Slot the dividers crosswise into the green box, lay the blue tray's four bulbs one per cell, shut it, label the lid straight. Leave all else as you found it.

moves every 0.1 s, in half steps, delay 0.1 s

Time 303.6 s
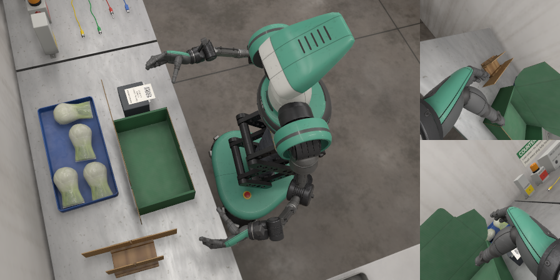C565 R481832475449510414414489550096t515488623i521606624m504606625r487607622l472604602e589877537 L530847330421522558547460579096t515512623i521394624m504394625r487393622l472396602e625881372

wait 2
Li501500500r500511501l500502501
Li502500500m501500500r500542494l502524507
Lm502500500r502563467l506554496
Lr503549448l507560467
Li501500500l504536455
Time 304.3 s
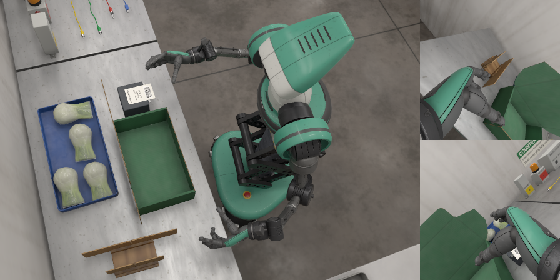C565 R481832475449510414414489550096t515488623i521606624m504606625r487607622l472604602e589877537 L530847330421522558547460579096t515512623i523394624m506394625r489458589l477453596e625881372

Ll501509467
Ll500499486
Lr500499495l501499494
hold
Ri501500500r500489501l500498501 Lr500500498
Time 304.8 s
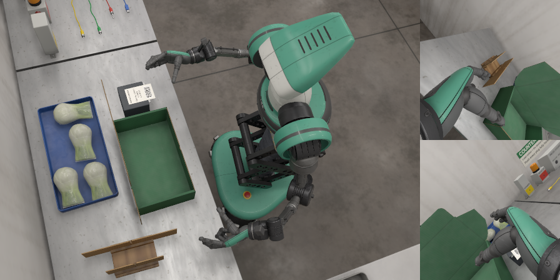C565 R481832475449510414414489550096t515488623i521606624m504606625r487607622l472604602e589877537 L530847330421522558547460579096t515512623i524395624m506394625r490460567l479461560e625881372

Ri502500500m501500500r500458494l502476507 Lr500500499
Rm502500500r502437467l506446496
Rm502500500r503452448l507440467
Ri501500500l504464455
Rl501491467
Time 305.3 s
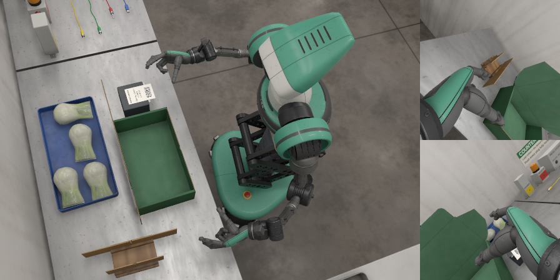C565 R481832475449510414414489550096t515488623i523605624m506606625r490540574l479537575e589877537 L530847330421522558547460579096t515512623i524395624m506394625r490460566l479461560e625881372

Rl500501486
Rr500500495l501500495
R500494500l501501497e501500490 L500494500
R502480501r500500498e505496474 L502480501e505482497
R502462501499500502500r500500499e506484464 L502464501499500502500e509466498
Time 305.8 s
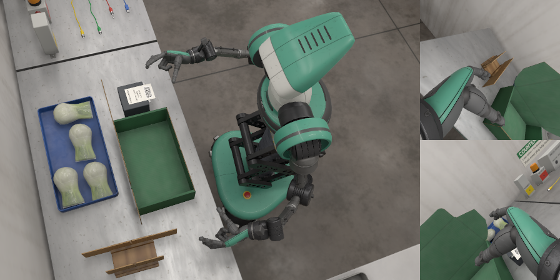C565 R481830475449510414414489550096t515488623i524605624m506606625r490540567l479539560e589877535 L530845330421522558547460579096t515512623i524395624m506394625r490460566l479461560e625879371

R504450501e505474462 L502452501e509454496
R502442501e498468462 L502442501e505450489
R500448500e500464471 L500448500e504450493
R498454499e503460476 L500454500e505452497
R500458500e504460478 L500456500e504452499
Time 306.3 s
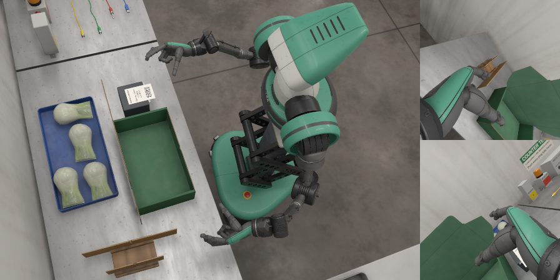C565 R481817475449510414414488550096t515488623i524605624m506606625r490540566l479539560e589869527 L531832331421521558547460579096t515512623i524395624m506394625r490460566l479461560e626867370

R500458500e504460480 L500458500e504454499
R500458500e504460480 L500460500e504454499
R500460500e506460481 L500460500e504454499
R500460500e506460481 L498460499e504454499
R498466499e508460479 L498464499e504456501
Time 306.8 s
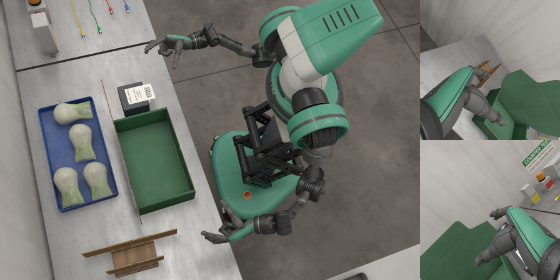C565 R481806475449510414414488550096t515488623i524605624m506606625r490540566l479539560e591859521 L531821331421521558547460579096t515512623i524395624m506394625r490460566l479461560e627856369

R498474499e512462479 L500474500501500498500e507458506
R498490499501500498500e510478480 L500488500e507474506
Re506494487
hold
hold
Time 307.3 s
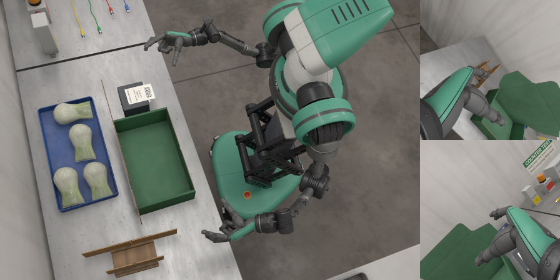C565 R481803475449510414414489550096t515488623i524605624m506606625r490540566l479539560e593854518 L530818330421522558547460579096t515512623i524395624m506394625r490460566l479461560e628850370

hold
R493504494501494498500t500502501i500495501m500498500 L493506494499494498500t500498501i500505501m500502500
R487514488500488494500t500507501i500489501m500492500 L487516486497486495500t500493501i500511501m500508500
R479524479499482489500t500511501i500486501m500488500 L479524479496480493500t500489501i500514501m500512500
R477530472499478489500t500513501i500488500m500488500 L475528478494476492500t500487501i500512500m500512500
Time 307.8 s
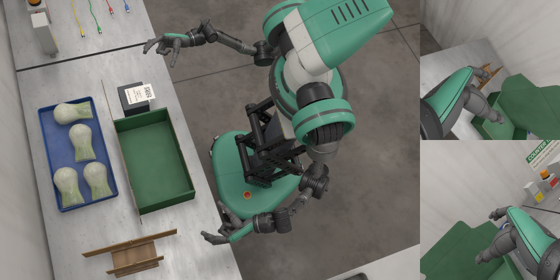C565 R479806472456512411410493543086t515495624i524594626m506598625r490540566l479539560e589853521 L528821328418525551539460583086t515505624i524406626m506402625r490460566l479461560e628850371

R475534464499472489500t500512500i500489500m500488500 L470534473490474491500t500488500i500511500m500512500
R477538456497468489500t500512500i500489500m500488500 L470540466486472490500t500488500i500511500m500512500
R479540448495464488500t500512500i500489500m500488500 L465546461481470488500t500488500i500511500m500512500
R482542439493462488500t500512500i500489500m500488500 L462550458477468487500t500489500i500511500m500512500
R484542431489458488500t500510500i500495500m500489500 L458554457470470483500t500490500i500505500m500511500
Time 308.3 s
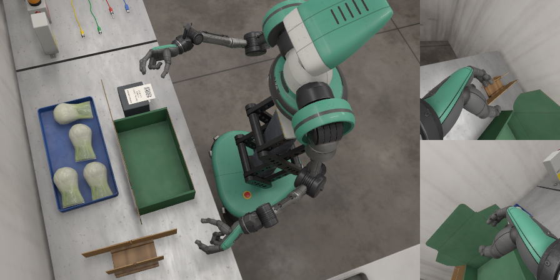C565 R474816459485511402401503516048t515514625i524576626m506579625r490540566l479539560e577848529 L519832318411538525514470594048t515486625i524424626m506421625r490460566l479461560e624852374

R488542426484458491500t500508500i500496500m500495500 L455556460466474480500t500492500i500504500m500505500
R490536426479460494500t500503500m500497500 L453550468465478475500t500497500m500503500
R491530431476464497500t500499500 L452544478470480473500t500501500
R490524439473470501500t500505499i500496499m500495499r500500499l500500499 L456538487477480471500t500495499i500504499m500504499l500500499
R489520445473476501500t500502500i500499500m500499500r500501500l500499500 L459534497483480472500t500498500i500501500m501501500l499500500
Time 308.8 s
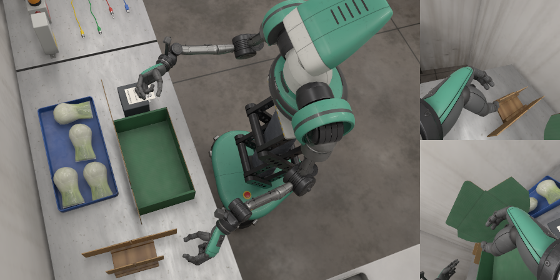C565 R472824442518493402402507481035t515521624i524571625m506571625r490540566l479539559e566847519 L508846310420559496492495600035t515479624i524429625m506429625r490460566l479461559e612852375

R489516453475482501500t500501500 L466528503490482476500l500500501e456494494
R488512461479486502500e472492459 L473526509495482482500l500500501e468490482
R490508470480490503500i500501500e476490474 L481522507498482487500i500499500m500499500e472492490
R493504479485492502500l500501500e481490480 L487520509500482492500e471496506
R497504489e489494487 L492512506
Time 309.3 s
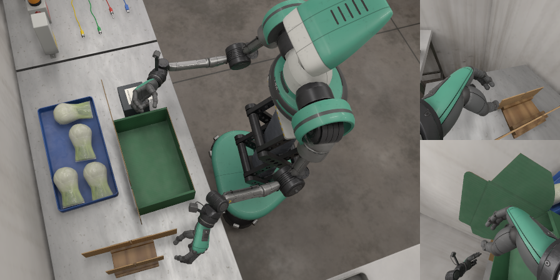C565 R470827432531475408405500468034t515522624i524571626m506571625r490541566l479539560e559845507 L502853310431570481476502597034t515478625i524429626m507428625r490460566l479461560e603851374

Rr500499500 L497502503501496498500
R500498500500500500500
hold
R500498500
L498502499t500497500i500503500m500503500
L487516496t500494500i500506500m500505500
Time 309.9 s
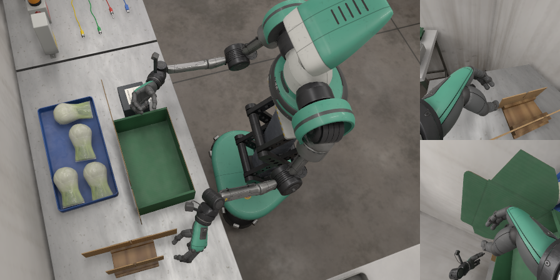C565 R470827432531474409405500468034t515522624i524572626m506571625r490540566l479539560e559845507 L501854311432571480474502596034t515478625i524429626m507428625r490460566l478461560e602851374

L472530490502500501500i500506500m500505500
L459544484t500495500i500506500m500505500
L453552482502502501500t500496499i500503499m500502499
L454552485t501486496i499507498m499507498r500499498l500499498
L458544486t500498500i500502500m500501500r500499500l501500500
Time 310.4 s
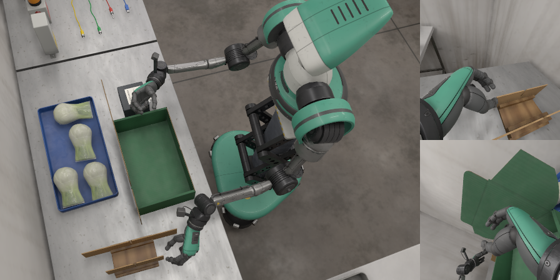C565 R470827432531474409405500468034t515522624i524572626m506571625r490540566l479539560e559845507 L492863308432571482475501597018t515469624i524437625m506435625r490460566l478461560e595848374

L463536489t500493498i499504499m500504499r500500499l501500499
L471530492t499506502i500497501m500498501r500500501l500500501
L483518495m500499501
L494506498i501497501
hold
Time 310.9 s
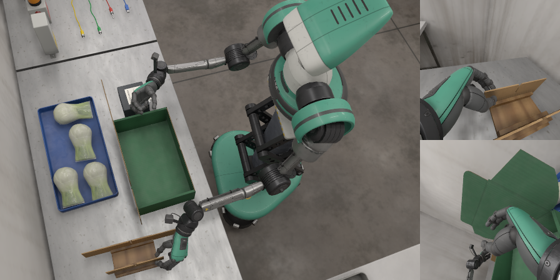C565 R470827432531474409405500468034t515522624i524572626m506571625r490540566l479539560e559845507 L485871306432571482475501597016t515468624i523437625m506437625r490460566l478461560e589846373

hold
hold
hold
L501496498t500494500i500505500m500505500
L501494496
Lt500494500i500506500m500505500
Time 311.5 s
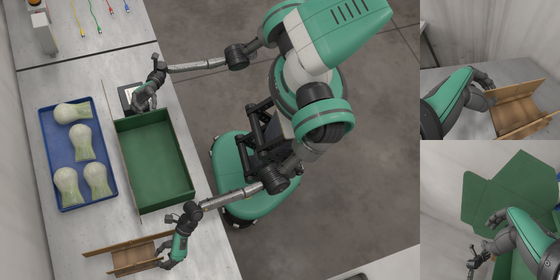C565 R470827432531474409405500468034t515522624i524572626m506571625r490540566l479539560e559845507 L485871305432571482475501597009t515465625i524441626m506441625r490459566l478461560e589846373

L500496500t500495500i500506500m500505500
Lt500495500i500506500m500505500
Lt500495500i500506500m500505500
L500500500t501494498i499504499m500502499
Lt502485494i498507497m499505497r500500498l501500498
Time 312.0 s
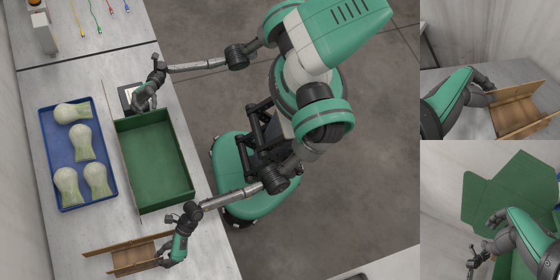C565 R470827432531474409405500468034t515522624i524572626m506571625r490540566l479539560e559845507 L485870305432571482475501597000t515461625i525447627m506446626r490459566l478461560e589846373

Lt503476489i496511494m499509494r500500497
L500496500t503472487i497511494m499509494l501500497
L500478500t503472488i497513494m500510495r500500497
L500458500t503474489i497514494r500500497l500500498
L500448500i496515494r500500497l500500498e497496489
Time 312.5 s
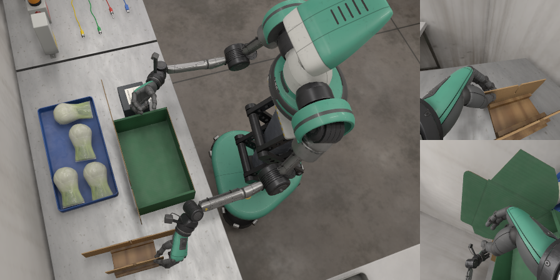C565 R470827432531474409405500468034t515522624i524572626m506571625r490540566l479539560e559845507 L485866305432571482475501597000t515459624i524447626m508447625r490460562l479461556e589846373

L500450500r500500497l500500498
L500468500
Lm497512494r500499497l500499498
hold
hold
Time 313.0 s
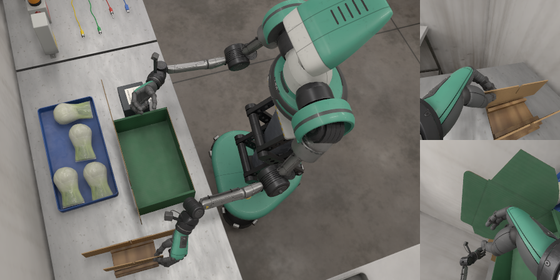C565 R470827432531474409405500468034t515522624i524572626m506571625r490540566l479539560e559845507 L485860305432571482475501597000t515459624i523447626m507447625r491459558l479460553e588845371

L526488505500506500500t503474488m498511495r499499499l500499498
L552474513500512500500
L582460519500516500500
L599452524499522502500r500499499e600522493
L609446527499526502500e613516489
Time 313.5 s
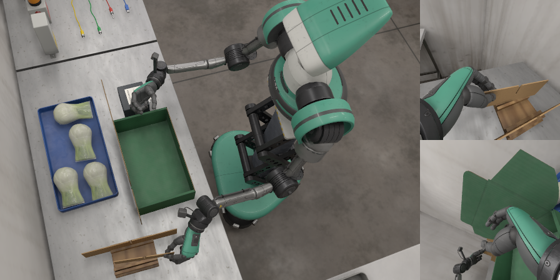C565 R470827432531474409405500468034t515522624i524572626m506571625r490540566l479539560e559845507 L499853309430571489485501599000t514459624i523447626m505447625r490458556l478459551e603850371

L611444528501530502500e616506488
L602446527509540511500e620496487
L585448529515550521500
L547456545518558530500
L506468564522558533500
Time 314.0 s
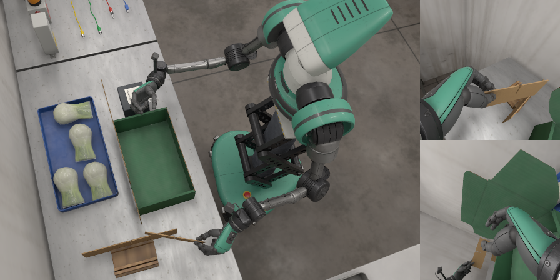C565 R470827432531474409405500468034t515522624i524572626m506571625r490540566l479539560e559845507 L522840318423561521522494597000t514459624i523447626m505447625r490457556l478459551e631849368

L470482583522552531500
L448494593519544526500
L438500599518540526500
L436502598518538526500
L438502599516538523500
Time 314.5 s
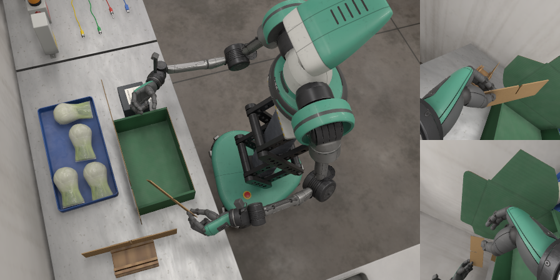C565 R470827432531474409405500468034t515522624i524572626m506571625r490540566l479539560e559845507 L510837343428536559560489579000t514459624i523447626m505447625r490457556l478459551e631849369

L436502600516540523500
L435502602516540523500
R500500500 L433502602516538523500
L435502602516538523500
L436502598516538523500
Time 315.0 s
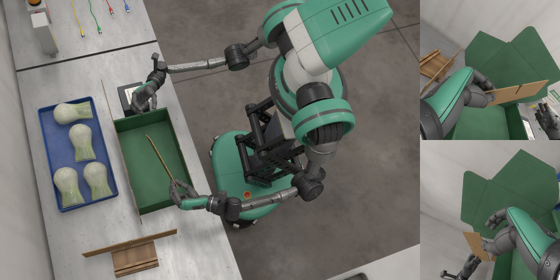C565 R470827432531474409405500468034t515522624i524572626m506571625r490540566l479539560e559845507 L495836370448513584585495553000t514459624i523447626m505447625r490457556l478459551e618851370

L445502582513532518500t502474488i497515493
L458500565511524513500
L477500537506512508500
hold
L499500502
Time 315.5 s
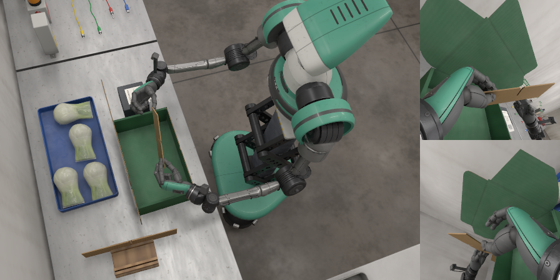C565 R470827432531474409405500468034t515522624i524572626m506571625r490540566l479539560e559845507 L487836384463501593593501537000t514460624i525449625m505447626r490457556l478459551e606852375

L500498500500500500500
R503498497499502502500t500503500i500497500m500497500
R515488484502504509500t500505500i500494500m500495500e507502512
R528478467504506516500t500505500i500494500m500495500e508502523
R532476453504506516500t500504500i500494500m500495500e505502520
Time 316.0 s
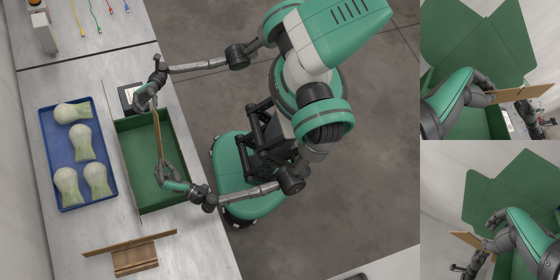C565 R473825428530477407405495470025t515527624i524566626m506567625r490540566l479539560e560845509 L487836384463501593593501537000t514460624i525449625m505447626r490457556l478459551e606851375

R528482446503504511500t500504500i500494500m500495500e500500508
R522484444t500504500i500494500m500495500e493496502
R519486449t500504500i500494500m500495500e493496496
R511494470t500504500i500494500m500495500
R505496489t500504500i500494500m500495500
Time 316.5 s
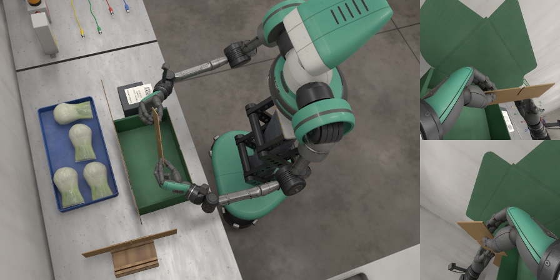C565 R478822416530480407405491472011t515533624i524557626m506559626r490540566l479539560e559845509 L487836384463501593593501537000t514460624i525449625m505447626r490457556l478459551e606851375

Rt500505500i500493500m500495500
R500498500t499505500m500495500
Rt499505500m500495500 Lt504474488m501512493
Rt500504499i499495499m500498499
Rt501513495i497491497m500495497r500501498l500500498
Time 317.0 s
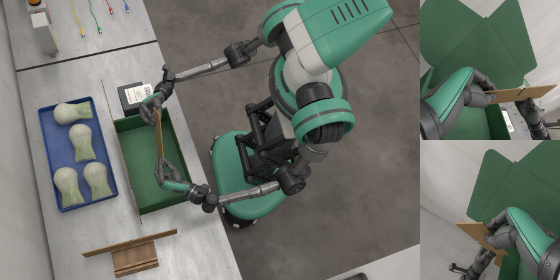C565 R478821416530480407405491472000t515537625i524551626m506553626r490540566l479539560e559845509 L487836384463501593593501537000t514460624i525449625m508446625r490457556l478459551e606851375

Rt503522490i496487495m499491494r500500497
Rt503525489i496486494m499489494r500500497l501500497
Rt503525489m499489494r500500497
Rr500500497l501501498
Rr500500497l500500498
Rt504525489r500500497l500500498 Lt503480492i496510496m497509496
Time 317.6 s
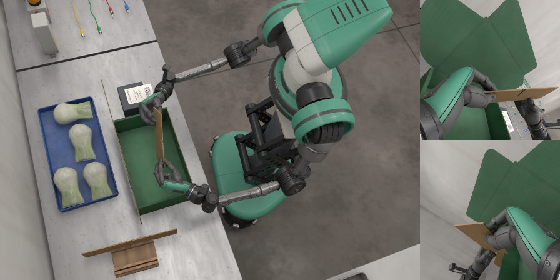C565 R478821416530480407405491472000t515538624i525550626m506552625r490540561l479540556e559845509 L487836384463501593593501537000t514460624i525449625m509446625r490457556l478459551e606851375

Lt501493498i498503499m499503499
Rr500501497l500501498 Lt500501500i500499500m501500500
Lt500501500m501499500
Lt500501499i501498499m501498499
Ri495487494r499501499l500501498 Lt500502499m500498499
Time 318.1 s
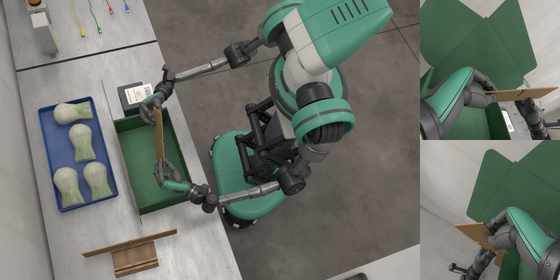C565 R478821416530480407405491472000t515538624i525550626m506552625r491541557l479541553e559845509 L487836384463501593593501537001t514462625i525447625m509444626r490457556l478459551e606851375

Lt501505500i500494500m500495500r500501501l500501501
Lt501510500i500489500m499491500r500503503l501502503
Rr500501499 Lt501513500i499485501m499488500r500502506l501502505
Lt500509500m498491500
Li499494500r500500503
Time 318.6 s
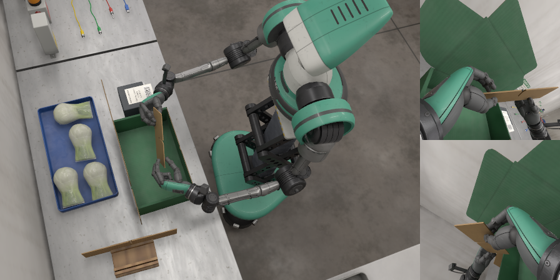C565 R478821416530480407405491472000t515538624i524550626m506552625r490542556l478542551e559845509 L487836384463501593593501537026t515474624i525433625m508433625r490460561l479461555e606851375

Lr500500502l500500502
Lr500500502
Lr500500502l500500502
Lr500500502
Lr500500502l500500502
L504500495
L512500472
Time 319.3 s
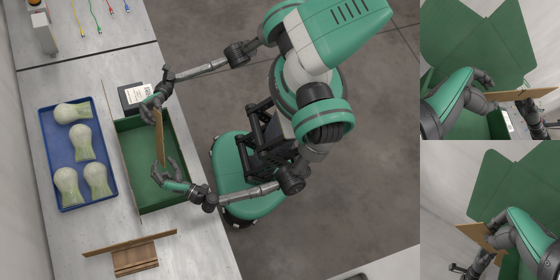C565 R478821416530480407405491472000t515538624i524550626m506552625r490542556l478542551e559845509 L487836384463501593593501537031t515476624i524430625m507430625r490460565l478461559e606851374

L520500445499498498500
L524500424493484488500
R501498502501500502500 L524502415486468475500
R501498511506496514500 L518502422481454463500e554490464
R498498520515490527500 L511502434479446458500e537492479
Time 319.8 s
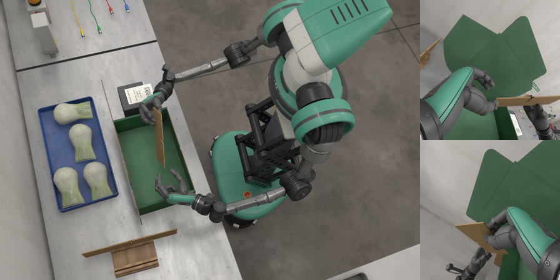C565 R478821416530481407405490471000t515538624i524550626m506552625r490542556l478542551e559845510 L491837367450512586586493551031t515476624i524430625m507430625r490460566l478461560e615849366

R495498532523486542500 L505500441477440456500e510500501
R495498540529482552500 L501502440475438455500e481506515
R496496544530480556500 L499502437476436454500
R496494543531480559500 L499504437476438454500
R499496541533480559500 L499502439476438454500
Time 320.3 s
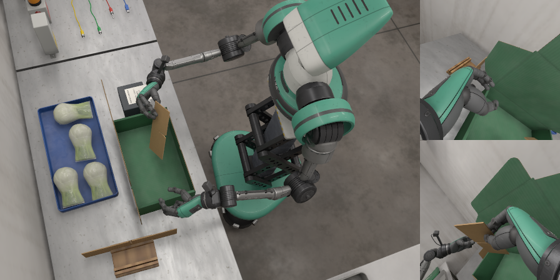C565 R478822425544517412420461453000t515538624i524550626m506552625r490542556l478542551e549837515 L491839350427551546543482588031t515476624i524430625m507430625r490460566l478461560e610850368

R501496540533480559500 L497504439476438452500
R501496540531480559500 L496504441476438452500
R501496540531480559500 L493512444478440454500
R503496540533480559500 L490538454480450461500
R505496539533480559500 L489566466485464471500
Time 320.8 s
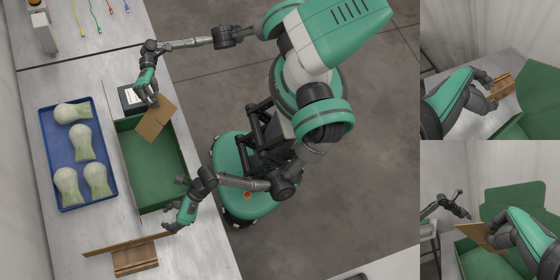C565 R478823436536562430456445429000t515538624i524550626m506552625r490542556l478542551e541827522 L491842332442582496486495599031t515476624i524430625m507430625r490460566l478461560e589844367

R505498539531480559500t505525489i495486494m500490495r500501500 L491578481492480483500e484494506
R505498539531480557500 L492570491e501502502
R507498540531480557500 L496544499
R508500538531480559500e499474541
R508502538531480559500e504476543
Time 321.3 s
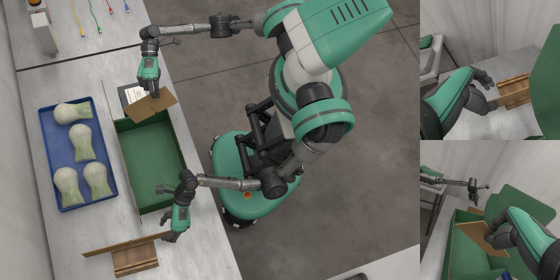C565 R478824447505590456497456410000t515539624i521551626m507552625r490543556l478542551e539820531 L489858328452586485474502597031t515476624i524430625m507430625r490460566l478461560e587843368

R507504540533480557500 L500500500
R507504540531480557500
R508504538530482554500
R508504531526484547500
R505504524519488535500
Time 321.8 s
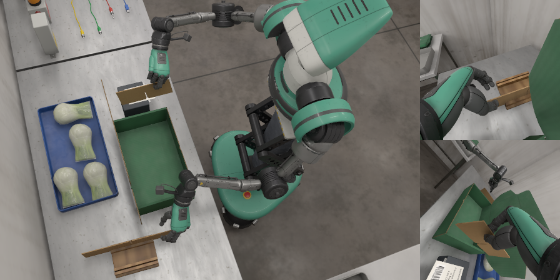C565 R478825458463591480527490404000t515539624i521551626m507551625r490543556l478542551e543816541 L489858328452587485474502597031t515476624i524430625m507430625r490460566l478461560e587843368

R502502513511492520500
R501500504
hold
hold
L492514498t500495500i500504500m500505500
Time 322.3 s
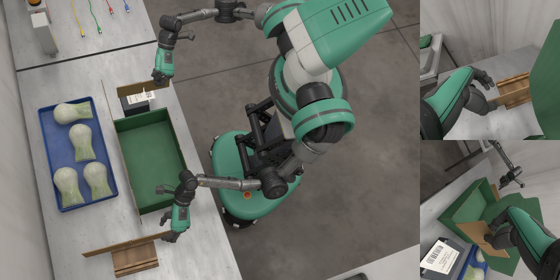C565 R478825460453587484533500405000t515539624i521551626m507551625r490543556l478542551e544816543 L489858328452587485474502597031t515476624i524430625m507430625r490460566l478461560e587843368

L485530496
L481540494502500501500t500495500i500504500m500505500
R500500500 L479542492t500499500i499500500m500501500
L479540492t501493499i499503500m499504499r500500499l501500499
Rt503525489 L483536495t500499500i500502500m500502500r500500501l501500500
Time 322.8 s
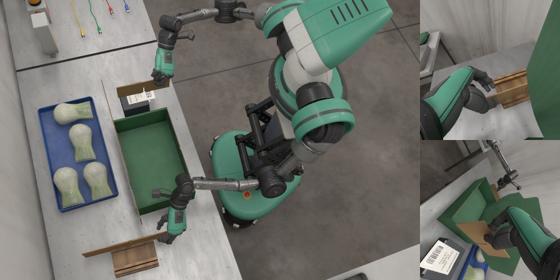C565 R478825460453587484533500405000t515539624i521551626m507551625r490543556l478542551e544816543 L485867327452587486474501597021t515471624i524434625m507435625r490460566l478461560e584843370

L490522497t500496499i500502500m500503499r500499500
L496508499t499502500i500501500m500499500r500500501
Lm500499500
L500500500502500501500
hold
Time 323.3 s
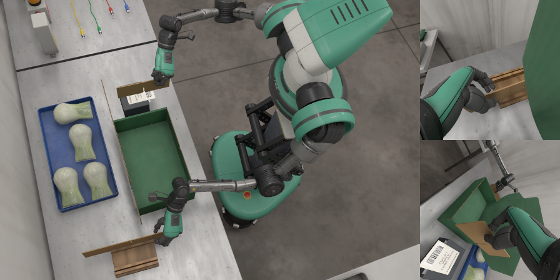C565 R478825461453587484533500405000t515539624i521551626m507552625r490543556l478542551e544816543 L483870326452587487474501597018t515469624i523437625m506437625r490460566l479461560e584842370

hold
L499498502t500498500i500502500m500502500
Lt500496500i500504500m500504500
Ri499486494m498489494 L499498504i500504500m500504500
Lt500496500i500504500m500504500
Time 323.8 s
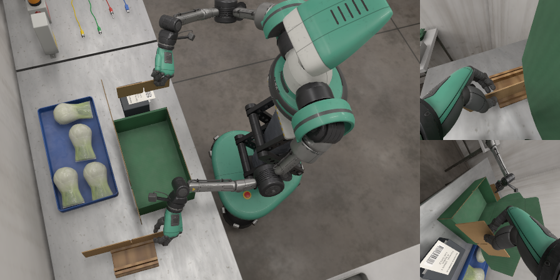C565 R478825460453587484533500405000t515539624i523550626m507552625r490543556l478542551e544816543 L483870326452587487474500597011t515467624i523440625m506440625r490460566l479461560e583842370

Ri498488495 Lt500497500i500504500m500504500
Ri496492497 Lt500497500i500505500m500505500
Lt500496500i500505500m500505500
Lt500496500i500505500m500505500
Rt504525489i496489496 Lt500499500m500502500
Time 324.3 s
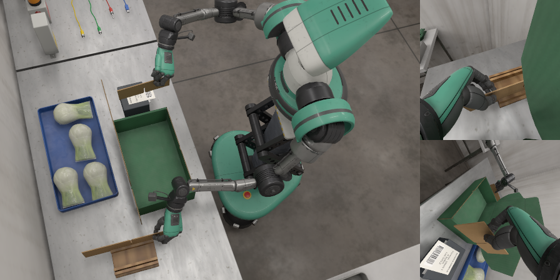C565 R478825460453587484533500405000t515539624i525550626m507552625r490543556l478542551e544816543 L483870327452587487474500597001t515463624i524447626m507447626r490460566l479461560e583842370

L502496499t501492497i499504498m499503498r500500499l500500499
L502478499t502482492i498507496m499507495r500500497l500500497
L500458500t503475489i497510495m499510494
L498446499t503477490r500500497l501500497
L500450500i498511495m499511494r500500497
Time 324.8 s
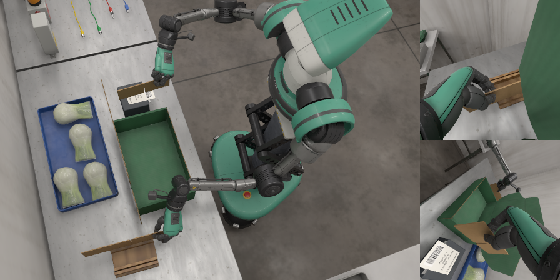C565 R478825460453587484533500405000t515539624i525550626m507552625r490543556l478542551e544816543 L483864327452587487474500597000t515460623i523447625m506448624r490460563l479461557e582842370

L500468500r500500497l501499498
Lr500500497l500500498
hold
Lr500499497l500500498
L504496499
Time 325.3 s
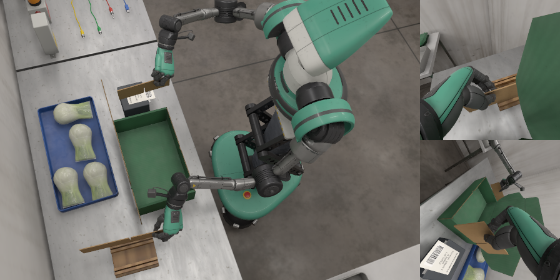C565 R478825460453587484533500405000t515539624i525550626m507552625r490543556l478542551e544816543 L483860326452587487474500597000t515460623i524448625m505448624r491460559l479461553e581841370

L524482495
L548468487r499499498l500499499e535510479
L577452478500502500500
L597444474500504500500
L612444472500508500500r500498499l500499499
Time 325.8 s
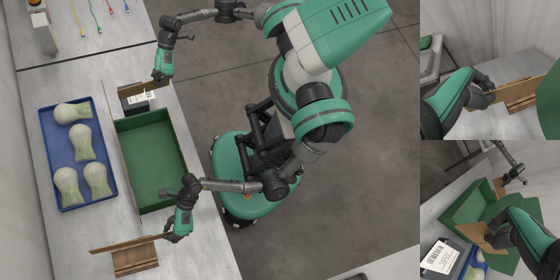C565 R478825460453587484533500405000t515539624i525550626m507552625r490543556l478542551e544816543 L497851323451586487475500597000t515460623i524448625m505448624r490459556l479460552e592844365

L618450472500512500500
L625460471500516500500e609510475
L627468470501518498500e618504482
L631476471501522498500
L631480473500526500500
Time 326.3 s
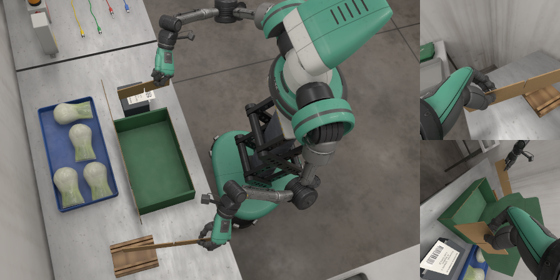C565 R478825460453587484533500405000t515539624i525550626m507552625r490543556l478542551e544816543 L528841316450586495489500599000t515460623i524448625m505448624r490457556l478459551e620846361

L627484485500536500500
L610484502500544500500
Rt505525489 L545490538500552500500
L476496570500554500500e526490497
L428502583501550498500
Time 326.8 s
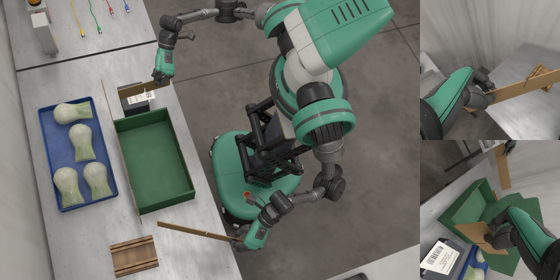C565 R478825461453587484533500405000t516539624i525550626m507552625r490543556l478542551e544816543 L546838321451586514528501596000t515460623i524448625m505448624r490457556l478459551e641845367

L410506582501542498500
L404506581500538500500
L406506581502538501500
L406504581502538501500
L406504581502538501500
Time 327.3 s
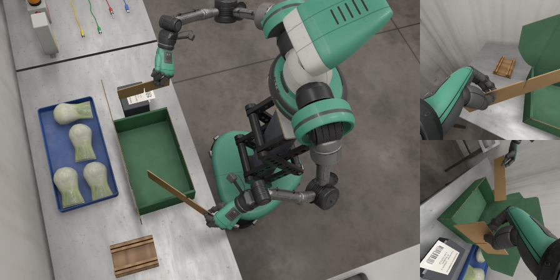C565 R478825460453587484533500405000t516539624i525550626m507552625r490543556l478542551e544816543 L523840343460587530560500580000t515460623i524448625m505448624r490457556l478459551e629844358

L404506581499538502500t502478491i496512495m500510495
L404506581499538502500
L404504581502538501500
L404504581502538501500
L404504581502536501500
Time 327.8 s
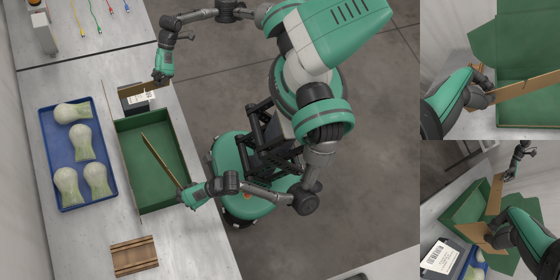C565 R478825460453587484533500405000t516539624i525550626m507552625r490543556l478542551e544816543 L500841364473586542584500555000t515460624i523448625m506447625r490457556l478459551e608842354

L408506580499534502500
L420504569499530502500
L439504551500524500500
L465500529502514501500
hold
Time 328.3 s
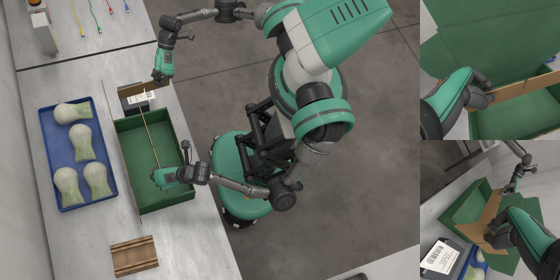C565 R478825461453587484533500405000t516539624i525550626m507552625r490543556l478542551e544816543 L483842380484586548594500533000t515460624i523448625m506447625r490457556l478459551e591839357

hold
L501498498499498502500
hold
L500500500
R501500496 L500504500
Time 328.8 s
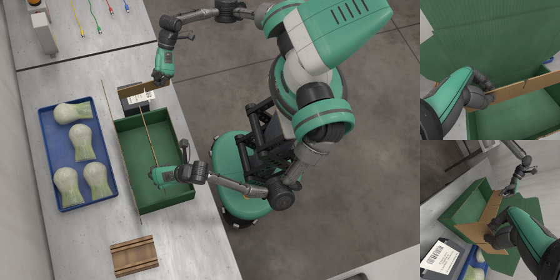C565 R478825460453587484533500405000t516539624i525550626m507552625r490543556l478542551e544816543 L483842380483586547594501534000t515460624i523448625m506447625r490457556l478459551e591839357

R506506473498502499500 L502520501499498504500
R510514443496502499500 L503540503498498508500
R516522415494502498500 L504558501498498508500
R519524397492502498500 L502564501
R521528390492502498500 L500572500
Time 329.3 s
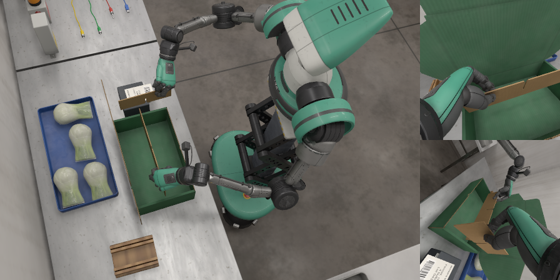C565 R481829445454587481531496405000t516539624i525550626m507552625r490543556l478542551e541820535 L483853380478586546594505535000t515460624i523448625m506447625r490457556l478459551e596842359

R519528389492502500500 L500574500
R521528390490502499500 L502572501
R521526390490502497500t506525489 L502566501
R521528392492502498500 L502552501
R519532397492502500500 L500538500
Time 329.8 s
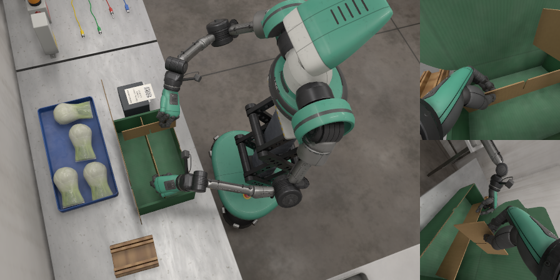C565 R486836416456586476529489405000t516539624i525550626m507552625r490543556l478542551e538825517 L483870380478586546594505535000t515460624i523448625m506447625r490457556l478459551e600845362

R515544425 L500518500
R508550459496500499500 L500506500
R502536486
hold
R500500500498500501500
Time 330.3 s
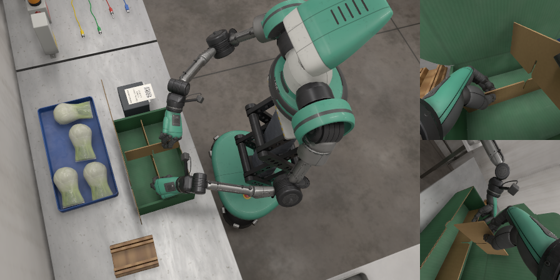C565 R488845405456586474529486405000t516539624i525550626m507552625r490543556l478542551e540828510 L483872380478586546594505535000t515460624i523448625m506447625r490457556l478459551e601846362

hold
hold
R498514499502498501500
R499528498504496501500
R499534498504496501500
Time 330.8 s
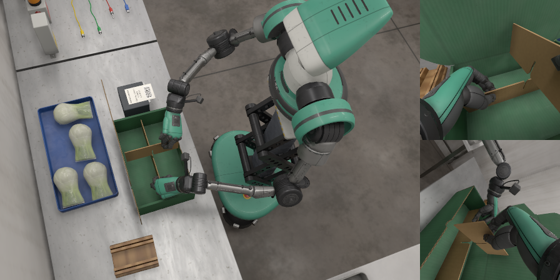C565 R488848405456586474530487406000t516539624i525550626m507552625r490543556l478542551e540829509 L483872380478586546594505535000t515460624i523448625m506447625r490457556l478459551e601846362

R499532498
R500534500 Lt501479490
R502536501
R501540502
R499548502
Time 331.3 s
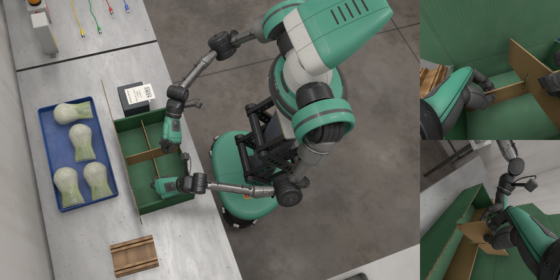C565 R487857405456586474531488406000t516539624i525550626m507552625r490543556l478542551e542831509 L483872380478586546594505535000t514460623i523448625m506447625r490457556l478459551e601846362

R500552500
R500550500
R500542500
R502536501
R501530498
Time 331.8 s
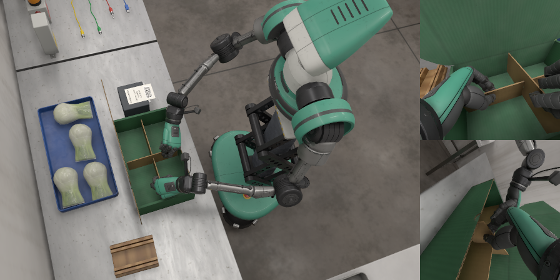C565 R487869405456586474531488406000t516539624i525550626m507552625r490543556l478542551e545834509 L483872380478586546594505535000t514460623i523448625m506448625r490457556l478459551e601846362

R500528500
R500516500
R502506501
hold
hold
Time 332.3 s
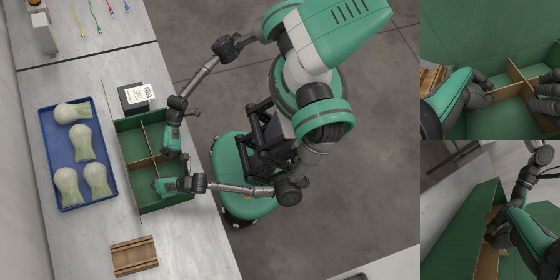C565 R487872405456586474531488406000t516539624i525550626m507552625r490543556l478542551e546835508 L483872380478586546594505535000t514460623i523448625m506448625r490457556l478459551e601846362

Rt504519492i497492497m499491495 Lt501484494i499509496m499508496
Rt501507498i499497499m499497498 Lt500495498i500503499m500503499
R499500502t500499500i500501500m500501500 L500498500t500501500i500499500m500499500
Rt500499500i500501500m500501500 Lt500501500
Rt501498500i500502500m500502500 Lt500501500i499498500m500498500
R500500500t501498500i500502500m500502500 Lt500501500i500498500m500498500
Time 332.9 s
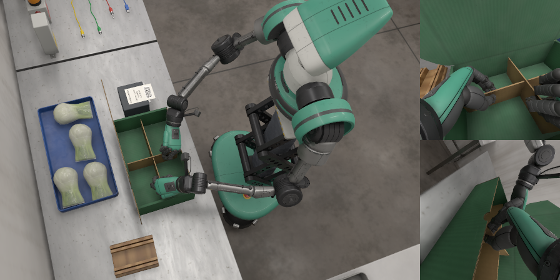C565 R487872405456586474531488406001t515537624i525552626m507554625r490543556l478542551e546835508 L483872380478586546594505535001t514463624i523446625m506446625r490457556l478459551e601846362

Rt500495500i500507500m500506500r500499501l500499501 Lt500505500i500493500m500493500r500501501l500501501
Rt500490500i500514500m500511500r500500503 Lt500511500i500488500m500488500r500501502l501502503
Rt499486500i500516499m500515500r500499504l501498505 Lt501514500i500486500m500486500r500502506l501502505
Rt499483500i499518499m500516500r500497505 Li501490500r500501504
Rt500482500i499517500m500517500r500498506l500499503 Lm500495500
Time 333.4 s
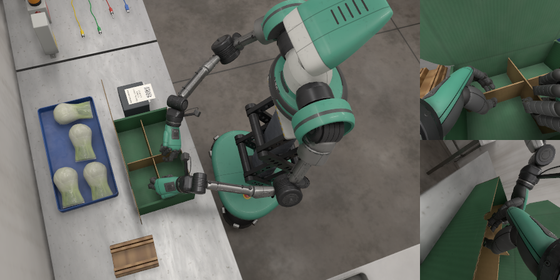C565 R487873405456586474531488406029t515524624i525568625m506568625r490542560l479540554e546835508 L483872380478586546594505535028t515475624i523432625m506432625r490459560l479461555e601846362

Rt500482500i499517500m500517500r500499505l500500502 Lr500502503l500500502
Rt500482500i500517500m500517500l500500502 Li500499500r500502503
Rt500483500i500517500m500517500 Lr500501503l500500502
Rt500484498i500513500m500517500l500500502 Lr500500502l500500502
Ri500508500m500513500 Lr500499502
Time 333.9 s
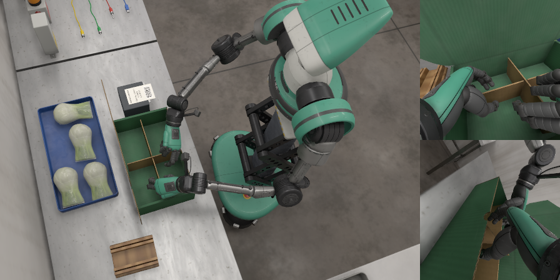C565 R487872405456586474531488406087t515495625i524597626m507596626r490540566l478539558e546835508 L483872380478586546594505535034t515478624i524429625m506429625r490461564l478461558e601845362

Ri500507499 Lr500499503l500500502
Rl501500501
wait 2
Lr499499502
hold
R500496500 L500498500
R500474500 L501480496
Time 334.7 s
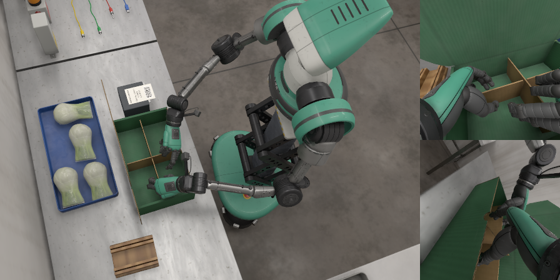C565 R488872405456586474531488406096t515488623i524604625m507606626r490540566l479539559e546835508 L483872380478586546594505535034t515478624i524429625m506429625r490459567l478461560e601845362

R498446501 L502458492
R496418507500502500500 L505438489500500500500r500500499
R491408523499506498500 L507428490
R479426558498514491500 L508414488
R465454592498522485500 L509404484500502500500r501501499
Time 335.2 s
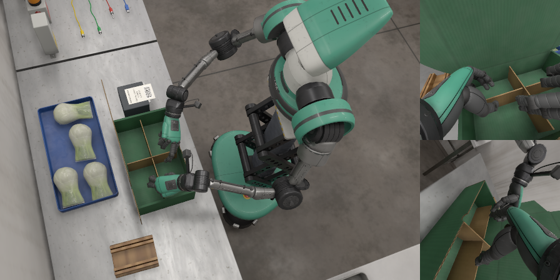C565 R485854410456587475526486405096t515488623i524604625m507606626r490540566l479539559e542831513 L485856377478586546594505535034t515478624i524429625m506429625r489459567l478461560e599843358

R455472612499526483500 L523402478494506505500
R454476616498526485500 L541410472487514509500
R457478614498526485500 L571432464477524516500
R457478613498526485500 L595454459469532522500
R457474613499526483500 L610472459464538525500
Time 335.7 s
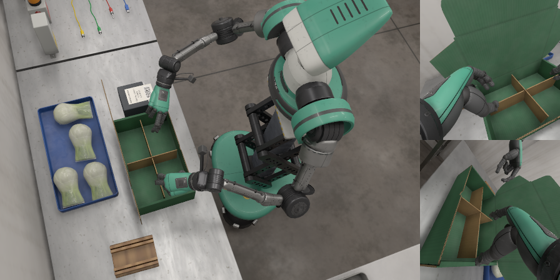C565 R474848440464592483502482402096t515488623i524604625m507606626r490540566l479539559e545828530 L498837369475590536596519519034t515478624i524429625m506429625r490460566l478461560e609837348

R457476614501526484500 L612478459463540527500e628480476
R455476614501528484500 L609482461461542526500e625484499
R455478614498528485500 L607484462464540525500
R452476615498526485500 L591486466469532522500
R455478614498526485500 L570492472477524516500
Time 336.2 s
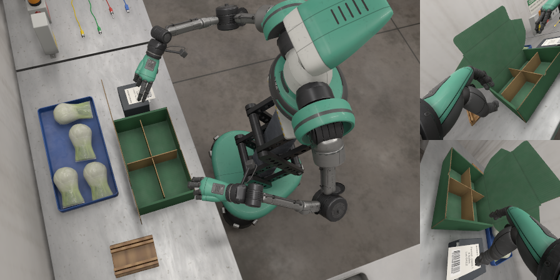C565 R463843469474596488476482405096t515488623i524604625m507606626r490540566l479539559e547821541 L524832358462591517589541479034t515478624i524429625m506429625r490460566l478461560e638834348

R453476613498526485500 L538496482485514508500
R455476614498526485500
R452476615498526485500 L501502496
R452478615501528484500
R454476616501528484500
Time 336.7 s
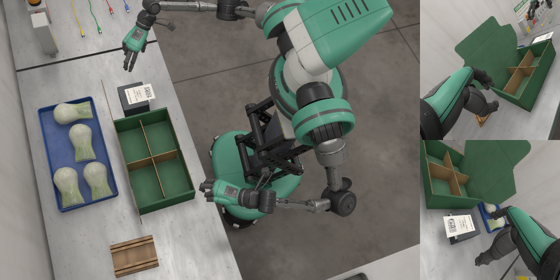C565 R452837499486599491452485413096t515488623i524604625m507606626r490540566l479539559e546814546 L529831356460591513586542471034t515478624i524429625m506429625r490460566l478461560e643834351

R457476614498526485500
R457476613498526487500
R456476610500526485500
R463480593499522487500
R471484571500516492500
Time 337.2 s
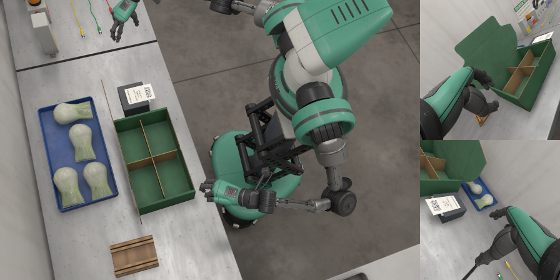C565 R442831527497599490433491427096t515488623i524604625m507606626r490540566l479539559e538802543 L529831356460591513586542471034t515478624i524429625m506429625r490460566l478461560e643834351

R484492541501510496500
hold
hold
hold
hold
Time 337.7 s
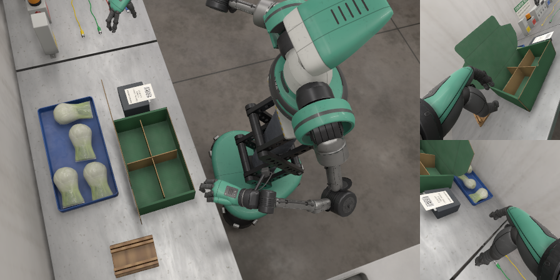C565 R440830532499600491429493430096t515488623i524604625m507606626r490540566l479539559e536799542 L529831356460591513586542471034t515478624i524429625m506429625r490460566l478461560e643834351

B502497506
B506491517
B512483532
B518476546
B523470559
B526465568
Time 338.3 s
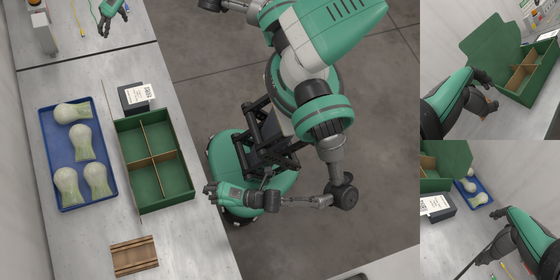C565 R426830520499600491437492423096t515488623i524604625m507606626r490540566l479539559e517799539 L533831354458590509588543480034t515478624i524429625m506429625r490460566l478461560e647834363

B529463575
B531461578
B531462578
B529463574
B526466568
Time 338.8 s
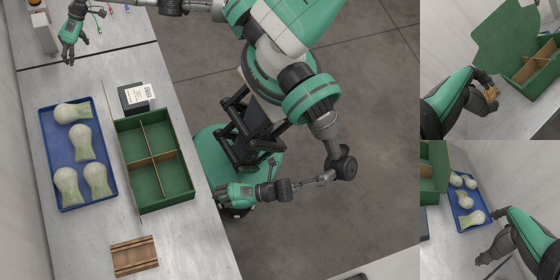C565 R394830483502600491460493409096t515488623i524604625m507606626r490540566l479539559e477799525 L541831352458591498591542504034t515478624i524429625m506429625r490460566l478461560e649834390

B522470560
B518476548
B513483534
B507490519
hold
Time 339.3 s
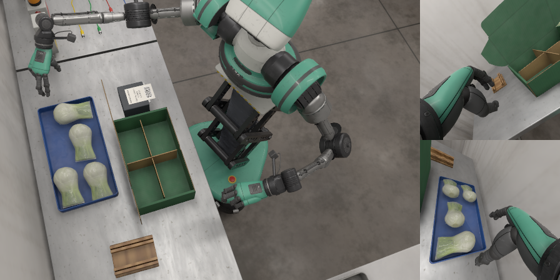C565 R379831455504600492476493403096t515488623i524604625m507606626r490540566l479539559e456799513 L547831351459591491589542519034t515478624i524429625m506429625r490460566l478461560e647834405

hold
hold
hold
hold
hold
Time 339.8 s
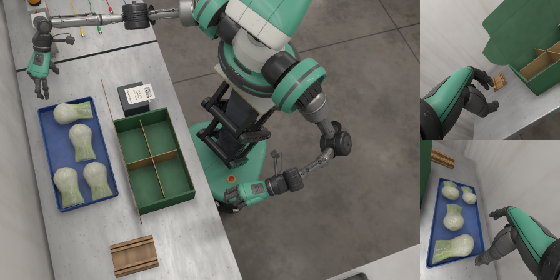C565 R380830454503600492477493403096t515488623i524604625m507606626r490540566l479539559e456799513 L548831351459591490588542520034t515478624i524429625m506429625r490460566l478461560e648834406

hold
hold
hold
E498500
E481502
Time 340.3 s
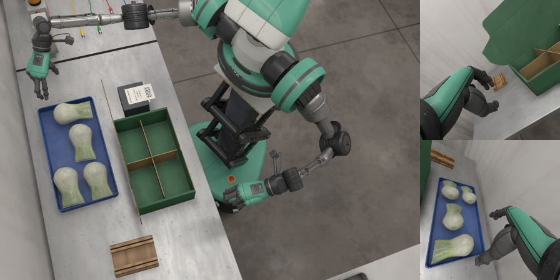C565 R380830454504600492477493403096t515488623i524604625m507606626r490540566l479539559e456799513 L548831351459591490588542520034t515478624i524429625m506429625r490460566l478461560e648834406

E452506
E422509
E404511
E409511
E434508
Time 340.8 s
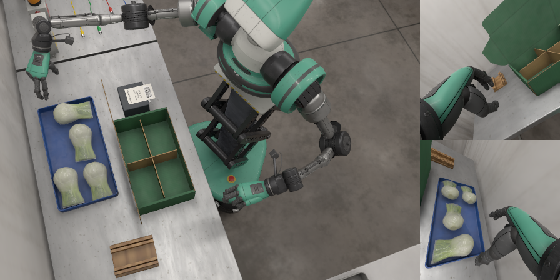C565 R380830454504600492477493403096t515488623i524604625m507606626r490540566l479539559e456799513 L548831351459591490588542520034t515478624i524429625m506429625r490460566l478461560e648834406

hold
hold
hold
hold
hold
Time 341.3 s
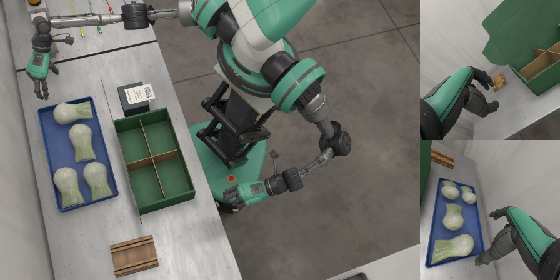C565 R380830454504600492477493403096t515488623i524604625m507606626r490540566l479539559e456799513 L548831351459591490588542520034t515478624i524429625m506429625r490460566l478461560e648834406

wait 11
R500502500 L500502500
R500512500e499518496 L500512500e497512501
R500528500e498538493 L500528500e497528501
R500546500e498558493 L500544500e496544501
R498554499e498564495 L498552499e494550504
R498554499e497562497 L498552499e494550504
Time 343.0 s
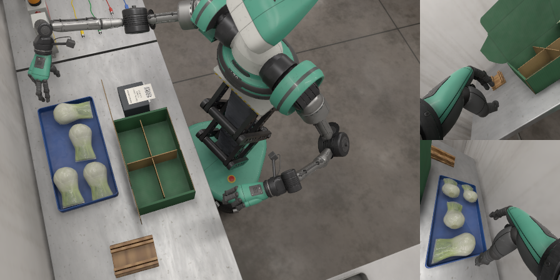C565 R380837454504600492477493403096t515488623i524604625m507606626r490540566l479539559e456809512 L548838351459591491588542520034t515478624i524429625m506429625r490460566l478461560e647841407

R501550498e496560499 L500548500500500500500e495546502
R502544501501500498500e496556499 L502544501e496544500
R502542501e496556499 L502542501e496544500
R500538500e494556500 L500540500e496546500
R500542500e496560500 L500542500e494548500
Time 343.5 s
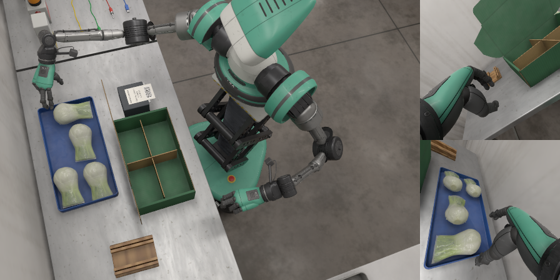C565 R380850454505600492477493403096t515488623i524604625m507606626r490540566l479539559e455824511 L548851351459591491588542520034t515478624i524429625m506429625r490460566l478461560e646853408

R500542500e496562500 L500542500e494548500
R500542500e496562500 L500542500e493548502
R500536500499500502500e495560502 L499538502e494548500
R502526501e493556502 L502528501e493546495
R502508501e494534498 L502512501e493530495
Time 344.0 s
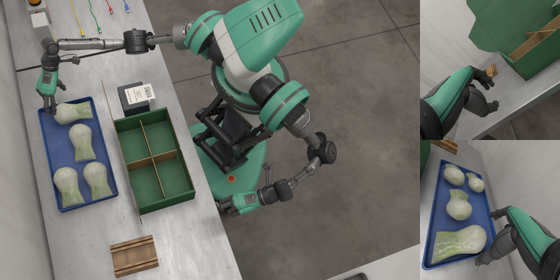C565 R379861454504600492477493403096t515488623i524604625m507606626r490540566l479539559e454840512 L547862351459591491588542520034t515478624i524429625m506429625r490460566l478461560e644866408

hold
hold
R501502503
hold
hold
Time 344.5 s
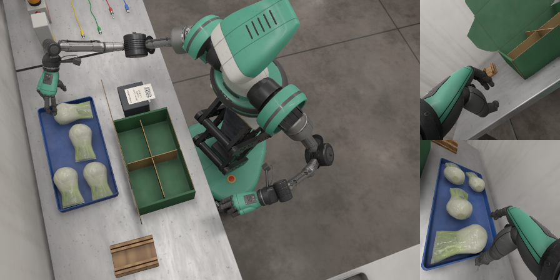C565 R380861454504600492477493403096t515488623i524604625m507606626r490540566l479539559e453841511 L548862351459591490588542520034t515478624i524429625m506429625r490460566l478461560e644867408

hold
L500500500
hold
hold
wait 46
R506518489500498500500
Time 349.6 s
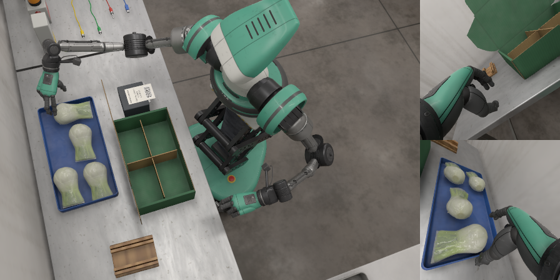C565 R380861454504600492477493403096t515488623i524604625m507606626r490540566l479539559e453841511 L548862351459591491588542520034t515478624i524429625m506429625r490460566l478461560e644867407

R511538481
R513558481500498500500
R509564488500498500500
R505560493
R502552494
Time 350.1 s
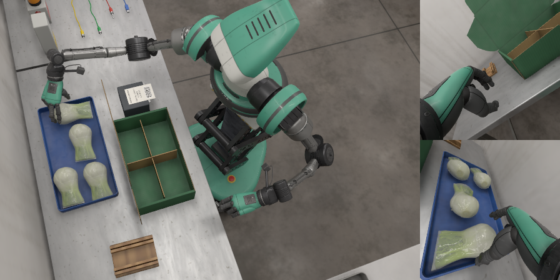C565 R382874451504600492478493403096t515488623i524604625m507606626r490540566l479539559e456847511 L548862351459591491588542520034t515478624i524429625m506429625r490460566l478461560e644867407

R503540493
R504530489
R503526491
R501528496
R500520500t501502501
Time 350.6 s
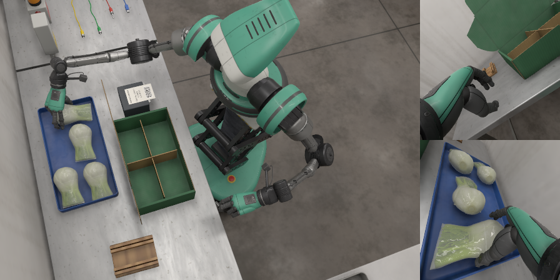C565 R382882449503600491478492403096t515486622i524604625m507606626r490540565l479539559e457850510 L548862351459591491588542520034t515478624i524429625m506429625r490460566l478461560e644867407

Rr500500502
Rt500503501
Rt500504501
Rt500503501i500497501m500497500
R502508501i500492501m500492500
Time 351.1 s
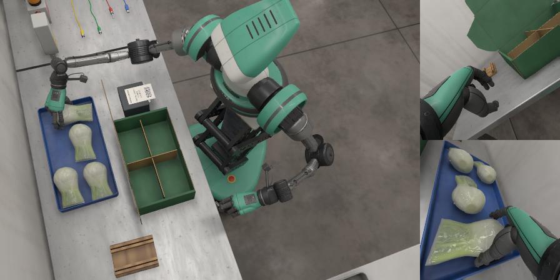C565 R382882449503600492478492403096t516486622i524603625m507606626r490540564l479539559e457850510 L548862351459591491588542520034t515478624i524429625m506429625r490460566l478461560e644867408

R502502501t500502501i500489501m500489500r500500502
Ri500493499m500489500
Ri500496498m500489500
Ri500494499m500495500
Ri500496500m500501500
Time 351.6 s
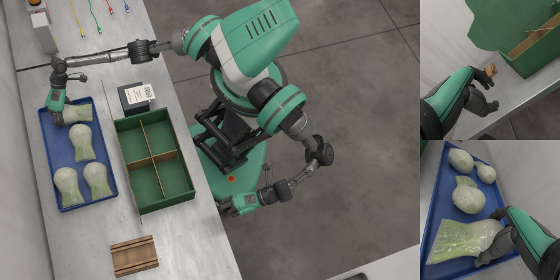C565 R382882449503600492478493403089t516486622i524589626m507591626r490540565l479539560e457850510 L548862351459591491588542520034t515478624i524429625m506429625r490460566l478461560e644867407

Ri500496500m500501500
Rt500512503m500495499r499500500l500500499
Rt500523505i499492500m500489499r500500498l500500497
R503502499t500531505i499487500m499485498r500500497
Ri499486500l501500497
Rr500500497
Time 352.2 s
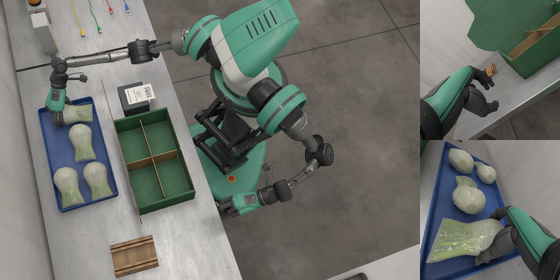C565 R382882449504600492478493403085t516489624i523589626m506591625r490541562l479539556e457850510 L548862351459591491588542520034t515478624i524429625m506429625r490460566l478461560e644867407

Rl501501498
Rt499528504r500500497l500500498
R500500500
R500486500r500501497l500500498
R499466502
R499438504
R498418510m500486499r499501499l500501499
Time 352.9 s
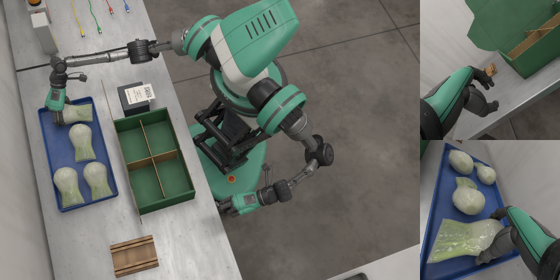C565 R382878449504600492478493403085t515490624i523589626m506591625r490541557l479540553e456848511 L547862351459591491588542520034t515478624i524429625m506429625r490460566l478461560e644867407

R496410516
R494412521
R491428529t500527504m500485498r500501499l500501499
R491446531
R494468521
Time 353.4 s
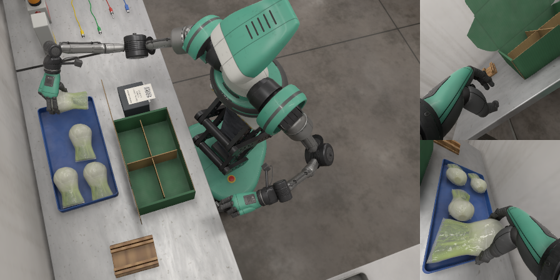C565 R381859454504600492478493403085t515490624i523589626m506591625r490543556l478541551e453840512 L547862351459591491588542520034t515478624i524429625m506429625r490460566l478461560e644867407

hold
hold
hold
B497501498
B490505491
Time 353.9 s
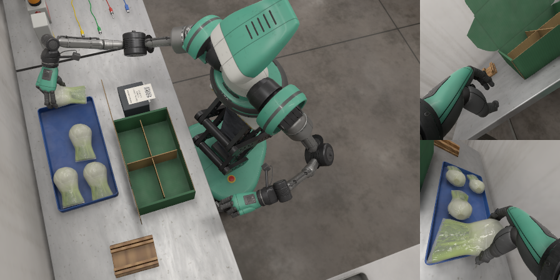C565 R380856456504600492478493403085t515490624i523589626m506591625r490543556l478542551e453839512 L547862351459591491589542520034t515478624i524429625m506429625r490460566l478461560e644867407

B478512481
B467519471
B457524463
B451527458
B448529454
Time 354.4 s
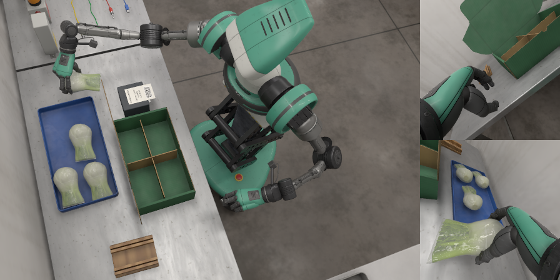C565 R399856480503600491468493405085t515490624i523589626m506591625r490543556l478542551e477839528 L554862358458591495590542510034t515478624i524429625m506429625r490460566l478461560e656867404

R500498500t501526504 B448530454
B451528456
B456525461
B464520468
B473515477
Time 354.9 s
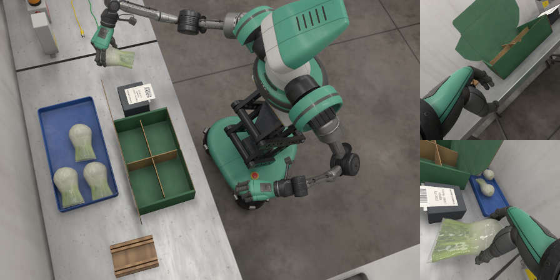C565 R429856510501600491455492411085t515490624i523589626m506591625r490543556l478542551e512839546 L565862367458591501591542497034t515478624i524429625m506429625r490460566l478461560e672867397

B485508487
hold
hold
hold
hold
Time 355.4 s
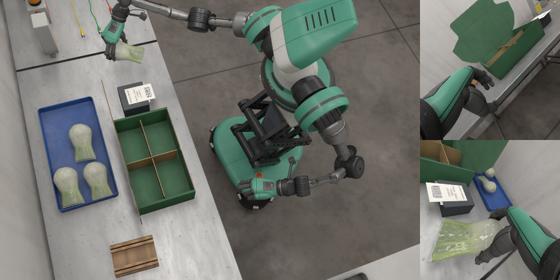C565 R432857514502600491453493412085t515490624i523589626m506591625r490543556l478542551e518839549 L565862368458591502591542495034t515478624i524429625m506429625r490460566l478461560e674867396

hold
hold
hold
hold
hold
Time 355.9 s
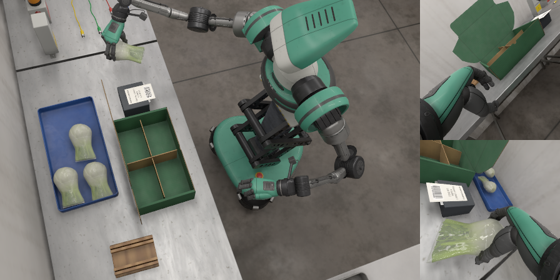C565 R433856514501600491453493412085t515490624i523589626m506591625r490543556l478542551e518839549 L566862368458591502591542495034t515478624i524429625m506429625r490460566l478461560e674867396

hold
R510488477500510500500
R518480451500520500500
R528472420500532500500
R536470403500540500500
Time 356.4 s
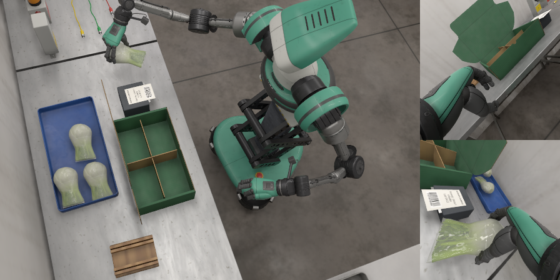C565 R436853506500600491442493419085t515490624i523589626m506591625r490543556l478542551e520844549 L566862368458591502591542495034t515478624i524429625m506429625r490460566l478461560e674867396

R541474387500546500500t500525504m500486499
R543480383500550500500
R544488381500550500500
R544496379500550500500
R542502379500550500500
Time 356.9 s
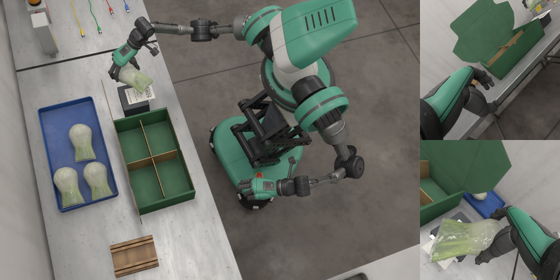C565 R446850476497600492414493450085t515490624i523589626m507591626r490543556l478542551e521851539 L566862368458591502591542495034t515478624i524429625m506429625r490460566l478461560e674867396

R542506379500552500500
R542508381500552500500
R542508381500550500500
R542506381500550500500
R540506381500550500500e503470386
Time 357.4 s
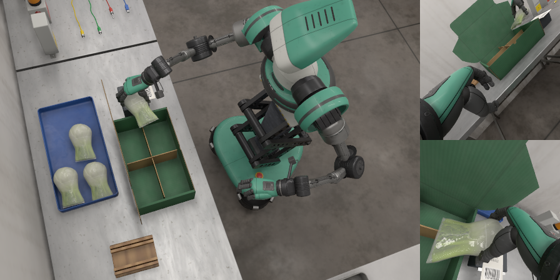C565 R457852446494600495400494493085t515490624i523589626m507591626r490543556l478542551e520851514 L566862368458591502591542495034t515478624i524429625m506429625r490460566l478461560e674867396

R521506385500546502500e503450392
R496504399500540502500
R470500429500524500500
R457498460498510500500
R467498487
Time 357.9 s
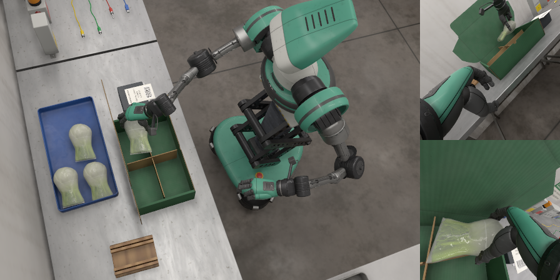C565 R455854424492600497402493521085t515490624i523589626m507591626r490543556l478542551e522837491 L566862368458591502591542495034t515478624i524429625m506429625r490460566l478461560e674867396

R486498499
hold
hold
hold
hold
R498514504506506502500t500524504
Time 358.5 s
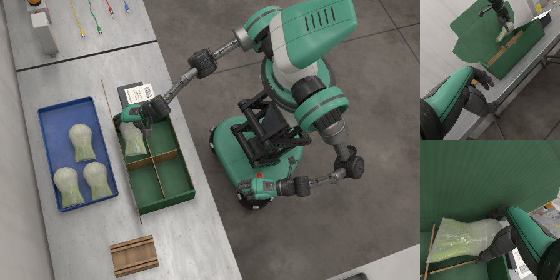C565 R453854423492600496402493521085t515490624i523589626m507591626r490543556l478542551e522836490 L566862368458591502591542495034t515478624i524429625m506429625r490460566l478461560e674867396

R498532504510510505500
R500544502508510505500
R500542500
R500542502
R500540502
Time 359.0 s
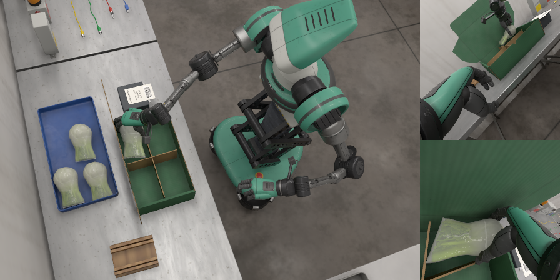C565 R452863424489599502404489526085t515490624i523589626m507591626r490543556l478542551e523840489 L566862368458591502591542495034t515478624i524429625m506429625r490460566l478461560e674867396

R500540500
R502548500
R502564502t502531505m499487498
R498578502t504534506i499489499m499488498
R496592504t505537503i500494499m500492498
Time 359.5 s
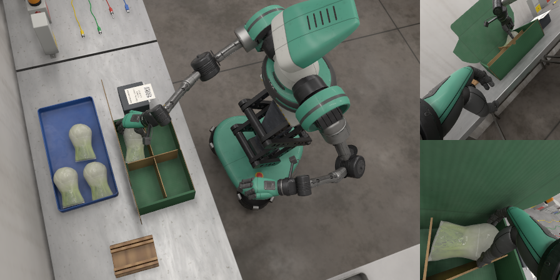C565 R453867423492600498404493525074t510488623i523576626m506578624r490543556l478542551e524840489 L567862368457590502590543495034t515478624i524429625m506429625r490460566l478461560e674867396

R490508497502500500500t506538502m500495499
Rt507538502
Rt504531498
Rt502518494
hold
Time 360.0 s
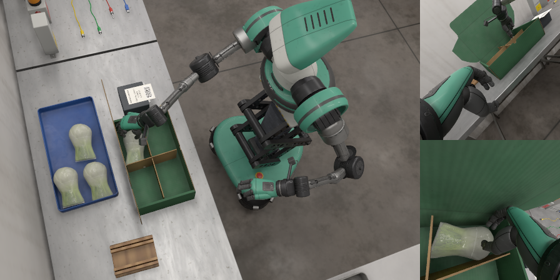C565 R452869422495600498403496525029t516528624i523571625m506572623r490543556l478542551e524840488 L565863367458591502591542495034t515478624i524429625m506429625r490460566l478461560e674867396

R504494502500500504500t499486501i501506500m501505502r500497510l501498509
R500500500t499476504i501511501m501511503
Rt499476503i501513501m500512502
hold
hold
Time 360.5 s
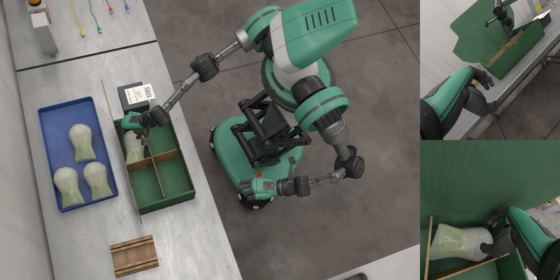C565 R452868423493600498403494525057t515511625i524583626m506583626r490540566l479539560e524841489 L566862368458591502591542495034t515478624i524429625m506429625r490460566l478461560e674867396

hold
Rt500504500m500498500
Rt500505500i500494500m500495500
Rt500505500i500491500m500495500
R500498500t500504500i500496500m500495500
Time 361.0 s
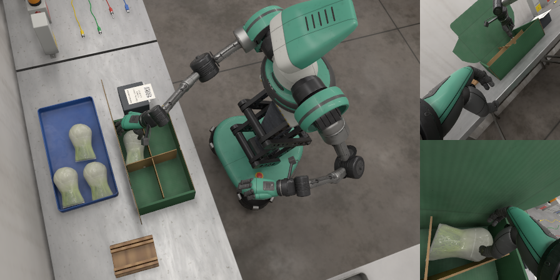C565 R452868423493600498403493525055t515512625i524582626m506582626r490540566l479539560e524841489 L566862368458591502591542495034t515478624i524429625m506429625r490460566l478461560e674867396

Rt500504500i500496500m500495500
Rt500504500
Rt500505499i500495499m500497499l500500499
Rt500500499i500499500m500500499
R500498500t500499500
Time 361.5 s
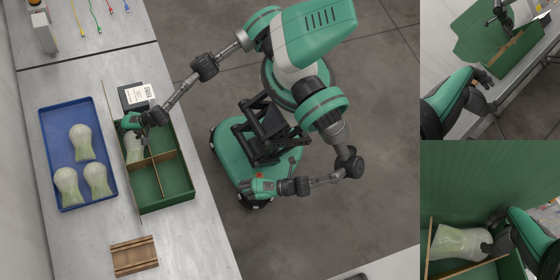C565 R452868423493600498403493525042t515519624i524575625m506575625r490540566l479539559e524841489 L566862368458591502591542495034t515478624i524429625m506429625r490460566l478461560e674867396

R500478500t500499500i500501500m500501500
R504452500l500500501
R525436510
R552436524500498502500
R539460559499484510500
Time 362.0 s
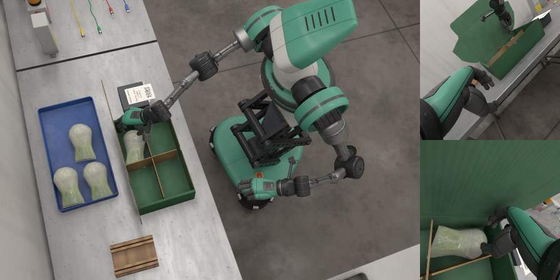C565 R457856425492600498403493525044t515518624i524576625m506576625r490540566l478539560e523840491 L566862368458591502591542495034t515478624i524429625m506429625r490460566l478461560e674867396

R504484595500466520500e480564627
R470504622502456526500e485562661
R456506627502454528500e498548670
R462506629500458524500e513536666
R476506628500466520500e527522661
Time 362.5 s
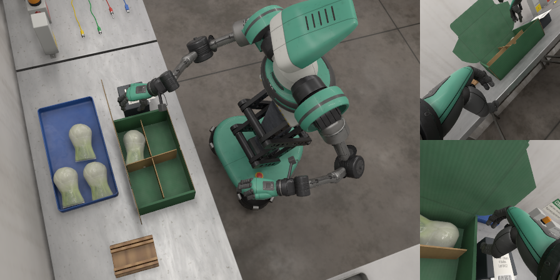C565 R451855453473596492404472492044t515518624i524576625m506576625r490540566l478539560e521854528 L566862368458591502591542495034t515478624i524429625m506429625r490460566l478461560e674867396

R494508628499478514500e540508650
R506512627499486508500
R516514628500492504500
R520514626500494504500
R519512616500496502500 L500500500
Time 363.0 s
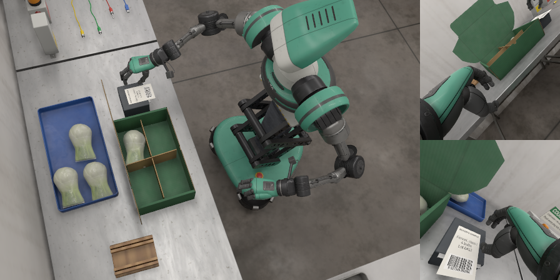C565 R452858485465593487409463479044t515518624i524576625m506576625r490540566l478539560e534852564 L566862368458591502591542495034t515478624i524429625m506429625r490460566l478461560e674867396

R518512604502496502500
R517512594502496502500e565448585
R517510590500494502500e576494556
R517510592e582544525
R516514604500496502500e591556513
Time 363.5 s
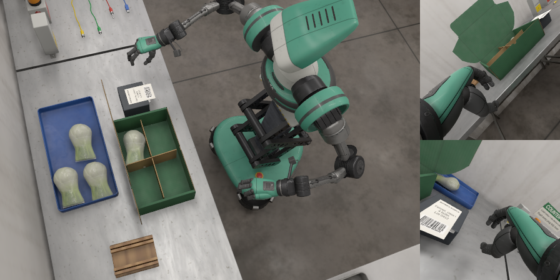C565 R456860510464592485411461475044t515518624i524576625m506576625r490540566l478539560e553847582 L566862368458591502591542495034t515478624i524429625m506429625r490460566l478461560e674867396

R517514618502496502500e595542514
R520514628502496502500
R520512628500496502500
R520514626500496504500
R518514626502494504500
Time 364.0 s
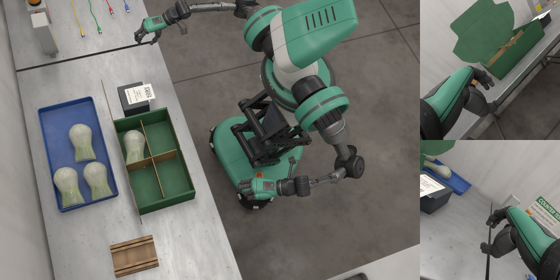C565 R461863541462591484414458472044t515518624i524576625m506576625r490540566l478539560e576855585 L566862368458591502591542495034t515478624i524429625m506429625r490460566l478461560e674867396

R520514626502494504500
R520512624500494502500
R520512622500494502500
R518512622502494504500
R517512610502496504500
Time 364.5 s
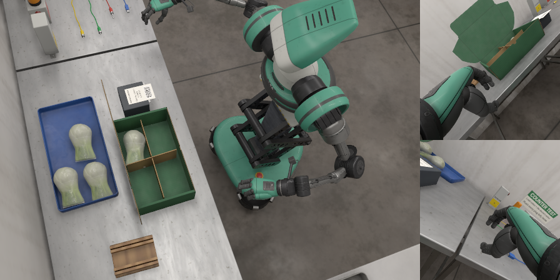C565 R467867573460590482416456467044t515518624i524576625m506576625r490540566l478539560e585856584 L566862368458591502591542495034t515478624i524429625m506429625r490460566l478461560e674867396

R513510589500496502500
R508506557
R504502524
R502498504502500500500
hold
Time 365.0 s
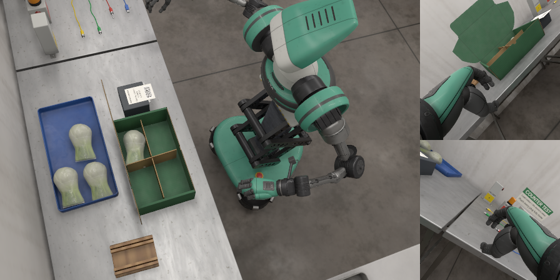C565 R469868586459589481418455466044t515518624i524576625m506576625r490540566l478539560e585857584 L566862368458591502591542495034t515478624i524429625m506429625r490460566l478461560e674867396

hold
B500498503
B500494510
B500487520
B500480530
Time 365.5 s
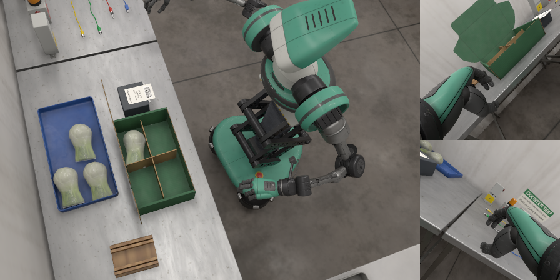C565 R465868583459589481419455463044t515518624i524576625m506576625r490540566l478539560e581857585 L568863368458591501591542498034t515478624i524429625m506429625r490460566l478461560e675867400

R498504504 B499473540
B500467549
B500462558
B501457566
B501453572
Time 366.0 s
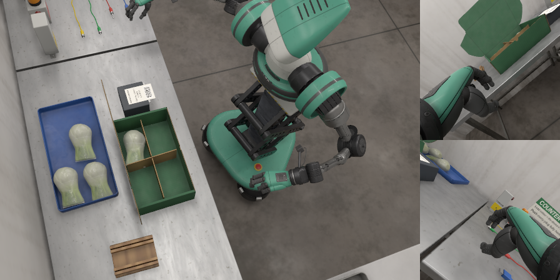C565 R441868569464589474427455449044t515518624i524576625m506576625r490540566l478539560e555857591 L581862376458591493590542514034t515478624i524429625m506429625r490460566l478461560e681867426

B502450577
B502447581
B502445584
B502444585
B502445586
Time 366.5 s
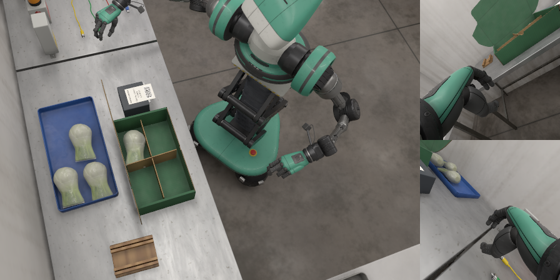C565 R408868537473589464444455430044t515518624i524576625m506576625r490540566l478539560e511857591 L598862392462591482582542539034t515478624i524429625m506429625r490460566l478461560e679867469

B502445585
B502446582
B501449578
B501453573
B501456567
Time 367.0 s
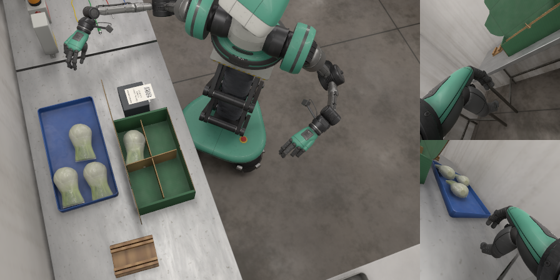C565 R387868498484589458466455417044t515518624i524576625m506576625r490540566l478539560e470857578 L609862412469591472567542561034t515478624i524429625m506429625r490460566l478461560e666867509

B501460560
B500466552
B500473543
B500479533
B500485523
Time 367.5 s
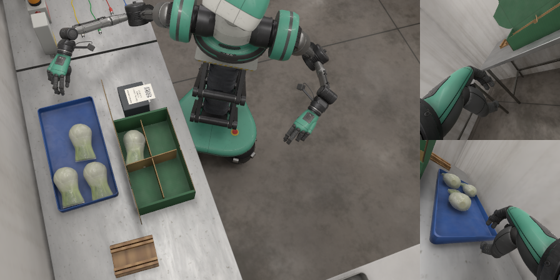C565 R379868471492589456481455413044t515518624i524576625m506576625r490540566l478539560e448857565 L613862425474591467556542571034t515478624i524429625m506429625r490460566l478461560e652867530

B499492513
hold
hold
hold
hold
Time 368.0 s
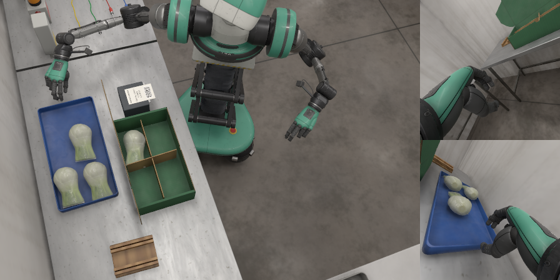C565 R380868467492589456483455412044t515518624i524576625m506576625r490540566l478539560e445857563 L615862427475591466554542573034t515478624i524429625m506429625r490460566l478461560e651867533

hold
hold
hold
hold
E492500
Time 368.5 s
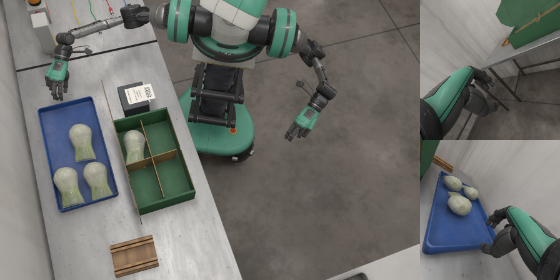C565 R379868467492589456483455412044t515518624i524576625m506576625r490540566l478539560e445857563 L614862427475591466554542573034t515478624i524429625m506429625r490460566l478461560e650867533

E469500
E440500
E418500
E417500
E439500
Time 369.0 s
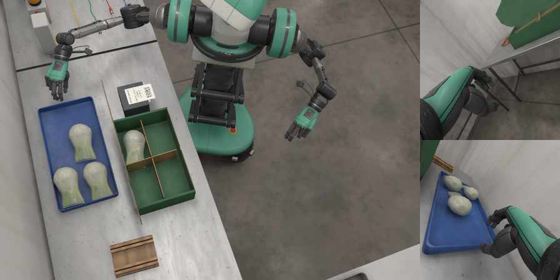C565 R379868467492589456483455412044t515518624i524576625m506576625r490540566l478539560e445857563 L614862427475591466554542573034t515478624i524429625m506429625r490460566l478461560e650867533

hold
hold
hold
hold
hold
hold
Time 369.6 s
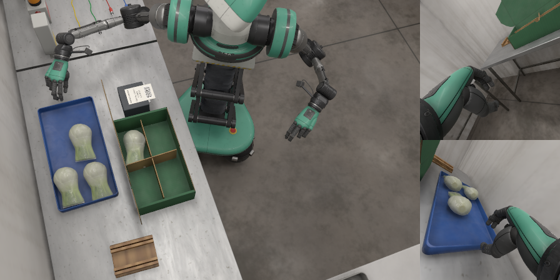C565 R379868467492589456483455412044t515518624i524576625m506576625r490540566l478539560e445857563 L614862427475591466554542573034t515478624i524429625m506429625r490460566l478461560e650867533

R497528500503500500500t500501500i500498500m500499500
R494554498504502501500t500504500i500495500m500496500
R494564498504502501500
R496558499t500504500i500495500m500496500
R500554500t500503500m500496500
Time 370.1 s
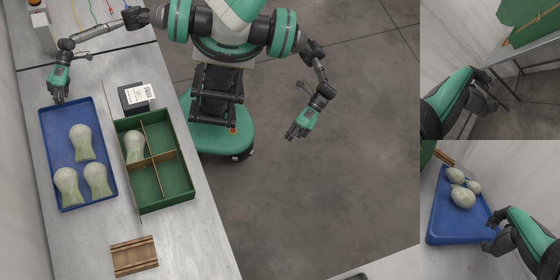C565 R378880467492590458482457411035t515521624i524570625m506572625r490540566l478539560e447859562 L614862427475591466554542573034t515478624i524429625m506429625r490460566l478461560e650867533

R502548501t500503500
R500528500i500499500m500499500l501500499
Rt500510498i499495499m500496499r500501498l501500498
Rt500499500i500499500m501500500r500501500l500499500
Rt500506499i500497499m500496499r500500499l500500499
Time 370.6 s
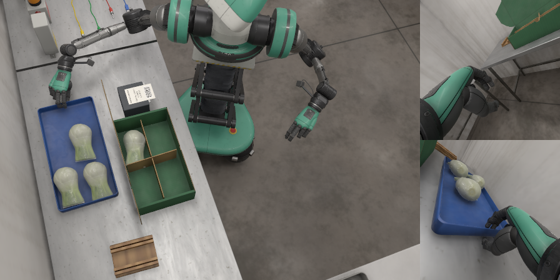C565 R378886467492590458482457411025t515527623i523566625m506568624r490540565l479539559e448861561 L614862427475591466554542573034t515478624i524429625m506429625r490460566l478461560e650867533

Rt500496501i500503500m500501501r500500501l500500501
hold
Ri500503501
R500498500
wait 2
Rt500502500i500497500m500497500
Rt500504500i500495500m500495500
R502498501t500504500i500495500m500495500
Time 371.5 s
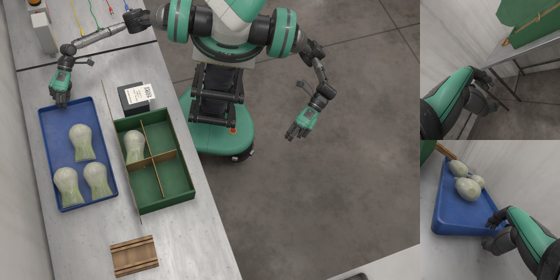C565 R378886467492590458483457411027t515526624i524567626m506567625r490540566l479539560e448861561 L614862427475591466554542573034t515478624i524429625m506429625r490460566l478461560e650867533

Rt500504501i500494500m500499500
Ri500494500
Rt500504500i500494500
Rt499506500i500494500
Rt499506500i500494500
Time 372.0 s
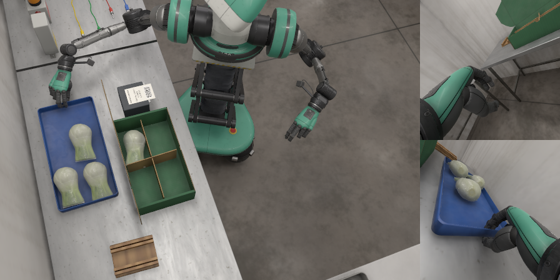C565 R378886467492590458483457411016t515532625i524558626m506566626r490540566l479539560e448861561 L614862427475591466554542573034t515478624i524429625m506429625r490460566l478461560e650867533

Rt500505500i500494500
Rt500506499i500495499m500500499
Rt500506499i500498499
R499500502t500505500
Rt501503499i499495499m500498500
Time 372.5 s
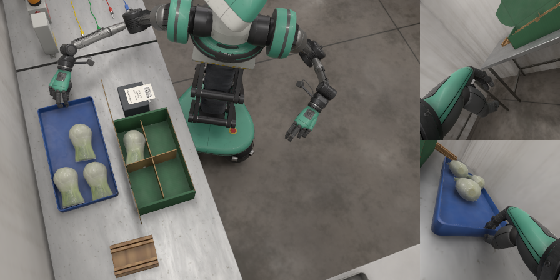C565 R378886467492591458483457411006t515539624i524554626m506567625r490540566l479539560e448861561 L614862427475591466554542573034t515478624i524429625m506429625r490460566l478461560e650867533

Rt501509496i498491497m500494498r500500498l500500498
Rt502515493i496487495m499490496r500500497
Rt502516494r500500497l501500497
Rt503515494r500500497
Rr500500497l501501498
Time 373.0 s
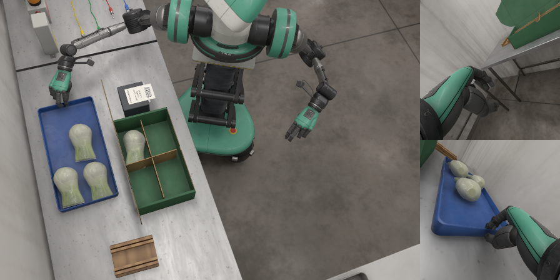C565 R378886467492591458483458411002t514542623i523552626m506564624r490540563l479539557e448861561 L614862427475591466554542573034t515478624i524429625m506429625r490460566l478461560e650867533

Rr500500497l501500498
Rt504514494r500500497l500500498
hold
Rr500501497l500500498
R498498506
R496498525500502500500
R494500549500504500500r499501499l500501499
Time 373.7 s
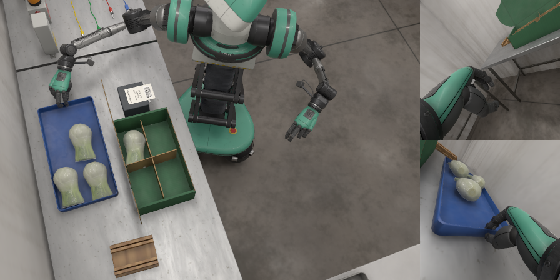C565 R378886468492591459482458411002t514542623i523553626m506564624r490541557l479540553e448861562 L614862427475591466554542573034t515478624i524429625m506429625r490460566l478461560e650867533

R494500569500506500500
R496500579500506500500e531500538
R498500580500506500500r500502499l500501499e534498537
R499500578500506500500e535500533
R501500580498508499500e538502530
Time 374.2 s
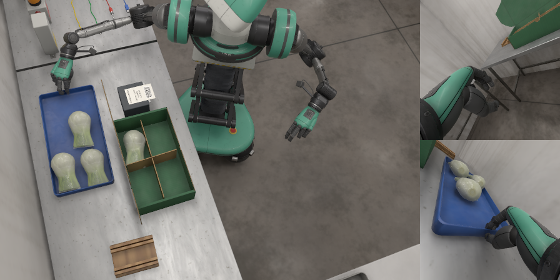C565 R377886486490591459478458412002t514542623i523553626m506564624r490543556l478541551e456862570 L614862427475591466554542573034t515478624i524429625m506429625r490460566l478461560e651867533

R501500580498508499500e536500529
R504500579500506500500
R504500579500506500500
R506502579500508500500
R506502579500508500500
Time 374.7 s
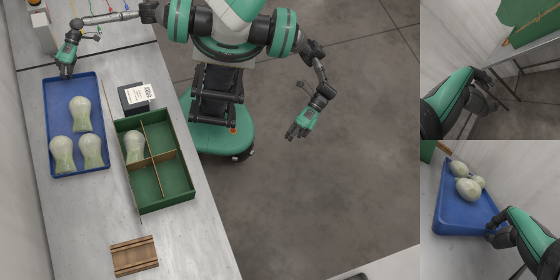C565 R378886505487591460473458414002t514542623i523553626m506564624r490543556l478541551e465862576 L614862427475591466554542573034t515478624i524429625m506429625r490460566l478461560e650867533

R508500580500506500500t505513495i498488495
R506502579500506500500
R506502573500506500500
R506502563498506499500
R505502539
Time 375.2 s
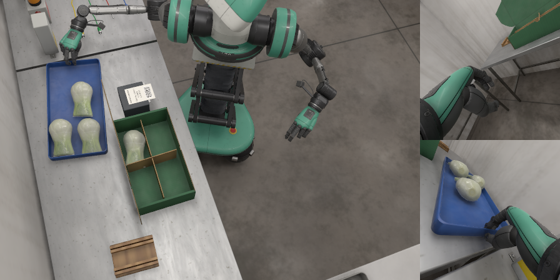C565 R380886523485590460468457415001t514542623i526552626m506564624r490543556l478541551e473861580 L614862427475591466554542573034t515478624i524429625m506429625r490460566l478461560e650867533

R502502517501502498500
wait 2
Rt504510496i496492497m500494498
R500500503t501503499i499497499m500498499
Rt500499500i501500500m500501500
Rt500499500i501501500m500501500
Rt500498500i500501499m500501500
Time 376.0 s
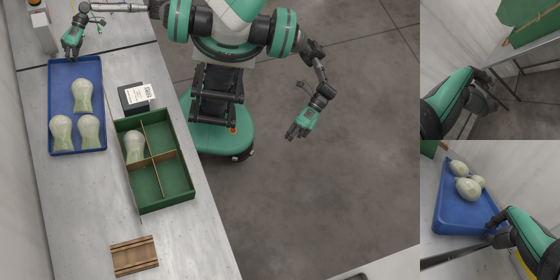C565 R380886525485591461467458415005t514541623i527554626m506567625r490543556l478541551e474861581 L614862427475591466554542573034t515478624i524429625m506429625r490460566l478461560e650867533

Rt500497500i499501499m500502500
Rt500492501i501507500m500505500r500499501l500499501
Rt501486501i499516499m500512500r500499502l500499504
Rt501482501i500521499m500516500r500498506l500499503
Rt501480500i498519500m500517500r500499504l501499505
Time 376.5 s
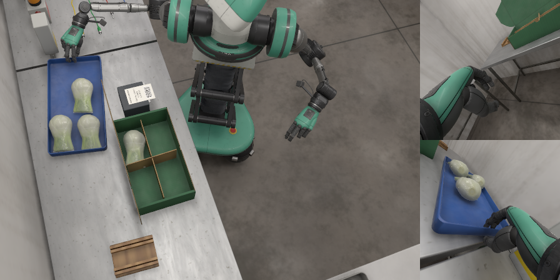C565 R380886526485591461467458415033t515526624i526570625m506580625r490542559l478540554e474861581 L614862427475591466554542573034t515478624i524429625m506429625r490460566l478461560e650867533

Rt500481500i498517500m500516500r500499506l501499504
Rt500478500i498516500m500516500r500499505l501499504
Rt499471499i499517500m500516500r500499503
R499504504t500466497i500515500r500500502
Rt500462493i500509500
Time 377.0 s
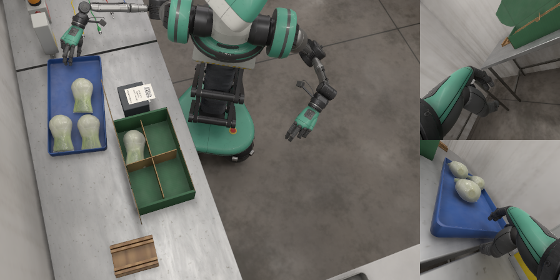C565 R381885524485590460468457415075t517512626i524599625m506605625r490540565l479539559e473861581 L615863427475591466554542573034t515478624i524429625m506429625r490460566l478461560e650867533

Rt499461490i500506499
Rt497463489i500504499
Rt497464488
Rt496464488
Rt494464487
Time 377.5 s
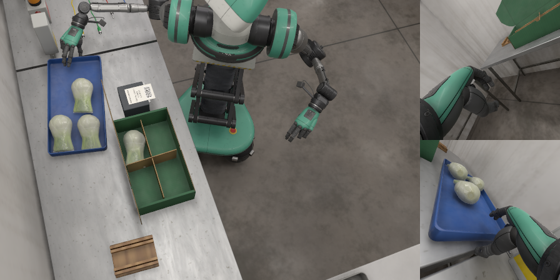C565 R381884523485590460467457416088t525503626i524606624m506606625r490540566l479539559e473861581 L615863427475591466554542573034t515478624i524429625m506429625r490460566l478461560e650867533

Rt492463486
Rt491462484
Rt489461483
Rt486460481
Rt483459479
Rt481459478
Rt480459478
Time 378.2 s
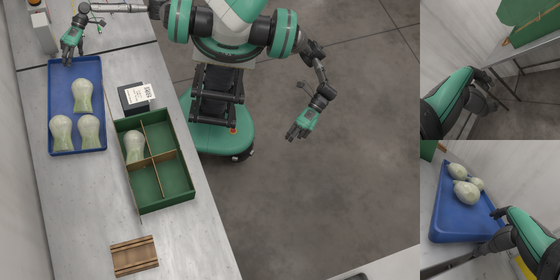C565 R381884523485590460467457416091t525500626i524606624m506606625r490540566l479539559e473861580 L615863427475591466554542573034t515478624i524429625m506429625r490460566l478461560e650867533

Rt479460478
Rt479461479
Rt478461479
hold
Rt477462480
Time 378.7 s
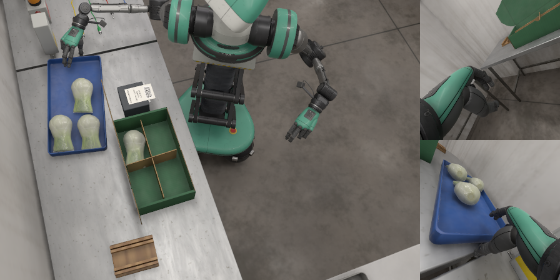C565 R381884522485590459466457416091t523500626i524606624m506606625r490540566l479539559e473861580 L615863427475591466554542573034t515478624i524429625m506429625r490460566l478461560e650867533

hold
Rt477462480
Rt478462480
hold
Rt478461479
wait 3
Rt477462479
hold
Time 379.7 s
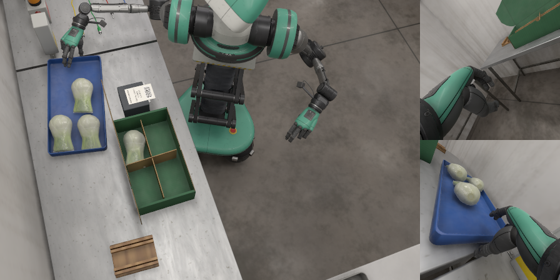C565 R381884522485590459466457416091t522500626i524606624m506606625r490540566l479539559e474861581 L615863427475591466554542573034t515478624i524429625m506429625r490460566l478461560e650867533

Rt476461479
Rt475462479
hold
Rt476462478
Rt475462478
hold
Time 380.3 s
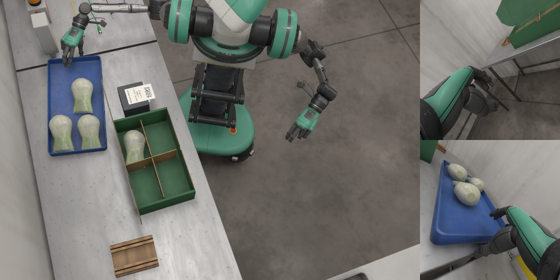C565 R381884522486590459466457417091t521500626i524606624m506606625r490540566l479539559e474861581 L615863427475591466554542573034t515478624i524429625m506429625r490460566l478461560e650867533

Rt474462478
hold
R493512525t474463478
R493494525
R491468524
R491440524e488470521
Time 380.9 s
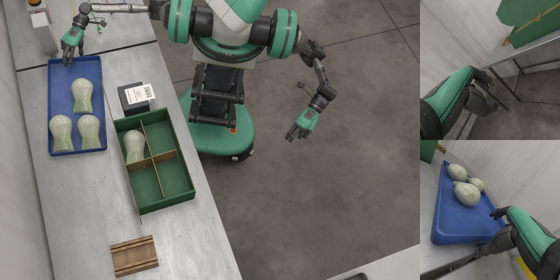C565 R381883524485590460465457416096t510485621i524606624m506606625r490540566l479539559e474860582 L615863427475591466554542573034t515478624i524429625m506429625r490460566l478461560e650867533

R498418503500498503500t506505504e483466522
R493408479503508505500t516517513
R481410457505522509500t515517512
R468434434509538515500t508511506
R459462419509550517500t504505502
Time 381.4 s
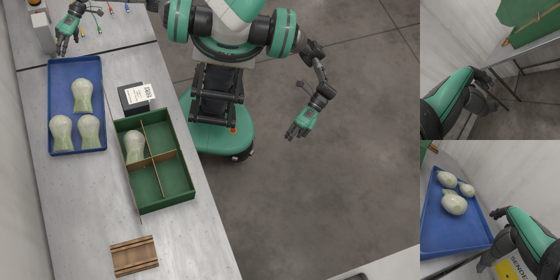C565 R377862521477591465460458419096t513484621i524606624m506606625r490540566l479539559e469852586 L614862427475591466554542573034t515478624i524429625m506429625r490460566l478461560e651867533

R461478408509556517500e464482494
R470484400507556511500e444504468
R476488395503556505500
R488494386499560494500
R502502379494564482500
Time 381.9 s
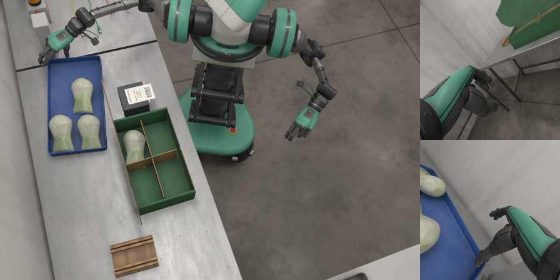C565 R368857497459590487429459442096t515487623i524606624m506606625r490540566l479539559e454853576 L614862427475591466554542573034t515478624i524429625m506429625r490460566l478461560e650867533

R514506373488566473500
R521510374486564469500e392466376
R524512376485562468500e400440375
R525514382485560468500e414418373
R518508407489548476500
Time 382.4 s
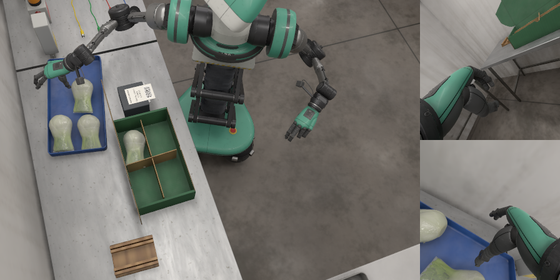C565 R374861465479597494403478494096t515487623i524606624m506606625r490540566l479539559e428843545 L614862427475591466554542573034t515478624i524429625m506429625r490460566l478461560e651867533

R512502440492532484500
R509506459493522487500
R510506462494518488500e479428463
R507506462494518488500e478386467
R506504464496518489500
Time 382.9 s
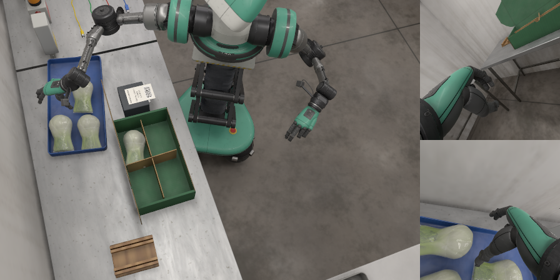C565 R377862450491599492402492521096t515487623i524606624m506606625r490540566l479539559e421822532 L614862427475591466554542573034t515478624i524429625m506429625r490460566l478461560e650867533

R505504461494524488500
R508502451492530484500
R515506448491524485500
R510504467
hold
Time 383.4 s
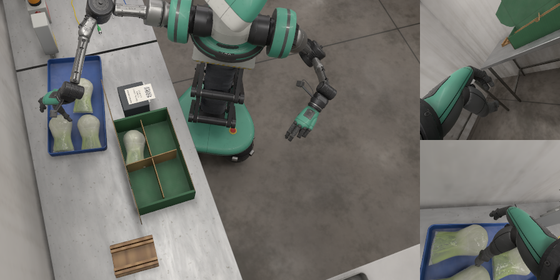C565 R379864439499599488409504540096t515487623i524606624m506606625r490540566l479539559e424795515 L614862427475591466554542573034t515478624i524429625m506429625r490460566l478461560e650867533

hold
hold
hold
hold
R501502498
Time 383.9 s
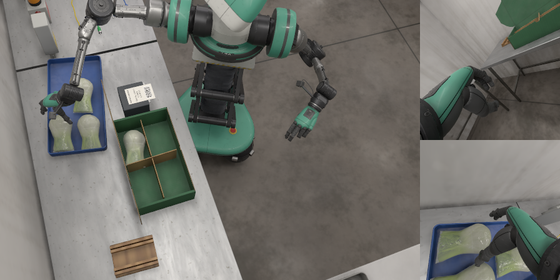C565 R379863438500599487409505540096t515487623i524606624m506606625r490540566l479539559e424795515 L614862427475591466554542573034t515478624i524429625m506429625r490460566l478461560e651867533

hold
hold
hold
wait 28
R504512495509500507500
R509528489519500515500
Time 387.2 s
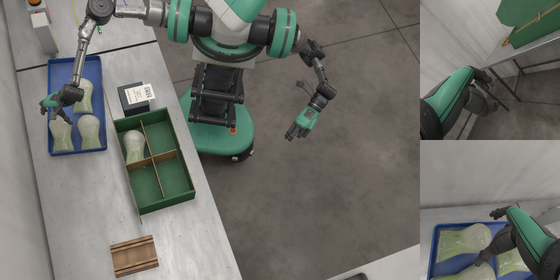C565 R380865438498599489408503540096t515487623i524606624m506606625r490540566l479539559e424795514 L614862427475591466554542573034t515478624i524429625m506429625r490460566l478461560e650867533

R509548489517500514500
R508560493509500507500
R507554501503500502500
R513538503
R518524504
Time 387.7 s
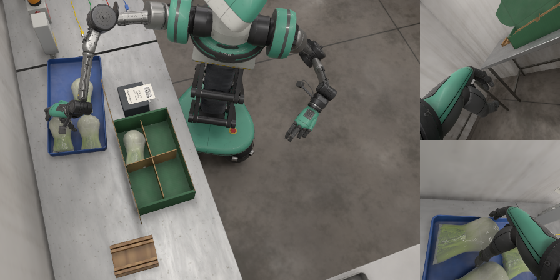C565 R382877437491600498409493540096t515487623i524606624m506606625r490540566l479539559e427795504 L614862427475591466554542573034t515478624i524429625m506429625r490460566l478461560e651867533

R520520503
R513526503
R506532502t499500500
R500522500i499498501
Rt498500500
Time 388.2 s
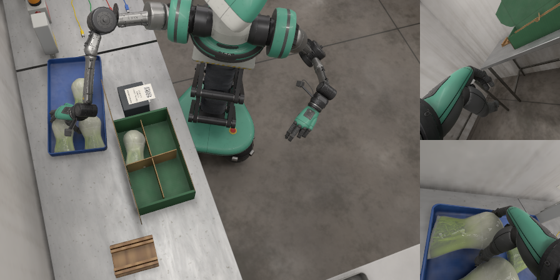C565 R384883438491600498409493540096t516488623i524607624m506606625r490540566l479539559e427797502 L614862427475591466554542573034t515478624i524429625m506429625r490460566l478461560e651867533

Rt499500500
Ri500497501
Ri500497501
Rt500503501m500499500
Rt500509501i500499500m500494500
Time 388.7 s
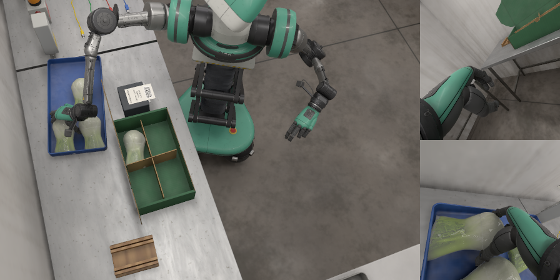C565 R384883437491600497409493540096t515489623i523606624m506606625r490540566l479539559e427797502 L614862427475591466554542573034t515478624i524429625m506429625r490460566l478461560e651867533

Rt500514501i501500500m500488500
Rt500508501m500488500
Rt501499501i500499501m500488500
Rt501506504i499488504m500497501r500500499
Rt500518504i499483504m500495500r500500497l500501498
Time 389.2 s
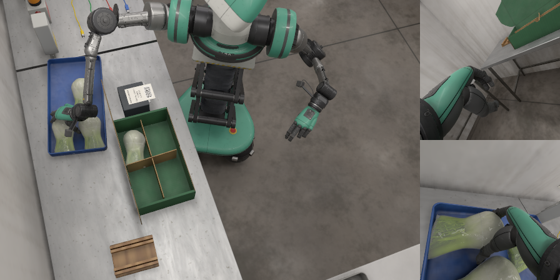C565 R384883438491600498409493540094t515492624i524606624m506595626r490540566l479539559e427797502 L614862427475591466554542573034t515478624i524429625m506429625r490460566l478461560e651867533

Rt500530504i499481504m500491500l501500497
Rt500528502m500489499r500500497l501500497
Rr500500497l501501498
Rr500500497l501500498
Ri499484503r500500497l500500498
Rt502523502r500500497l500500498
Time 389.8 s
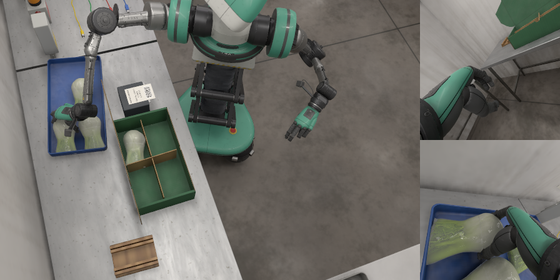C565 R384883438491600497409493540083t514499626i524602626m506592626r490540560l479540554e427797503 L614862427475591466554542573034t515478624i524429625m506429625r490460566l478461560e650867533

Rt502522502i499488503m500493500
Rt501511502i500494502m500497500r500500499
Rt500501500i500501500m500501500r500500502l500500501
Rt500499500i500501500
Rt500499500i500501500m500501500r500500501
Rt500499500m500501500
Rt500499500m500503500
Rt501496499i499500500m500511500r500500502l500500502
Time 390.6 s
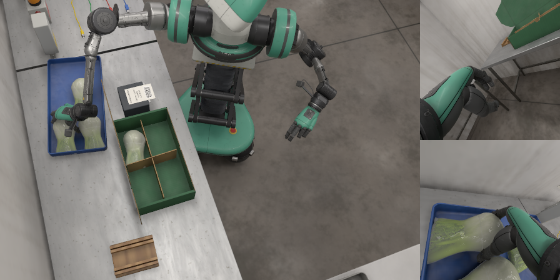C565 R384883437491600497409493540091t513494625i524605625m506595626r490540560l479540554e427797503 L614862427475591466554542573034t515478624i524429625m506429625r490460566l478461560e651867533

Rt502494499m500512500r500501503l501499503
Rt503494499i500501500m500507500r500501503
Rt501497499r500500502l500499502
Rr499500502l500500502
Rr499500502
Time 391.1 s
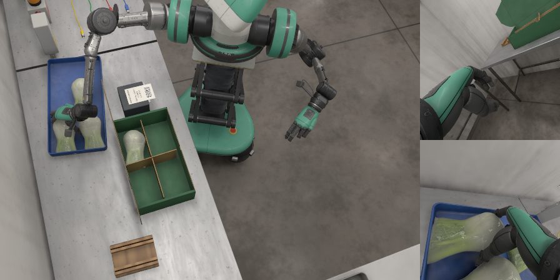C565 R384883437491600497409493540096t515488623i524606624m506606626r490540565l479539559e427797502 L614862427475591466554542573034t515478624i524429625m506429625r490460566l478461560e651867533

Rr500500502l500500501
Rl500500501
hold
hold
hold
hold
hold
hold
hold
Rr499499501
hold
hold
hold
hold
Rr500501500
hold
Rr501501500
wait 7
Rr499500500
hold
hold
Rr500499500
hold
hold
hold
hold
hold
Rr500501500
hold
hold
Rr501500500
hold
hold
hold
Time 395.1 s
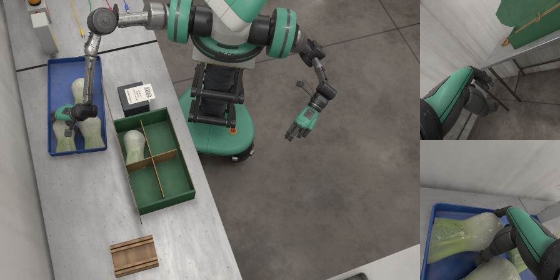C565 R384883437491600497409493540096t515488623i524606624m506606626r491540566l479539560e427797502 L614862427475591466554542573034t515478624i524429625m506429625r490460566l478461560e651867533

R502500494
R502500484r499500501
R504500482
R503502487
hold
hold
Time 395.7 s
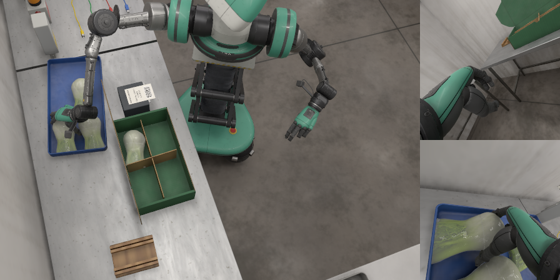C565 R385883436491600498409493540096t515488623i524607624m506606626r490541566l479539560e428797500 L614862427475591466554542573034t515478624i524429625m506429625r490460566l478461560e650867533

Rt500503501i500495502
Rt500509502m500494500
Rt500514502i500498501m500488500
Rt500512501
Rt500499501m500489500
Rt501506503i500493502m500498500r500500499
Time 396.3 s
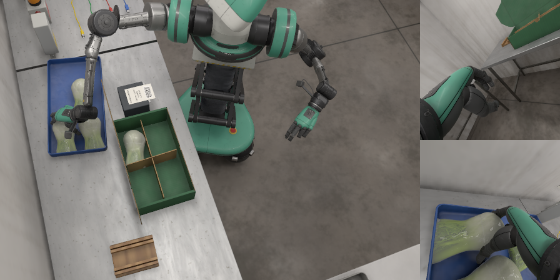C565 R385883435491600497409493540096t514492622i524609623m506599626r490541566l479539560e428797500 L614862427475591466554542573034t515478624i524429625m506429625r490460566l478461560e650867533

Rt501508503r500500498l500500498
Rt500508502m500498500r500500498
Rt501506502m500499500r500500497l501501498
Rl501501498
Rm500498500
Rt501504501
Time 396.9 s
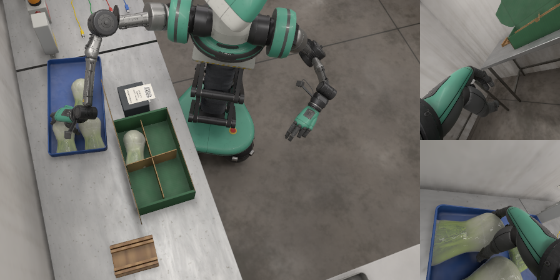C565 R384883435491600497409493540091t514496625i523606624m506598626r490540562l479540556e428797500 L614862427475591466554542573034t515478624i524429625m506429625r490460566l478461560e650867533

R502494497
R503476500501498498500
R496454505t501506501m500498500
R490432510t501509501i500498501m500497500r500501499l500500499
R484422518i500499500m500495500
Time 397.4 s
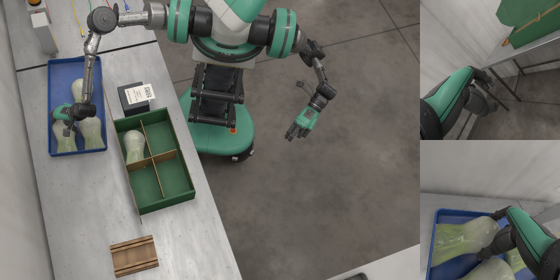C565 R384875436492600498408493539081t515501626i523599627m506595626r490541562l479540556e427794504 L614862427475591466554542573034t515478624i524429625m506429625r490460566l478461560e651867533

R480420522t500507501i500498501m500496500r500501499
R475422529t500507500i500496501m500495500r500500499l500500499
R472424539t500495498i501499499m501496500r500499505l500499504
R478444534t500498498i501495499m501495500
R489474517t500500498i500494498
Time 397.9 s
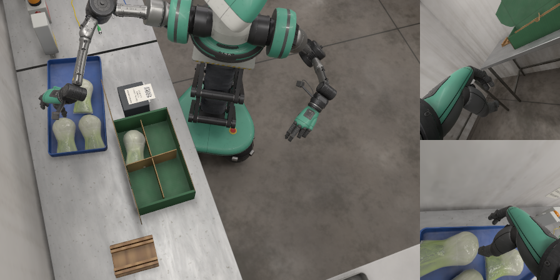C565 R378856444492600497408494539072t515504625i524594626m506588626r490540565l478539558e424793517 L614862427475591466554542573034t515478624i524429625m506429625r490460566l478461560e650867533

Rt500500499i500492499
Rt500502500i500497500
Rt500504500i500499500m500497499
Rt500515499i500494500m500493498r500500498l501501498
Rt500497500i500501500m500504500r500499500l501500500
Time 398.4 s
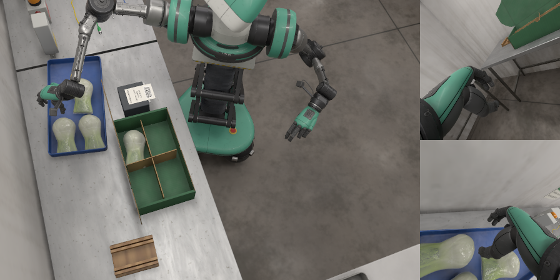C565 R377855444492600498408493539057t515512624i524586625m507583625r490540566l479539559e424793517 L614862427475591466554542573034t515478624i524429625m506429625r490460566l478461560e650867533

Rt500487500i500508500m500512501r500500501
R500498500t500479500i500515500m500517501r500500501
Rt500481498i500512500m500517500
Ri500507499
Ri500506499
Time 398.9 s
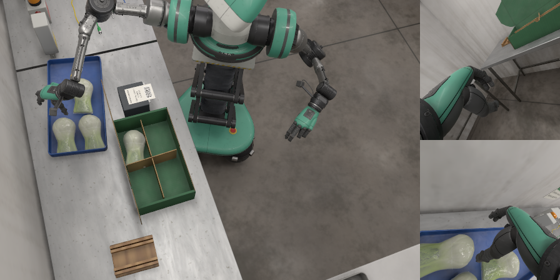C565 R377855444492600498408493539096t515490623i524601625m507604626r490540566l479539559e424793517 L614862427475591466554542573034t515478624i524429625m506429625r490460566l478461560e651867533

hold
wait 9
R501500498
R510514485
R522534466500498500500
R531554451
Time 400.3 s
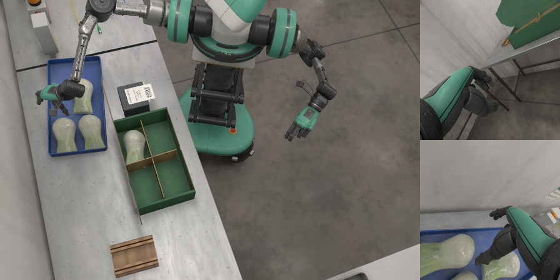C565 R378857442492600498408493539096t515488623i524606624m507606625r490540566l479539559e425792513 L614862427475591466554542573034t515478624i524429625m506429625r490460566l478461560e650867533

R533566445500496500500
R527572460
R513574480
R507564495
R507550498
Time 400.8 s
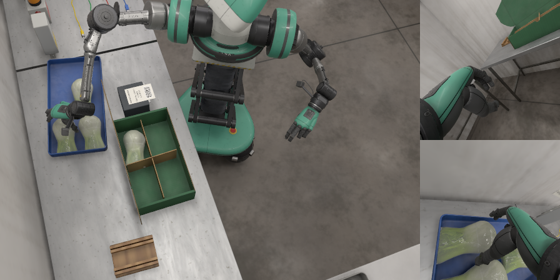C565 R384874433492600498408493538096t515488623i524606624m507606625r490540566l479539559e428795500 L614862427475591466554542573034t515478624i524429625m506429625r490460566l478461560e651867533

R506540499
R503536500m500501500
R500526500
hold
hold
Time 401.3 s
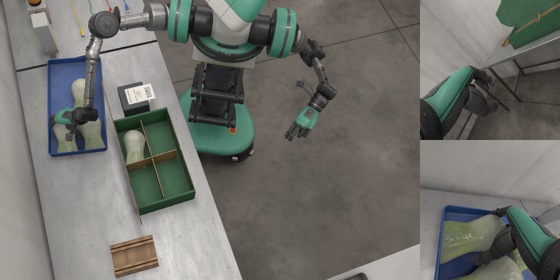C565 R385882433491600498408492538096t515488623i524608623m507607625r490540565l479539559e429797498 L615862428475591466554542573034t515478624i524429625m506429625r490460566l478461560e650867533

Ri499497501
hold
Ri499497501r500500502
Ri499497501
hold
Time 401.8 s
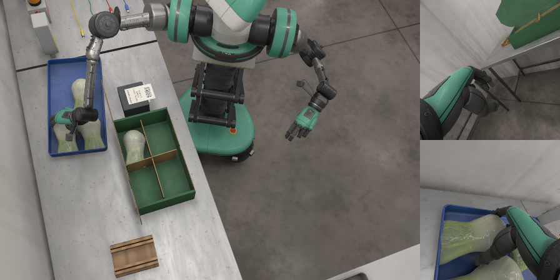C565 R385882433491600498408493537096t515488623i524607624m507607625r490540565l479539559e429797498 L615862427475591466554542573034t515478624i524429625m506429625r490460566l478461560e650867533

Ri499496501
Rr499500503
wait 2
Rr500500504
Ri499496501
Ri499495501
Ri499494502r500500504
Ri499492502
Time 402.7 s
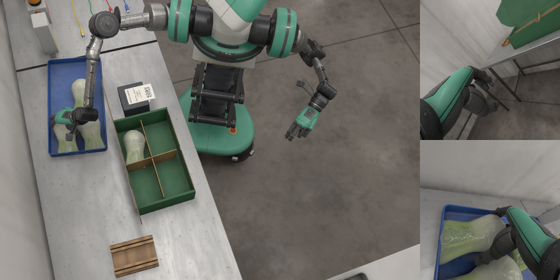C565 R385882433491600498408493537096t515488623i524604624m507607625r490540565l479539559e429797498 L615862428475591466554542573034t515478624i524429625m506429625r490460566l478461560e651867533

Ri499491503
hold
Ri498490502r500500504
Ri497489502
Ri497489502
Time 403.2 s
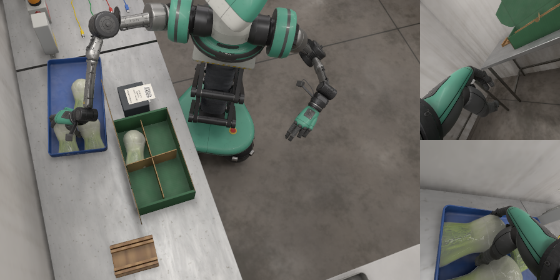C565 R385882433491600498408492537096t515488623i524601625m507607625r490539565l479539559e429797498 L615862427475591466554542573034t515478624i524429625m506429625r490460566l478461560e650867533

Rt500510502i499496502m500494500r500501502
Rt500516502i499499501m500489500r500501501
Rt500516501i499498500m500488500
Rt500503500i499496501m500498500
Rt502511502i498489503m500494501r500501500l500500499
Rt502522502i498484504m499488501r500501498l500500497
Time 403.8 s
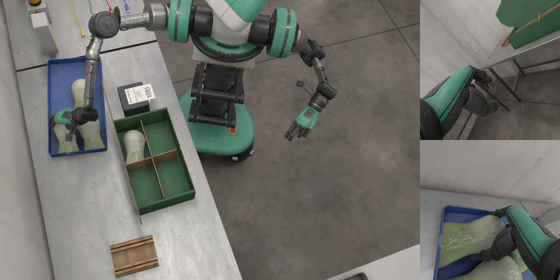C565 R385882433491600498408492537091t514497624i525605625m507602625r490540564l479539559e429797498 L614862427475591466554542573034t515478624i524429625m506429625r490460566l478461560e650867533

Rt503529501i498482504m499485501r500500497l501500497
Rr500500497
Rt505529501m500488500r500500497l501501498
Rt505530501i497485503l500500498
Rr500500497l500500498
R503504500l500500498
R503488500
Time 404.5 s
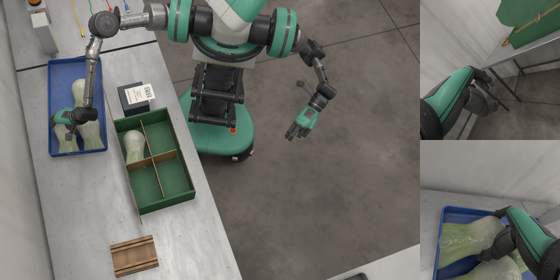C565 R385882433491600498407492537090t513496624i525603625m506600626r490541560l479539554e429797499 L614862428475591466554542573034t515478624i524429625m506429625r490460566l478461560e650867533

R498464503t505531501r500501498l500501498
R489438507
R485422516
R483418522t503532501i499489502m501492500r499501499l500501499
R479418527
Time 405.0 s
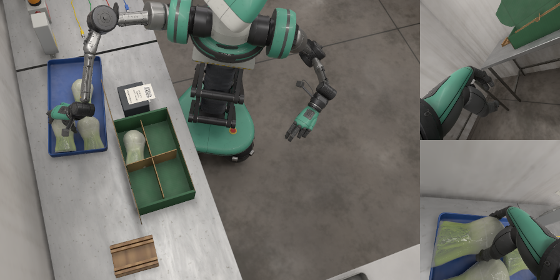C565 R383870435492600498407493537089t517495624i523600626m505597626r490542557l478540552e427793506 L614862427475591466554542573034t515478624i524429625m506429625r490460566l478461560e651867533

R474422533t500533500l500501499
R472428539
R475438541t499532501r500501499
R482454532
R492476517
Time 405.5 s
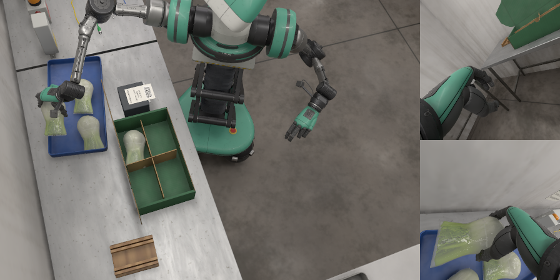C565 R376852444492600497408493537089t515495624i524600626m506598626r490543556l478542551e424793519 L614862427475591466554542573034t515478624i524429625m506429625r490460566l478461560e650867533

hold
R500498500t502533500i499490502
hold
R501496506500492500500
R502496514500478500500t502531501
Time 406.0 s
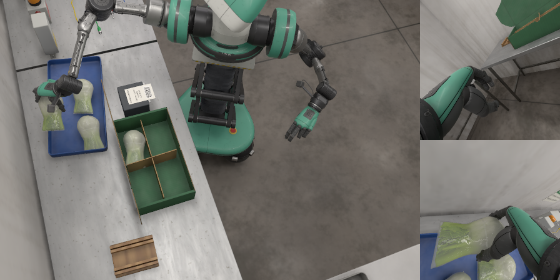C565 R376851445492600498407493537089t515495624i524600626m506598626r490543556l478542551e423794520 L614862427475591466554542573034t515478624i524429625m506429625r490460566l478461560e651867533

R504496521500468500500e484552562
R508498516500468500500e488552557
R509500512499470502500t502533500e498514544
R507498511499472502500e509466537
R503496515500474500500e515444535
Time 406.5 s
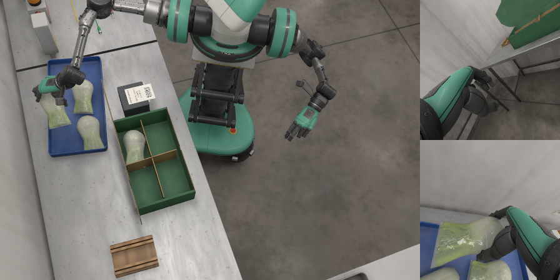C565 R377852449492600496401492512089t515495624i524600626m506598626r490543556l478542551e422799533 L614862427475591466554542573034t515478624i524429625m506429625r490460566l478461560e651867533

R506494518500472497500t501531501
R507498526498458499500
R508498535498440499500
R511498541498432499500t502533500
R512498540498428499500
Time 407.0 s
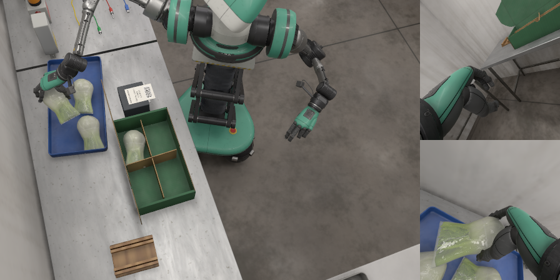C565 R379852454495600493404493473089t514495624i524600626m506598626r490543556l478542551e429784547 L614862427475591466554542573034t515478624i524429625m506429625r490460566l478461560e651867533

R513500538498428499500
R511500537498428499500t502531501
R510498536500430500500e512532558
R508496535500430500500e500566558
R514498534498428499500t502533500i499491502
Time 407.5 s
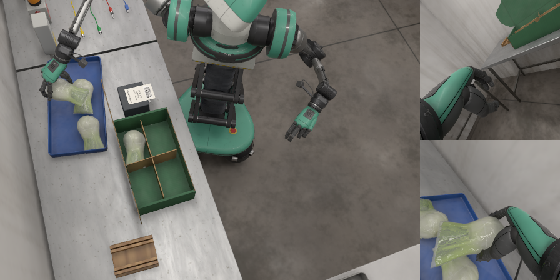C565 R382852464500600491437493422089t514495624i524600626m506598626r490543556l478542551e434788563 L614862427475591466554542573034t515478624i524429625m506429625r490460566l478461560e651867533

R521500535498426499500
R538500535497426500500
R555498536497426500500
R579498539500428500500t502531500i499490502
R596498540500434500500
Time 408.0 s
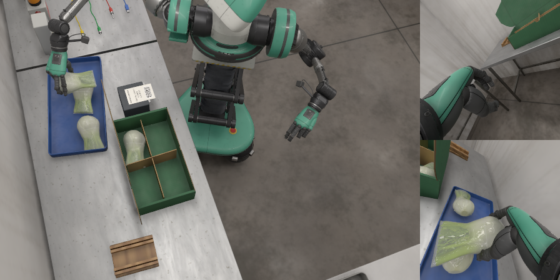C565 R391853474505599491495491400088t515496625i524601626m506598625r490543556l478542551e435803571 L614862427475591466554542573034t515478624i524429625m506429625r490460566l478461560e650867533

R608498537501440498500
R611498537501448498500
R611500534503450500500
R612500533503452500500
R613500528501452498500
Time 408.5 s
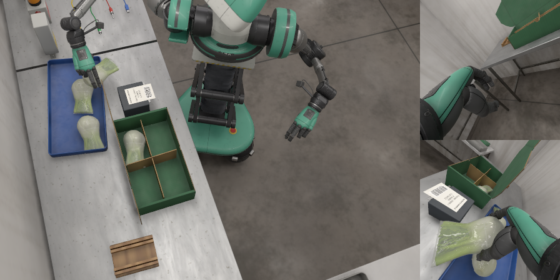C565 R418854483508600495543492410089t515496624i524601626m506598625r490543556l478542551e441806579 L614862427475591466554542573034t515478624i524429625m506429625r490460566l478461560e650867533

R615500522501454498500
R613498505501458498500
R612496487503462500500
R605494464503470500500
R597494445503476500500
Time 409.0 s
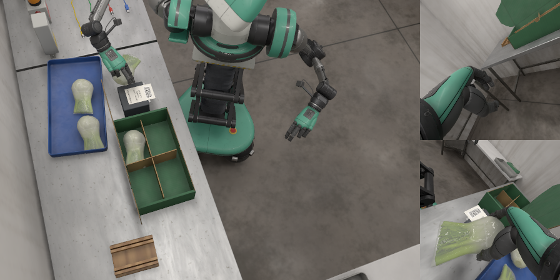C565 R447854484510599498572492431089t515496624i524601626m506598625r490543556l478542551e441807579 L614862427475591466554542573034t515478624i524429625m506429625r490460566l478461560e650867533

R587492429500482500500
R579492420500488500500
R570492412500490500500
R563494407500488500500t501532500
R554496403498486499500
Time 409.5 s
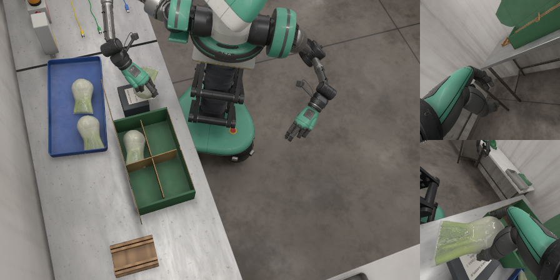C565 R467852464510600501581492442088t515496624i524601626m506598625r490543556l478542551e425808555 L614862427475591466554542573034t515478624i524429625m506429625r490460566l478461560e650867533

R548498400498484499500
R538498397500484500500
R531500397499482502500
R526502396497482500500
R522502398497482500500
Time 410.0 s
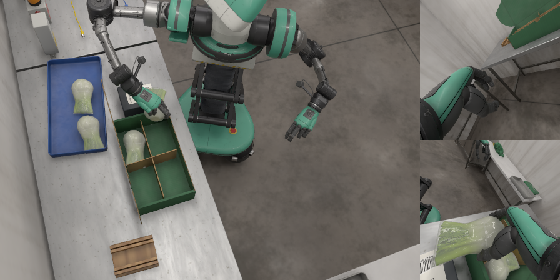C565 R478852439510599502589492455088t514496624i524601626m506598625r490543556l478542551e420816520 L614862427475591466554542573034t515478624i524429625m506429625r490460566l478461560e650867533

R518502410500484500500
R514500424499486502500
R509498453497492500500
hold
hold
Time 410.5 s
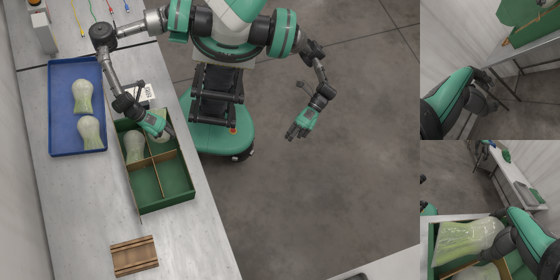C565 R482853420510599503594491466088t514496624i524601626m506598625r490543556l478542551e425820502 L614862427475591466554542573034t515478624i524429625m506429625r490460566l478461560e650867533

hold
hold
hold
R500516490497500500500
R498532483496500499500
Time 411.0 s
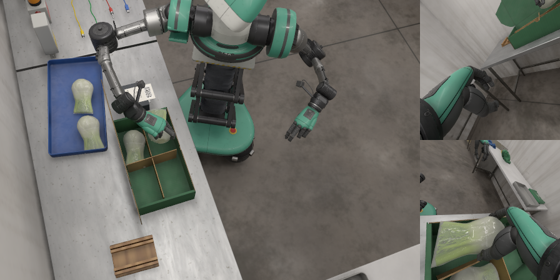C565 R482853420510599502593491465088t514496624i524601626m506598625r490543556l478542551e425820502 L614862427475591466554542573034t515478624i524429625m506429625r490460566l478461560e650867533

R498544486t503532500i499491502
R499542494
R503538500498498499500
R506536502e499504504
R505538504
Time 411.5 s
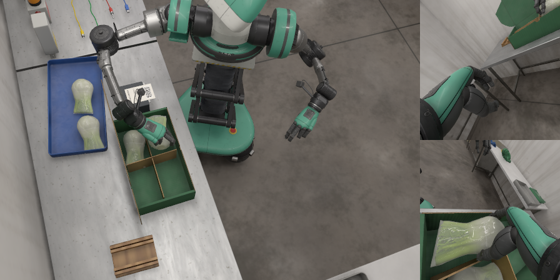C565 R482864418511599500594490466088t515496624i524601626m506598625r490543556l478542551e426823502 L614862427475591466554542573034t515478624i524429625m506429625r490460566l478461560e650867533

R503542502
R502544501
R502544501
R500542503
R499538504
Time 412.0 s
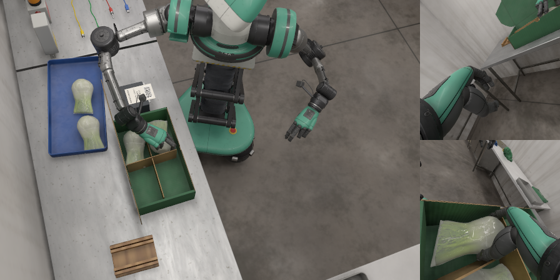C565 R483876418511599500594490466088t515496624i524601626m506598625r490543556l478542551e426826502 L614862427475591466554542573034t515478624i524429625m506429625r490460566l478461560e650867533

R498532503
R498526503
R498514503
hold
R499508502
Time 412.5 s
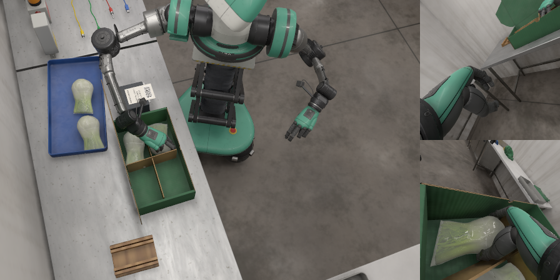C565 R482882419511599500594489466089t515497625i524602626m506599625r490543556l478542551e426828502 L614862427475591466554542573034t515478624i524429625m506429625r490460566l478461560e650867533

Rt501532500m501490501
Rt500524502i499493502m501493501
Rt500508501i500498500m500498500
Rt500499500i500501500m500501500
Rt500499500i500501500m500501500
Rt500499500i500501499m500502500
Rt500499500i500501500m500502500
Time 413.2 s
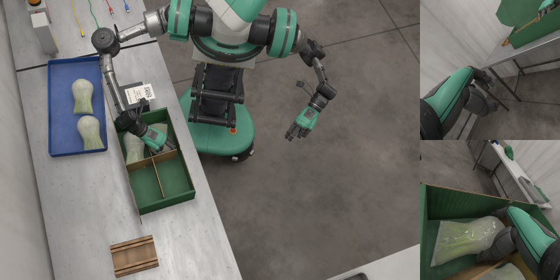C565 R483882419511599499594489466093t515494624i524603625m506600626r490543556l478542551e426828502 L614862427475591466554542573034t515478624i524429625m506429625r490460566l478461560e650867533

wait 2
Ri500499500
Ri500498501
hold
Ri500498501
hold
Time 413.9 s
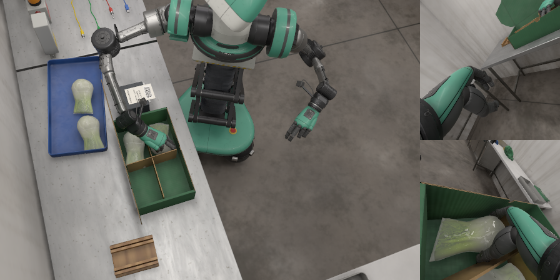C565 R483882419511599499594489467094t515493624i525603625m506602626r490543556l478542551e426828502 L614862427475591466554542573034t515478624i524429625m506429625r490460566l478461560e650867533

hold
R498502503
R498478503i499497501
R496452502
R498428499
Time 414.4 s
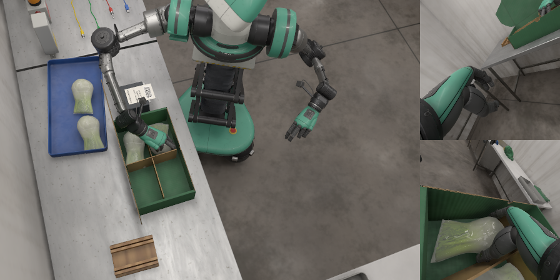C565 R482877419511599500594489466093t515493624i524600626m506602626r490543556l478542551e426827503 L614862427475591466554542573034t515478624i524429625m506429625r490460566l478461560e650867533

R502418501t500498500i500501500m500502500r500498502l501498502e496472499
R502406501500504500500i500502499r500498503
R499404507502510501500t500498500i500503499r500498506l500499505
R500426526502534501500r500499505l500499503
R501458544502560501500
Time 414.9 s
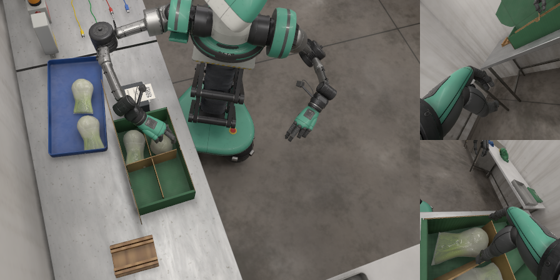C565 R482856421510599499590490457096t515491624i524600626m506604626r490540562l478539555e424820506 L614862427475591466554542573034t515478624i524429625m506429625r490460566l478461560e650867533

R501480554500574500500i500503499r500500502l501500502
R502486552500574500500i500503499r500500502
R502492542501562498500r500500502
R504494531501548498500r500500502l500500502
R502496517501526498500r500500502
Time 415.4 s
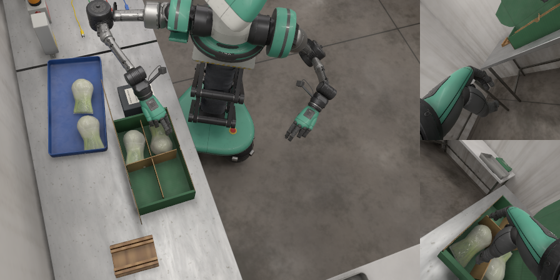C565 R482852432509599494552490415096t515491624i524601626m506604626r490540565l479539558e420814527 L614862427475591466554542573034t515478624i524429625m506429625r490460566l478461560e650867533

R499498507500510500500l500500502
hold
hold
L500498500
R502490501e500494497 L500490500e500494500
R502476501e501482498 L500476500e500482500
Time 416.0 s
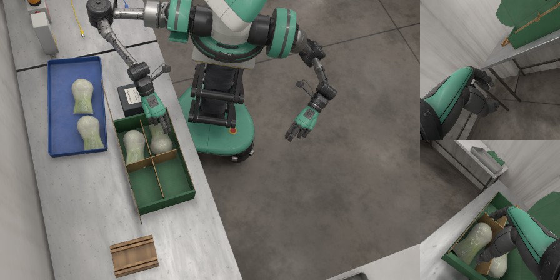C565 R482852433508599493549490413096t515491624i524601626m506604626r490540566l478539559e420813528 L614862427475591466554542573034t515478624i524429625m506429625r490460566l478461560e651867533

R502460501e502466501 L500460503e499466502
R499448502e502458501 L500448503497500500500e502454501
R499440502e503456500 L500440503e507450498
R500448500e503462500 L500448500500500500500e505454497
R501452498e503462500 L501454498e505454497
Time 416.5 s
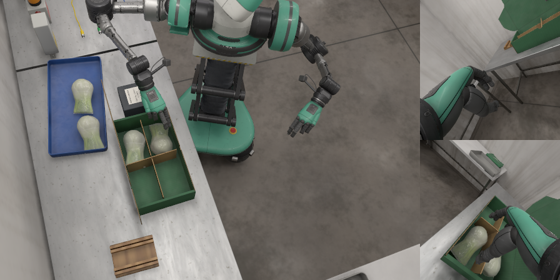C565 R482840434508599493549490413096t515491624i524601626m506604626r490540566l478539559e421804528 L614850428475590465554543572034t515478624i524429625m506429625r490460566l478461560e651856532

R500458500e502464501 L501458498e503454500
R500458500e502464501 L500458500e502456501
R500458500e503464500 L499456502e503456500
R498460499e503466500 L500460500e503456500
R500462500e503468500 L500462500e502456501
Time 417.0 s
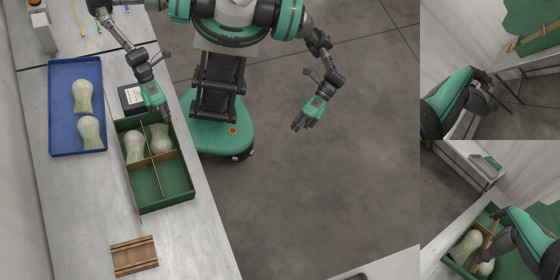C565 R482828433508599493549490413096t515491624i524601626m506604626r490540566l478539559e421795528 L614839428475590465554543572034t515478624i524429625m506429625r490460566l478461560e652845532

R500462500e503468500 L500460500e502456501
R500462500e504470498 L500462500e502456501
R500470500e504472498 L500472500e499458504
R501484498e504482498 L500484500501500498500e498470506
Re502496501 L500496500
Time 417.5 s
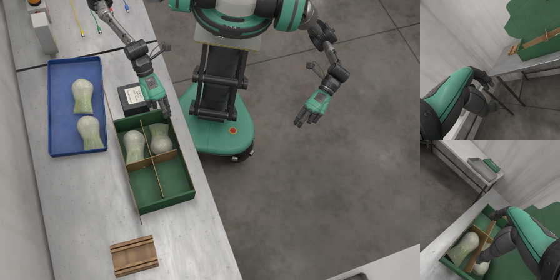C565 R482820433508599493549490413096t515491624i524601626m506604626r490540566l478539559e422787528 L614830427475590466554543572034t515478624i524429625m506429625r490460566l478461560e652834533

R500502500
R500500500502500501500
hold
R500496500
B502503498
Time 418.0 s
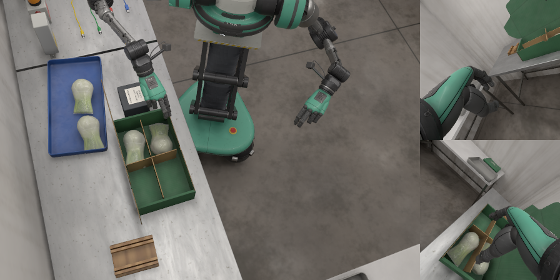C565 R483820433508600494549491413096t515491624i524601626m506604626r490540566l478539559e422788527 L614830427475591466554542573034t515478624i524429625m506429625r490460566l478461560e652834533

L500498500 B506510494
B512521487
B518531481
B524541475
B528548470
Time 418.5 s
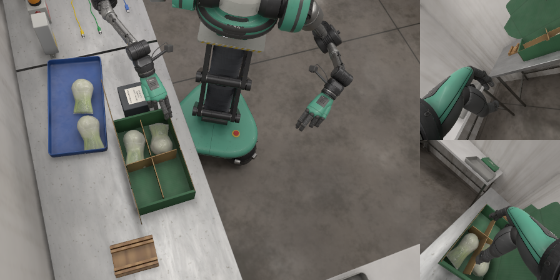C565 R486820430508599493545490411096t515491624i524601626m506604626r490540566l478539559e433788526 L618830419474591467557542570034t515478624i524429625m506429625r490460566l478461560e663834520

B532554466
B535557464
B536560463
B536559463
B534557464
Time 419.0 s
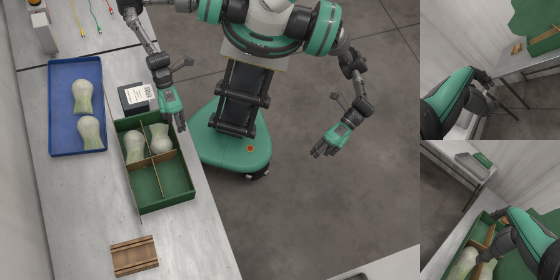C565 R500820417507599493534491406096t515491624i524601626m506604626r490540566l478539559e459788519 L629830389470591470566542563034t515478624i524429625m506429625r490460566l478461560e686834484

B532553467
B528548470
L496496505500500500500 B524540475
B518531481
B512520488
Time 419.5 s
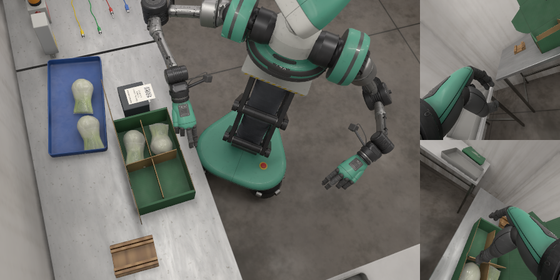C565 R510820404506600492524491403096t515491624i524601626m506604626r490540566l478539559e478788511 L636830363467591474572542556034t515478624i524429625m506429625r490460566l478461560e701834454

B506510494
R494498509498500499500
hold
hold
hold
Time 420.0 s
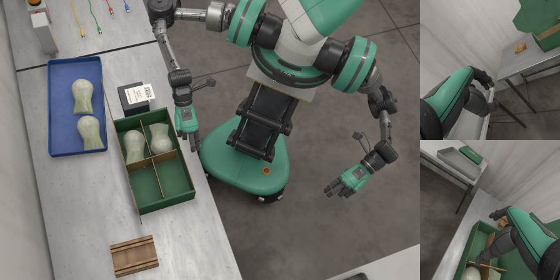C565 R511820403506599492522490403096t515491624i524601626m506604626r490540566l478539559e480788511 L636830360467591475573542554034t515478624i524429625m506429625r490460566l478461560e702834451

R504500495
hold
hold
hold
hold
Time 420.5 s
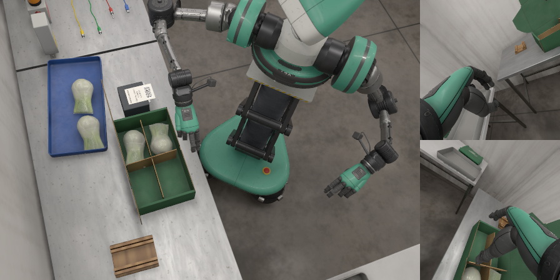C565 R511820403506599492522491403096t515491624i524601626m506604626r490540566l478539559e480788510 L636830360466591475573542554034t515478624i524429625m506429625r490460566l478461560e702834450

Re501510496
Re502520494
Re505534493
Re506540490
R500500500e509550488
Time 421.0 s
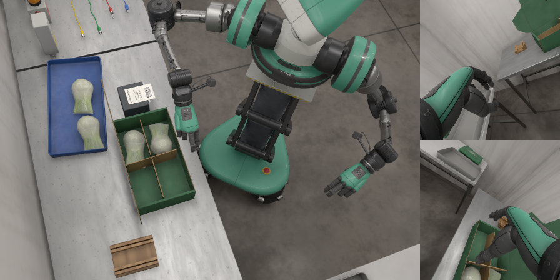C565 R511820403506599492522490403096t515491624i524601626m506604626r490540566l478539559e481794509 L636830360466591475573542554034t515478624i524429625m506429625r490460566l478461560e702834450

Re513558484
Re518564481
Re520562478
hold
hold
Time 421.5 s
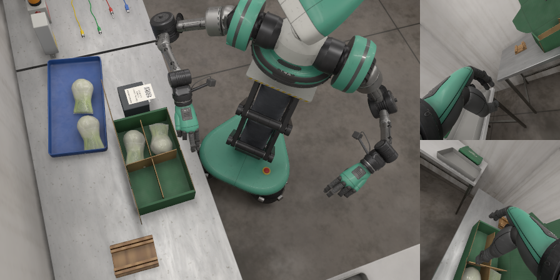C565 R511820403507599492522490403096t515491624i524601626m506604626r490540566l478539559e485808505 L636830360466591475573542554034t515478624i524429625m506429625r490460566l478461560e702834450

R500496500
hold
hold
R481506521500510500500t500497499i500504498m501503499e501492535
R463512539500520500500e503482563
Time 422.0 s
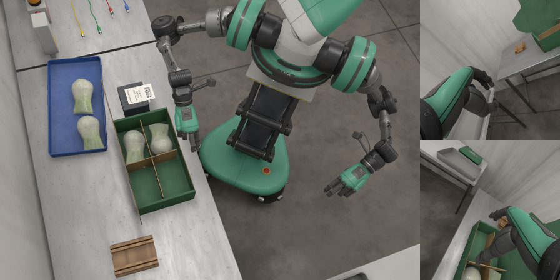C565 R510820404506599491520490402096t515490624i523602626m506605625r490540566l478539559e485807507 L636830360466591475573542554034t515478624i524429625m506429625r490460566l478461560e702834450

R450516556500528500500m500502500e515500577
R445516562500530500500e532530571
R436518569500536500500e549556567
R423522579502542501500
R415528589503546499500
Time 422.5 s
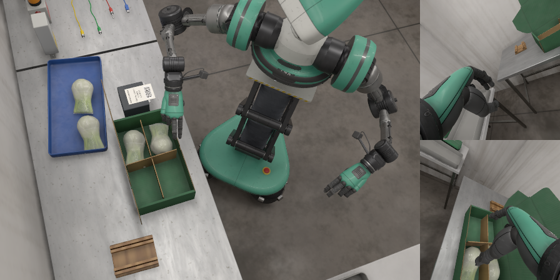C565 R494825420504599489490490401096t515488623i523601626m506607625r490540566l478539559e494816525 L636830360466591475573542554034t515478624i524429625m506429625r490460566l478461560e702834451

R412526592503548499500
R414526593502548501500
R415526591502548501500
R413526590502548501500
R413526590503548499500
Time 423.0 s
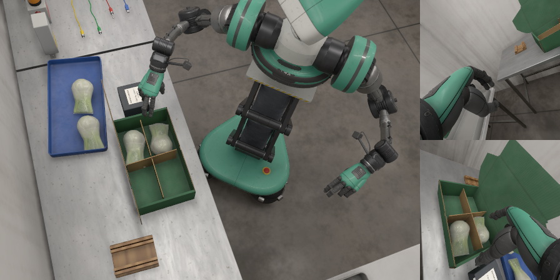C565 R472831444500599489450490414096t515488623i523601626m506607625r490540566l478539559e512827538 L636830360466591475573542554034t515478624i524429625m506429625r490460566l478461560e702834450

R413528590503548499500
R413528590500548500500
R413528590500548500500
R413528590500548500500e523506511
R413528590502548501500
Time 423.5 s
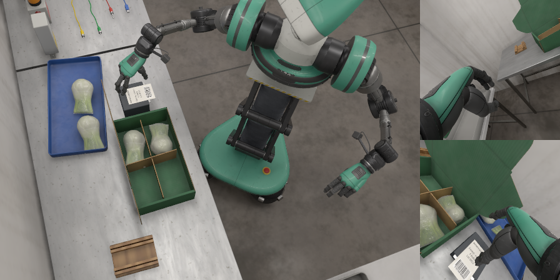C565 R450838467496599490419491441096t515488623i523601626m506607625r490540566l478539559e522831542 L636830360466591475573542554034t515478624i524429625m506429625r490460566l478461560e702834450

R413528590502548501500
R413528590501548498500
R412528588501550498500
R409528582500552500500
R404532574500554500500
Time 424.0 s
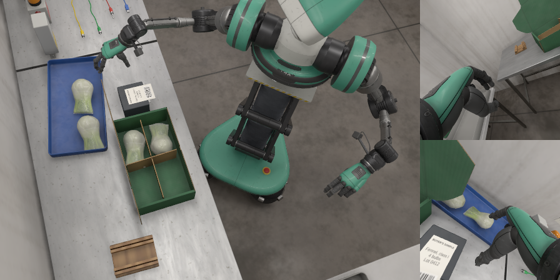C565 R428845491494600493402492480096t515488623i523601626m506607625r490540566l478539559e521831540 L636830360466591475573542554034t515478624i524429625m506429625r490460566l478461560e702834450

R399540548500558500500
R396548508502562501500e430484449
R400550469502562501500
R413546438502556501500
R431540425502546501500
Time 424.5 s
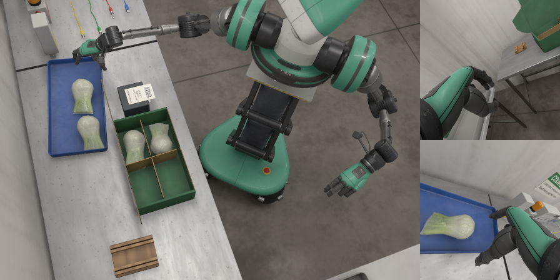C565 R403856492492600497405494531096t515488623i523601626m506607625r490540566l478539559e504827526 L636830360466591475573542554034t515478624i524429625m506429625r490460566l478461560e702834451

R449528433502536501500
R468518451501524503500
R484508474499512502500
hold
hold
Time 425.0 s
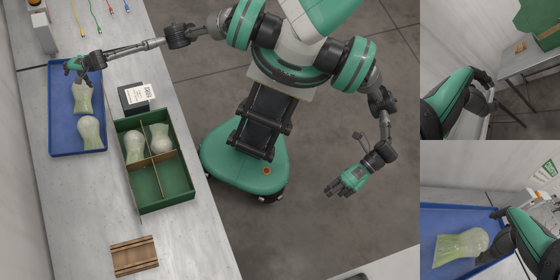C565 R395861482492600499412493548096t515488623i523601626m506607625r490540566l478539559e495824513 L636830360466591475573542554034t515478624i524429625m506429625r490460566l478461560e702834450

hold
hold
hold
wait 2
R500522500500498500500
R501546503500496500500
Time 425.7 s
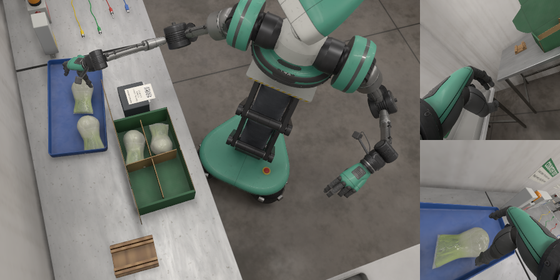C565 R395862482491600499412493547096t515488623i523602626m506607625r490540566l478539559e496824513 L636830360466591475573542554034t515478624i524429625m506429625r490460566l478461560e702834450

R501562503
R500564500
R501560498
R500556500
R500548500
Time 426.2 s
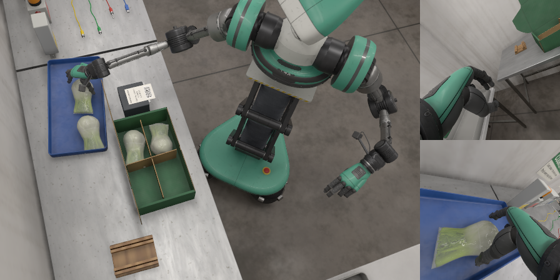C565 R396878482492600499411493546096t515488623i523602626m506607625r490540566l478539559e498827511 L636830360466591475573542554034t515478624i524429625m506429625r490460566l478461560e702834450

R500542500
R500526500
R502512501i500504499
Ri501505498
hold
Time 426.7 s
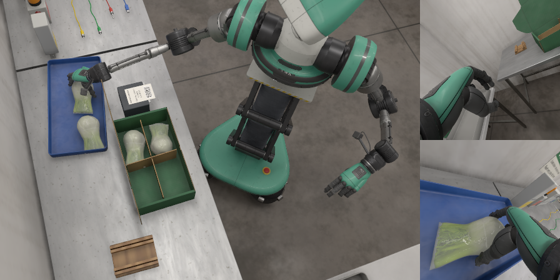C565 R395882482491600499411493546096t515488623i524605624m506607625r490540565l478539559e498828509 L636830360466591475573542554034t515478624i524429625m506429625r490460566l478461560e702834450

Ri500501500
Rr500499502
hold
hold
Rr500500502
Rr500500503
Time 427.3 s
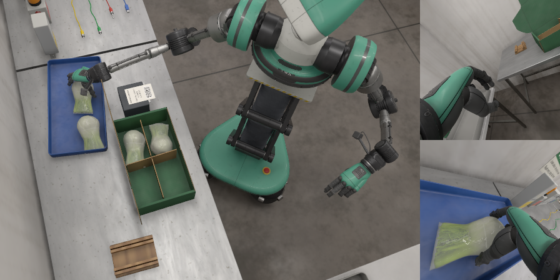C565 R395882482491600499411493546096t515488623i524606624m506607625r490540565l478539559e498828509 L636830360466591475573542554034t515478624i524429625m506429625r490460566l478461560e702834451

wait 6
Rr500500503
hold
hold
hold
R501506498t500508501i500494501m500496500r500500502
R501500498t500514501i500488501m500491500r500500501
Rt500516501i500486501m500488500
Rt500500501i500488500m500488500
R500500500t500507501i500497501m500498500
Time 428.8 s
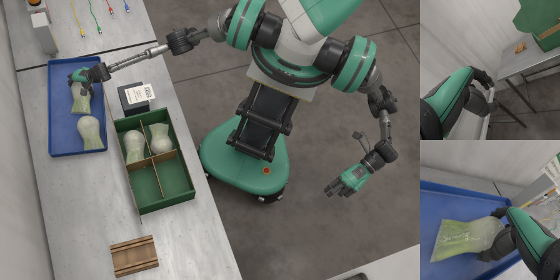C565 R395882482491600499411493546086t514495624i524595625m506598625r490540566l478539559e498828509 L636830360466591475573542554034t515478624i524429625m506429625r490460566l478461560e702834450

Rt501522501i499494501m500495500r500501498l501500498
Rt502535499i499491501m500492500r500500497
Rt502533499i499486501m500487500r500500497l501500497
Rt501530499i499484501m500485500r500500497
Ri499483502r500500497l501500498
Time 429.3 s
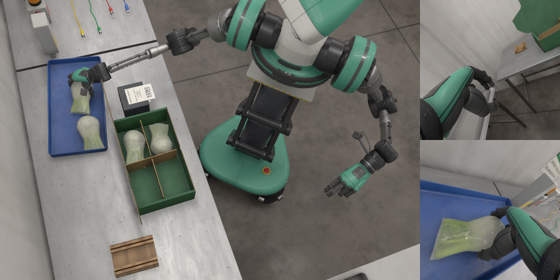C565 R396882482492600499411493546084t515499625i524597625m506599625r490540563l479539556e498828509 L636830360466591475573542554034t515478624i524429625m506429625r490460566l478461560e702834450

Rr500500497l500500498
Rr500500497l500500498
hold
Rr500501497l500501498
R500498500
R500480500
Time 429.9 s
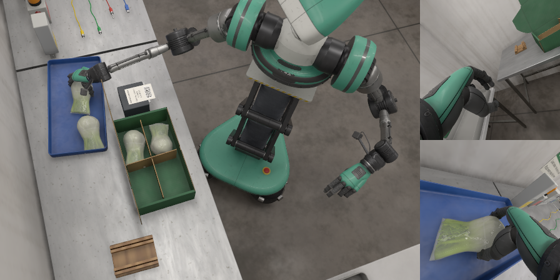C565 R396882482491600499411493546084t515499624i524597625m506599625r490541558l479540553e498828510 L636830360466591475573542554034t515478624i524429625m506429625r490460566l478461560e702834450

R500458500r499501499l500501499
R500428500500498500500e493486523
R507410505500494500500e493484534
R523402518500478500500r500501499l500501499
R543408532500462500500
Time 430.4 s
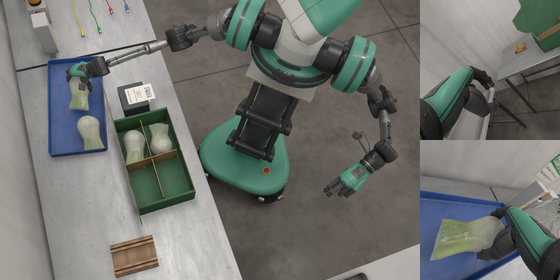C565 R396868482492600498410493543084t515499624i524597626m506599625r490542557l478541552e498826517 L636830360467591475573542554034t515478624i524429625m506429625r490460566l478461560e702834450

R568420540498446499500
R590434540498440499500
R607456523500446500500
R616474501500456500500
R621488483501464498500e582520548
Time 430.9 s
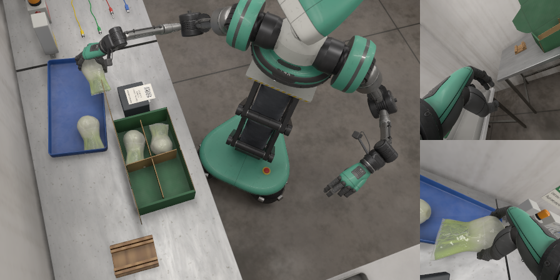C565 R417852490492600495400492501084t515499624i524596626m506599625r490542556l478542551e516831537 L636830360466591475573542554034t515478624i524429625m506429625r490460566l478461560e702834450

R620494474501468498500e579514540
R618498463499472497500e570512530
R610500449499476497500e557512518
R597500429499484497500e533512504
R582498412e505512487
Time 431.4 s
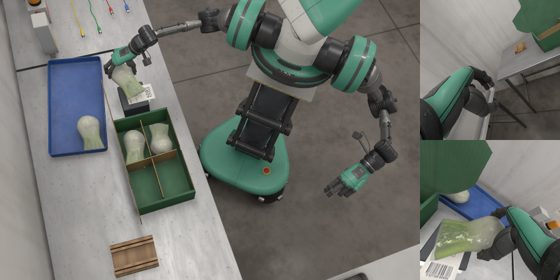C565 R446851481494600494403493476084t515499624i524596626m506599625r490542556l478542551e532834543 L636830360466591475573542554034t515478624i524429625m506429625r490460566l478461560e702834450

R563500396498500499500
R547500387500506500500
R537498384500508500500
R534498382498510499500
R532498381498510499500
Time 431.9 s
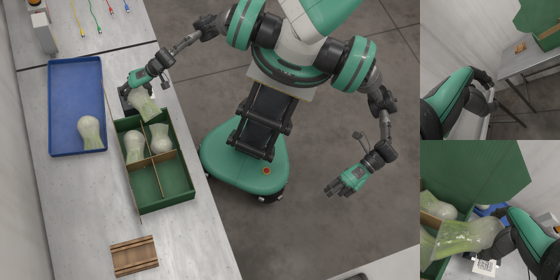C565 R460851453494600494403492479084t515499624i524596626m506599625r490542556l478542551e521838530 L636830360467591475573542554034t515478624i524429625m506429625r490460566l478461560e702834450

R532498381498512499500
R533498384500512500500
R533498384500510500500
R532498381498510499500
R532498381498512499500
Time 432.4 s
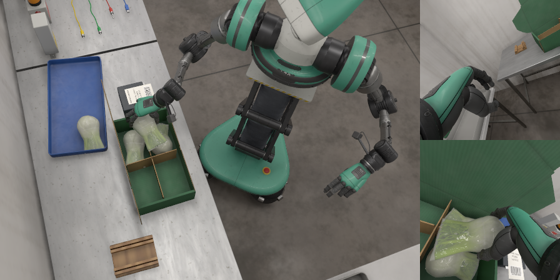C565 R468851423493600494401493489084t515499624i524596626m506599625r490542556l478542551e511840502 L636830360467591475573542554034t515478624i524429625m506429625r490460566l478461560e702834450

R525498383498516499500
R516498384498520499500e507484378
R504498387498526499500e512472376
R492498394497532501500e518462378
R486498411497532501500e519458391
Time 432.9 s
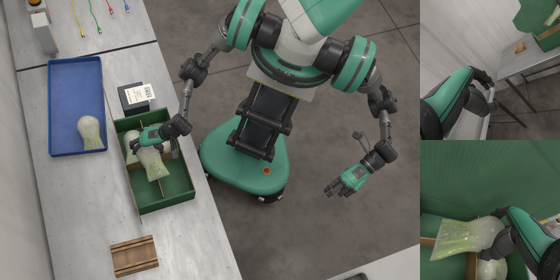C565 R472852394493600496400493507084t515499624i524596626m506599625r490542556l478542551e514835470 L636830360467591475573542554034t515478624i524429625m506429625r490460566l478461560e702834451

R484500431497528501500e517458414
R489498461498518499500
hold
hold
hold
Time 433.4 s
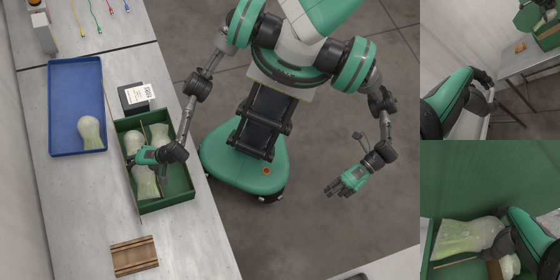C565 R469852381492600497403493524084t515499624i524596626m506599625r490542556l478542551e516829458 L636830359467591475573542554034t515478624i524429625m506429625r490460566l478461560e702834450

R499498502
hold
R497506501499500502500
R490520505
R486532507
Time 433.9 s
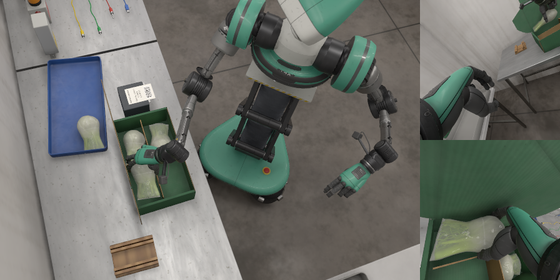C565 R469853382491600496403493524084t515499624i524596626m506599625r490542556l478542551e516830459 L636830360466591475573542554034t515478624i524429625m506429625r490460566l478461560e702834450

R491538505
R497538503
R500536500
R500530500i498484501m501485500r500501500
R500526500
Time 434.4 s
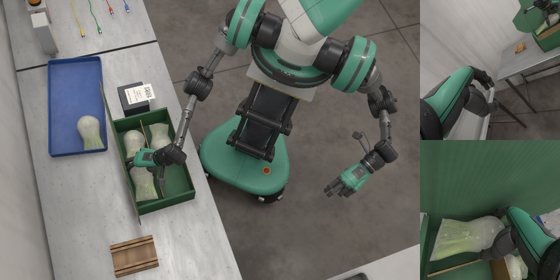C565 R467863382491600496403492524084t515499624i524596626m506599625r490542556l478542551e517832461 L636830360466591475573542554034t515478624i524429625m506429625r490460566l478461560e702834450

R500522500
R499522502
R500524500
R502526501
R502530501
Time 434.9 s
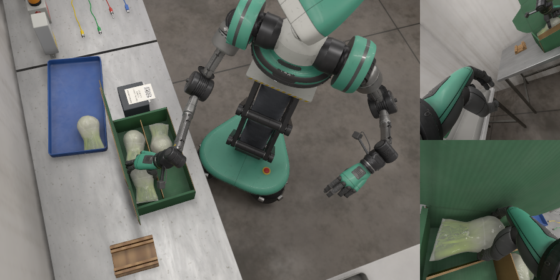C565 R467870382491600496403492524084t515499624i523596626m506598625r490543556l478542551e519833461 L636830360466591475573542554034t515478624i524429625m506429625r490460566l478461560e702834450

R502534501
R503534499
R503532499
R503528499
R501526496
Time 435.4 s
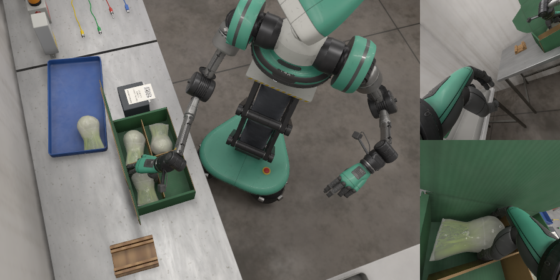C565 R467879382491600496403493523084t515499624i524596626m506598625r490543556l478542551e520834461 L636830360466591475573542554034t515478624i524429625m506429625r490460566l478461560e702834450

R501518496
R501506496
hold
hold
R500502500t500523500i499488501m501489500
Rt500508501i500496501m500496501
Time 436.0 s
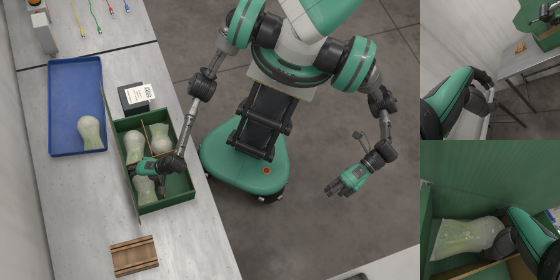C565 R468882382491600496403492524084t515498624i523596625m506599625r490543556l478542551e521834460 L636830360466591475573542554034t515478624i524429625m506429625r490460566l478461560e702834450

Rt500499500i500501500m500501500
Rt500499500i500501500m500501500
Rt500499500i500502500m500502500
Rt500499500i500503500
R500498500m500501500
R500476500
R498450499i500503500m500498500
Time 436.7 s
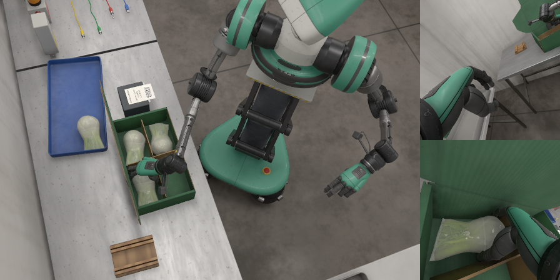C565 R468882382491600496403493523090t514495624i523598626m506601625r490543556l478542551e521834461 L636830360466591475573542554034t515478624i524429625m506429625r490460566l478461560e702834450

R498428499
R500420500i501502499m500499500e482488497
R504408501
R510408508500500500500i501502499
R531432536494496500500t501499501i500500499r500498503l501498502
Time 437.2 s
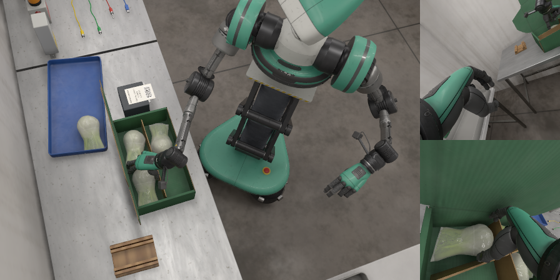C565 R468862382491600495403492524090t514495624i524600625m506600625r490543556l478542551e517832460 L636830360466591475573542554034t515478624i524429625m506429625r490460566l478461560e702834450

R545468571488490497500i500499500r500499503l500499503
R526494607478484496500r500498506l501498506
R492502628470478495500r500500504l500499504
R472504637465476495500r500500502e500534691
R469502634464474494500r500500502l500500502
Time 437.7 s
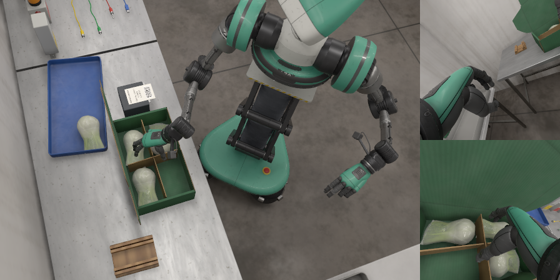C565 R472856404495597477401498512091t515494625i524600625m506600625r490541562l478540557e517844494 L636830360466591475573542554034t515478624i524429625m506429625r490460566l478461560e702834450

R470500630464474494500
R472500631465476495500r500500502
R469502632465476495500r500500502l501500501
R465504632465476495500
R456506629467478496500r500499501
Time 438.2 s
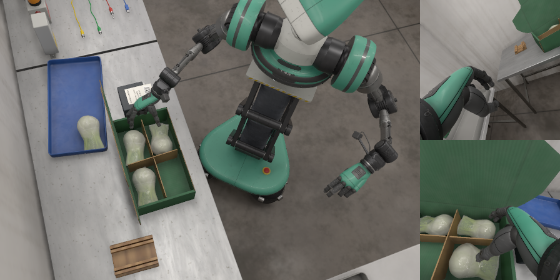C565 R465856436508585448401503489091t515494625i524600625m506600625r490541565l479539559e532840536 L636830360466591475573542554034t515478624i524429625m506429625r490460566l478461560e702834451

R445508622469480496500r500499501l500500501
R431510610472482495500
R418510599475484497500e485474526
R411510585479488498500
R409512572484490498500
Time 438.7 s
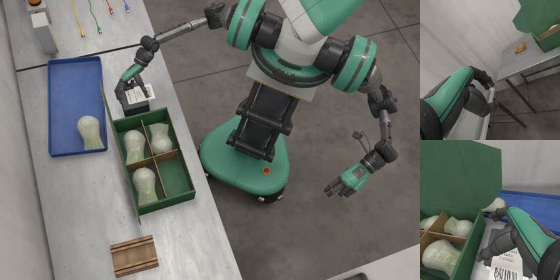C565 R449858465520570432404501472091t515494625i524600625m506600625r490540566l479539560e534831548 L636830360466591475573542554034t515478624i524429625m506429625r490460566l478461560e702834450

R421510553488492497500
R438508538492494499500
R464506520
hold
hold
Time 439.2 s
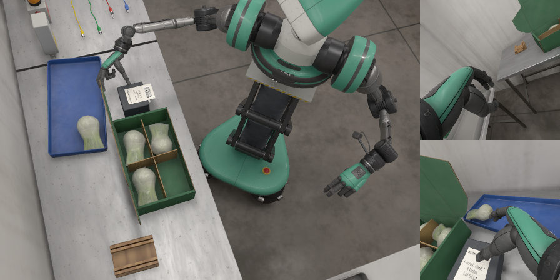C565 R433860476525564427406500467091t515494625i524600625m506600625r490540566l479539560e524831543 L636830360466591475573542554034t515478624i524429625m506429625r490460566l478461560e702834450

hold
hold
hold
B499496503
B498488508
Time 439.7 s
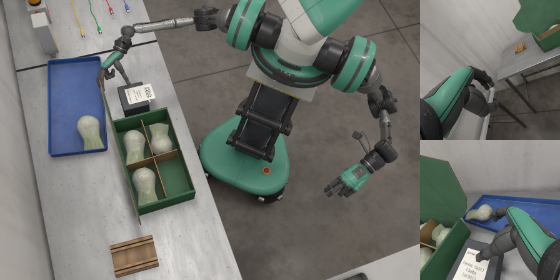C565 R433860475525564428405500467091t515494625i524600625m506600625r490540566l479539560e524831543 L636830360466591475573542554034t515478624i524429625m506429625r490460566l478461560e702834451

B496479513
B495471518
B493464523
B492458527
B492455529
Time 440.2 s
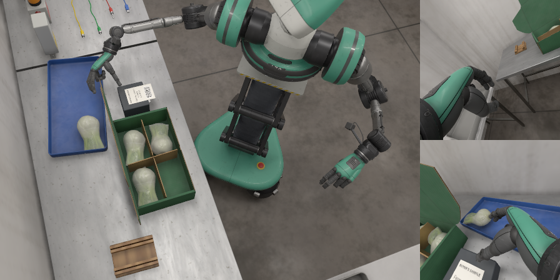C565 R421860472530564429408500461091t515494625i524600625m506600625r490540566l479539560e507831546 L631830371468591472569542559034t515478624i524429625m506429625r490460566l478461560e691834466

B492453530
B492453530
B492454529
B493457528
B493461525
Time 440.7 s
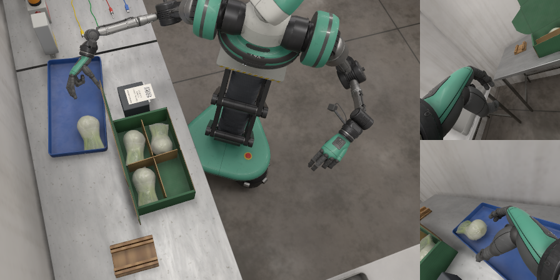C565 R402860466537564433413500451091t515494625i524600625m506600625r490540566l479539560e480831548 L622830387471591469562542566034t515478624i524429625m506429625r490460566l478461560e672834488

B494468521
B495476515
B497484510
hold
hold
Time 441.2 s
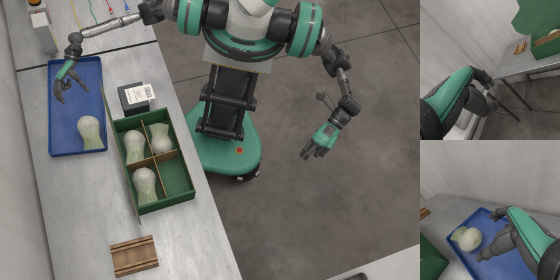C565 R394860462541564435415500447091t515494625i524600625m506600625r490540566l479539560e468831548 L617830394473591468559542569034t515478624i524429625m506429625r490460566l478461560e662834497

hold
hold
hold
hold
hold
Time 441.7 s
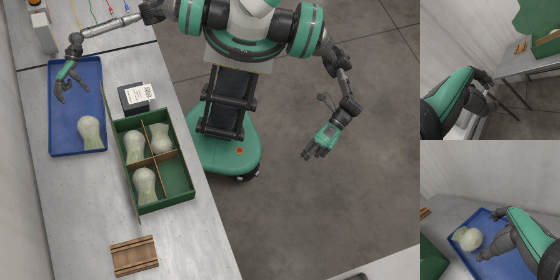C565 R394860462540564435415500447091t515494625i524600625m506600625r490540566l479539560e468831548 L617830394473591468559542569034t515478624i524429625m506429625r490460566l478461560e662834497

hold
hold
R509516484t500497499i500503500m500503500
R515534467t500494498i500506499m500507500
R522548454t500494498
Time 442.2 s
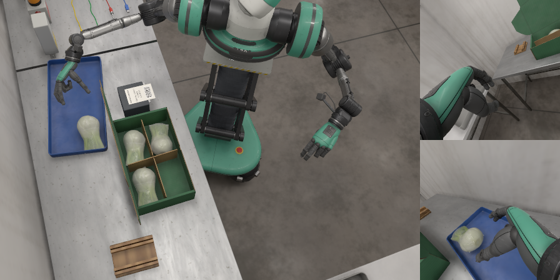C565 R396863459541564435415500447096t515492624i524603625m506603626r490540566l479539560e468832547 L617830394473591468559542569034t515478624i524429625m506429625r490460566l478461560e662834497

R523550448
R526552448
R526550448500498500500
R523546455
R520540460
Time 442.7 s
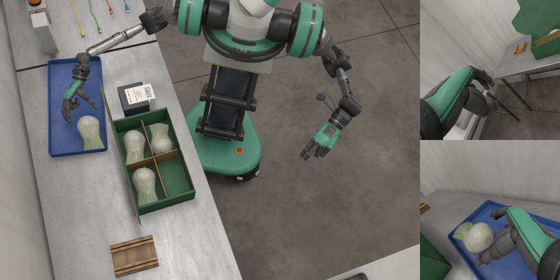C565 R402876446541564435416500446096t515488623i524605624m506607625r490540566l479539560e470837540 L617830394473591468559542569034t515478624i524429625m506429625r490460566l478461560e662834497

R520534468
R518528471
R511514483
hold
R500500500
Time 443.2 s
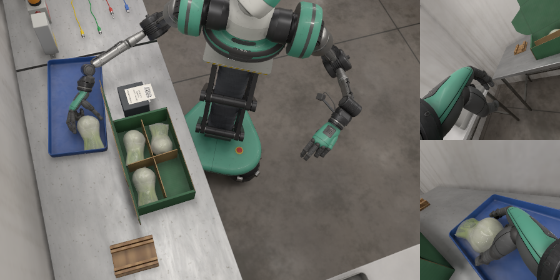C565 R405882440541564435416500446096t515488623i524605624m506607625r490540566l479539560e471839536 L617830394473591468559542569034t515478624i524429625m506429625r490460566l478461560e662834497

hold
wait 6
Rt500511502i500492501m500495500
Rt500516502i500486501m500489500
Rt500516501i500486500m500488500
Rt499500500i500489500m500488500
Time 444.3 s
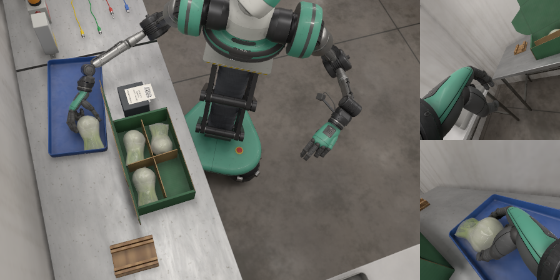C565 R405882440541564435416500446083t515498624i524595625m506596625r490540566l479539560e471839536 L617830394473591468559542569034t515478624i524429625m506429625r490460566l478461560e662834497

Rt500501500i500498500m500498500
Rt501513501i499495501m500499500r500500499l500500499
Rt502528501i499492501m500496500r500500497l500500497
Rt502534499i499486501m500489499l501500497
Rt502531499i499483501m500488499r500500497
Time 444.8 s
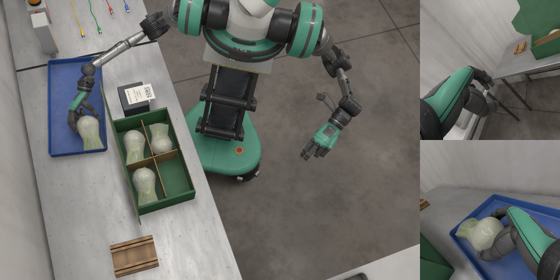C565 R405882440541564435416500446080t515500624i524595625m506595625r490540563l479539557e471839536 L617830394473591468559542569034t515478624i524429625m506429625r490460566l478461560e662834497

Ri499482501m500486499r500500497l501501498
Rr500500497l500500498
Rr500500497l500500498
Rm500487499r500500497l500500498
R494496508
R486492524500498500500r500501498l500501498
R471488543
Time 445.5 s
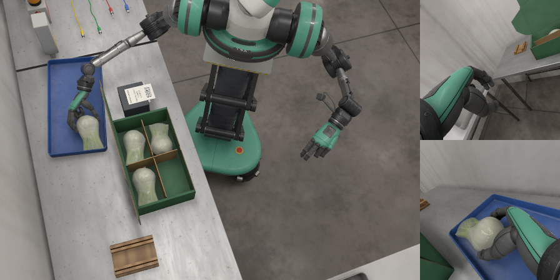C565 R404881442542564436416500446080t514500624i524595625m506595625r491540558l479540553e471839537 L617830394473591468559542569034t515478624i524429625m506429625r490460566l478461560e662834497

R460490558499496502500
R456492567499494502500r499501499l500501499
R455496569500494500500
R454496568500494500500
R455496566500494500500t504531498i498483500r500501499l500500499
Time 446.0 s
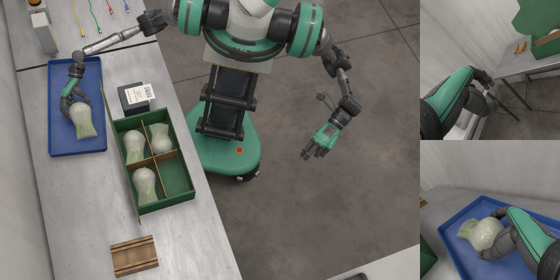C565 R393880458544564437418500442080t514500624i524595625m506594625r490541557l478542552e466836538 L617830394473591468559542569034t515478624i524429625m506429625r490460566l478461560e662834497

R456498567500494500500
R458500565
R460502558500496500500
R468504546500496500500
R479506531
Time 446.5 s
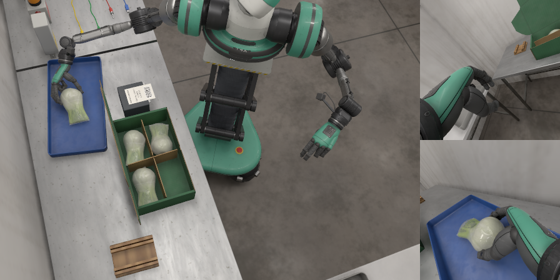C565 R384881474547564439421500439080t515500624i524595625m505594625r490542556l478542551e458830535 L617830394473591468559542569034t515478624i524429625m506429625r490460566l478461560e662834497

R491504516502498501500
hold
hold
R500498500
hold
hold
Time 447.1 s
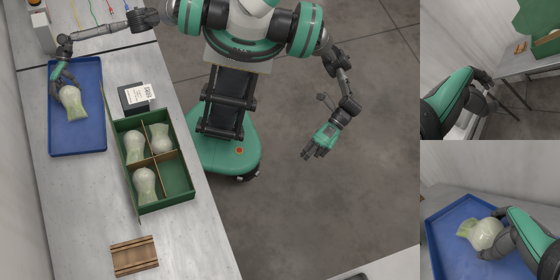C565 R382882476547564440421500438080t515500624i524595625m505594625r490542556l478542551e456829534 L617830394473591468559542569034t515478624i524429625m506429625r490460566l478461560e662834497

hold
Rt502524500i499486501m501490500r500501500
Rt501509501i500495501m500496500
Rt500499500i500501500m500501500r500499500
Rt500499500i500501500m500501500r500499500
Rt500499500i500502500m500502500
Rt500499500i500502500m500502500
Rt501496500i500505500m500505500r500500501l500500501
Rt501491499i500508499m501509500r500500503l500499503
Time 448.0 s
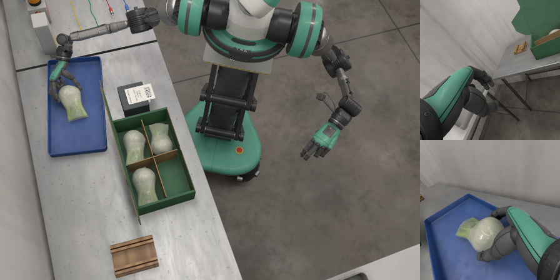C565 R382882476547564440421500438087t515496624i524598625m505598625r490542556l478542551e456829534 L617830394473591468559542569034t515478624i524429625m506429625r490460566l478461560e662834497

Ri500507499r500499503l501497504
Rt500496499r500499506l500499504
Rr500499505l500500502
Rr500499504l501500502
Ri500499500r500500502l501500502
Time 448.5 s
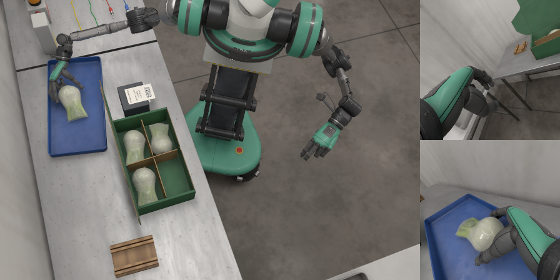C565 R382882476547565440421500438096t515488623i524607624m506606625r490540564l478540556e456829535 L617830394473591468559542569034t515478624i524429625m506429625r490460566l478461560e662834497

Rr500500502
Rr500500502l500500502
hold
hold
Rl500500501
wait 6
R499498502
R492488512500502500500
R484476520504504501500
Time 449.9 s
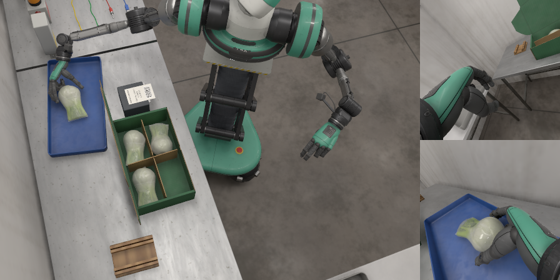C565 R382881476547564440421500439096t515488623i524606624m506606625r490540566l478540559e456829535 L617830394473591468559542569034t515478624i524429625m506429625r490460566l478461560e662834497

R490474515517516504500
R502478501529528508500e541494574
R514484490535538512500e548486586
R519484484540542513500e533470576
R520486478541542514500e518464556
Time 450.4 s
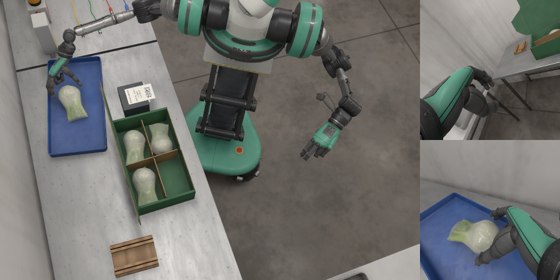C565 R381876478527581449408506461096t515488623i524606624m506606625r490540566l478540559e464825551 L617830394473591468559542569034t515478624i524429625m506429625r490460566l478461560e662834497

R517486475540542513500e504474529
R513488477539542514500e498494503
R509490484540544515500
R505492489541544514500
R502494489541544514500
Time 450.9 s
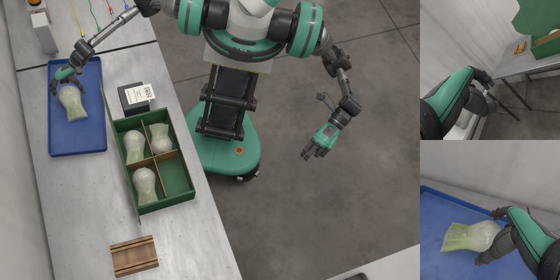C565 R384874474502597475400502498096t515488623i524606624m506606625r490540566l478540559e463824552 L617830394473591468559542569034t515478624i524429625m506429625r490460566l478461560e662834497

R501496491535538512500
R500496493529530510500
R500498500518518505500
hold
hold
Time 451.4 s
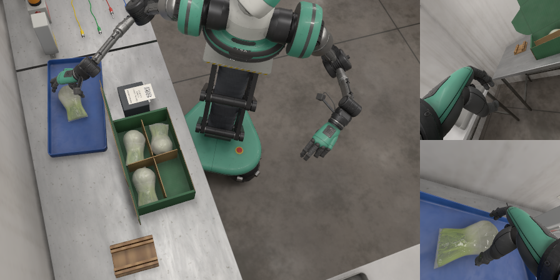C565 R384874473492600496402493520096t515488623i524606624m506606625r490540566l478540559e457824544 L617830394473591468559542569034t515478624i524429625m506429625r490460566l478461560e662834497

R500500500
hold
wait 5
R500498500
hold
R500502500
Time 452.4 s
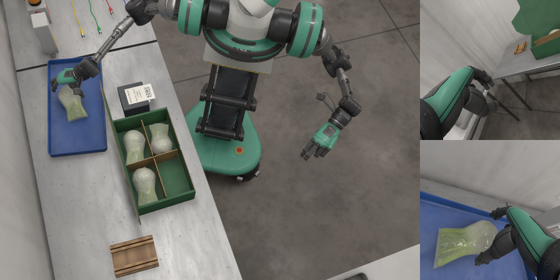C565 R384874473492600496402493520096t515488623i524606624m506606625r490540566l478540559e457824543 L617830394473591468559542569034t515478624i524429625m506429625r490460566l478461560e662834497

R500520500500498500500
R499538497
R499546497500498500500e501506496
R499544497e501504496
R500528500
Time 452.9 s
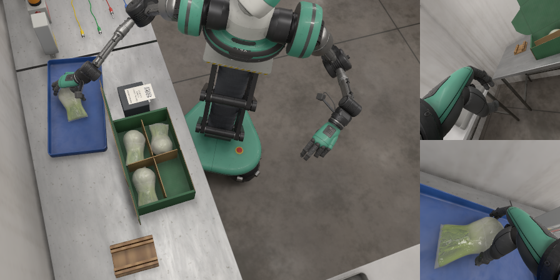C565 R384882473492600497402493518096t515488623i524606624m506606625r490540566l478540559e457826542 L617830394473591468559542569034t515478624i524429625m506429625r490460566l478461560e662834497

hold
hold
hold
hold
Rr499500502
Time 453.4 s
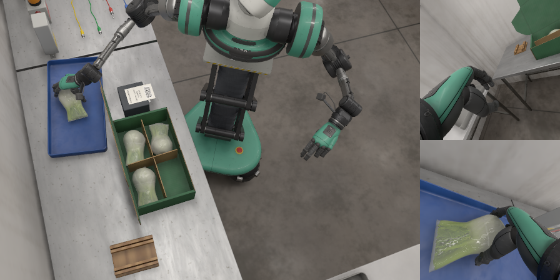C565 R384883473492600497402493518096t515488623i524606624m506606625r490540565l478540559e457826542 L617830394473591468559542569034t515478624i524429625m506429625r490460566l478461560e662834497

hold
hold
hold
hold
Rr500501502
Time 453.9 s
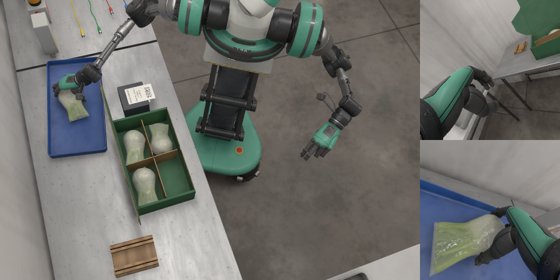C565 R384883473492600496402493518096t515488623i524606624m506606625r489540566l478540559e457826542 L617830394473591468559542569034t515478624i524429625m506429625r490460566l478461560e662834497

hold
hold
Rr501500502
hold
hold
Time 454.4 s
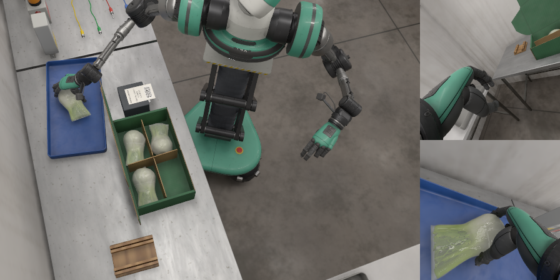C565 R384883473492600496402493518096t515488623i524606624m506606625r490540567l478540559e457826542 L617830394473591468559542569034t515478624i524429625m506429625r490460566l478461560e662834497

Rr500500501
hold
Rr499500500
hold
Rr500500499
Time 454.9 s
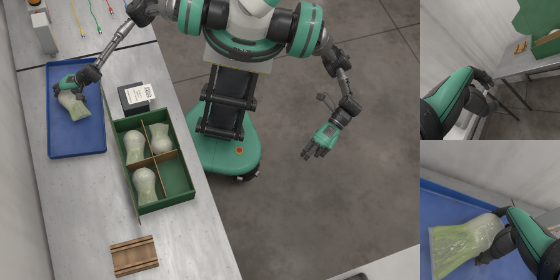C565 R384883473492600496402493518096t515488623i524606624m506606625r490540567l478540559e457826542 L617830394473591468559542569034t515478624i524429625m506429625r490460566l478461560e662834497

hold
hold
hold
hold
hold
R500496500t500507502i500496502m500499500
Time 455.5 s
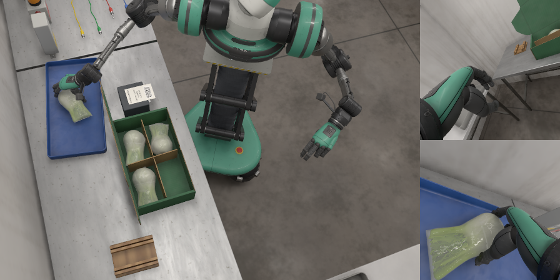C565 R384883473492600496402493518096t515488623i524606624m506606625r490540566l478540559e457826542 L617830394473591468559542569034t515478624i524429625m506429625r490460566l478461560e662834497

R500494500t500512502i500488502m500493500
R500494500t500516501i500485501m500488500
Rt500509500i500501500m500488500
Rt500496500m500488500
Rt500503501i499494500m500499500
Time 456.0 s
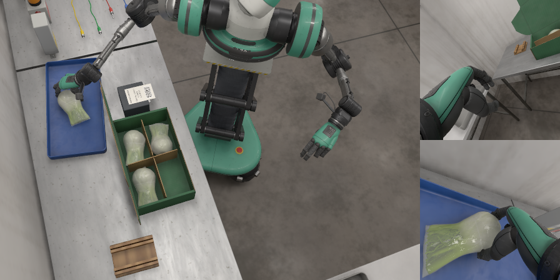C565 R384883473492600496402493518083t515499625i524602626m506591625r490540566l478540559e457826542 L617830394473591468559542569034t515478624i524429625m506429625r490460566l478461560e662834497

Rt501517501i499485501m500498500r500500497l501500498
Rt501529499i499483500m500494499
Rt502530498i499486500m500491499r500500497l501500497
Ri499481500m500491499r500500497
Rt504526497i499479500m500491499r500500497l500500498
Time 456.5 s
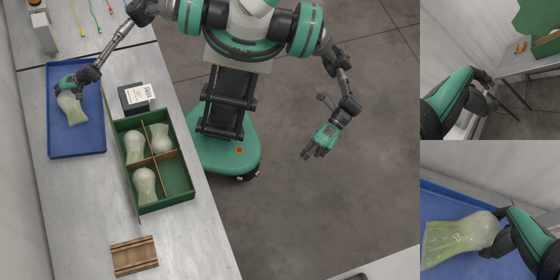C565 R384883473492600496402493518070t514506625i524595625m506586625r490540562l479540556e457826542 L617830394473591468559542569034t515478624i524429625m506429625r490460566l478461560e662834497

Rt504526497r500500497l500500498
Rt503527497r500500497l500500498
hold
Rt503527497m500494499r500501497l500501498
hold
R500496500
R500494500t504527497i497480500r499501499l500501499
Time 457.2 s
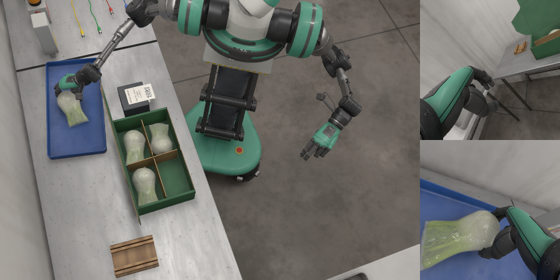C565 R384883473492600496402493518069t514506625i525594625m506585625r490541557l479541552e457826542 L617830394473591468559542569034t515478624i524429625m506429625r490460566l478461560e662834497

hold
hold
Rr500502499l500500499
hold
Rt501514500i499490501m500497500r500501500
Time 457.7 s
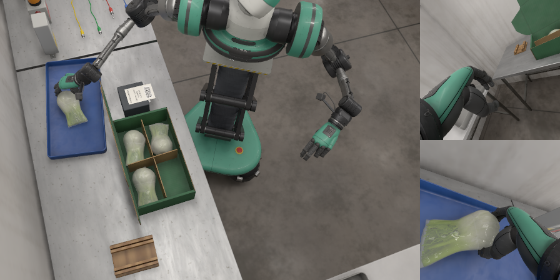C565 R384882473492600496402493518069t515506625i524594625m506585625r490543556l478542551e457826542 L617830394473591468559542569034t515478624i524429625m506429625r490460566l478461560e662834497

Rt499500500i501500500m500500501r500499500l500500501
R500496500t500499500i500501500m500501500
Rt500499500i500502500m500502500r500499500
Rt501498500i500502500m500503499
Rt500497500i500503500m500503500
Rt500492500i500507500m500511500r500498503l500500501
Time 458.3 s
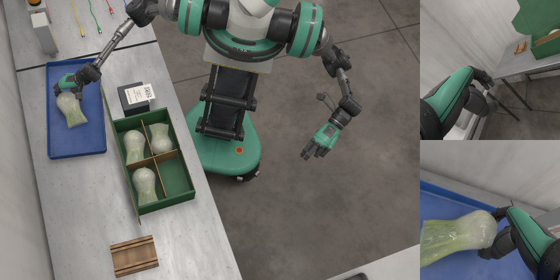C565 R384882473492600496402493518074t515503625i524597625m506587625r490542556l478542552e457826542 L617830394473591468559542569034t515478624i524429625m506429625r490460566l478461560e662834497

Rt500487499m500516501r500499506l501498505
Rt500488498i500506499m500515500l501499503
Rr500500503l501498504
Ri500501500r500500502l501499503
Rr500500502
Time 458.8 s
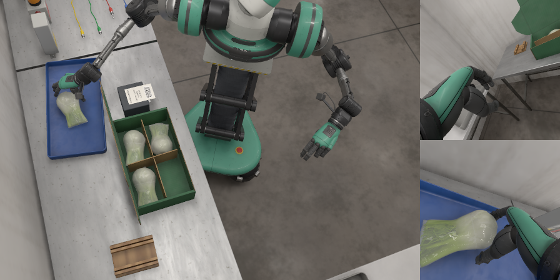C565 R384882473492600496402493518096t515489623i524606624m506605625r490540562l478539557e457826542 L617830394473591468559542569034t515478624i524429625m506429625r490460566l478461560e662834497

Rr500500502l500500502
Rr500500502
Rr500500502
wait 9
R501496496500498500500
R501490488500496500500
R499490480500494500500m501501500
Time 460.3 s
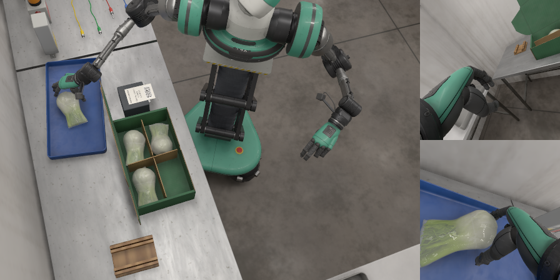C565 R384881472492600496402493517096t515488623i524605624m506606625r490540566l478539559e457825542 L617830394473591468559542569034t515478624i524429625m506429625r490460566l478461560e662834497

R498494474500492500500
R498500474500492500500
R500504476500492500500
R500506483
hold
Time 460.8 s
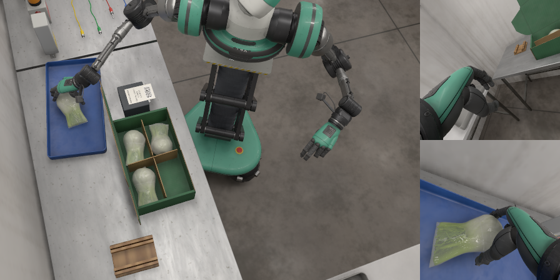C565 R383881466492600496401493511096t515488623i524606624m507607625r490540566l478539559e455825539 L617830394473591468559542569034t515478624i524429625m506429625r490460566l478461560e662834497

hold
hold
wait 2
R500502500
hold
hold
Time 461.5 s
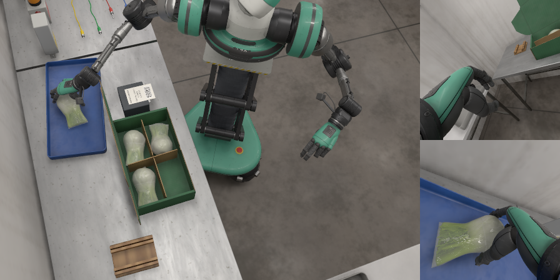C565 R383882465492600496401493511096t515488623i524606624m507607625r490540566l478539559e455826539 L617830394473591468559542569034t515478624i524429625m506429625r490460566l478461560e662834497

hold
hold
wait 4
R501500498t500508501i500495501m500497500
Rt500513501i500490501m500492500
R501500498t500516501i500493501m500487500
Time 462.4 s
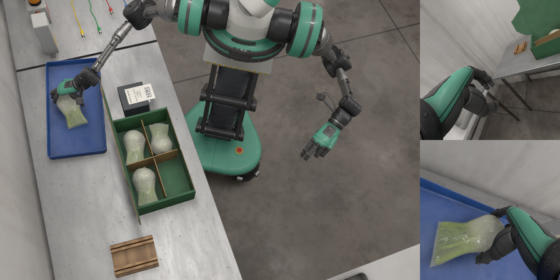C565 R383882465492600496401493511091t515496624i524600625m507603625r490540566l478539559e455826539 L617830394473591468559542569034t515478624i524429625m506429625r490460566l478461560e662834497

Rt500509501i500502500m500488500
Ri499495501m500498500
Rt500517501i499488502m500493501r500500498l501500498
Rt501529500i499483502m500488501r500500497
Rt501533499i499484502m500486500r500500497l501500497
Rr500500497
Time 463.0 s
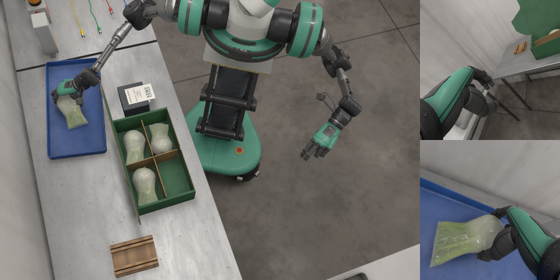C565 R383882465493600496401493511084t515499624i524599625m507598625r490540563l479539557e455826538 L617830394473591468559542569034t515478624i524429625m506429625r490460566l478461560e662834497

Ri499484502r500500497l501500498
Rr500500497l500501498
Rr500500497l500500498
Rt502531499l500500498
R500500500500498500500r500501497l500501498e522528493
Re546556478
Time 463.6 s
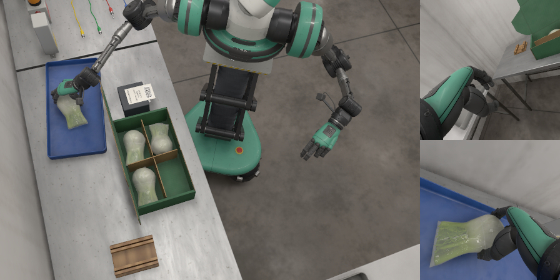C565 R383882465493600496401493510084t515499624i524599625m507598625r490540558l479540553e456827538 L617830394473591468559542569034t515478624i524429625m506429625r490460566l478461560e662834497

Re562570462
Rr499501499l500501499e564566452
R500498500e563562444
Re563554436
R498498499r500501499e560546430
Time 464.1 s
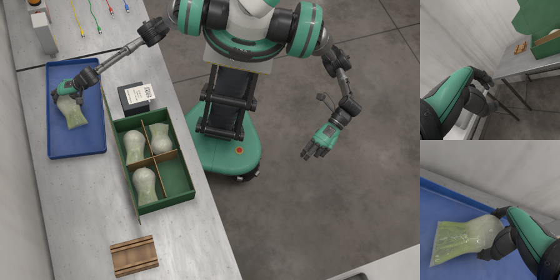C565 R384882465493600496401494510084t515499624i524599625m507598625r490542557l478541551e472844526 L617830394473591468559542569034t515478624i524429625m506429625r490460566l478461560e662834497

R498498499499500502500e559536424
Re554528421
Re538516444
hold
hold
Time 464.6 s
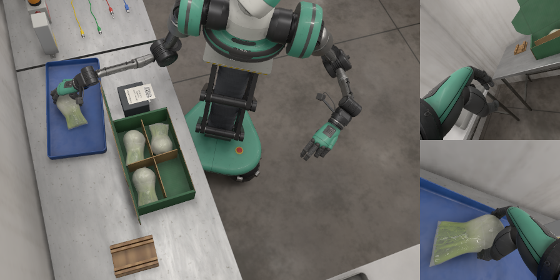C565 R384882465493600495401494510084t515499624i524599625m507598625r490542556l478541551e482849511 L617830394473591468559542569034t515478624i524429625m506429625r490460566l478461560e662834497

R499494502
R501478506500498500500
R502458511500490500500
R504436529500472500500t503531499i498484502r500501500
R512420547500454500500
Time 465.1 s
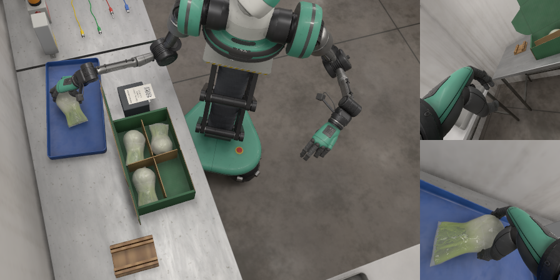C565 R384875468494600495400494501084t515499624i524599625m507598625r490543556l478541551e482849514 L617830394473591468559542569034t515478624i524429625m506429625r490460566l478461560e662834497

R532416549499438502500
R554422537499432502500
R581438517500432500500
R599454497500436500500
R609466492501438498500
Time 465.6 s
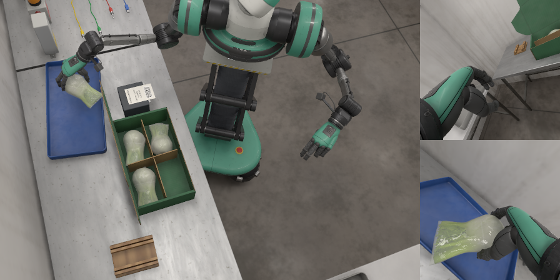C565 R399858475496600492414492449084t516499624i524599625m506598625r490543556l478541551e485846534 L617830394473591468559542569034t515478624i524429625m506429625r490460566l478461560e662834497

R610472498499438497500
R610476510499438497500
R610482520499438497500
R610486520499436497500
R609488507499432497500t501531499
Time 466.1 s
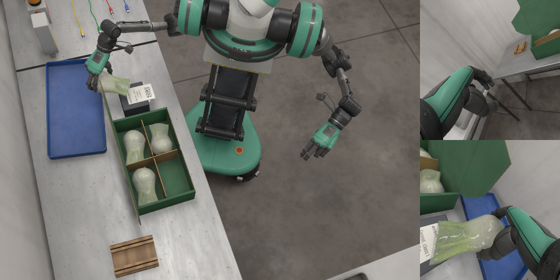C565 R427853477500600492453493412084t516499624i524599625m506598625r490543556l478541551e496842548 L617830394473591468559542569034t515478624i524429625m506429625r490460566l478461560e662834497

R601490477499434497500
R589492445499436497500e466482521
R578492422499440497500e433480512
R570494412499444497500e418486492
R567494410499448497500e417498465
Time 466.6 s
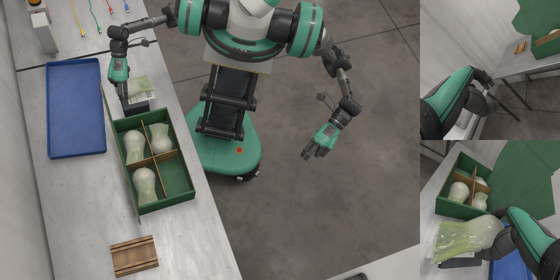C565 R449851463504600493506493400084t515499624i524599625m506598625r490543556l478541551e487838551 L617830394473591468559542569034t515478624i524429625m506429625r490460566l478461560e662834497

R565494409499448497500
R566494407499448497500t500531498
R564494406498450499500
R562494406498452499500
R559494407498454499500
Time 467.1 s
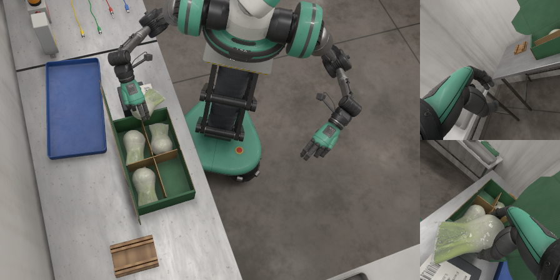C565 R465850440507600496549493413084t514500624i524599625m506598625r490543556l478541551e466837535 L617830394473591468559542569034t515478624i524429625m506429625r490460566l478461560e662834497

R557496406500456500500
R554498406498460499500e456490390
R552500407498464499500e476494387
R550500406499468497500
R547500406498472499500
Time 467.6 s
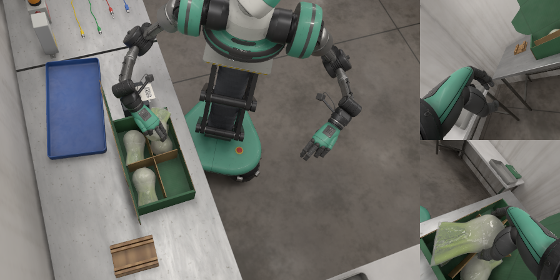C565 R479850416508600499576493435084t514500624i524599625m506598625r490543556l478541551e456835507 L617830394473591468559542569034t515478624i524429625m506429625r490460566l478461560e662834497

R546502405498474499500
R546502405498474499500
R546502405498472499500
R546502405498472499500t503531499i498483502
R544502407498474499500
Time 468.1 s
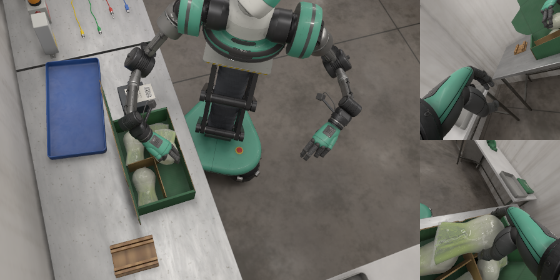C565 R490852393509600501589492455084t514500624i524599625m506598625r490543556l478541551e462830479 L617830394473591468559542569034t515478624i524429625m506429625r490460566l478461560e662834497

R539500418500478500500
R532500435499482502500
R520498460497488501500
hold
hold
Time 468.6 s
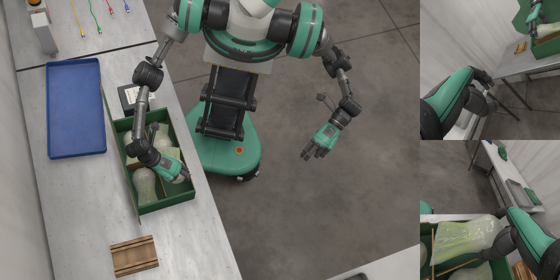C565 R497852379509600502595492469084t515499624i524599625m506598625r490543556l478541551e470823463 L617830394473591468559542569034t515478624i524429625m506429625r490460566l478461560e662834497

R499498502500502500500
hold
R501500498
R502512489501498498500
R504524481501496498500
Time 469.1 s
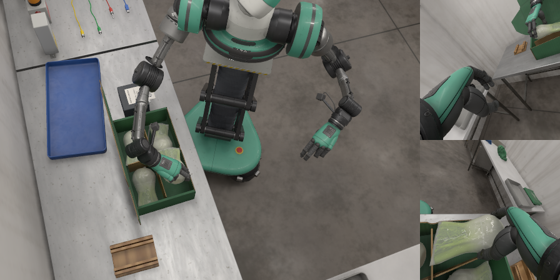C565 R497853378509600502594492468084t515499624i524599625m506598625r490543556l478541551e470823463 L617830394473591468559542569034t515478624i524429625m506429625r490460566l478461560e662834497

R503532485
R503532492
R500534500
R502530501
R505526503
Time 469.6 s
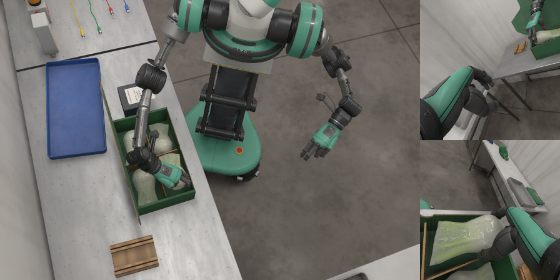C565 R497862376509600503595492469084t515499624i524599625m506598625r490543556l478541551e473823461 L617830394473591468559542569034t515478624i524429625m506429625r490460566l478461560e662834497

R506522502
R506520502
R503522502
R499526504
R495530504
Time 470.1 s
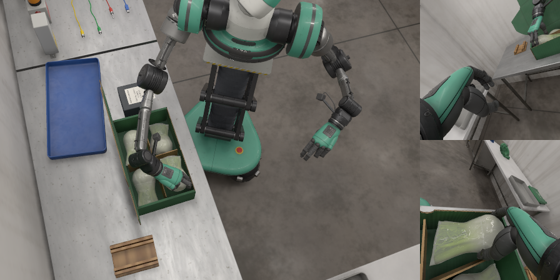C565 R498869376509600503595492469084t515499624i524599625m506598625r490543556l478541551e474825462 L617830394473591468559542569034t515478624i524429625m506429625r490460566l478461560e662834497

R493532503
R494532505
R494532505t501531498m501487500
R494532505
R497530505
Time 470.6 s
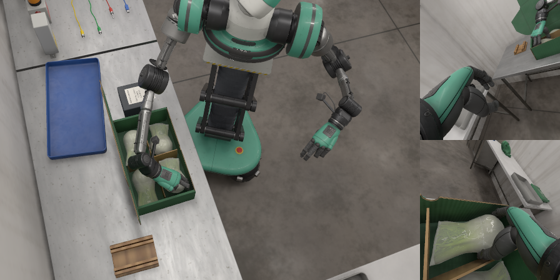C565 R497878377509600502595492469084t515500624i524599625m506598625r490543556l478541551e475826463 L617830394473591468559542569034t515478624i524429625m506429625r490460566l478461560e662834497

R498526503
R500514500
hold
hold
hold
R499500502t501523500i499488501m500490500
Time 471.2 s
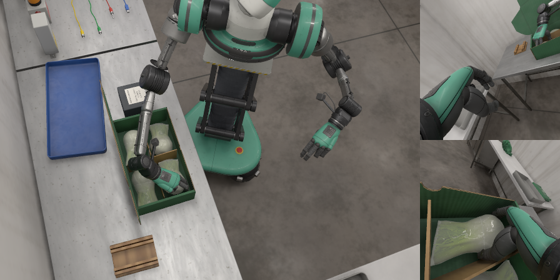C565 R497882378509600503595492469084t514500624i524599625m506598625r490543556l478541551e476827462 L617830394473591468559542569034t515478624i524429625m506429625r490460566l478461560e662834497

R499498502t500508501i500496501m500497500
Rt500499500i500501500m500501500
Rt500499500i500501500m500501500
Rt500499500i500502500m500502500
Rt500499500m500502500
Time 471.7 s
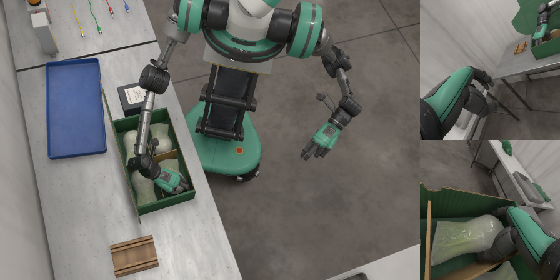C565 R496882378509600502595492469089t514497624i524601625m506600625r490543556l478541551e476827463 L617830394473591468559542569034t515478624i524429625m506429625r490460566l478461560e662834497

R500496500
R500478500
R500458500m500499500
R500440500t501498500i500499500m500497500r500500503l500499504
R499432502i500497500m500498500r500498506l500499503
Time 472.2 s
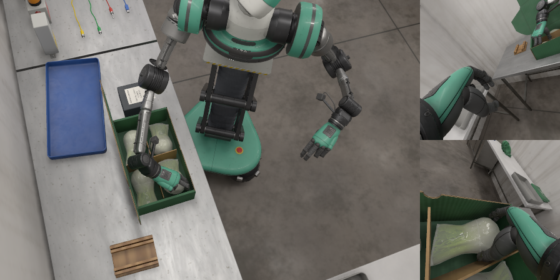C565 R496874378509600502595492469090t514496624i524601625m506600625r490543557l478541552e474826463 L617830394473591468559542569034t515478624i524429625m506429625r490460566l478461560e662834497

R500426500r500499503l501498505
R502426501r500497504l501499504
R500432500t500501500r500499505l501499504
R500442500l500500502
R500464500r500500502l500500502
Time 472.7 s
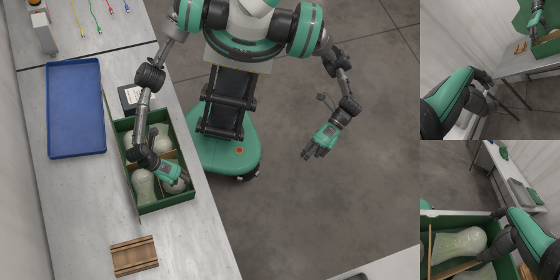C565 R496857378509600502595492469089t515495624i524599625m506599625r490540565l479539559e471823462 L617830394473591468559542569034t515478624i524429625m506429625r490460566l478461560e662834497

Rr500500501l500500501
hold
hold
R494500527500502500500t500507500i500494500m500495500
R485500560498504499500t500513500i500488500m500489500
R476500595498508499500t500513500i500488500m500488500
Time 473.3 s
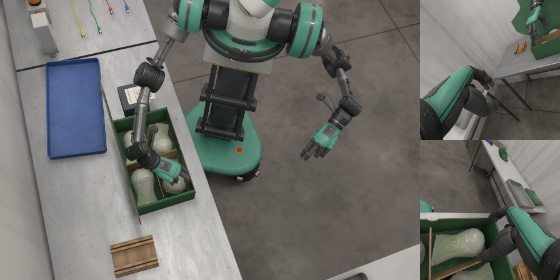C565 R496855381509600502595492468081t515500624i524594625m506596625r490540566l479539560e468826468 L617830394473591468559542569034t515478624i524429625m506429625r490460566l478461560e662834497

R470500615498510499500t500513500i500488500m500488500
R468500628498512499500t500513500i500488500m500488500
R467500633498512499500t500511500i500488500m500488500
R467500633499512497500t500510500i500489500m500488500
R467500633499512497500t500501500i500498500m500498500e483504646
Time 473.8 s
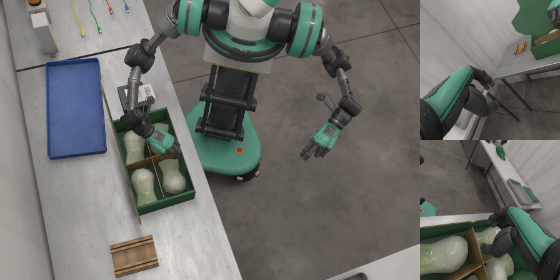C565 R488855411510599498591490460040t515520624i524574625m506575625r490540566l479539560e457834501 L617830394473591468559542569034t515478624i524429625m506429625r490460566l478461560e662834497

R467500633499512497500t501510498i499495499m500495498r500500498l500500498e500500645
R468500631498512499500t500501500i500498500m500497500r500500501l501500500e517496645
R464502630498512499500i500499500m500499500r500500501e537494641
R461502628498514499500t500508498i499495499m500495499r500500499l500500499e558492634
R450504623498518499500t500500501i500499500m500499500r499500500l500500501e576490622
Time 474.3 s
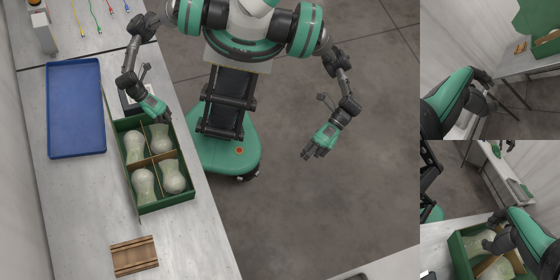C565 R479855444511599494586487450031t515524624i524569625m506570625r490540566l479539559e463834538 L617830394473591468559542569034t515478624i524429625m506429625r490460566l478461560e662834497

R437506617497524498500t500505500i500497500m500497500r500500499l500500499
R423510605495528497500t500496501i501502501m500501501r500500501l500500501
R411512594495534497500
R400514582494538498500i500502500
R394516573492540497500m500501500
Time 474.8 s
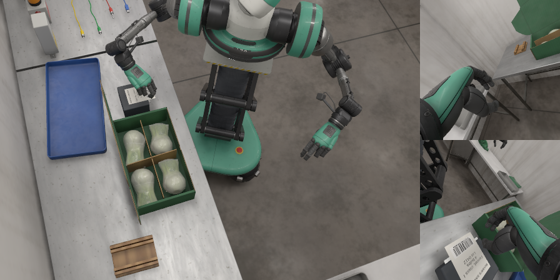C565 R461856471511598486571483432028t515526624i524568626m506568625r490540566l478539560e484831559 L617830394473591468559542569034t515478624i524429625m506429625r490460566l478461560e662834497

R390518568491542496500
R389518567491544496500
R390516565491544499500
R390516565491544499500
R390518565489544498500
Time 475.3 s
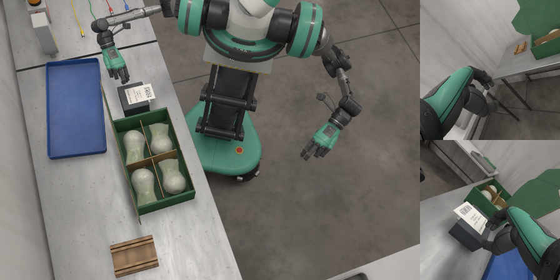C565 R434860488506597475541475413029t515525624i524569625m506569625r490540566l478539560e488832560 L617830394473591468559542569034t515478624i524429625m506429625r490460566l478461560e662834497

R390518565489544498500
R390518565489544498500
R390518565491544496500
R393518565491544496500
R393516565491544499500
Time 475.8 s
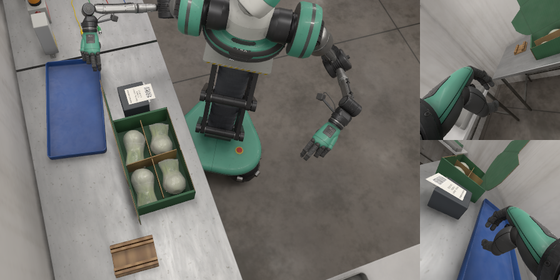C565 R406864504498594465506465406029t515525624i524569625m506569625r490540566l478539560e482832556 L617830394473591468559542569034t515478624i524429625m506429625r490460566l478461560e662834497

R393516565491544499500
R397516563491542499500
R413516552492538497500
R433514541494530498500
R461510524
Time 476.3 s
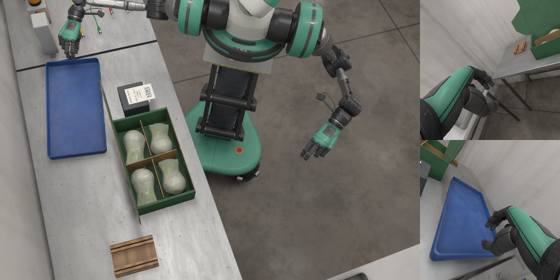C565 R382867518488591460474458413029t515525624i524569625m506569625r490540566l478539560e472830552 L617830394473591468559542569034t515478624i524429625m506429625r490460566l478461560e662834497

R486506510500508500500
hold
hold
R502530501
R502558504
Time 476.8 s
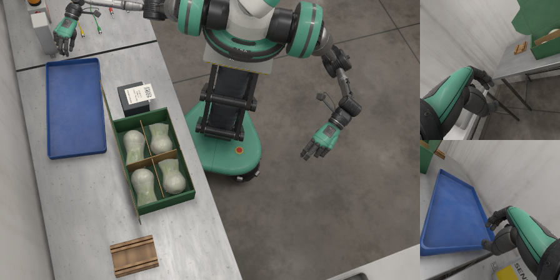C565 R379868521486591460469458415029t515525624i524569625m506569625r490540566l478539560e471830552 L617830394473591468559542569034t515478624i524429625m506429625r490460566l478461560e662834497

R504570505500502500500
R502562504
R502556501
R500546500
R500530500
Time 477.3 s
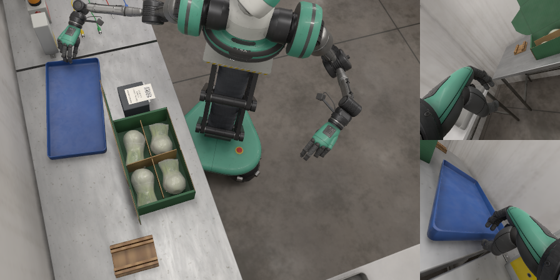C565 R379884521485591460468458415029t515525624i524569625m506569625r490540566l478539560e469832547 L617830394473591468559542569034t515478624i524429625m506429625r490460566l478461560e662834497

hold
hold
hold
Rt500501500i500498500m500497500
Rt500503500i500496500m500495500
R500500500i500496500m500495500
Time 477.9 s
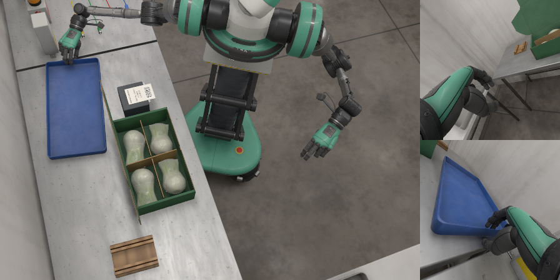C565 R379887521485591461468458415024t515528624i524567625m506567625r490540566l478539560e468832547 L617830394473591468559542569034t515478624i524429625m506429625r490460566l478461560e662834497

Rt500503500i500496500m500499500
Rt499503500i500496500m500501499
Ri500496500
Rt500503500i500495500
Ri500495500m500501500
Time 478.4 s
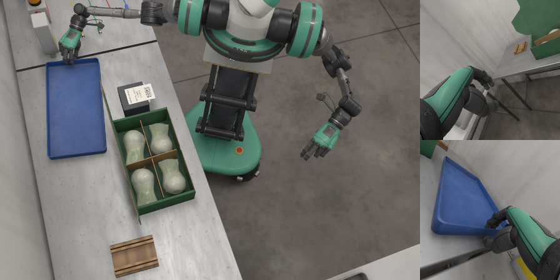C565 R379887521485591461468458415017t515532624i524560625m506567625r490540566l478539560e469832547 L617830394473591468559542569034t515478624i524429625m506429625r490460566l478461560e662834497

Rt500503500i500495500
Ri500495500
Rt500503500i500495500
Ri500495500
Rt500503501i500499500
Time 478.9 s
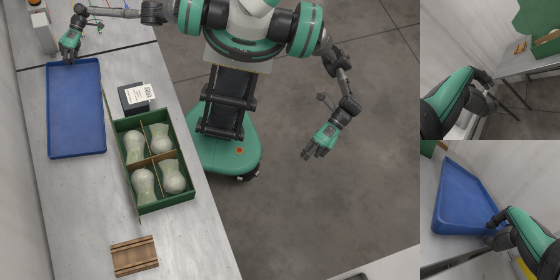C565 R379887521485591460468458415010t515536624i524554626m506567625r490540566l478539560e469832547 L617830394473591468559542569034t515478624i524429625m506429625r490460566l478461560e662834497

hold
Rt500504500
Rt500503499i499497499m500499500
Rt501509497i498493498m500496499r500500498l501500498
Rt502515494i498490496m500493498r500500497l501500497
Rt502517493i498489496m500493498r500500497
Ri497489496r500500497l501500497
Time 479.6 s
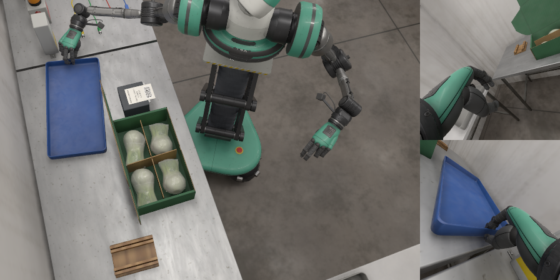C565 R379887521485591461468458415002t514541623i524552625m507564624r490540563l479539557e469832547 L617830394473591468559542569034t515478624i524429625m506429625r490460566l478461560e662834497

Rr500500497
Rt504515494m499494498r500500497l501500498
Rr500500497l500500498
hold
R501498496m500495498r500501497l500501498
R498500474499498502500
R495500451499496502500t505513495i498491496m500497498l500501498
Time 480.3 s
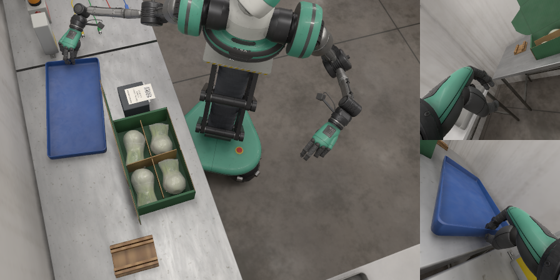C565 R379887520485591461469458415002t513541623i523551626m506563624r490540558l479540552e469833546 L617830394473591468559542569034t515478624i524429625m506429625r490460566l478461560e662834497

R494500431500494500500t505511496i498492497m499498499r499501499l500501499
R495498422500494500500t505510497e491508484
R495498419498494499500t505511496r500501499l500501499
R497498420498494499500m500497499r500502499
R497498420497492501500
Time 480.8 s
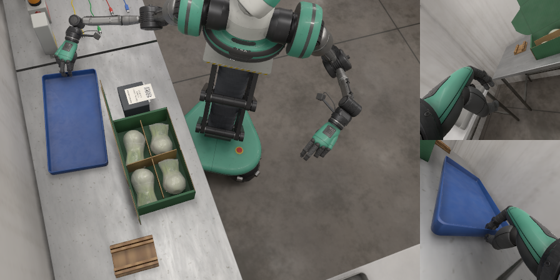C565 R378887501488591460473458413002t513540623i523552626m506564624r490542556l478541551e467835541 L617830394473591468559542569034t515478624i524429625m506429625r490460566l478461560e662834497

R498498421499492502500
R498496421500494500500t506511497m500498499
R501496421500494500500
R503496422497494501500
R504496423497494501500t506513495i498491496m500497498
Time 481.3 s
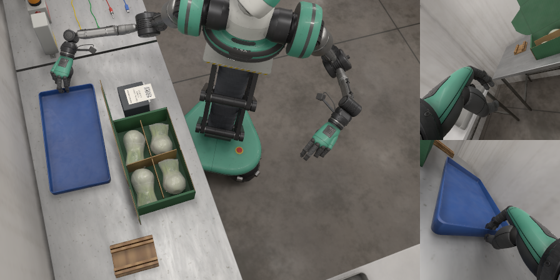C565 R378886480490591459479458412003t514540624i523552626m506563624r490543556l478542551e464836533 L617830394473591468559542569034t515478624i524429625m506429625r490460566l478461560e662834497

R505496429500496500500t506512496m500497499
R507496440500496500500t506514495i498490496
R506496463t506515494m500495498
Ri497489496
hold
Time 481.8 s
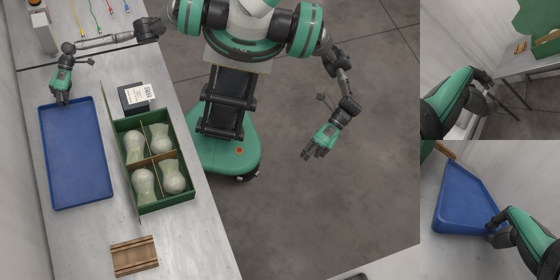C565 R379886468491591459481458411002t514541624i525552626m507563624r490543556l478542551e463837529 L617830394473591468559542569034t515478624i524429625m506429625r490460566l478461560e662834497

Rt505510496i496491496m499498499
R502498501
hold
Rt503506499i499496499m500499500
Rt501500500i501500500m501500500
R500496500t500499500i501500500m501501500
Rt501499500i500501500m500502500
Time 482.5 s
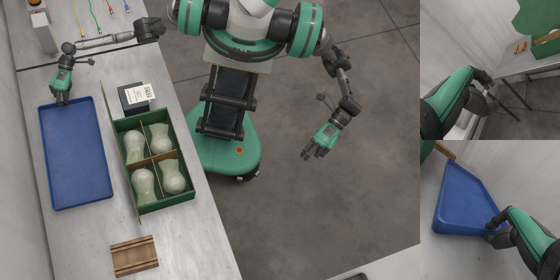C565 R379886468491591459481458411005t513538624i524553626m507564624r490543556l478542551e463837529 L617830394473591468559542569034t515478624i524429625m506429625r490460566l478461560e662834497

Rt501499500i500502500m500502500
Rt501498500i500503500m500503500
Rt501489499i500514500m500509500r500499504l500499503
Rt501484500i500520500m500514501
Ri500515500m500511501r500497504l501498506
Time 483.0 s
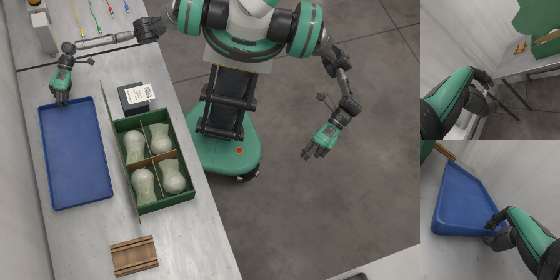C565 R379886468491591459481458411027t515528624i524566626m507574625r490542559l478541553e463837529 L617830394473591468559542569034t515478624i524429625m506429625r490460566l478461560e662834497

Rm500504501r500499505l500499503
Rm500499500r500499505l500500503
Rm500497500r500500504l500500502
R500488500m500496500
R502468501m500496500l501500502
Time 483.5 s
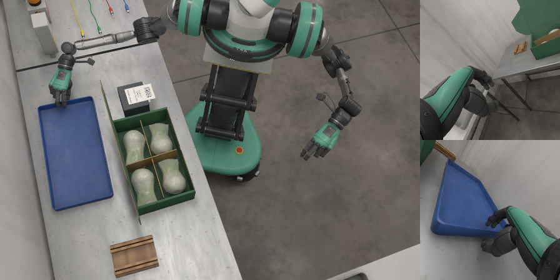C565 R379885468491591459481458411039t515521624i524573626m507576625r490540565l478539558e463837529 L617830394473591468559542569034t515478624i524429625m506429625r490460566l478461560e662834497

R502444501m500497500r500500501
R502428501m500498500
R508416498
R523410501501498496500l500499500
R557422502504496491500
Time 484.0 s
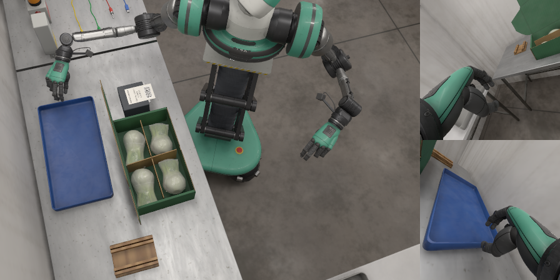C565 R381867468492591459481458411037t515521624i524573626m507573625r490540566l479539559e465836535 L617830394473591468559542569034t515478624i524429625m506429625r490460566l478461560e662834497

R591446504505494486500
R619468506505492482500e562508555
R627476509505492479500
R630478509505492479500
R628480508506492480500
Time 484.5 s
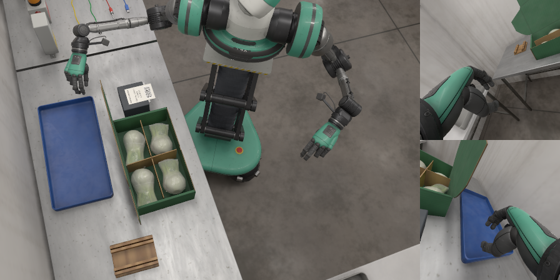C565 R409857470507593463481465408037t515521624i524573626m507573625r490540566l479539559e479837548 L617830394473591468559542569034t515478624i524429625m506429625r490460566l478461560e662834497

R628480505507492478500
R628480500506492477500
R626480489505492479500
R621482472505492482500
R612484450506494485500e514480529
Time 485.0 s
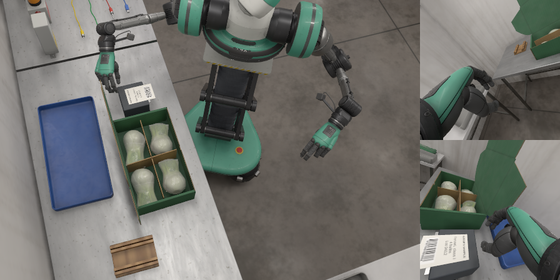C565 R442851468524592470481474405037t515521624i524573626m507573625r490540566l479539559e495837555 L617830394473591468559542569034t515478624i524429625m506429625r490460566l478461560e662834497

R599486430505494486500e477466537
R588490415502496489500e455476516
R574492403501496491500
R564494396500498493500
R559494393
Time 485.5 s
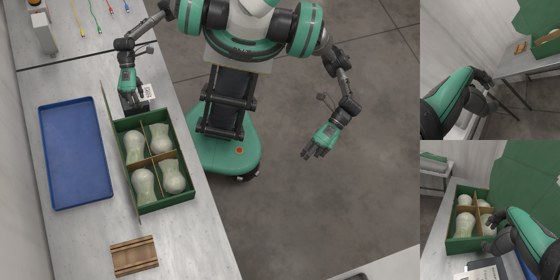C565 R463849447533591473483478404037t515521624i524573626m507573625r490540566l479539559e485834555 L617830394473591468559542569034t515478624i524429625m506429625r490460566l478461560e662834497

R559494393499500497500
R560494391501498496500
R559494393501498496500
R556494393501500496500e469530394
R549494403499500497500e484526399
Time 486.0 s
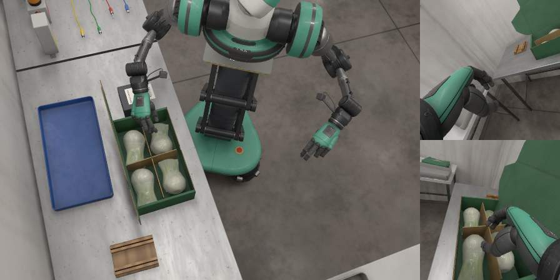C565 R479847420537589475483480404037t515521624i524573626m507573625r490540566l479539559e472842533 L617830394473591468559542569034t515478624i524429625m506429625r490460566l478461560e662834497

R543496420
R527498446500500500500
R513498475
hold
hold
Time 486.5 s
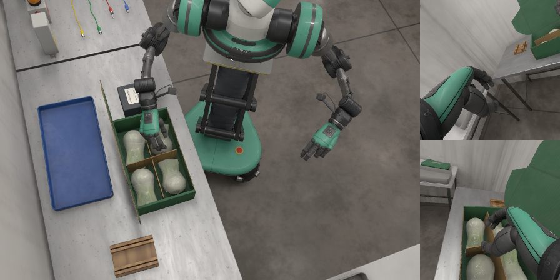C565 R486846408538589475483480403037t515521624i524573626m507573625r490540566l479539559e471844520 L617830394473591468559542569034t515478624i524429625m506429625r490460566l478461560e662834497

hold
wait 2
B500502496
B501505488
B501508479
B502511470
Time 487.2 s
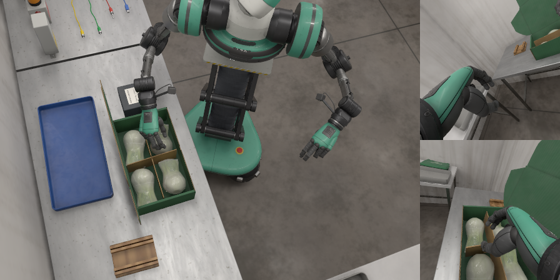C565 R484847409537589474481480404037t515521624i524573626m507573625r490540566l479539559e473844522 L616830393472591468560542568034t515478624i524429625m506429625r490460566l478461560e663834494

B503515462
B504519453
B504522446
B504524439
B505526433
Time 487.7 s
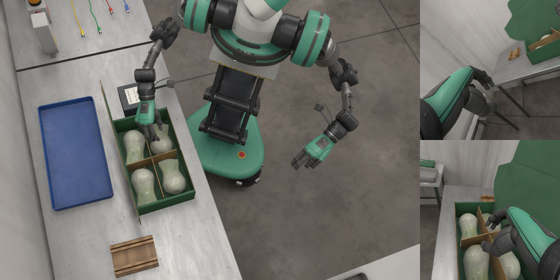C565 R479847419533589469466480408037t515521624i524573626m507573625r490540566l479539559e486844533 L606830381468591473570542558034t515478624i524429625m506429625r490460566l478461560e669834472

B506528427
B507530423
B507532419
B507533416
R500500498 B508533413
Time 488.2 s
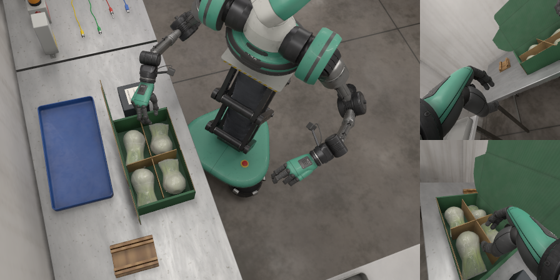C565 R472847437523589461443480420037t515521624i524573626m507573625r490540566l479539559e511844545 L585830367462591483583542537034t515478624i524429625m506429625r490460566l478461560e670834436

B508534412
B508534412
B507534413
B507533415
B507532418
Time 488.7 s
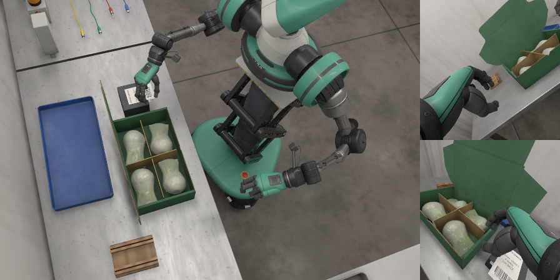C565 R471847459510589456421480442037t515521624i524573626m507573625r490540566l479539559e541844550 L557830358458591495590542509034t515478624i524429625m506429625r490460566l478461560e659834398

B507531421
B506529426
B505527431
B505524437
B505522443
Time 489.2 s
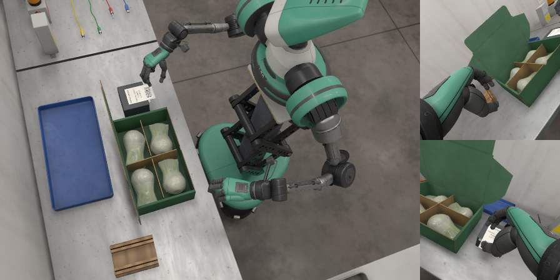C565 R475847477498589455409480465037t515521624i524573626m507573625r490540566l479539559e566844547 L531830357459591507590542485034t515478624i524429625m506429625r490460566l478461560e641834370

B504519451
B503517459
B502513467
B501510475
B501506485
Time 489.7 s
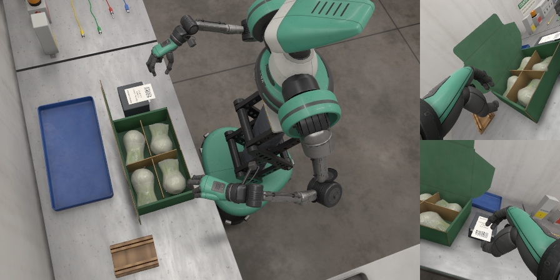C565 R480847487491589456404480479037t515521624i524573626m507573625r490540566l479539559e579844543 L517830359460591513586542472034t515478624i524429625m506429625r490460566l478461560e629834357

B500503493
hold
hold
hold
hold
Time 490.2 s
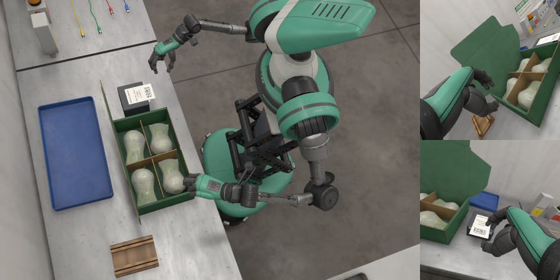C565 R481847488490589456404480481037t515521624i524573626m507573625r490540566l479539559e581844542 L515830360460591514586542470034t515478624i524429625m506429625r490460566l478461560e628834356

hold
E508500
E531500
E565500
E598500
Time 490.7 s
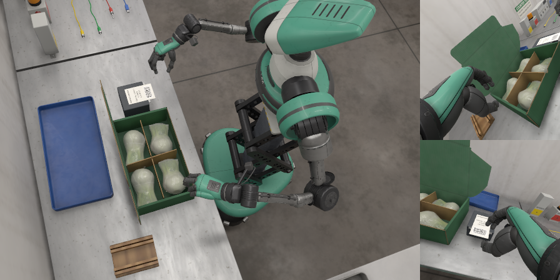C565 R481847488490589456404480481037t515521624i524573626m507573625r490540566l479539559e581844542 L515830360460591514586542470034t515478624i524429625m506429625r490460566l478461560e628834356

E620500
E623500
E608500
E577500
hold
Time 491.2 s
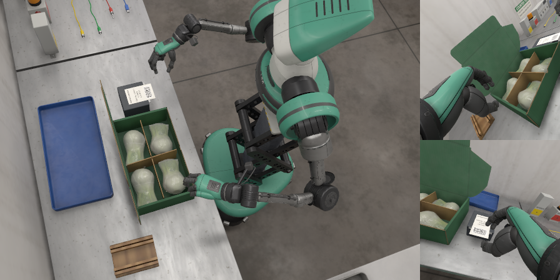C565 R481847488490589456404480481037t515521624i524573626m507573625r490540566l479539559e581844542 L515830360460591514586542470034t515478624i524429625m506429625r490460566l478461560e628834356

hold
hold
hold
hold
hold
hold
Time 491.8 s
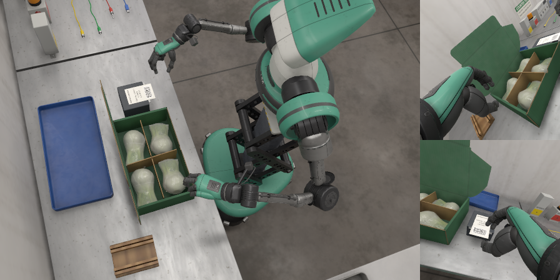C565 R481847488490589456404480481037t515521624i524573626m507573625r490540566l479539559e581844542 L515830360460591514586542470034t515478624i524429625m506429625r490460566l478461560e628834356

Re498492516
Re497476540
Re493464556
Re493458558
Re491458553
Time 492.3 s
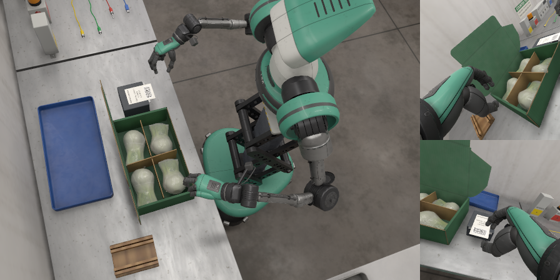C565 R481846488490589456404480481037t515521624i524573626m507573625r490540566l479539559e579838551 L515830360460591514586542470034t515478624i524429625m506429625r490460566l478461560e628834356

Re493470537
hold
R500500500
hold
hold
R477486493497498496500 L489490478513492494500t500501500i500499500m500499500
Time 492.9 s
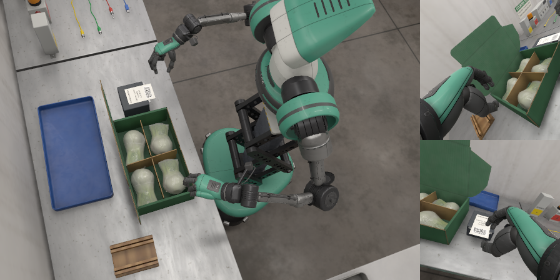C565 R481847488490589456404480481037t515521624i524573626m507573625r490540566l479539559e578834556 L515830360460591514586542470034t515478624i524429625m506429625r490460566l478461560e628834356

R449472485491496493500 L474480454530484486500
R419458475487494488500 L457470428545478478500
R403450469484492486500 L449464411556472473500
R395442468482492486500 L446460400562468472500
R395442468482492486500 L446458400564466472500
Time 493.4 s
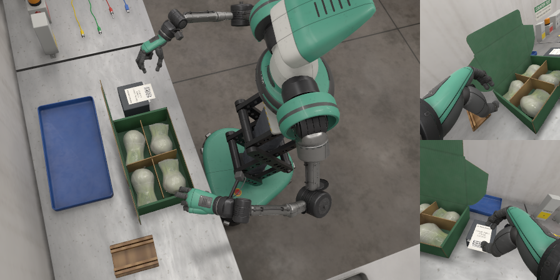C565 R464838483501585447403487478037t515521624i524573626m507573625r490540566l479539559e554832550 L507823346471588539595532499036t515479624i524428625m506428625r490460566l478461560e613827344

R395440468482492486500 L442460400562466472500
R395440466480492485500 L436464403558468473500
R393442466480494485500 L420474415543476479500
R394446464482494486500 L406486433528484487500
R402454461483494488500 L400502459513492494500
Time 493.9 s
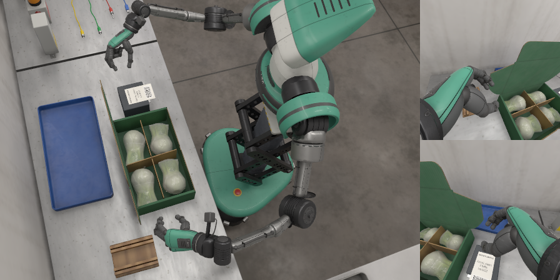C565 R438822474516573434404496472037t515521624i524573626m507573625r490540566l479539559e526819531 L490814323475567570595502531036t515479624i524428625m506428625r490460566l478461560e591812334

R415466457483494490500 L403514483
R450494451489496493500 L426526513
R484518450 L453536532
R505526464 L480532532
hold
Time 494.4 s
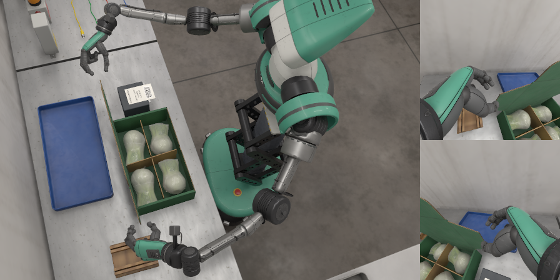C565 R424819462524566428405500468037t515521624i524573626m507573625r490540566l479539559e517808518 L471819323475564572594499533036t515479624i524428625m506428625r490460566l478461560e576811338

R502502498500500500500
L500500502
hold
hold
hold
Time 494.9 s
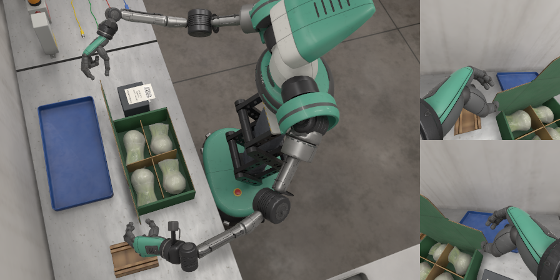C565 R425820461524566429405500468037t515521624i524573626m507573625r490540566l479539559e517808518 L471820324475565572594500533036t515479624i524428625m506428625r490460566l478461560e576811338

R506508487498500500500t500504500i499494499m500495500 L500508512t500497500i500504500m500504500
R511518475 L501518524500502500500
R514528468t500504500m500495500 L496526532t500497500i500504500m500504500
R512528467t501500500i501500500m500499500 L492526529t500497500i500503500
R510528467t500505499i500498500m500497499r500500499 L490526529
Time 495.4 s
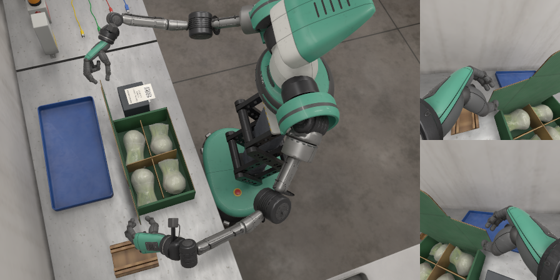C565 R427824456524565428405500468028t515525624i523567625m506567625r490540566l479539559e519812516 L471824329475565572595500532029t515476624i524432625m506432625r490460566l478461560e578815340

R510524471t500501500i500499500m500499500r500500499 L492524527t500501500i500501500
R506516483t500503500m500498500 L496514518t500495499i500503499m500503499r500500499l501500499
Rt501509498i499496499m500496499r500501498l500501498 Lt500500501i500500501m500501500r499500500
Rt500500501i500501500m500501500r500500501l500500501 Lt500497500i500501500m500501500
Rt499497501r500500501 Lt501489498i499505499m500505499r500499498l500500498
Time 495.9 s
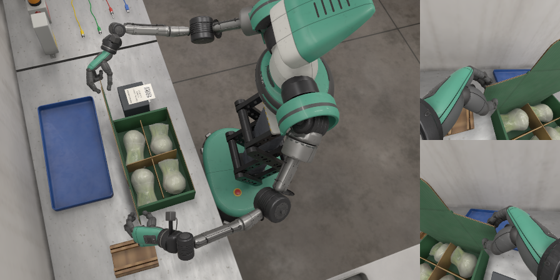C565 R428828451524565428405500468018t516531623i523564625m506564625r490541565l478539558e520815515 L469828333475565572595500532024t515473624i524434626m506434625r490460566l479461559e578817341

Rl501500501 Lt500500501i500499500m500499501r500499500l500500501
Lt499503501r500500501l500500501
Rt500506500i500496500m500495500 Lt499500501i501503501m500503501
Rm500495500 Lt500496500i500505500
Rt500506500i500496500m500495500 Lt500495500i500506500m500506500
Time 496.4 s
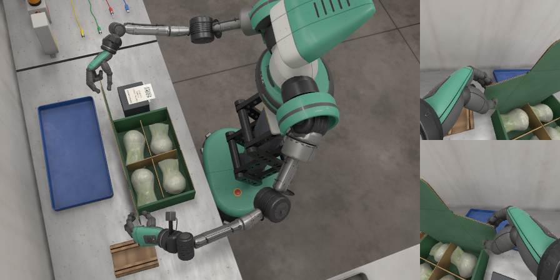C565 R428828451524565428405500468020t515530625i524565625m507564625r490540566l479539560e520815515 L469828333475565572595500532018t515470624i524437626m506437626r490460566l479461560e578817341

Rt500505500i500496500m500495500 Lt500495500i500506500m500505500
Rt500505500i500496500m500495500 Lt500496500i500506500m500505500
Rt500505500i500496500m500495500 Lt500496500i500507500m500506500
Rt500505500i500496500m500495500 Lt500496500i500507500m500506500
Rt500505500i500496500m500495500 Lt500496500m500505499
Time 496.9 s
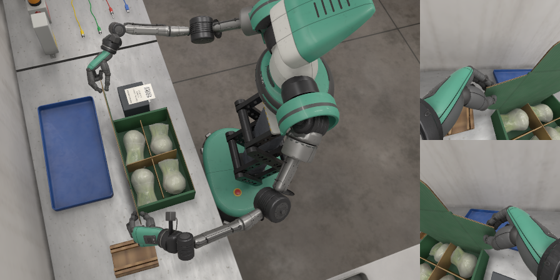C565 R428828451524565428405500468005t515538625i524559625m507556625r490540566l479539560e520815515 L469828333475565572595500532002t515463624i524446626m506445626r490460566l479461560e578817341

Rt500502500i500496500m500495500 Lt500499499i499503499m500501499
Rt500500499i500496500m500500499 Lt502484494i497509496m499506496r500500498l500500498
Ri500495500 Lt504471486i496515493m499513492r500500497l501500497
Rt501510497i499498499m499495498 Lt505463479i495519490m499517490r500500497
Rt502525491i498492496m499488495r500500498l500500498 Lt505464480r500500497l501499497
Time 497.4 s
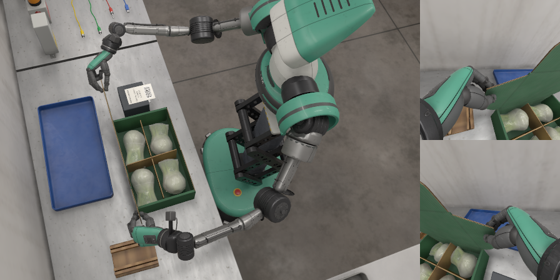C565 R428828451524565428405500468001t515538625i524553626m507554625r490540566l479539560e520815515 L469828333476565572595500532000t516461624i526449625m508449624r490460564l479461558e578817341

R502498500t504537482i496486493m498482491r500500497 Li493519491r500500497
Rt505539478i496483491m498480488r500500497l501500497 Lr500500497l500500498
Rt505537479m497479488r500500497 Li495520490r500500497l500500498
Rr500500497l501500498
Rr500500497l500500498 Lr500499497l500499498
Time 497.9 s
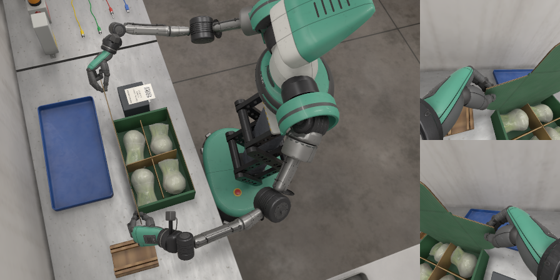C565 R428828451524565428405500468000t515541624i525553625m506553626r490540562l479539556e520815515 L469828333475565572595500532000t515460624i524449626m505449624r490460559l479460554e578817341

Ri495484492r500500497l500500498
hold
Rm498480487r500501497l500501498 Lr500499499l500499499
hold
R500498500
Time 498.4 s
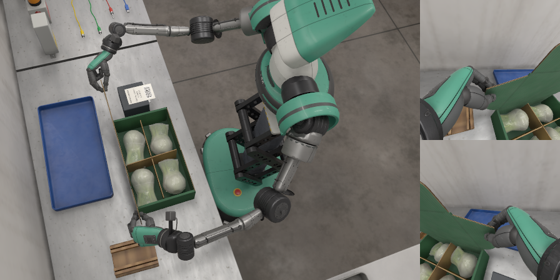C565 R428828451524565428405500468000t514541624i521553625m506553626r490541557l479540552e520815515 L469828333475565572595500533000t515460624i525449626m505449624r490458557l478459552e578817341

Rm498479487r499501499l500501499 Lr500499499
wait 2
R513500506500516500500r500501499l500501499 L514500504500486500500
R529500508500532498500 L529500512500470500500
R545500508500542498500 L540500519498458500500
R548500502500546500500 L541500526500454500500
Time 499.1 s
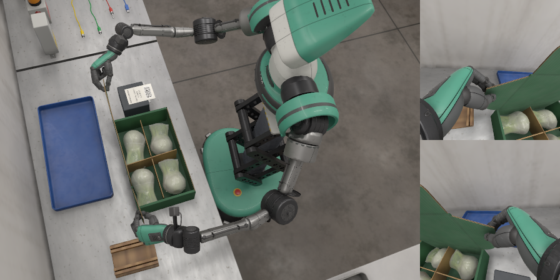C565 R432828452511565425401500486000t514541624i521553624m507553626r490542556l478542551e527824521 L473828335463565566587500549000t515460624i525450625m505448625r490458556l478458551e590820339

R547500494498546500500 L534500531500454500500
R548500488498546500500m497478486r500501500 L530500536502454502500
R549500480498546500500 L529500544502454502500
R551502476498546500500 L528502550502454502500e527546538
R548502474496546499500 L524504551502454502500
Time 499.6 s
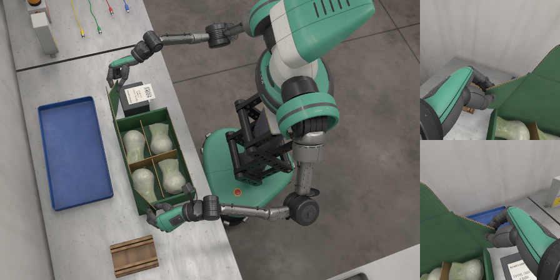C565 R443828451479564427404499527000t515541624i521553625m507552625r490543556l478542551e540836524 L481828342439565545560501580000t515460624i525448626m505449624r490458556l478458551e606826342

R544504471496548499500 L520506549502454502500
R540504469498548500500e528530441 L514506550502454500500t505464480i493521489m500514492r499499500l500500499
R539504465498546500500e510514455 L509506552502452500500
R535506462498546500500e499504460 L505508551502452502500
R533508462498546502500e501502448 L505510553502454502500
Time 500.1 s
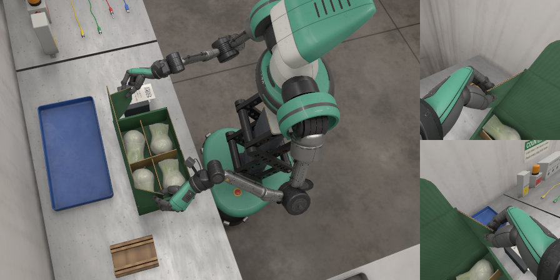C565 R452829446449562440423500564000t515541624i521554625m507553625r490543556l478542551e546842513 L484829351424562516521501598000t516461624i524448626m505450624r490457556l478458551e601839356

R537514464496542501500t504537479m497478486e512508441 L507516551501458504500
R540520469496536503500 L512522550501464506500
R543528481493524505500 L521530541501478508500
R543534494493512509500 L528536532499490510500t504464480i493523488
R542542503493502509500 L533542522498498512500
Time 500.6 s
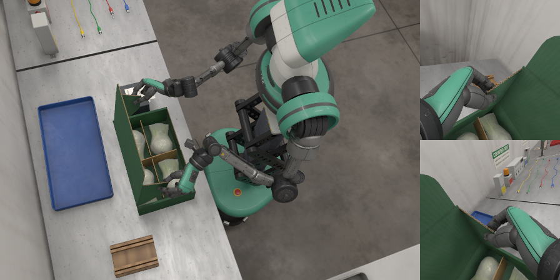C565 R460833442430555454445499583000t515541624i521554625m507553626r490543556l478542551e552846504 L489833360417556494493501600000t516461624i524447626m505450624r489457556l478458551e600846367

R539544507493496509500t503536480m498477485 L532546518500502512500
R535548507493494507500 L530548514500506512500e569494497
R533550508491492507500 L527550512501508510500e568488493
R529554510491490507500 L525554509501510510500e566486492
R527556510493490507500 L523554507501510510500e563484496
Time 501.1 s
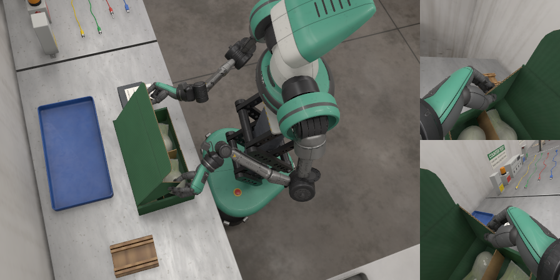C565 R468842445426544449443499582000t515541624i521554625m506553626r490543556l478542551e564850515 L498842362410544495495501600000t516461624i525448626m505450625r489457556l478458551e618844367

R523556509493488507500 L519556507501512510500e557482495
R517552508493488505500 L516552504501512510500t502464480e547482494
R511540506496490501500 L508538503501510504500e529488496
Rt502536480i499484493m498476484 L499520504e510494497
Le501498496
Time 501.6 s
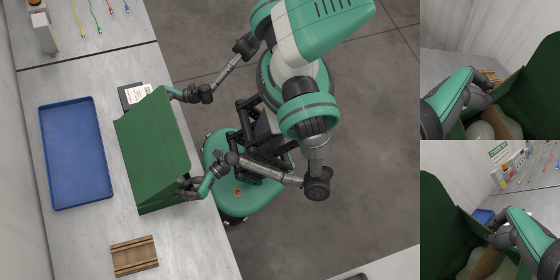C565 R472851448426536443439499579000t515541624i521554625m506553626r490543556l478542551e570850523 L502851363407536500500501600000t516461624i525448626m505449625r489457556l478458551e628841367

hold
Rt501528486i500487494m498481488
Rt500510497i500496499m499493497
R501504494t500499500i499500500m500501500
Ri498501500
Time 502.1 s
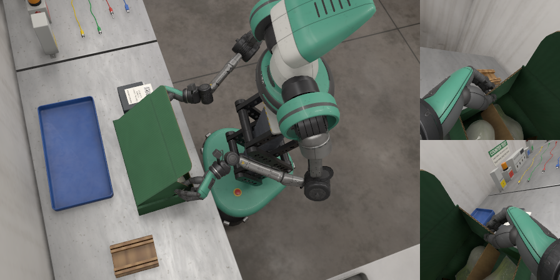C565 R472851447426537443439499579000t515539625i522555625m506554626r490543556l478542551e570850523 L502851363407537500500501600000t516461624i525448626m505449625r489457556l478458551e628841367

Rt500499500i499501500m500502500
Rt500498499i499501499m500502499
Rt500494499i500505499m499506499r500499501l500499501
Rt500489500i501513500m499512499r500500503
Rt500485501i502520500m499518499r500499504l501498505
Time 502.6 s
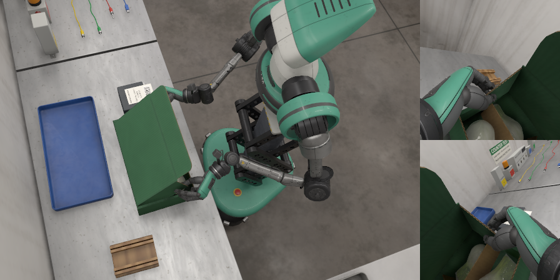C565 R473851447428538442438500578015t515533624i521563625m506562625r490542557l478541552e570850523 L502851363407537500500501600000t516461624i525448626m505449625r489457556l478458551e628842367

Rt500484500i502520500m500517499r500498507l501499503
Rt500483500i502516500m501515500l501499505
Rt500485500i501511501m501511501r500499504l500499504
Ri501504501r500500502l500499504
Ri500499500m500503500r500500502l500500502
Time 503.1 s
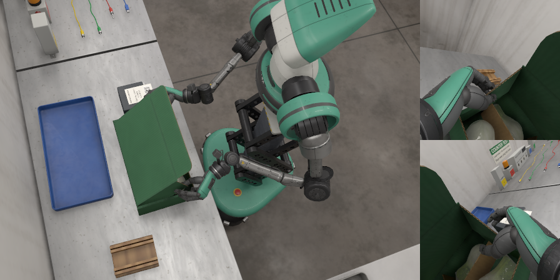C565 R472852447428538442438500578062t515509625i524588626m506585626r490540565l478539559e570850523 L502851363407537500500501600000t516461624i525448626m505449625r489457556l478458551e628842367

hold
Lt501463480i492524488
R501500504500498500500
R514492518500484500500
R528482534500468498500e505468598
R529468542505454491500e487442629
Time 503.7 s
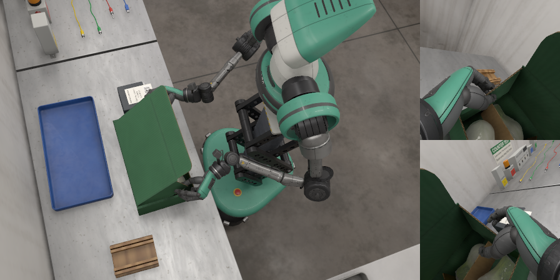C565 R474850449432538437432500574063t515508625i523585625m506586625r490540566l478539559e571847533 L502851363407537500500500600000t515462624i524448626m505449625r489457556l478458551e628841367

R517456541510446483500e459418632
R494446528517446474500e426404607
R476442515524450469500e402400574
R464438509529452465500
R458434511535452466500
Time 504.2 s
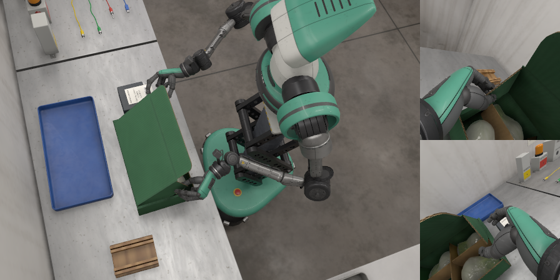C565 R477839455472557422408508539063t515508625i523585625m506586625r490540566l478539559e552825556 L502851363407537500500501600000t515462624i524448626m505449625r489457556l478458551e628841367

R454424510540450469500
R453414504550456490500
R456412496558464516500
R463420491560474538500
R467430490556480552500
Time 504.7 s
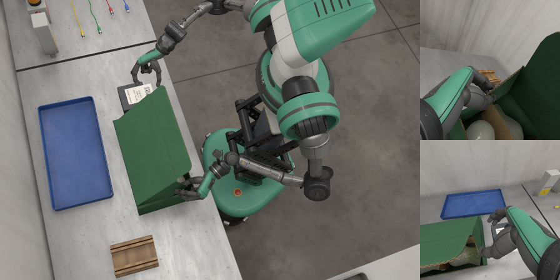C565 R467820457500586450401506509063t515508625i523585625m506586625r490540566l478539559e530809548 L502851363407537500500501600000t515462624i524448626m505449625r489457556l478458551e628841367

R472436482549482557500 Li493524487m500513492
R477440473545478556500
R495452443525470542500e475478475
R515468415505460521500 Lm499511494
R529486399488454502500
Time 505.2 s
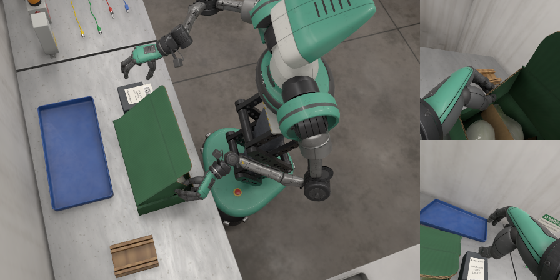C565 R462806449468592478408464483063t515508625i523585625m506586625r490540566l478539559e522803540 L502851363407537500500501600000t515462624i524448626m507449625r489457556l478458551e628842367

R535496398479454491500
R537502398474456486500
R537502398472456484500
R538502396474460484500e490516454
R538504396478464485500
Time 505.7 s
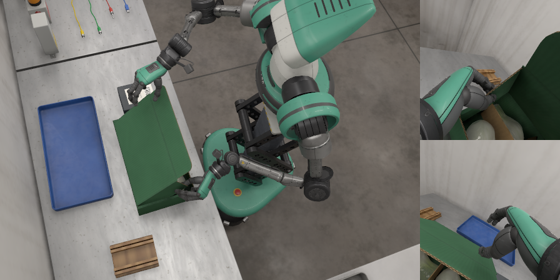C565 R472804422488587453418465454063t515508625i523585625m506586625r490540566l478539559e519807530 L502851363407537500500501600000t515462624i524448626m508449625r489457556l478458551e628842367

R540506394485476490500
R542508395
R544508407496498498500
R546510425
R545514451
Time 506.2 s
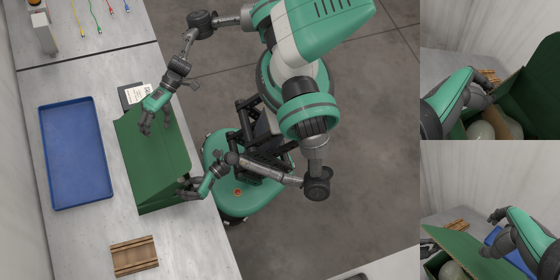C565 R483806396501584445423465446063t515508625i523585625m506586625r490540566l478539559e517810512 L502851363407537500500501600000t515462624i523448626m508449625r489457556l478458551e628842367

R542518473 Li494523488m498511494
R535522492
R532528504
R527536510 Lm496510495
R523544509e514520518
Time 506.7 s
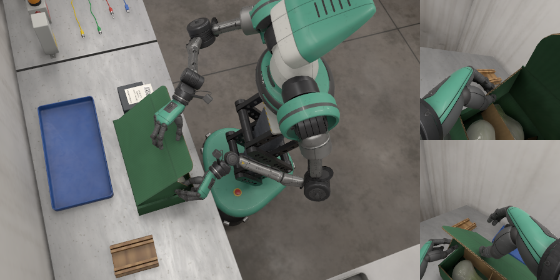C565 R493811392500583445423465446060t515511625i523585625m506586625r490540566l478539559e519815511 L502851363407537500500500600000t515462624i524448626m509448625r489457556l478458551e628842367

R515552506t500495500e514522518 Lm497511494
R508558503t500492500e516524514 Lm500513493
R496566498t499489500e517526508
R485566494t497488500e516522504 Lt505462479m501513492
R475566493502500498500t495489499e510516499 Lm503515491
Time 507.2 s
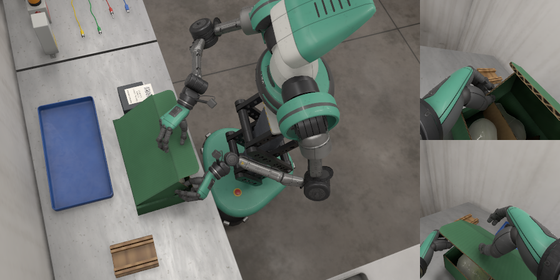C565 R495822392501583445423465446059t519511624i523585625m506586625r490540566l478539559e522819513 L502853363407538500500500600000t512462624i523449626m502450625r489457556l478458551e628841367

R469560490504498497500t494491499 Lm501513492
R465552487511494491500t493492499 Li494522488m499511494
R468546486518488486500
R468540486522486483500t492500500
R472536486522486483500t491503500
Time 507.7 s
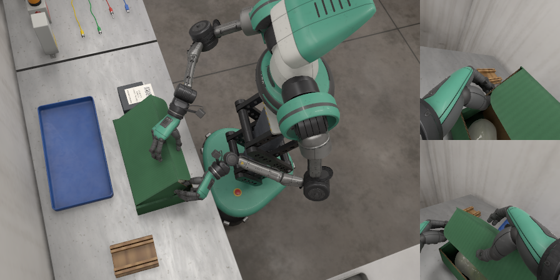C565 R489834389512587453424477439071t519500624i523585625m506586625r490540566l478539559e520815507 L502852363407538500500500600000t513462624i524449626m506449625r489457556l478458551e627842367

R479524493514490488500t491505500
R488514498t491508500
Rt494505501i500499500m500499500
Rt498515501i500494500m500494499r500500498l500500499
Rt500526499i500489499m500489498r500500497l501500497 Lt503469485i495519491m500509495
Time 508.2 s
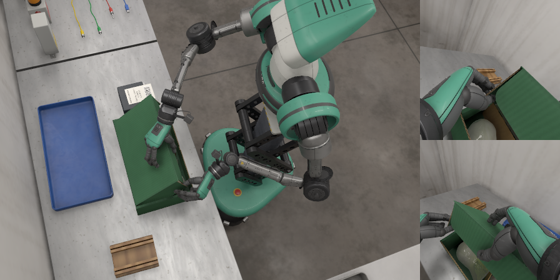C565 R487837387521590461427488433070t516500624i523585625m506586625r490540566l478539559e518813503 L501852363407538500500500600000t514462624i524449626m506449625r489457556l478458551e627842367

Rt501535497i499485499m500485498 Lt501487495i498507497m500504498
R498504504t502527498i499487499m499486498r500500497l501501497 Lt500501500i501500500m499500500
Rt501515498i499488499r500500497 Lt500501500i501499500m499499500
R499504506502500498500t501504499i499492499m499491499r500500497l500500498 Lt500501500i500498500m500498500
Rt500500499i499495500m499493500r500500497l500500498 L500498502t500501500i500498500m500497500
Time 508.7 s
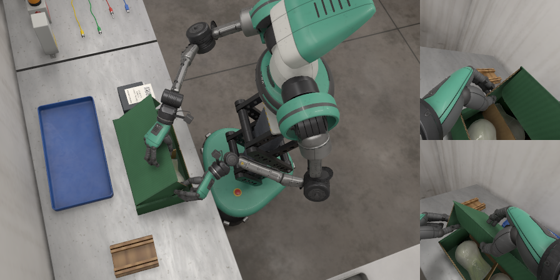C565 R486837387520590460427487433048t516518624i524580625m507582625r490540561l479540555e518813504 L501852363407538501501500600002t514464625i524446626m505448625r489457556l478458551e627841367

Rt500498500i499496500m500495500l500500498 Lt500504500i500494500m500493500r500500501l500500501
Rt499499500i500497500m500496500r500501498l500501498 Lt501509500i501485500m500487500r500502503l501501503
Rt498500500i500498500m500497500 Lt501507500i499488499r500501503l501503504
Rt496501500r499501500l500500501 Lt501504500i499495499m501494500r500502506l500501504
Rt495501500i500498500m500497500r499500502l500500502 Lr500501504l500500503
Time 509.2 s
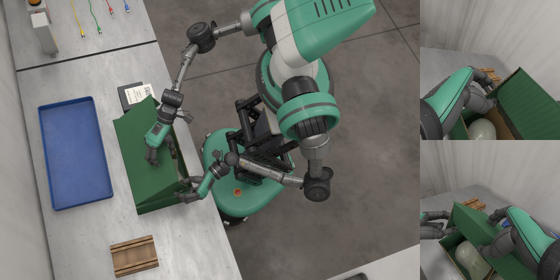C565 R486837388520590461427487433058t520508625i524581626m507582626r490541558l479541552e519813504 L501851363408538502502500600023t514472624i524433625m506435625r490458559l478461554e628841366

Ri500499500r500500503l500499503 Lr500500504l501500502
Rt495502500m500498500r500500503 L502500500i500501500r500500502l501500502
Rr500500503l501499502 L522492501r500500502
Rl501500502 L547482498r500500502l500500502
Rt495503500 L562472488494500499500e561460482
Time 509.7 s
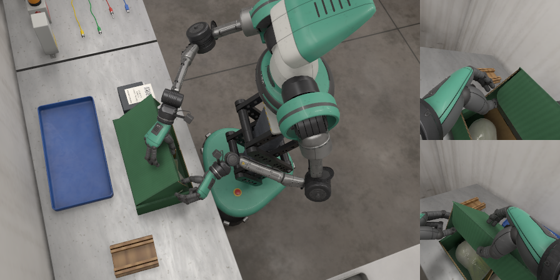C565 R486837388520590461427488433061t519506625i524581626m507582626r490541562l479539556e518813504 L504851363408538502502500600023t515473624i523434625m506434625r490459565l478460558e632839366

R499506504r500500501l500500501 L564468476486500498500r500501501e562450474
R507518507497500510500t495503500 L543470445468502496500t500497499l501500501e545446462
R521534511493500523500r500499501l500500501 L518474420455504492500e524450455
R530544514490500531500 L503478414451502492500t500499500e508458457
R532548514490500533500 L500482425457500492500e502466466
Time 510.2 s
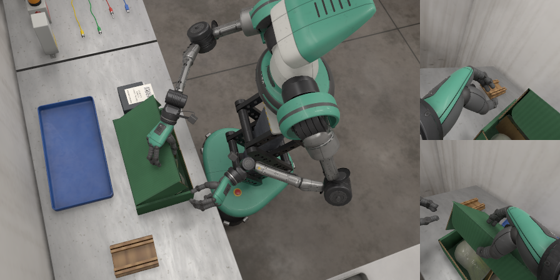C565 R489841389511590458428478434062t519506625i524582626m507583626r490540564l478539558e521818509 L515844350409541494504524597023t515472624i523434625m506434625r490460566l479461559e642826356

R530544514490500529500 L500488456472500494500
R527540512493500525500
R515526508496498516500
R505514505m500496499 L500500500
Rt496505500m500495499
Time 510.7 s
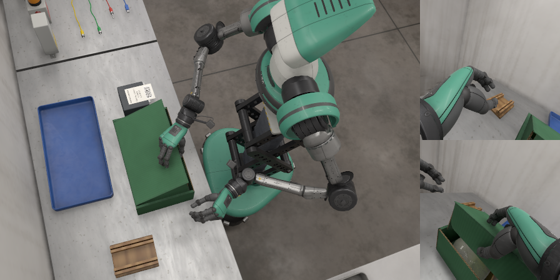C565 R495849391492587452435459436064t518505625i524583626m507584626r490540564l478540558e528826514 L516842342410542487505539592023t515472624i523434625m506434625r490460566l479461559e642823354

Ri500496500l501500499
R500504502t496504500i500497500m500496500r500500499l500500499
R505514505503498504500t499502500i500499500m500499500
R511526506507498509500t500499500i500501500m500501500r500500501l500500501e503506504
R521528509502498512500i500501500m500501500r500500501l500500501e513514512
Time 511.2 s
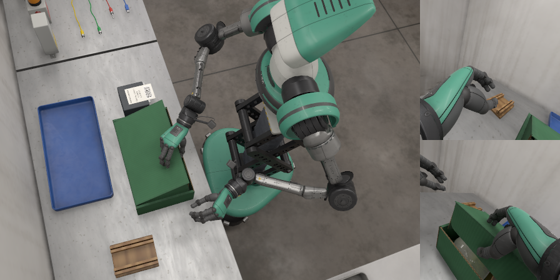C565 R496851391490588453436458435067t520504625i524584626m506586626r490540564l478539558e528827514 L516842342410542487505539592023t515472624i523434625m506434625r490460566l479461559e642824354

R527520512498498512500
R530510518503498508500t495501500i500500499r500500502l501500501
R531506522510496503500t496507500i500496500m500496499r500500501
R529520522516496504500t498507500m500495499r500501498l501500499
R524540519517496508500t499506500i500495500m500494499r500500497l500500498
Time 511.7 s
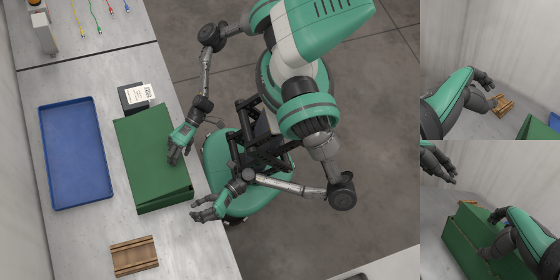C565 R503854395484589457441456432064t516508625i524586625m506587625r490540565l479539559e531830518 L515842342410542487505539592023t515472624i523434625m506434625r490460566l479461559e642824354

R517550512515496512500t499498500i500502500m500501500r500500501l500500501
R511548506510498513500
R506542503506498515500i500504500
R504538501504500513500i500501500
R502524500503500510500
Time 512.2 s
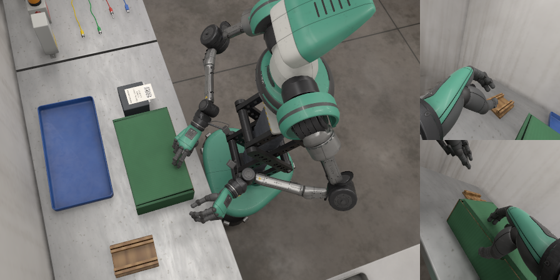C565 R505865397474590464447456428067t515506625i524588625m506589625r490540566l479539560e535834518 L516842342410542487505539592023t515472624i523434625m506434625r490460566l479461559e642824354

R502504500501500508500
R504472501e488488502
R506442501m500499500e478478501
R506426503
R504430502
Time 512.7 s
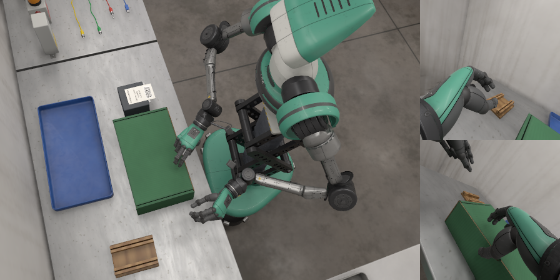C565 R506857398471589464449454427067t515506625i524588625m506588625r490540566l479539560e533831519 L515842342410542487505539592023t515472624i523434625m506434625r490460566l479461559e642823354

R502456502502500500500
R502482500
hold
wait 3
R498500500
hold
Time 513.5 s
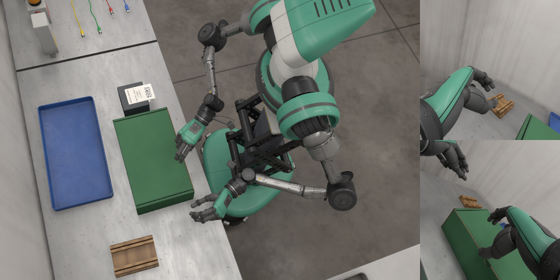C565 R507852398471589465449454427067t515506625i524588625m506588625r490540566l479539560e531830518 L516842342410542487505539592023t515472624i523434625m506434625r490460566l479461559e642823354

hold
hold
R490496529498506502500t500504500i500495500m500495500
R480494560496512503500t500509500i500489500m500489500
R466492594495520505500t500511500i500488500m500488500e522496579
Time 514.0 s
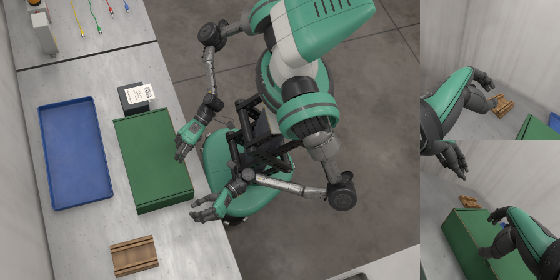C565 R505851401469588465448453429062t515508625i524585625m506585625r490540566l479539560e533830523 L515842342410542487505539592023t515472624i523434625m506434625r490460566l479461559e642823354

R459490612495524505500t500510500i500488500m500488500e528488592
R456490623493528505500t500510500i500490500m500493500e535482599
R455492625493528507500t500509500i500495500m500495500e544476598
R455500625495528507500t500504500i500497500m500496500e548472595 L500500500
R453506625495528507500t500502499i500498499m500498499e551466587
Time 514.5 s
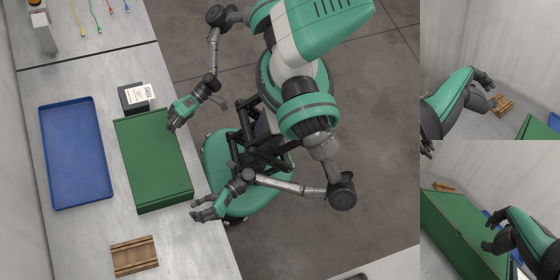C565 R494849431457584468436447444031t515524625i524569625m506570625r490540566l479539560e542825548 L515842342410542487505539592023t515472624i523434625m506434625r490460566l479461559e642823354

R454514623493528505500t501509498i499494499m500494499r500500498l500500498e552464579
R456518621493528507500t500501500i500499500m500499500r500500501l500499500e552462569
R457524617495526507500i500501501r500500501l500500501
R457530615495526507500r500500501
R458536609495524505500
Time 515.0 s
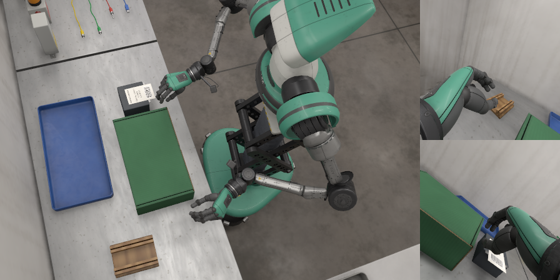C565 R482853462446580475429440463026t515527624i524567625m506567625r490540566l479539560e555815565 L515842342410542487505539592023t515472624i523434625m506434625r490460566l479461559e642823354

R459542596495522505500
R466552562498516504500
R474554527e501520490
R487538504e495516489
hold
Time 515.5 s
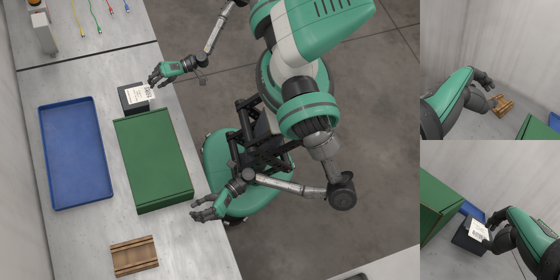C565 R474865479441578480426437475027t515526625i524567626m506567625r490540566l478539560e559815566 L515842342410542487505539592023t515472624i523434625m506434625r490460566l479461559e642824354

hold
hold
R490512497
R479526493
R471534492
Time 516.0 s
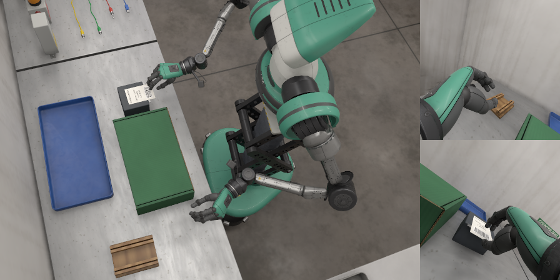C565 R472867479440578480426437475027t515526625i524567626m506567625r490540566l478539560e558818565 L516842342410542487505539592023t515472624i523434625m506434625r490460566l479461559e642824354

R473532492
R484520496
hold
hold
R500500500500498500500
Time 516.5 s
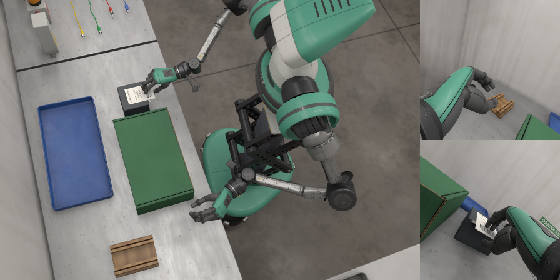C565 R468873477440578480426437475027t515526625i524567626m506568625r490540566l478539560e557821562 L515842342410542487505539592023t515472624i523434625m506434625r490460566l479461559e642824354

hold
hold
Rt500504500i500496500m500501501
Rt500506500i500494500m500501500
Rt500506500i500496500
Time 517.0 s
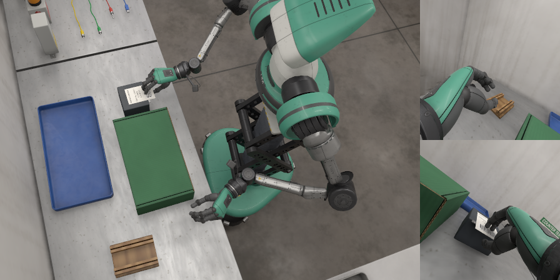C565 R468873477441578480427437474025t515528625i524566626m506568626r490540566l478539560e557821562 L515842342410542487505539592023t515472624i523434625m506434625r490460566l479461559e642824354

Rt500505500i500499499
Rt500505500
Rt500505500
Rt500505500
Rt500505500i500499500
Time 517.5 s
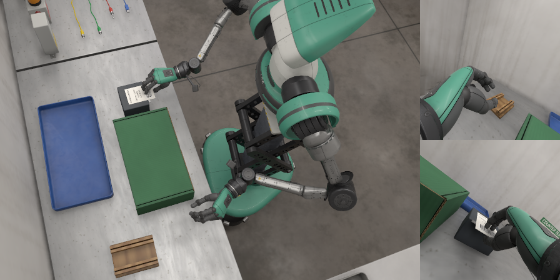C565 R468873477441578480427437474017t515536625i524566625m506569625r490540566l478539560e557821562 L515842342410542487505539592023t515472624i523434625m506434625r490460566l479461559e642824354

Rt500505500
Rt500506499
Rt500504498i499497499m500499500l500500499
Rt501507497i499495499m500497499r500500497l500500497
Rt501505498i499494499l501500497
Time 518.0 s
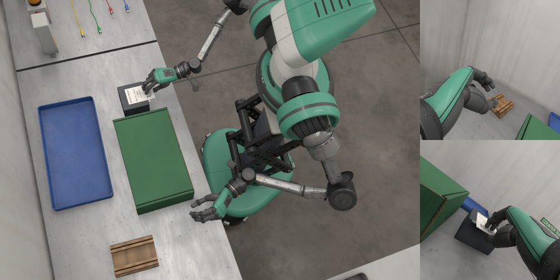C565 R468873477441578479427437474011t515541624i524566625m506568625r490540566l478539559e557821562 L516842342410542487505539592023t515472624i523434625m506434625r490460566l479461559e642824354

Rr500500497
Rt500502500r500500497l501501498
Rr500500497l500500498
Rm500499500r500500497l500500498
R500500500i499495498r500500497l500500498 Lt500497500i500502500m500502500
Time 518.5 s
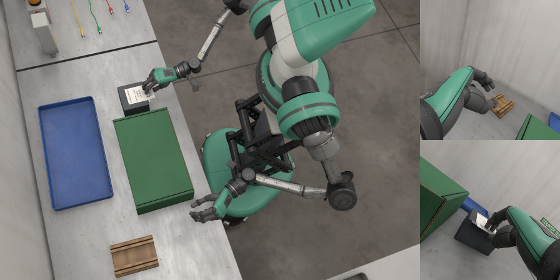C565 R468872477440578479427437474008t515542624i524565626m506566624r490540561l479540555e557821562 L516842342410542487505539592023t515472624i523434625m506434625r490460566l479461559e642824354

R500494500t500503499i499494498m500498500r500501498l500501498 Lt500495500i500504500m500504500
R500486502500500500500l500501498 L500498500t500495500i500504500m500504500
R504476502500500502500i500496499r500501499 Lt500495500i500505500m500505500
R508470503498500504500r499501499 Lt500496500i500505500m500505500
R514464504497500506500 Lt500496500i500505500m500505500
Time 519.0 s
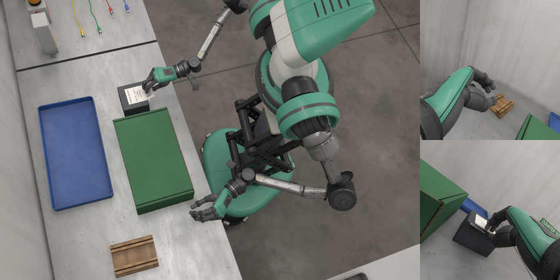C565 R468869478440577479427437474003t515545623i523561624m506564624r490541558l478541553e557819563 L515842342410543487505539592011t515466624i524440625m506440625r490460566l479461559e642824354

R515458506497502508500t501503499r500501499 Lt500495500i500505500m500505500
R521454509497500510500 Lt500495500i500505500m500505500
R527450510497500510500 Lt500495500i500505500m500505500
R531444510497500510500t500501500i500500501 Lt500496499i500502499m500502499
R531436510497500510500e507456525 L498500502498502500500t501484494i498508497m499507496r500499498l500500499
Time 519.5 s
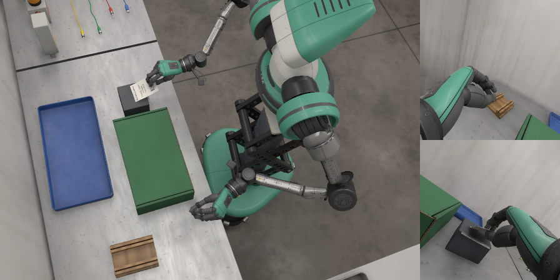C565 R473858479434572477432431476000t516547622i523560624m506564624r490542557l478541552e561812569 L515842342410542487505539592000t515459625i524447626m506448625r490460566l479461559e642824354

R531430506497500510500m500499500e505452525 L481502510495514493500t503472486i496514494m499513493r500500497l500500497
R529426498497500510500t500502500i500499500 L461502521490528483500t504470484i496516493m499515492r500500497l501500497
R520440468497500510500m500498500 L442502531483542474500t503479490i498511495m499510495r500500497l501499497e455448430
R512458435497500510500t500502499i500498499 L429504537480552467500t501489495i500507497m499504498r500500497l501499498e435428413
R503478412497500508500 L422504542478556465500t501498498i501502499m499500500r500500497l500500498e413410408
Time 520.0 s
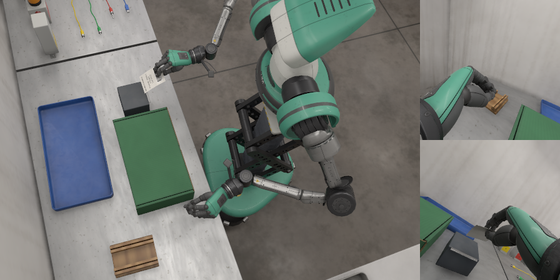C565 R480841477428565475438424479000t516548623i524560625m506563624r490542557l478541552e560810570 L507843348415553502530545584000t516455623i523448625m507451624r490460562l479460556e633814341

R498492403497500506500 L422504544478556465500t500500499i501500500m498498501r500500497l500500498
R497500411499500504500 L430504539480550469500t500500499l500500498e407418443
R498502421499500504500 L440502530484542472500r500499499l500499499e427456470
R499500429497500506500 L446502527485538474500r500498500e441486486
R499500429 L448502530485540476500i499501500r500499501l500500501e442504495
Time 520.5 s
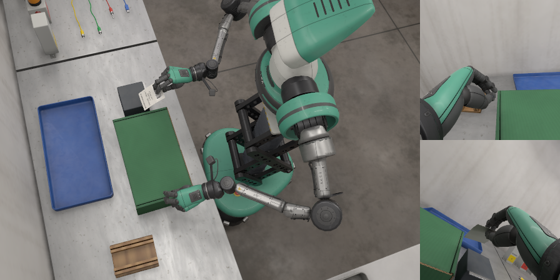C565 R480839454425562475442421480000t516547622i524559624m506563624r490542557l478541552e554829553 L490845358439576523573542554000t516457623i525448625m506449625r490459559l478459553e613800329

R497498429499500504500 L446502531485540476500t500498500e437516500
R498500423499500504500 L443502533487540476500m500501500l501501501e431522505
R497502413497500506500 L445502533487538476500i500502499
R497502403497500506500e478532406 L456500531488532480500
R497500399497500506500e476524402 L475500519493518489500
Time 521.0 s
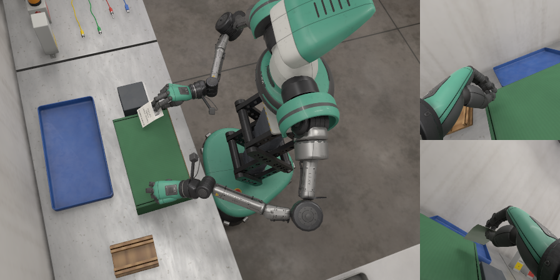C565 R479839434423558474445419482000t516547622i524559624m506563624r490542557l478541552e549839532 L477847366465589529593530520000t516457623i524448625m505449625r490459560l479460554e596804330

R499498399497500506500e481518401 Li499502500
R499500399497500506500e487514401 L502500500t501497500
R498500403499500506500e488506406 Li499502499m501501499
R499500417499500504500
R498498439
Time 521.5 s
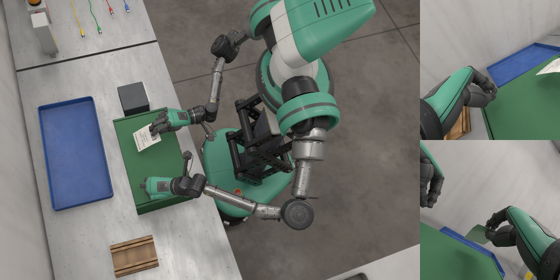C565 R478839408420554474449416483000t516547622i524559624m506563624r490542557l478541552e545842508 L476847367469591529595527515000t516457624i524448626m506449625r490459560l479460554e594804330

R500500468498498502500
hold
hold
Rm500499499
hold
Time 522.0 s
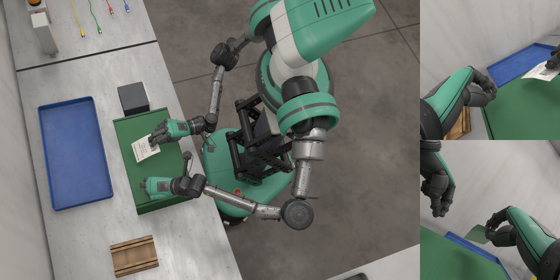C565 R478839402419553473450415483000t516547622i524559624m506563624r490542557l478541552e545842504 L476847368469591529595527515000t516457624i524448625m507449625r490459560l479460554e594804330

hold
R502514502494502497500m500499500
R504534502487506494500t501502500 L500498502
R508546503481506493500 L495504522500502500500
R508548503479506493500 L486510545
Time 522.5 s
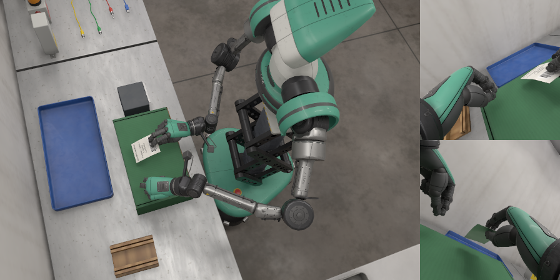C565 R479844403420553472447416490000t516547623i524559624m506562624r490542557l478541552e548843503 L476847368469591529595527515000t516457624i524448625m507449625r490459560l479460554e594805331

R506542503484504496500 L479518566
R506534503492502497500 L476520576
R508530503498502498500 L476520580
R512530504501502496500 L476520580
R514530504501500494500e503502504 L478522578
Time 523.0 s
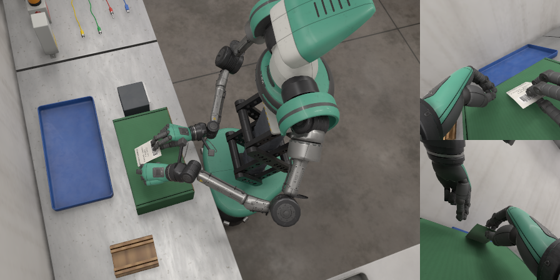C565 R480853403421553469444417499000t516548623i524560624m506562624r490542557l478541552e552845502 L470851385470591529595527514000t516457624i524448625m507449625r490459560l479460554e584817339

R514528504501500492500 L478524574
R510528503503500490500 L485534555
R510530503506500487500 L492546529
R506520503 L499544510
R504508501t500503499 L500534502
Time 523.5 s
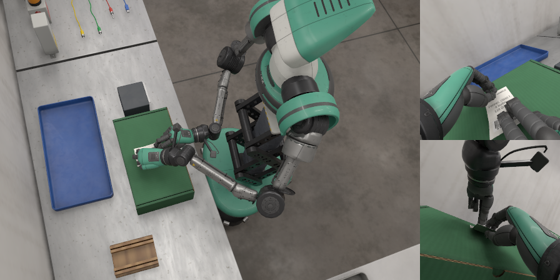C565 R483861404426560471438422497000t516547623i524560624m506562624r490542557l478541552e553846503 L466860399470591529595527514000t516457624i524448625m507449625r490459560l479460554e579825347

L500518500
Lt501487495i498507497m499506498r500500501l500500501
Lt503474487i496514494m498512494r500499500l500499500
Lt504465479i495519491m498516491r500499498l500499499
Rt500502499i500499500 Lt504467480l500499498
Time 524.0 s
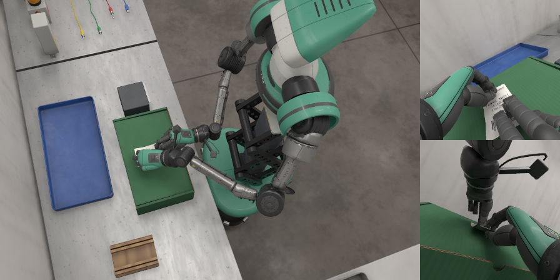C565 R484862404426561471437422497000t516548623i524560625m506563624r490542557l478541552e553846503 L466862399469591529595528514000t517454623i524448625m508451623r490458560l479459554e579826347

R500498500t500501500m500499500 L508508503r500499497l500499498
R498496500t500499500i500501500m500501500 L516508502l500499498
R496494499t500499500 L520508503r499499498
R494494499t500498500i500502500m500503500 L522506505t504474485i497516493m499512494r499499498l500499498
R494494499t500497500i500503500m500503500 L521506507t502482490i498511495m499508496r500499498
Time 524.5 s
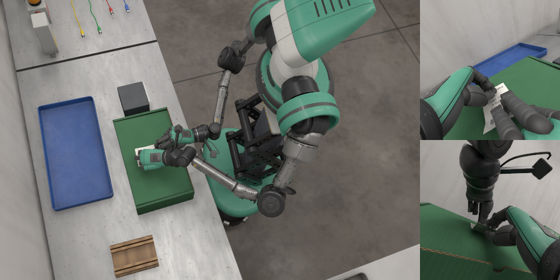C565 R483861404426561471437422497000t516547623i524561625m506563624r490542557l478541552e553846503 L468862400469590529595528514000t515453622i522448625m506451623r490457557l478458551e582826347

R494494499t500494500i500505500m500505500 L520504505t501490495i502508497m499504499r500499498l500499498e511494491
R506494503t499479501i500511501m500510501r500500502l500500502 L514504504t501499498i504504499m500499501r500499498l500499498
R517496506t499475501i500510501r500497504l501497503 Lt500502500i501501500m500498502r500500499l500501500
R529498510500500498500t500477500i500510501m500504501r500498506l500499505 Lt499502500r500501502l501502502
R531494512t500493500i500505500m500499500r500500504 Lr500501503l501502503
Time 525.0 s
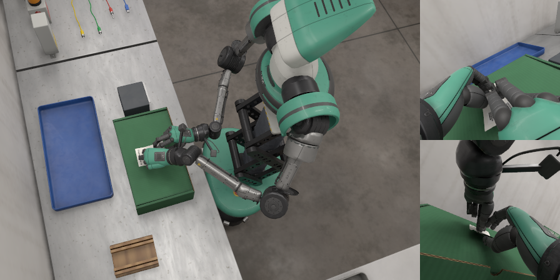C565 R485860405426561471437422497033t515526624i524572626m506574625r490540560l479539555e554846505 L471862400469591529595528514000t516456622i524447626m505450624r490456554l478457549e583825346

R531480522i500499500m500497500r500501503l500500503 Lr500501504l501501503
R528460534500498500500i500496500m500496500r500500502 L502506500m500499501r500501503l501501503
R512454562502494500500t500502501i500495500r500500502e495496572 L515506506r500501502
R492464590506490499500t500503500l500500501e487484603 L533508510r500501502
R478472608508486499500e486468625 L544508516l500500501
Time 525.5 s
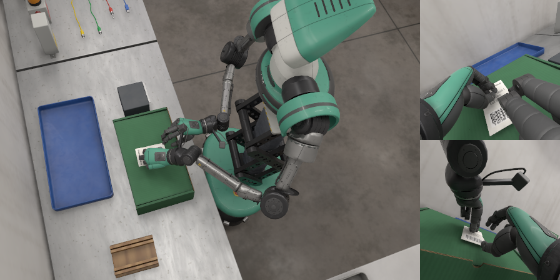C565 R491852415427562469437423494034t515522625i524571626m506570625r490540565l478539559e555846519 L473862401469590529595528514000t515456622i524448626m505447626r490458559l479460554e585826345

R471476613508484499500e489454630 L550510519t500496499i499503499m501507497l500500501
R471478613508484499500e493440628 L552508521m501512495r500500502l500501502
R471480613508484499500e498426625 L546504516t501495499i499503499
R471478611508486499500e503412619 L535484511t501500500i499501499m500504498r500500499l501500500
R471480613508486497500 L522466505m500502499
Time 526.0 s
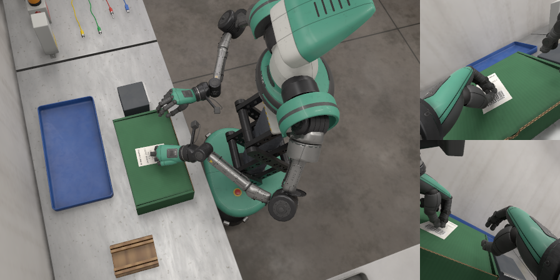C565 R484847443433565464438424479031t515524624i524570626m506570625r490541566l478539559e553829552 L484862405469591529595528515000t514456623i524449626m505448625r490459562l478461556e592825343

R471478613508486497500 L510468503r500500499
R471480613508484499500 L504484502
R469480613508484499500 Li500502500
R469480611508484499500
R473482597508488499500
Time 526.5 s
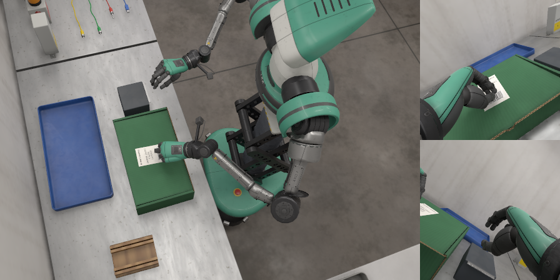C565 R477841472439569460441427466031t515524624i524570626m506570625r490541566l478539559e560801573 L486857406469591529595527515000t514457623i524448626m506448625r490459561l479460555e592824342

R480486580506490499500 Lt500498500i499502499m500503499
R487492551504494499500
hold
hold
R500500500
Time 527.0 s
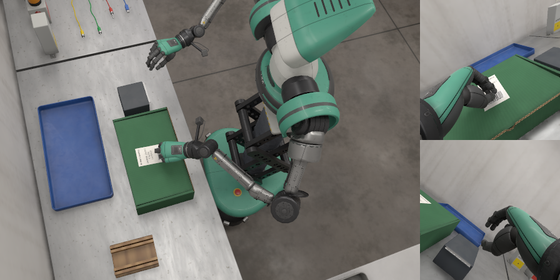C565 R474839486442571459442430459031t515524624i524570626m506570625r490541566l478539559e563789577 L486857405470591529595527514000t514457623i523449625m506448626r490459561l479460555e592824342

hold
L500498500
L500482498500502502500t500503500i500497500m500498499r500500501
L501462494498502504500t500514501i502486501m501487500r500500502l500500502
L507450475492506513500t500523501i501481501m501481500r500501505l500502503
L516450454487510524500t500521501i500482500m500481500
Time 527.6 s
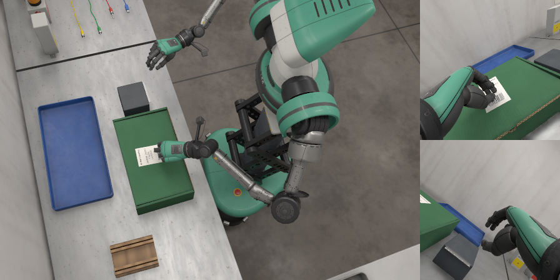C565 R474839486442571460442430459031t515524624i524570626m506570625r490541566l478539559e563789577 L486852404468590528595529513010t514465624i524440626m506440625r490459562l479460556e593821339

L523458434481514534500i499489499m500489500l500500502
L525466429481516540500
L524472426478518542500t501501500
L523474428478518542500i500499500l500500501e573450483
L520478438481516536500t501500500e567478499
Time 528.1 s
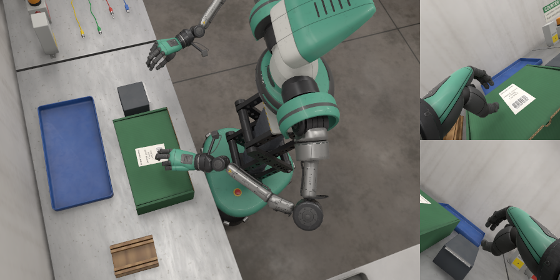C565 R474839486442571459442429459031t515524624i524570626m506570625r490541566l478539559e563789577 L491842387443580520581559494041t514481624i524425625m506425625r490460566l479461559e611806330

L519484450484514528500e562514516
L513492465489508519500e546526518
L507498481e523516511
Le505506505
hold
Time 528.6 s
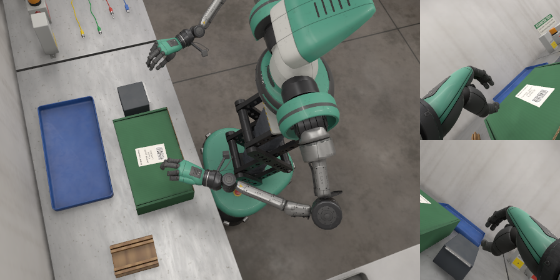C565 R474839486442571460442429459031t515524624i524570626m506570625r490541566l478539559e563789577 L494839378431571517568571482041t515481624i524425625m506425625r490460566l478461560e620808333

hold
hold
hold
hold
hold
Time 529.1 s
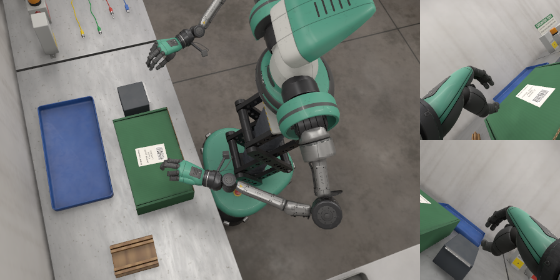C565 R474839486442571460442429459031t515524624i524570626m506570625r490541566l478539559e563789577 L494839378431571517568571482041t515481624i524425625m506425625r490460566l478461560e620808333

L500500500
hold
hold
hold
hold
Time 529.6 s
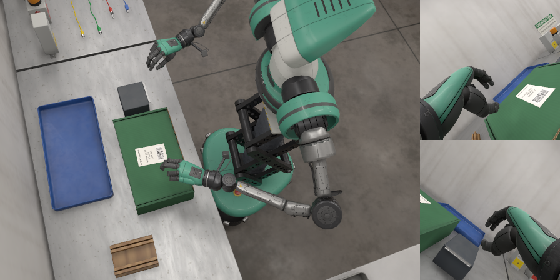C565 R474839486442571460442429459031t515524624i524570626m506570625r490541566l478539559e563789577 L494839378431571517568571482041t515481624i524425625m506425625r490460566l478461560e620808333

done
